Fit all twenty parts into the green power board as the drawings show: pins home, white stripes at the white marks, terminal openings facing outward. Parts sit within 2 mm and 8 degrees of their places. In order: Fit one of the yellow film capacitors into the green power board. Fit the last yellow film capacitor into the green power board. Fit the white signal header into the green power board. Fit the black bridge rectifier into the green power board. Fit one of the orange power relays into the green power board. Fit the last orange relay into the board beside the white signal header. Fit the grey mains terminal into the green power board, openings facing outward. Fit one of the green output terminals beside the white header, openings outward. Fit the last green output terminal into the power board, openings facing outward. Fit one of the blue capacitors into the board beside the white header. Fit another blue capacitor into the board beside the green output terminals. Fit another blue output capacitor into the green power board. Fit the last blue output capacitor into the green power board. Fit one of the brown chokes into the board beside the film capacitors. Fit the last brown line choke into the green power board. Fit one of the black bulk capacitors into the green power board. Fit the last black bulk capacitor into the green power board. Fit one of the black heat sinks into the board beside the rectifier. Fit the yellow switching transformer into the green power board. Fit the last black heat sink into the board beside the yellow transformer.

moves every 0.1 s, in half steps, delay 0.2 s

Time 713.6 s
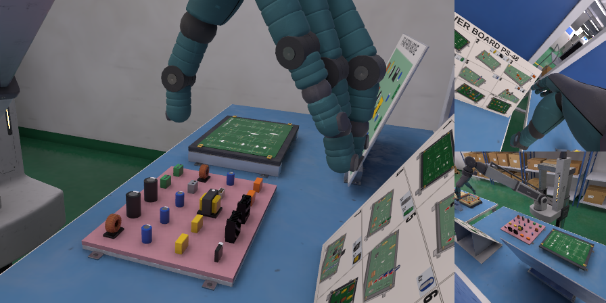C520 R509513303500600500587500450093t515490622i521603619m504605623r487605619l472601598e469478327

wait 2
R502502498
Re500500500
Re498498500
R500500500e498498500
R500502500e498500500
Re498498502
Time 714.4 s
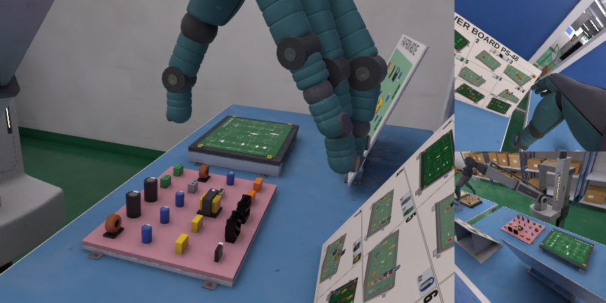C520 R509513303500600499587500450093t515490622i521603619m504605623r487605619l472601598e469478327

Re498498500
Re498496500
Re498496502
Re498496500
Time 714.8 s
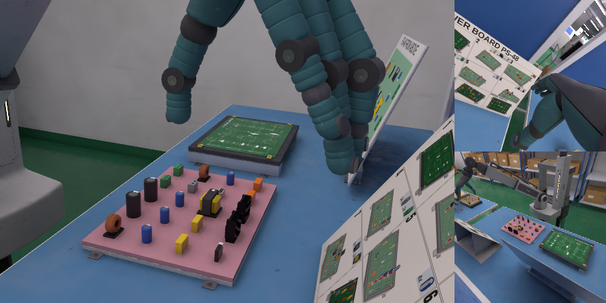C520 R509513303500600500587500450093t515490622i521603619m504605623r487605619l472601598e469478328

Re498498500
Re498496500
Re498496500
Re498494502
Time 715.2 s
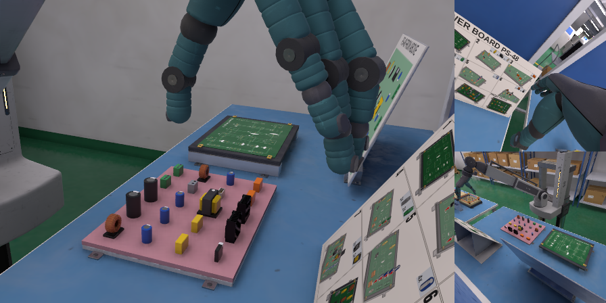C520 R509513303500600500587500450093t515490622i521603619m504605623r487605619l472601598e468477328

Re498496500
Re498496500
Re498496500
Re498496500
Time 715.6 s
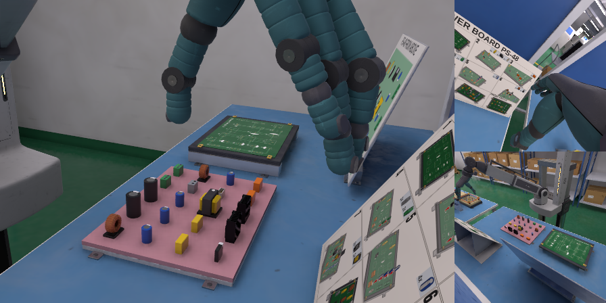C520 R509513303500600500587500450093t515490622i521603619m504605623r487605619l472601598e468476328

Re498496500
Re498496500
Re498496500
Re498494500
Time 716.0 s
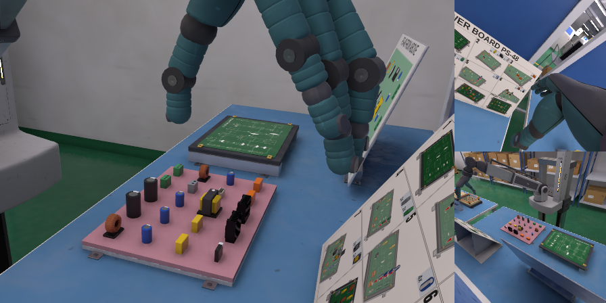C520 R509514303500600500587500450093t515490622i521603619m504605623r487605619l472601598e467475329

Re498494500
Re498494502
Re498494502
Re498494502
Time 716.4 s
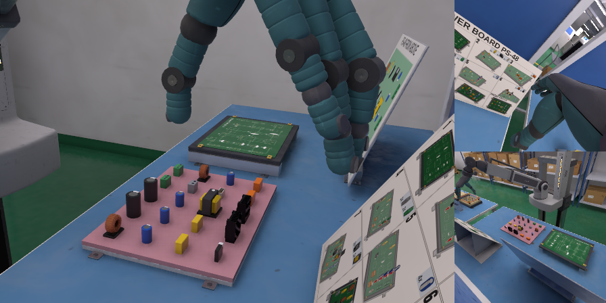C520 R509513303500600500587500450093t515490622i521603619m504605623r487605619l472601598e467474329

Re498494500
Re498494502
Re496492501
Re498494502
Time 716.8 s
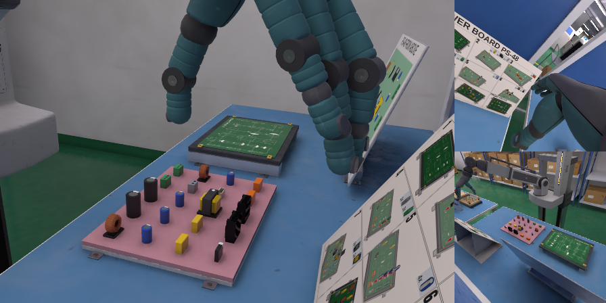C520 R509514303500600500587500450093t515490622i521603619m504605623r487605619l472601598e467473329

Re498494500
Re498494502
Re496492501
Re498494502
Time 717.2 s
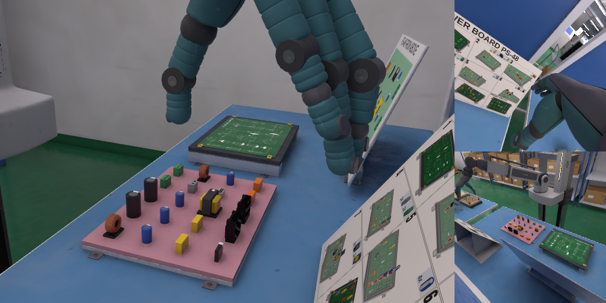C520 R509514303500600500587500450093t515490622i521603619m504605623r487605619l472601598e466472330

Re498494502
Re498496500
hold
Re500498500
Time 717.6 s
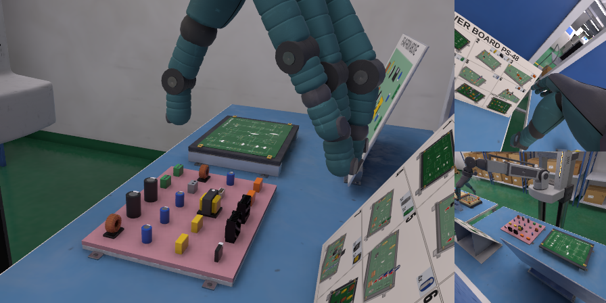C520 R509514303500600500587500450093t515490622i521603619m504605623r487605619l472601598e466471330

hold
R500496498
hold
R500498500
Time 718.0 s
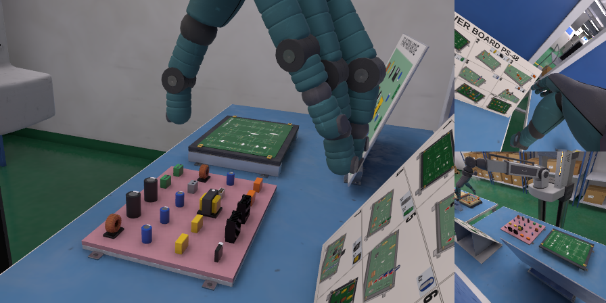C520 R509513303500600500587500450093t515490622i521603619m504605623r487605619l472601598e466470330

hold
hold
R502500498
hold
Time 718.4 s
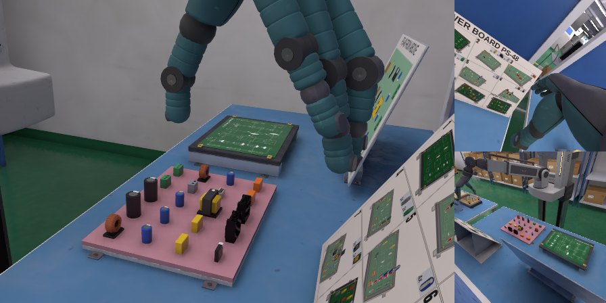C520 R509513303500600500587500450093t515490622i521603619m504605623r487605619l472601598e466470330

hold
Ri498500500m500487501r500495501l500499500
Ri496500500m500463495r500474502l501486506
Ri495500500m501441477r501442488l504458504
Rm502447466r503435465l508440486
Rm502467469r504454461l509447469
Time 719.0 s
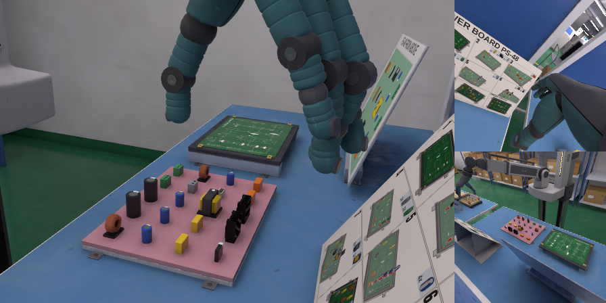C520 R509513303500600500587500450093t515490622i519603619m504591624r487598621l472599600e466470330

Ri499500500r503480468l507470469
Rm501496493r501496489
Rr500499497
Rr500499497l501499497 B498501500
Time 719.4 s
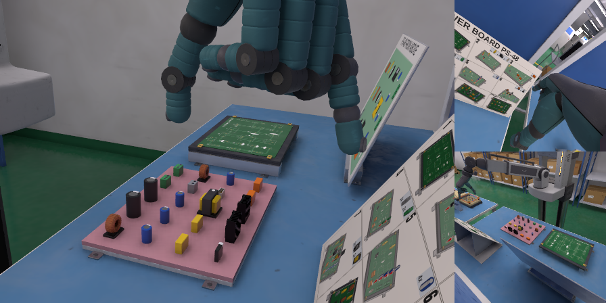C520 R509513303500600499587500450065t515490622i516603619m506538589r491533582l480534576e466470330

Rr500499496 B492504500
Rr500499497 B482509500
Rl501500499 B471515500
Rr500500499 B462520500
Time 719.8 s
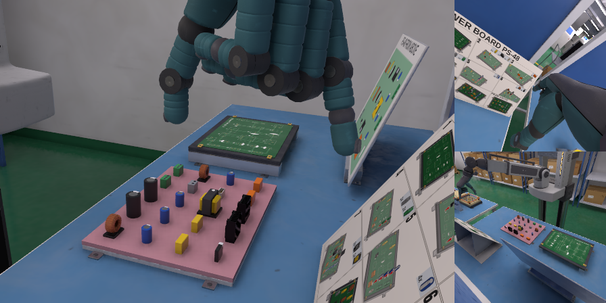C520 R508514304500600500587500450065t515490622i516603619m506537587r491532579l481532571e465470331

B455523500
B449526500
B444529500
B441530500
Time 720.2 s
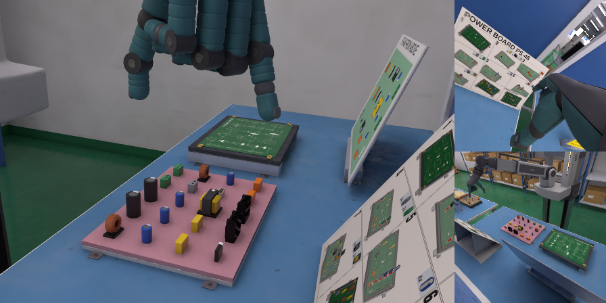C520 R498514320500600500587500450065t515490622i516603619m506537587r491532579l482532570e456470345

B440530500
B442529500
B446528501
B451525501
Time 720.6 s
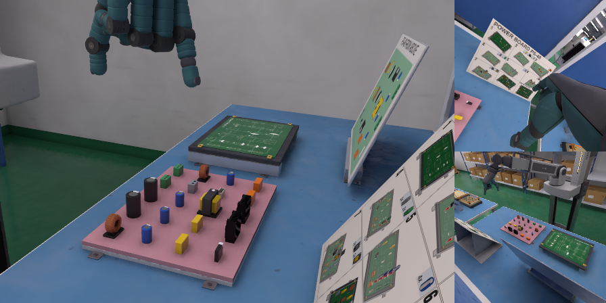C520 R482513344500600499587500450065t515490622i516603619m506537587r491532579l482532570e441470368

B458522500
B467517500
B476512500
B487507500
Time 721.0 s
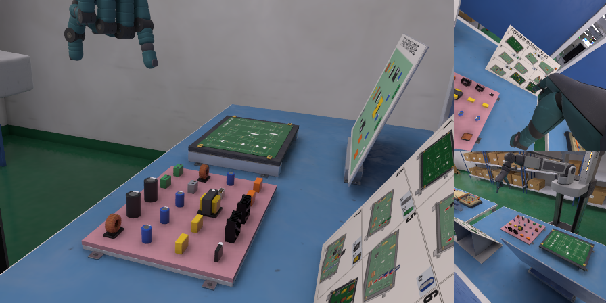C520 R470513362500600499587499450065t515490622i516603619m506537587r491532579l482532570e429470387

hold
hold
hold
hold
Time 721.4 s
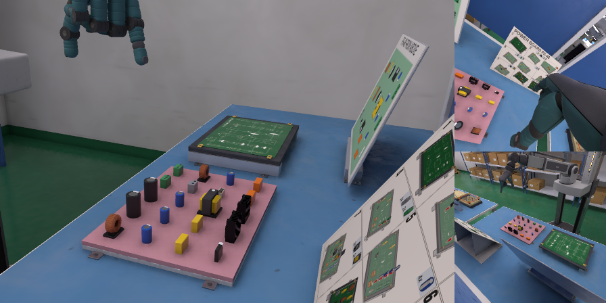C520 R468513367500600499587500450065t515490622i516603619m506537587r491532579l482532570e425471393

hold
hold
hold
R514512509500498500500t500504500i500497501
R529526523500494500500t500507500i500494502
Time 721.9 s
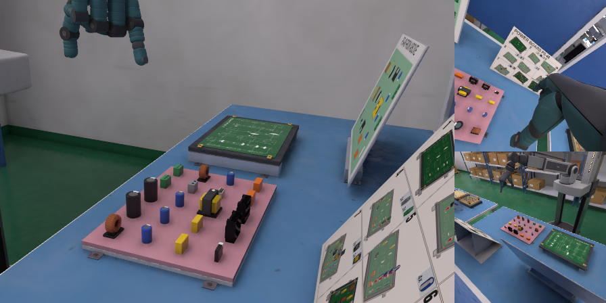C520 R468513367500600499587500450065t515490622i516603619m506537587r491532579l482532570e425470394

R544544538500490500500t500510500i499491503
R556558548500486500500t500511500i499490503
R561570553500486500500t500511500i499489502
R563576551502486500500t500511500i500489502
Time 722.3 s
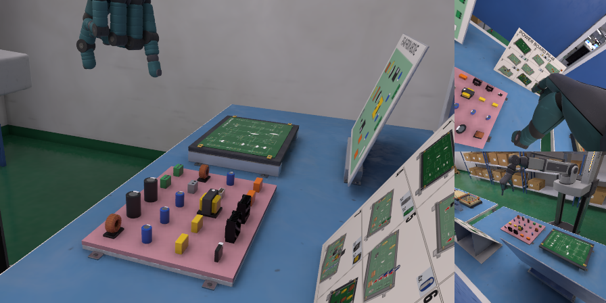C520 R473518371500600499589500454056t515496622i516598620m506537587r491532579l482532570e429474397

R558584548502486500500t500510500i500489501
R554590545500488500500t500508500i500490501
R545596540500490500500t500506500i500490500
R537598534502492498500t500505500i500490500
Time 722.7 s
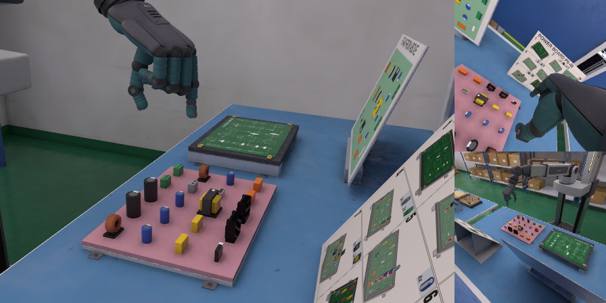C520 R486534382500600500593500463036t515509622i515585623m506537587r491532579l482532570e439488403

R527600523502494498500t500505500i500492500
R517594515500496500500t500506500i500494500
R509574506500498500500t500507500i500494500
R502550502t500507500
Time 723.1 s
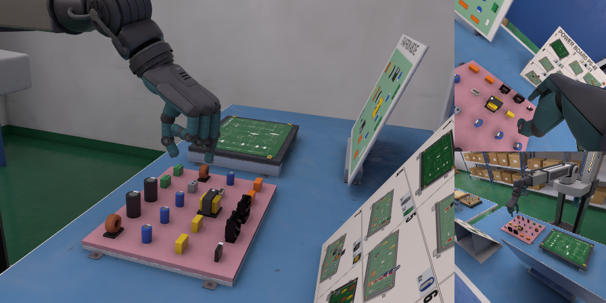C520 R494555389500600500595500469023t515517622i515573623m506537587r491532579l482532570e446505407

R500526498
Rt500504500
Rt500501500i500499500
Rt500505498i501494499m500499498r500499498l500500499
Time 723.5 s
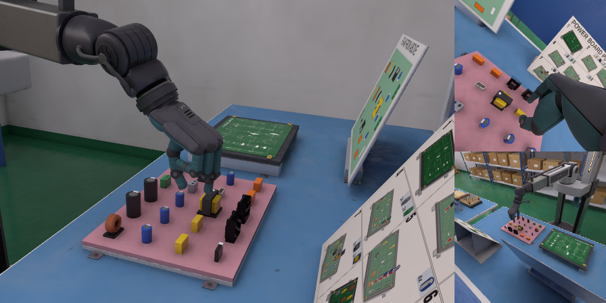C520 R495566390500600500595500470013t515524622i515567623m506537587r491532579l482532570e447515408

Rt500502500i500499500m500500499r500500499l500500501
Rt500502500i500501500l500500501
R500506492m500500501
R502520481500498500500t500501500
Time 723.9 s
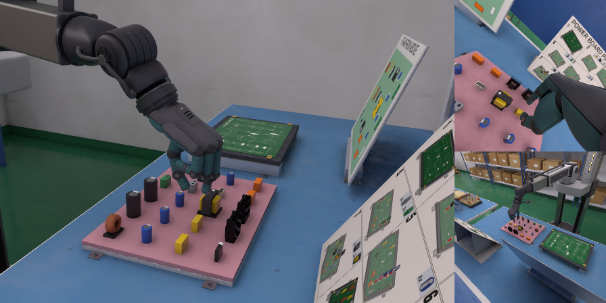C520 R495566390500600500595500470007t515528622i516564622m507536586r491531578l482532570e447515408

R504536479500496500500
R502550487
R501552496
R500546498
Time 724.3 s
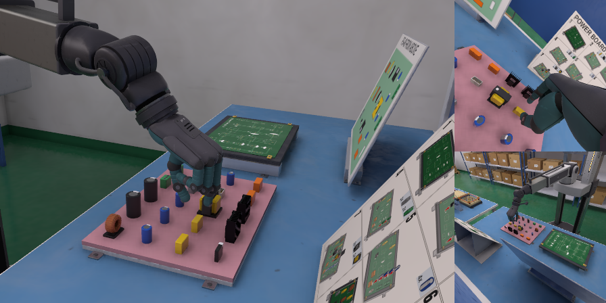C520 R496572387500600500596500471008t515528622i515566623m506536587r491532578l481532571e448518405

R500532500
R500514498
hold
hold
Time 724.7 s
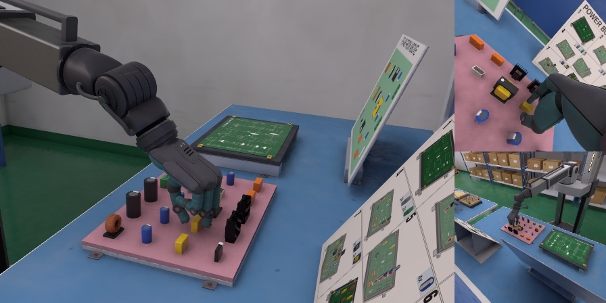C520 R496580387500600500596500471008t515528622i515566623m506536587r491532578l481532571e448526405

R500500500
Rt500503500i501496499
Rt500505500i501495499
Ri500497500
Rt499504500i499502500
Rt499504500
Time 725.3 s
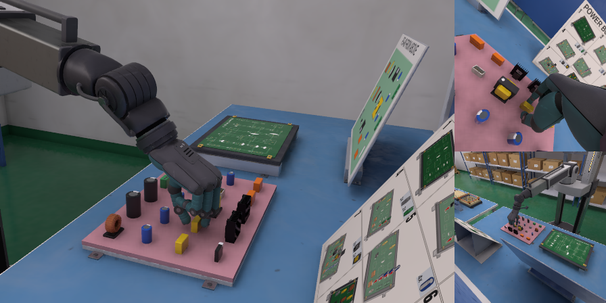C520 R496580387500600500596500471003t515532622i516562622m506536587r491532578l481532571e448526405

Rt500504500i500499500
Rt500504500i500496499
Rt500504500
Rt500504500i500496499
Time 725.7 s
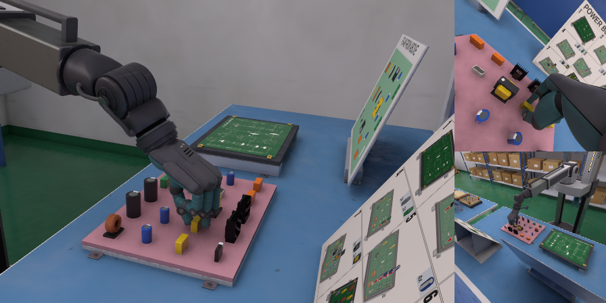C520 R496580387500600500596500471000t515536622i516564622m506536587r491532578l481532571e448526405

Rt500502499i499503501l501500500
Rt501507497i500498500m500499497r500499497l501500498
Rt502512494i502491498m500498496r500499496l502499496
Rt502513494i502488497m500498496r500499496
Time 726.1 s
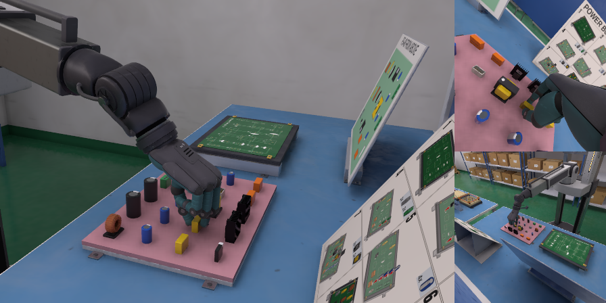C520 R496580387500600500596500471000t515538622i516563622m506536587r491532578l482532570e448526405

Rt501514495i502486497m500498496r500499496l502500496
Rm500498496r500499496l502500496
Rm500498496r500499496
Rm500498496r500499496l501499496
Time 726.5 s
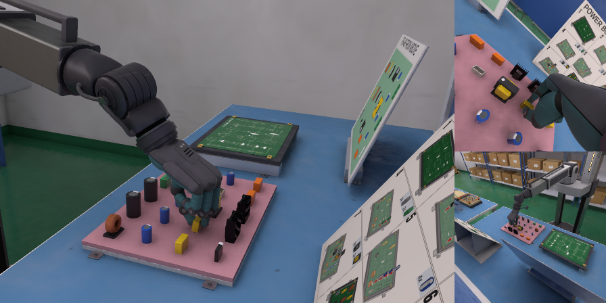C520 R496580387500600500596500471000t516541621i516562622m506535584r491530574l483531565e448526405

R500498498t502516494i502489497m500498496r500499496l500499496
R500494498
R500488498m501499496r500499496l500500497
R502484498m501499496r500499496
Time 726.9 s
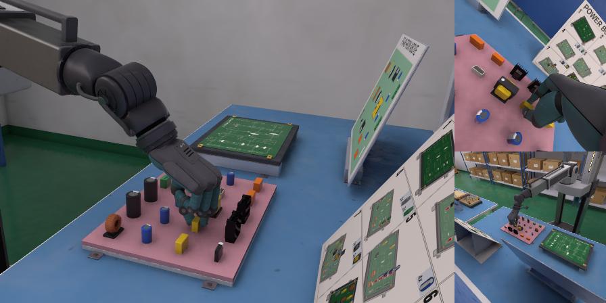C520 R496580387500600500596500471000t515539622i516560622m506534581r492529570l483530560e448526405

R502486500
Rm500499496r500500496l501501499
R500498498
R500500498t502516493m500499496
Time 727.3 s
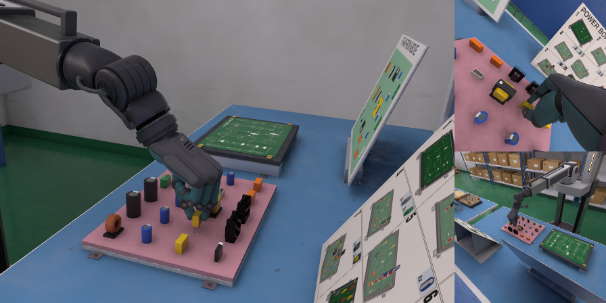C520 R496577387500600500596500471000t515540622i517560622m507533578r492528567l483531558e448524405

Rm500499496r500501497
R500490500
R500472500t502515493m500499496
R505452515500496500500
R512440540500486500500
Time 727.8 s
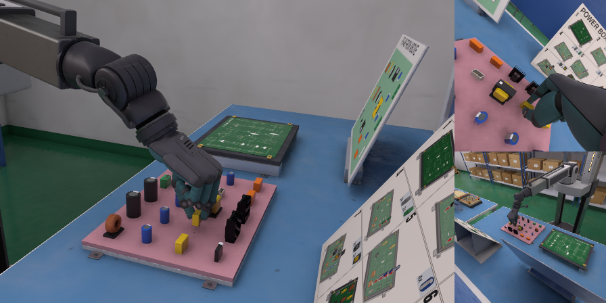C520 R496576387500600500596500471000t515540622i517560622m507533574r492529565l483531556e448523405

R520446571500476500500t502515494m500500498
R526472601502468500500
R531492618502462500500
R532500622502460500500
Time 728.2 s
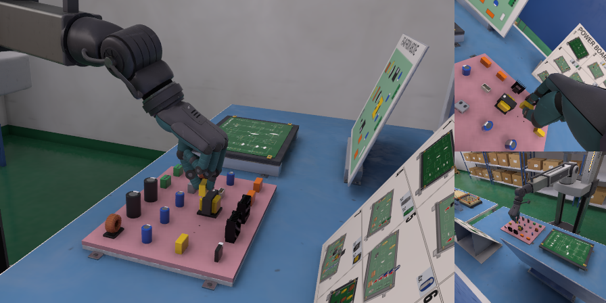C520 R498566395500600499598500480000t515540622i517560622m507532571r492529564l483531556e449514410

R532502624502460498500
R530502624502460498500
R532502624502460500500
R532502624502460500500
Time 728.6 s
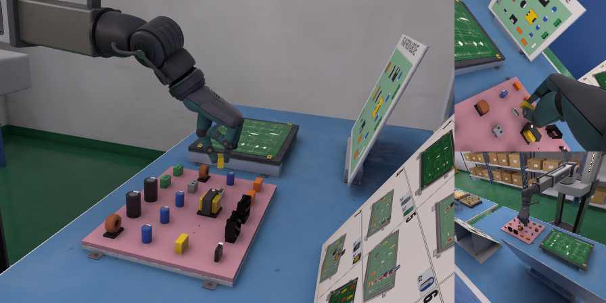C520 R505564421500600499600500508000t515540622i517560622m507532570r492529564l483531556e454513425

R532502624502460500500
R532502624502460500500t503516493i501490497
R532502624502460500500
R532502624504458499500
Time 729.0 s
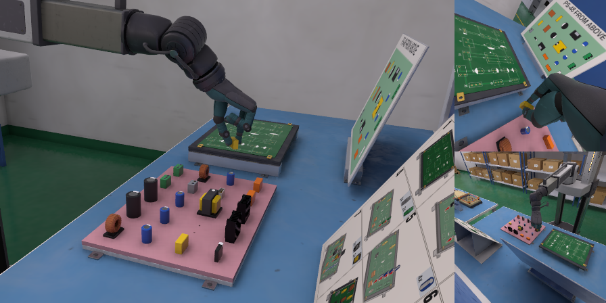C520 R511565447501600499593499536000t515540622i517560622m507532570r492529564l483531556e463513441

R532502624504458499500
R532502622502460500500
R532502622502460500500
R532502624504460499500
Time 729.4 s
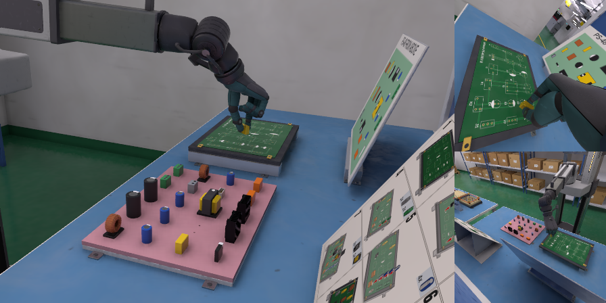C520 R518565473501600500579499562000t516540622i516560622m507532570r492529564l483531556e474514457

R534502624504460499500
R534502624502460500500
R531504616502462500500
R526508603502468500500
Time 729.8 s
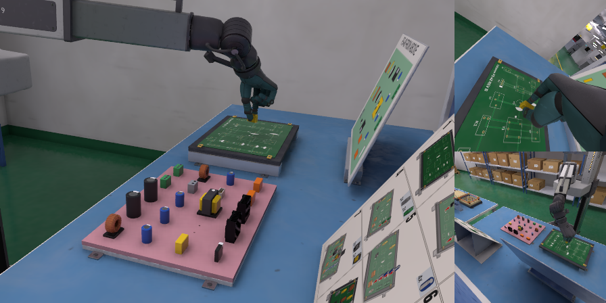C520 R525565500501600501558498581000t516540622i516560622m507532570r492529564l483531556e487514475

R521514577502476500500
R513522546502484500500
R506520521502492500500
hold
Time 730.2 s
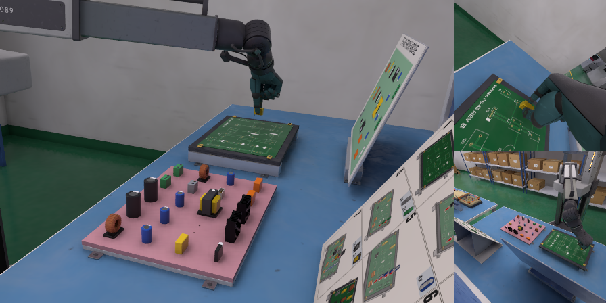C520 R531567521501600501537499593000t516540622i516560622m507532570r492529564l483531556e499516492

hold
hold
hold
hold
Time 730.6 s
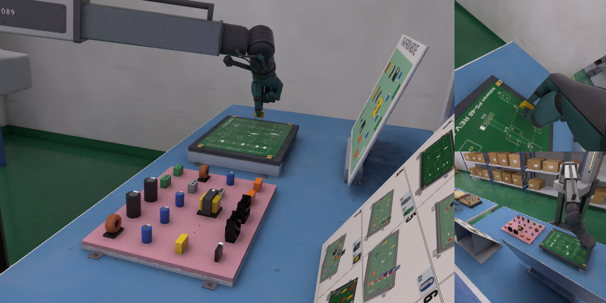C520 R531569524501600502534498594000t516540622i516560622m507532570r492529564l483531556e500518494

R501498496
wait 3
R500502498
R502504498500498500500
R502506500
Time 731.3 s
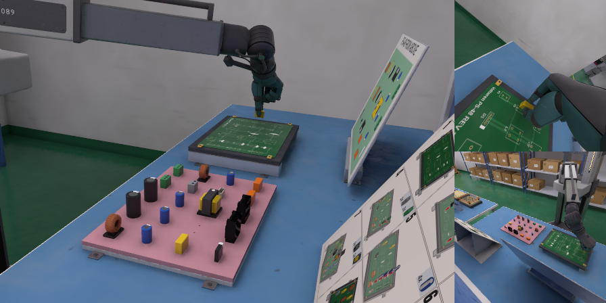C520 R532569524501600502534498594000t516540622i516560622m507532570r492529564l483531556e500518494

R502508500500498500500
R502508498500498500500
R502508498498498500500
R502508498
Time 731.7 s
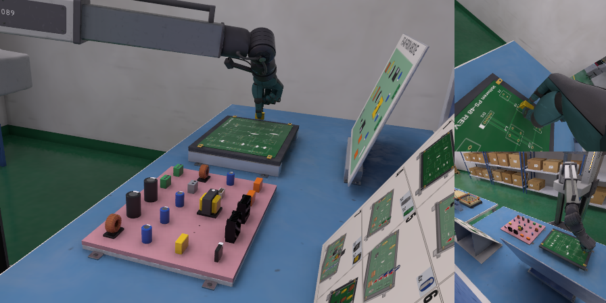C520 R532571524501600502533498595000t516540622i516560622m507532570r492529564l483531556e501519494

R502506500
R502504498
R500504498
R500504498
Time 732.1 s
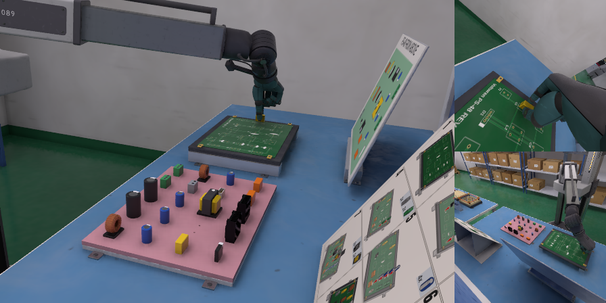C520 R532573524501600501532499595000t516540622i516560622m507532570r492529564l483531556e502521494

R500504498
R500504498
R500506498
hold
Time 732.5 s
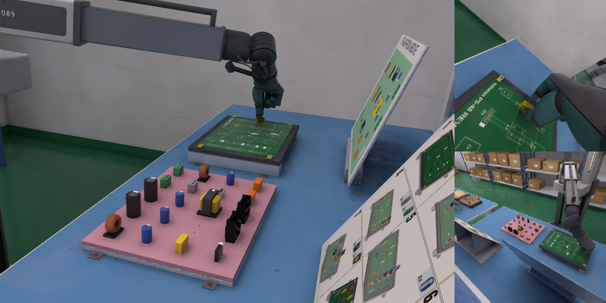C520 R532574524501600501532499595000t516540622i516560622m507532570r492529564l483531556e502521494

hold
R500500498
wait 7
Rt502515494
Rt501507497i501495499r500500499
Rt500499500i500501500r500500501l501500500
R500502498r499500500l500500499
Rt500499500r500500499l499500500
Ri500501500r500500499l500500501
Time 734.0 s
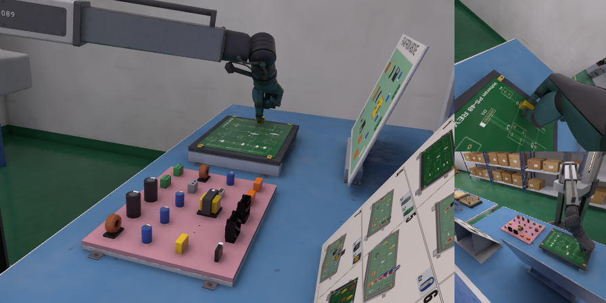C520 R532574524501600501532499595000t515539622i516562622m507532570r492529565l484531556e502522494

Rt500499500l500500501
Rt500494500i499505501m500500502r500500501l501500502
Rt500490500i499506501m500501507r499501505l500500505
Rt500493500i499504500r500501506l500500507
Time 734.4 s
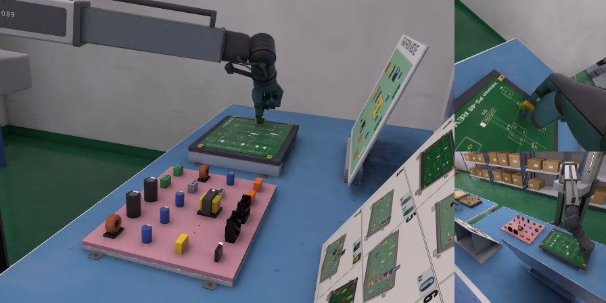C520 R532574524501600501532499595000t515537622i516563622m507532570r492529565l483531556e502522494

Ri499500500m500503511l499500510
Ri500498500m500502507r500501503l500500505
Rm500502506r499501503l500500505
R502496498r499501503l500500504
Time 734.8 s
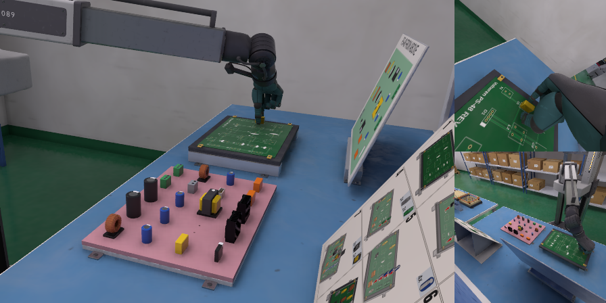C520 R532574524501600501532499595006t515530622i515567623m507534580r492530571l482531564e502522494

Rm499502504r499501503
R500496498r500501503l500501502
Rl501501502
Rr500500502l501501502
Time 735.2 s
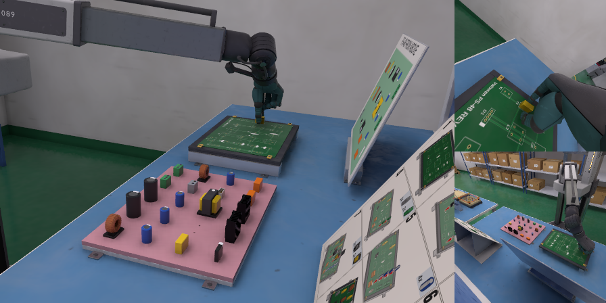C520 R532574524501600501532499595006t515530622i515566623m506536585r491531575l482531568e502522494

Rm500500501
Rt500499500
R500498500t500496500i500504500l500501501
R500494500t500492500i500507500
R500482498i500508500
R498466492500504500500t500495500
R493460467500518500500
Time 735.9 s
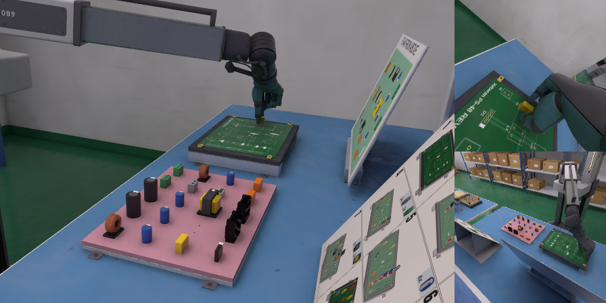C520 R532574525501600501532499595009t515528622i515567623m506536587r491531578l482532570e502521494

R483464432500538500500
R475476401500556500500
R469490384500568500500
R468498376500572500500
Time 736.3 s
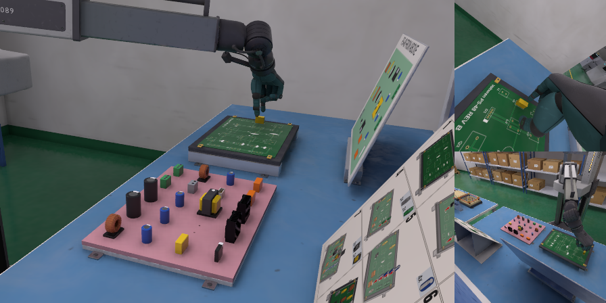C520 R531566518501600501544499590019t515522622i515574623m506537587r491531578l482532570e496515489

R467502372500574500500
R467502372498574500500
R467502372498574500500
R467502372498574500500
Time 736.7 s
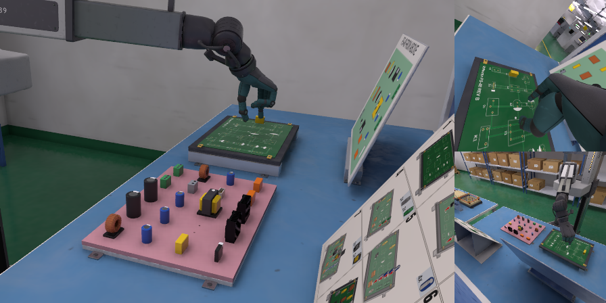C520 R524565493501600501582499557019t515521622i515574623m506537587r491531578l482532570e478514474

R467504372498576500500
R467502372498574500500
R469502372496574501500
R469502372496574501500
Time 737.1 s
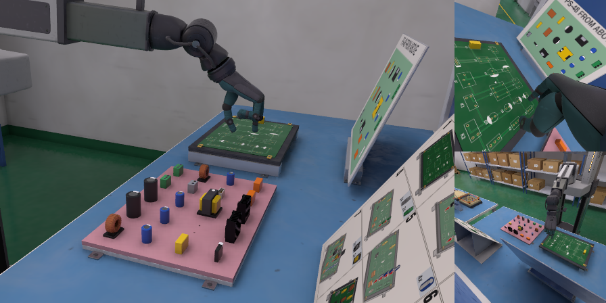C520 R517566467501600501600499506019t515521622i515574623m506537587r491531578l482532570e464514464

R469502372498576502500
R467502372498576502500
R468502370496576501500
R469502372496574501500
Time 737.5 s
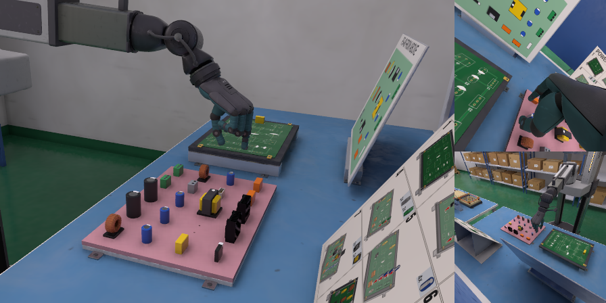C520 R510566441501600501589500455019t515521622i515574623m506537587r491531578l482532570e459514454

R469502372498574502500
R468502370498576502500
R468502370498576502500
R467502372498574502500
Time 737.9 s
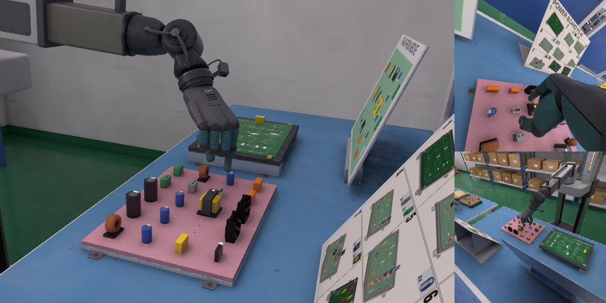C520 R503566415501600501554500416019t515521622i515574623m506537587r491531578l482532570e461515443

R467502372498574502500
R471508381496570503500
R476520397498560502500
R482530426498542502500
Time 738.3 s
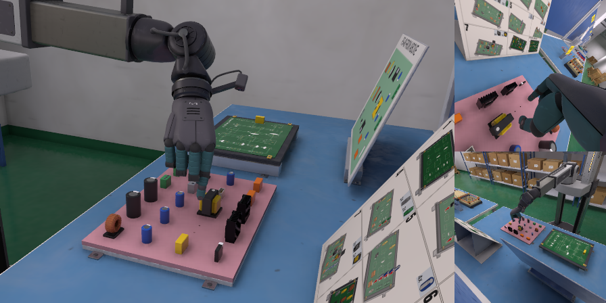C520 R496567388501600501503501400019t515521622i515574623m506537587r491531578l482532570e468515425

R490534459498524502500
R497526484
hold
R500502498500500500500
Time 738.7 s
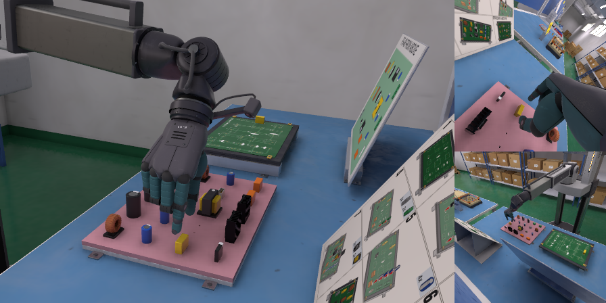C520 R492572373500600500471500404019t515521622i515574623m506537587r491531578l482532570e474520411

hold
hold
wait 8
R500516500
R498530500
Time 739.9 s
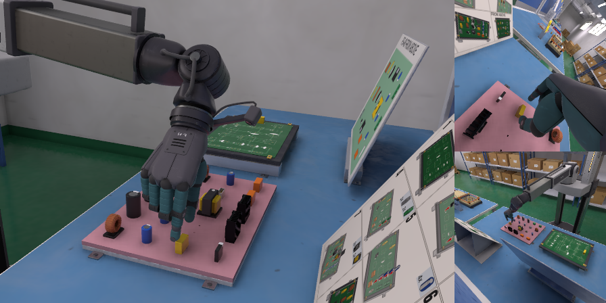C520 R491573372500600500470500405019t515521622i515574623m506537587r491531578l482532570e474521411

R498534498
R500528498
R500518498
hold
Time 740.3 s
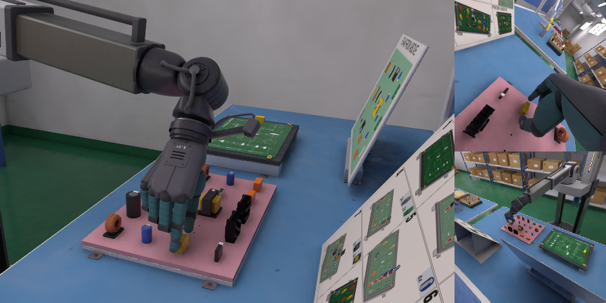C520 R491579372500600500470500405019t515521622i515574623m506537587r491531578l482532570e474525411

hold
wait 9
Rt500502500i500492499
Rt500505500i500489499
Ri500491499
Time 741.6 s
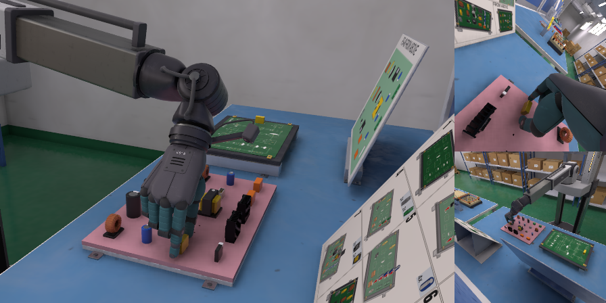C520 R491580372500600500470500405019t515521622i515574623m506537587r491531578l482532570e474527411

Rt500504500i500497500
Rt500504500i500503500
Rt500504500
Rt500504500
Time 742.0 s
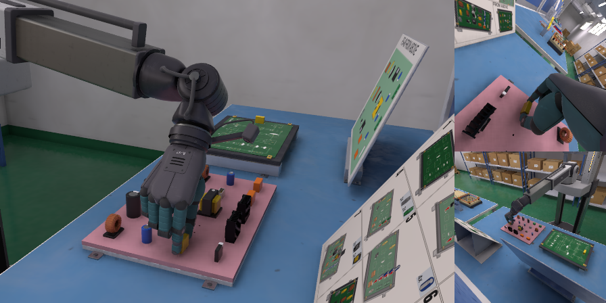C520 R491580372500600500470500405010t515526622i515566623m506536587r491531578l482532570e474527411

Rt500505500
Rt500505500
Rt500504499i500493499m500500499r500500499l501500500
Rt501510497i502487498m500498496r500499496l501499497
Rt501514494i502482496l502499496
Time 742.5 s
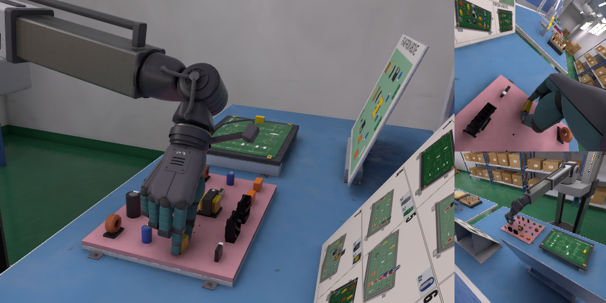C520 R491580373500600500470500405008t515530622i515569623m506536587r491531578l482532570e474527411

Rm501498496r500499496
R500496500t501516494m501498496r500499496l502500496
R500490500m501498496r500499496l502500496
R502486498t502516495m500499496r500499496
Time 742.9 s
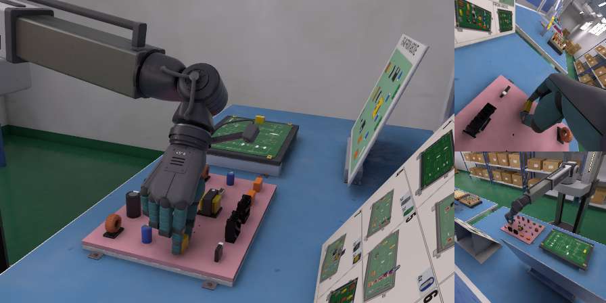C520 R491580372500600500470500405005t515530622i515566623m506535583r491531575l483531567e474527411

R502484498m500499496r500499496l501499496
R500490498m500499496r500499496l500499496
Rm500499496r500499496
Rm500499496r500499496l500500497
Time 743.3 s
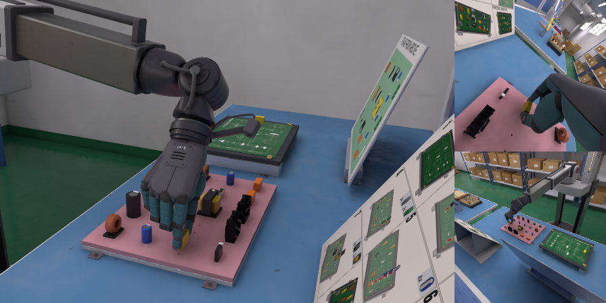C520 R491578372500600500470500405004t515530622i515566623m507533579r492529571l484531562e474525411

Rm500499496r500500496
hold
Rm500500497r500500497
hold
R500502500
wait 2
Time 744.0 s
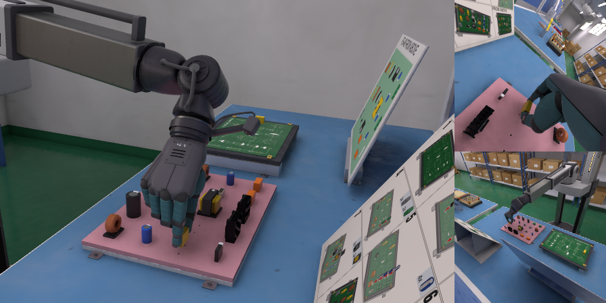C520 R491577372500600500470500405004t515530622i515566623m507532572r492528566l483530557e474525411

hold
R500480500500498500500
R503458507500496500500
R512442532502488500500
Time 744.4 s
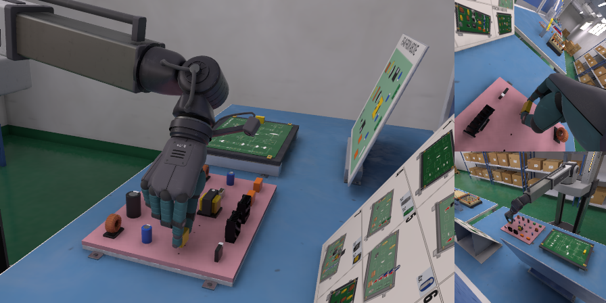C520 R491577373500600500470500404004t515530622i515566623m507532571r492528565l483530557e474525411

R524440561500480500500
R534456589500470500500
R542478610500464500500
R546494619500460500500
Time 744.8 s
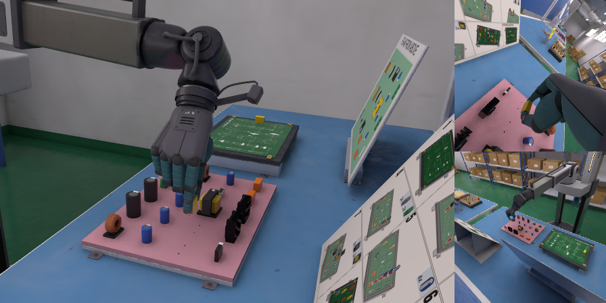C520 R495566382500600500481500402004t515530622i515566623m507532571r492528565l483530557e474516417

R546500621500460500500
R546502621502460500500
R546504621502458500500
R546502621502458500500
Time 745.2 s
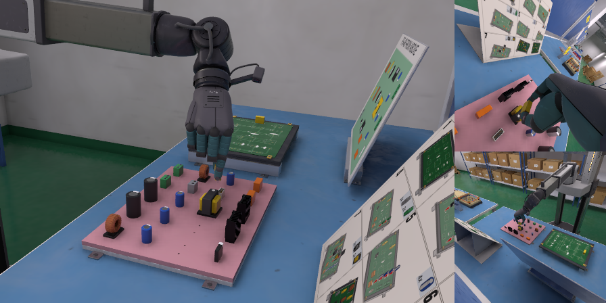C520 R504564407499600499509499400004t515530622i515566623m507532571r492528565l483530557e474513438

R546502621502460500500
R546502621502460500500
R546502619502458498500
R546502619502458498500
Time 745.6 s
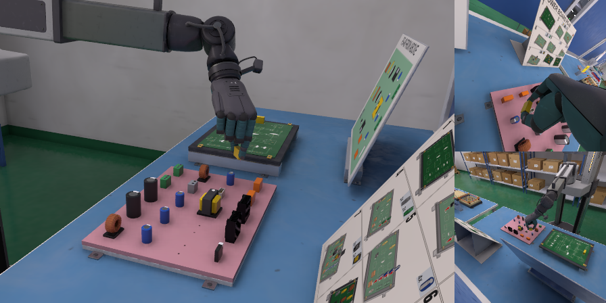C520 R514565433499600499538499407004t515530622i515566623m507532571r492528565l483530557e476513458

R546502621502460500500
R548502621502460500500
R548502621502458500500
R546502619502458500500
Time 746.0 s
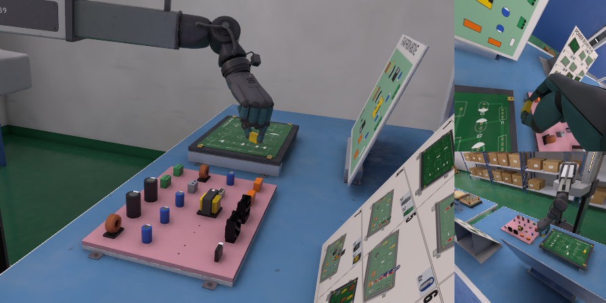C520 R524565459500600499563499423004t515530622i515566623m507532571r492528565l483530557e478514476

R546502621502458500500
R548502621502460498500
R548504619502460498500
R541512608504464499500
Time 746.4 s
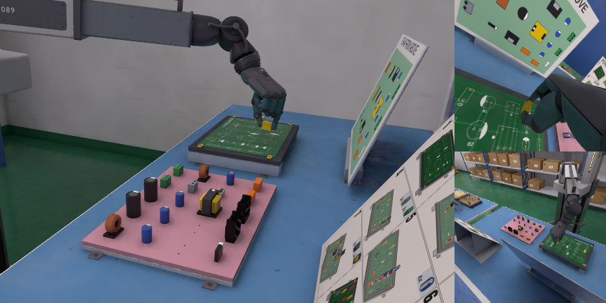C520 R532565481500600498581499442004t515530622i515566623m507532571r492528565l483530557e483514493

R536520589504468499500
R524526559502478500500
R514528530502488500500
R506518509
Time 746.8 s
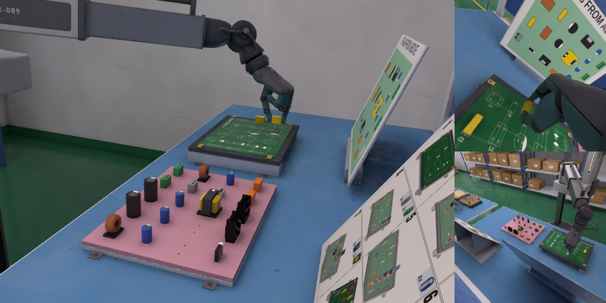C520 R542568506500600499594499467004t515530622i515566623m507532571r492528565l483530557e489516506

hold
hold
hold
hold
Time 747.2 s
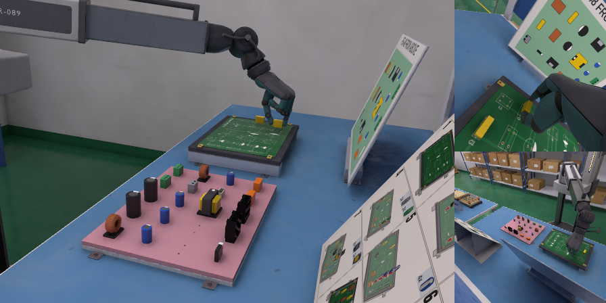C520 R543571508500600499595499470004t515530622i515566623m507532571r492528565l483530557e491519509

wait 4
R499502496
R499506496
R499506496500500498500
R499506496
hold
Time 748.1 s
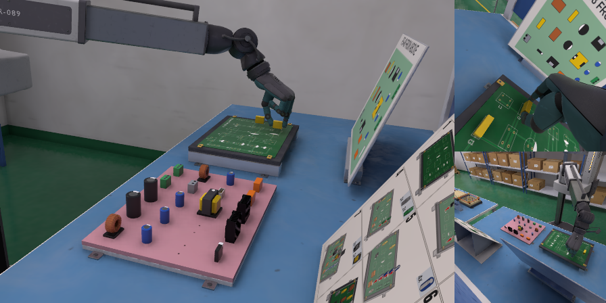C520 R543572508500600500595499470004t515530622i515566623m507532571r492528565l483530557e491520508

R502504498
R502504498
R502506498
R500504498
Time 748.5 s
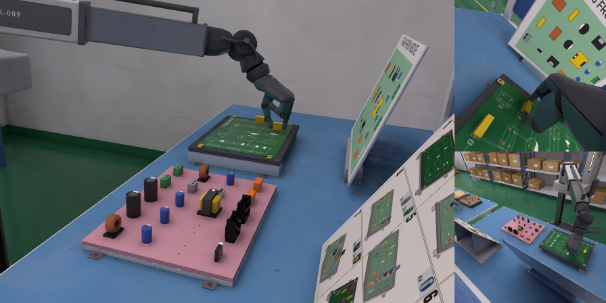C520 R543574508501600499595499470004t515530622i515566623m507532571r492528565l483530557e490521508

R500504498t503515495m500500499r500501497
hold
hold
Rt502512497i502488498r500500499
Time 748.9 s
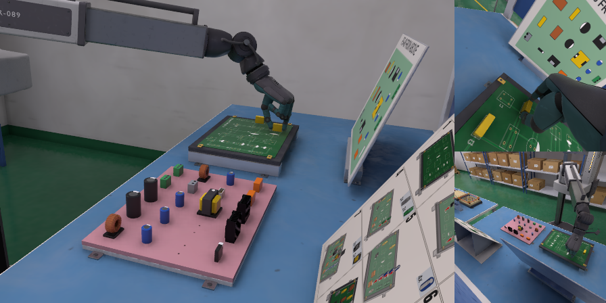C520 R543574508501600499595498470004t515530622i515566623m507532571r492529565l483530557e490522508

Rt500504499i500496499
Rt499500500i500501500r500500501
Rt500499500
Rt500499500i500501500
Rt500499500i500501500
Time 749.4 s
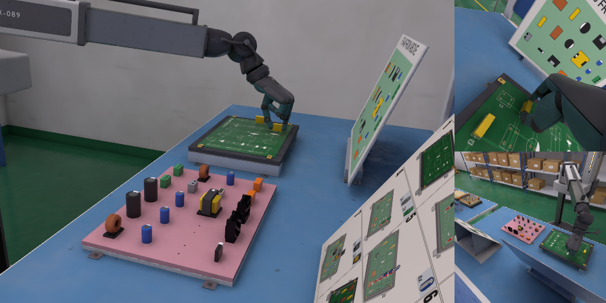C520 R543574508501600499595498470005t515529622i515567623m507532570r492529565l483530557e490522508

Rt500497500i500503500
Rt500493500i500506500m500500504r499500503l500500502
Rt500494500m500501507r499501507l500500505
Ri500503500m500500509r499501505l499501510
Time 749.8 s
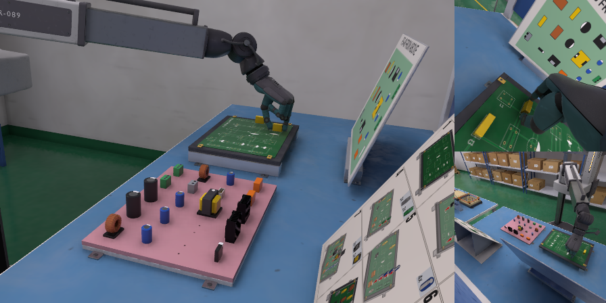C520 R543575508501600499595499470009t515527622i515569623m507532570r492529565l483530557e490522508

Rt500499500m499503510
Rm499502506r500501503l500501505
Rm499503505r500501503
Rm500501503r500501503l501501502
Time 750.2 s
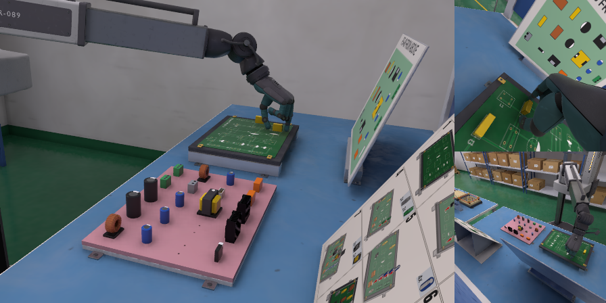C520 R543575508501600499595499470017t515522622i515573623m507533581r492530572l482531566e490522508

Rm500501503r500501503l500501502
R500496498m500501503l500501502
Rr500500502l500501502
Rl500501502
hold
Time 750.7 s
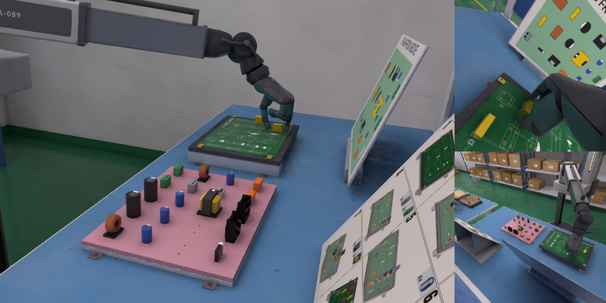C520 R543574508501600499595499470018t515522622i515573623m506535585r492531576l482532568e490522508

hold
R502496498
R501488496
R498474490500504500500
R491462477500510500500
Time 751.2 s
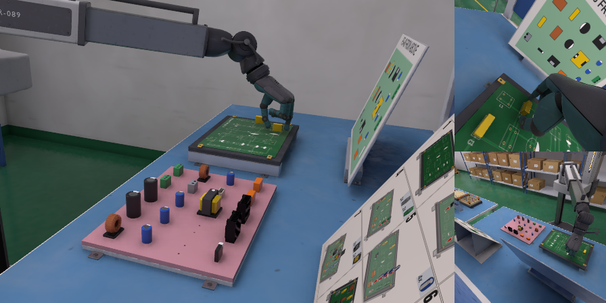C520 R543574508501600499595499470018t515522622i515573623m506536587r492531578l481533570e490522508

R479462445500526500500l501500501
R465470413500542502500
R456484388500554502500
R451498375500560500500
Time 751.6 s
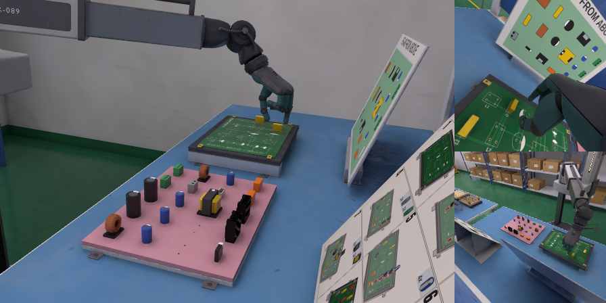C520 R540567500501600499591499458018t515522622i515573623m506536587r492531578l482533570e489516506

R448504370500564500500
R448506368498566502500
R448506370498564502500
R448506370498564502500
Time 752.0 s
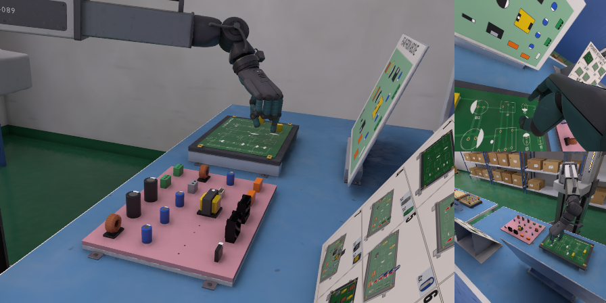C520 R529566475501600500564499424018t515522622i515573623m506536587r492531578l482532570e484515493

R448506370498564502500
R448506370498564502500
R448506370500564500500
R448508370500564500500
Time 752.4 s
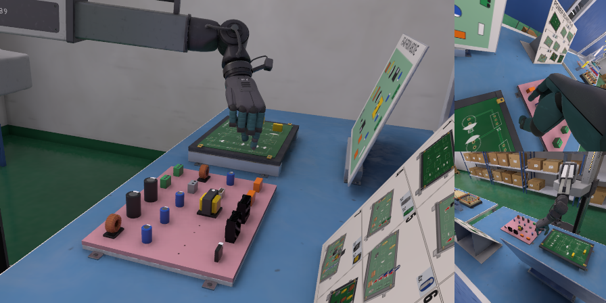C520 R520567452500600500530500404018t515522622i515573623m506536587r492531578l482532570e483515477

R452518381498558502500
R460528400498550502500
R475534434498534502500
R487534464500518502500
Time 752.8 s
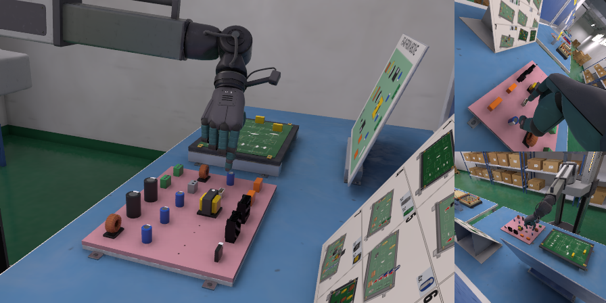C520 R509569426501600500486501401018t515522622i515573623m506536587r492531578l482532570e484517457

R495522487
R499508494
hold
R500500498
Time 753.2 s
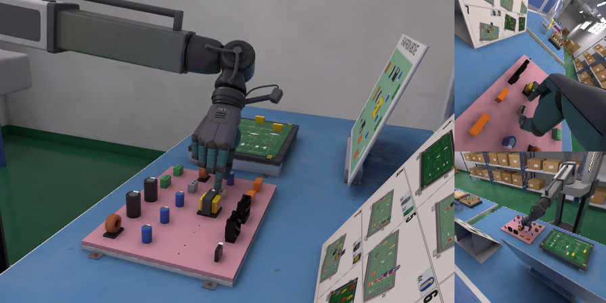C520 R505575417500600501470500405018t515522622i515573623m506536587r492531578l482532570e486522449

R500502498
R500512498500498500500
R500522498
R500526498500498498500
R500524498
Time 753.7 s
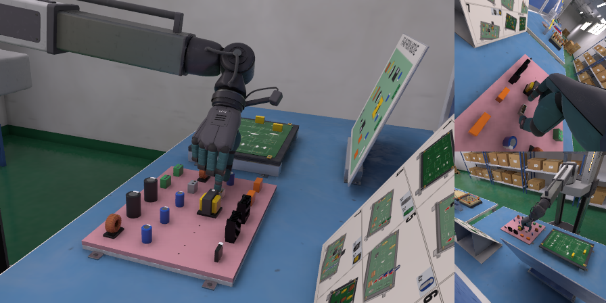C520 R505577417500600500471500404018t515522622i515573623m506536587r492531578l482532570e486523449

R500514498
hold
R500500498
hold
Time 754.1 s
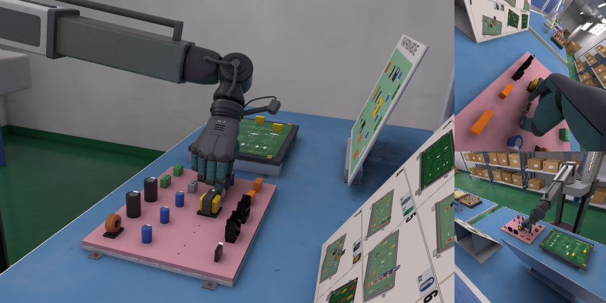C520 R506581417501600500471500404018t515522622i515573623m506536587r492531578l482532570e486527449

Rt500502500i500497500
Rt500505500i500494500
Rt500505500i500493500
Rt500505500i500493499
Rt500504500i500494499
Rt500504500
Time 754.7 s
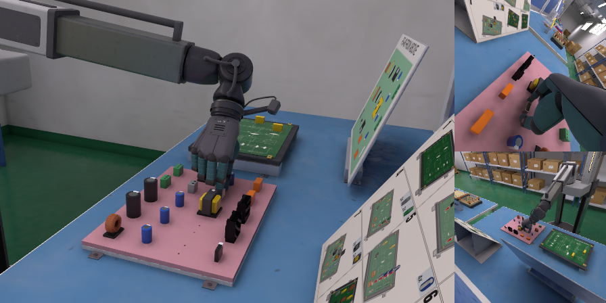C520 R506581417501600500471500404010t515526622i515567623m506536587r492531578l482532570e486527449

Rt500504500i500504501
Rt500505500
Rt500503499i500499500
Rt501509497i501490498m500499497r500499497l501499498
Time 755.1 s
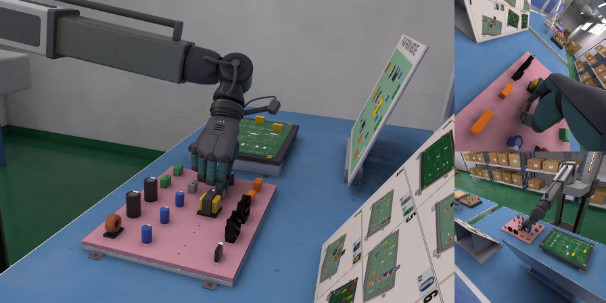C520 R505581417501600500471500404006t515530622i515567623m506536587r492531578l482532570e486527449

Rt501514495i502483497m500498496r500499496l501499496
Rt501515495m500498496l502499496
Rm500498496r500499496l502499496
R500494498t502515494m500498496r500499496l502500496
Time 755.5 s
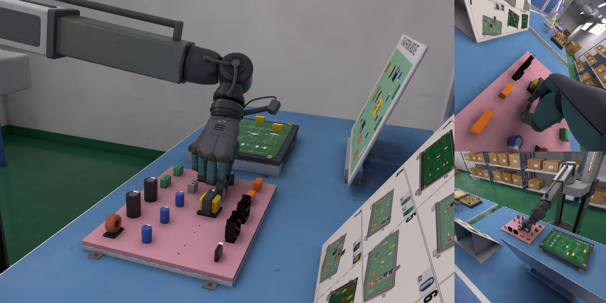C520 R506581417501600500471500404002t515533622i515565623m506535584r492530575l482531567e486527450

R500490498m500499496r500499496l501499496
R500486498m500499496r500499496l501499496
R500486498t502515495m501499496r500499496l500499496
R500490498m501499496r500499496
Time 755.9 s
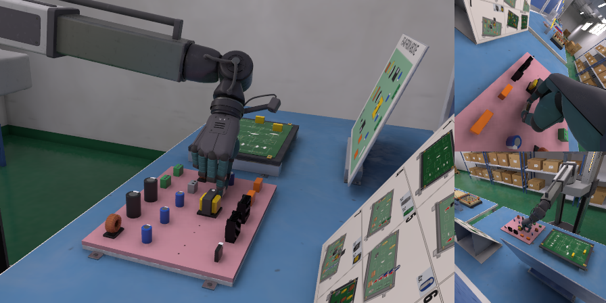C520 R506580417501600500471500404001t515533622i515564622m506533579r492529572l484531562e486527450

Rm500499496r500499496
Rm500499496r500499496l500501498
hold
R500496498m500500497r500500497
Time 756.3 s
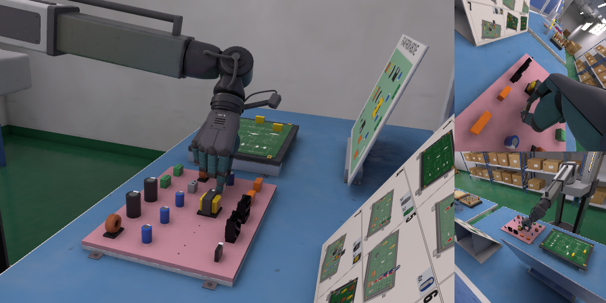C520 R506578417501600500471500404001t515532622i516564622m507532574r492528567l483530558e486525450

R500482500500498500500
R499464506500492500500
R495452527500476500500m500501498r500501498
R494446552500456500500
R491460571500440500500
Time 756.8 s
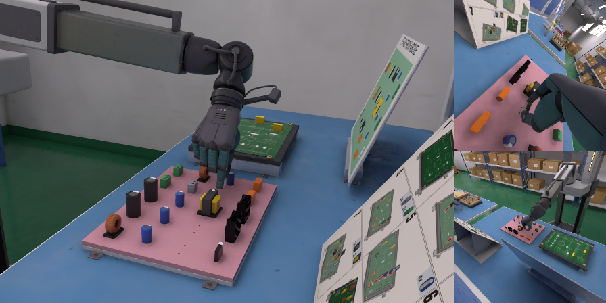C520 R506574418501600500473500404001t515532622i516564622m507532571r492528565l483531557e485522450

R492480583500432500500
R491494587500428500500
R491498589502426500500
R491500587502426500500
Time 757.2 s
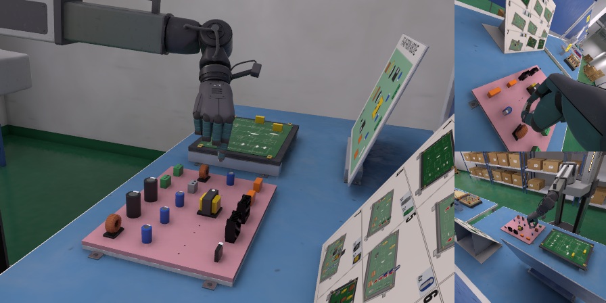C520 R504566432500600500512500401001t515532622i516564622m507533570r493529564l483531557e472515462

R491502587502426500500
R491502589502426500500
R493504587502428500500
R494510583504432499500
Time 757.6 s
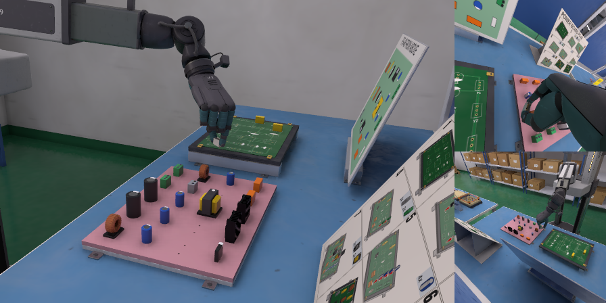C520 R502566451500600499561500421001t515532622i516564622m507533570r493529564l483531557e458514472

R494518573504440499500
R495524548504458499500
R497528525502476500500
R500520508
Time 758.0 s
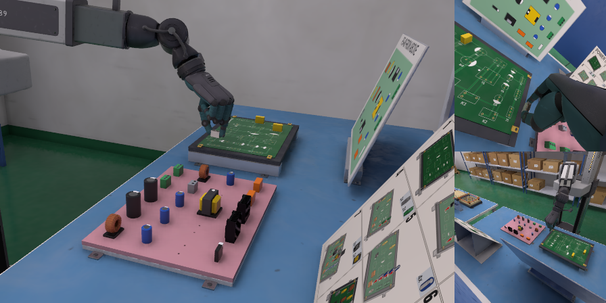C520 R501568468500600499591500459001t515532622i516564622m507533570r493529564l483531557e449516477

R500508502502498500500
hold
hold
R501500496
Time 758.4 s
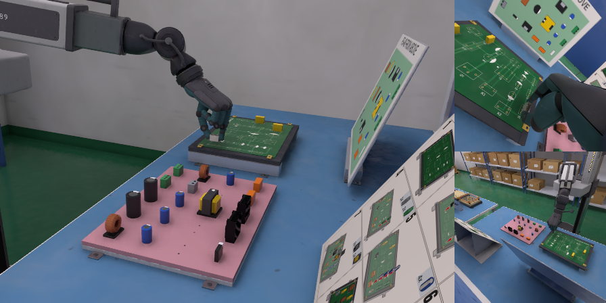C520 R500572472500600500595500469001t515532622i516564622m507533570r493529564l483531557e448519477

R501502496
R502504498
R500506500
R500506498500498500500
R500506498
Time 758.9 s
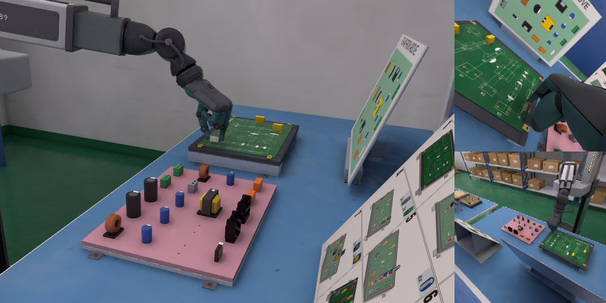C520 R501572472500600500595500469001t515532622i516564622m507533570r493529564l483531557e448519477

R502506498
R502504498
R502504498
R500504498
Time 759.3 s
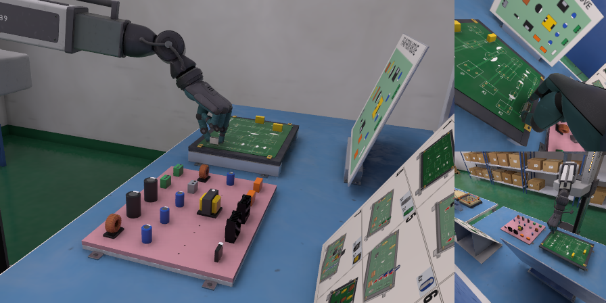C520 R501574472500600500595500469001t515532622i516564622m507533570r493529564l483531557e448520477

R500506498
R500506498
R502504498
hold
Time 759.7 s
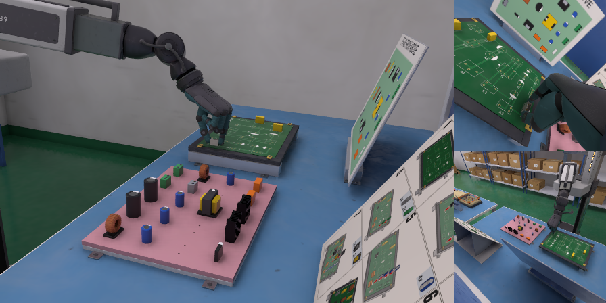C520 R501575472500600500595500469001t515532622i516564622m507533570r493529564l483531557e448521477

hold
Rt501512496i501491498
Rt500504499i500497500
Rt500499500i500501500r500500501
Rr500500501
Rt500499500i500501500r500500499
Rt500499500r500500499
Rt500496500i499503500
Rt500492500i499507500m500500504r500500503l500500502
Rt500491500m500501505r499501506l499500505
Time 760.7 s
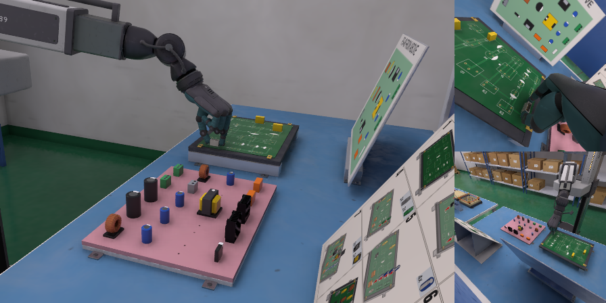C520 R501575472500600500595500469004t515531622i515566623m507533570r493529565l483531557e449522477

Rt500491501i500503500m499502511l499501510
Rt500493501m500501506l499501507
Rm500501504r499502507l500501505
Rm500501506r499502506
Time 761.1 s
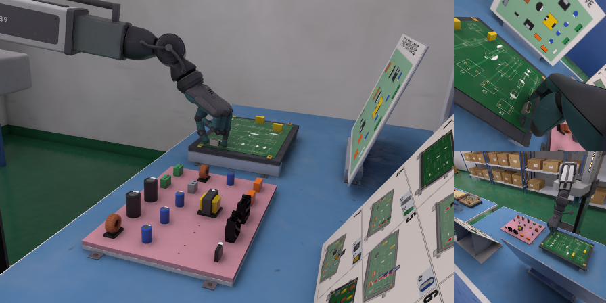C520 R501575472500600500595500469014t515524621i515571623m507534578r492529571l482531564e449522477

Rr500501504l500501502
R500500498m499501505r500501502l500501504
R500498498t500497501m500501503r500500501
Rt500498501m500501502
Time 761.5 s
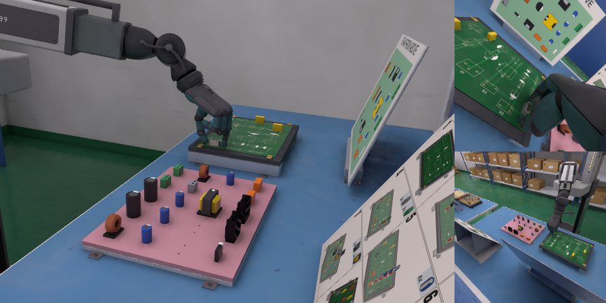C520 R501575472500600500595500469015t515523622i515571623m507535584r491531577l482532567e449522477

Rt500501500m500501502
Rt500503500
Rt500504500
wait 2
R502496498
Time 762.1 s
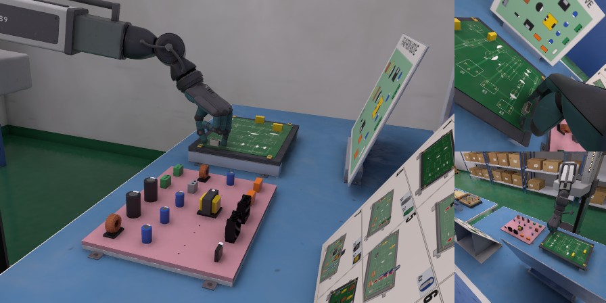C520 R501575472500600500595500469016t515522622i515571623m506536587r491531578l482532570e448521477

R501490496
R500476492500504500500
R502464479500508500500
R502464449500520500500
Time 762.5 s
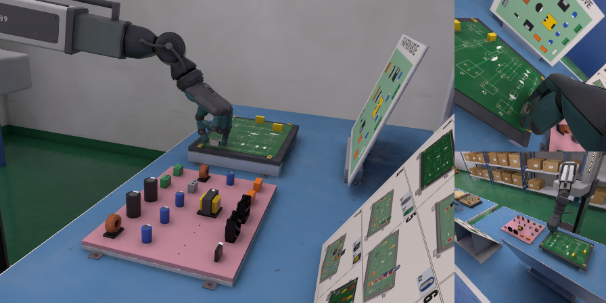C520 R501574472500600500595500469015t515524622i515571623m506536587r491531578l482532570e449521477

R506472413500536500500
R506486387500548500500
R506496373500554500500
R507500368500556500500
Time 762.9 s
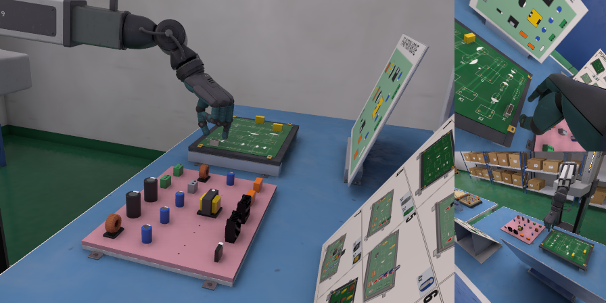C520 R501567462500600500590500456015t515524622i515571623m506536587r491531578l482532570e450515472

R507500368498556500500
R507500366498558500500
R507500366498558500500
R506502364498558500500
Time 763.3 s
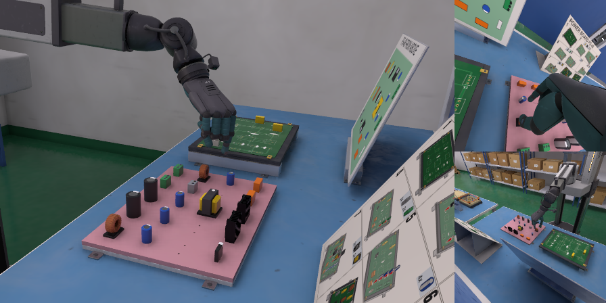C520 R502566436500600501566501425014t515524622i515571623m506536587r491531578l482532570e457515458

R506502364498556500500
R507500366498556500500
R507500366498558502500
R507502366498558502500
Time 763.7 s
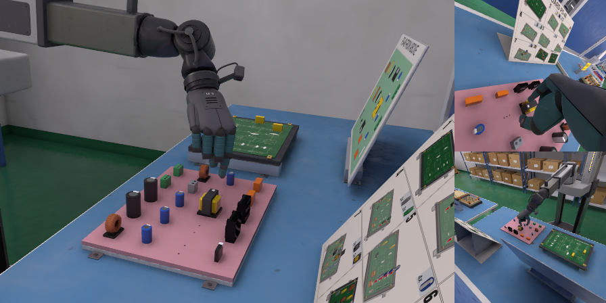C520 R503567409501600501531501405014t515524622i515571623m506536587r491531578l482532570e467515440

R507504368498556500500
R506514383498550500500
R504526404498540502500
R503534440498526502500
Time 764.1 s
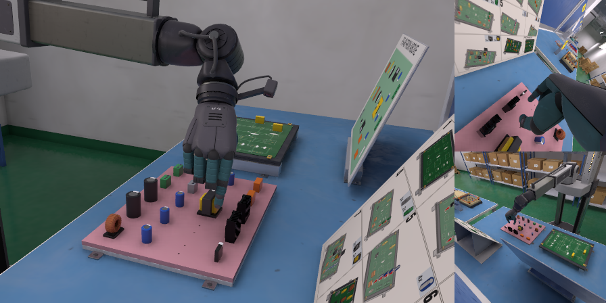C520 R505567382500600501490501400014t515524622i515571623m506536587r491531578l482532570e481515419

R502532471498512500500
R500520492
hold
R500502498
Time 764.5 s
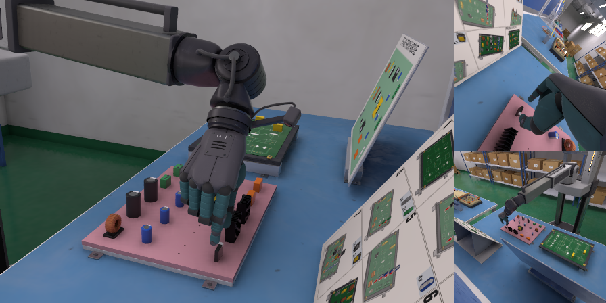C520 R505573368500600500470500405014t515524622i515571623m506536587r491531578l482532570e488520406

hold
R500502498
R498512500
R498524500
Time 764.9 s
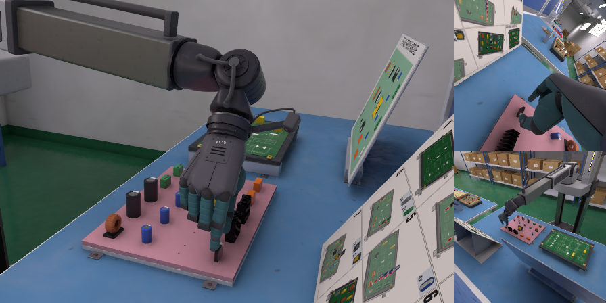C520 R505574367500600500470500405014t515524622i515571623m506536587r491531578l482532570e488522406

R500530500502500500500
R500526498
R500516498
hold
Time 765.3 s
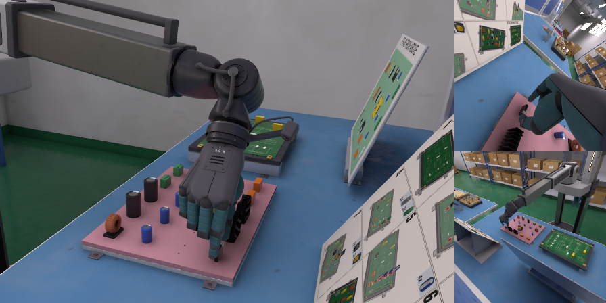C520 R505578368500600500470500405014t515524622i515571623m506536587r491531578l482532570e488525406

hold
hold
Rt500504500i500497500
Rt500506500i500496500
Ri500495500
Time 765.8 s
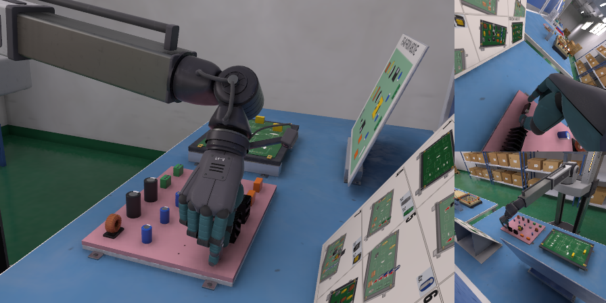C520 R505580368500600501470501405014t515524622i515571623m506536587r491531578l482532570e488527406

Rt500506499i501494499
Rt500505499i501495499
Rt500502500
Rt500504499i500499500m500500499
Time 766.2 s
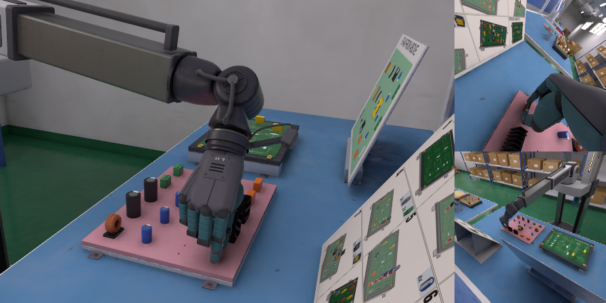C520 R505580368500600501470501405005t515530622i515565623m506536587r491531578l482532570e488527406

Rt501510497i501493499m500499497r500499496l501499498
Rt502515494i502487497m500498496l502499496
Ri502486497m500498496r500499496
R500498498i502486497m500498496r500499496l502500496
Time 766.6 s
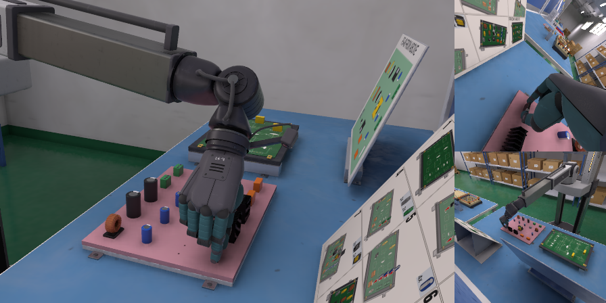C520 R505580368500600501470501405003t515532622i516565623m506536585r491531577l482532569e488527406

R500492498m500498496r500499496l501499496
R500488498t501513496m500499496r500499496
R498486498m500499496r500499496l501499496
R498488498m501499496r500499496l501500496
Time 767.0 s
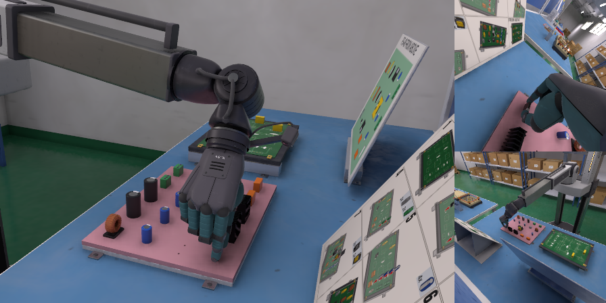C520 R505579368500600501470501405001t515533621i516564623m506533580r491530573l483531563e488526406

R500492498m501499496r500499496
Rm500499496r500499496l500500498
Rm500499496r500500496l500500498
hold
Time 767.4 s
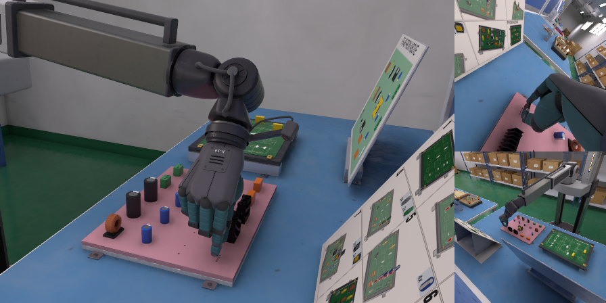C520 R505577368500600501470501405001t515532622i516564623m507532576r492528569l484530559e488524406

R500488500m500500497r500500497l500501499
R501468504500498500500
R501450524500486500500t502513496m500501498r500500497
R502438555500466500500
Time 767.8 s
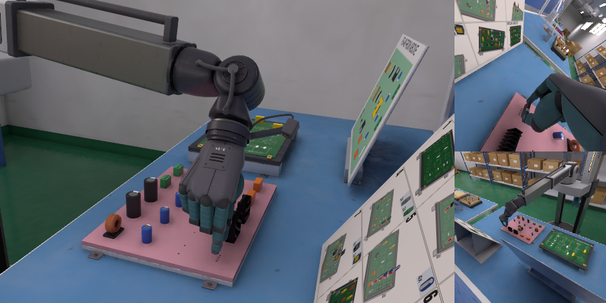C520 R505575368500600501470501405000t515532622i516564623m507532572r492528566l483531556e488524406

R505446589500446498500
R506468615498432498500
R507490631498422500500
R508498635500418500500
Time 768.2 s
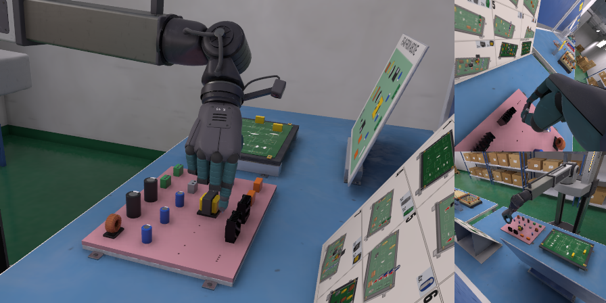C520 R506564382500600500498500400001t515532622i516564623m507532570r492528564l483531556e482514416

R510500635502418498500
R508500633502420498500
R508502633502420498500
R508502635502418498500
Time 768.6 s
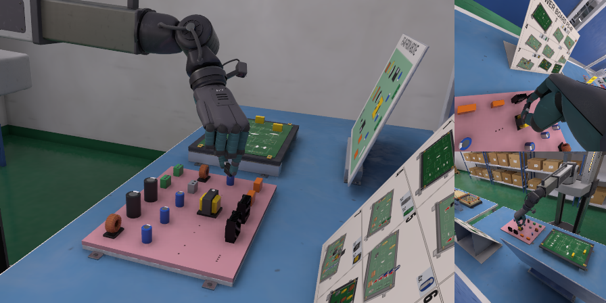C520 R508563410500600499554499416001t515532622i516564623m507532570r492528564l483531556e468513437

R510502635502418498500
R508500633504418499500
R510500633504418499500
R510500633504418497500
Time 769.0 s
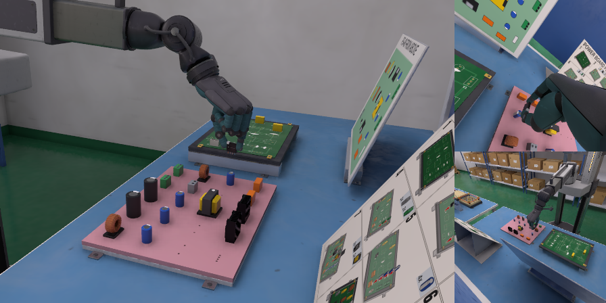C520 R510564438502600498591498459001t515532622i516564623m507532570r492528564l483531556e458513451

R510502633504418497500
R508502635504418499500
R510500633504418499500
R510500633506416501500
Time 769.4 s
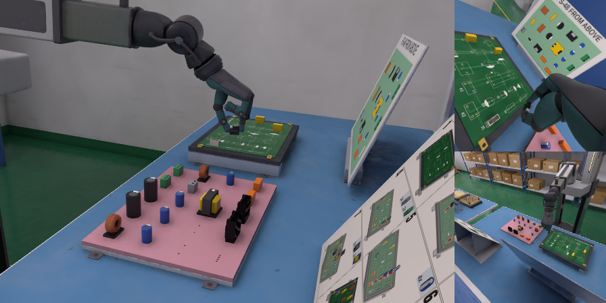C520 R512563466503600499599497517001t515532622i516564623m507532570r492528564l483531556e458513460

R510500635506416501500
R512502634506418501500
R510510626504422501500
R510522612504430501500
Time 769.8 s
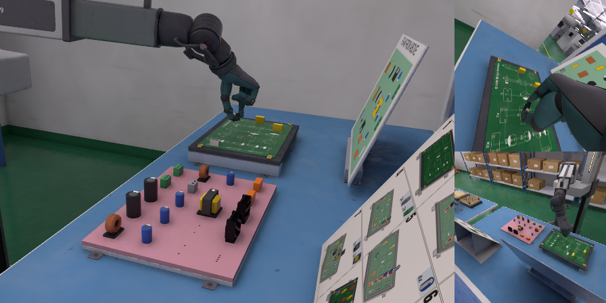C520 R513563491503600501577497564001t515532622i516564623m507532570r492528564l483531556e468513471

R506532584504448501500
R505536546504470501500
R501530516
R501516504502496502500
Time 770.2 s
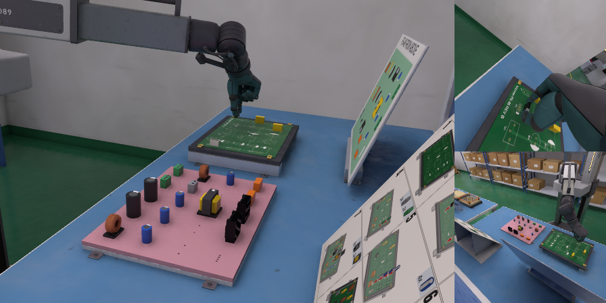C520 R515568516501600504536496593001t515532622i516564623m507532570r492528564l483531556e482517485

hold
hold
Rt503513496m500500499
hold
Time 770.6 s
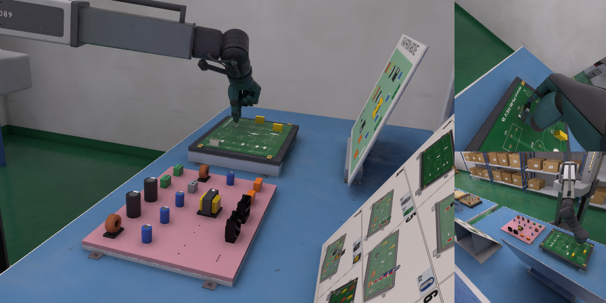C520 R515571517500600505533496594001t515532622i516564623m507532570r492528564l483531556e485520486

R502504498500498498500
R502506498
R500506498
R500504498
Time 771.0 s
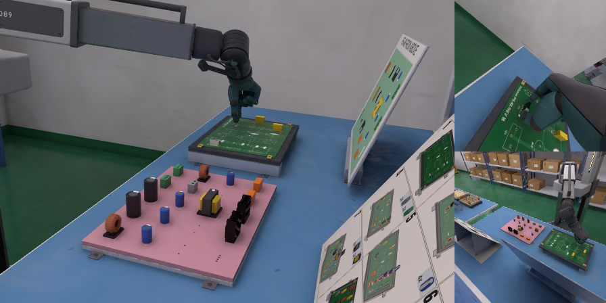C520 R516572517501600504532495595001t517532622i516564623m507532570r492528564l483531556e485521486

R500504498
R502504498
R502506498
R500508498
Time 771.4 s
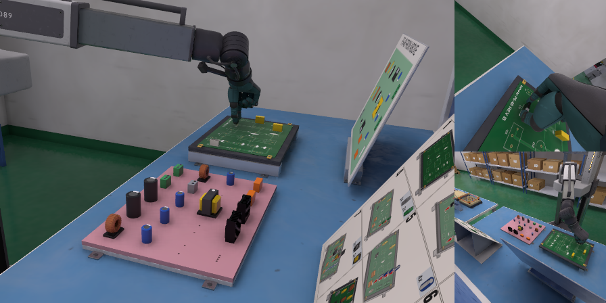C520 R515573517501600504532495595001t517532622i516564623m507532570r492528564l483531556e485521486

R500510498t500513495
R502500498
R502498498
hold
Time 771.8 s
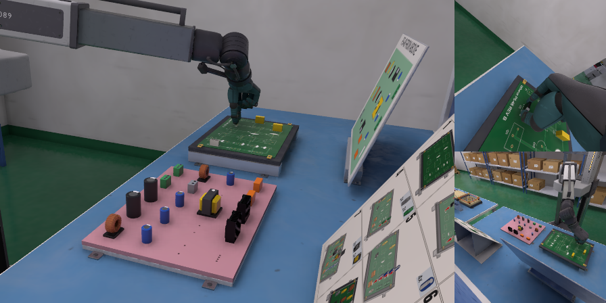C520 R515573517501600504532495595001t517533622i516564623m507532570r492528564l483531556e485522486

hold
hold
hold
hold
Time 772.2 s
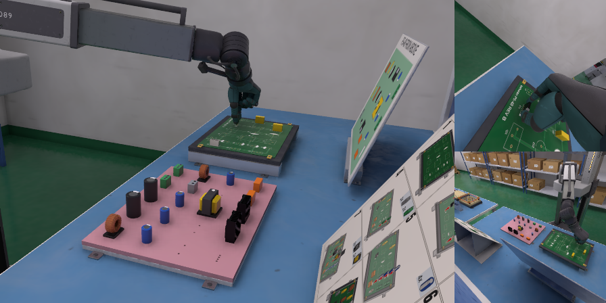C520 R516573517501600504532495595001t516532622i516564623m507532570r492528564l483531556e485522486

R500498498
R500498498500498498500
R502498498501494496500
R502500498501492494500
hold
R500502498
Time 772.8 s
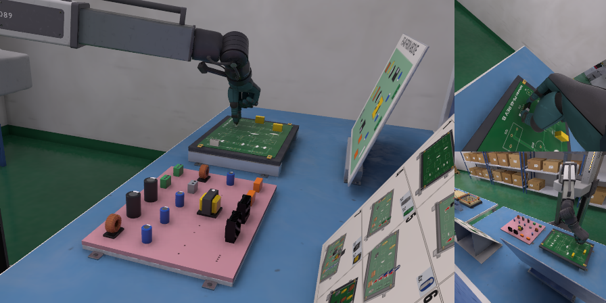C520 R516573517503600504530495595001t516532622i516564623m507532570r492528564l483531556e485521486

R500504498
R500506498
R500508498
R502510498
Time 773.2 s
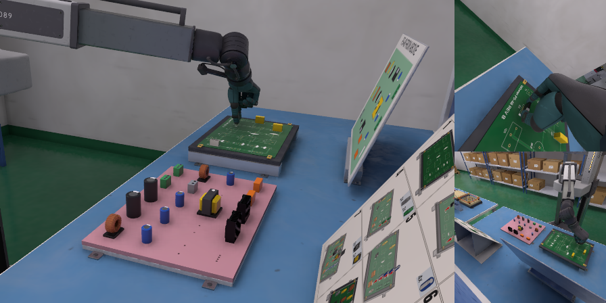C520 R516573517504600504528494596001t516533621i516564623m507532570r492528564l483531556e485522486

R502500498
Rt501512497i502486497
hold
hold
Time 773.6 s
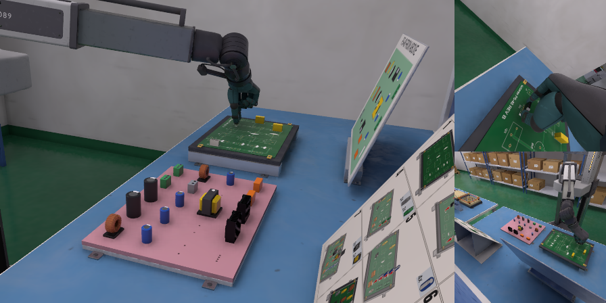C520 R516573517504600504528494596001t516533621i516564623m507532570r492528564l483531556e485522486

hold
hold
hold
R499500496
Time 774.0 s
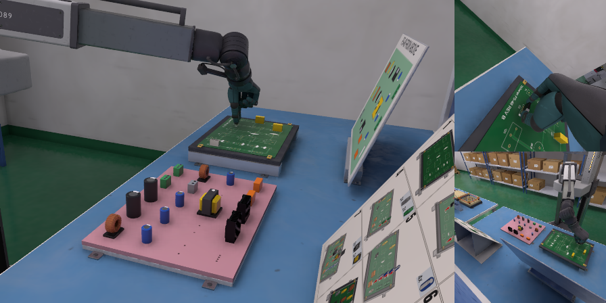C520 R516573518504600504528494596001t516531622i516563622m507532570r492528564l483531556e485522486

R499498496
R502500498501504504500t502514495i501488497
R502500500499506506500
R502502500499504506500
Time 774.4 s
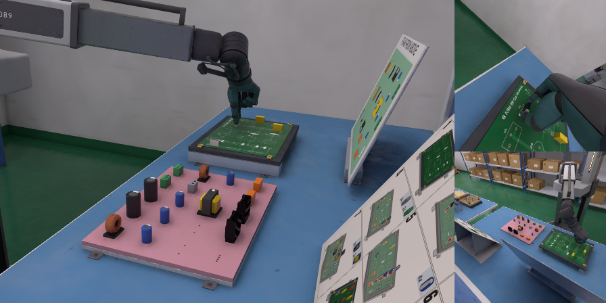C520 R516573517504600504529495596002t516531622i517563622m507532570r492528564l483531556e484522486

hold
R500504498
R500506498
R500508498
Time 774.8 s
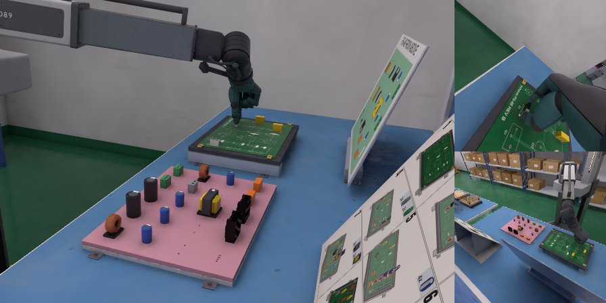C520 R516573518501600504531496595002t516531622i516563622m507532570r492528564l483531556e486521487

R502510498
R502500498
hold
hold
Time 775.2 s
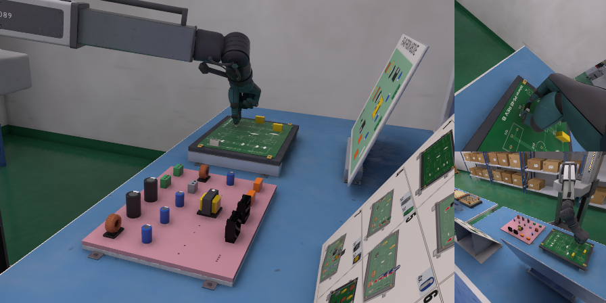C520 R516573518501600504531496595001t516531622i516563622m507532570r492528564l483531556e486522487

hold
hold
hold
hold
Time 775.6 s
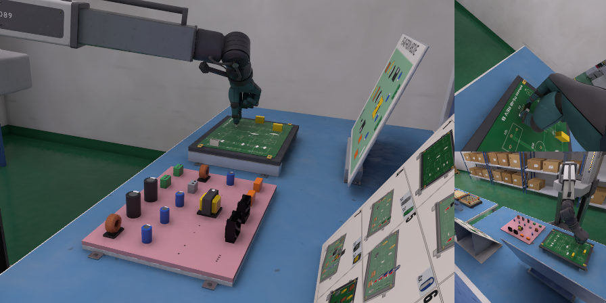C520 R516573518501600504531496595002t516531622i516563622m507532570r492528564l483531556e486522487

R499500496
R499498496
R500498498500500502500
R502498500501498504500
R502500500
R502502498500498502500
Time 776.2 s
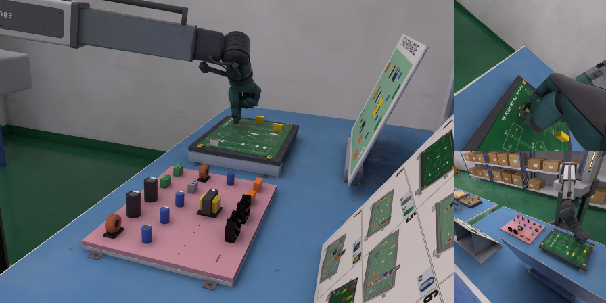C520 R516573518500600504531496595002t516531622i516563622m507532570r492528564l483531556e486521487

R500504498
R500504498
R500504498
R500506498
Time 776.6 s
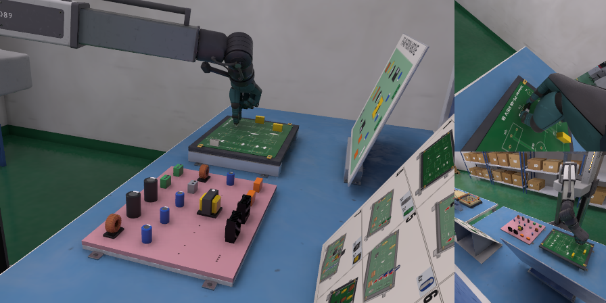C520 R516573518499600504530496595002t516531622i516563622m507532570r492528564l483531556e487522487

R500506498
R500504498
hold
hold
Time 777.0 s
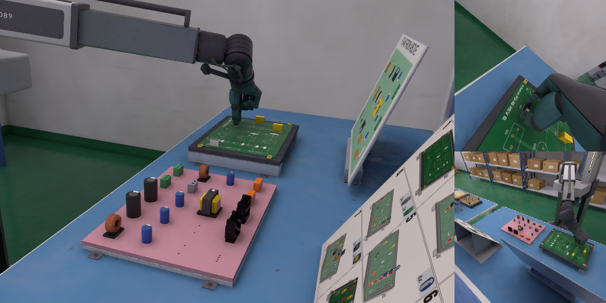C520 R516574518499600504530496595002t516531622i516563622m507532570r492528564l483531556e487523487

R500500498
Rt500514495
hold
hold
R500500498
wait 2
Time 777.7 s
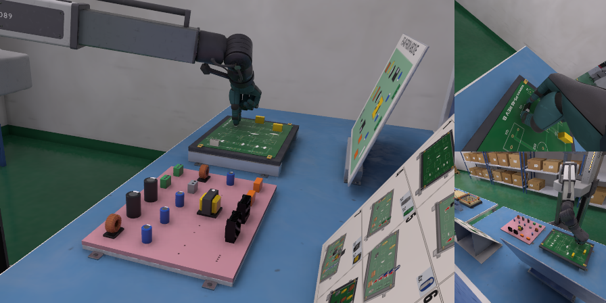C520 R516574518498600504530497595002t515531622i516563622m507532570r492528564l483531556e487523487

hold
Rt501511497i501491498
R502502498t500504499i500497499r500500499
R501504496t500499500i500501500r500500501
Rr499500500
Rt500499500i500501500r500500499
Rt500499500r500500499
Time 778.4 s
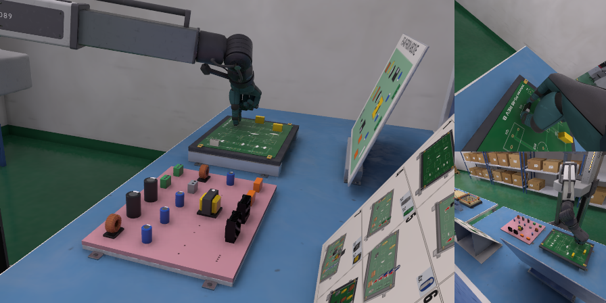C520 R516574518498600504530497595004t515530622i516564622m507532570r492528565l483531556e487523487

Rt500497500i500503500
Rt500493500i500508501m500500504r500500503l500499504
Rt500492500m500501507l499500505
Rt500492500i500504500m499502512r500502509l500499508
Ri499501500m499502508l500501509
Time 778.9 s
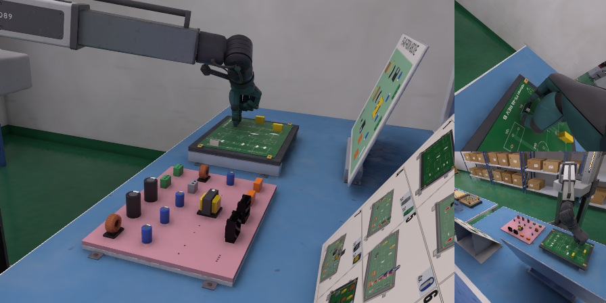C520 R516575518498600504530497595008t515527622i516567623m507532570r492528565l483531557e487523487

Ri499499500r500501505l500501504
Rm500501503r499501503l500501502
Rt499500500m500501503r499501503l500501502
Rm500501503r499501503l500501505
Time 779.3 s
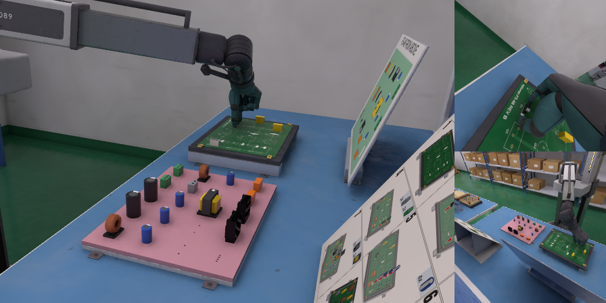C520 R516575518498600504530497595018t515520622i515572623m506534581r492530574l482531566e487523487

R500498498t499501500m500501503
R500496498m500501503l500501502
Rt500502500l500500502
Rt500503500m500501502
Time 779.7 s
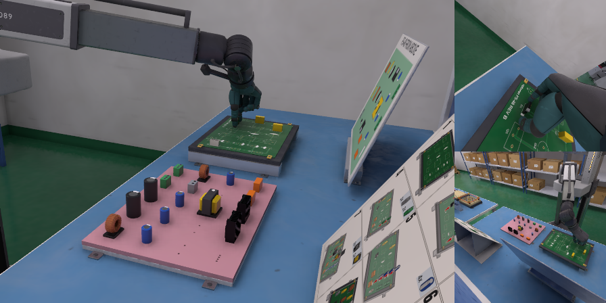C520 R516575518498600504530497595018t515521622i515571623m506535584r491531578l482532569e487523487

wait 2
R502496498i500498500
R502490498i500497500
R501474496500502500500t501504499i501493499m500499499r500500498l501500500
R499458486500506500500t500501500i500499500m500499500r500500499l500501501
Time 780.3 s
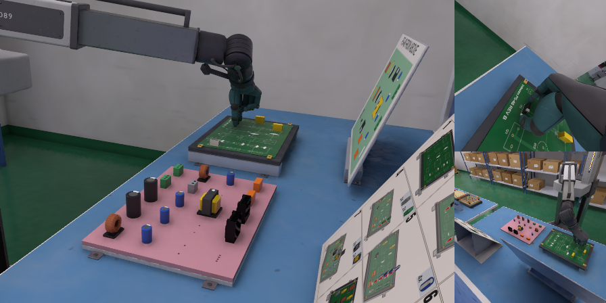C520 R516574518498600504530497595015t515524622i515571623m506536587r491531578l482532570e487523487

R502450457500520500500i500499500m499500500
R505452424500536500500t500504500i500497500m500500499r500500498l501500500
R510470392498552498500t500501500i500501500m500501500r501500500l501500501
R510492374498562498500i500502500
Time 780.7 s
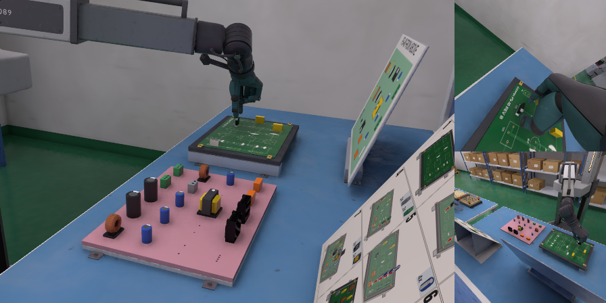C520 R516567514499600504536497593011t515525621i515567623m506536587r491531578l482532570e485516484

R510504366498566500500
R512506365498568500500
R512506365496568501500r499500499
R512506365496568501500
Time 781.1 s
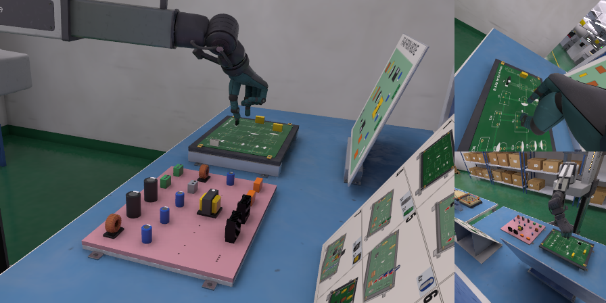C520 R518563490500600504571497571011t515526622i515568623m506537586r492531579l482532571e476513467

R512506363496566501500
R510506364496566501500
R510506366496568501500
R511510369496566501500
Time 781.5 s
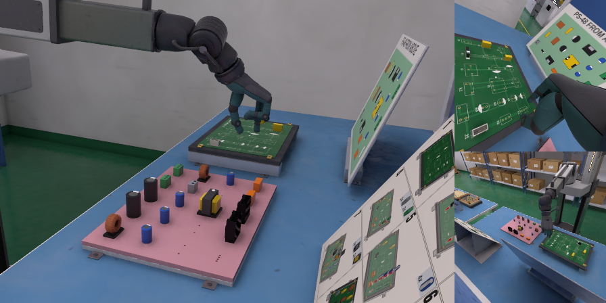C520 R520564462500600502596499530011t515526622i515568623m506537587r491532578l482532571e470513453

R512520382496560501500
R509532400496550501500
R507540440498530500500
R502538471498514500500
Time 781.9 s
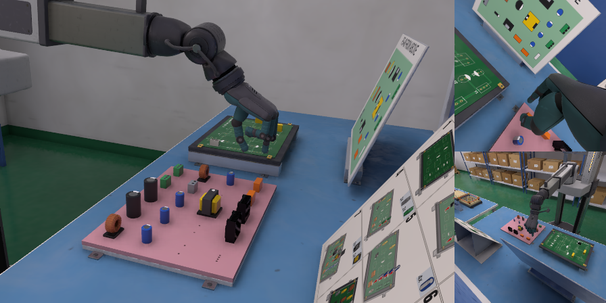C520 R522567435500600501599500484011t515526622i515568623m506537587r491532578l482532571e470515442

R500526492
hold
R500500498
hold
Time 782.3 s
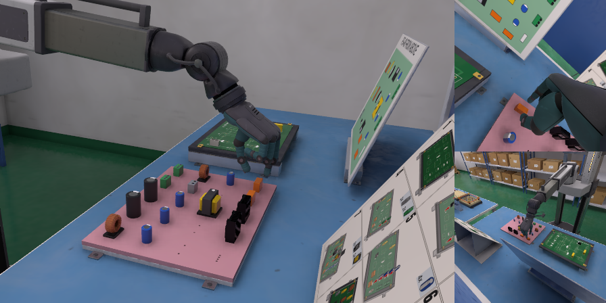C520 R523574427500600501595500470011t515526622i515568623m506537587r491532578l482532571e472521439

R500502498
R502514498
R503524495
R501528496500502500500
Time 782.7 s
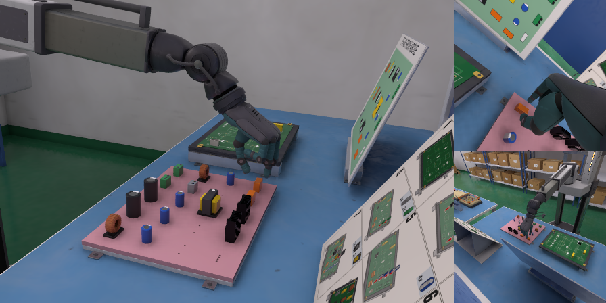C520 R523574427500600500595500470011t515526622i515568623m506537587r491532578l482532571e472521439

R500526498
R500516498
R500506498
hold
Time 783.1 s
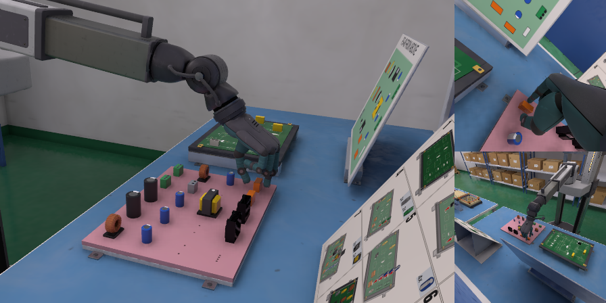C520 R523580427500600500595500469011t515526622i515568623m506537587r491532578l482532571e472526439

hold
Rt500501501i500497500
Rt500504500i500494499
hold
Rt500505500
Rt500504500i500501500
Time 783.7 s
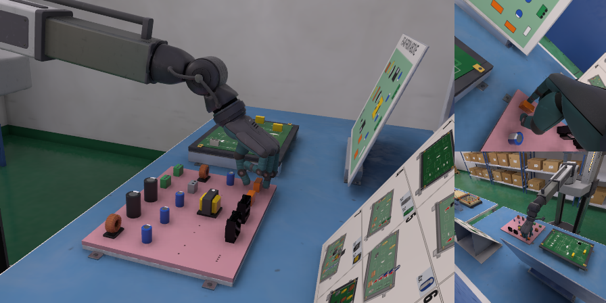C520 R523580427500600500595500469009t515527622i515566623m506537587r491532578l482532571e472526439

Rt500504500
Rt500504500
Rt500504500
Rt500504500i500501500
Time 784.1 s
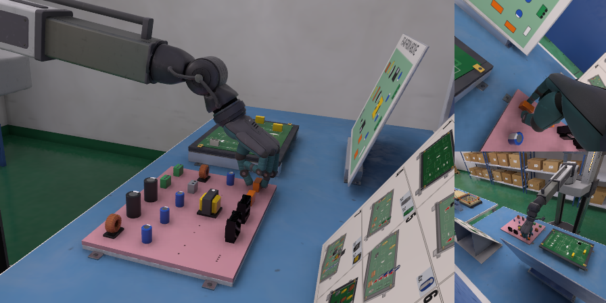C520 R523580427500600500595500469003t515532622i516563622m506537587r491532578l482532571e472526439

Rt500504500i499506501
Rt500504500
Rt500504500
Rt500504500
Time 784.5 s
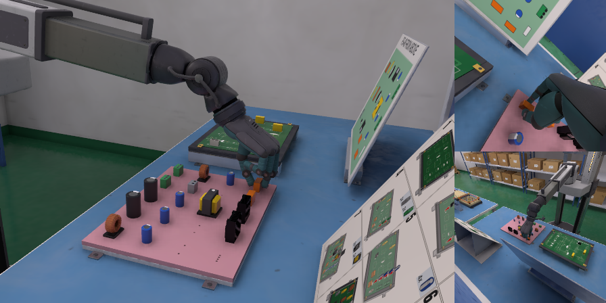C520 R523580427500600500595500469000t515537622i515565622m506537587r491532578l482532571e472526439

Rt500504500
Rt500504500
Rt500502499i501494500m500499500l500501500
Rt500504498i501492499m500498497r500499496l501500498
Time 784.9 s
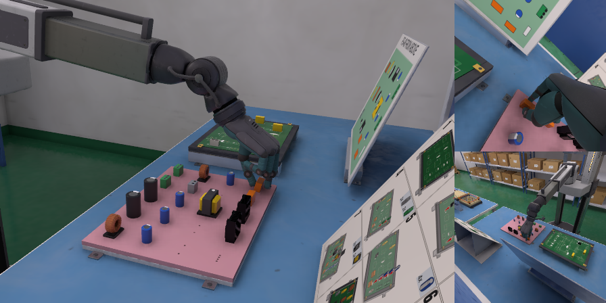C520 R523580427500600500595500469000t515540622i515570623m506537587r491532578l482532571e472526439

Ri501492499m500498496l501499497
Rt501510495i501490498m500498496r500499496l502499496
Rt502516493i502486497m500498496r500499496l502499496
R500498498m500498496r500499496l502500496
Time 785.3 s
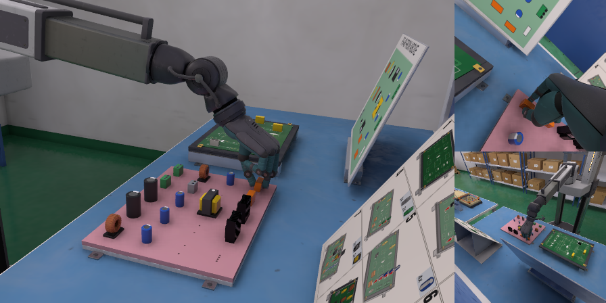C520 R523580427500600500595500469000t515540622i515565623m506536586r491531576l482532569e472526439

R500494498m501498496r500499496l502500496
R500490498m501498496r500499496l501500496
R500486498m501499496r500499496l501499496
R500484498t501516493m500499496r500499496l500500497
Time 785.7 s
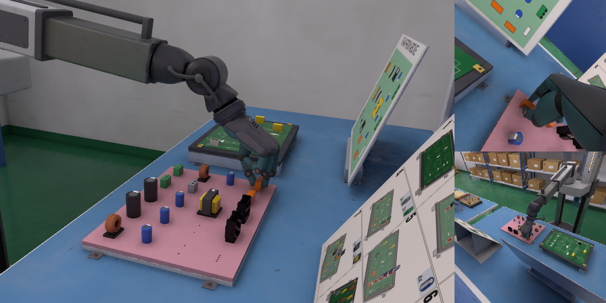C520 R523580427500600500595500469000t516541622i516564622m506535583r491530573l483531564e472526439

Rm500499496r500499496l500500497
Rm500499496r500500496
Rm500499496r500500496l500501498
hold
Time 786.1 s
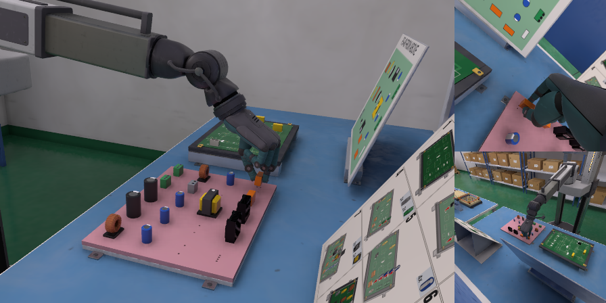C520 R523577427500600500595500469000t516541622i516564622m507535580r492529569l483530559e472524439

R500496498m500499496r500500496
R500482500m500499496l501500500
R497464507
R490450531500500498500t502515494m500499496
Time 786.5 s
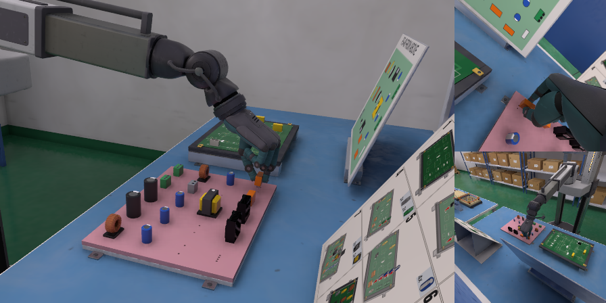C520 R523577427500600500595500469000t515541622i516564622m506534576r492529565l483531557e472524439

R483446558
R474460587499500496500m500499496
R470478606499500496500
R466490617499500496500
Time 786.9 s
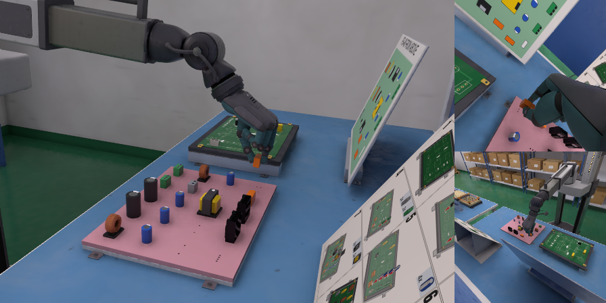C520 R522568434501600500595499469000t515541622i515564622m507533572r492528564l483531556e470516445

R466494617501500496500
R466496617501500496500
R466496617501500496500
R466498617499500496500
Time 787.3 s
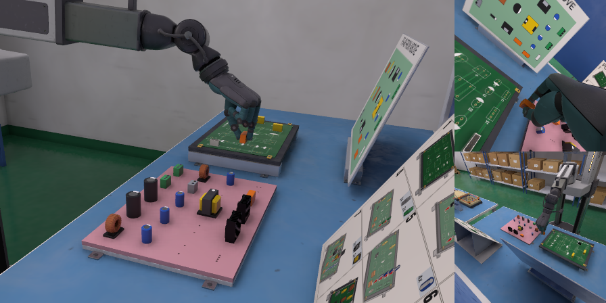C520 R515565457504600499595495469000t515541622i515564622m507532570r492528564l483531556e461514465

R467502612499500496500
R472514599
R479526580502500498500
R487534547
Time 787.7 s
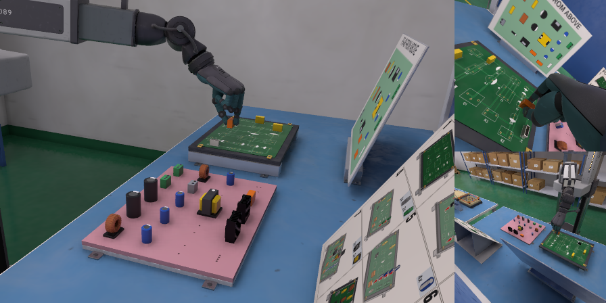C520 R508564482508600498595492468000t515541622i515564622m507532570r492528564l483531556e452515486

R494532520
R499520504
hold
hold
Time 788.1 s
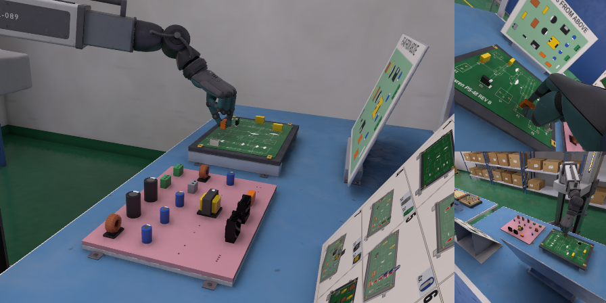C520 R505570494509600498594491468000t515541622i515564622m507532570r492528564l483531556e448520496

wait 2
R499502496
R499504496
R499506496
R500506498
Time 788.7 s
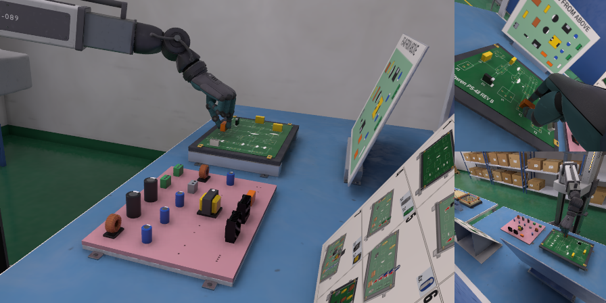C520 R505571494509600498594491468000t515541622i515564622m507532570r492528564l483531556e448521496

R500504498
R500504498
hold
R502504498
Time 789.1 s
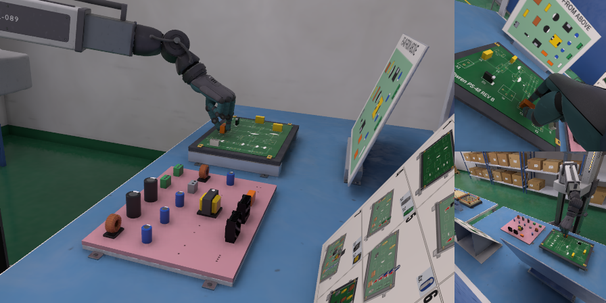C520 R504573494509600498594491468000t515541622i515564622m507532570r492528564l483531556e448522496

R502506498
R500506498
R500506498
hold
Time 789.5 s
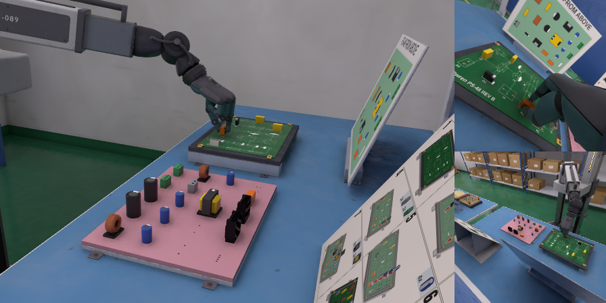C520 R505574494509600498594491468000t515541622i515564622m507533570r492528564l483531556e448523496

hold
hold
Rt501507497i501493499r500500499
Rt500499500i500499500m500500501r500500499l500500499
Ri500501500m500500501r499500500l500500499
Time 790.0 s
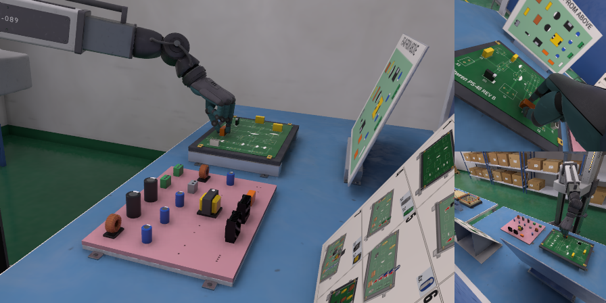C520 R504574494509600498594491468000t515541622i515564622m507533570r492528564l483531556e448523496

Rm500500499r499500500l500500501
Rt500499500i500501500m500500499r500500501l500500501
Ri500501500r501500500
Rt500495500i499505500m500500501
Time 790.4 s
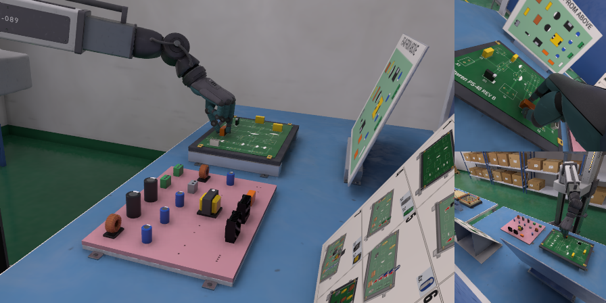C520 R504574494509600498594491468000t515539622i515565623m507533571r491528564l483531555e448523496

Rt500490500i499506500m500502505r500500504l500499505
Ri500504500m500502510r499502509l500500509
Ri500501500m500500510r499502509l500501511
Ri500498500m500502509r500501505l500501508
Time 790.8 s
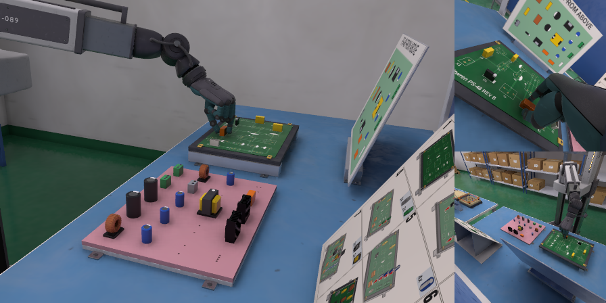C520 R504575494509600498594491468001t515535622i515569623m507533571r492528565l483531557e448523496

Ri500497500r500501503l500501503
R501498496i500497500m500503504r500501503l500501502
R501496496i500497500m499501503l500501502
R500496498l500501502
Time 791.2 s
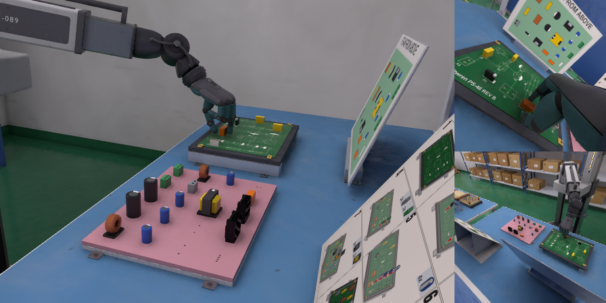C520 R504574494509600498594491468008t515529622i515569623m507535583r492530575l482531567e448523496

Rm500500502r500500501l500500503
Rl500500502
Rm500500501
Rl500500501
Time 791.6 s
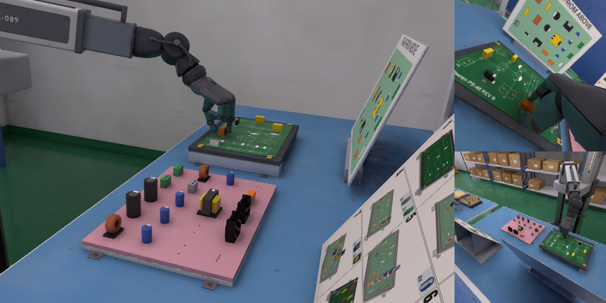C520 R504574494509600498594491468008t515529622i515567623m506536586r492531578l482532570e448523496

R502498498t500496500i500503500
R504494497t500493500i500506500
R504484491502504500500t500493500i500507500
R505468485502508500500
R509462462500520500500i500502500
R514466426500538502500
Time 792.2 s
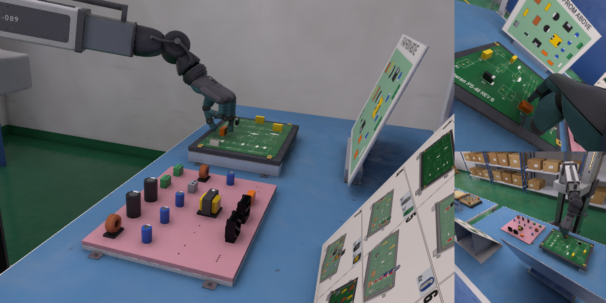C520 R505572493509600499594491467015t515523622i515571623m506536587r492531578l482532570e449522496

R520480394501556504500
R525492375501566504500
R527502366501572504500
R527506364501574504500
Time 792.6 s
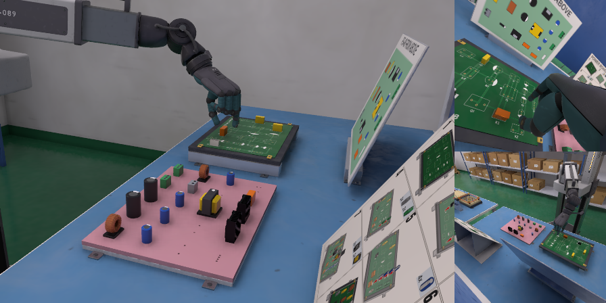C520 R507566480507600498583493445018t515522622i515573623m506536587r492531578l482532570e454516491

R527506364501574504500
R524506363503574504500
R524506363502574502500
R526506362502574502500
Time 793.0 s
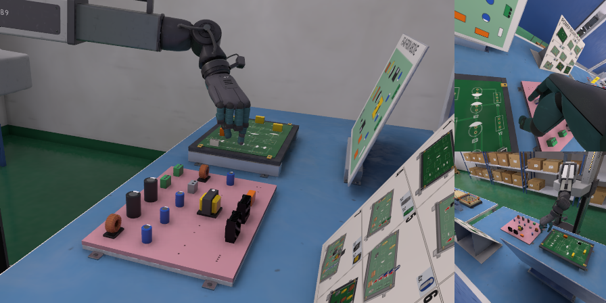C520 R512567453503600497545496411018t515522622i515573623m506536587r492531578l482532570e470516477

R526510371502570502500
R522516382502562502500
R515522409500548502500
R509528443500530502500
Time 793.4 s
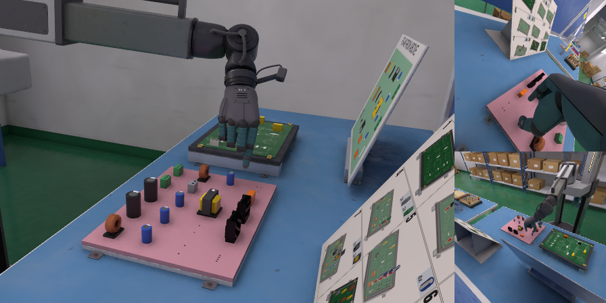C520 R517568425501600500494500400018t515522622i515573623m506536587r492531578l482532570e490517457

R505524473500514500500
hold
hold
hold
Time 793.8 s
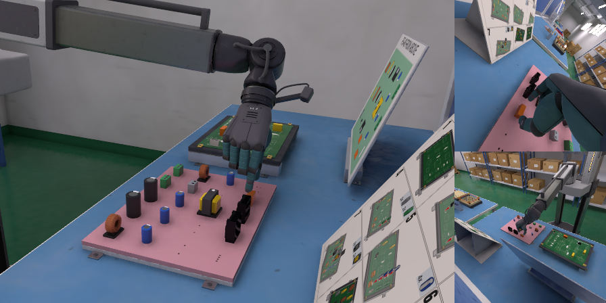C520 R520573412500600500470501405018t515522622i515573623m506536587r492531578l482532570e500521445

hold
R498514498
R496528499
R498532498
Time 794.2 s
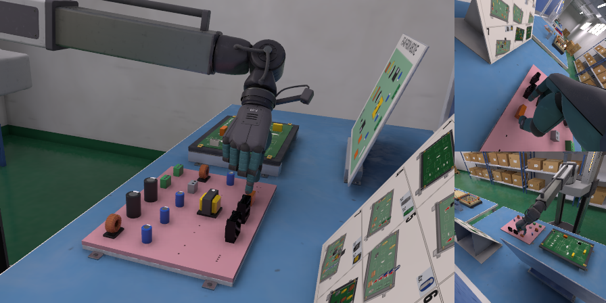C520 R519574412500600500470500405018t515522622i515573623m506536587r492531578l482532570e500521445

R500526498
R500516498
hold
hold
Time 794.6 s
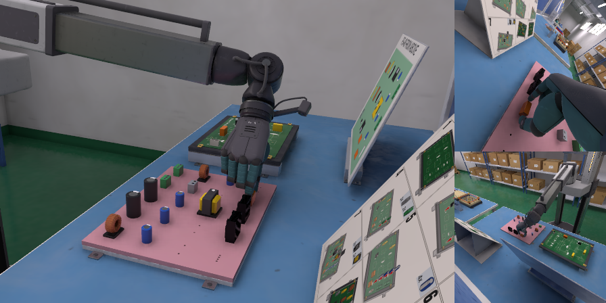C520 R519580412500600500470500405018t515522622i515573623m506536587r492531578l482532570e500526445

hold
Rt500504500i500494500
Rt500506500i500492500
Ri500492499
Rt500505500i500494499
Rt500503499i500496500
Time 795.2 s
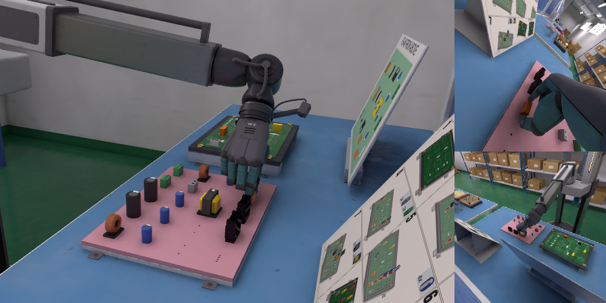C520 R519580412500600500470500405013t515524622i515569623m506536587r492531578l482532570e499527445

Rt501509497i501491499m500499497r500500497l501500498
Rt501515495i502486497m500498496r500499496l502499496
Ri502484496m500498496r500499496
R500496498t501516495i502483496m501498496r500499496l502499496
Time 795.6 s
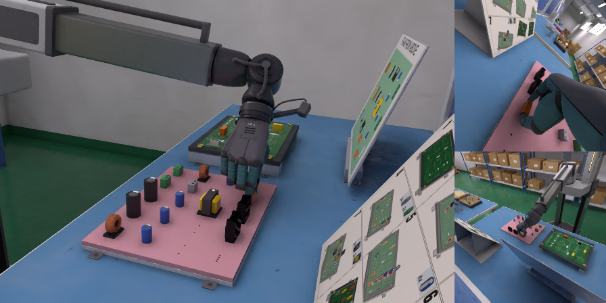C520 R519580412500600500470500405010t515526622i515567623m506536586r492531578l482532570e499527445

R500492498m501498496r500499496l501499496
R500488498m500499496r500499496l501499496
R500484498m500499496r500499496l501499496
R499486496m500499496r500499496l501500497
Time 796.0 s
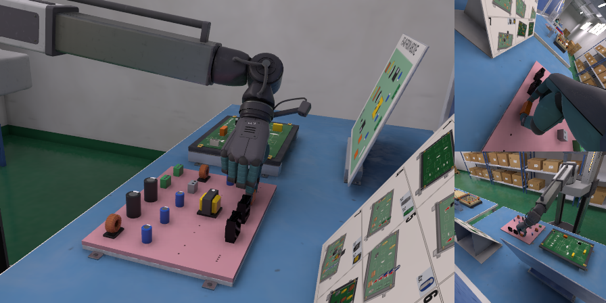C520 R519579412500600500470500405008t515527622i515566623m507534581r492530573l483531564e499526445

Rm500499496r500499496
R500498498m500499496r500499496l500501498
Rt502516495m500499496r500499496
hold
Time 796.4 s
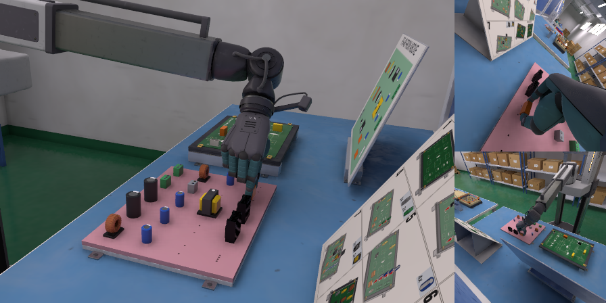C520 R519577412500600500470500405007t515527622i515565623m507532576r492529569l484530560e499524445

R500488498i502484496m500500497r500500497l500501498
R498468500500496500500
R494452513500482500500
R490444531500460500500m500501498r500501498
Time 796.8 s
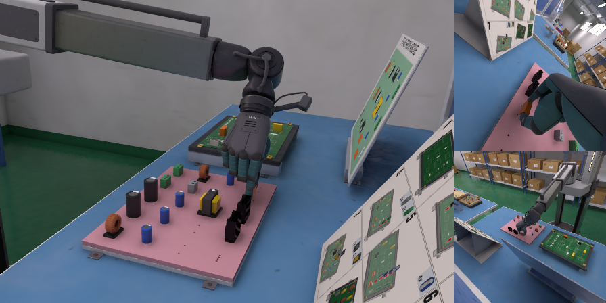C520 R519576412500600500470500405007t515527622i515565623m507532573r492528566l483531558e499524445

R486452545500440500500
R482472556500426500500
R481490559500422500500
R481496561502420498500
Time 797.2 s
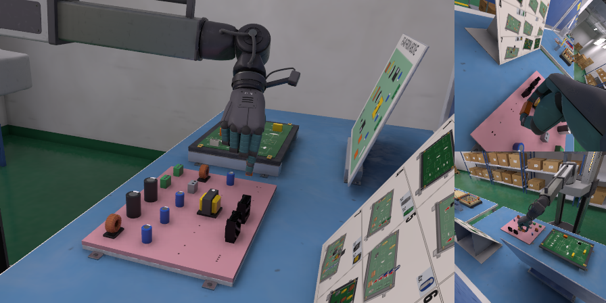C520 R518566418500600500496500400007t515527622i515565623m507533570r492529564l483531556e491515451

R481498561502420498500
R479498561502418500500
R481498561502418500500
R481498561502420500500
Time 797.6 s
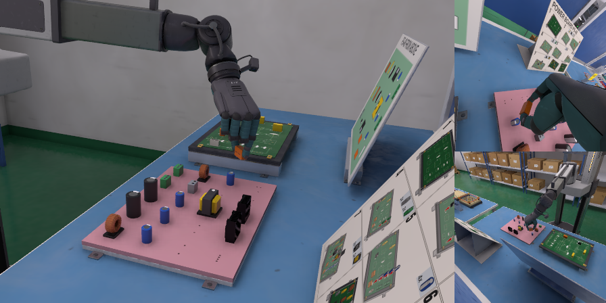C520 R514564431500600500551500414007t515527622i515565623m507533570r492529564l483531556e472513457

R481498561502420500500
R481498561504420499500
R483496560504418499500
R483496560504418499500
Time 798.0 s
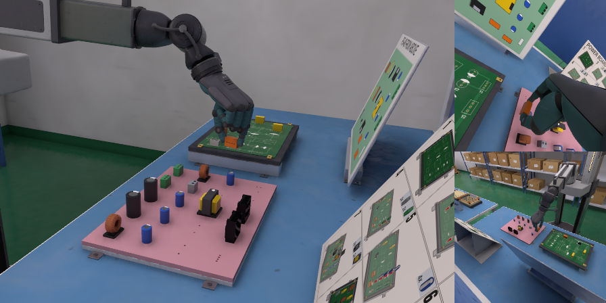C520 R510564444499600499590500456007t515527622i515565623m507533570r492529564l483531556e459512458

R483498560504420499500
R483498560504420499500
R481498561504418501500
R481498561504418501500
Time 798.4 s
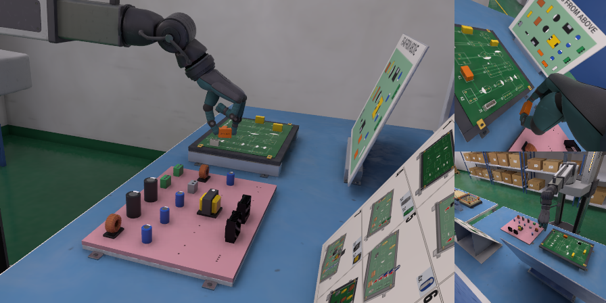C520 R506563458500600499599500513007t515527622i515565623m507533570r492529564l483531556e455512455

R483498560504418501500
R483498560504418501500
R485508558504422501500
R486524552505430503500
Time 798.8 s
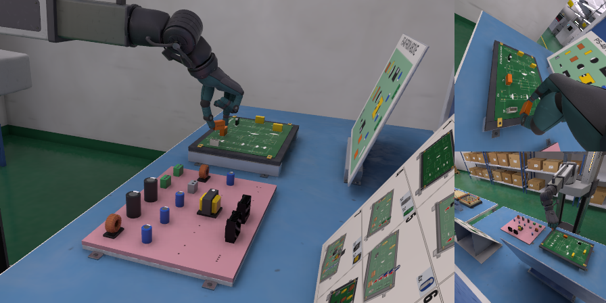C520 R502563471501600499575500566007t515527622i515565623m507533570r492529564l483531556e459511455

R489538539503448504500
R494542520502472502500
R497532505502490502500
R500516500
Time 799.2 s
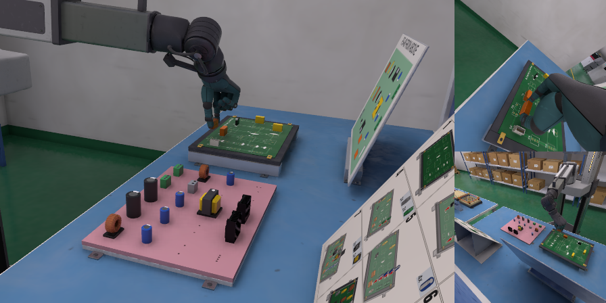C520 R500567482500600500535500594007t515527622i515565623m507533570r492529564l483531556e469515458

hold
hold
hold
R500502498500498500500
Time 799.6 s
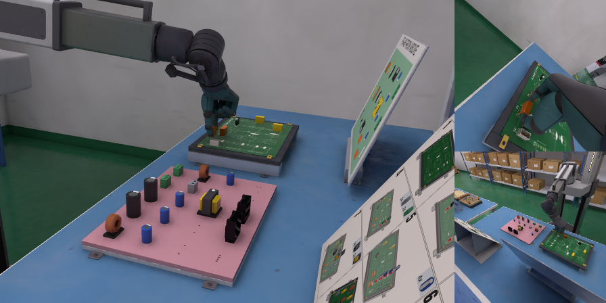C520 R499571483500600501531499595007t515527622i515565623m507533570r492529564l483531556e470519459

R500506500
R502506500
R502504498
R500504498
R500504498
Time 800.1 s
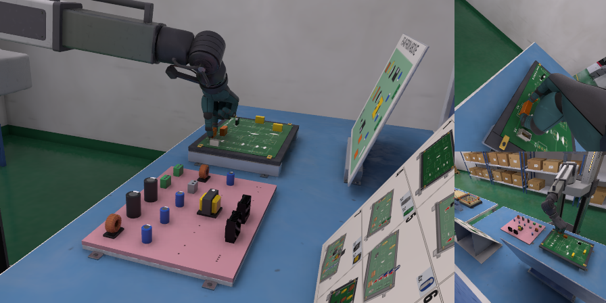C520 R499572483500600501530499595007t515527622i515565623m507533570r492529564l483531556e470520459

R500504498
R500506498
R500506498
R500504498
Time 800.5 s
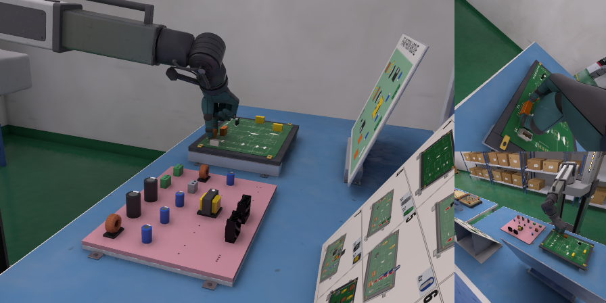C520 R499573483500600501530499595007t515527622i515565623m507533570r492529564l483531556e470521459

R500504498
hold
hold
R500500498
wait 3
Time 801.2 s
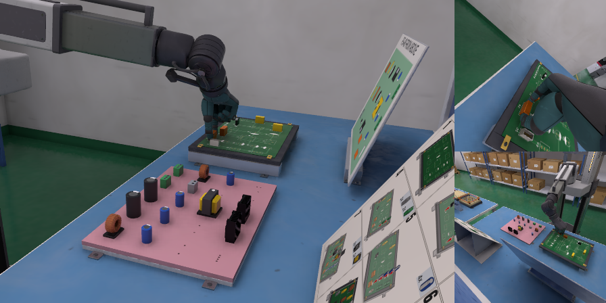C520 R499574483500600501530499595007t515527622i515566623m507533570r492529564l483531556e470521459

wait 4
Rt502515496i502485497r499500498
Rt501507499i501493499r500500499
Rt500499500i500499500r501500500
R502502498i500501500r500500501
Ri500501500
Rt500500499i500501500
Rt500499500i500502500r500500499
R500500498t500495500i500506500m500500502r500500501l500500502
Rt500495500i500507500m500500506r499501505l500500506
Rt500497500m500500509r499501506l499500510
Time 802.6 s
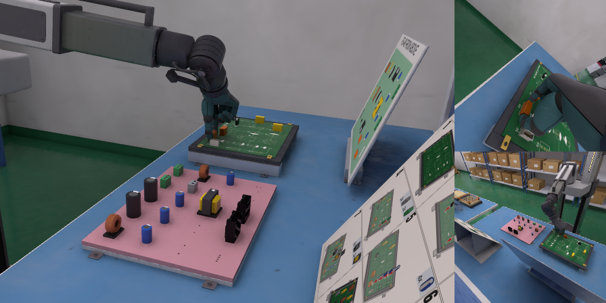C520 R499574483500600501530499595011t515524622i515567623m507533570r492529565l483531556e470522459

Rm500502508l499500506
Rm500501505r500501503l500501507
Rm500501503r500501503l500501506
Rm499501503r500501503
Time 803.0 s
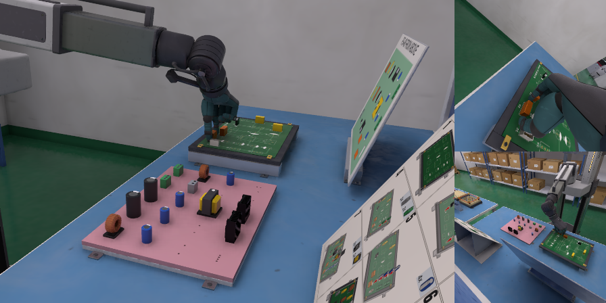C520 R499574483500600501530499595018t515520622i515574623m507533578r492530571l482531564e470522459

R500498498m499501503r500501503
Rm500501503r500501503l500501502
R500496498m500501503l500501502
Rm500501503
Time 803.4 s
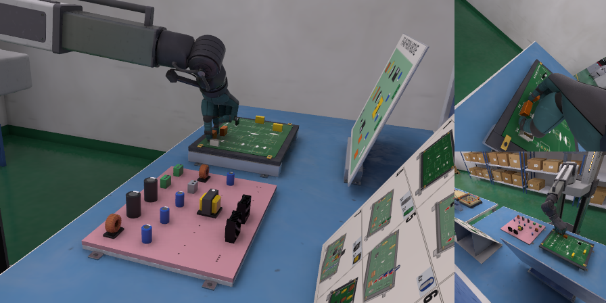C520 R499574483500600501530499595019t515520622i515575623m506535582r492531576l482532569e470522459

Rm500501503
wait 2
R501496496t500502500i500499500
R501490496l501500500
R498476490t501507499i501493500m500500498r500499498l501500499
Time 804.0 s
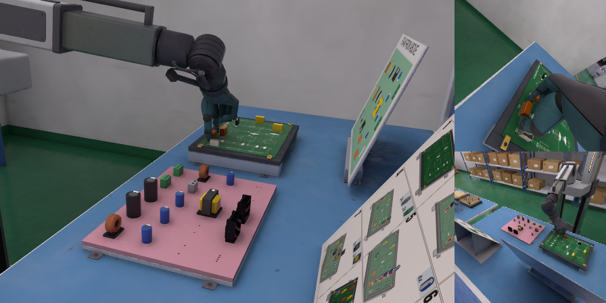C520 R499574483500600501530499595020t515520622i515575623m507536586r492532578l481532570e470521459

R496466480t500501500i500498500m500501500r500499500l501500500
R494464448t500504500i500496500r500499499
R490472416t500498501i499502500r500500501l500500501
R489486390
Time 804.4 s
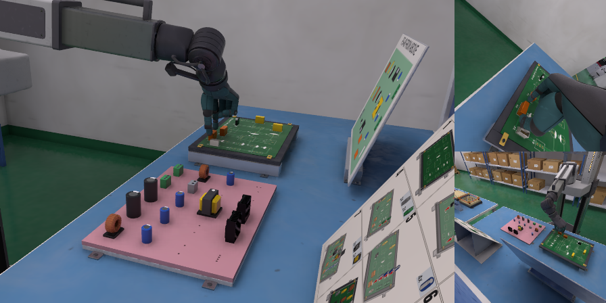C520 R499569482500600501530499595013t515525621i516570623m507536585r492531577l482532570e470518457

R486498378498500500500
R485506372t500499500
R483506373
R485508370
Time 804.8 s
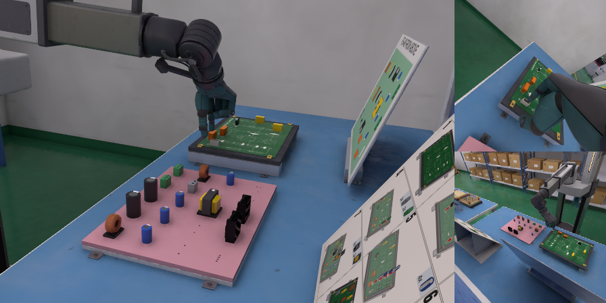C520 R496566461500600501531499595016t515523622i515572623m507537586r492531578l482532570e468515440

R486510374
R486516387
R488522405498498500500
R492528436
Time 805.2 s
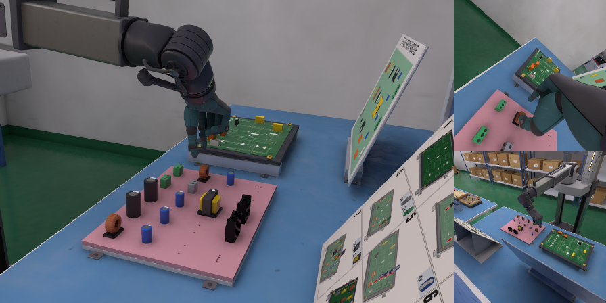C520 R493568435500600501531499595016t515523622i515572623m507537586r492531578l482532570e466516417

R498528468
R500518488
hold
hold
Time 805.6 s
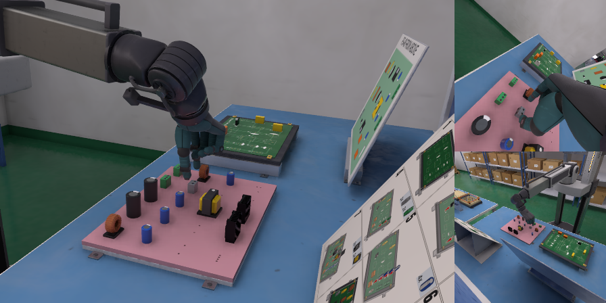C520 R491573421500600500530500595016t515523622i515572623m507537586r492531578l482532570e465521405

hold
hold
hold
R500500500
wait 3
R502514500
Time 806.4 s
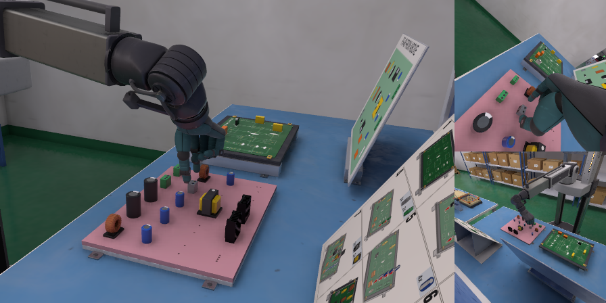C520 R491574421500600500530500595016t515523622i515572623m507537586r492531578l482532570e465521405

R502528500
R502532500
R500528498
R500516498
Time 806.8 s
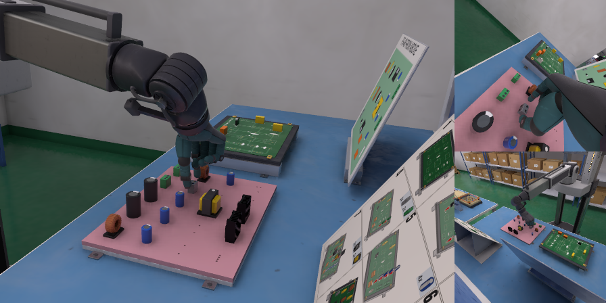C520 R492577421500600500530500595016t515523622i515572623m507537586r492531578l482532570e466524405

R500506498500502498500
hold
R500500500500500500500
Rt500502500i500498500
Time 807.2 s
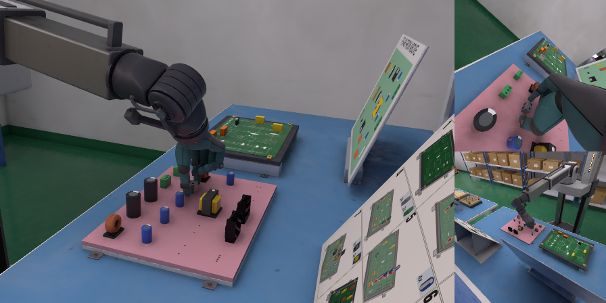C520 R492580421501600500530500595016t515523622i515572623m507537586r492531578l482532570e465527405

Rt500505500i500495500
Rt500505500i500495500
Rt500505500i501494500
Rt500504500i501495499
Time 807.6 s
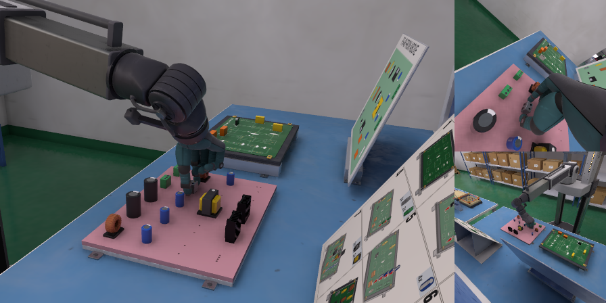C520 R492580421500600500530500595012t515526622i515569623m507537586r492531578l482532570e465527406

Rt500504500i501495499
Rt500504500
Rt500501500i499505501
Rt500506498i500499500m500499499r500500498l501500499
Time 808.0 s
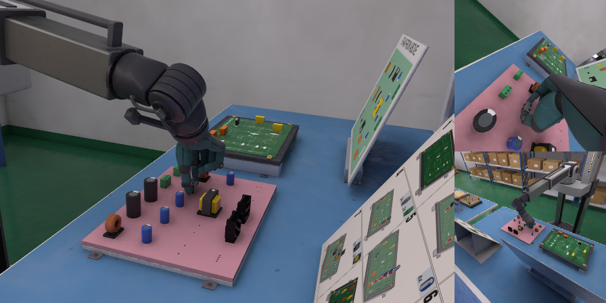C520 R492580421500600500530500595005t515530622i516563622m507537586r492531578l482532570e465527406

Rt501511496i501492498m500498496r500499496l501499496
R500498498t501515495i502485497l502499496
R500494498m500498496r500499496l502499496
R500490498m500498496r500499496l502500496
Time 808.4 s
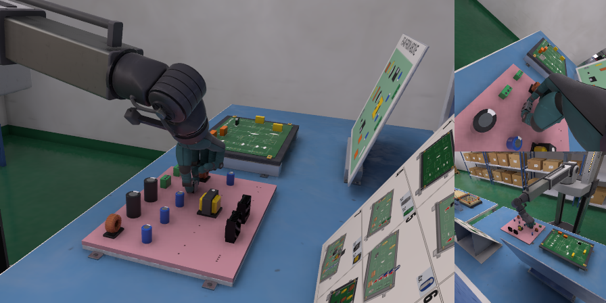C520 R492580421500600500530500595002t515533621i516565622m507536584r492531576l482532568e465527406

R500486498m500498496r500499496l501499496
R500484498m500499496r500499496l501499496
Rm500499496r500499496l500499496
Rm500499496r500499496
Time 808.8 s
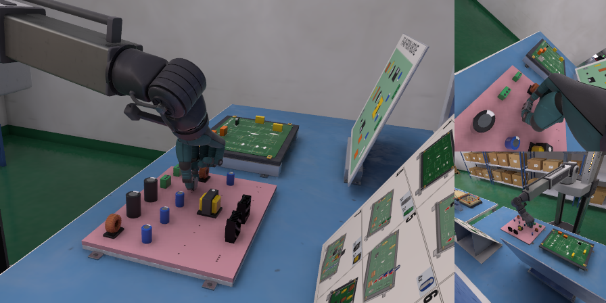C520 R492579421500600500530500595000t515534621i516564622m507533580r492530573l484531564e465525405

Rm500499496r500499496l500500498
Rm500499496r500499496l501501498
R502496500
R502480500m500500497r500500496l500501499
R501460506500504500500
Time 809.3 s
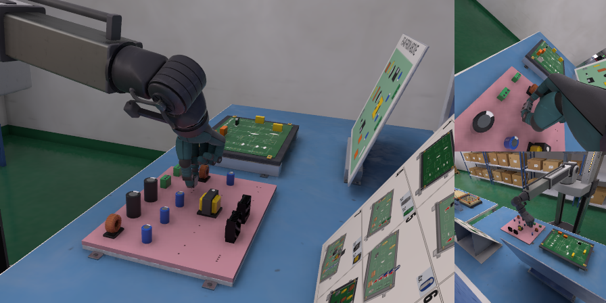C520 R492577421500600500530500595000t515534621i516564622m507532574r492528567l484530558e465524405

R505440527500512500500
R515430554500522500500t502513495m500500498r499501498
R523448587502536500500
R528472611502546500500
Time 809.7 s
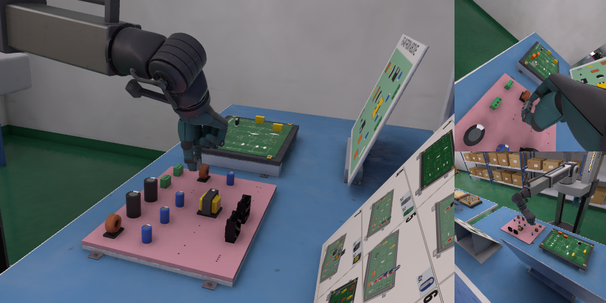C520 R493568425500600499536500593000t515534621i516564622m507532571r492528565l483531557e465518408

R530490623502552500500
R533496626502554498500
R533500628502554498500
R531500626502554498500
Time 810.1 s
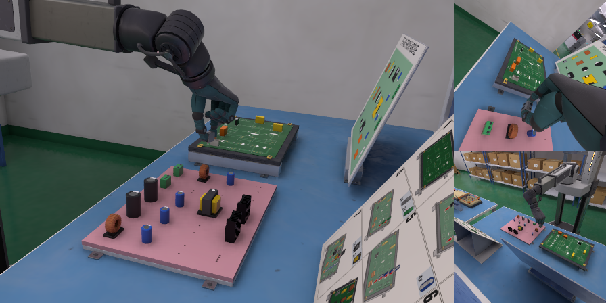C520 R499562448500600500564500577000t516534621i516564622m507532570r492529565l483531557e461511429

R531500626501552496500
R531500626501552496500
R533500626502554498500
R533500626500554498500
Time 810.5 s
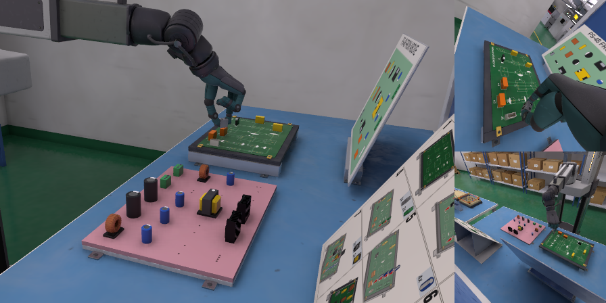C520 R506562475501600500588499547000t516534621i516564622m507532570r492529565l483531557e458511458

R533500628499552496500
R533500628499552496500
R533502628499554496500
R532506624499552496500
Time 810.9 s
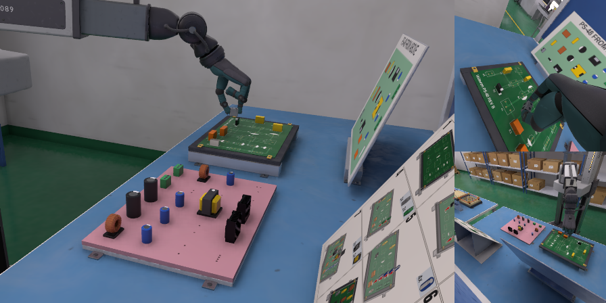C520 R512562501502600500599498511000t516534621i516564622m507532570r492529565l483531557e459511488

R527520609502546498500
R523536585502536498500
R514542550500522498500
R506536521500510500500
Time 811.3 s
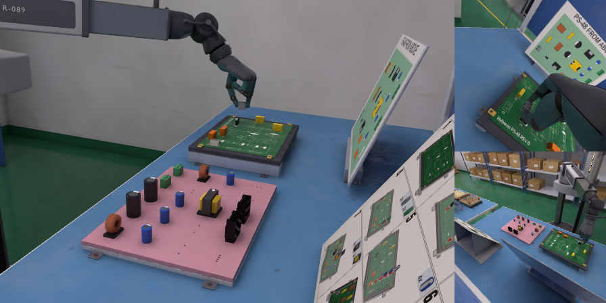C520 R519565526503600499597497476000t516534621i516564622m507532570r492529565l483531557e465513519

R501520504
R502508500
R502500498
hold
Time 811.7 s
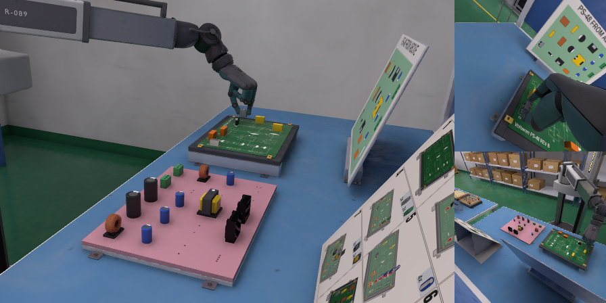C520 R520571531503600499595497469000t516534621i516564622m507532570r492529565l483531557e467520528

hold
hold
hold
R501500496
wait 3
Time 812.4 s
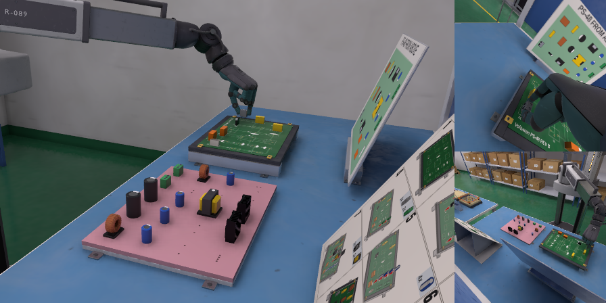C520 R520572531503600499595497469000t516534621i516564622m507532570r492529565l483531557e467520528

hold
R499502496
R499504496
R499504496500498500500
R499504496
R501504496
R501504496
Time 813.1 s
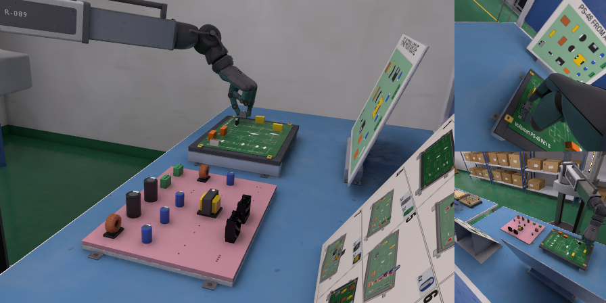C520 R520572530503600499595497469000t516534621i516564622m507532570r492529565l483531557e467521527

R502504498
R500504498
R500506498
R500508498
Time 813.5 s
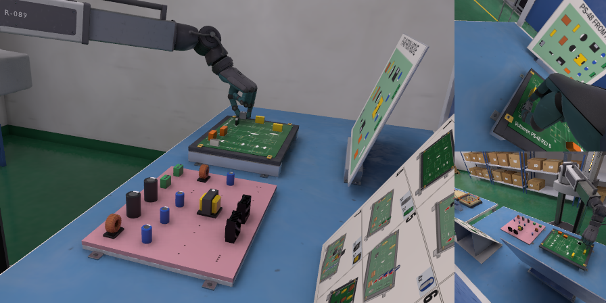C520 R520573530503600499595496470000t516534621i516564622m507532570r492529565l483531557e467521527

R500510498
R502500498
hold
hold
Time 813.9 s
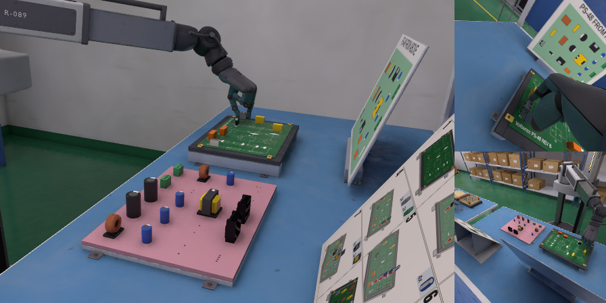C520 R520573530504600499595496470000t516534621i516564622m507532570r492529565l483531557e467522527

hold
hold
hold
R500500498
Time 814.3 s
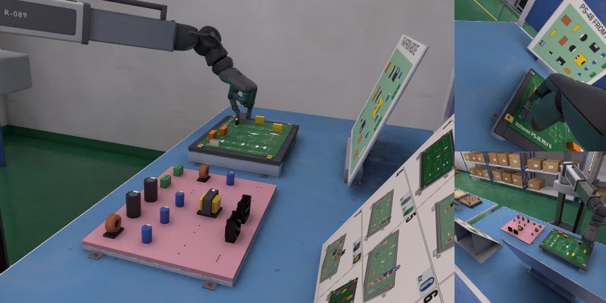C520 R520573530503600499595496470000t516534621i516564622m507532570r492529565l483531557e467521527

hold
R500498498
R500498498502500500500
hold
R502502498502500500500
R502504498
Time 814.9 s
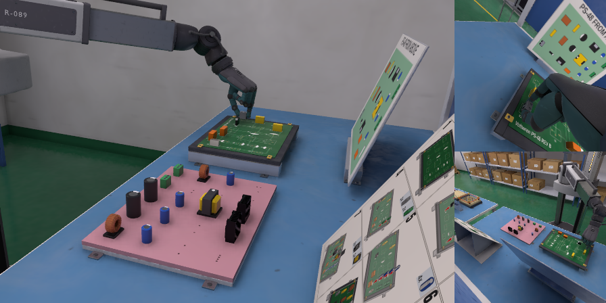C520 R520573530503600499595497470000t516534621i516564622m507532570r492529565l483531557e467521527

hold
R500504498
R500506498
R500506498
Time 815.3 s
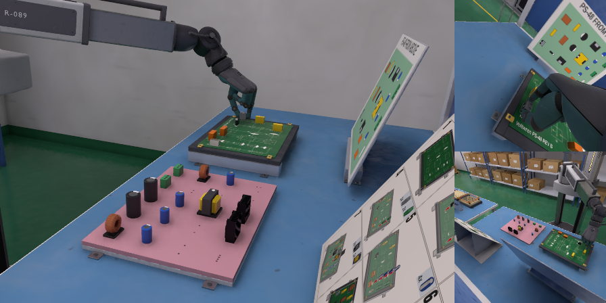C520 R520574530504600500595497470000t516534621i516564622m507532570r492529565l483531557e467522527

R499504496
R501506496
hold
hold
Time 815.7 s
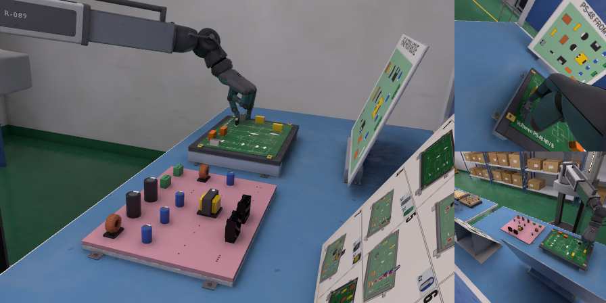C520 R520574530504600500595496470000t516534621i516564622m507532570r492529565l483531557e467522527

R502500498
Rt501512496r500500498l501500500
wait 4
Rt500507498i501493499r500500499
Rt500501500i500499500r500500499
R500500498t500499500i500501500r499500500l500500501
Rr499500500l499500500
Rt500499500i500501500r499500500l501500500
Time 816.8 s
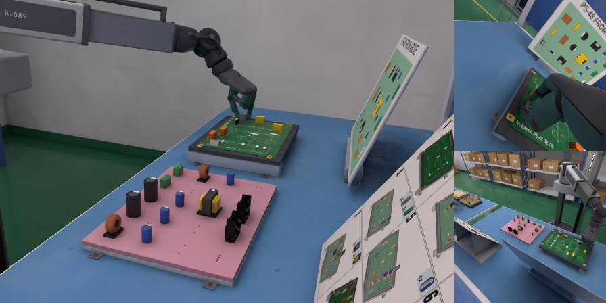C520 R520574530504600500595497470001t516532622i516565623m507532570r492529564l483531557e467522527

Rt500499500i500501500r500500499l501500500
Rt500495500i499505501r501500500l501500500
Rt500494500i499506500m500501507r500500504l500501504
Ri500504500r500502509l500500506
Ri500501500m500503512r499502509l500500510
Rm500502507r500501505l500500506
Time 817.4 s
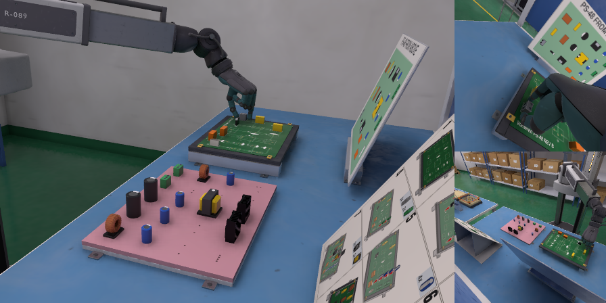C520 R520574530504600500595497470009t515527622i515570623m507532573r492528567l483531558e467522527

Rm499502505r499501505l499501507
Rm499501503l500501502
Rm500501503r500501503l500501502
R499498496m500501503l500501502
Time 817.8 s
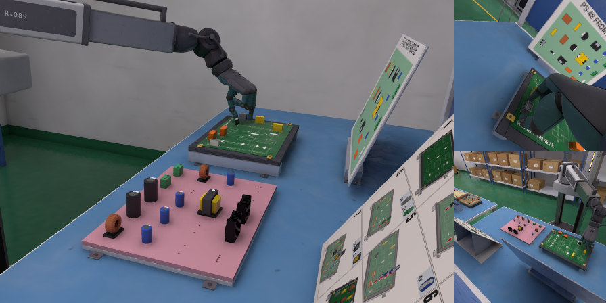C520 R520574530504600500595497470012t515526622i515570623m506535582r491530575l482531567e467522527

R499496496m500501503l500501504
Rr500500501
Rl500500501
Rl500500501
hold
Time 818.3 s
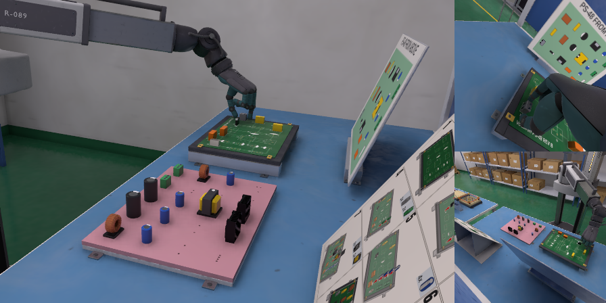C520 R520574530504600500595497470013t515526622i515570623m506536586r492531578l482532570e467522527

hold
R502496498t500497500i500502500
R502490498
R500476492500502500500i500502500
R497464482500506500500
R485460454500518500500
R471466426500532500500
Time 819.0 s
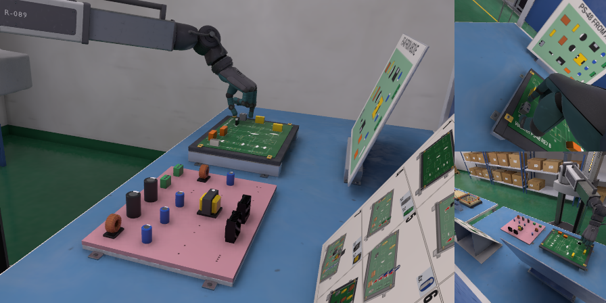C520 R520572530504600500595497469016t515523622i515572623m506536587r492531579l482532571e467520526

R462478401500542502500
R457490386500548502500
R454498381500550502500
R454500381500552502500
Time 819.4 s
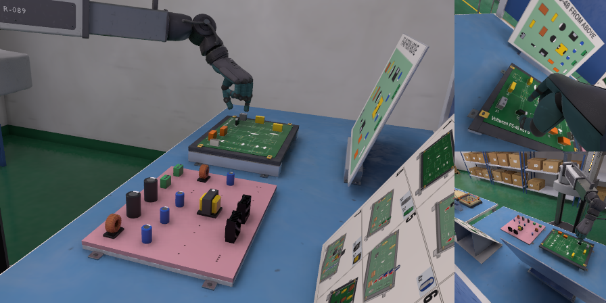C520 R514565516503600500587497451017t515523622i515572623m506536587r492531579l482532571e463514519

R454500381498552502500
R454502379498552502500
R454502379498552502500
R454500379500552502500
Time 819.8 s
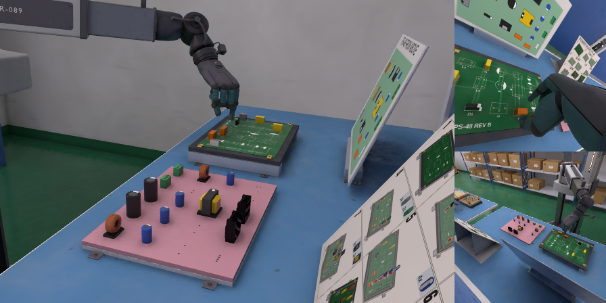C520 R506565495503600500567498426017t515523622i515572623m506536587r492531579l482532571e458514506

R456500378500552502500
R454500379498552502500
R454502379498552502500
R454502379500552502500
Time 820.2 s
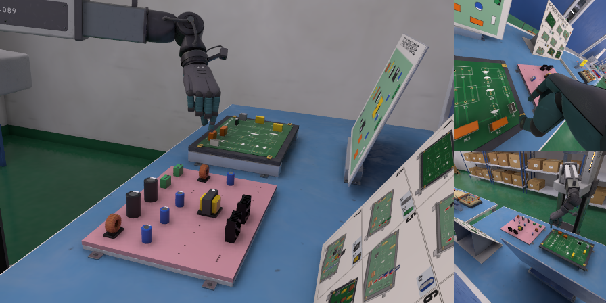C520 R495565468502600500532499405017t515523622i515572623m506536587r492531579l482532571e457513490

R454504379500552502500
R457508382500550502500
R462522397498542502500
R470534418498534502500
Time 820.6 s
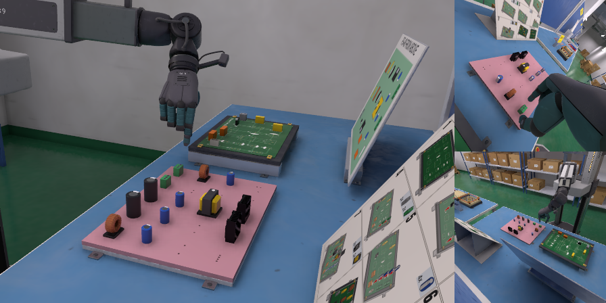C520 R485565443501600500495500400017t515523622i515572623m506536587r492531579l482532571e457513472

R482540449498522502500
R491536475500510502500
R498522492
hold
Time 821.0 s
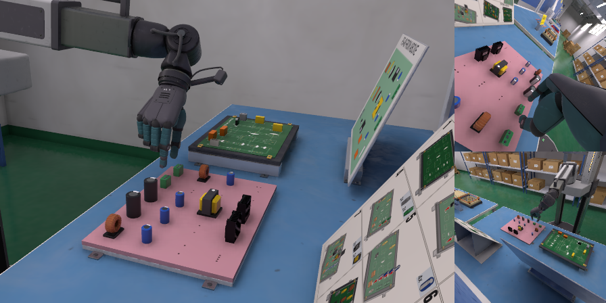C520 R479571427500600500471500404017t515523622i515572623m506536587r492531579l482532571e459518458

hold
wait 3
R498500498
hold
hold
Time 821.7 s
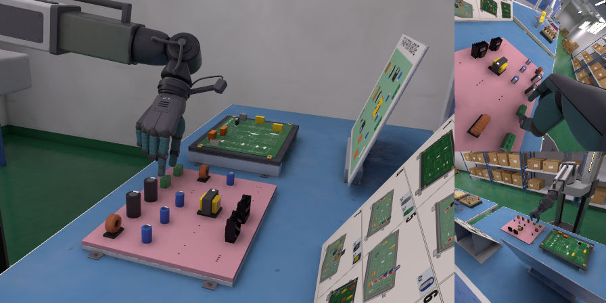C520 R478574426500600500470500405017t515523622i515572623m506536587r492531579l482532571e459521457

hold
R500516498
R498530498
R497532496
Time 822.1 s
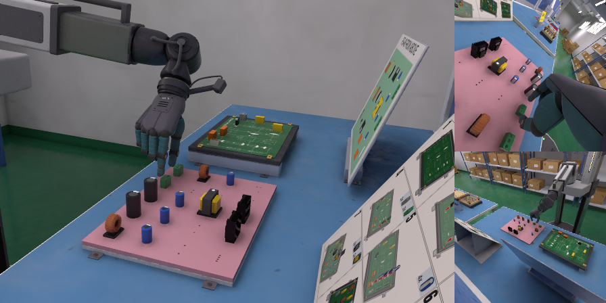C520 R478574426500600500470500405017t515523622i515572623m506536587r492531579l482532571e459521458

R499526496
R502518498
hold
R500500498
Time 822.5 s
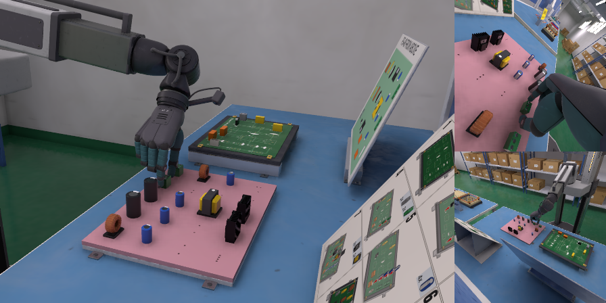C520 R478580426500600500470500405017t515523622i515572623m506536587r492531579l482532571e458526457

hold
Rt500501500i500498500
Rt500505501i500495500
Ri500494500
Ri500494499
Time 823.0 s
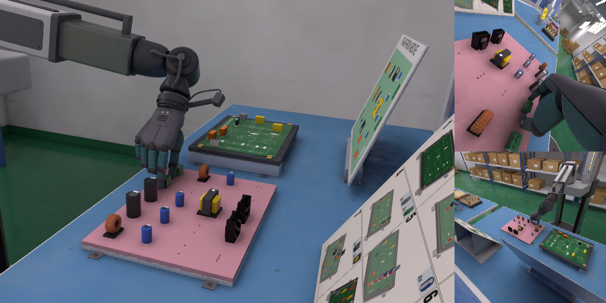C520 R478581426500600500470500405016t515523622i515571623m506536587r492531579l482532571e459527457

Rt500505499i501495499
Rt500506500i500499500
Ri500504501
Rt500500499i500503500
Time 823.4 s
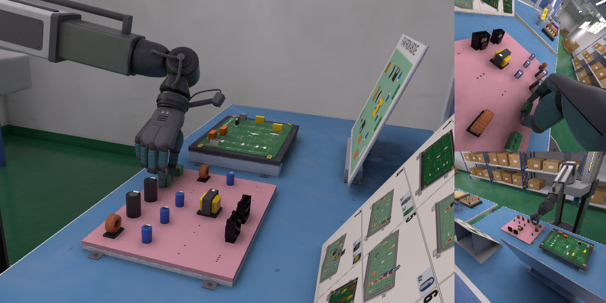C520 R478581426500600500470500405007t515529622i516565622m506536587r492531579l482532571e459527457

Rt500504498i501495499m500499499r500500498l501500499
Rt501513495i502485497m500498496r500499496l501499496
Rt501517495i502483497l502499496
R500494498i502486497m500498496r500499496l502499496
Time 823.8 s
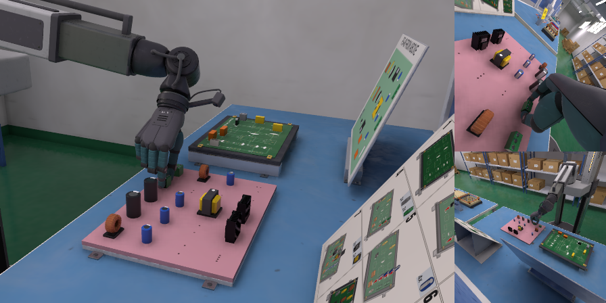C520 R478581426500600500470500405005t515531621i516566622m506536586r492531578l482532570e459527457

R500490498m500498496r500499496l502500496
R500486498t502515495i502486497m500498496r500499496l501499496
R502486498m501499496r500499496l501499496
R502490498m501499496r500499496l500499496
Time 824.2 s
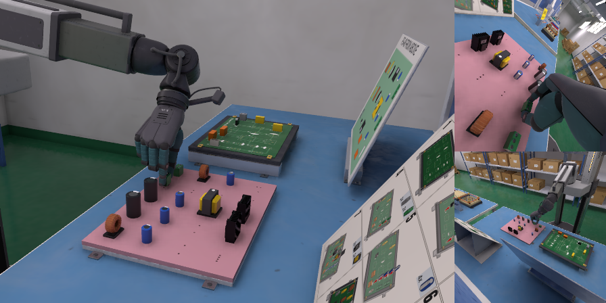C520 R478579426500600500470500405002t515532622i516565623m506533581r492530574l484531564e458526457

Rm500499496r500499496
Ri501486497m500499496r500499496l500500497
Rm500499496r500499496
R500498498
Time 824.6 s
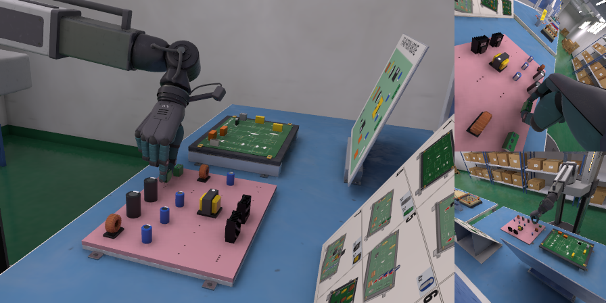C520 R478578426500600500470500405001t515533622i516565623m507532577r492529570l484530560e459524457

R500482500500498500500m500500497r500500496l500501499
R505464503500492500500
R520450520500476500500
R534446538500458500500i502487497m500501498r500501498
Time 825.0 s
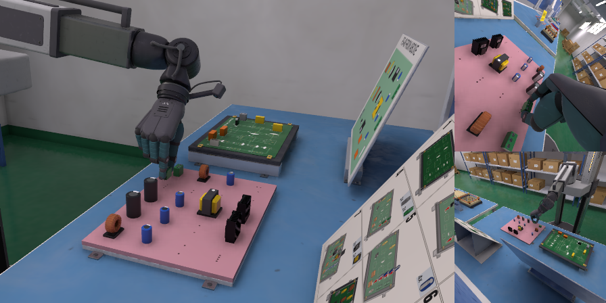C520 R478575426500600500471500404001t515532622i515565623m507532572r492528566l483531557e458523458

R547458554500442498500
R553476563500430498500
R558490568500426500500
R559496570502426500500
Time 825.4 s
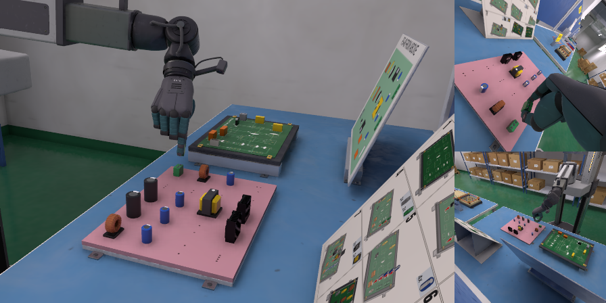C520 R486566435500600500504500400001t515533622i515566623m507533570r492529565l483531557e457514464

R558498568502426498500
R558498568502426498500
R558498568502426498500
R558502566502426498500
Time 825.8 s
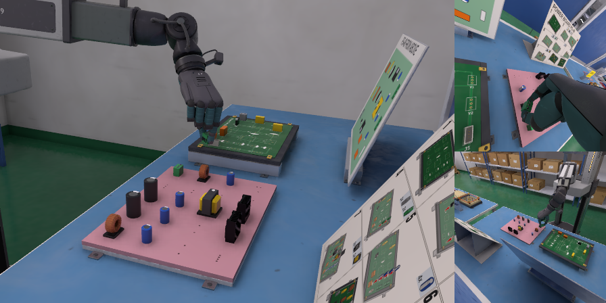C520 R498565450500600499554500416001t515533622i515566623m507533570r492529565l483531557e455513472

R553514561502432498500
R547528554504440499500
R531534535504460499500
R515532513504480497500
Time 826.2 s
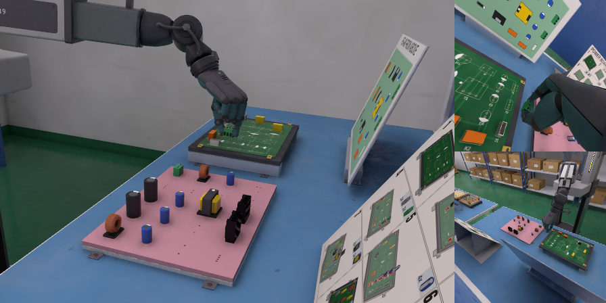C520 R509566464500600499588499453001t515533622i515566623m507533570r492529565l483531557e458514475

R502522502
hold
R500500498500500500500
R502500498
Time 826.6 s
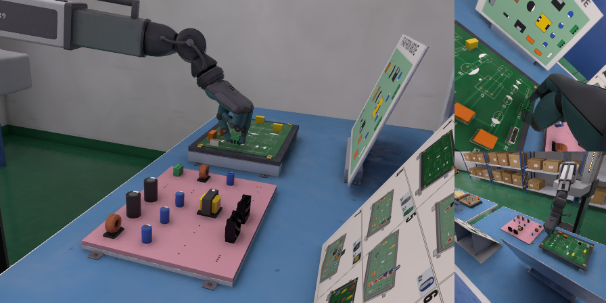C520 R512572467501600500594499465001t515533622i515566623m507533570r492529565l483531557e460519474

hold
R500502498
R500504498500498500500
R500506498
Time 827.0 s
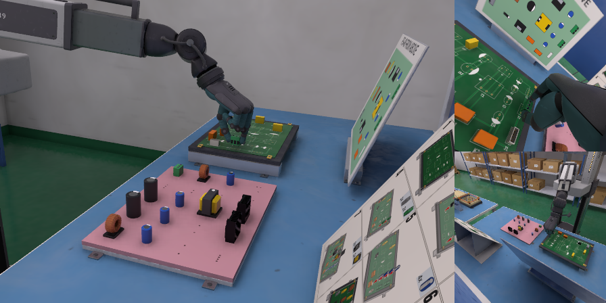C520 R513572468501600500594499465001t515533622i515566623m507533570r492529565l483531557e460519474

R500506498500498500500
R500506498
R500504498
R500504498
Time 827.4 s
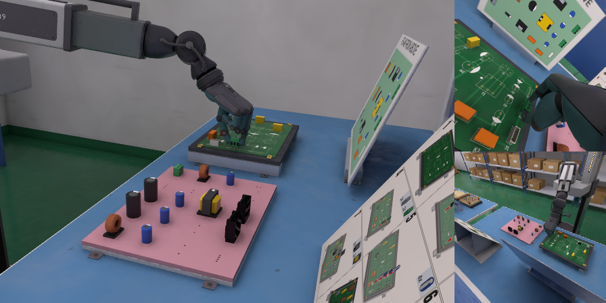C520 R513573468501600500594499467001t515533622i515566623m507533570r492529565l483531557e460520474

R500504498
R500506498
R500506498
R500506498
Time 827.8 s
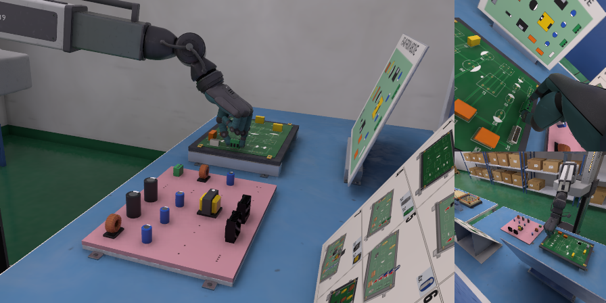C520 R512574468501600500594499467001t515533622i515566623m507533570r492529565l483531557e460521474

R500506498
hold
hold
R502500498
hold
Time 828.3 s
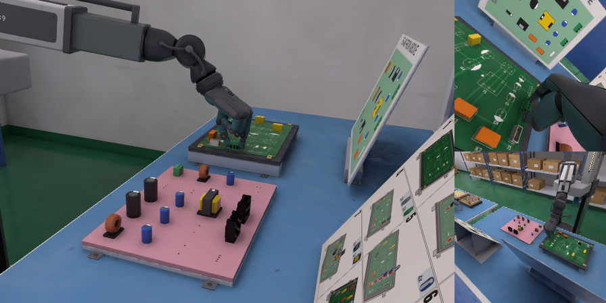C520 R512575468501600500594499467001t515533622i515566623m507533570r492529565l483531557e460522474

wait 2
Rt502512495i502487497
R500502498t501505498i501495499
Rt500499500i500501500r500500501
Rr500500499
Rt500499500r500500499
Rt500499500i500501500r500500499
Rt500498500i500502500
Rt500493500i500506500m500500503r500500503l500500502
Rt500493500m500500506r499501507l500499505
Rt500494500i500503500m499502511r499501505l499500509
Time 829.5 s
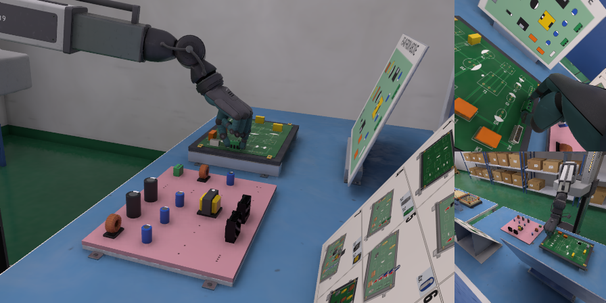C520 R512575468501600500594499467005t515531622i515568623m507533570r492529565l483531557e460522474

Rm499502507l500500506
Ri500498500m500501504r500501503
Rm500501503r500501503l500501502
R499498496m500501503r500501503l500501502
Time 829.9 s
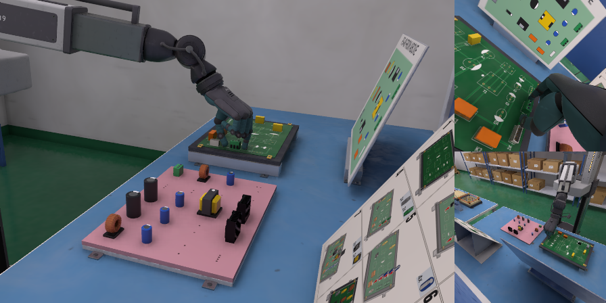C520 R512575468501600500594499467015t515524622i515573623m506534579r492530571l482531564e460522474

R499496496m500501503r500501503l500501502
Rm500501503r500501503l500501502
Rm500501503r500500503l500501505
Rm500501503
Rm500501503
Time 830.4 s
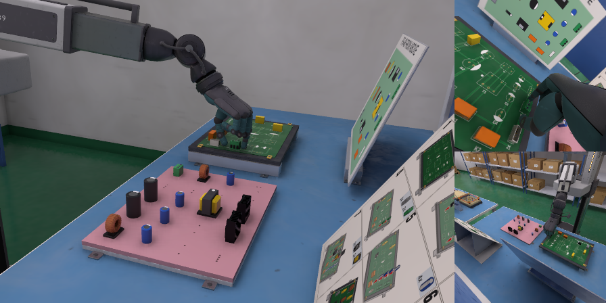C520 R512574467501600500594499467015t515524622i516571623m507535583r492531576l482532566e460521474

R502500498i499501500
R502496498t500502500i499498500
R504492497t500504500i500498500m500500499
R501480496t500500501i500501500m499500500
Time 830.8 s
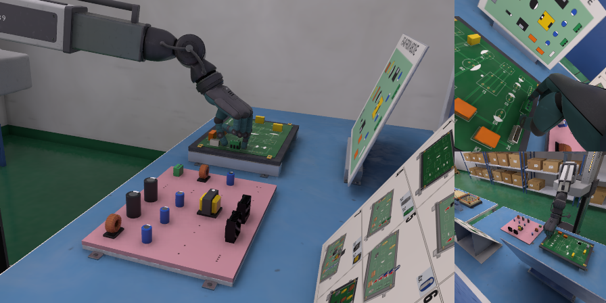C520 R512574467501600500594499467015t515524622i515572623m507536587r492531578l482532570e460521474

R495468493t500501500i500499500
R475464476496498501500t500504499i500495500m500500499l501500500
R453466458493498503500t500501500i500501500m501500500l500500501
R436482441491498504500i500499500
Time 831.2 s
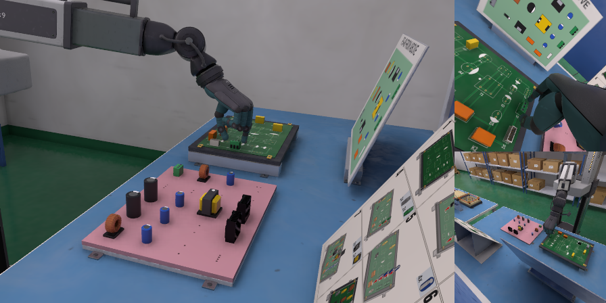C520 R512569467501600499594499467013t515526622i515571623m506536587r492531578l482532570e460518474

R428496435489498504500i500501500m500500501
R423506431489498504500
R423510431489498506500
R429516437489498506500
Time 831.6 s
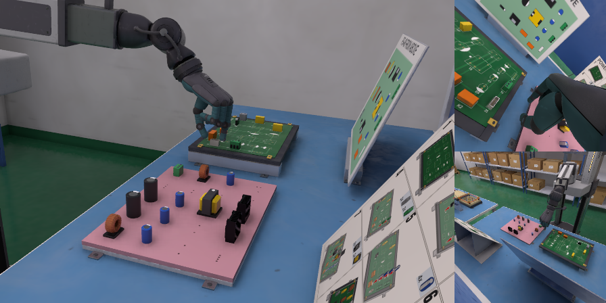C520 R498566455498600492595499469011t515527622i515569623m507536587r492531578l482532571e449514467

R438524445489498504500
R457528459493500503500
R477530478496500503500
R492522491
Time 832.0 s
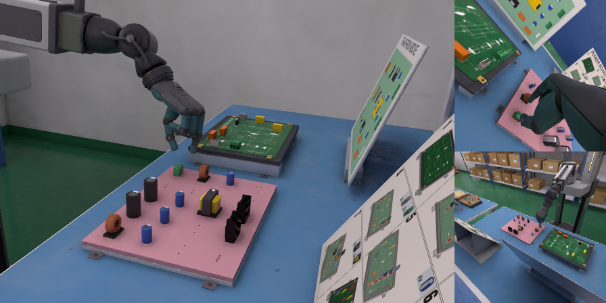C520 R484570442496599484595499470011t515526622i515569623m506536587r492531578l481532571e435517460

R499508496
hold
hold
R500514498
R501526496
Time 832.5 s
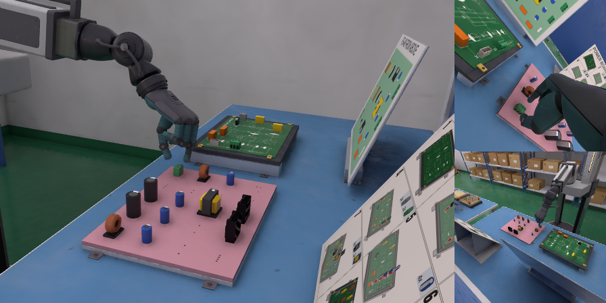C520 R482574441495599484595500470011t515526622i515569623m506536587r492531578l481532571e433520458

R501530496
R502526498
R500516498
hold
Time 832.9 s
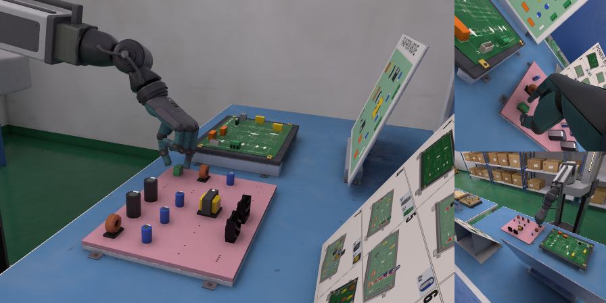C520 R482578440495599484595500470011t515526622i515569623m506536587r492531578l481532571e433524458

hold
hold
Rt500504500i500497500
Rt500506500i500496500
Ri500496500
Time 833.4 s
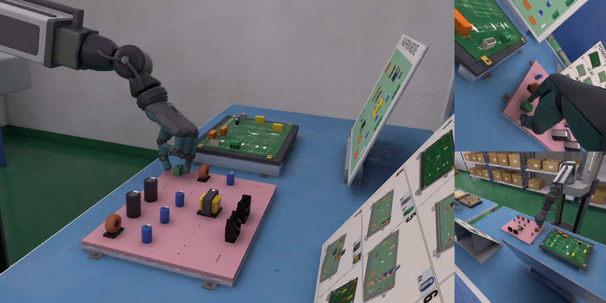C520 R482580440495599484595500470011t515526622i515569623m506536587r492531578l481532571e433525458

Rt500505500i500496500
Rt500505500i501495500
Rt500505500i501495499
Rt500504500i501495499
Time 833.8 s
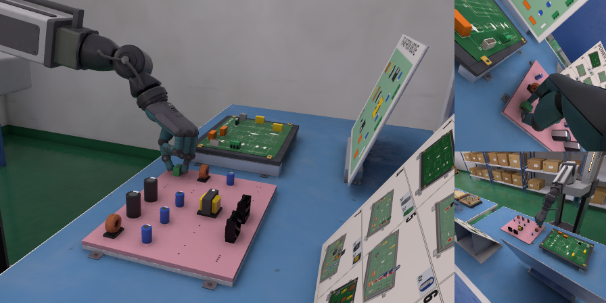C520 R482580440495599484595500470002t515533622i515564622m506536587r492531578l481532571e433525458

Rt500501499i500499500
Rt501507497i501494499m500499498r500500498l501500499
Rt502512495i502488497m500498496r500499496l502499496
Rt501515494i502484496m500498496
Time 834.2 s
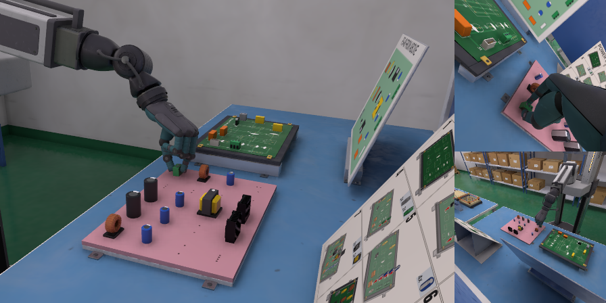C520 R482580440495599484595500470000t515535622i516562622m506536587r492531578l482532571e433525458

Rm500498496r500499496l502499496
R500498498t501514495m500498496r500499496l502499496
R500494498m500498496r500499496l501499496
R500488498t502515494m500499496r500499496l501499496
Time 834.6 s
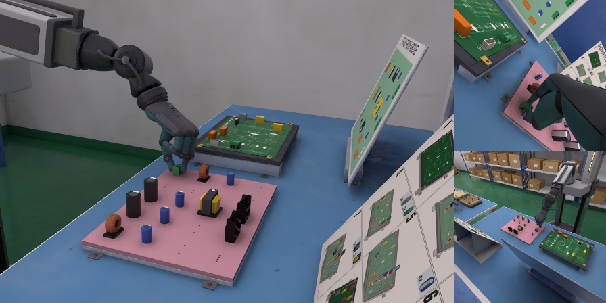C520 R482580440495599484595500470000t515536622i516560622m506534582r492530574l483531566e433525458

R500484498m500499496r500499496l501500496
R500488498m501499496r500499496
R500494498m501499496r500499496
Rm500499496r500499496l500500498
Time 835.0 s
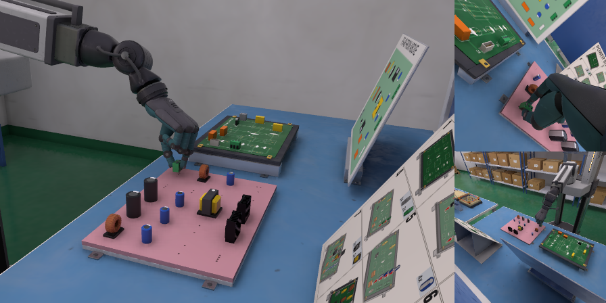C520 R482577440495599484595500470000t515536622i516559622m506532577r492529570l484530561e433523458

hold
Rm500500497r500500497l500501499
R502490498500498500500
R504472499500496500500
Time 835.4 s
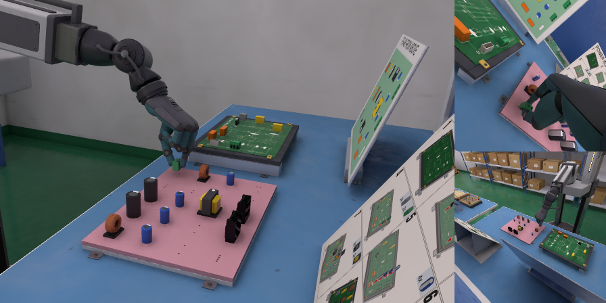C520 R482577440495599484595500470000t515536622i516559622m507531573r492528566l483530558e433523458

R515454505500484500500m500501498r499501498l500500499
R536444515500464500500
R554450526500446502500
R565468532502434502500
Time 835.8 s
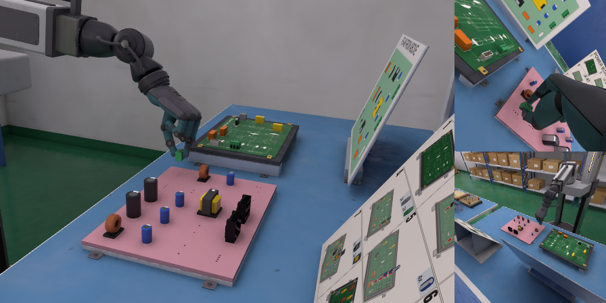C520 R484570442496598483598500478000t515536622i516559622m507532571r492528565l483531557e433519458

R572484535502426502500
R574492534502424502500
R574496534502424502500
R572496535502426502500
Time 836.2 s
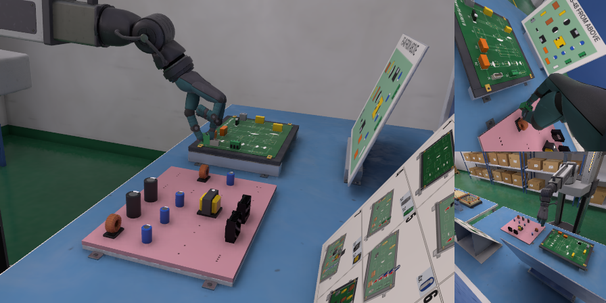C520 R498564449503598482597502526000t515536622i516559622m507532570r492529564l483531556e445512453

R572496537502426502500
R574498536502424502500
R572510533502428502500
R565526530502434502500
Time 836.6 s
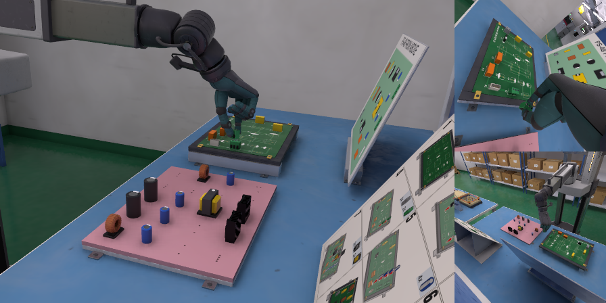C520 R513563457510598485570504572000t515536622i516559622m507532570r492529564l483531556e465511448

R547536523502450502500
R527538511502472500500
R509530502
hold
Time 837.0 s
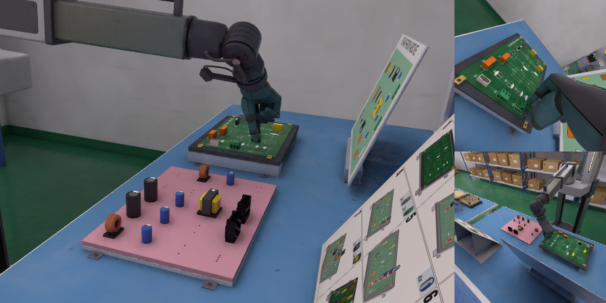C520 R525568463514599491534504594000t515536622i516559622m507532570r492529564l483531556e487515446

R500502498500500500500
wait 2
R500502498
R500504498500502500500
R500506500
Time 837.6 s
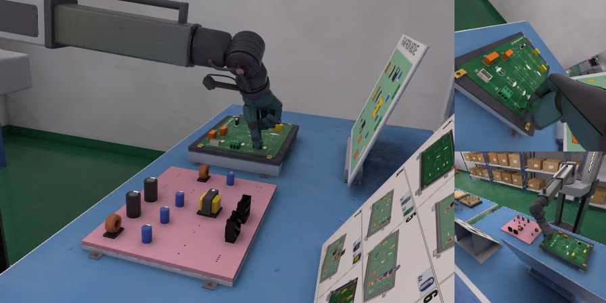C520 R526571463514599491532504595000t515536622i516559622m507532570r492529564l483531556e489518446

R500506500500502500500
R500506498
R500504498
R500504498
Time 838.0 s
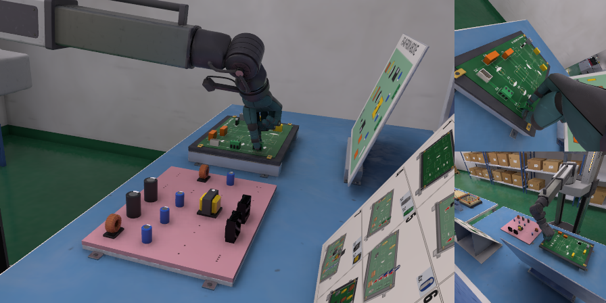C520 R526572464514599491533504594000t515536622i516559622m507532570r492529564l483531556e489519446

R500506498
R500506498
R500504498
R500504498
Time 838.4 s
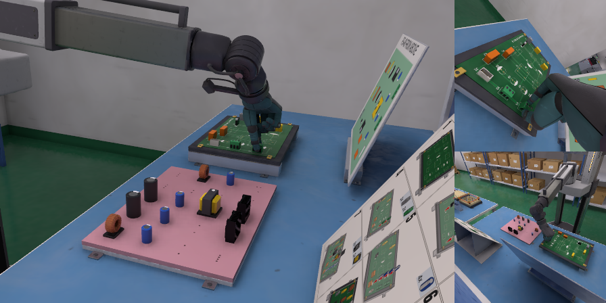C520 R526574464514599491534504594000t515536622i516559622m507532570r492529564l483531556e489520446

hold
hold
R500500498
hold
hold
hold
R500500498
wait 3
Rt502511496i501491498r500500499
R499502496t500503499i500497499
R501504496t500499500i500501500r499500500
Rr499500500
Rt500499500i500501500r500500501
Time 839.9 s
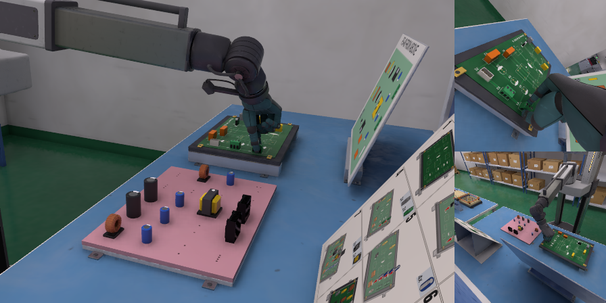C520 R526574464514599491534504594000t515535622i516560622m507532570r492529564l483531556e489521446

Ri500501500r501500500
Rt500497500i499503501
Rt501493500i499507501m500500503r500500503l500501504
Rt500494500m500502507r500499505l500500505
Rt500497500i499504501m500501506r499502509l500501510
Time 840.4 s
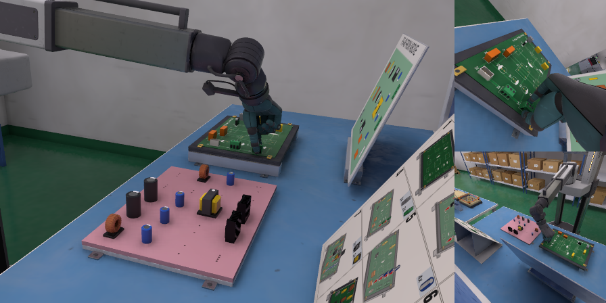C520 R526574463514599491534504594000t515533622i516562622m507532570r492529565l483531556e489521446

Ri500501500m499502511r499502507l500500505
Rm499502506r499501504l500500506
Rm499502505r500501503l500500504
R500498498m500501503r500501503l500500504
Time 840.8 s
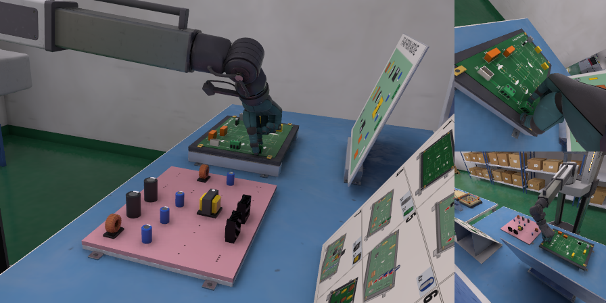C520 R526574463514599491534504594008t515528622i515568623m507534578r492530573l483531565e489521446

Rm500501503
R500496498l500501502
Rm500501503r500500501
hold
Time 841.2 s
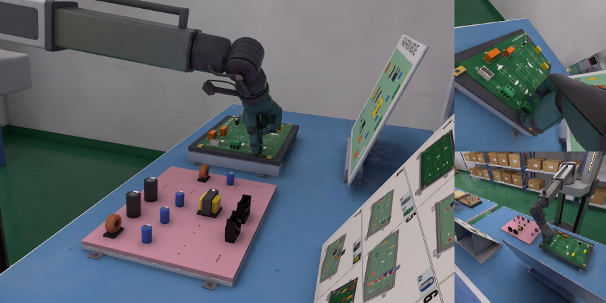C520 R526574463514599491534504594008t515528622i515567623m506535584r491531577l482531568e489521446

Rl500501502
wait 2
R500496500t500498500i500502500
R500488498
R497474496
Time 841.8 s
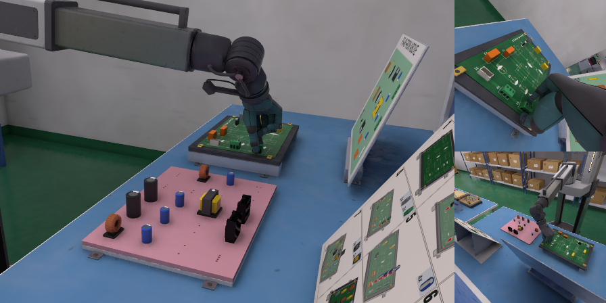C520 R526574463514599491534504594009t515528622i515567623m506536587r491531579l482532570e489521446

R494462489500502500500r500500499
R481452467502510502500
R466452439503518504500
R449468414505524505500
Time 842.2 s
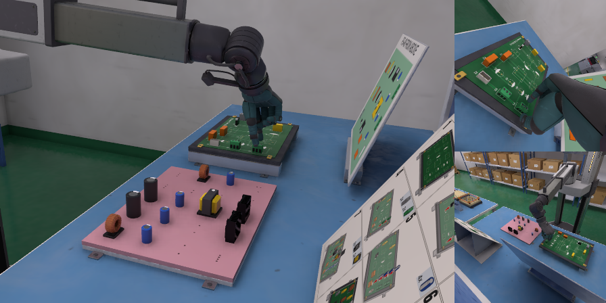C520 R526569463514599491534504594012t515526622i515569623m506537587r491531579l482532570e488517446

R441488397505530505500
R437500388505532505500
R435502388503532506500
R433502389505532505500
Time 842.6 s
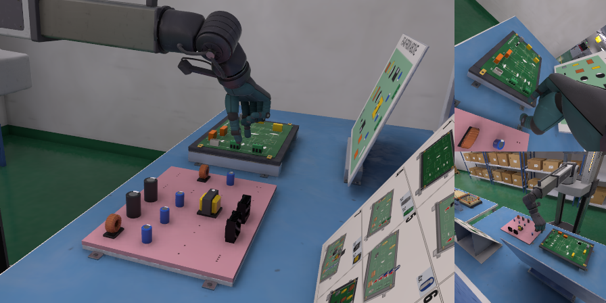C520 R514563444509599492552502586012t515526622i515569623m506537587r491531578l482532570e477511433

R433502389505532505500
R435502386505532505500
R435502386505532505500
R435502388505532505500
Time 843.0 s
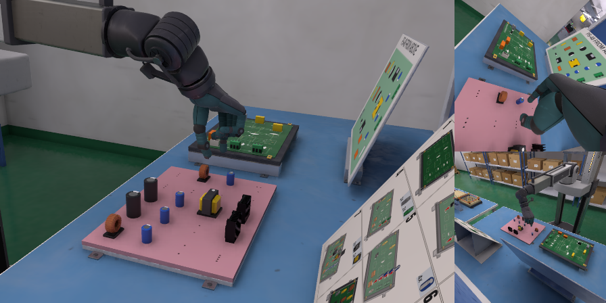C520 R500563421504600495570501571012t515526622i515569623m506537587r491531578l482532570e461512415

R438506392505532505500
R447520406505528503500
R457536427502522502500
R475542456500512502500
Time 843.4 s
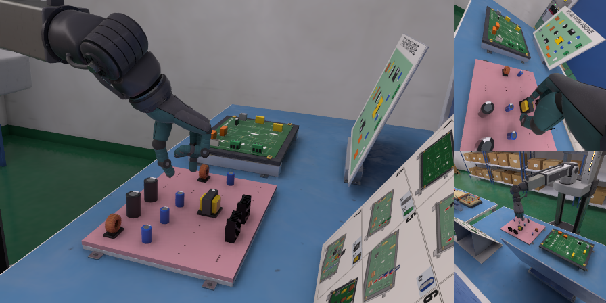C520 R488564401501600498583500556012t515526622i515569623m506537587r491531578l482532570e447512398

R490538482500504502500
R499522494
R500508500
R500500500
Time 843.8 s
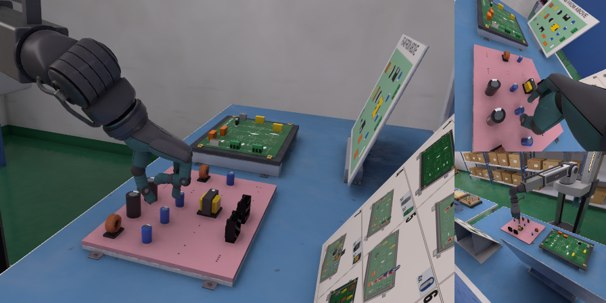C520 R482571391500600500588500547012t515526622i515569623m506537587r491531578l482532570e440519390

hold
R500502500
R502516500500502500500
R502530500500504498500
R500536500
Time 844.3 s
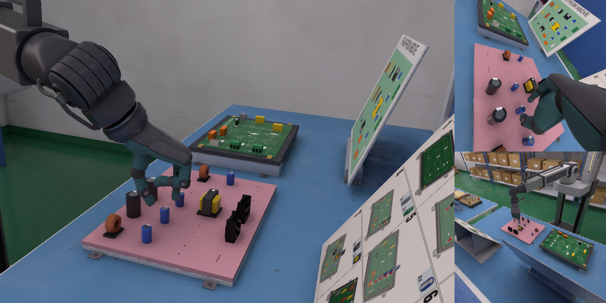C520 R482572391500600500588500547012t515526622i515569623m506537587r491531578l482532570e440520391

R500534500
R500520498
R500508498
hold
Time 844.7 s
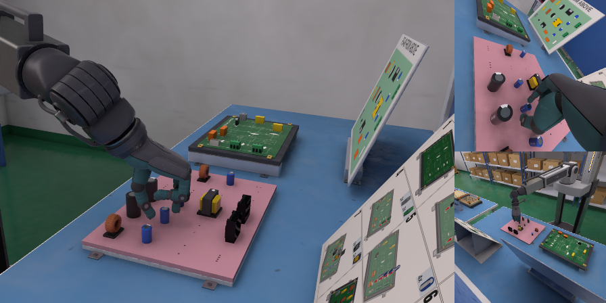C520 R482579391501600500589499545012t515526622i515569623m506537587r491531578l482532570e440526391

hold
Rt500502500
Rt500505500i500497500
Rt500505500
Rt500505500i500497500
Rt500505500i500496500
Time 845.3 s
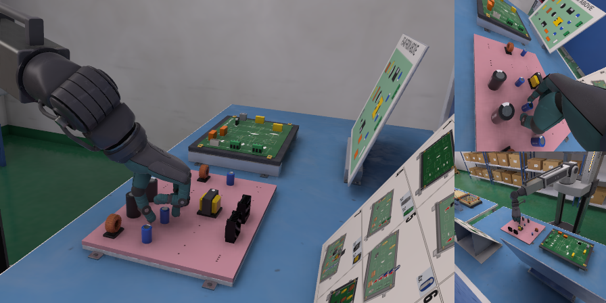C520 R482580391501600500589500545010t515528622i515569623m506537587r491531578l482532570e440526391

Rt500504500i500495499
Rt500504500i501495499
Rt500504500
Rt500502498i500501500
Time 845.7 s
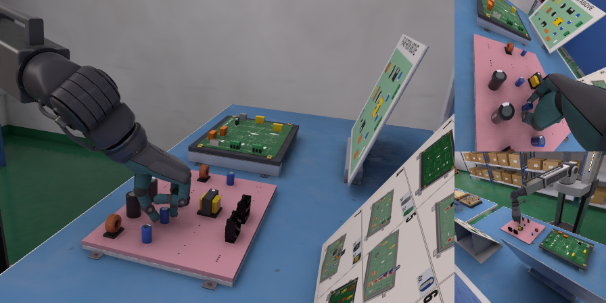C520 R482580391501600500589500545002t515534622i515564622m506537587r491531578l482532570e440526391

Rt501508496i500495499m500499497r500499497l501500498
Rt502513494i502488497m500498496r500499496l501499496
Ri502486497m500498496r500499496l502499496
Rt501510496m500498496r500499496l502499496
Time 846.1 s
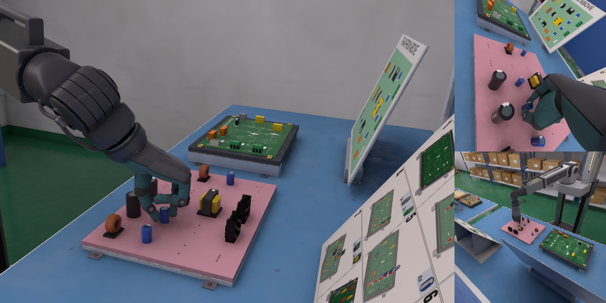C520 R482580391501600500589500545000t515535622i516564622m506537587r491531578l482532570e440526391

R502494500m500498496r500499496l502500496
R500490500m500499496r500499496l501499496
R500486498t501511496m500499496r500499496l501499496
R500486498m501499496r500499496l500499496
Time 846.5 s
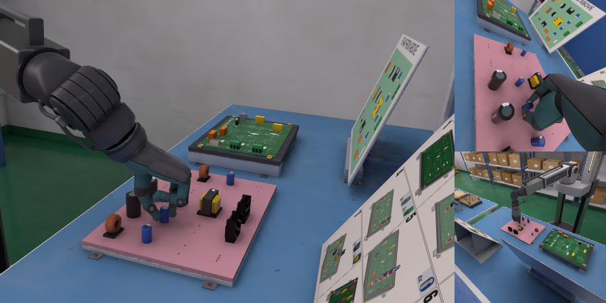C520 R482580391501600500589499545000t515536621i516562622m506534581r492530574l484531565e440526391

R502490498m501499496r500499496
Rm500499496r500499496
Rm500499496r500499496l500501499
hold
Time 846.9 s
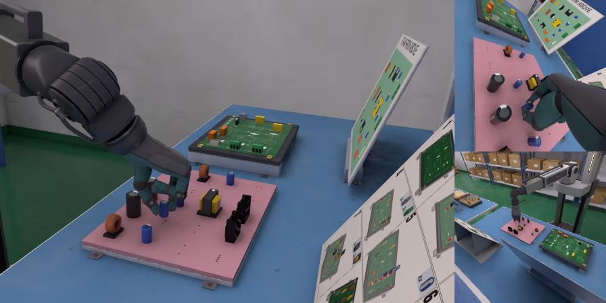C520 R482577391501600500589500545000t515536621i516562622m507533576r492529569l484530560e440524391

R500496500m500500497r500500497l500501499
R500478502500498500500
R504458509500494500500
R511442535500482500500m500500498r500501498l501500500
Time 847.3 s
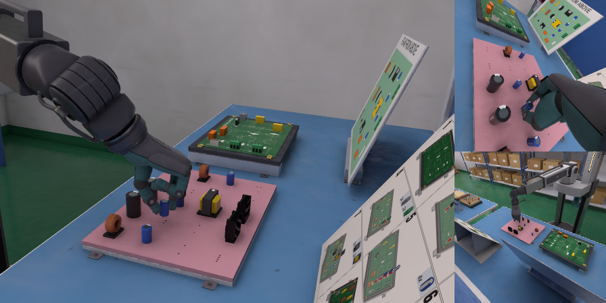C520 R482576391501600500589500545000t515536621i516562622m507532572r492528566l483531558e440524391

R519438566502466500500
R529454596502450500500
R535476617502440500500t502511496r500501497
R539492629504434499500
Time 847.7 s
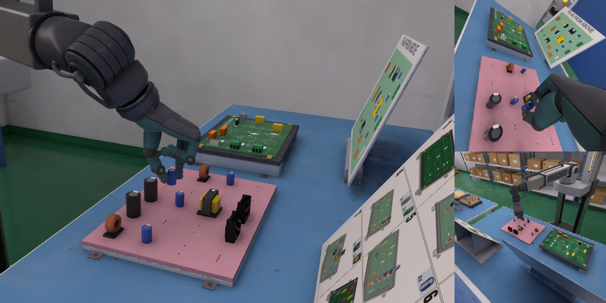C520 R485565401501600500580499560000t515536621i516562622m507532570r492528565l483531557e443515395

R540498631504432499500
R540498631504432499500
R538498631504432501500
R540498631506432501500
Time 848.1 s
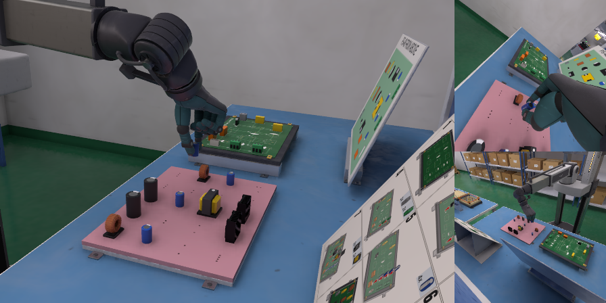C520 R493563428501600501544499590000t515536621i516562622m507532570r493529564l483531557e459512410

R540500631506432501500
R540500631504432501500
R539504629504434501500
R534518614504442501500
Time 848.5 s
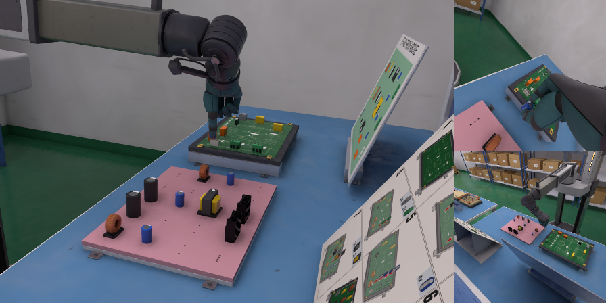C520 R500562452500600503503497600000t515536621i516562622m507532570r493529564l483531557e480512430

R529534594504452501500
R517540558502470502500
R507538525502486500500
R501524504
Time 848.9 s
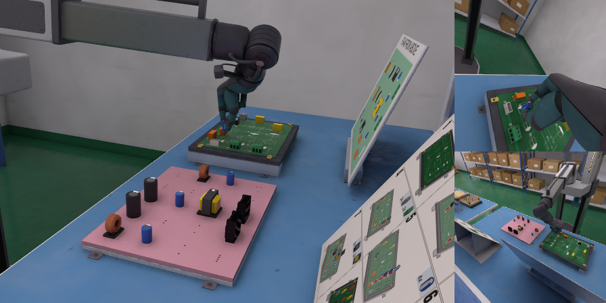C520 R508567478497600505458495591000t515536621i516562622m507532570r493529564l483531557e498516454

hold
hold
hold
R500502500
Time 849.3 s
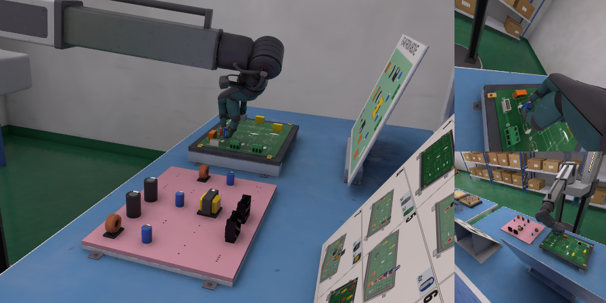C520 R508571480497600505455494589000t515536621i516562622m507532570r493529564l483531557e501521457

R500506500
R500506500500498500500
R500506498
R500504498
R500504498
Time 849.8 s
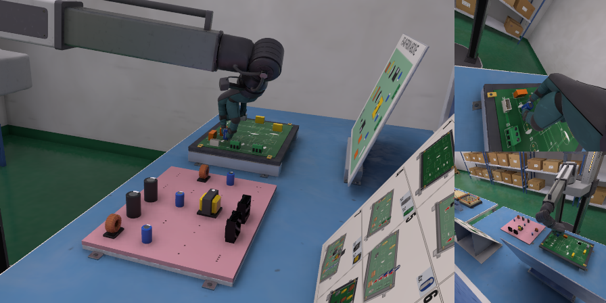C520 R508572480497600505455494589000t515536621i516562622m507532570r493529564l483531557e501522457

R500504498
R500504498
R500504498
R500504498
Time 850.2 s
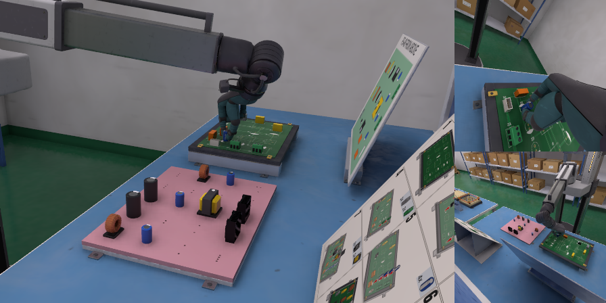C520 R508573480497600505455494589000t515536621i516562622m507532570r493529564l483531557e501523458

R500504498
hold
Rt501510497
hold
hold
R500500498
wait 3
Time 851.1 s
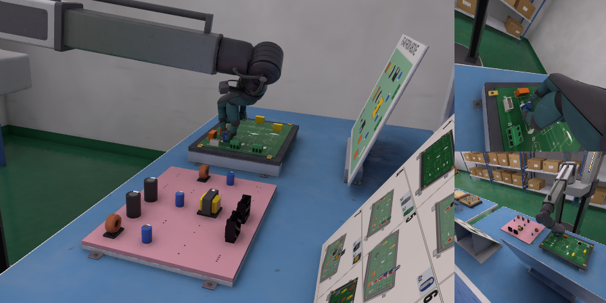C520 R508574480497600505455494589000t515536621i516561622m507532570r493529564l483531557e501523458

R500500498
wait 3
Rt500508497i501492498r499500499
Rt500502499i500498499r500500499l500500501
R500502498t500499500i500501500r501500500l501500500
Rr501500500l501500500
Rt500499500i500501500r500500499l501500500
Rt500499500r499500500l499500500
Rt500496500i499503501l499500500
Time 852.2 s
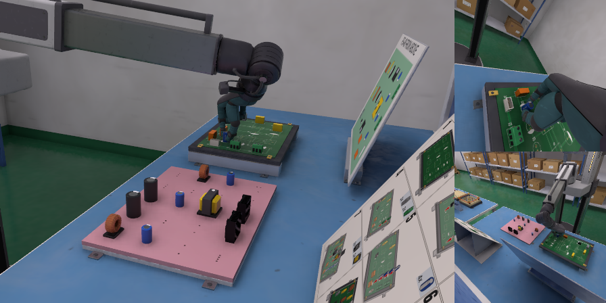C520 R508574480497600505455494589000t515534621i516563622m507532570r493529564l484531556e501523458

Rt500493500i499505501m500500503r499500503l499501504
Rm500502511r499501507l500500505
Rt500497500i500502500m500502509r499500505l500501509
R500498498r500500506l500499508
R500496498t500500501m499501506r500500505l500501508
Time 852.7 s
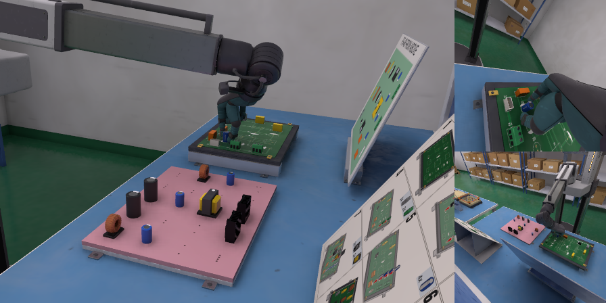C520 R508574480497600505455494589008t515528621i515568623m507533576r492529569l482531560e501524458

Rm499501506r500500504
Rr499501503l500502504
Rm500501503
Rm500501502r500501501l500501502
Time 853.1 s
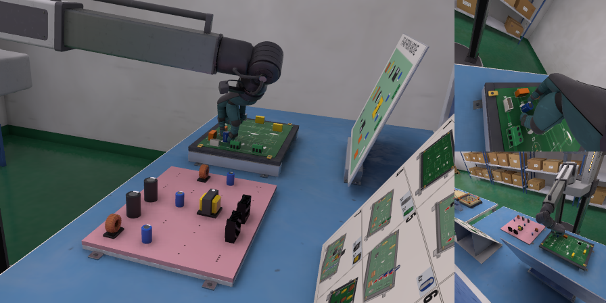C520 R508574480497600505455494589009t515527622i515568623m506534583r492529575l482531568e501523458

Rm500502502r500501501
R500498498
R500494498m500501501
R500486498
R499472496500502500500
R496456489500508500500
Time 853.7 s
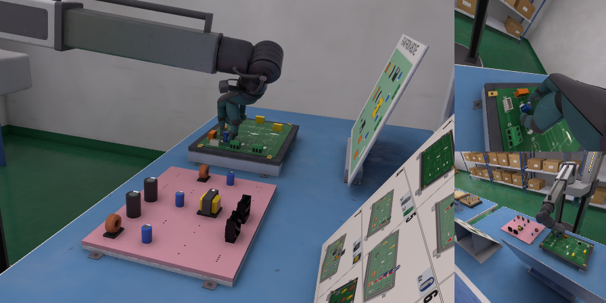C520 R508573480497600505455494589010t515527622i515568623m506537587r491531578l481532570e501523458

R488446458500524500500
R479446425500544498500
R469468392498562498500
R464492377498574500500
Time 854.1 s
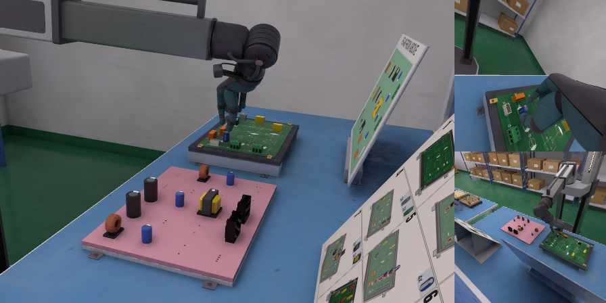C520 R506564474498600505466495594010t515527622i515568623m506537587r491531578l481532570e498516454

R462504369498578500500
R462504369496580501500
R462504367496580501500
R464506366496578501500
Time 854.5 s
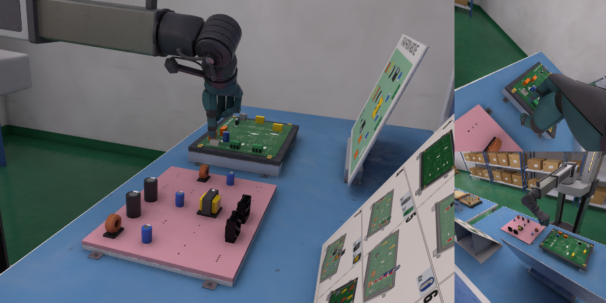C520 R499562449500600504518496598010t515527622i515568623m506537587r491531578l481532570e477512430

R464506366494578501500
R465510370494576501500
R468524386496568501500
R474538409496554503500
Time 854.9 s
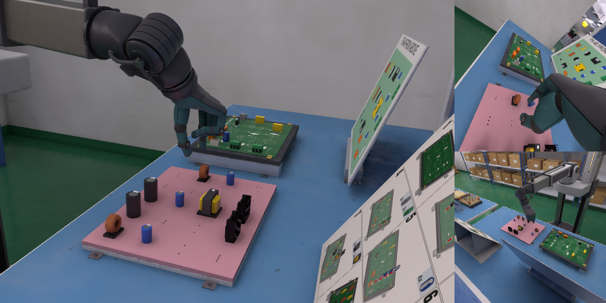C520 R491563422501600502569498573010t515527622i515568623m506537587r491531578l481532570e456512412

R486544448498532502500
R495540476498514500500
R501526494
hold
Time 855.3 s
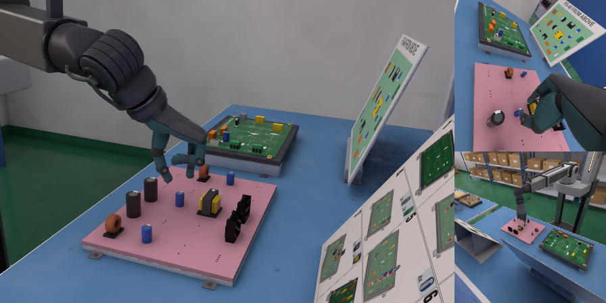C520 R486569407500600501588500547010t515527622i515568623m506537587r491531578l481532570e444517403

R500500500
hold
R500504500
R502518500
R502532500498502500500
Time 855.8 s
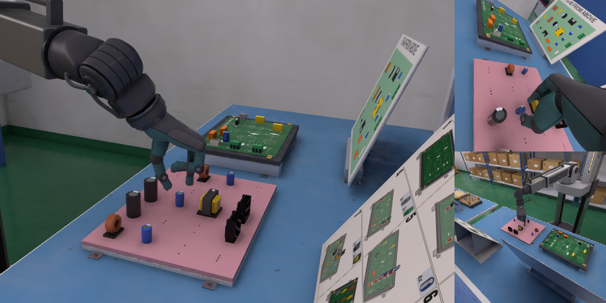C520 R486572406500600500589500546010t515527622i515568623m506537587r491531578l481532570e443520404

R500536500
R500532498
R500518498
hold
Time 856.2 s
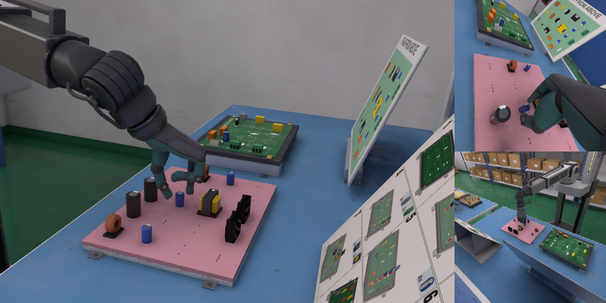C520 R487578406500600499589501545010t515527622i515568623m506537587r491531578l481532570e443524404

hold
Rt500501499i500501500
Rt500505500i500499500
Rt500506500i500498500
hold
Rt500505500i500497500
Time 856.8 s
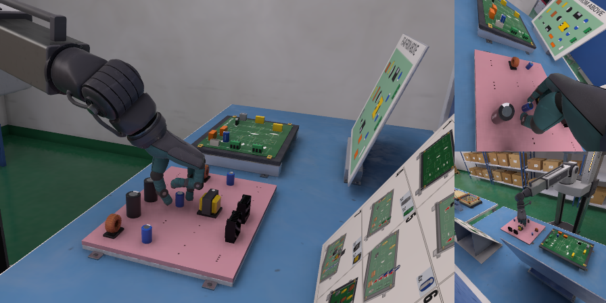C520 R486580406500600499589501545009t515529622i515568623m506537587r491531578l481532570e443526404

Rt500505500i500497500
Ri500497500
Rt500504500i501496500
Rt500502499i500497500
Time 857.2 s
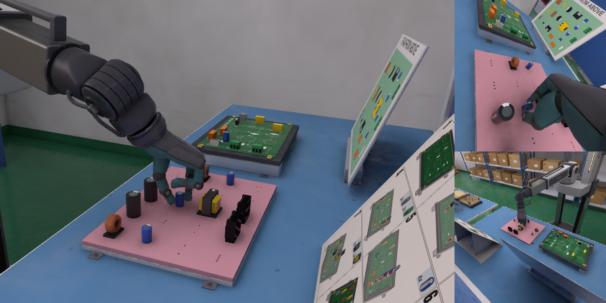C520 R486580406500600499589501545001t515535622i515565623m506537587r491531578l481532570e443526404

Rt501508496i501492498m500499497r500499498l501500499
Rt502513494i502487497m500498496r500499496l502499496
R502498498t501515494i502485497m500498496
R502492498m500498496r500499496l502499496
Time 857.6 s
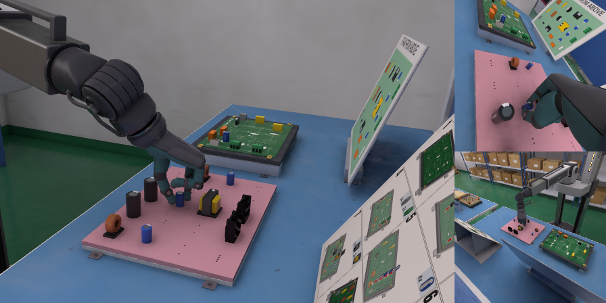C520 R486580406500600499589501545000t515536622i515564622m506536586r491531578l482532570e443526404

R500488498t501513495m500498496r500499496l502499496
R500484500m500499496r500499496
R500488500t502514494m501499496r500499496l501499496
Ri502488497m501499496r500499496l501499496
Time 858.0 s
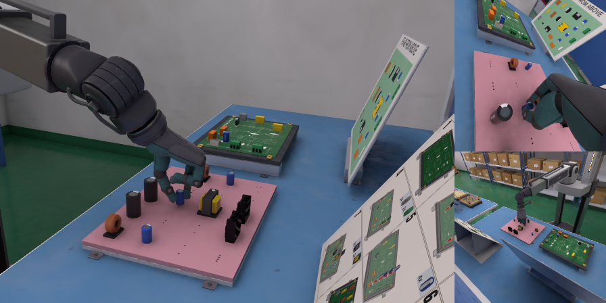C520 R487579406500600499589501545000t515537622i516562622m506534581r492530574l483531565e444525404

R500498498m500499496r500499496
Rm500499496r500499496l500500498
Rt503515494m500499496r500499496l500501499
R502490500
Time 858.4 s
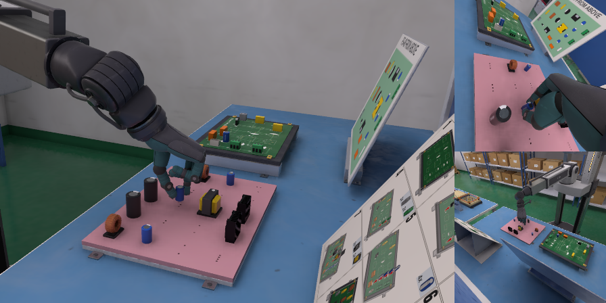C520 R487577406500600499589501545000t515536622i516562622m507533576r492528570l484530560e443523404

R502472502502502498500m500500497r500500497l500501499
R509452515500512498500
R519440535500524500500
R535444563500542500500m500500498r500501498
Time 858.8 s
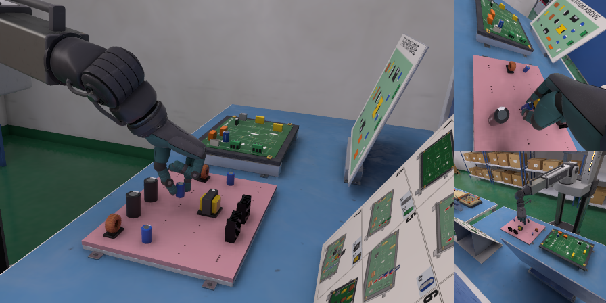C520 R487574406500600500589500545000t515536622i516562622m507532573r492528567l483530558e443521405

R547464587500560500500
R556482601500570500500
R559492607500572498500r500501497l501500500
R560496609500574498500
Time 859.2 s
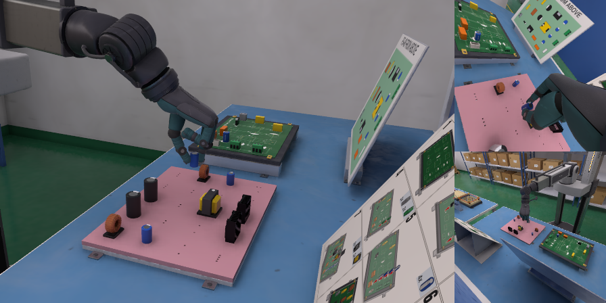C520 R493564418500600499598500517000t515536622i516562622m507532570r492528565l483531557e445512421

R560498609500574498500
R560498607498574498500
R560498607498574498500
R560500607498574498500
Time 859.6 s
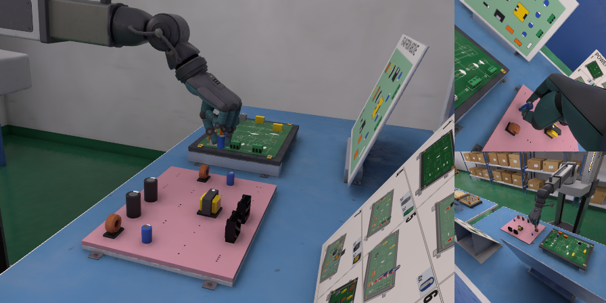C520 R505563441500600500594500465000t515536622i516562622m507532570r493529564l483531556e454511452

R561502606500572498500
R555514595500566498500
R544530579500554500500
R528538552500536500500
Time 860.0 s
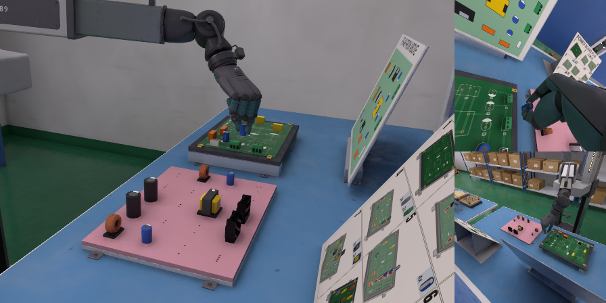C520 R518563463501600499563499423000t515536622i516562622m507532570r493529564l483531556e472512482

R515538526500518500500
R505526505500506500500
R500512500
hold
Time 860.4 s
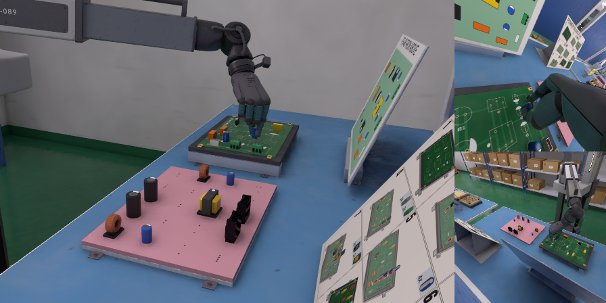C520 R525569475501600499539498408000t515536622i516562622m507532570r493529564l483531556e485518497

hold
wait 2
R499504496500498500500
R499506494
R499506494502496500500
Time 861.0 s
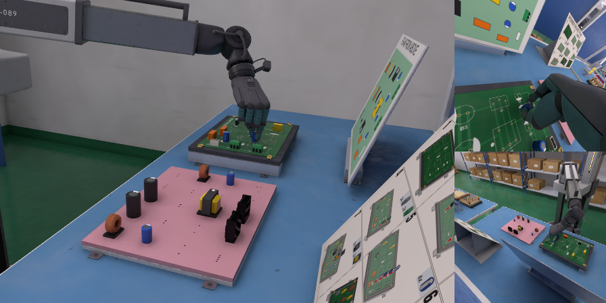C520 R525571475501600499539499408000t515536622i516562622m507532570r493529564l483531556e485519497

R499506496
hold
R500504498
R500504498
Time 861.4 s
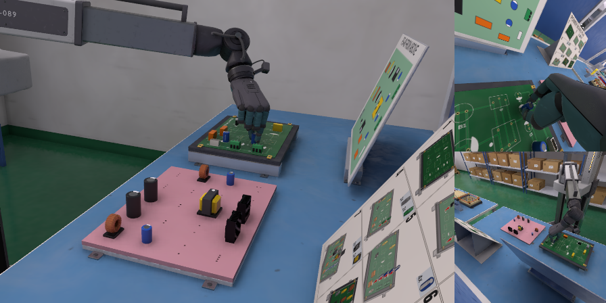C520 R524572475501600499541499409000t515536622i516562622m507532570r493529564l483531556e485520496

R500504498
R500504498
R500506498
R500506498
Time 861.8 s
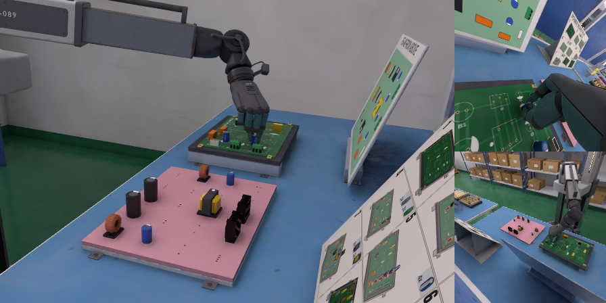C520 R524573475501600499541499409000t515536622i516562622m507532570r493529564l483531556e484521496

hold
Rt503514495
hold
hold
R502500498
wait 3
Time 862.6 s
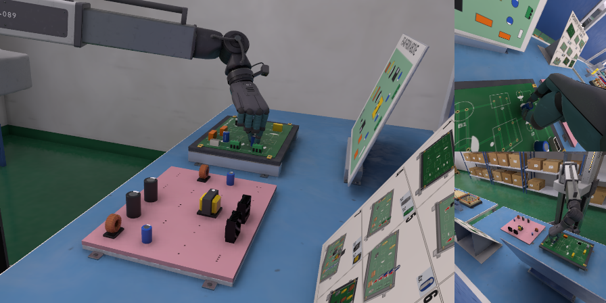C520 R524574475501600499541499409000t516536622i516562622m507532570r493529564l483531556e484522496

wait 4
Rt502513495i501489497r499500499
Rt501506498i500495499r500500499
R500502498t500499500i501500500r501500500
R500504498i501500500r501500500
Rt500499500i500501500r500500499
Rt500499500r499500500
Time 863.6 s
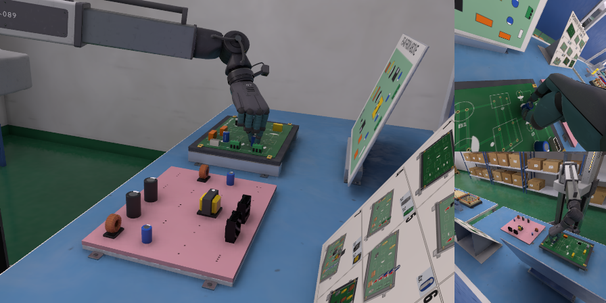C520 R524574475501600499541499409000t516536622i516563622m507532570r493529564l483531556e485522496

Rt500498500i499502500
Rt500493500i499505501m500500503r499500502l500500502
Rt500493500i499506500r499500503l499500506
Ri500503500m500502511r499501509l499501510
Rm500502507l499501507
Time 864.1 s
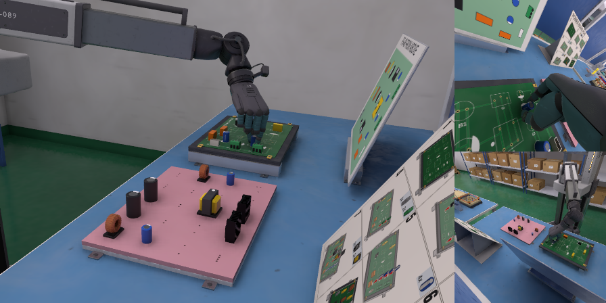C520 R524575475501600499541499409001t515532622i516565623m507532570r493529565l483531557e484522496

Ri500499500r499501506l500500503
Rm499501506r500501503l500501502
R500498498r500501504l500501505
Rm499501505r500501503l500501506
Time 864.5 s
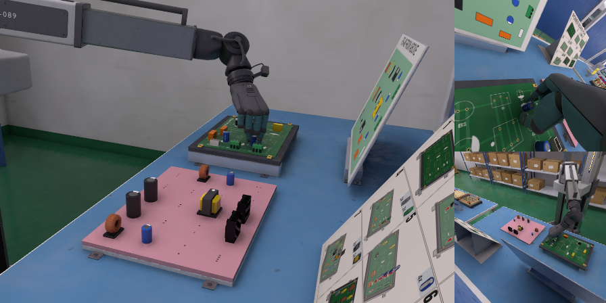C520 R524575475501600499541499409009t515527622i515568623m507534579r492530573l482531565e484522496

R500496498m500501503
Rm500501502
Rm500502502
hold
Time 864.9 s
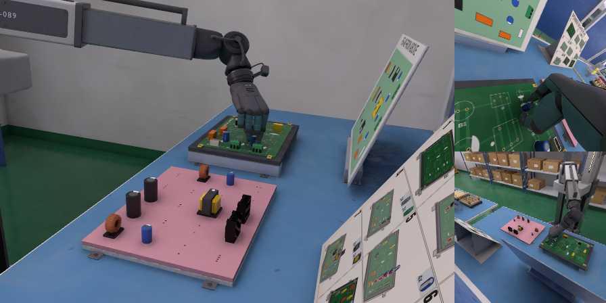C520 R524574475501600499541499409009t515527622i515568623m506535585r491531578l482532570e484522496

Rm500501501
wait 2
R501496496
R501492496
R501478494
R496464491500504500500
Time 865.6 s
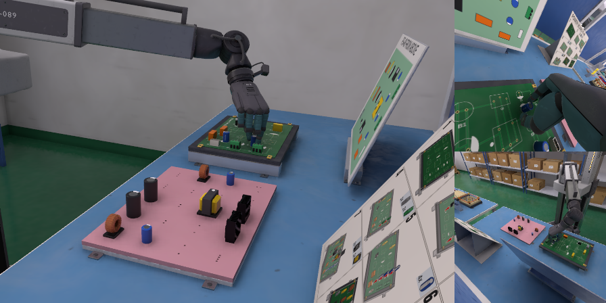C520 R524573475501600499541499409010t515527622i515568623m506536587r491531578l482532570e484521496

R485458464500514500500
R471460432500528500500
R457474403500542502500
R447492386500550502500
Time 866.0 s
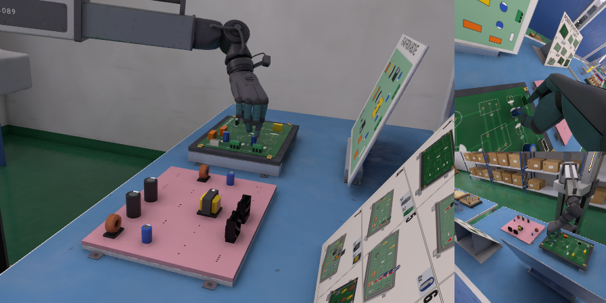C520 R522566470501600499534499406010t515527622i515568623m506536587r491531578l482532570e484516494

R445502376500554500500
R443506375500554500500
R443506375500554502500
R443506375498556502500
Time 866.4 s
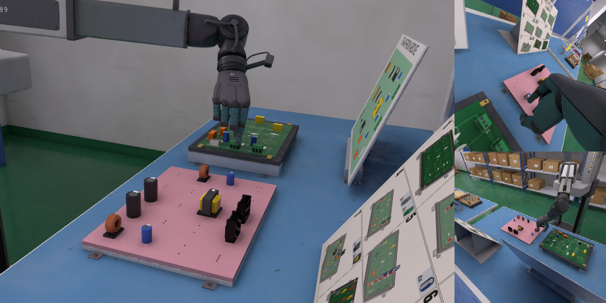C520 R511564447501600500499500400010t515527622i515568623m506536587r491531578l482532570e483513478

R443506377498556502500
R443506377500554502500
R445506374500554502500
R445506374498554502500
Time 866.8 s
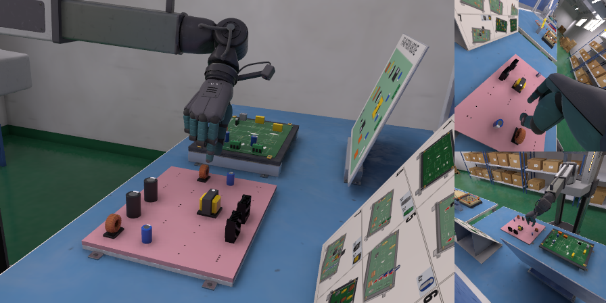C520 R499565422501600500461500408010t515527622i515568623m506536587r491531578l482532570e482514456

R443506377498554502500
R443506377500554500500
R447510384500552500500
R453514397500546500500
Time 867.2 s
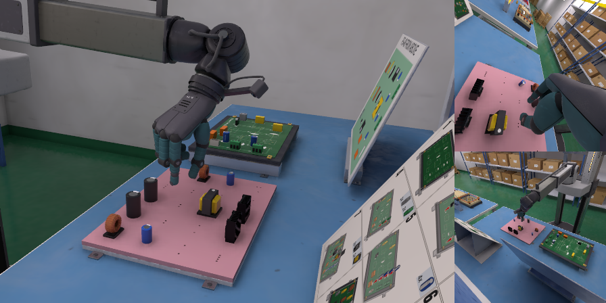C520 R487566396500600500429500430010t515527622i515568623m506536587r491531578l482532570e482515430

R467522427498532502500
R482530459498516502500
R493524483500506500500
R497510494500502500500
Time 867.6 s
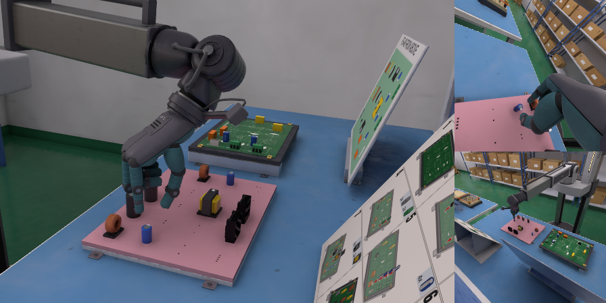C520 R479570378500600500412500453010t515527622i515568623m506536587r491531578l482532570e480517407

hold
hold
hold
R500518500500498500500
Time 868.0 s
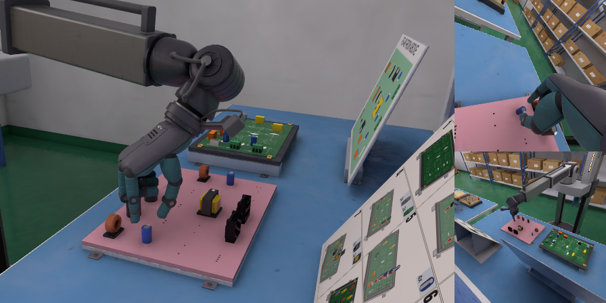C520 R478572377500600500411500454010t515527622i515568623m506536587r491531578l482532570e480520404

R498534500
R498538500502498500500
R498532500
R500520498
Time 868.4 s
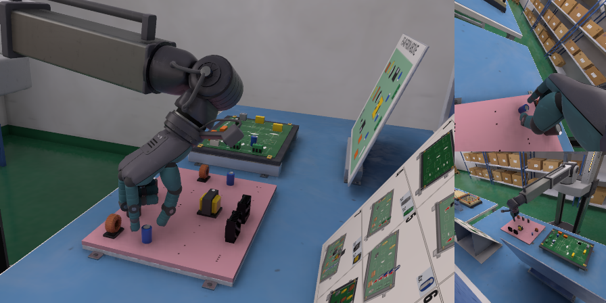C520 R478577377500600500412500453010t515527622i515568623m506536587r491531578l482532570e479523405

R500508498
hold
hold
Rt499501500i500497500
Rt500505500i501494499
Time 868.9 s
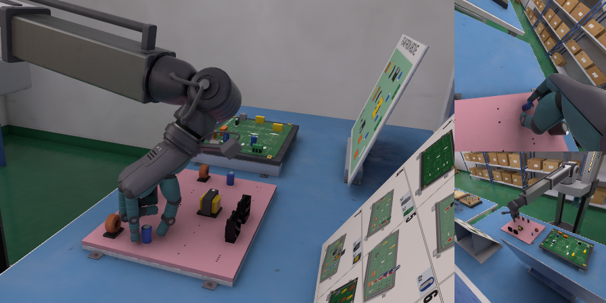C520 R478580377500600501412500453010t515527622i515568623m506536587r491531578l482532570e479527405

hold
hold
Rt500504500i500501500
Rt499504500i499502500
hold
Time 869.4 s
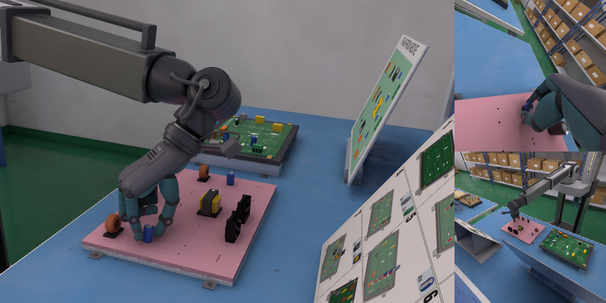C520 R478580377500600501412500453003t515532622i516562622m506536587r491531578l482532570e479527405

Rt500504500i500502500
Rt500504500
Rt500504500i499506501
Rt501503498i500502500m500500499
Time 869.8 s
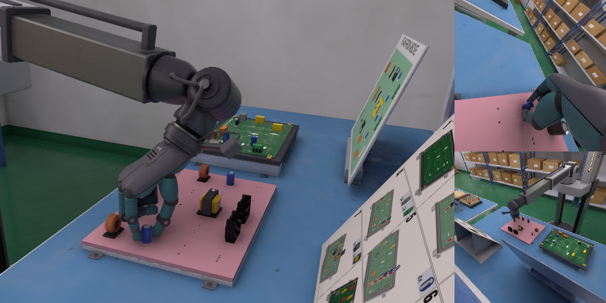C520 R478580377500600501412500453000t515535622i516565622m506536587r491531578l482532570e479527405

Rt501508496i501494499m500499496r500499496l501500498
Rt502513494i502486497m500498496l502499496
Rm500498496r500499496
Rm500498496r500499496l502499496
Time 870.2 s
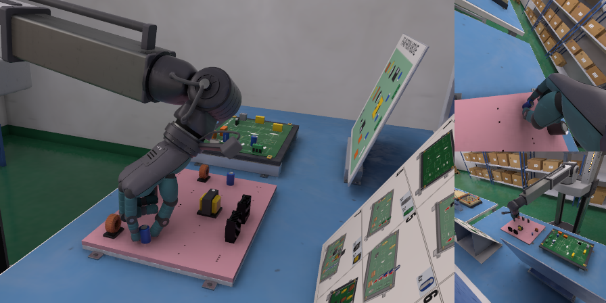C520 R478580377500600501412500453000t515539621i516567622m506536585r491531577l482532569e479527405

R500494500m500498496r500499496l501499496
R500490500m500499496r500499496l501499496
R500486498m500499496r500499496l501499496
R500486498m501499496r500499496l501500497
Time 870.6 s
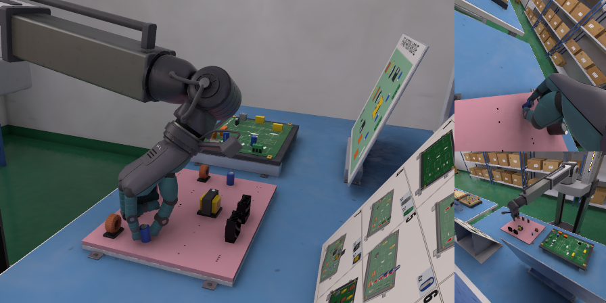C520 R478580377500600501412500453000t515540620i516566622m506534581r492530573l483530564e479527405

R500490498m501499496r500499496
Rm500499496r500499496l500501498
Rm500499496r500499496
Rm500499496r500500496l500501498
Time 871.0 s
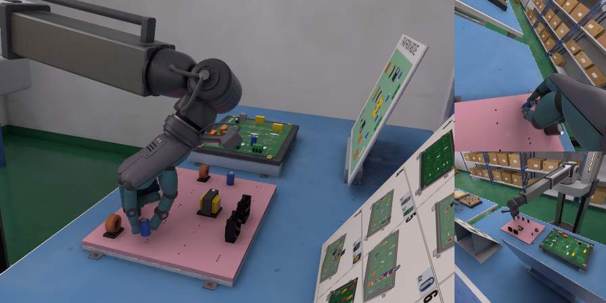C520 R478577377500600501412500453000t515540620i516566622m507533576r492528569l484530560e479524405

R500498500
R502482502m500500497r500500497
R505462505500496500500
R516446528498486502500
R529440553498476502500
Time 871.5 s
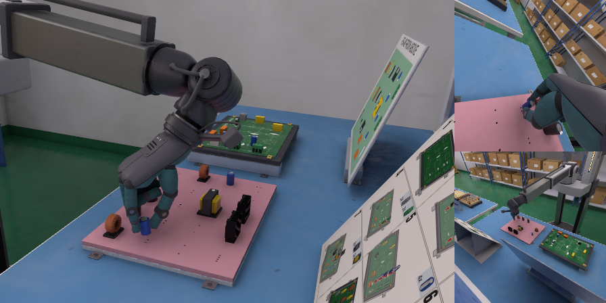C520 R478576377500600501412500453000t515540620i516566622m507532572r492528566l483531557e479523405

R546454581498464502500
R556474599498454502500
R562488608496450503500
R562494610496450501500
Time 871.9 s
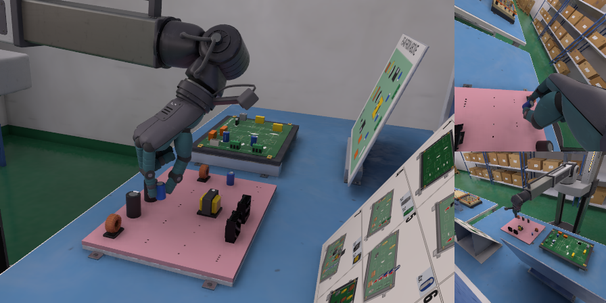C520 R484565388499600500421499439000t515540620i516566622m507532570r492528565l483531557e482514418

R562496610498450500500
R561496612498448500500
R562496610498448498500
R560496610498448498500
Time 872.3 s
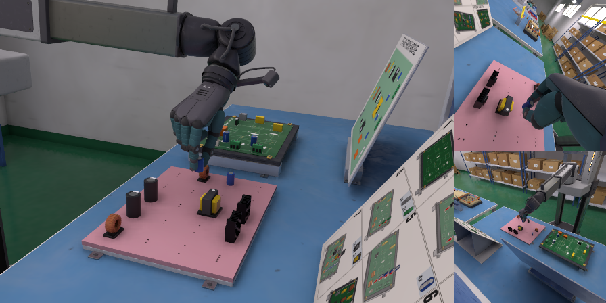C520 R497563411498600496448496415000t515540620i516566622m507532570r492528565l483531557e485513444

R560496611498450498500
R562496610498450498500
R562496608498448498500
R562496610498448498500
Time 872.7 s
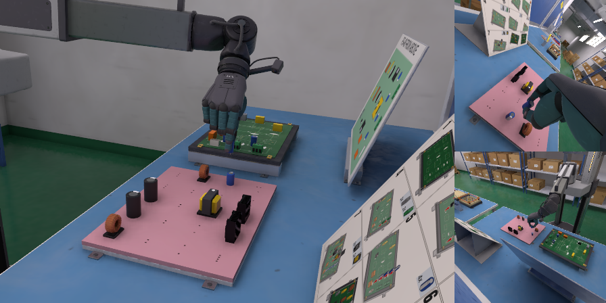C520 R510562434499600493483493402000t515540620i516566622m507532570r492528565l483531557e487513468

R560500611497450496500
R560506607497450496500
R550524588499458496500
R539542566500468498500
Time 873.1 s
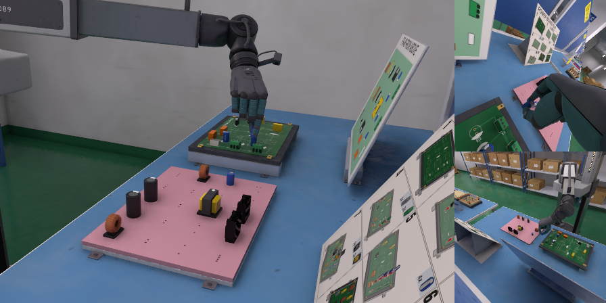C520 R523562458503600490519490402000t515540620i516566622m507532570r492528565l483531557e488513488

R523546536502480498500
R511538514
R500524502
R500508498
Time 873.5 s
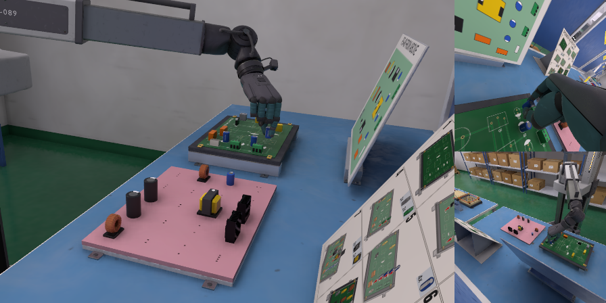C520 R532568473506599490542488410000t515540620i516566622m507532570r492528565l483531557e489520498

hold
hold
hold
hold
R500502498
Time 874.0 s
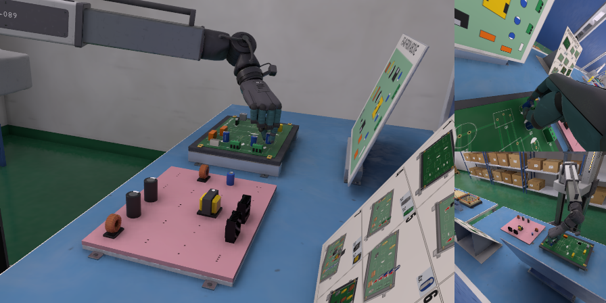C520 R532571473507599491543489410000t515540620i516566622m507532570r492528565l483531557e489522498

R499506496
R499508496500502498500
R502508498
R502506498500500500500
R500504498
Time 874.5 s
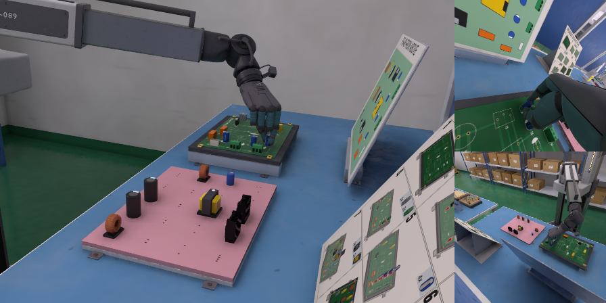C520 R532573473507599491542488410000t515540620i516566622m507532570r492528565l483531557e489523498

R500504498
R500506498
R500506498
R500506498
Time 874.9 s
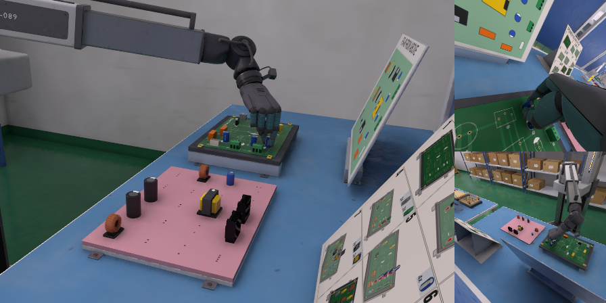C520 R532574473507599490542488410000t515540620i516566622m507532570r492528565l483531557e489524498

hold
Rt501509497r500501498
hold
hold
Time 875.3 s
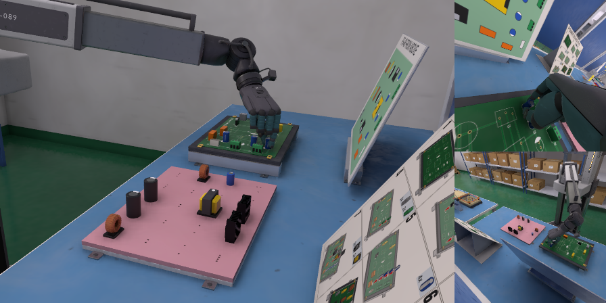C520 R532575473507599490542488410000t515540620i516566622m507532570r492528565l483531557e489525498

Rt501505498i501494499r500500499
Rt500500499i500501500r500499500
Rt500499500
hold
Rt500499500i500501500
hold
Rt500499500
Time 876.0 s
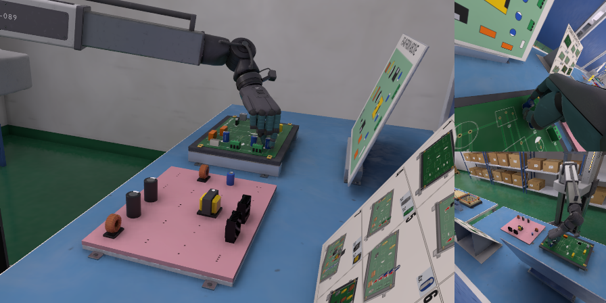C520 R532575473507599491542488410000t515538620i516568622m507532570r493528565l483531557e489525498

R500498498
Rm500500501r500500501l500500501
R500496498t500494501i500502500m500500503r499501505l500500502
Rt500491501m499502510r499501506l499500509
Rt500491501m500501508r499503509l500500506
Rm500501508l500501509
Ri499499500m500501506r500502505
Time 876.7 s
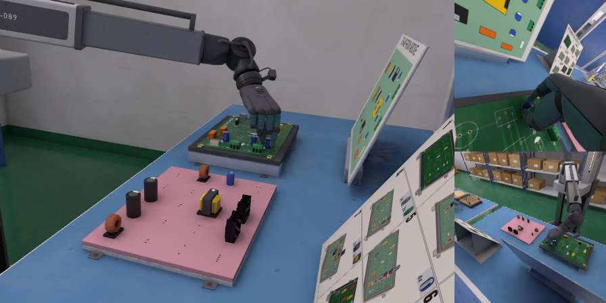C520 R532574473507599491542488410003t515533621i516570622m507533574r492528569l483531560e489525498

Rt500498500i499498500r500501503l500501506
R501498496r500501502l500501502
R501494496i500498500m500501503l500501502
R500482492500498500500l500501502
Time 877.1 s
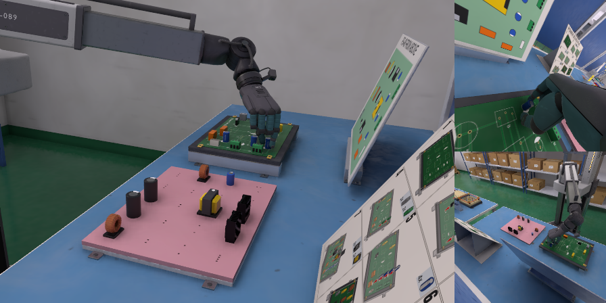C520 R532574473507599491542488410009t515528622i515570623m507534583r492531577l483531568e489525498

R496466489500496500500m500501502
R484456469502484502500m499501501
R468456441505468503500m499501501
R455470413505454505500
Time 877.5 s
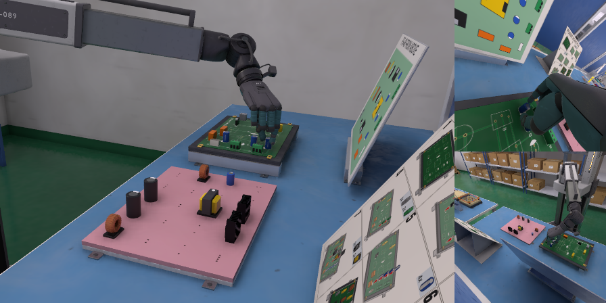C520 R532571472507599490543488411009t515527622i515568623m507535586r492532578l482532570e488522497

R448486400505446505500m500501501
R445496397505442507500
R443502397505442507500
R446512401503444507500
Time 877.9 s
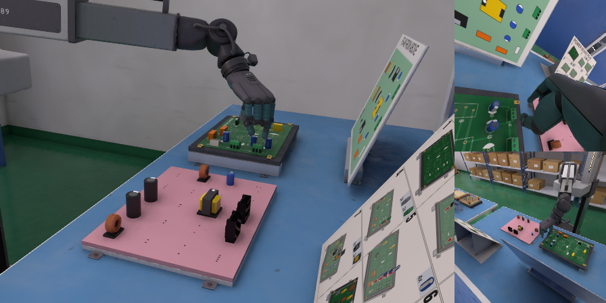C520 R524564457506600496568493427010t515527622i515568623m506536587r492532578l482532570e474515477

R451524408501448506500
R463534428501460506500
R477536458501478504500
R490530482500492502500
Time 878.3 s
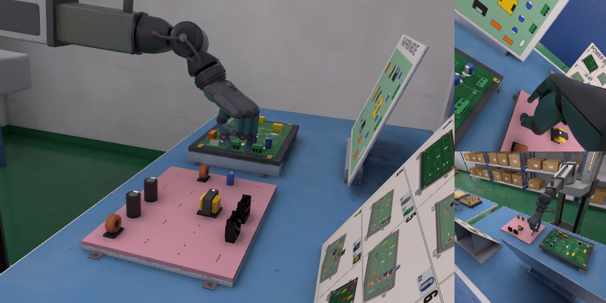C520 R512567437501600499592498460010t515527622i515568623m506536587r492532578l482532570e460515450

R497516494
hold
hold
hold
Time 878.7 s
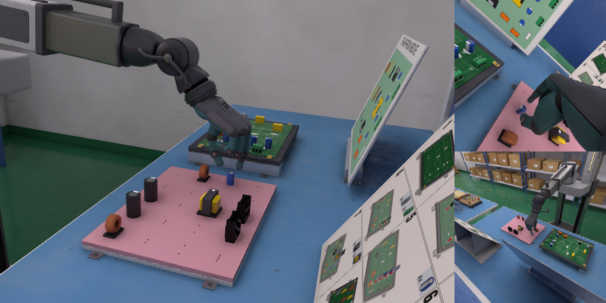C520 R509573432500600500595500469010t515527622i515568623m506536587r492532578l482532570e458520443

R502514498500498500500
R503530495
R503536495
R502532498
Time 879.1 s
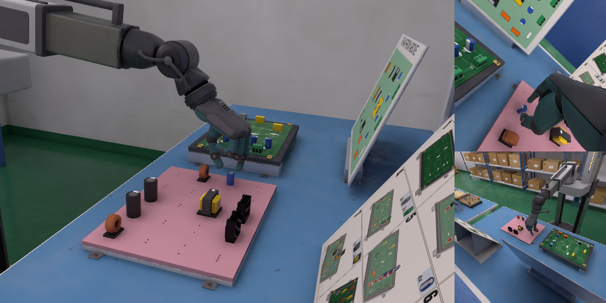C520 R509575432500600500595500470010t515527622i515568623m506536587r492532578l482532570e458521443

R500518498
hold
hold
hold
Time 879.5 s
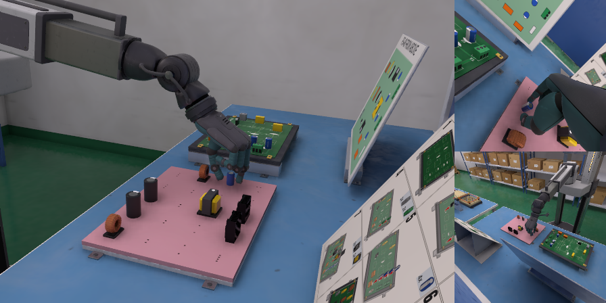C520 R510580431500600500595500470010t515527622i515568623m506536587r492532578l482532570e459526443

Rt500503500
Rt500504500i500499500
hold
Rt500504500
Ri500499500
Rt500503500i500499500
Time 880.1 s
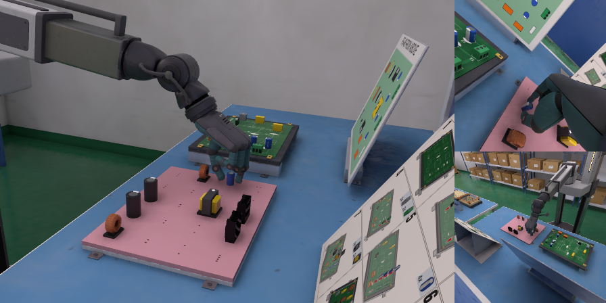C520 R510580431500600500595500470006t515531622i515567623m506536587r492532578l482532570e459526443

Rt500503500
Rt500503500i500499500
Rt500503500i500498500
Rt500503500
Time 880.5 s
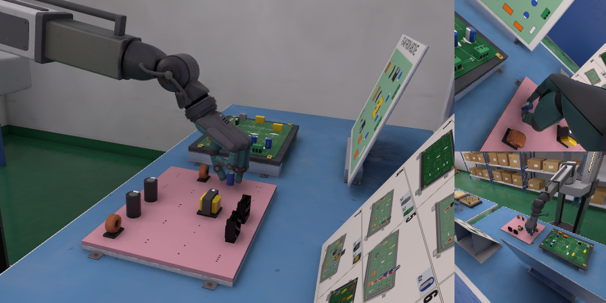C520 R510580431500600500595500470002t515534622i515566623m506536587r492532578l482532570e459526443

Ri500498500
Rt500498500i501496499
Rt500502499m500500499r500499499
Rt501508497i501492499m500499497r500499497l501500498
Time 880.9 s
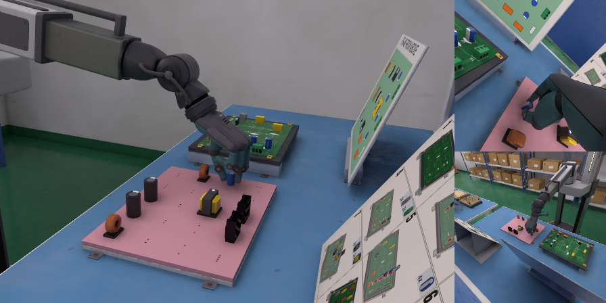C520 R510580431500600500595500470000t515536622i515565623m506536587r492532578l482532570e458526443

Rt502516494i502488497m500498496r500499496l501499496
Ri502487497m500498496r500499496
R500498498m500498496r500499496l501499496
R500494498m501498496r500499496l502500496
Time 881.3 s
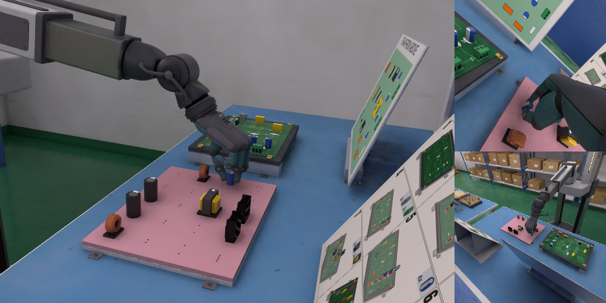C520 R510580431500600500595500470000t515537621i516563622m506536585r492531577l482532568e459526443

R500488498m501499496r500499496
R500484498m500499496r500499496l501500496
R500486498m500499496r500499496l500499496
Rm500499496r500499496l500499496
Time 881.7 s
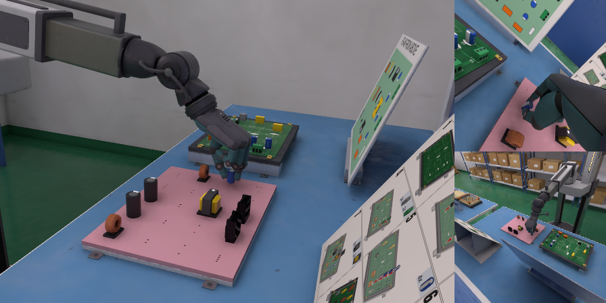C520 R510578431500600500595500470000t515537621i516563622m507533579r492530572l484531563e458525443

Rm500499496r500499496l500500497
Rm500499496r500499496
hold
R500490498500502500500m500500497r500500496l500500499
R500470500
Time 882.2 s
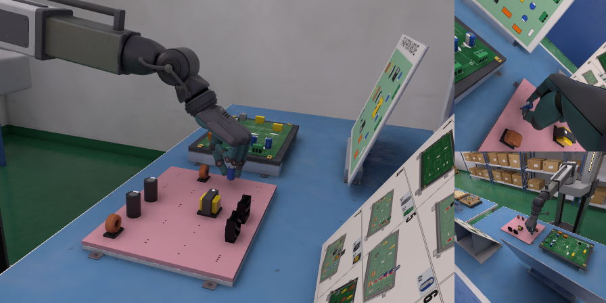C520 R510577431500600500595500470000t515537621i516563622m507532574r492528567l483531558e458524443

R502448512500514498500
R504430532500532498500t502512495m500501498
R508436553498552500500
R509458568498568500500
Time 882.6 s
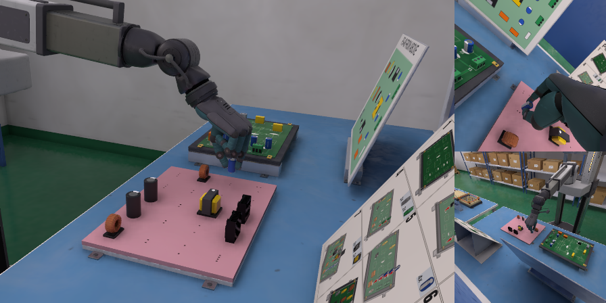C520 R510571432500600500594499466000t515537621i516563622m507532571r492528564l483531556e458519445

R513480575498578500500
R513492579498580500500
R514496581498580500500
R511498579498580500500
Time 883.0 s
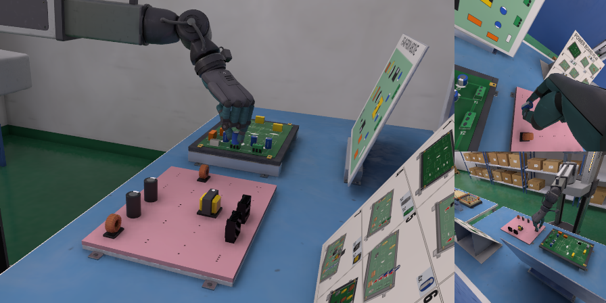C520 R511562446500600499570499428000t516538621i516563622m507533570r492528564l483531556e464511466

R511500579498580500500
R511502579498580502500
R511514577498576502500
R512534571498570502500
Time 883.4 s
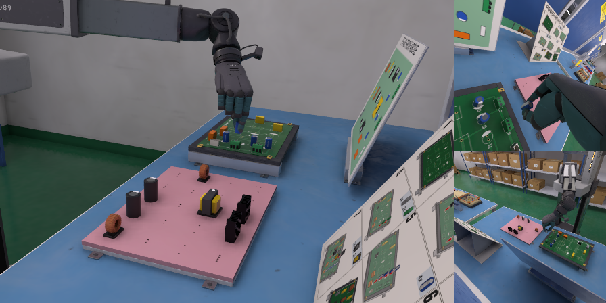C520 R514561462500600498520498402000t516538621i516563622m507533570r492528564l483531556e480511488

R508546551498552502500
R505546527500528502500
R502536508502510502500
R500516500
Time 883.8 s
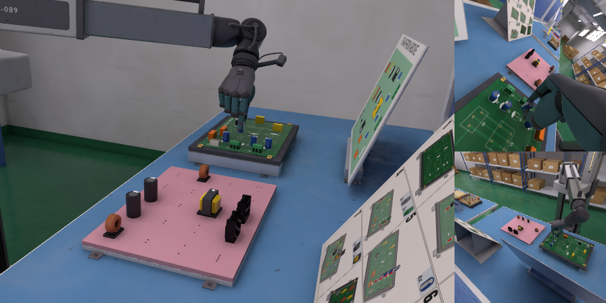C520 R516567476499600496472496404000t516538621i516563622m507533570r492528564l483531556e496516502

hold
R500500498500500502500
hold
hold
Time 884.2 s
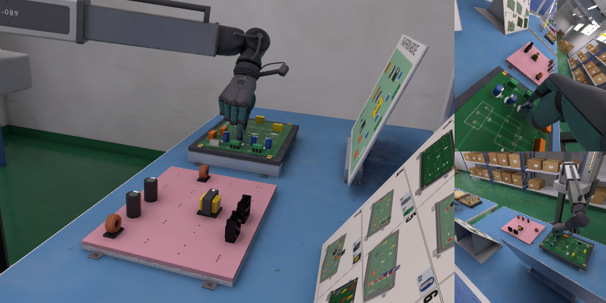C520 R516571478498600497467497406000t516538621i516563622m507533570r492528564l483531556e498520503

hold
R500502500502500500500
R500506500502498498500
R500506500502498498500
R500506498
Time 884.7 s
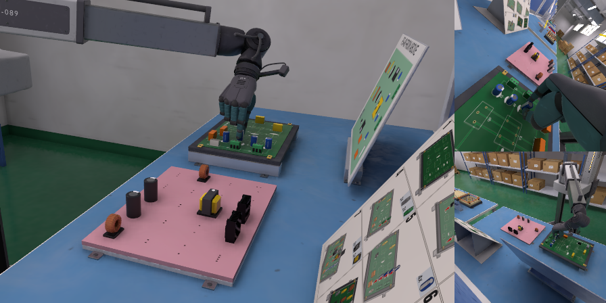C520 R516571478498600497467497406000t516538621i516563622m507533570r492528564l483531556e498520503

R500504498
R500504498
R500504498
R500504498
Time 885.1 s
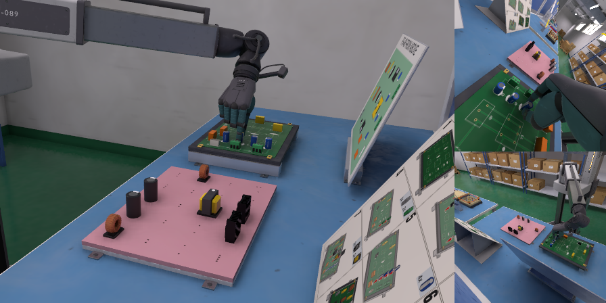C520 R516573478499600498468498405000t516538621i516563622m507533570r492528564l483531556e497521503

R500504498
R500506498
R500506498
hold
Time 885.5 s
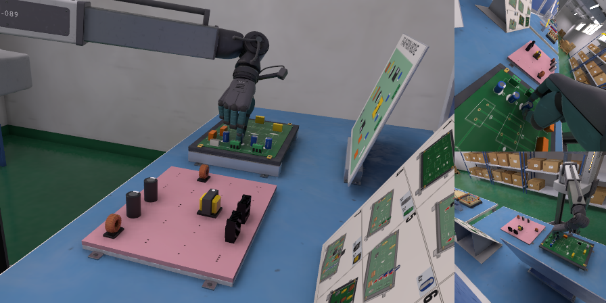C520 R516574478499600498468498405000t516538621i516563622m507533570r492528564l483531556e497522503

hold
R500500498t503511496
hold
hold
hold
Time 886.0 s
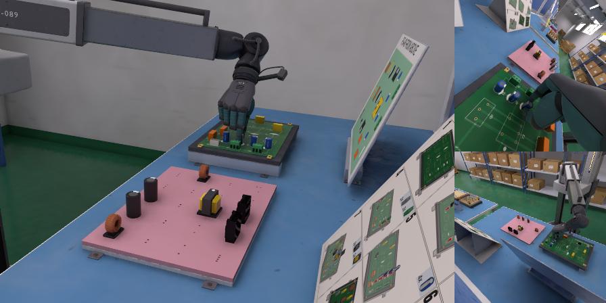C520 R516574478499600498468498405000t516538621i516563622m507533570r492528564l483531556e497522503

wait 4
Rt501508497i501490498
Rt500502499i500497499r500500499
R502504498t500499500i500501500r500500501
Rr499500500
Rt500499500i500501500r500500499
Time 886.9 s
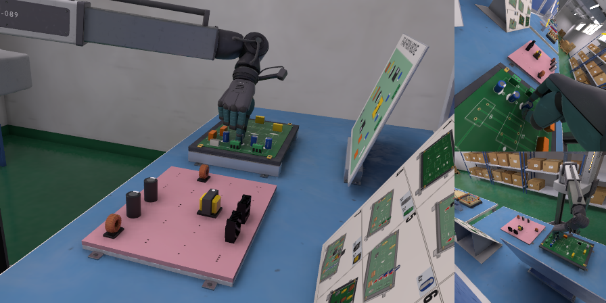C520 R516574478499600498468498405000t517537621i516564622m507533570r492528564l483531556e497522503

Rt500499500i500501500r500500499
Rt500497500i500502500
Ri500502500
Rt500497500m500500502r500500501l500500502
R500498498t500495500i500502500m500500506r500500503l500500506
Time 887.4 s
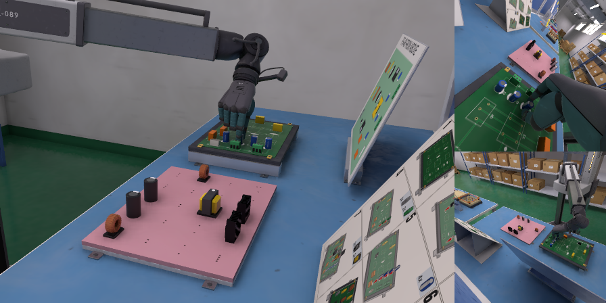C520 R516575478499600498468498405000t516535621i516566623m507533570r492528565l483531557e497523503

R500496498t499495501i499501501m500500509r499502509l500499507
Rt499495501m500501507l500501507
Rm500501504r499501505l500501504
R500498498m500501503r500501503l500501503
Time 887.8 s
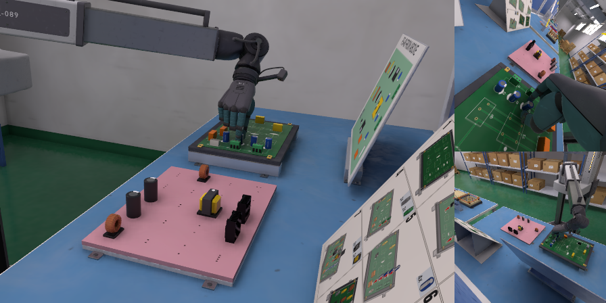C520 R516574478499600498468498405005t516530621i516568623m507533575r492529569l483530561e497522503

Rm500501503r500501503l500501502
Rm500501503r500501503l500501502
Rm499503506r500501503l500501505
Rt500499500i500501500
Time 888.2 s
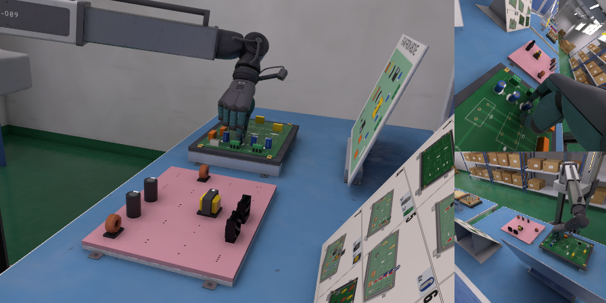C520 R516574478499600498468498405009t515527622i515568623m507534581r492531575l482531566e497522503

R499496496t500495500i500504500
R499488494t500492500i500507500
R498472490m500500501
R494460481t500496500
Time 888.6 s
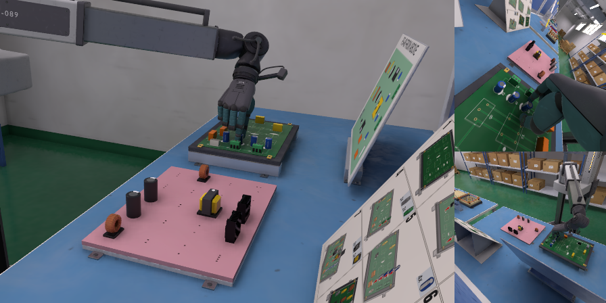C520 R516573478499600498468498405014t515525622i515570623m506537586r492531578l482532570e497522503

R481458455
R467464427502500500500
R457480406502498500500
R456494399
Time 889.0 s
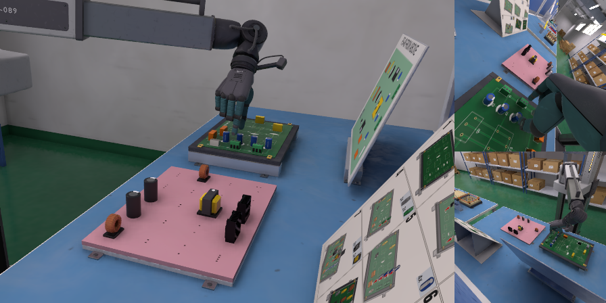C520 R513566472499600498468498405021t515520622i515575623m506537587r492531578l482532570e495516499

R453502397
R453504397502500498500
R457510403
R461518414500498500500
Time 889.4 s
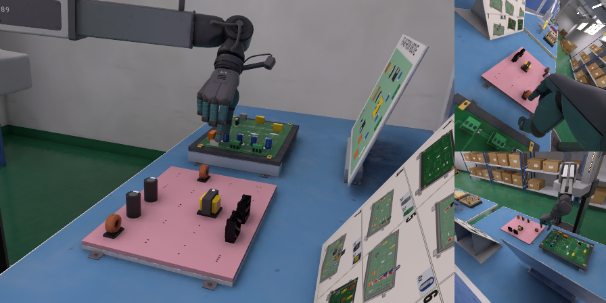C520 R503565451499600499469499405021t515519622i515575623m506537587r492531578l482532570e485513481

R475526444
R488528470
R496518489
hold
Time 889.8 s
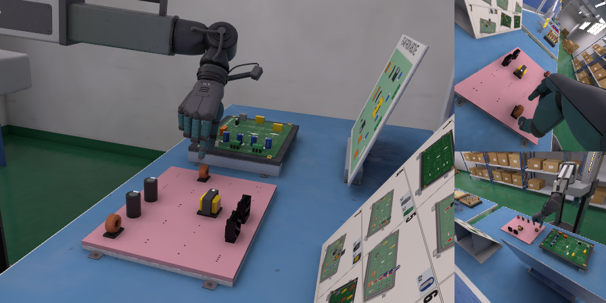C520 R497569437500600500470500405021t515519622i515575623m506537587r492531578l482532570e477516467

hold
hold
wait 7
R500518498
R500538500
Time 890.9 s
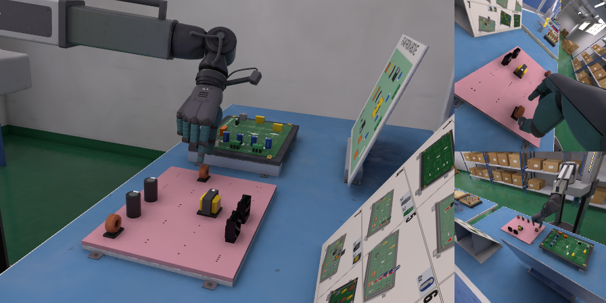C520 R496570436500600500470500405021t515519622i515575623m506537587r492531578l482532570e477518466

R500544500
R500538498
R500524498
hold
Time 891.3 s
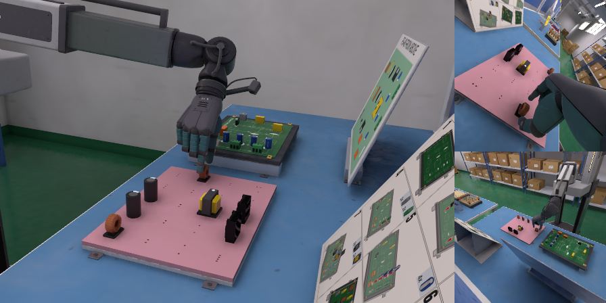C520 R496576436500600500470500405021t515519622i515575623m506537587r492531578l482532570e477523466

hold
hold
hold
hold
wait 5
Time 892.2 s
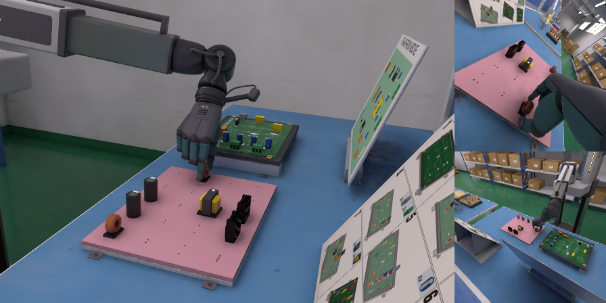C520 R496579436500600500470500405021t515519622i515575623m506537587r492531578l482532570e477526466

Rt500502500i500499500
Rt500505500i500489499
Rt500506500i500488499
Rt500505500
Rt500505500i500501500
Rt500501500
Rt500505498i501494499m500499499r500500499
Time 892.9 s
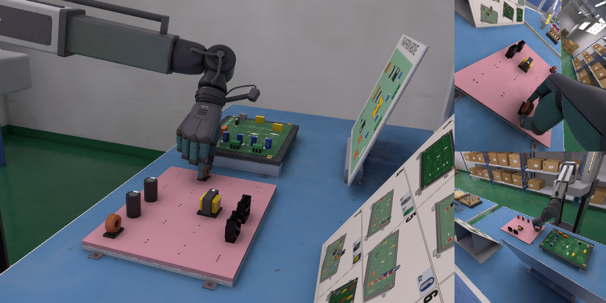C520 R496579436500600500470500405011t515525622i515565623m506537587r492531578l482532570e477526466

Rt501511496i502486497m500498496r500499496l501500497
Rt501515495i503481496l501499496
R500496498i502484497m501498496r500499496l502499496
R500492498m501498496r500499496l501499496
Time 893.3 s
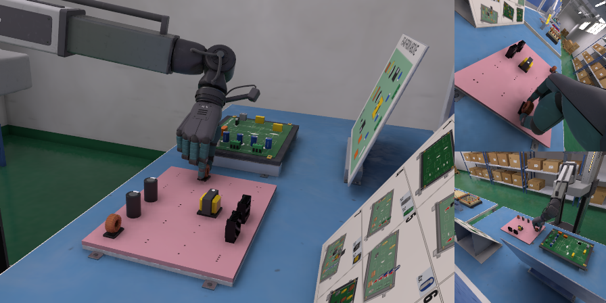C520 R496579436500600500470500405009t515527622i516565623m506536586r492531578l482532569e477526466

R500488498i502486497m501498496r500499496l501500496
R500484498i502487497m500499496r500499496l501499496
R500486498m500499496r500499496l501500496
Rm500499496r500499496l501500496
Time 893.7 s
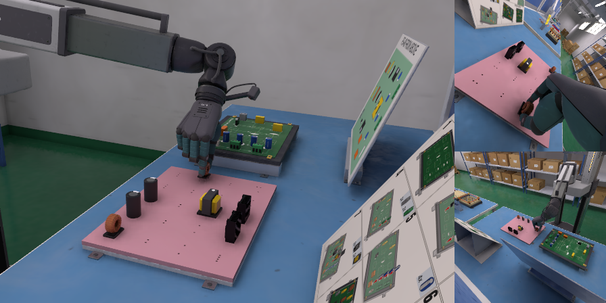C520 R496578436500600500470500405007t515526622i516563622m507533581r492530573l483531564e477525466

Rt502515496m500499496r500499496
Rm500499496r500499496l500500498
Rm500499496r500500496l500500498
R502488498
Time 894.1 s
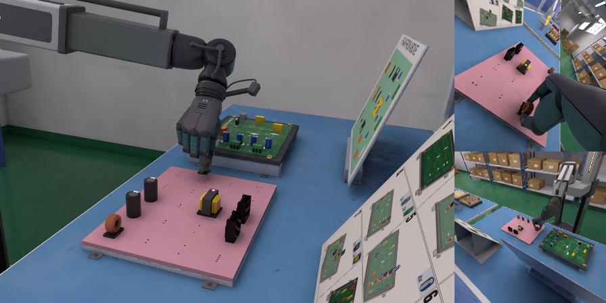C520 R496576436500600500470500405007t515526622i516563622m507532576r492529569l484531559e476523466

R502468500500498500500
R507444515502490500500t502516495i502488497m500501498r500500497
R515426536502478500500
R529434564504462499500
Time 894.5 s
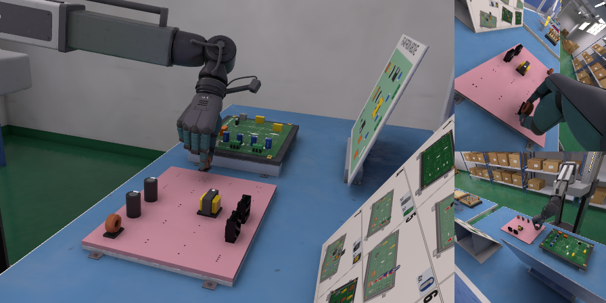C520 R496575436500600500470500405006t515526622i516562622m507531572r492529566l484531557e477521466

R542456592504446499500
R550478610504434499500
R552492618506430501500
R554500618506430501500
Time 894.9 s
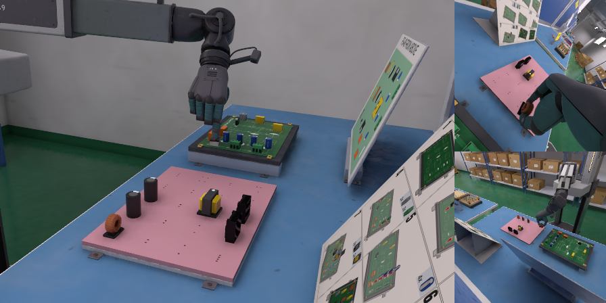C520 R502561449500600502496502400007t516526622i516562622m507532571r492528565l484531556e475510477

R556500618506430501500
R554500620506430501500
R554500620506428501500
R554502620507428503500
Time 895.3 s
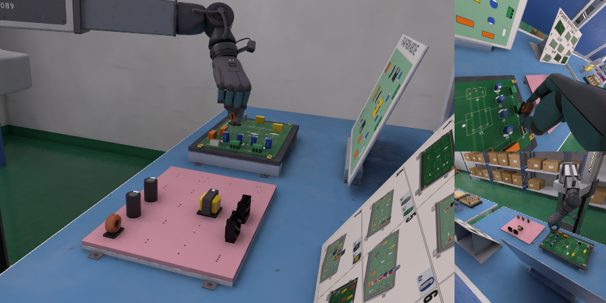C520 R513560474497600504544505410007t516526622i516562622m507532571r492528565l484531556e474508493

R554506618507430503500
R549520607507438503500
R542538588504448501500
R528548558504464501500
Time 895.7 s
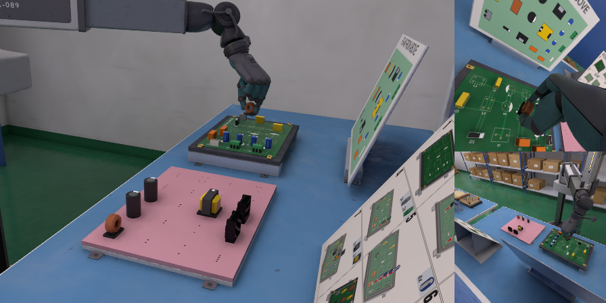C520 R524560499492600504582509444007t516526622i516562622m507532571r492528565l484531556e479507505

R514546528504482499500
R503532507
R500514500502498500500
hold
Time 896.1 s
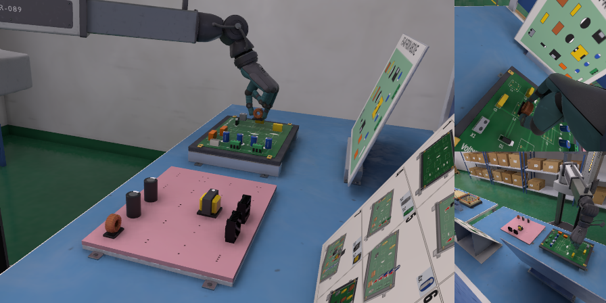C520 R530569513489599503594511468007t516526622i516562622m507532571r492528565l484531556e484514511

hold
hold
R501502496
R501504496
R501504496
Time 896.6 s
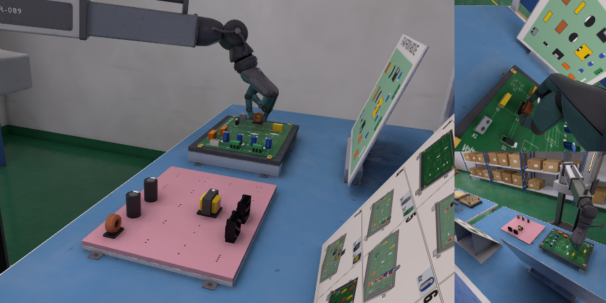C520 R530570513489599504594511469007t516526622i516562622m507532571r492528565l484531556e484516511

R501504496500498500500
R504504497
R502504498
R500504498
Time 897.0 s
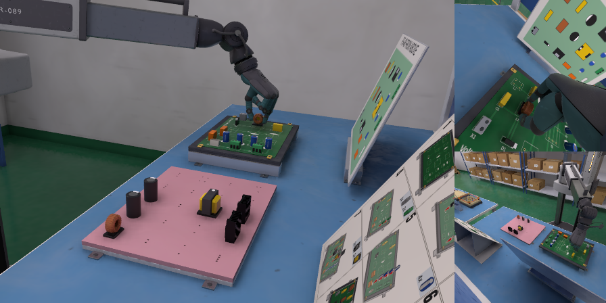C520 R531572513489599504595511469007t516526622i516562622m507532571r492528565l484531556e484517511

R500504498
R502504498
R502504498
R500504498
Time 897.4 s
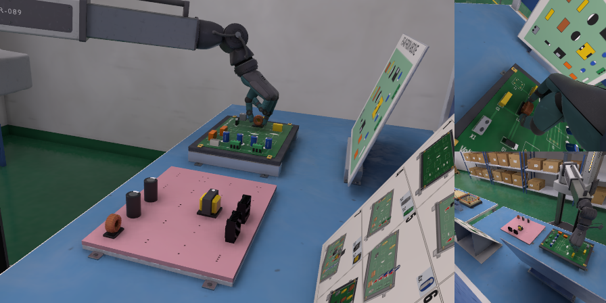C520 R531573513489599504595511469007t516526622i516562622m507532571r492528565l484531556e484518511

R500504498
R500504498t503516495i501489497m500500499
hold
hold
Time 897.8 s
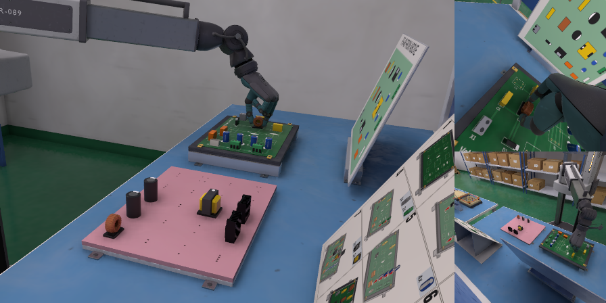C520 R531574513489599504595511469007t516526622i516562622m507532571r492528565l484531556e484519511

Rt502511497i501492498
Rt500503499i500498499r500500499
Rt500499500i500501500r500500501
Rr499500500
Rt500499500i500501500r500500499
Ri500501500r500500499
Rt500497500i500503500
Rt500494500i500510500m500500503r500500503l500500505
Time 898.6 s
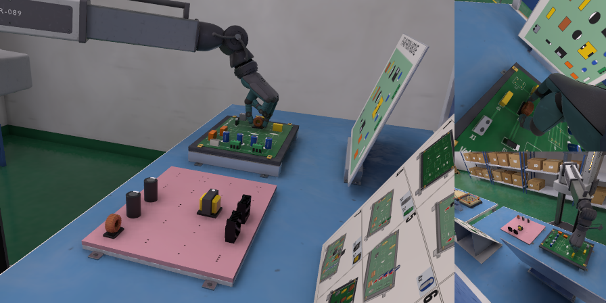C520 R531574513489599504595511469010t516524622i516564623m507532570r492528565l484531556e484519511

Rt499494500m499502511l499500505
Rt499496500m500502509r499502509l499501510
Rt499500500m500501506l499501506
Rt499502500m500501506r499501505
Rm499501506r500501503l500501502
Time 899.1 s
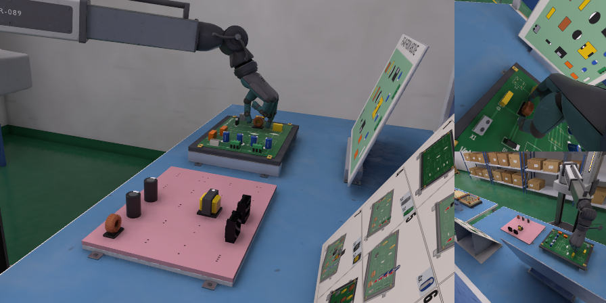C520 R531574513489599504595511469021t516518622i516574623m507533578r492529570l483531561e484519511

R502498498t500502500r500501503l500501505
Rm500501503r500501503l500501505
R499496496m500501502
R499496496m500502502
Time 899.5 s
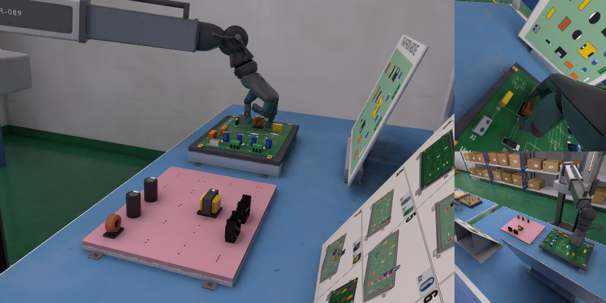C520 R531574513489599504595511469020t515520622i516575623m506535584r492530576l482532567e484519511

hold
Rm500501501
hold
hold
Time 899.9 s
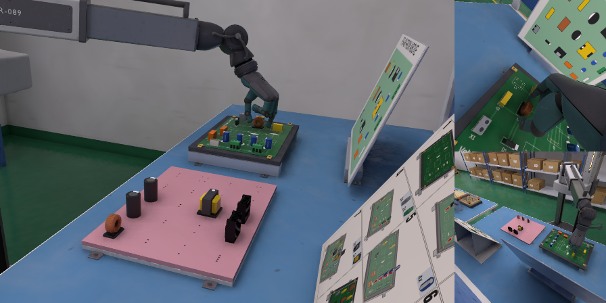C520 R531573512489599504595511469020t515520622i516575623m506536586r491531578l482532570e484518510

R498494498t500502500
R496488499t501500500
R498472498t500505499i500497500m500500499r500500499
R497456493t500501500i499501500m500500501
R485442466i499498500m500500501
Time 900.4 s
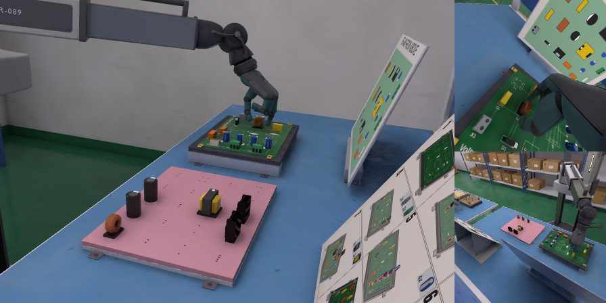C520 R530572513489599504595511469019t515521622i516575623m506536587r491531578l482532570e484517511

R469442437t500503500i500498500m500499500
R453462407500500498500t500500501i500501500m500500499
R444488389500500498500i500499500
R439500377500500498500t500504499i500497500
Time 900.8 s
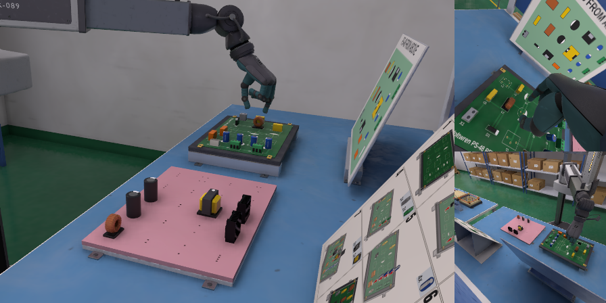C520 R526561504490599504595511470015t515524622i515572623m506536587r491531578l482532570e480508505

R439504377500500498500t500499500i500501501m500500501
R439504377498500498500t500500499i500501500m500500501
R439504377498500498500t500497500i500501500
R439504377500500498500i500499500
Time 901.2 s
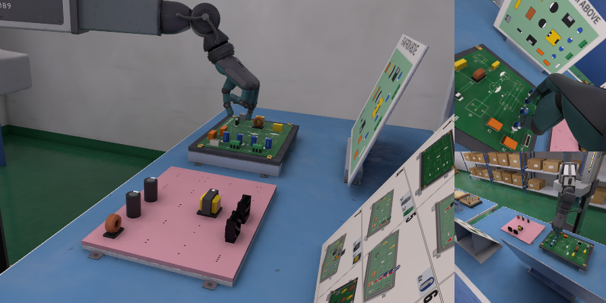C520 R515560482492600503595509470013t515526622i515571623m506536586r491531578l482532570e467508484

R440504379499500496500
R440504379
R439504377498500498500
R439506377498500498500
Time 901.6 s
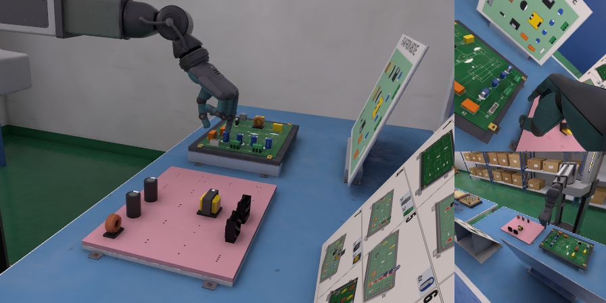C520 R500561454495600503595506470017t515523622i515572623m506536587r491531578l482532570e453509463

R439504377498500498500
R439504377498500498500
R439504377498500498500
R439504377498500498500
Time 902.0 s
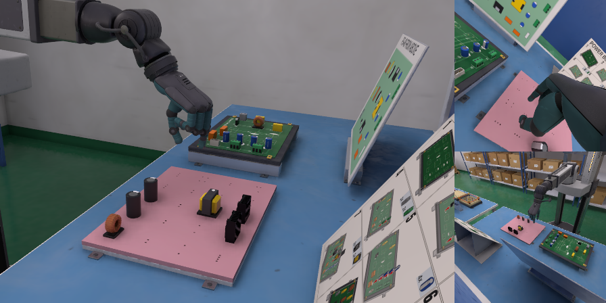C520 R487562429496600502595504470016t515523622i515572623m506536587r491531578l482532570e440510443

R439504377498500498500
R439504377497500496500
R440506381
R446516392500502498500
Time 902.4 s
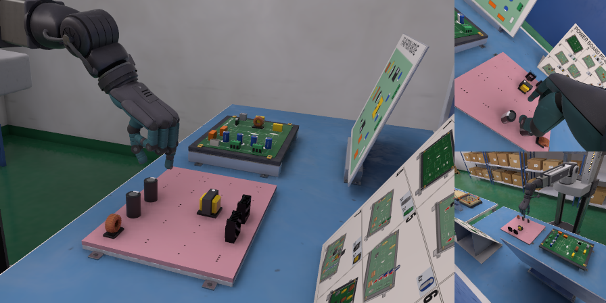C520 R475563404498600501596502470016t515523622i515572623m506536587r491531578l482532570e428511423

R456526409
R472532442
R486534472498500500500
R497524493
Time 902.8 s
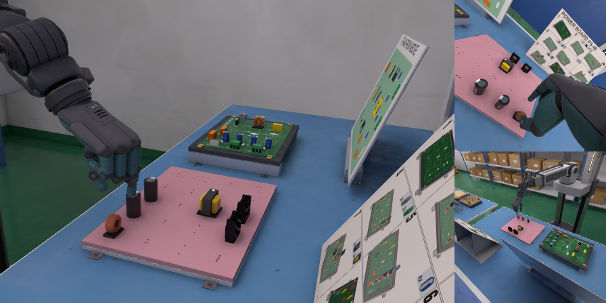C520 R464567383500600501595500470016t515523622i515572623m506536587r491531578l482532570e419514405

hold
hold
hold
R502518498
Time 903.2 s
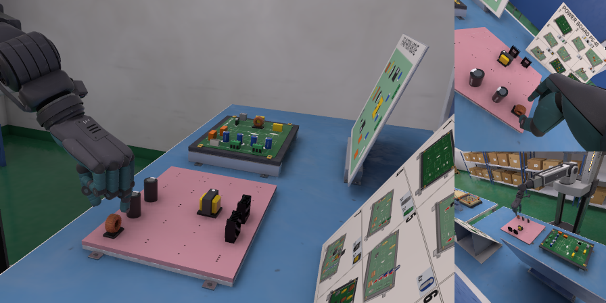C520 R463571381500600500595500470017t515523622i515572623m506536587r491531578l482532570e417518402

R502536498
R502542500
R502536500498500498500
R500522500
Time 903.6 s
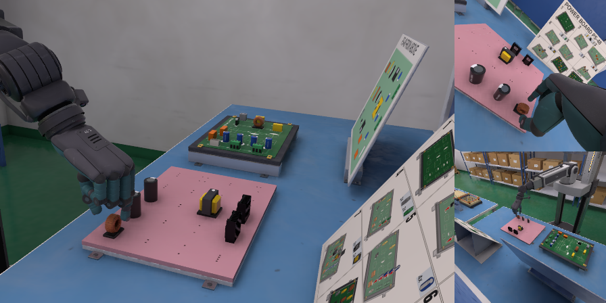C520 R463575381500600500595500470017t515523622i515572623m506536587r491531578l482532570e418521402

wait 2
R502500498
Rt500501501i500496500
Rt500504500i500493499
Rt500505500i500493499
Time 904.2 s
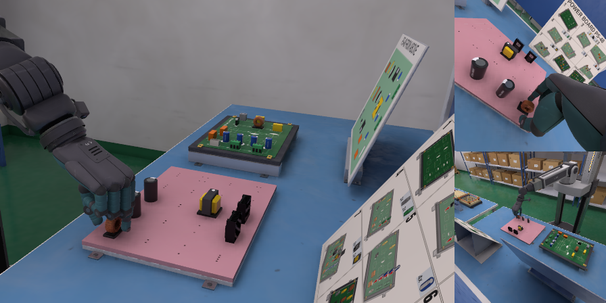C520 R463579381501600499595499470017t515523622i515572623m506536587r491531578l482532570e417525403

Rt500505500i500495500
Rt500504500i500499500
Rt500504500
Rt499504500i500498500
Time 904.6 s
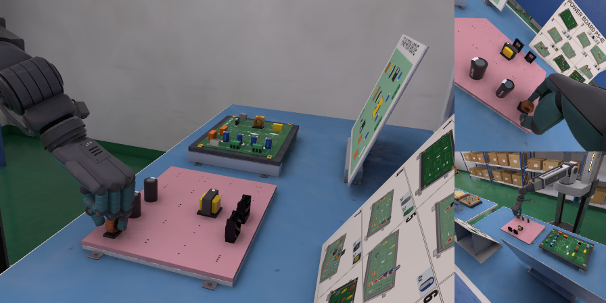C520 R463579381501600499595499470009t515527622i515565622m506536587r491531578l482532570e417525403

Rt500505500i501496499
Rt500505500i501495499
Rt500505500i500498500
Rt500504500i500503501
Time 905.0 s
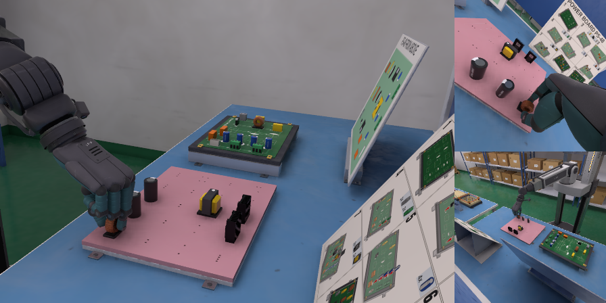C520 R463579381501600499595499470003t515532622i516563622m506536587r491531578l482532570e417525403

Rt500502499i499505501
Rt501506497i501498499m500499497r500499498l501500499
Rt502515494i502487497m500498496r500499496l501499496
Rt501516494i502484496m500498496l502499496
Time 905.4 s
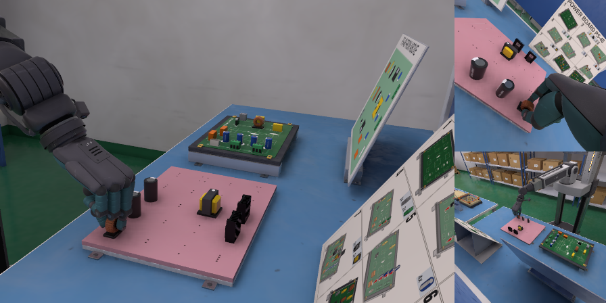C520 R463579381501600499595499470000t515536622i516564623m506536587r491531578l482532570e417525403

R500496500m500498496r500499496l502499496
R500490500t501513496m500498496r500499496l502500496
R502486500m500498496r500499496l501499496
R502486498t502513495m500499496r500499496l501499496
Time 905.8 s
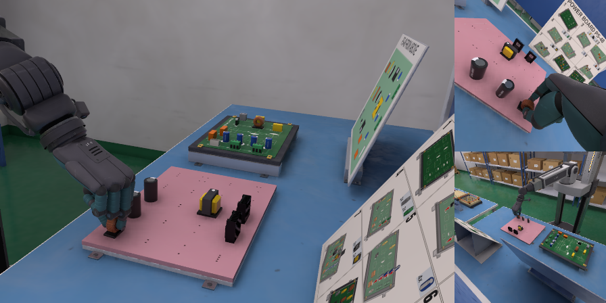C520 R463579381501600499595499470000t515539621i516563622m506535583r492530575l483531566e417525403

R500490498i502487497m500499496r500499496l500499496
R500496498m500499496r500499496
Rm501499496r500499496
Rm501499496r500499496l500501498
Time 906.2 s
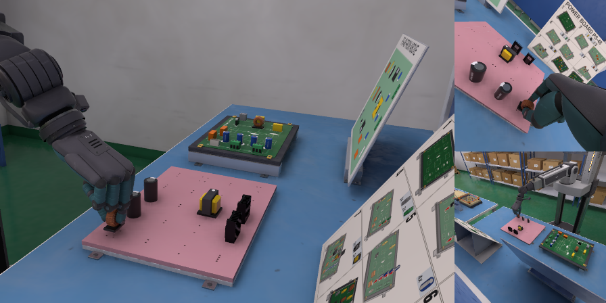C520 R463576381501600499595499470000t515539621i516563622m506533579r492529570l484530561e417523403

R500498500m500499496r500500496
R502480502m500499496
R505460507
R520442531m500500497r500501497
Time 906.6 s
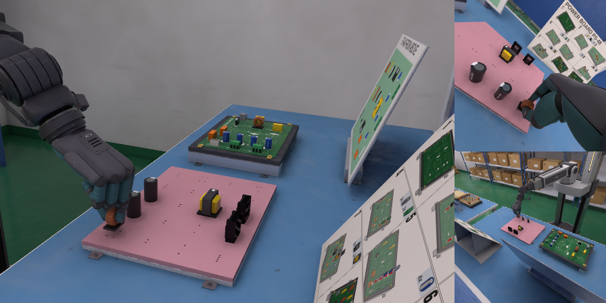C520 R463576381501600499595499470000t516539621i516563622m507532575r492528566l483531557e417522403

R536434558
R551450586
R561474604502500500500t501514494m500501498
R567490615
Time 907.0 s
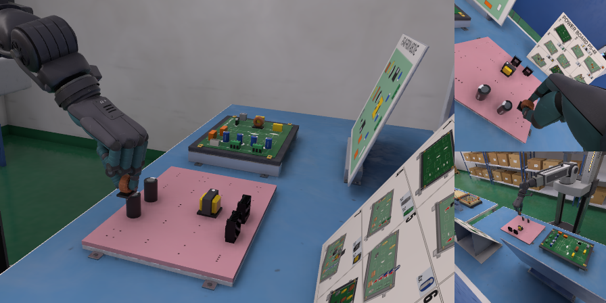C520 R468564390501600499595499470000t516539621i516563622m507532571r492529564l483531557e420513408

R570496617
R569496615
R569496615502500498500
R569496615
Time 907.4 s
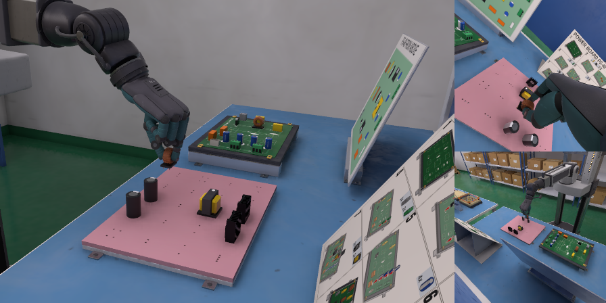C520 R482561414500600499595500470000t515539621i516563622m507533570r492529564l483531557e431510427

R567496615
R567496615
R567496615
R569496615502500498500
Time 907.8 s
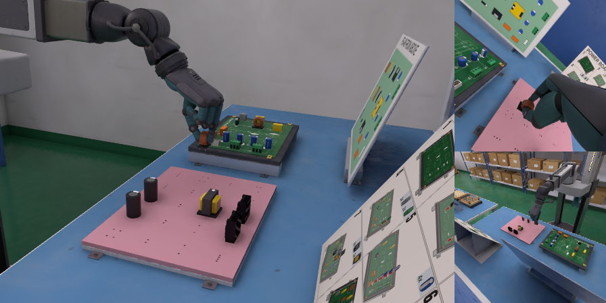C520 R497560438501600499595499469000t515539621i516563622m507533570r492529564l483531557e443510447

R567496615
R567496615
R567496615
R567496613
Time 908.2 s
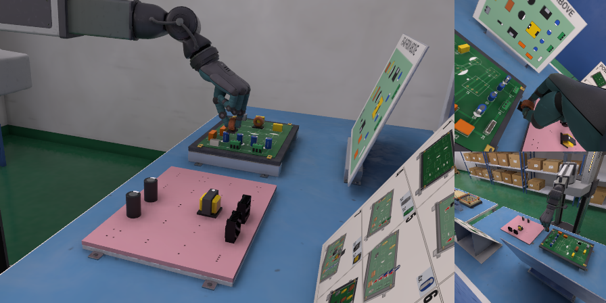C520 R511560463501600500595499469000t515539621i516563622m507533570r492529564l483531557e457509467

R567496613
R567496615502500498500
R567496615
R567500613
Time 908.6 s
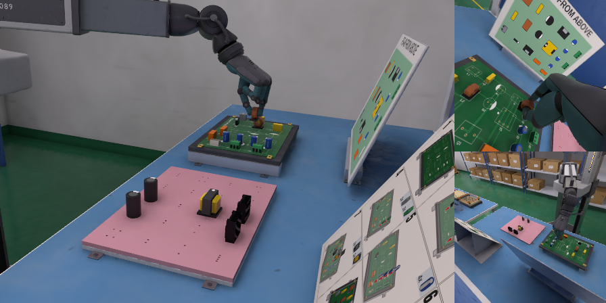C520 R526559488501600500595499469000t515539621i516563622m507533570r492529564l483531557e471509488

R566506609
R557528595
R543548573
R524552540
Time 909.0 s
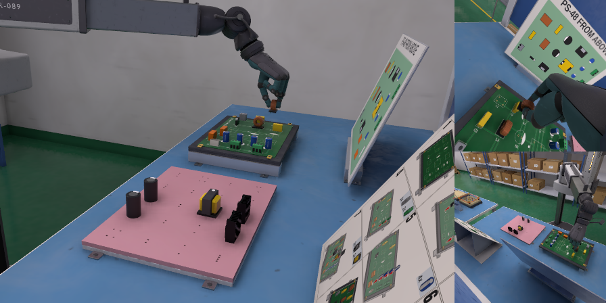C520 R540560511502600500595498469000t515539621i516563622m507533570r492529564l483531557e485509509

R509540515
R500524502
R500506498502500498500
hold
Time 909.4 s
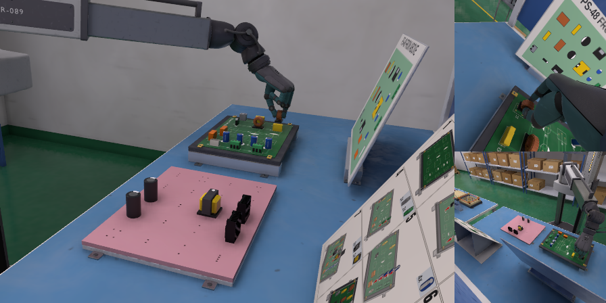C520 R544570519502600500595498469000t515539621i516563622m507533570r492529564l483531557e491518518

hold
R500500498
R500504498
R499508496502502498500t503514494
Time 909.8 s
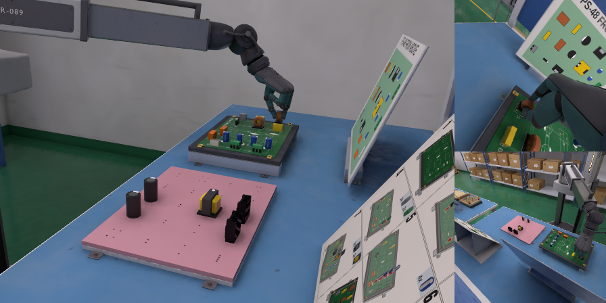C520 R544570519503600501595497469000t515539621i516563622m507533570r492529564l483531557e491519518

R499508496
hold
R502504498
R502504498
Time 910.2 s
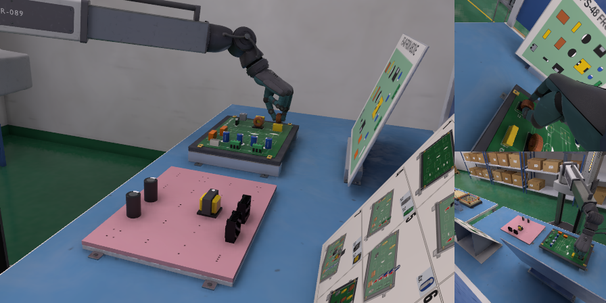C520 R544571519504600501595497468000t516539621i516563622m507533570r492529564l483531557e490520518

R500504498
R500506498
R500508498
R500510498
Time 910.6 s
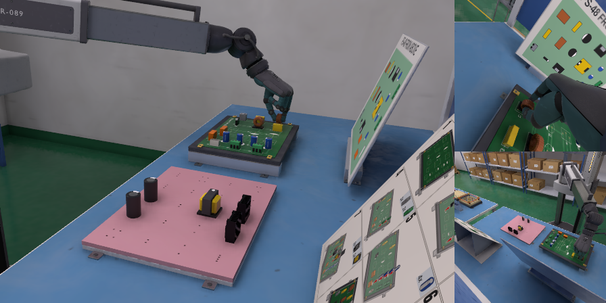C520 R544572519504600501595496468000t516539621i516563622m507533570r492529564l483531557e491521518

R502500498
hold
hold
R500500498
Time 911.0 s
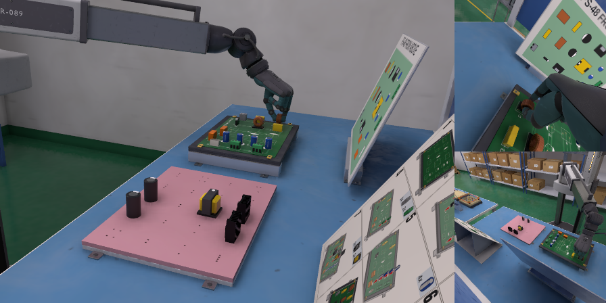C520 R544572519504600501595496468000t516539621i516563622m507533570r492529564l483531557e491521518

hold
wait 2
R500500498
R500498498
R499498496499496496500
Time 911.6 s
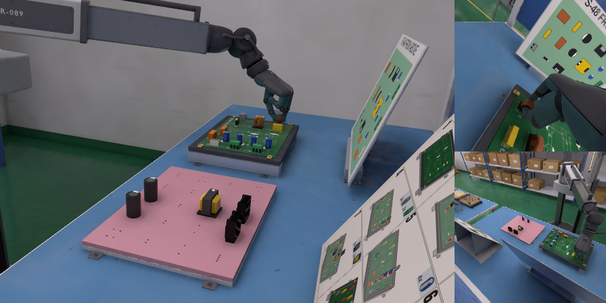C520 R544572519504600501595497468000t516539621i516563622m507533570r492529564l483531557e491521518

R497498496501494494500
R497500496
R500502498
R502504498
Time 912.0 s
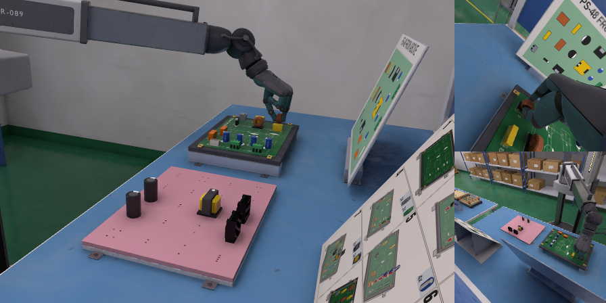C520 R544572519506600501595494470000t516539621i516563622m507533570r492529564l483531557e489521517

R502504498
R500504498t501513495
R500504498
R500506498
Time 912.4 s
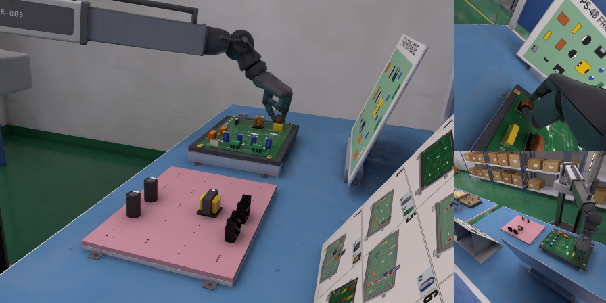C520 R544573519507600502595494471000t516539621i516563622m507533570r492529564l483531557e489522517

hold
hold
R502500498
hold
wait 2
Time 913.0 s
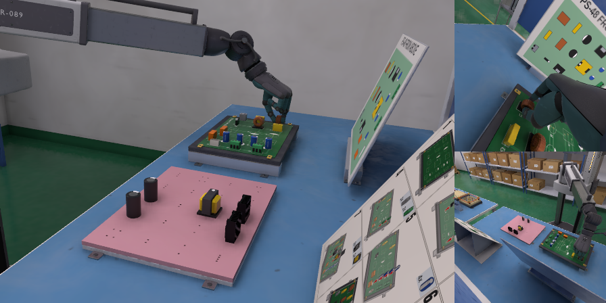C520 R544573519507600502595494471000t516539621i516563622m507533570r492529564l483531557e489522517

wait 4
Rt501512495i502488497
Rt500506498i501495499r500500499
R500504498t500499500i500501500r500500499l500500499
Rr499500500l499500500
Rt500499500r499500500l500500501
R501502496t500499500i499500500r500500501l500500501
Rt500498500i499501500r501500500
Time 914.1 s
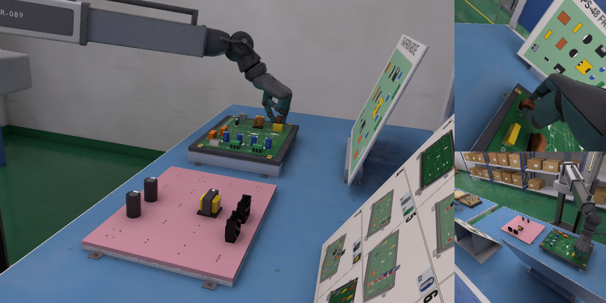C520 R544574519507600502595494471000t516538621i516565623m507533570r492529564l482531556e489523517

Rt500492500i499505500m500500503r500500502l501500502
Rt500490500m500502505r500500503l500501505
Rt500492500i500502500m500502508r499502510l500500509
Ri500499500m499502511
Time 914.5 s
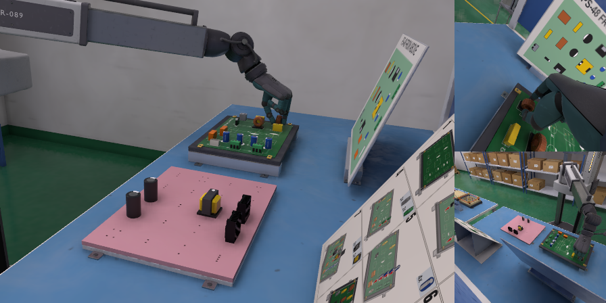C520 R544574519507600502595494471002t516533621i515567623m507533571r492529566l483531558e489523517

Rm499501507l500501507
Rr500501503
R500498498m500501503r500501503
Rm500501503l500501502
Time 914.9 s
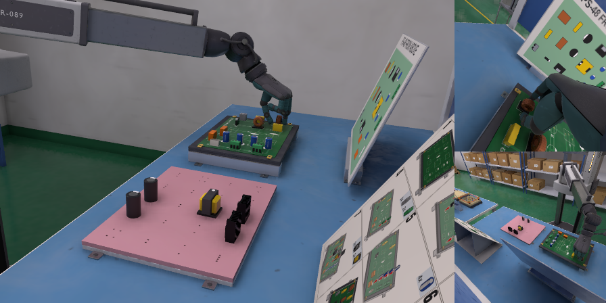C520 R544574519507600502595494471009t515528621i515568623m506535582r492531575l482532567e489523517

R500496498l500501502
Rm500501502l500500503
Rm500501502l500500501
Rm500500502l500500501
Rl500500501
Rm500500501
Rt500499501i500501500
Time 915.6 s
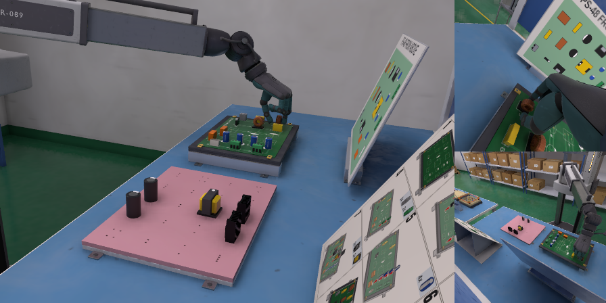C520 R544573519507600502595494471009t515527621i515568623m506536586r492532578l482532570e489523517

R502496498t500496501i500504500
R504492497t500494500i500506500
R503478495
R501462494
R488446478500508500500t500499500
R473436454500520500500
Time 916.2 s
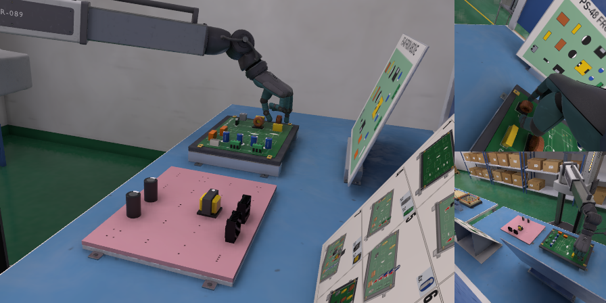C520 R545571519507600502595494471017t515523622i515572623m506536587r492532578l482532570e489521517

R454450423500532500500
R442478399498542502500
R433498387498548502500
R433504385500550502500
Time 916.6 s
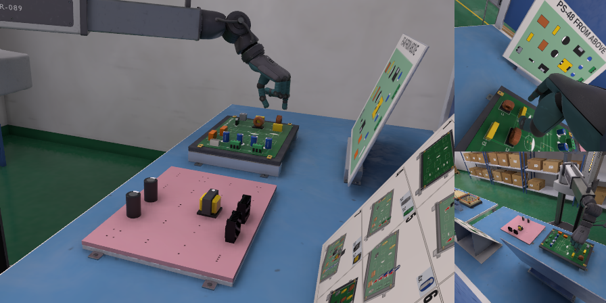C520 R539560510507600501591494459019t515521622i515573623m506536587r492532578l482532570e484511512

R430504383501550504500
R430504383499548504500
R432502383499548504500
R432504383499550504500
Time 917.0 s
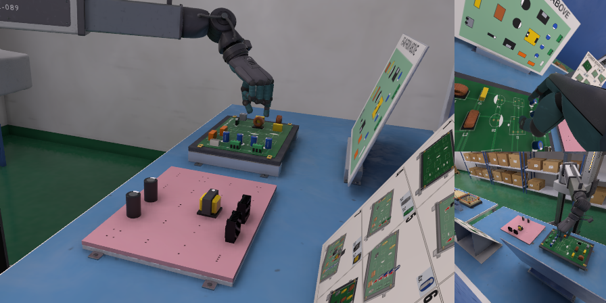C520 R525560487506600499571495430019t515521622i515573623m506536587r492532578l482532570e475511500

R430504383500550502500
R430504383500550502500
R430502383501550504500
R432504383499550504500
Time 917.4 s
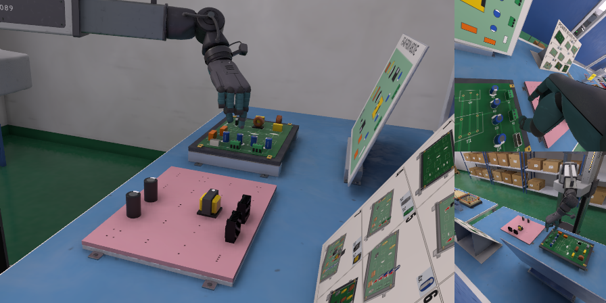C520 R510561464504600498544497410019t515521622i515573623m506536587r492532578l482532570e468511486

R432504383501550504500
R432504383500550502500
R430502383500550502500
R430504383500550502500
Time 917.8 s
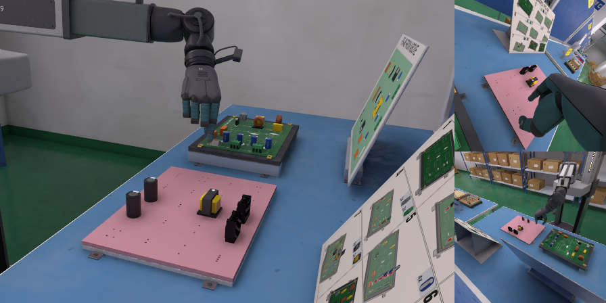C520 R496561440502600499509498400018t515521622i515573623m506536587r492532578l482532570e464511469

R430504383501550504500
R432504383501550504500
R438510390500546502500
R444520403500540500500
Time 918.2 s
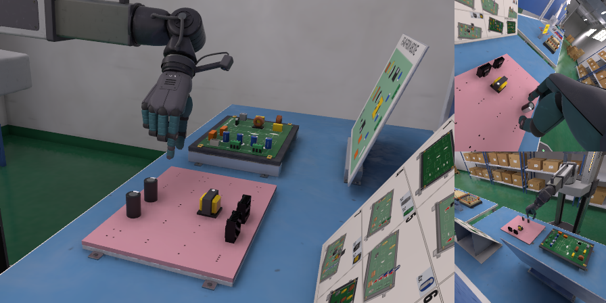C520 R481562416501600499474500403018t515521622i515573623m506536587r492532578l482532570e460511450

R460530432500528502500
R479534463500516502500
R493526487
R499512494
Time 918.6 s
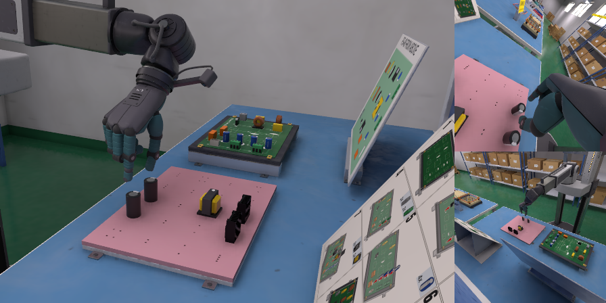C520 R470565397500600500448501414018t515521622i515573623m506536587r492532578l482532570e458514432

hold
hold
R498520500
R496538501
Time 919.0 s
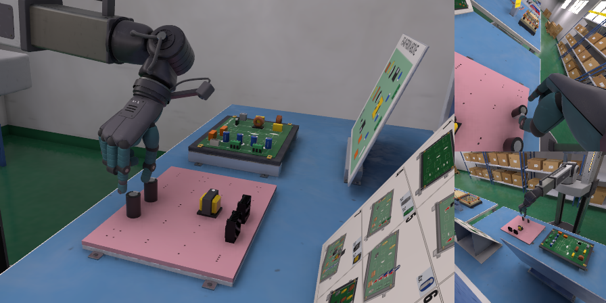C520 R469569396500600500446500416018t515521622i515573623m506536587r492532578l482532570e458517430

R498544500
R500536498
R500524498
hold
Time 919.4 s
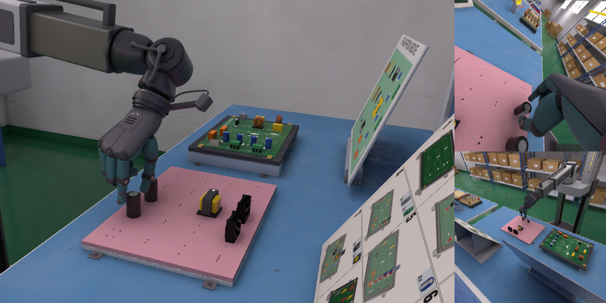C520 R468575396500600500446500416018t515521622i515573623m506536587r492532578l482532570e457522430

hold
hold
Rt500504500i501491499
Rt500505500i501490499
hold
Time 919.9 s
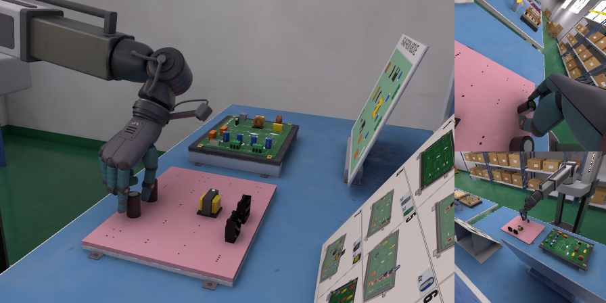C520 R468578396500600500446500416018t515521622i515573623m506536587r492532578l482532570e457524430

Rt500504500i500498500
Rt500504500i499504500
hold
Rt500504500
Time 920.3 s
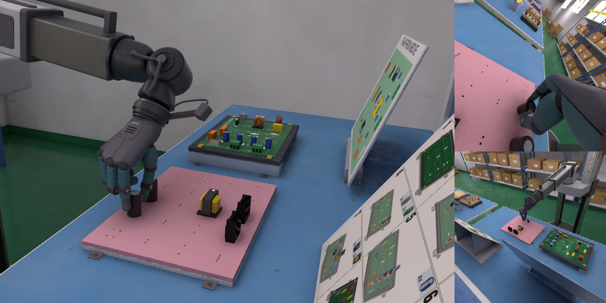C520 R468578396500600500446500416010t515526622i516565623m506536587r492532578l482532570e457524430

Rt500504500i500503500
Rt500504500i500504500
Rt500501500
Rt500506498i500496500m500499498r500499498l501500499
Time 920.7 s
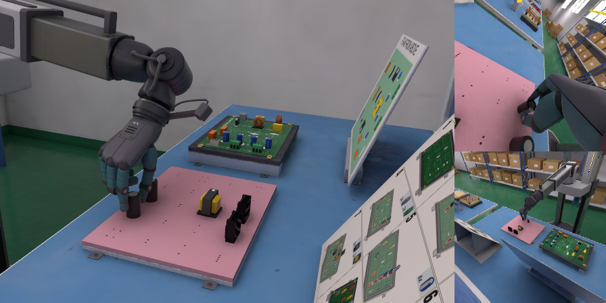C520 R468578396500600500446500416008t515530622i515569623m506537587r492532578l482532570e457524430

Rt501511496i502489499m500498496r500499496l501499496
Rt501513495i502485498m500498496l502499496
Rm500498496r500499496l502499496
R500498498t501514495i501487497m500498496r500499496l502500496
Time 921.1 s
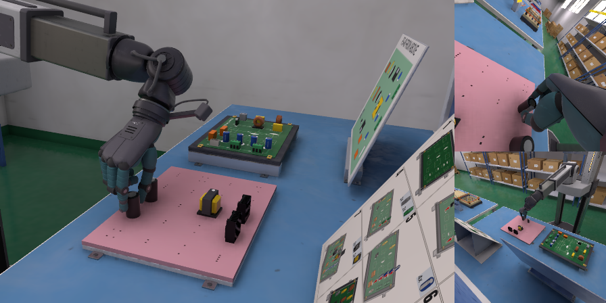C520 R468578396500600500446500416005t515533621i515569623m506536585r492531577l482532569e457524430

R500492498m500498496r500499496l501499496
R500488500m500499496r500499496l501499496
R500484500m501499496r500499496l501499496
R500488498t502514495m501499496r500499496
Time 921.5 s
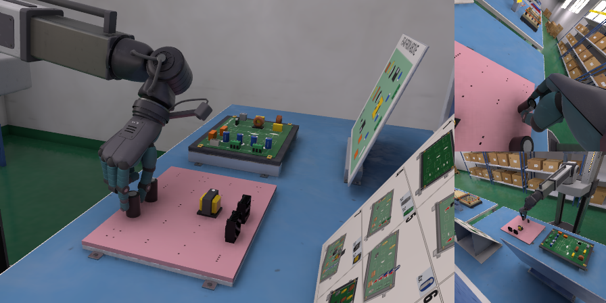C520 R468577396500600500446500416003t515533621i516568623m506533580r492530572l483531563e457524430

R500494498m500499496r500499496l500500498
Rm500499496r500499496l500501498
R502500498
Rm500500497r500500496l500501499
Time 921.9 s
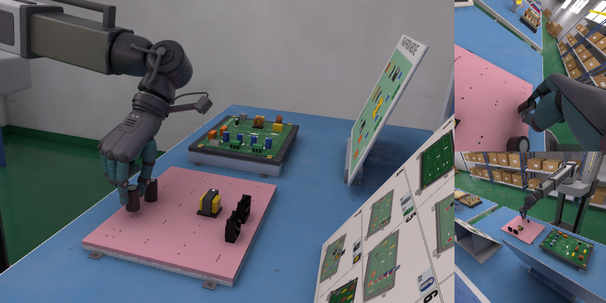C520 R468575396500600500446500416002t515533621i515568622m507532576r492529568l484530559e457522431

hold
R500496498
R500480500m500501498r500501498l501500500
R503462506500496500500
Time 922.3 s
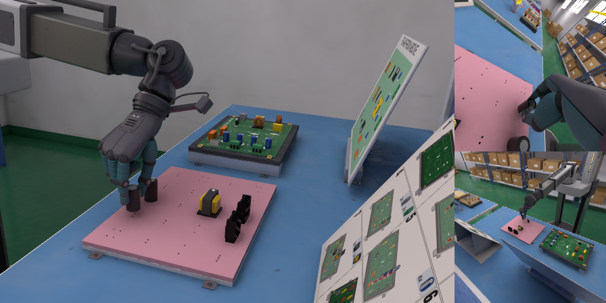C520 R468575396500600500446500416002t515533621i515568622m507532572r492528565l483531557e457522430

R515442524500478500500
R525434544500460500500
R537450566500442500500
R544474579500430500500
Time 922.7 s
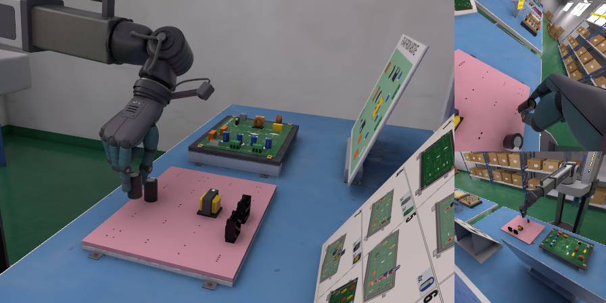C520 R470567398500600500452500413002t515533621i515568622m507533570r492529564l483531557e457515433

R549488586498424498500
R549494586500422498500
R549496586500422498500
R549498586500422498500
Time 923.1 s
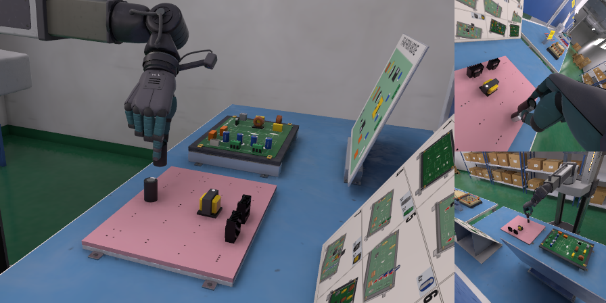C520 R477560412499600500490500401002t515533621i515568622m507533570r493529564l483531557e452509448

R549498586502422498500
R547498587502422498500
R550496588501422496500
R549498586503422495500
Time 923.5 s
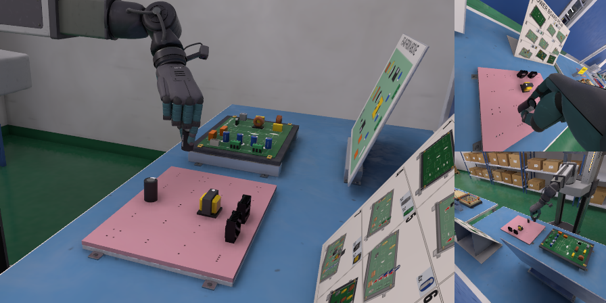C520 R489559432500600498550498414002t515533621i515568622m507533570r493529564l483531557e447509459

R549498586504422497500
R549496586504422497500
R549496586504422497500
R549496584504424497500
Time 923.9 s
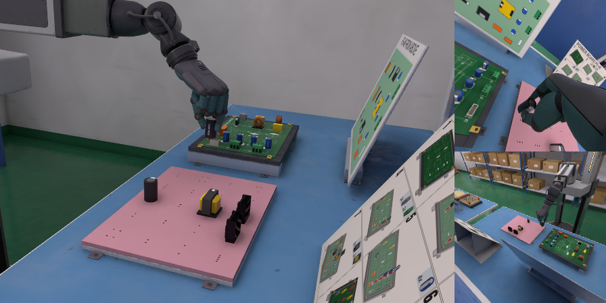C520 R499558451502600499589498454002t515533621i515568622m507533570r493529564l483531557e447508464

R551496584504422497500
R551498584504422497500
R551498586504422499500
R549498586506422499500
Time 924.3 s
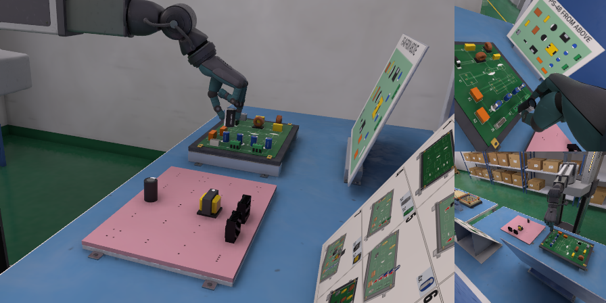C520 R509557469503600500600497507002t515533621i515568622m507533570r493529564l483531557e456508466

R551500586506422499500
R551506582506424499500
R542530571504436499500
R533552555504450499500
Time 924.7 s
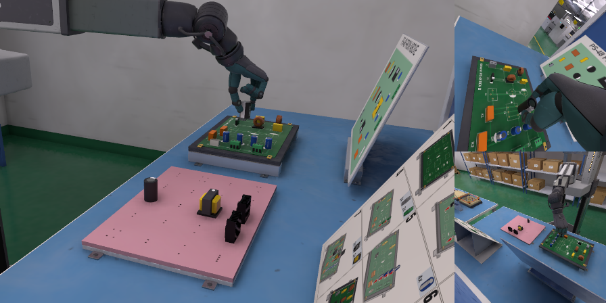C520 R520557488503600503580496559002t515533621i515568622m507533570r493529564l483531557e474508469

R518554531504470501500
R508542511502488502500
R500524500
hold
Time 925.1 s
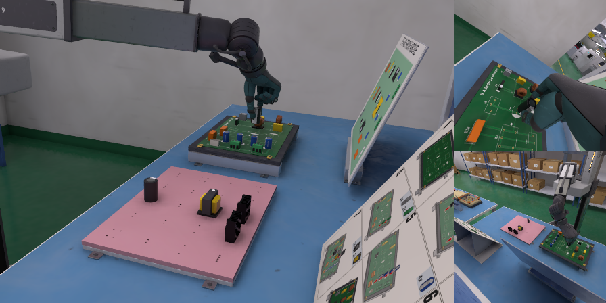C520 R527565500501600505554495584002t515533621i515568622m507533570r493529564l483531557e490515473

hold
R502500498
hold
hold
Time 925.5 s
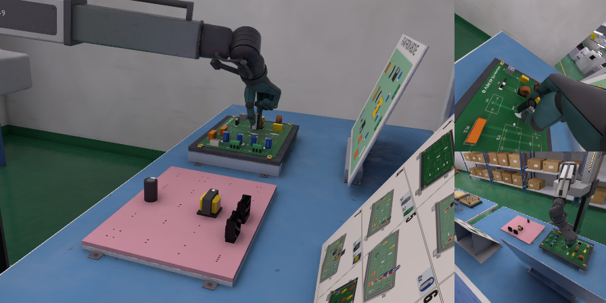C520 R527568500501600505553495585002t515533621i515568622m507533570r493529564l483531557e490518473

R500500498
R500502500
R502504500500498498500
R502506500
hold
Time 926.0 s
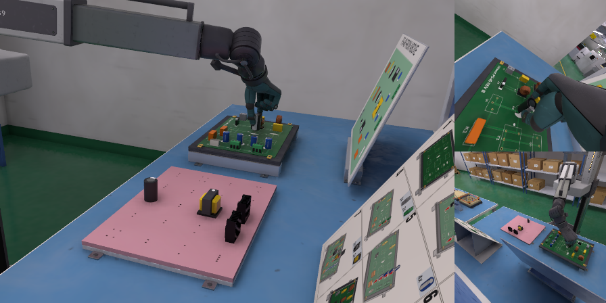C520 R527569500501600505553495585002t515533621i515568622m507533570r493529564l483531557e490518473

R500504498
R500504498
R500504498
R500504498
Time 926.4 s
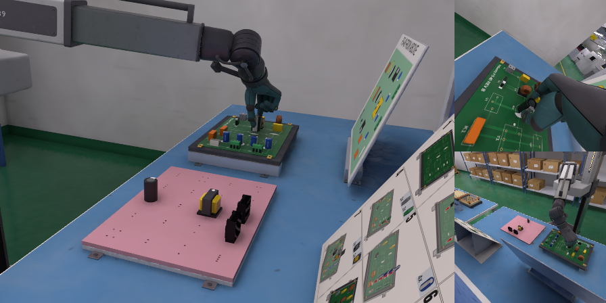C520 R527570501502600505552495585002t515533621i515568622m507533570r493529564l483531557e490519473

R500504498
R500506498
hold
R500502498
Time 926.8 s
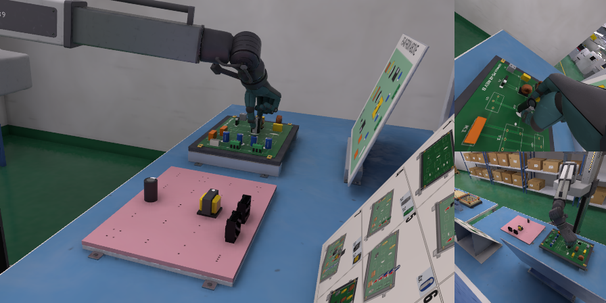C520 R527571501502600505552495585002t515533621i515568622m507533570r493529564l483531557e490520473

R500502498
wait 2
Rt501507498i501494499
Rt500499500i500499500r500500499
Ri500501500r500500499
Rt500499500r499500500
Rt500499500i500501500r499500500
Rt500499500i500501500r500500499
Rt500497500i500503500r500500499
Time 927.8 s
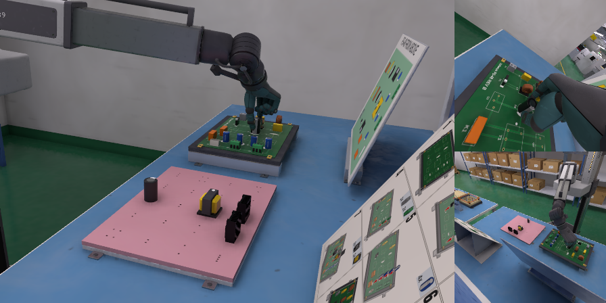C520 R527572501502600505552495585005t515531621i515570623m507533570r492529564l483531557e490521473

Rt500498500i500502500
Rt500497500i500502500m500500503r500500503l500500502
Rt500494500i500502500m500500506r500499505l499500505
Rm499502511r499501509l499501510
R502498498m500501507l499501507
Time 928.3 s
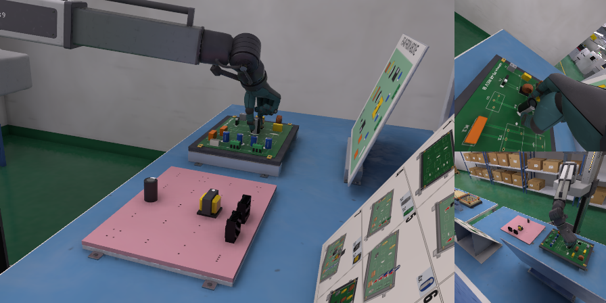C520 R527572501502600505552495585009t515528622i515572623m507533572r493529566l483531557e490521473

R502496498t500498500i500499500m500501504l500501505
R500496498m500501503r500501503l500501502
Rr500501503l500501502
R500498498m500501503r500501503l500501502
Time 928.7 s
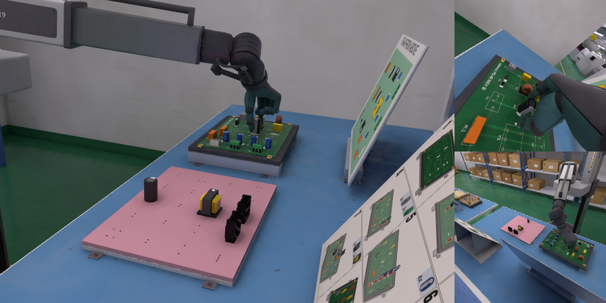C520 R527572501502600505552495585015t515523622i515573623m507534580r492530574l482532566e491521473

Rm500501503l500500504
Rm500501503
Rm499501503r500501501l500500503
R500498498m499501503
R502494500
R502482500
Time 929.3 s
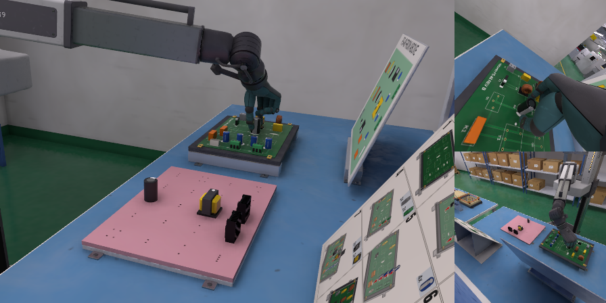C520 R527571501502600505552495585016t515523622i515573623m506536585r492531578l482532570e490521473

R500464498
R488448482500502500500
R475438456498504500500
R457450427498506500500
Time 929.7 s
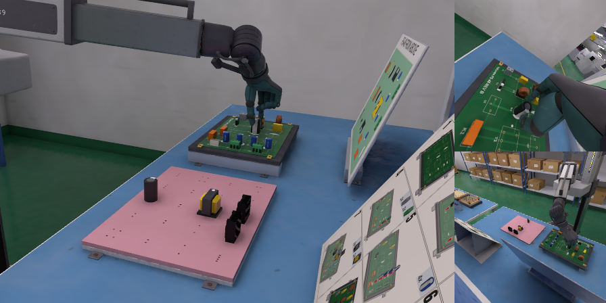C520 R527566501502600505552495585016t515523622i515573623m506536587r492532578l482532570e491517474

R442476401498508502500
R433500387500510502500
R430508383498510502500
R430508383498510500500
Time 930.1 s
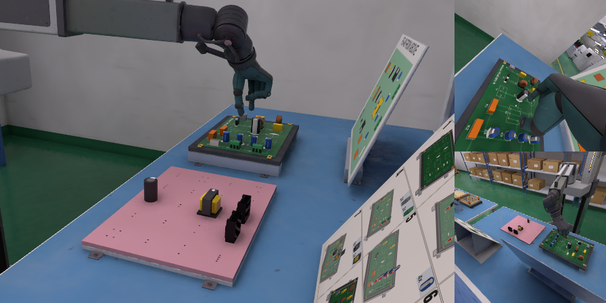C520 R519558487502600504556496583016t515523622i515573623m506536587r492532578l482532570e481509463

R430508383498510502500
R430510381498510502500
R432510381496510503500
R432508381496510503500
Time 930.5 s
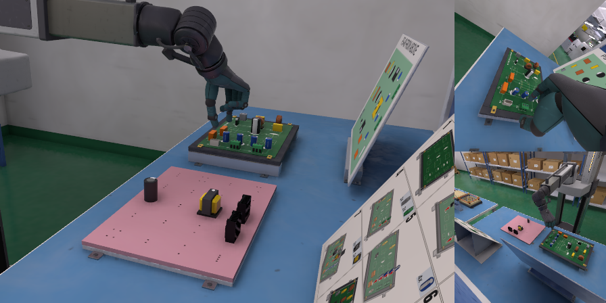C520 R503560460502600503563496578016t515523622i515573623m506536587r492532578l482532570e465510444

R430508381496510503500
R430510381498510502500
R430510381498510502500
R435512388496508503500
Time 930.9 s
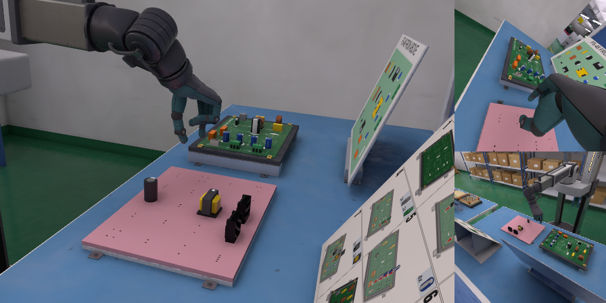C520 R488562436501600502568498573016t515523622i515573623m506536587r492532578l482532570e451511426

R442516399496508503500
R456524423498506502500
R475532454
R490528478498502500500
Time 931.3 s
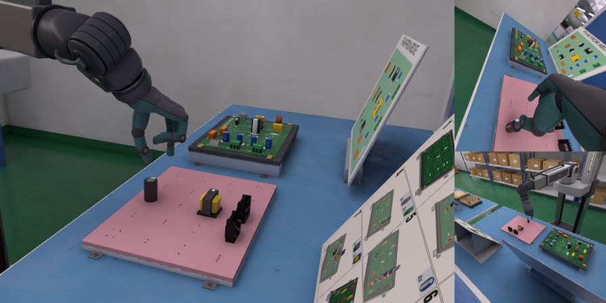C520 R475564415500600501573499568016t515523622i515573623m506536587r492532578l482532570e438513408

R498514492
hold
hold
hold
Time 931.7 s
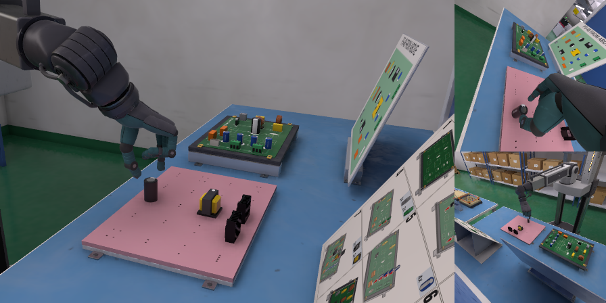C520 R473569410500600500574499567016t515523622i515573623m506536587r492532578l482532570e435517404

R502518498
R504536497500502500500
R504542497
R502536498500502500500
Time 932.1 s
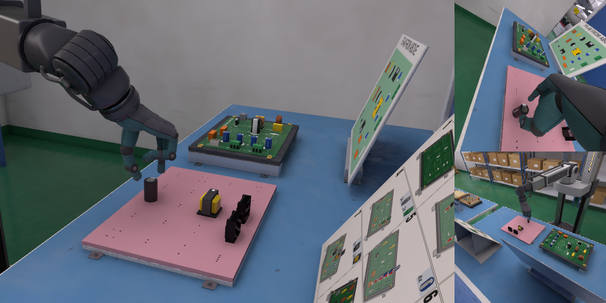C520 R473571410500600500574500567016t515523622i515573623m506536587r492532578l482532570e435518404

R500522498
R500508498
hold
hold
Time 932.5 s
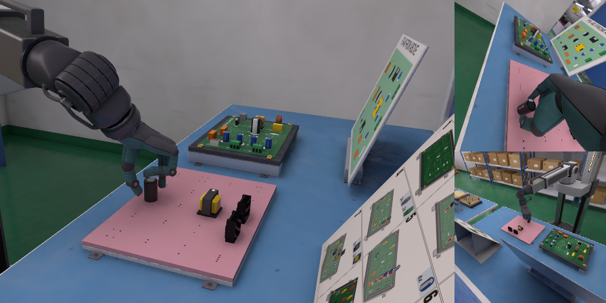C520 R473577410500600500575500566016t515523622i515573623m506536587r492532578l482532570e435524404

Rt500501500i499501500
Rt500504500i499498500
hold
Rt500504500i500497500
Rt500503500i500498500
Rt500503500i500498500
Rt500503500i500498500
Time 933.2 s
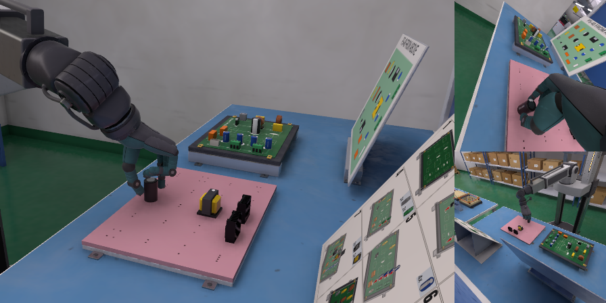C520 R473577410500600500575500566011t515528621i515570623m506536587r492532578l482532570e435524404

Rt500503500i500498500
Rt500503500i500498500
Rt500503500i500497500
Rt500499500i500501500
Rt500505498i501495499m500500498r500499498l501500499
Rt501511496i502489498m501498496r500499496l501499496
Rt501514495i502486497l502499496
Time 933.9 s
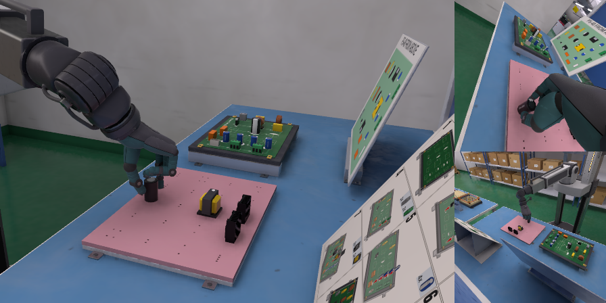C520 R473577410500600500575500566007t515531622i515568623m506536587r492532578l482532571e435524404

Rm500498496r500499496l502499496
R500496500m500498496r500499496l502500496
R500490500m500498496r500499496l501499496
R502486498m500499496r500499496l501499496
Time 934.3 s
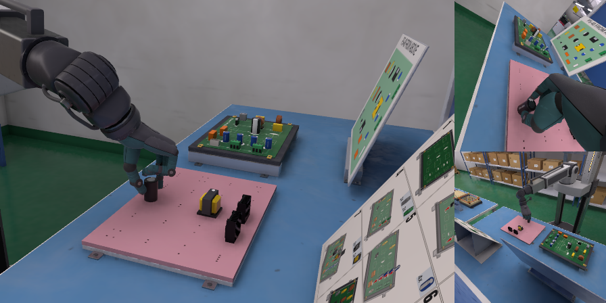C520 R473577410500600500575500566004t515532621i516567623m507534583r492531575l483531566e435524404

R502484498m500499496r500499496l500499496
Rm500499496r500499496
Rt502512496m500499496r500499496l500500497
Rm500499496r500499496
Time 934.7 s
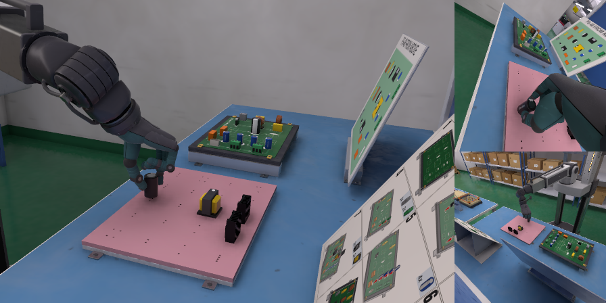C520 R473575410500600500575500566003t515532621i516567623m507533578r492529571l484530561e435522404

hold
R500496498m500500497r500500496l500501499
R500480500
R505460505
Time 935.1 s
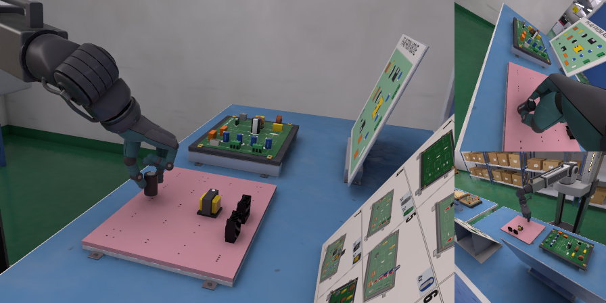C520 R473575410500600500575500566002t516532621i516567622m507532574r492528567l483530558e435521404

R519442525m500501497r500501497
R537434546
R555448571
R571468590
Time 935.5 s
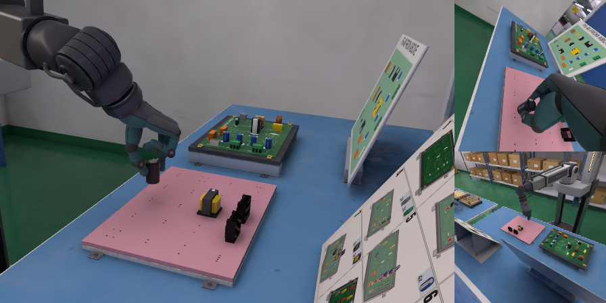C520 R475567413500600500575500566003t516532621i516567622m507532572r492529564l483531557e436515406

R577484601
R579492601
R579494601
R579492603504502497500
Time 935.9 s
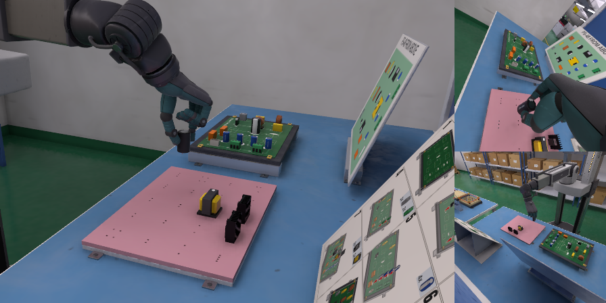C520 R488559430500600500575501567003t516532621i516567622m507533570r492529564l483531557e448508420

R577492603
R577492601
R579494601
R579494603
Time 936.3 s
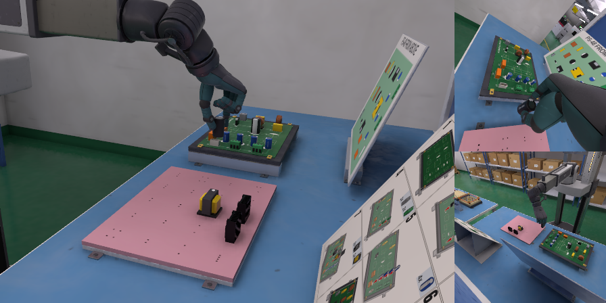C520 R504557452500600500575500566003t516532621i516567622m507533570r492529564l483531557e463507438

R579492601
R579492601
R579500601
R574512598504500497500
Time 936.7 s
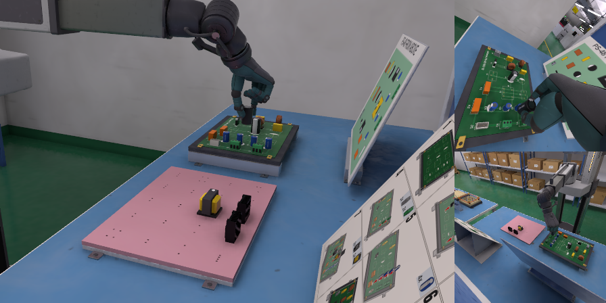C520 R521556474500600501575500566003t516532621i516567622m507533570r492529564l483531557e478506456

R560538578
R541558553
R521558526
R510544508
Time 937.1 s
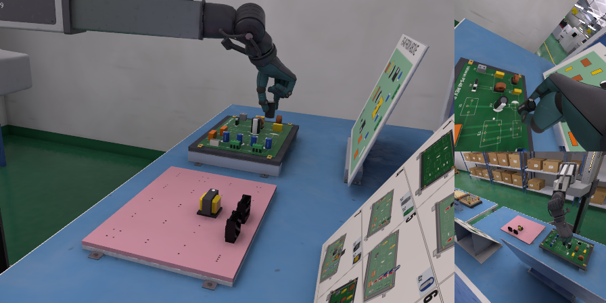C520 R536559493500600502575499566003t516532621i516567622m507533570r492529564l483531557e493509472

R502524500
hold
hold
hold
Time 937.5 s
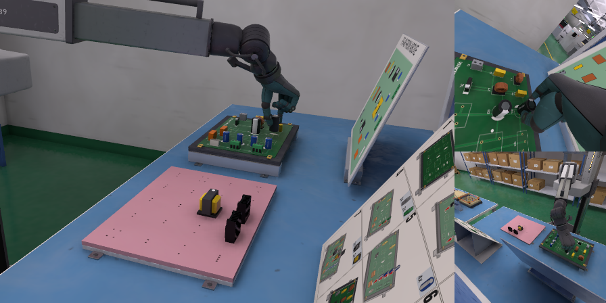C520 R539568497501600502575498566003t516532621i516567622m507533570r492529564l483531557e495517476

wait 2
R499504496498498498500
R501508496
R501506496500498500500
R500504498
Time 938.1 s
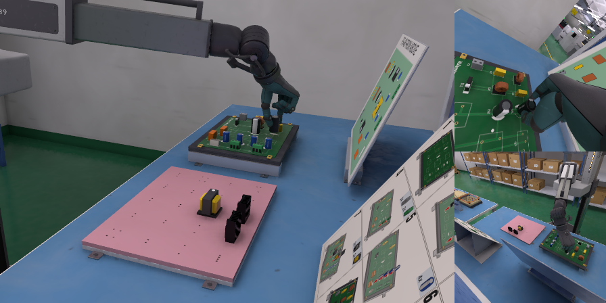C520 R539569497502600501575498566003t516532621i516567622m507533570r492529564l483531557e495517476

R500504498
R500504498
R500504498
R500504498
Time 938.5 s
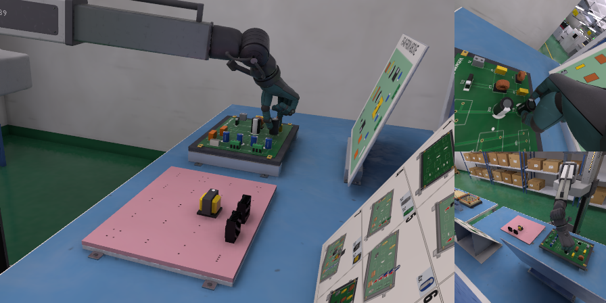C520 R539570497501600501574498567003t516532621i516567622m507533570r492529564l483531557e495519476

R500506498
hold
R500502498
hold
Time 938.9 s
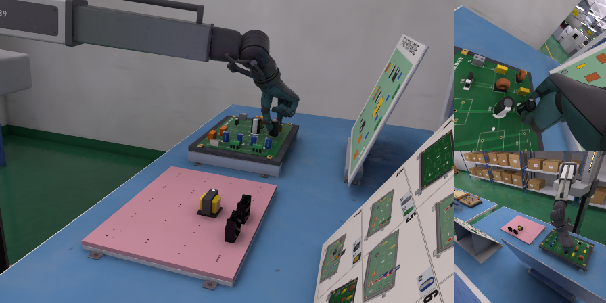C520 R539571497501600501574498567003t516532621i516567622m507533570r492529564l483531557e495520476

hold
Rt501506498i501494499r500500499
Rt501500500i501500500r500500501l500500501
Rt500499500i500501500r499500500l499500500
Rr500500499l500500499
Rt500499500i500501500r500500499l501500500
Rt500499500i500501500l501500500
Rt500497500i500503500
hold
Rt500496500m500500503r500500503l500500502
Rt500495500m500500507r500499506l500500508
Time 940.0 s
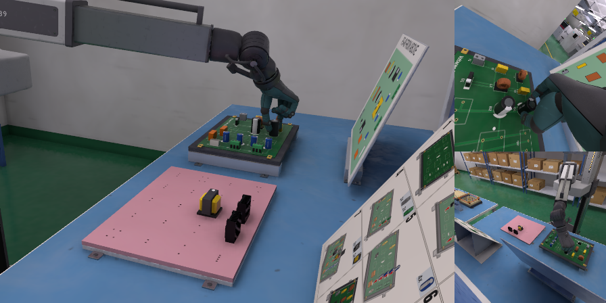C520 R539572497501600501574498567007t516529621i516570623m507533570r493529564l483531556e495520476

Ri499501500m500502512r499501509l500500506
R500498498m500501507r499501506l500501509
R500496498r499501505l500501503
Rm500501503l500501502
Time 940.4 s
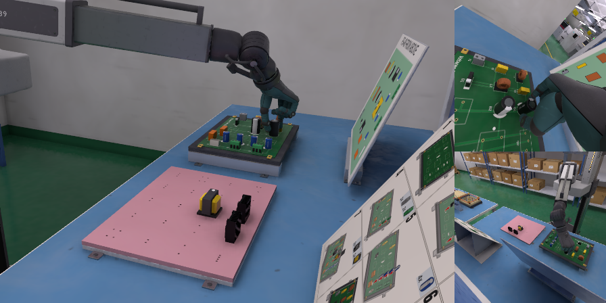C520 R539572497501600501574498567013t516524621i516572623m507533576r492529569l482531562e495520476

Rt499499501r500501503l500501502
Rr500501503l500501503
Rm499501503r500502503l500501505
Rm499501503
Rl500500502
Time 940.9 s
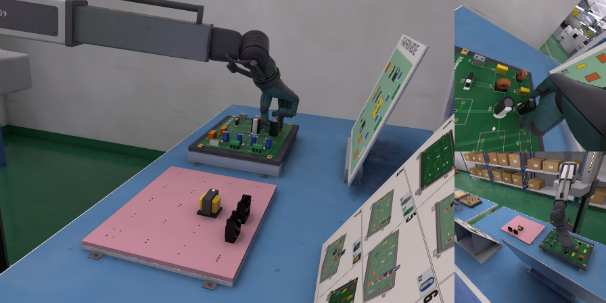C520 R539571497501600501574498567016t515522622i515572623m507535582r492530576l482532567e495520476

R502496498t500502500i500499500m500501503l500500502
R502492500t500504499i501500500m500501502l500500501
R502482498t501508498i501495500m500500499r500499498l501500499
R499466496t500501500i500500501m500501501r500499500l500500501
R496448478500504500500t500501500l500500501
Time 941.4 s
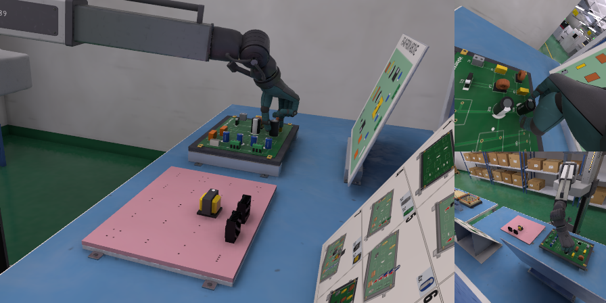C520 R539571497501600501574498567015t515524622i515572623m506536586r492532578l482532570e496519476

R488438451500512500500t500505499i500494499m500500499r500499498l501500499
R480450418500522500500t500498501i500499500m500500501r499500500l500500501
R473476391500528500500t500497501
R469498374500532502500m500500501r500501501
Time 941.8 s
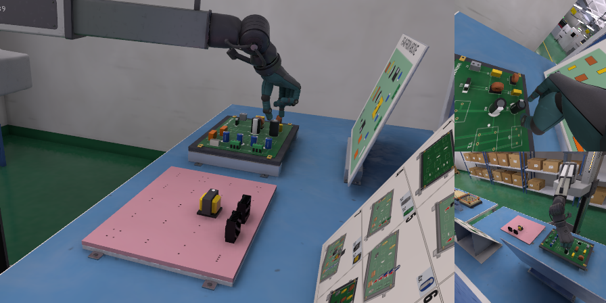C520 R538561493502600501577498564011t515527621i515571623m506536587r492531578l482532570e494511472

R468506368498534502500
R468508368498534500500t500499500
R466508370498534500500
R466508370498534500500
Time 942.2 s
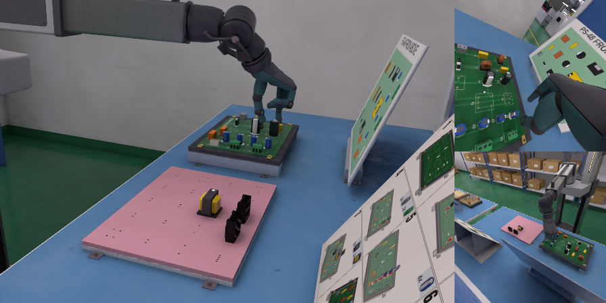C520 R532559468501600501589498546013t515525622i515570623m506536587r491532579l481532571e484509456

R468508368498534502500
R468508368500534502500
R468508368498534500500
R468508370498534500500
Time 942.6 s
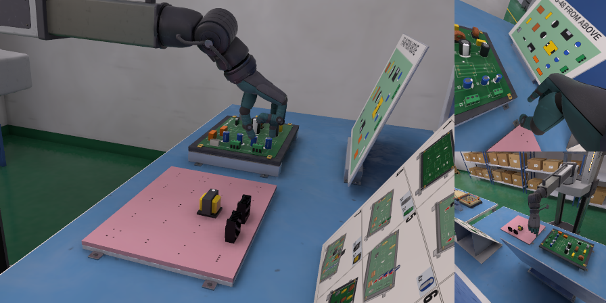C520 R525560441501600501597499523014t515525622i515570623m506536587r492532579l481532571e474510438

R468508368498534500500
R468506368498534502500
R468506368498534502500
R470510376498532500500
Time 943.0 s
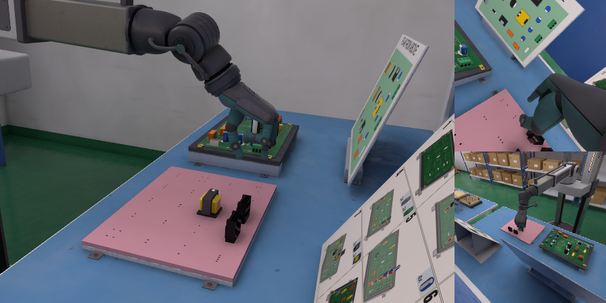C520 R518562414501600501600499498014t515525622i515570623m506536587r492532579l481532571e467511421

R472518389498528500500
R480526416498522500500
R488532451498512500500
R496528480500506500500
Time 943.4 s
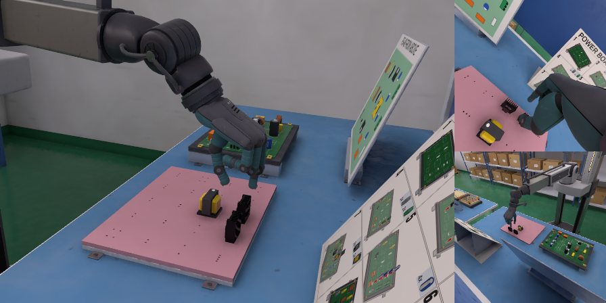C520 R511564389500600500597500476014t515525622i515570623m506536587r492532579l481532571e462513404

hold
hold
hold
hold
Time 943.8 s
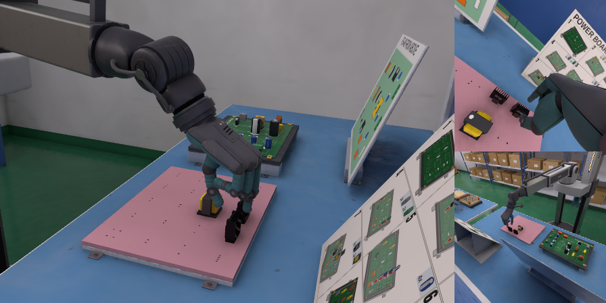C520 R510569383500600501595500470014t515525622i515570623m506536587r492532579l481532571e461517400

R500512498498500500500
R500526498
R502534498
R502538498
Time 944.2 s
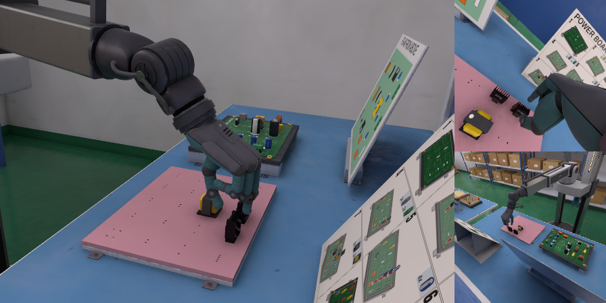C520 R510571383500600500595500470014t515525622i515570623m506536587r492532579l481532571e461518401

R500534498
R500526498
R500514498
hold
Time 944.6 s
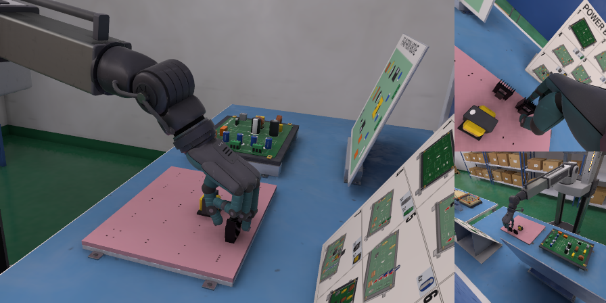C520 R510578382500600500595500470014t515525622i515570623m506536587r492532579l481532571e462524401

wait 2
Rt500504500i500494499
Rt500506500i500492499
Ri500494499
Rt500505500i500499500
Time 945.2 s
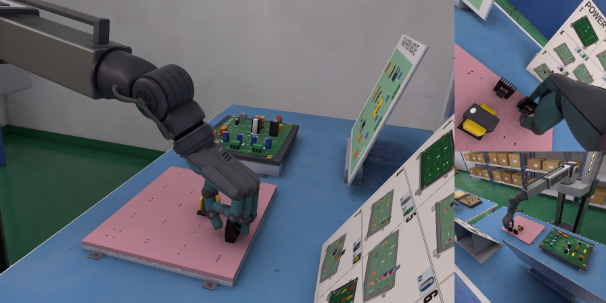C520 R510579382500600499595500470011t515526622i515567623m506536587r492532579l481532571e462526401

Rt500505500i500500501
Rt500505500
Rt500505500i500498500
Rt500502499
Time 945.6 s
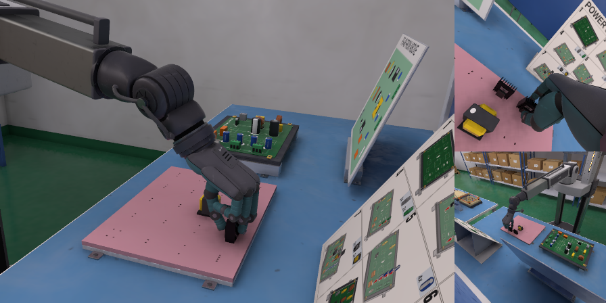C520 R510579382500600499595500470003t515532622i515565623m506536587r492532579l481532571e462526401

Rt501507497i501492499m500499497r500499497l501500498
Rt501513495i502486497m500498496r500499496l502499496
R500498498t501515494i502485496m500498496r500499496
R500492500t501517494i502485496m500498496r500499496l502500496
R500486500t502517494m500498496r500499496l502500496
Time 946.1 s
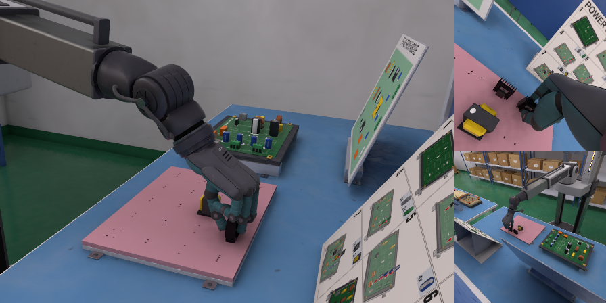C520 R510579382500600500595500470001t515534622i516563622m506535585r492531577l482532569e462526401

R500484498m500499496r500499496
R500488498m501499496r500499496l501499496
R500494498m501499496r500499496l500499496
Rm500499496r500499496
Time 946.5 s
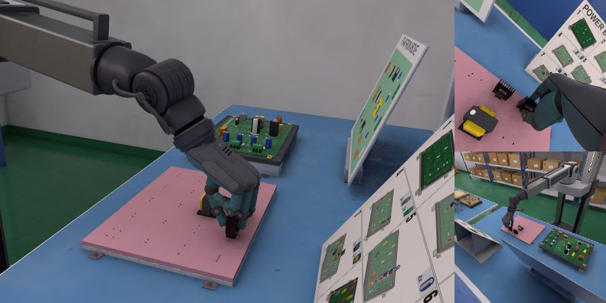C520 R510577382500600499595500470000t515534622i516563622m506533580r492530573l484531564e462524401

Rm500499496r500499496l500500497
Rm500499496r500499496
R500490500
R500472502m500500497r500500496l501501498
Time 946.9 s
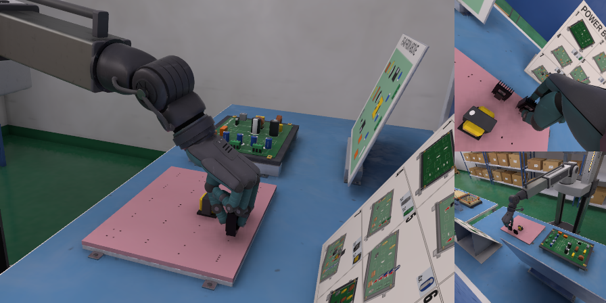C520 R510576382500600500595500470000t515534622i516563622m507532575r492529569l483530560e462523401

R500454518
R500440543
R500444575500502500500t503516494m500501498r500500498
R502462604
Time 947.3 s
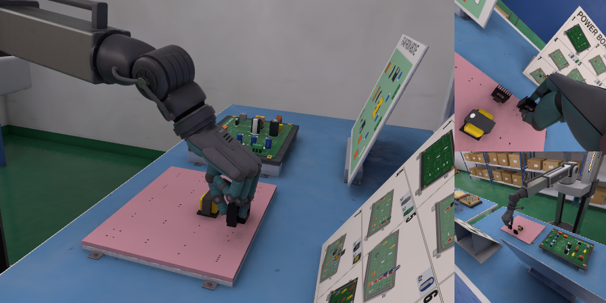C520 R510571384500600500595500470000t515534622i516563622m507532572r492528565l483531557e461519402

R503482620
R504490624500500502500
R504494626
R502496626
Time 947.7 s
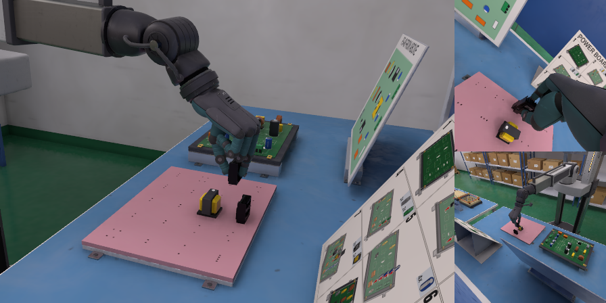C520 R510563401500600499595500469000t515534622i516563622m507533570r492528564l484531556e460511420

R502496624502500500500
R502496624
R502496624502502502500
R502498624
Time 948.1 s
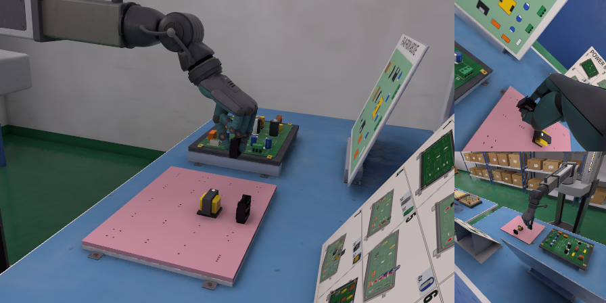C520 R511561430500600499595500468000t515534622i516563622m507533570r492528564l484531556e460510443

R502498626
R502496626
R504496624
R504496624
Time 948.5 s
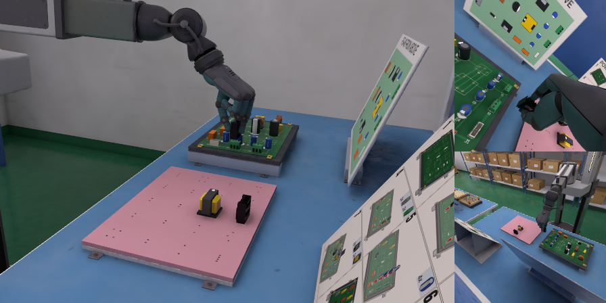C520 R512561457499600500594501467000t515534622i516563622m507533570r492528564l484531556e460510465

R502498624
R502502624502502500500
R501514612
R502532591
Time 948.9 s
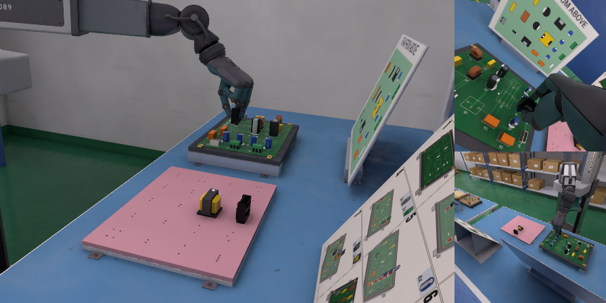C520 R512560481499600500595501467000t515534622i516563622m507533570r492528564l484531556e460509488

R502544561
R501542528
R501530506
R500512500
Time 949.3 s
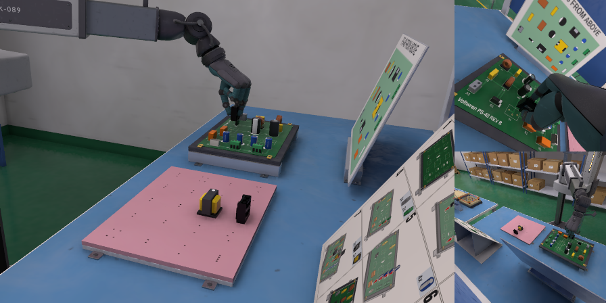C520 R513566504499600500594501466000t515534622i516563622m507533570r492528564l484531556e461514504

hold
hold
hold
R499502496
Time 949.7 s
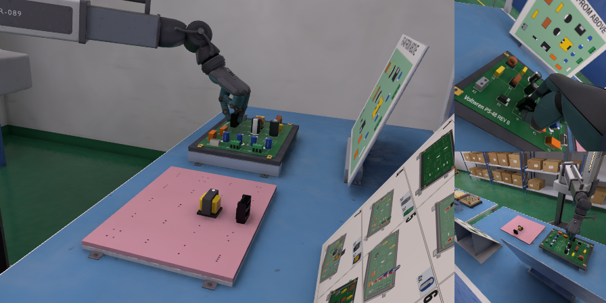C520 R513570505499600500594501466000t515534622i516563622m507533570r492528564l484531556e461517505

R499504496500498502500
R499504496
R499504496500498502500
R499506496
R502504498500498500500
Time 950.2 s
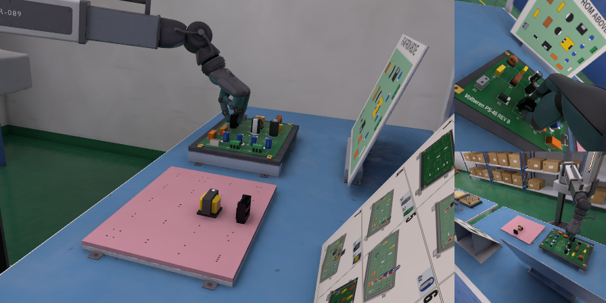C520 R512571505498600500595502467000t515534622i516563622m507533570r492528564l484531556e461518505

R502504498
R500504498
R500504498
R502504498
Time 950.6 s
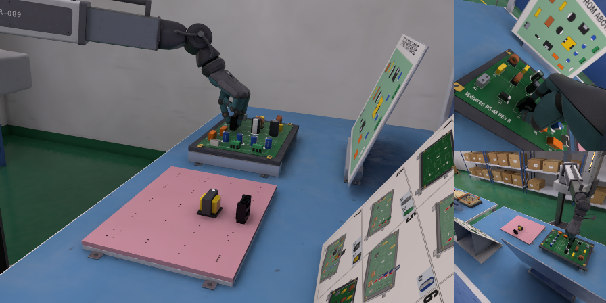C520 R512572505498600500595502468000t515534622i516563622m507533570r492528564l484531556e461519505

R502504498
R500504498
R500504498
hold
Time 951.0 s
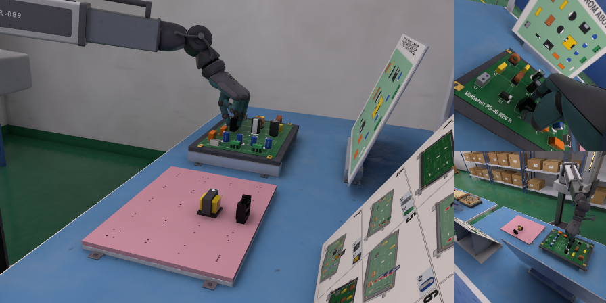C520 R512573505498600500595502468000t515534622i516563622m507533570r492528564l484531556e462520505

hold
R502500498
hold
hold
R500500498
hold
R502500498
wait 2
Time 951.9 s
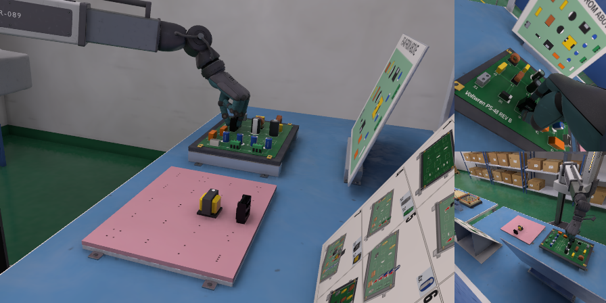C520 R512573505498600500595502468000t515534622i516563622m507533570r492528564l484531556e461520505

Rt501512496i502489498
R500502498t500503499i500497499r500500499
Rt500499500i500501500r500501500
Rr499500500
Rt500499500i500501500r499500500
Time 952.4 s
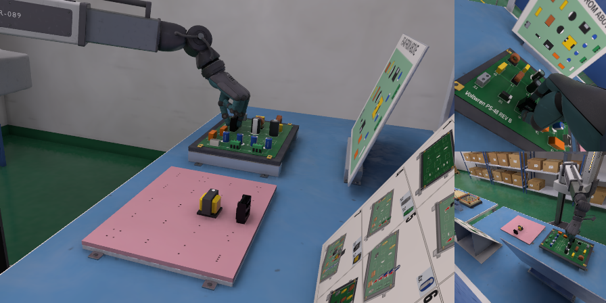C520 R512573505498600500595502468000t515533622i516563622m507533570r493528564l484531556e462520505

Ri500501500r500500499
Rt500497500i500503500r500500499
Rt501495500i500505500
Rt500496500i500504500m500500501r500500501l500500501
Rt500495500m500502505r500500503l499500502
Rm500501510r499502509l499500508
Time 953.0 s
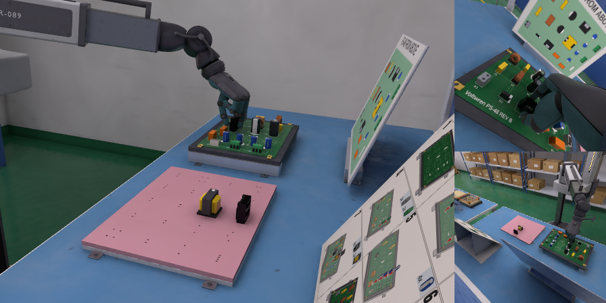C520 R512573505498600500595502468006t515529622i516568623m507533570r492529565l484531556e461520505

Rt500498500m499502512l500499509
Rm499501507r499502508l500501508
Rm499502505r500501503l500501504
Rm500501503r500501503l500501503
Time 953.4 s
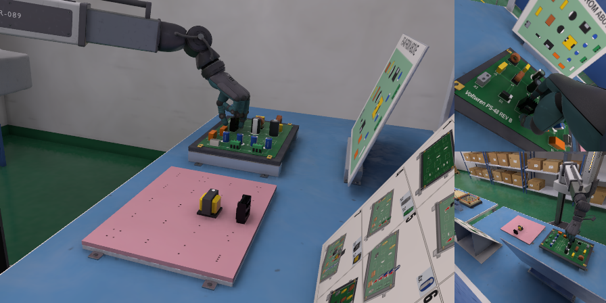C520 R512573505498600500595502468011t515526622i516569623m507534581r492530573l483531564e461520505

R502498498m500501503r500501502
R502496498m500501503l500501502
Rr500500501l500501502
Rm500501502l500501502
Rm500500501l500500502
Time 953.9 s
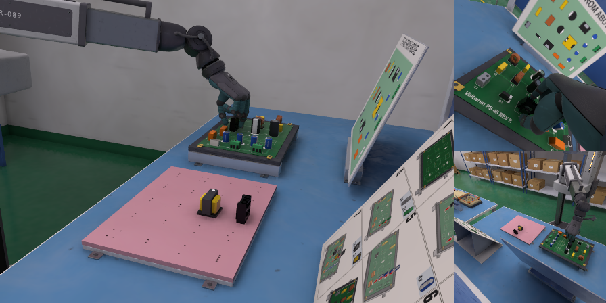C520 R512573505498600500595502468012t515525622i516569623m506536585r491532577l482532568e462520505

hold
Rt500497500i500504500
R499496496t500493500i500507500l500500501
R501488496t500493500
R501472496
R500456490i499502500
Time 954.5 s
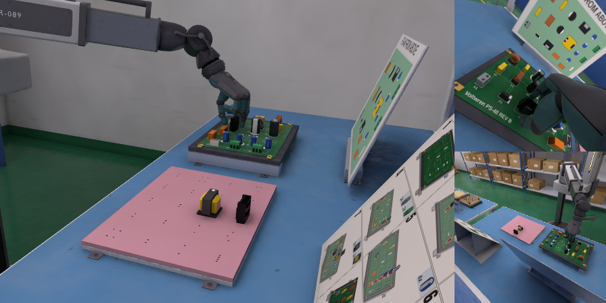C520 R512573505498600500595502468014t515524622i516571623m506536587r492531578l482532570e461519505

R495440466
R493436434
R491462400
R488490376
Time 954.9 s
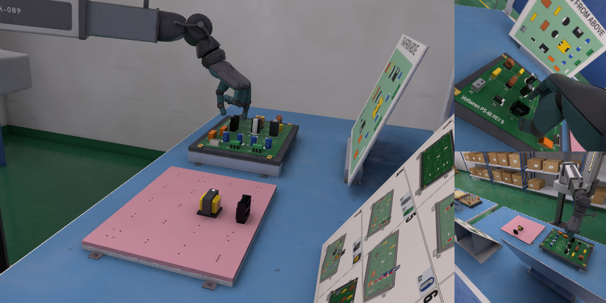C520 R512566503498600500595502468023t515518622i515577623m506536587r492531578l482532570e461512502

R486506366
R484508365500500498500
R484508365
R486508364
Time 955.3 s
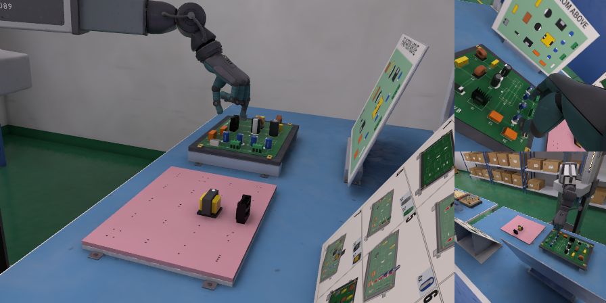C520 R510559479498600501595502469023t515518622i515577623m506536587r492531578l482532570e458508483

R486508366
R486508366498498500500
R484508365
R484508365500500498500
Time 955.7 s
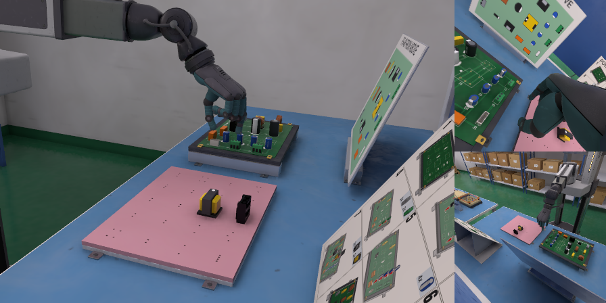C520 R506561451499600501595501469023t515518622i515577623m506536587r492531578l482532570e455510459

R486508366
R487510368
R487516380
R487522403
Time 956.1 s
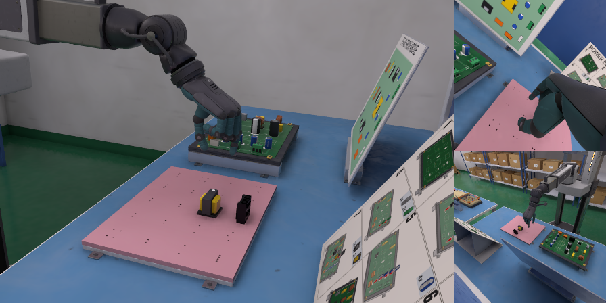C520 R503563426500600501595501470023t515518622i515577623m506536587r492531578l482532570e452512436

R492528436
R496530468
R500518490
R500506498
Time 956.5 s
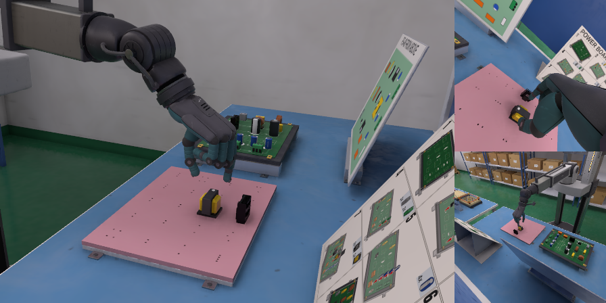C520 R500567403500600501595500470023t515518622i515577623m506536587r492531578l482532570e451515419

hold
hold
R502518498500498500500
R502536498
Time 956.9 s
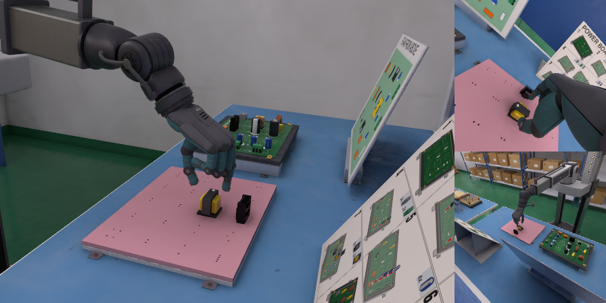C520 R500570402500600500595500469023t515518622i515577623m506536587r492531578l482532570e451517418

R502544498
R500538498
R500524498
hold
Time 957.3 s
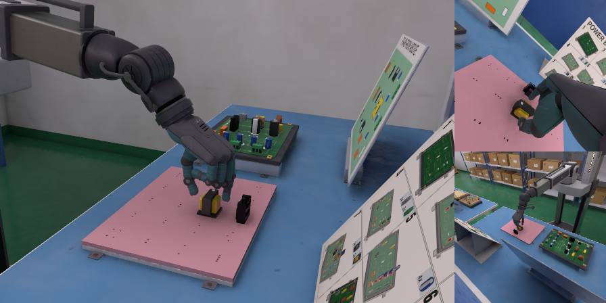C520 R501576401500600500595500470023t515518622i515577623m506536587r492531578l482532570e451522417

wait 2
Rt500504500i500497500
Rt500506500i500495500
hold
Rt500505500i500496500
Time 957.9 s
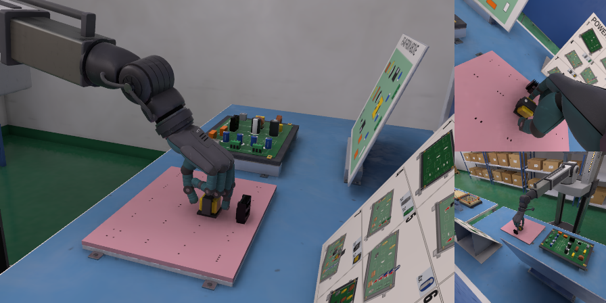C520 R500579401500600500595500470023t515519622i515577623m506536587r492531578l482532570e451525417

Rt500504500i500497500
Rt500504500i500497500
Rt500505500i500497500
Rt500502499i500499500
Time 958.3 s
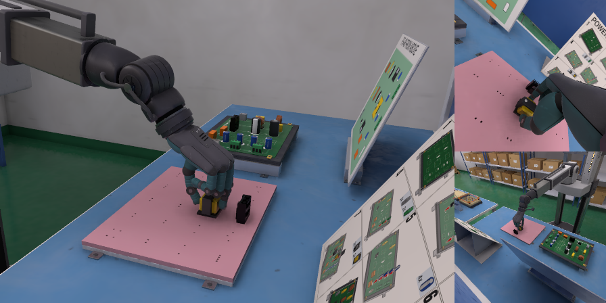C520 R500579401500600500595500470014t515525622i515571623m506536587r492531578l482532570e451525417

Rt500508497i501493499m500499498r500499498l501500499
Rt501513496i502487498m500498496r500499496l501499496
R500498500t501515495i502485497l502499496
R500492500i502485497m500498496r500499496l502499496
R500486498m500498496r500499496l502500496
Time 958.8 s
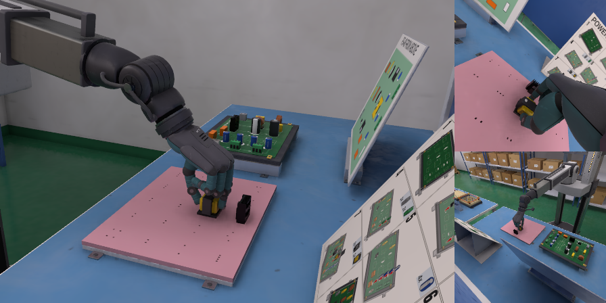C520 R500579401500600500595500470010t515527622i515570623m506535585r492531577l482532569e451525417

R500484498m500498496r500499496l501499496
R500486498t502515496m500499496r500499496l501499496
Rm500499496r500499496l500499496
Rm500499496r500499496
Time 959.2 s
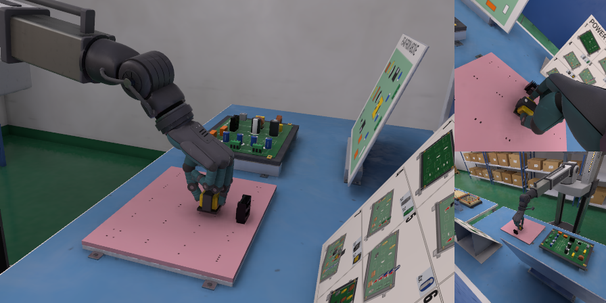C520 R500576401500600500595500470009t515528622i516569623m506533580r492530573l484531563e451523418

Rm500499496r500499496
Rm501499496r500499496l500501499
R500488500
R500468502m500500497r500500496l500501499
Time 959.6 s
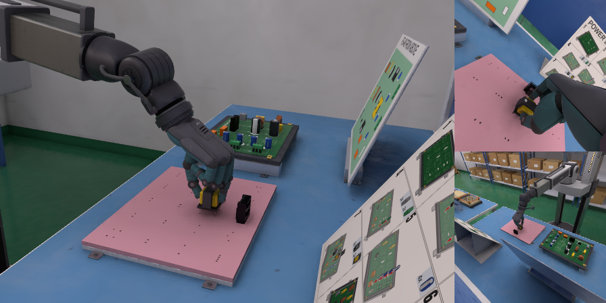C520 R500575401500600500595500470008t515528622i516569623m507532575r492528568l484530559e451522418

R506448519
R512432549
R520436584m500501498r500501497
R526456611
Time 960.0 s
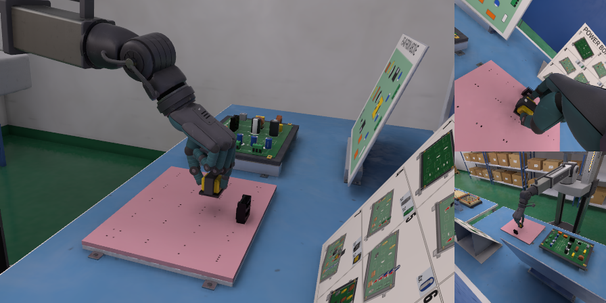C520 R501568405500600500595500470008t515528622i516569623m507532572r492528565l483531557e451517419

R531478626
R532486630500500498500
R532490630
R530490631502500500500
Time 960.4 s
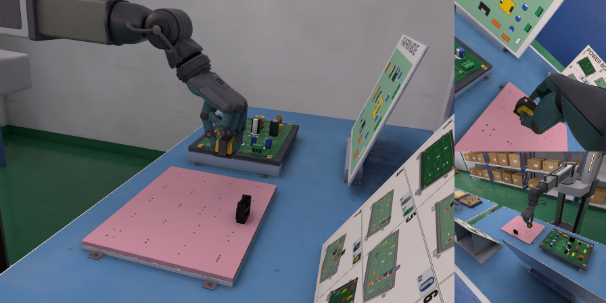C520 R507560428500600500595500470008t515528622i516569623m507533570r492529564l483531557e455509438

R530490631
R530490631
R532492630
R532498630
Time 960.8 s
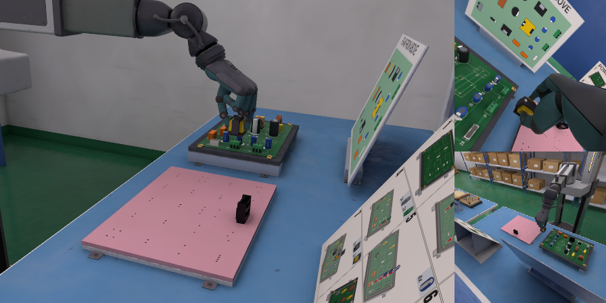C520 R513558456500600500595500470008t515528622i516569623m507533570r492529564l483531557e460508461

R527518617
R522546591
R513558559
R505554526502502500500
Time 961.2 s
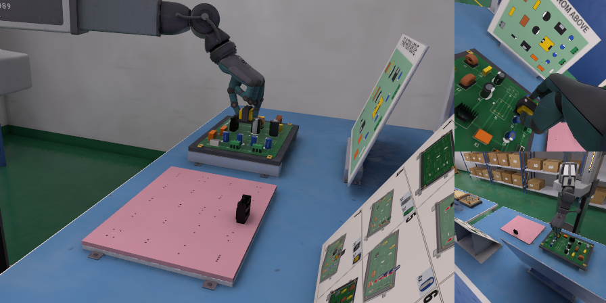C520 R519560482500600500595500470008t515528622i516569623m507533570r492529564l483531557e466508484

R501536506
hold
hold
R499500496
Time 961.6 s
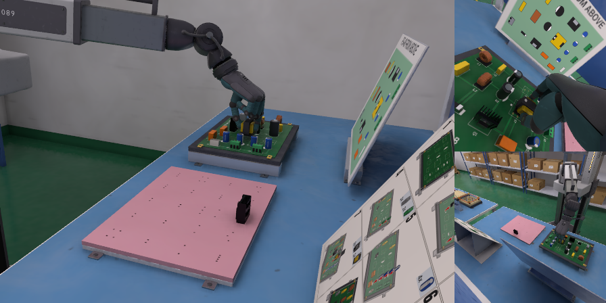C520 R521570488500600500595500469008t515528622i516569623m507533570r492529564l483531557e468517491

hold
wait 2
R500500498500498500500
R500502498
R499504496
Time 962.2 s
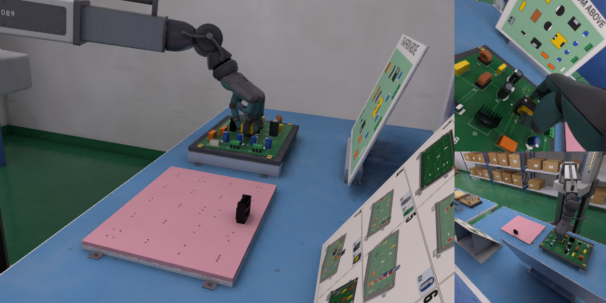C520 R521570488500600500595500469008t515528622i516569623m507533570r492529564l483531557e468518491

R499506496
hold
R502502498
R502502498
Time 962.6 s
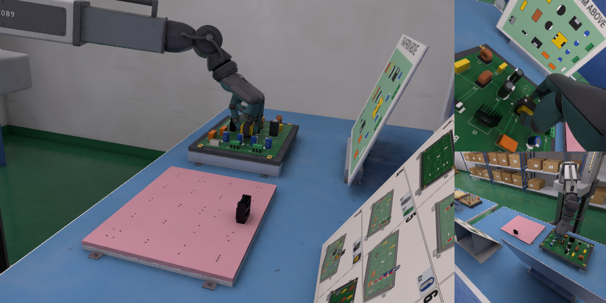C520 R521571488500600500595500470008t515528622i516569623m507533570r492529564l483531557e468518490

R500504498
R500506498
R500508498
R502500498
hold
R500500498
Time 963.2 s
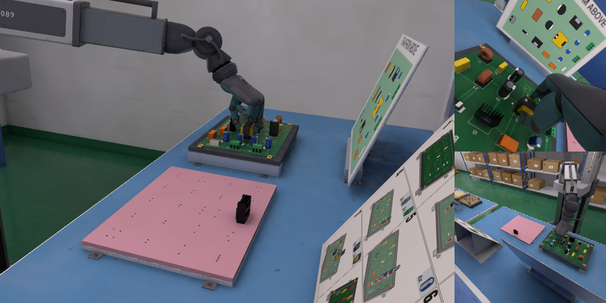C520 R521571488501600500595499470008t516528622i516570623m507533570r492529564l483531557e468519490

R500500498
hold
hold
hold
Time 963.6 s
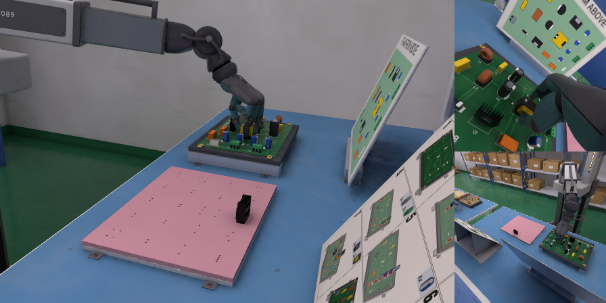C520 R521571488500600500595500470008t516528622i516570623m507533570r492529564l483531557e468519490

R500500498
R500502498
R500504498
R502504498
R502504498
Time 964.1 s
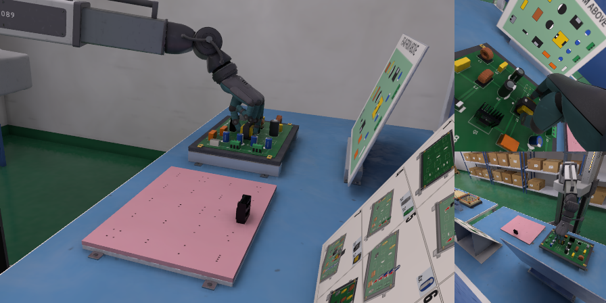C520 R521572488500600500595500470008t516528622i516570623m507533570r492529564l483531557e468519490

R500504498
hold
hold
R502500498t502514496l501500500
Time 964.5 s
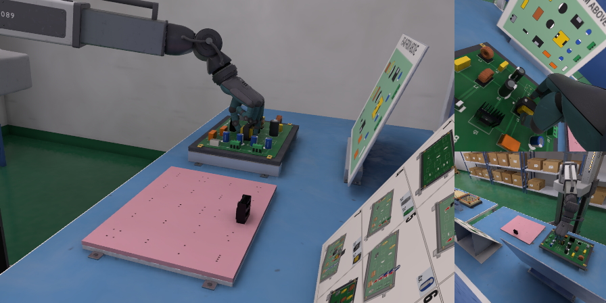C520 R521572488501600500595500470008t516528622i516570623m507533570r492529564l483531557e468520490

hold
hold
R500500498
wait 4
Rt502510497i501490498
R502502498t500503499i500497499r500500499
Rt500499500i500501500r500500501
Rr499500500
R499502496t500499500i500501500r499500500
Ri500501500r500500499
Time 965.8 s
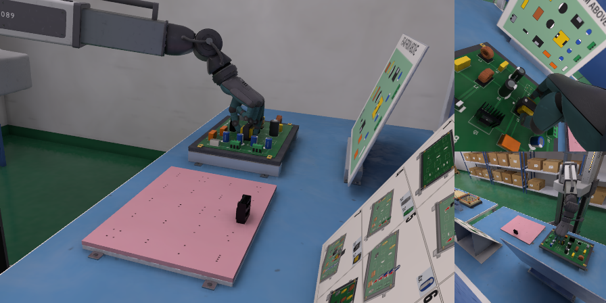C520 R521573488500600500595500470011t516526622i515571623m507533570r493529565l483531556e468520490

Rt500497500i500503500
Rt500493500i500506500m500500503r500500503l499500504
Rm500501510l499500505
Ri500503500m500502509r499501509l499501510
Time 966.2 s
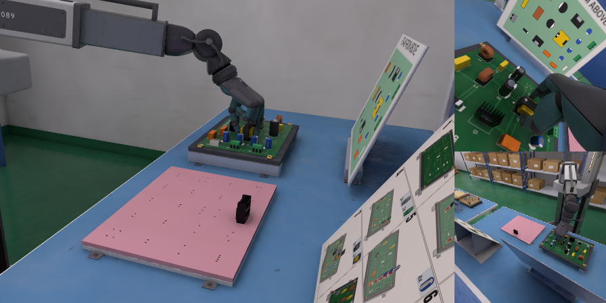C520 R521573488500600500595500470013t516524622i516573623m507533570r493529565l483531557e468520490

Ri499500500m499502509l500501505
Rm499503508l501500506
R500498498i500499500m499502507r500501503l500501505
R500496498t499500500m500501504r500501503
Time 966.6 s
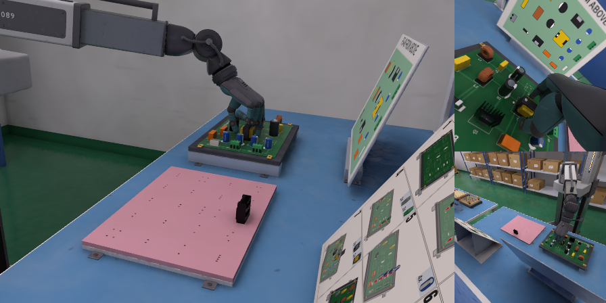C520 R521573488500600500595500470022t516519622i515577623m507534580r492530573l482531565e468520490

Rm500501502r500501503
R502498498l500501502
Rl500501502
hold
hold
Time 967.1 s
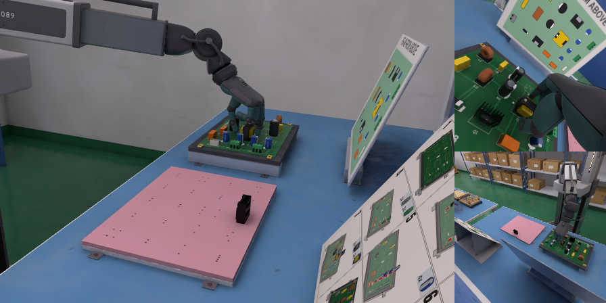C520 R521572488500600500595500470023t515519622i515576623m506536586r492531578l482532569e468520490

R502496498
R502488498
R501474496
R500460488500504500500
R498452460500518500500
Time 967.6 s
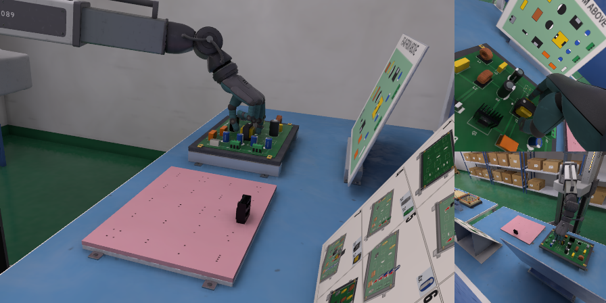C520 R521571488500600500595500470023t515519622i515576623m506536586r492531578l481533570e468519490

R498450427500534500500
R496470397500550500500
R494494377500560500500
R492508367498566500500
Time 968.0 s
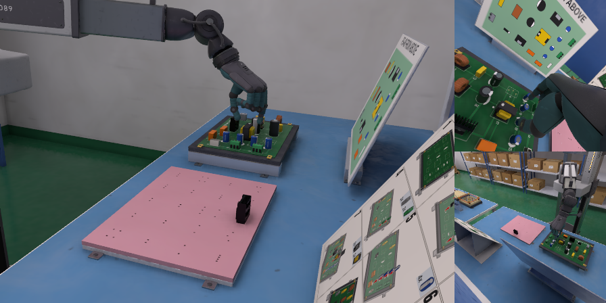C520 R520561477501600500589500454023t515519622i515576623m506536586r492531578l481533570e469511486

R492510367498566500500
R492510367498566500500
R494510365498566502500
R494510365498566502500
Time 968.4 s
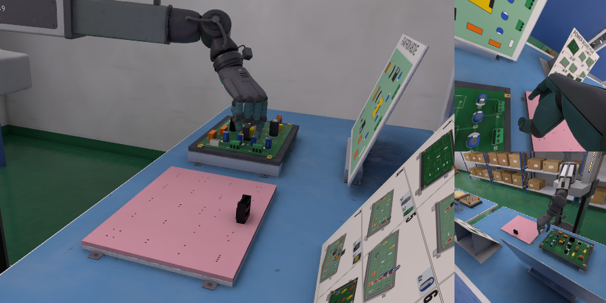C520 R519562451501600501559500419023t515519622i515576623m506536586r492531578l481533570e473511474

R494510365498566500500
R492510365498566500500
R492510367498566500500
R493512379498560502500
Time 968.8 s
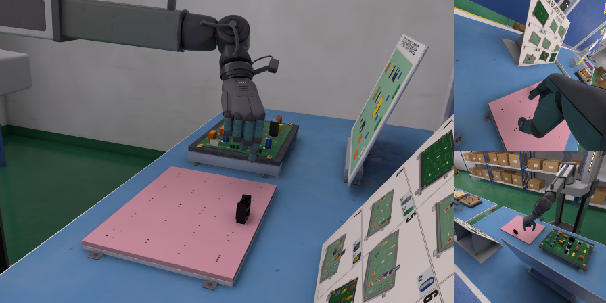C520 R517564424501600501516500401023t515519622i515576623m506536586r492531578l481533570e483513457

R494514397498552502500
R496518427498536500500
R497520456500520500500
R498514478500510500500
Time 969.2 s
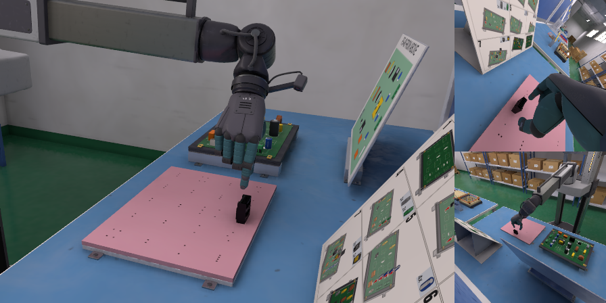C520 R516567400500600500476500403023t515519622i515576623m506536586r492531578l481533570e494515437

hold
hold
R500500500
hold
hold
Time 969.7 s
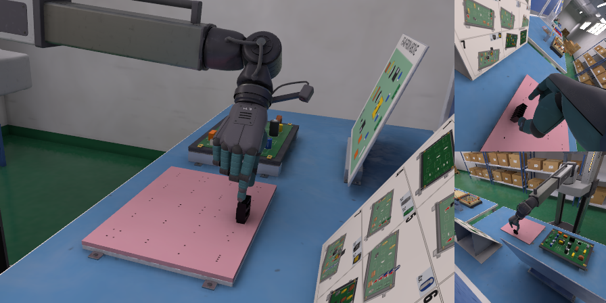C520 R515569397500600500469500405023t515519622i515576623m506536586r492531578l481533570e497517431

R500518498
R498534498
R498540498
R498536498
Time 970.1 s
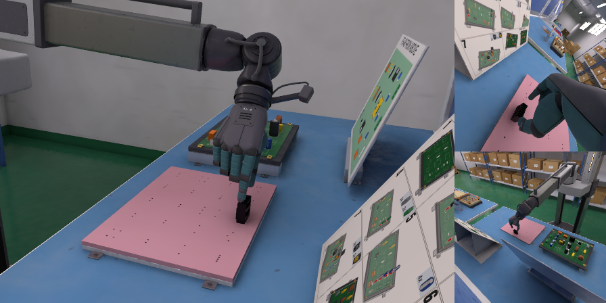C520 R516570397500600500470500405023t515519622i515576623m506536586r492531578l481533570e497518432

R500522498500498500500
hold
hold
hold
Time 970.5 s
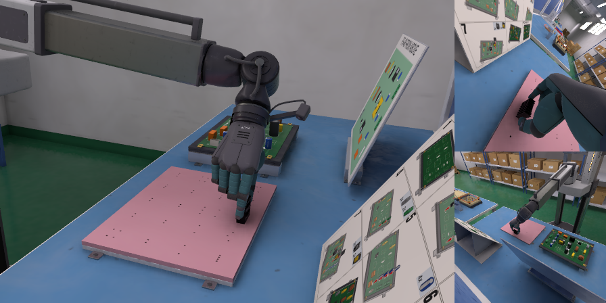C520 R515577397500600500470500405023t515519622i515576623m506536586r492531578l481533570e496525432

hold
Rt500503500i499497500
Rt500505500i499496500
hold
Rt500504500i500497500
Rt500504500i500497500
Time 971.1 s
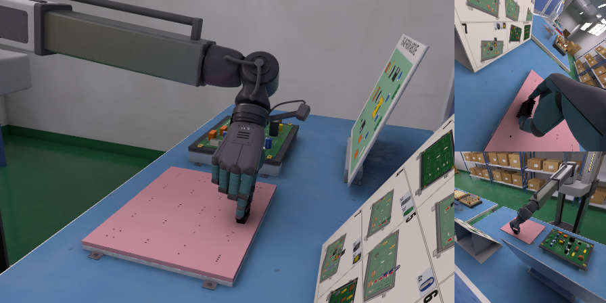C520 R515577397500600500470500405018t515522622i515574623m506536586r492531578l481533570e496525432

Rt500501500i500497500
Rt500499500i500497500
Rt501504499
Rt501511497i501493499m500499497r500500497l501499498
Rt502517495i502487498m500498496r500499496l502499496
R500498498i502486497m500498496r500499496
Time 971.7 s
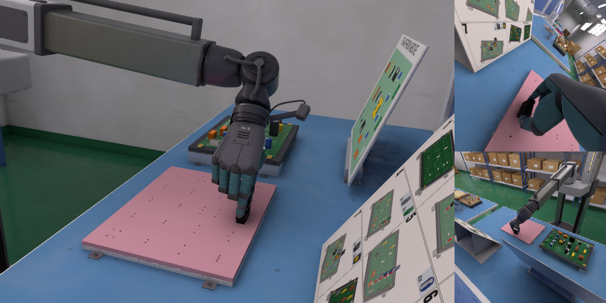C520 R515577397500600500470500405016t515523622i515571623m506536586r492531578l481533570e496525432

R500492498t501516496i502485498m500498496r500499496l502500496
R500488498t501515496i502485497m500498496r500499496l502499496
R500484498m500499496r500499496
R500486498m500499496r500499496l501499496
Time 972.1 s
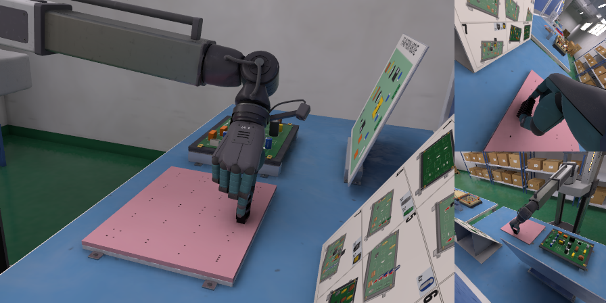C520 R515577397500600500470500405012t515525622i515570623m506534582r492530574l483532566e496524432

Ri502486497m501499496r500499496l500499496
Rm501499496r500499496
Rm500499496r500499496l500500497
Rm500499496r500499496
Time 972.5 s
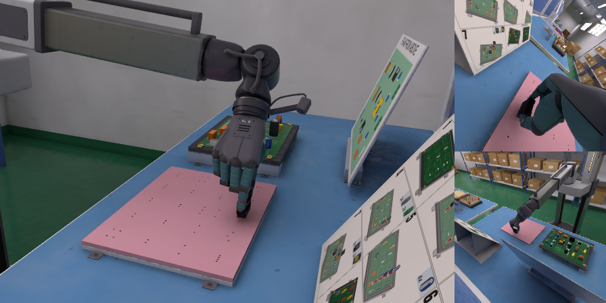C520 R515574397500600500470500405011t515525622i515570623m507533577r492529570l484530561e496522432

R500490500
R500470500m500500497r500500497l500501499
R502448510500488500500
R505432527500468500500
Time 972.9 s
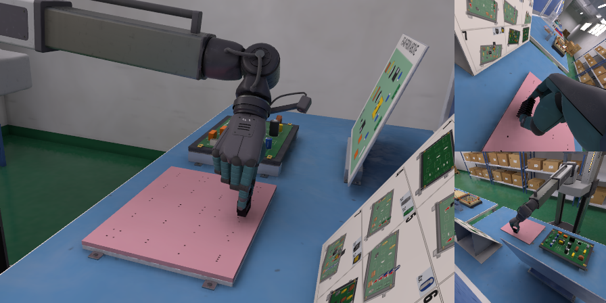C520 R515573397500600500470500405011t515525622i516570623m507532573r492528566l483530558e496522432

R509436547500450500500
R512460563500436500500m500500499r499501498
R516482570500426500500
R516492572500422500500
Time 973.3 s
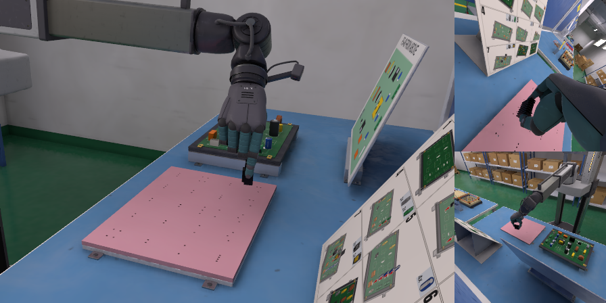C520 R517561404500600500496500400011t515525622i516570623m507532571r492528565l483531557e492511437

R516494572502422500500
R516496572502424500500
R516496570502424500500
R516494570502422498500
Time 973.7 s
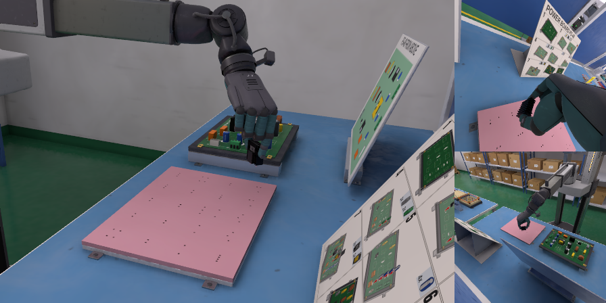C520 R521559420499600499549500413011t515525622i516570623m507532570r492529564l483531556e481508447

R516494572502422498500
R516494572504422499500
R516494572504422499500
R516494570504424499500
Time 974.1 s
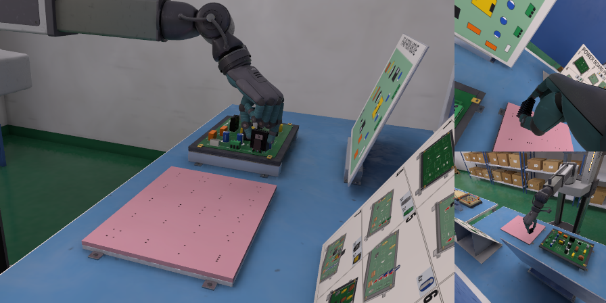C520 R524558433500600499584500446011t515525622i516570623m507532570r492529564l483531556e474508451

R516494570502424500500
R516494572504422499500
R516496572504422499500
R518496570504422499500
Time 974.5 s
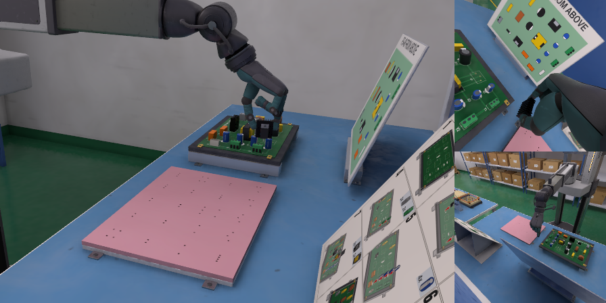C520 R527556451500600498600500506011t515525622i516570623m507532570r492529564l483531556e475506451

R518494570504422501500t503515496
R516494572504422501500
R516498572504422501500
R516504572502422502500
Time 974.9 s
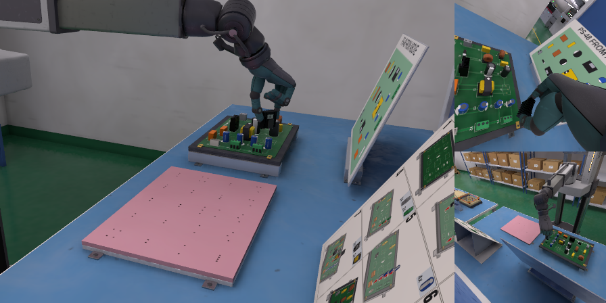C520 R531555466500600499581500558011t516525622i516570623m507532570r492529564l483531556e484505451

R517524564502430502500
R512552551502446502500
R508564533502464502500
R503554514502482502500
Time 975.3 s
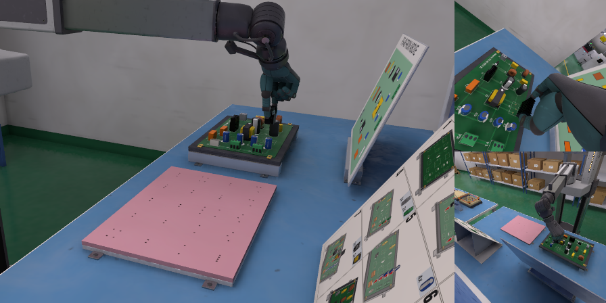C520 R534559480501600499542500591011t516525622i516570623m507532570r492529564l483531556e499507457

R500534502
hold
hold
hold
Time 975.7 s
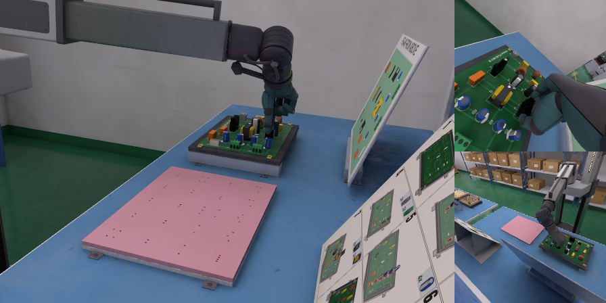C520 R535568484500600500531500595011t516525622i516570623m507532570r492529564l483531556e505516459

Rt500515496
R500500498
R502504498500498498500
R502508500499496496500
R502506500
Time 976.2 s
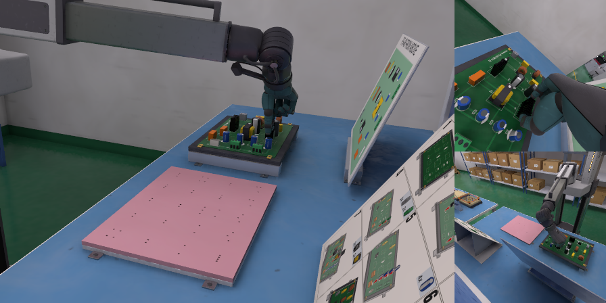C520 R535569484500600500531500595011t516525622i516570623m507532570r492529564l483531556e505517459

R500504498
R500504498
R500504498
R500506498
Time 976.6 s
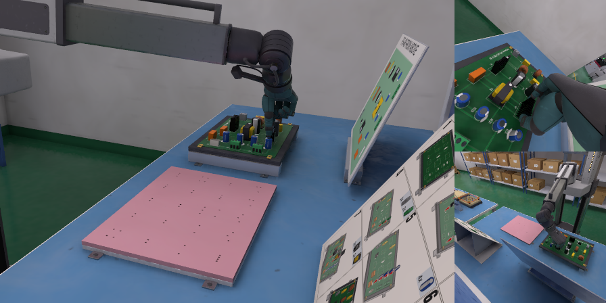C520 R535570484502600500529500596011t515525622i516570623m507532570r492529564l483531556e505518459

R500508498
R500500498
hold
R502500498
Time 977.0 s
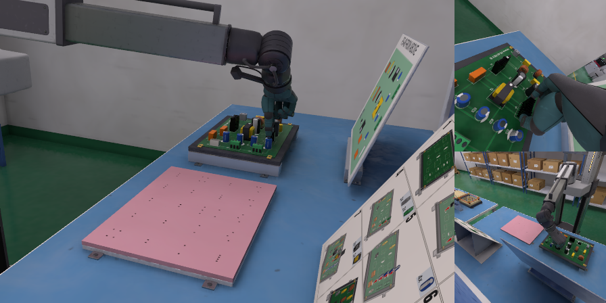C520 R535570484502600500529500596011t515525622i516570623m507532570r492529564l483531556e505519459

hold
hold
hold
hold
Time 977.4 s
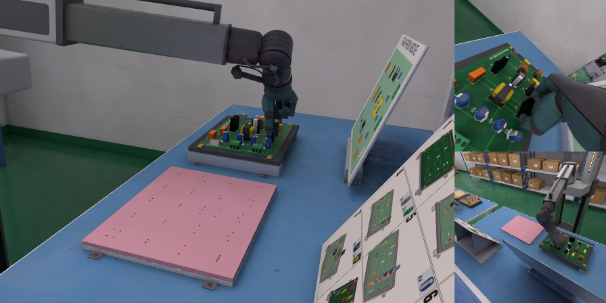C520 R535570484502600500529500596011t515525622i516570623m507532570r492529564l483531556e505518459

hold
R500498498
R500498498500500502500
R499498496501504504500
R499500496
R500502498
hold
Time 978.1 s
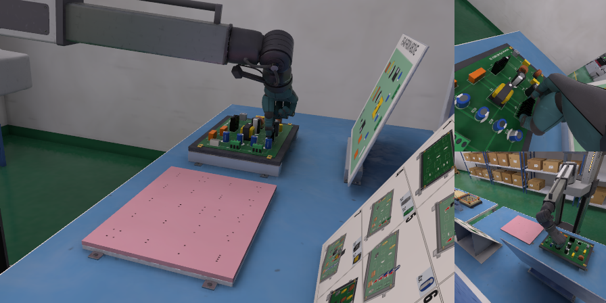C520 R535570484500600500530500595011t515525622i516570623m507532570r492529564l483531556e506518459

R500502498
R500504498
R500506498
R500506498t502515496
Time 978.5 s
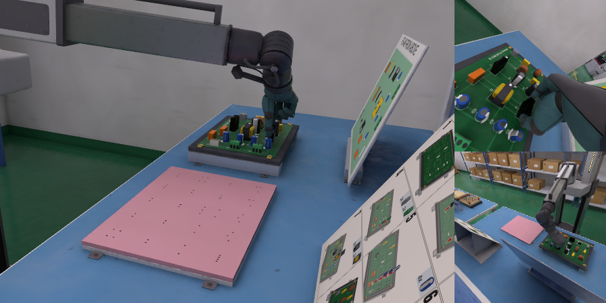C520 R535571484500600500531500595011t515525622i516570623m507532570r492529564l483531556e506519459

R500504498
R500504498
hold
hold
R500500498
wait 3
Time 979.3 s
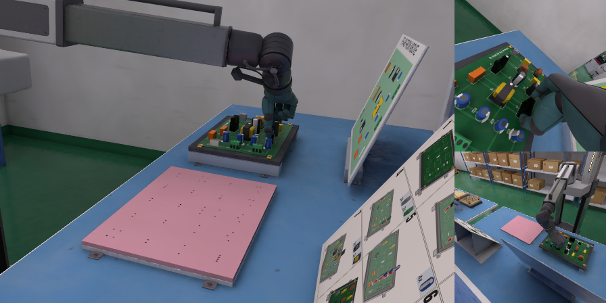C520 R535571484500600500531500595011t516525622i516570623m507532570r492529564l483531556e506519459

R500500498
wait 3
Rt502514497i501487498
Rt501506499i500494500r500500499
R500504498t500499500i501500500r500500499
Ri501500500r499500500
Rt500499500i500500499r499500500
Rt500499500i500501500r500500499
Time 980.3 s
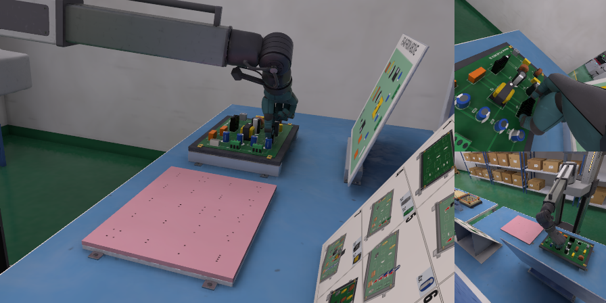C520 R535571484500600500531500595012t516525622i515571623m507532570r492529564l483531556e506519459

Rt500498500i500502500r500500499
Rt500496499i500505499
R500500498t500496500m500500501r500500501l500500501
Rt500496500m500500503r500501505l500501504
Rm500502511r500501505l500500505
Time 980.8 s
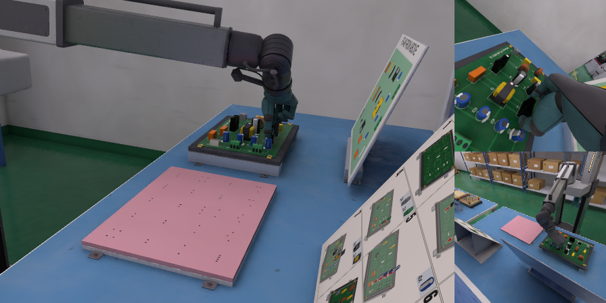C520 R535572484500600500531500595015t515522622i516573623m507532570r492528564l483531557e506520459

Rm500502508l500500509
Rr500502508l500500506
Rm499501506l500501508
Rm499501506r499502506
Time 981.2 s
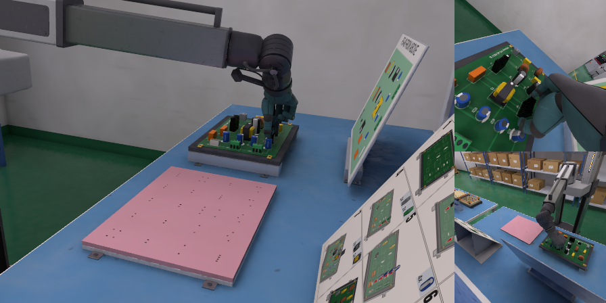C520 R535572484500600500531500595022t515518622i516577623m507533578r492529569l482531562e506520459

Rl500501505
Rm500501503l500501502
Rm500501502
Rm500502502l500500501
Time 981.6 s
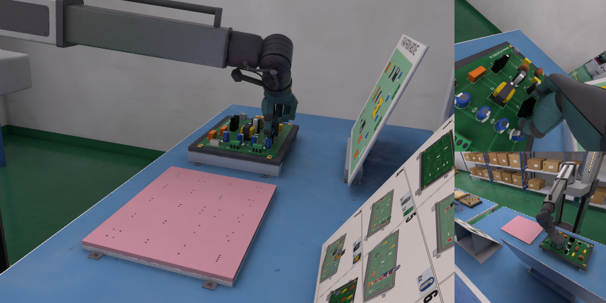C520 R535572484500600500531500595023t515518622i516577623m506535585r491532578l482532570e506520459

hold
Rm500501501
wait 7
R500498498
R500496498
hold
hold
R500498498
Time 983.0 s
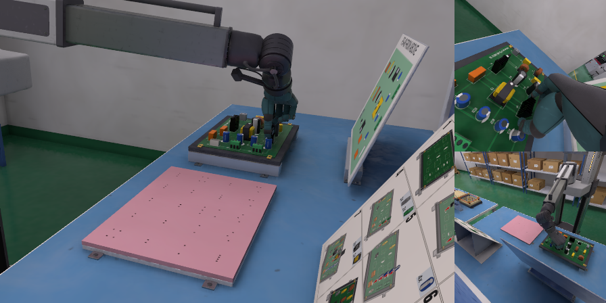C520 R535572484500600500531500595024t515518622i516577623m506536587r491532578l481532570e506520459

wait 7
R500496498
R500490498
R500476498
R500460498
R500438498500502500500
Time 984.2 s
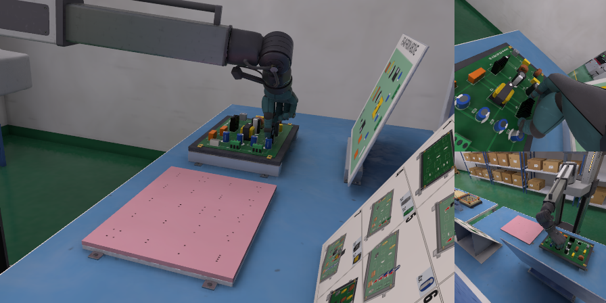C520 R535570484500600500531500595024t515518622i516577623m506536587r491532578l481532570e506519459

R500422500498506502500
R503418507494520503500
R507426513490536502500
R507438517486544503500
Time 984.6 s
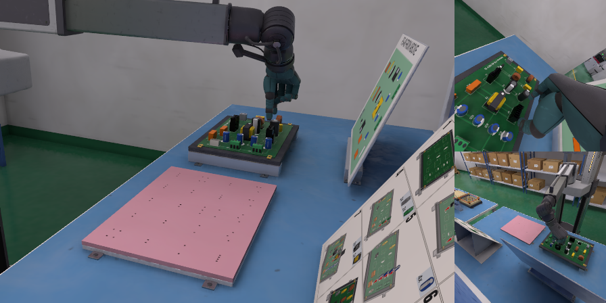C520 R535559484500600499533501595024t515518622i516577623m506536587r491532578l481532570e505508460

R508446519487546505500
R507454517487546505500
R507460515489542504500
R504470509491530504500
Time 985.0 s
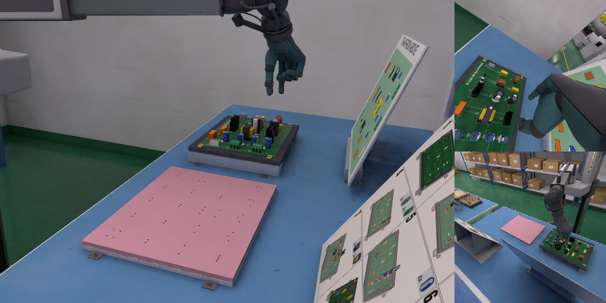C520 R537545487495600492558510581024t515518622i516577623m506536587r491532578l481532570e501495468

R503480507494520503500
R502490502
R502496498498504500500
hold
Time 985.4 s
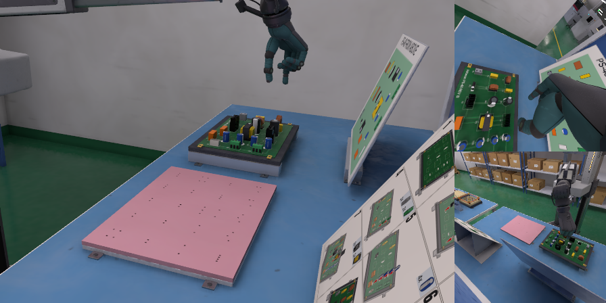C520 R537539490489599487575516564024t515518622i516577623m506536587r491532578l481532570e500488476

hold
hold
hold
hold
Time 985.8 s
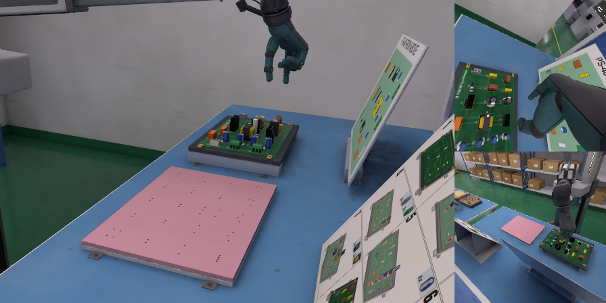C520 R538539490489598486576517562024t515518622i516577623m506536587r491532578l481532570e500487477

hold
hold
hold
hold
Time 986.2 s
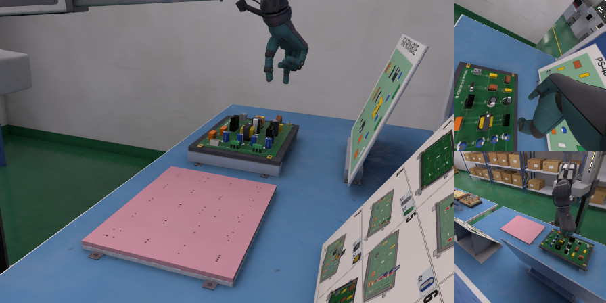C520 R538539490489598486576517563024t515518622i516577623m506536587r491532578l481532570e500487477

hold
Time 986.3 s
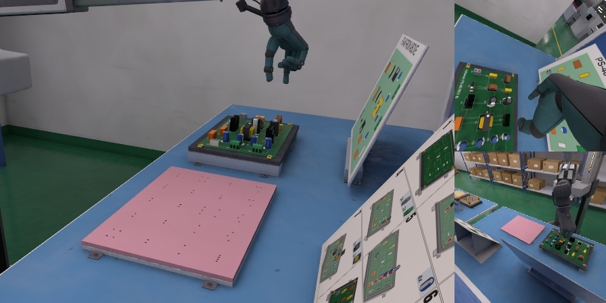C520 R538539490489598486576517563024t515518622i516577623m506536587r491532578l481532570e500487477

hold
hold
hold
hold
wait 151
done
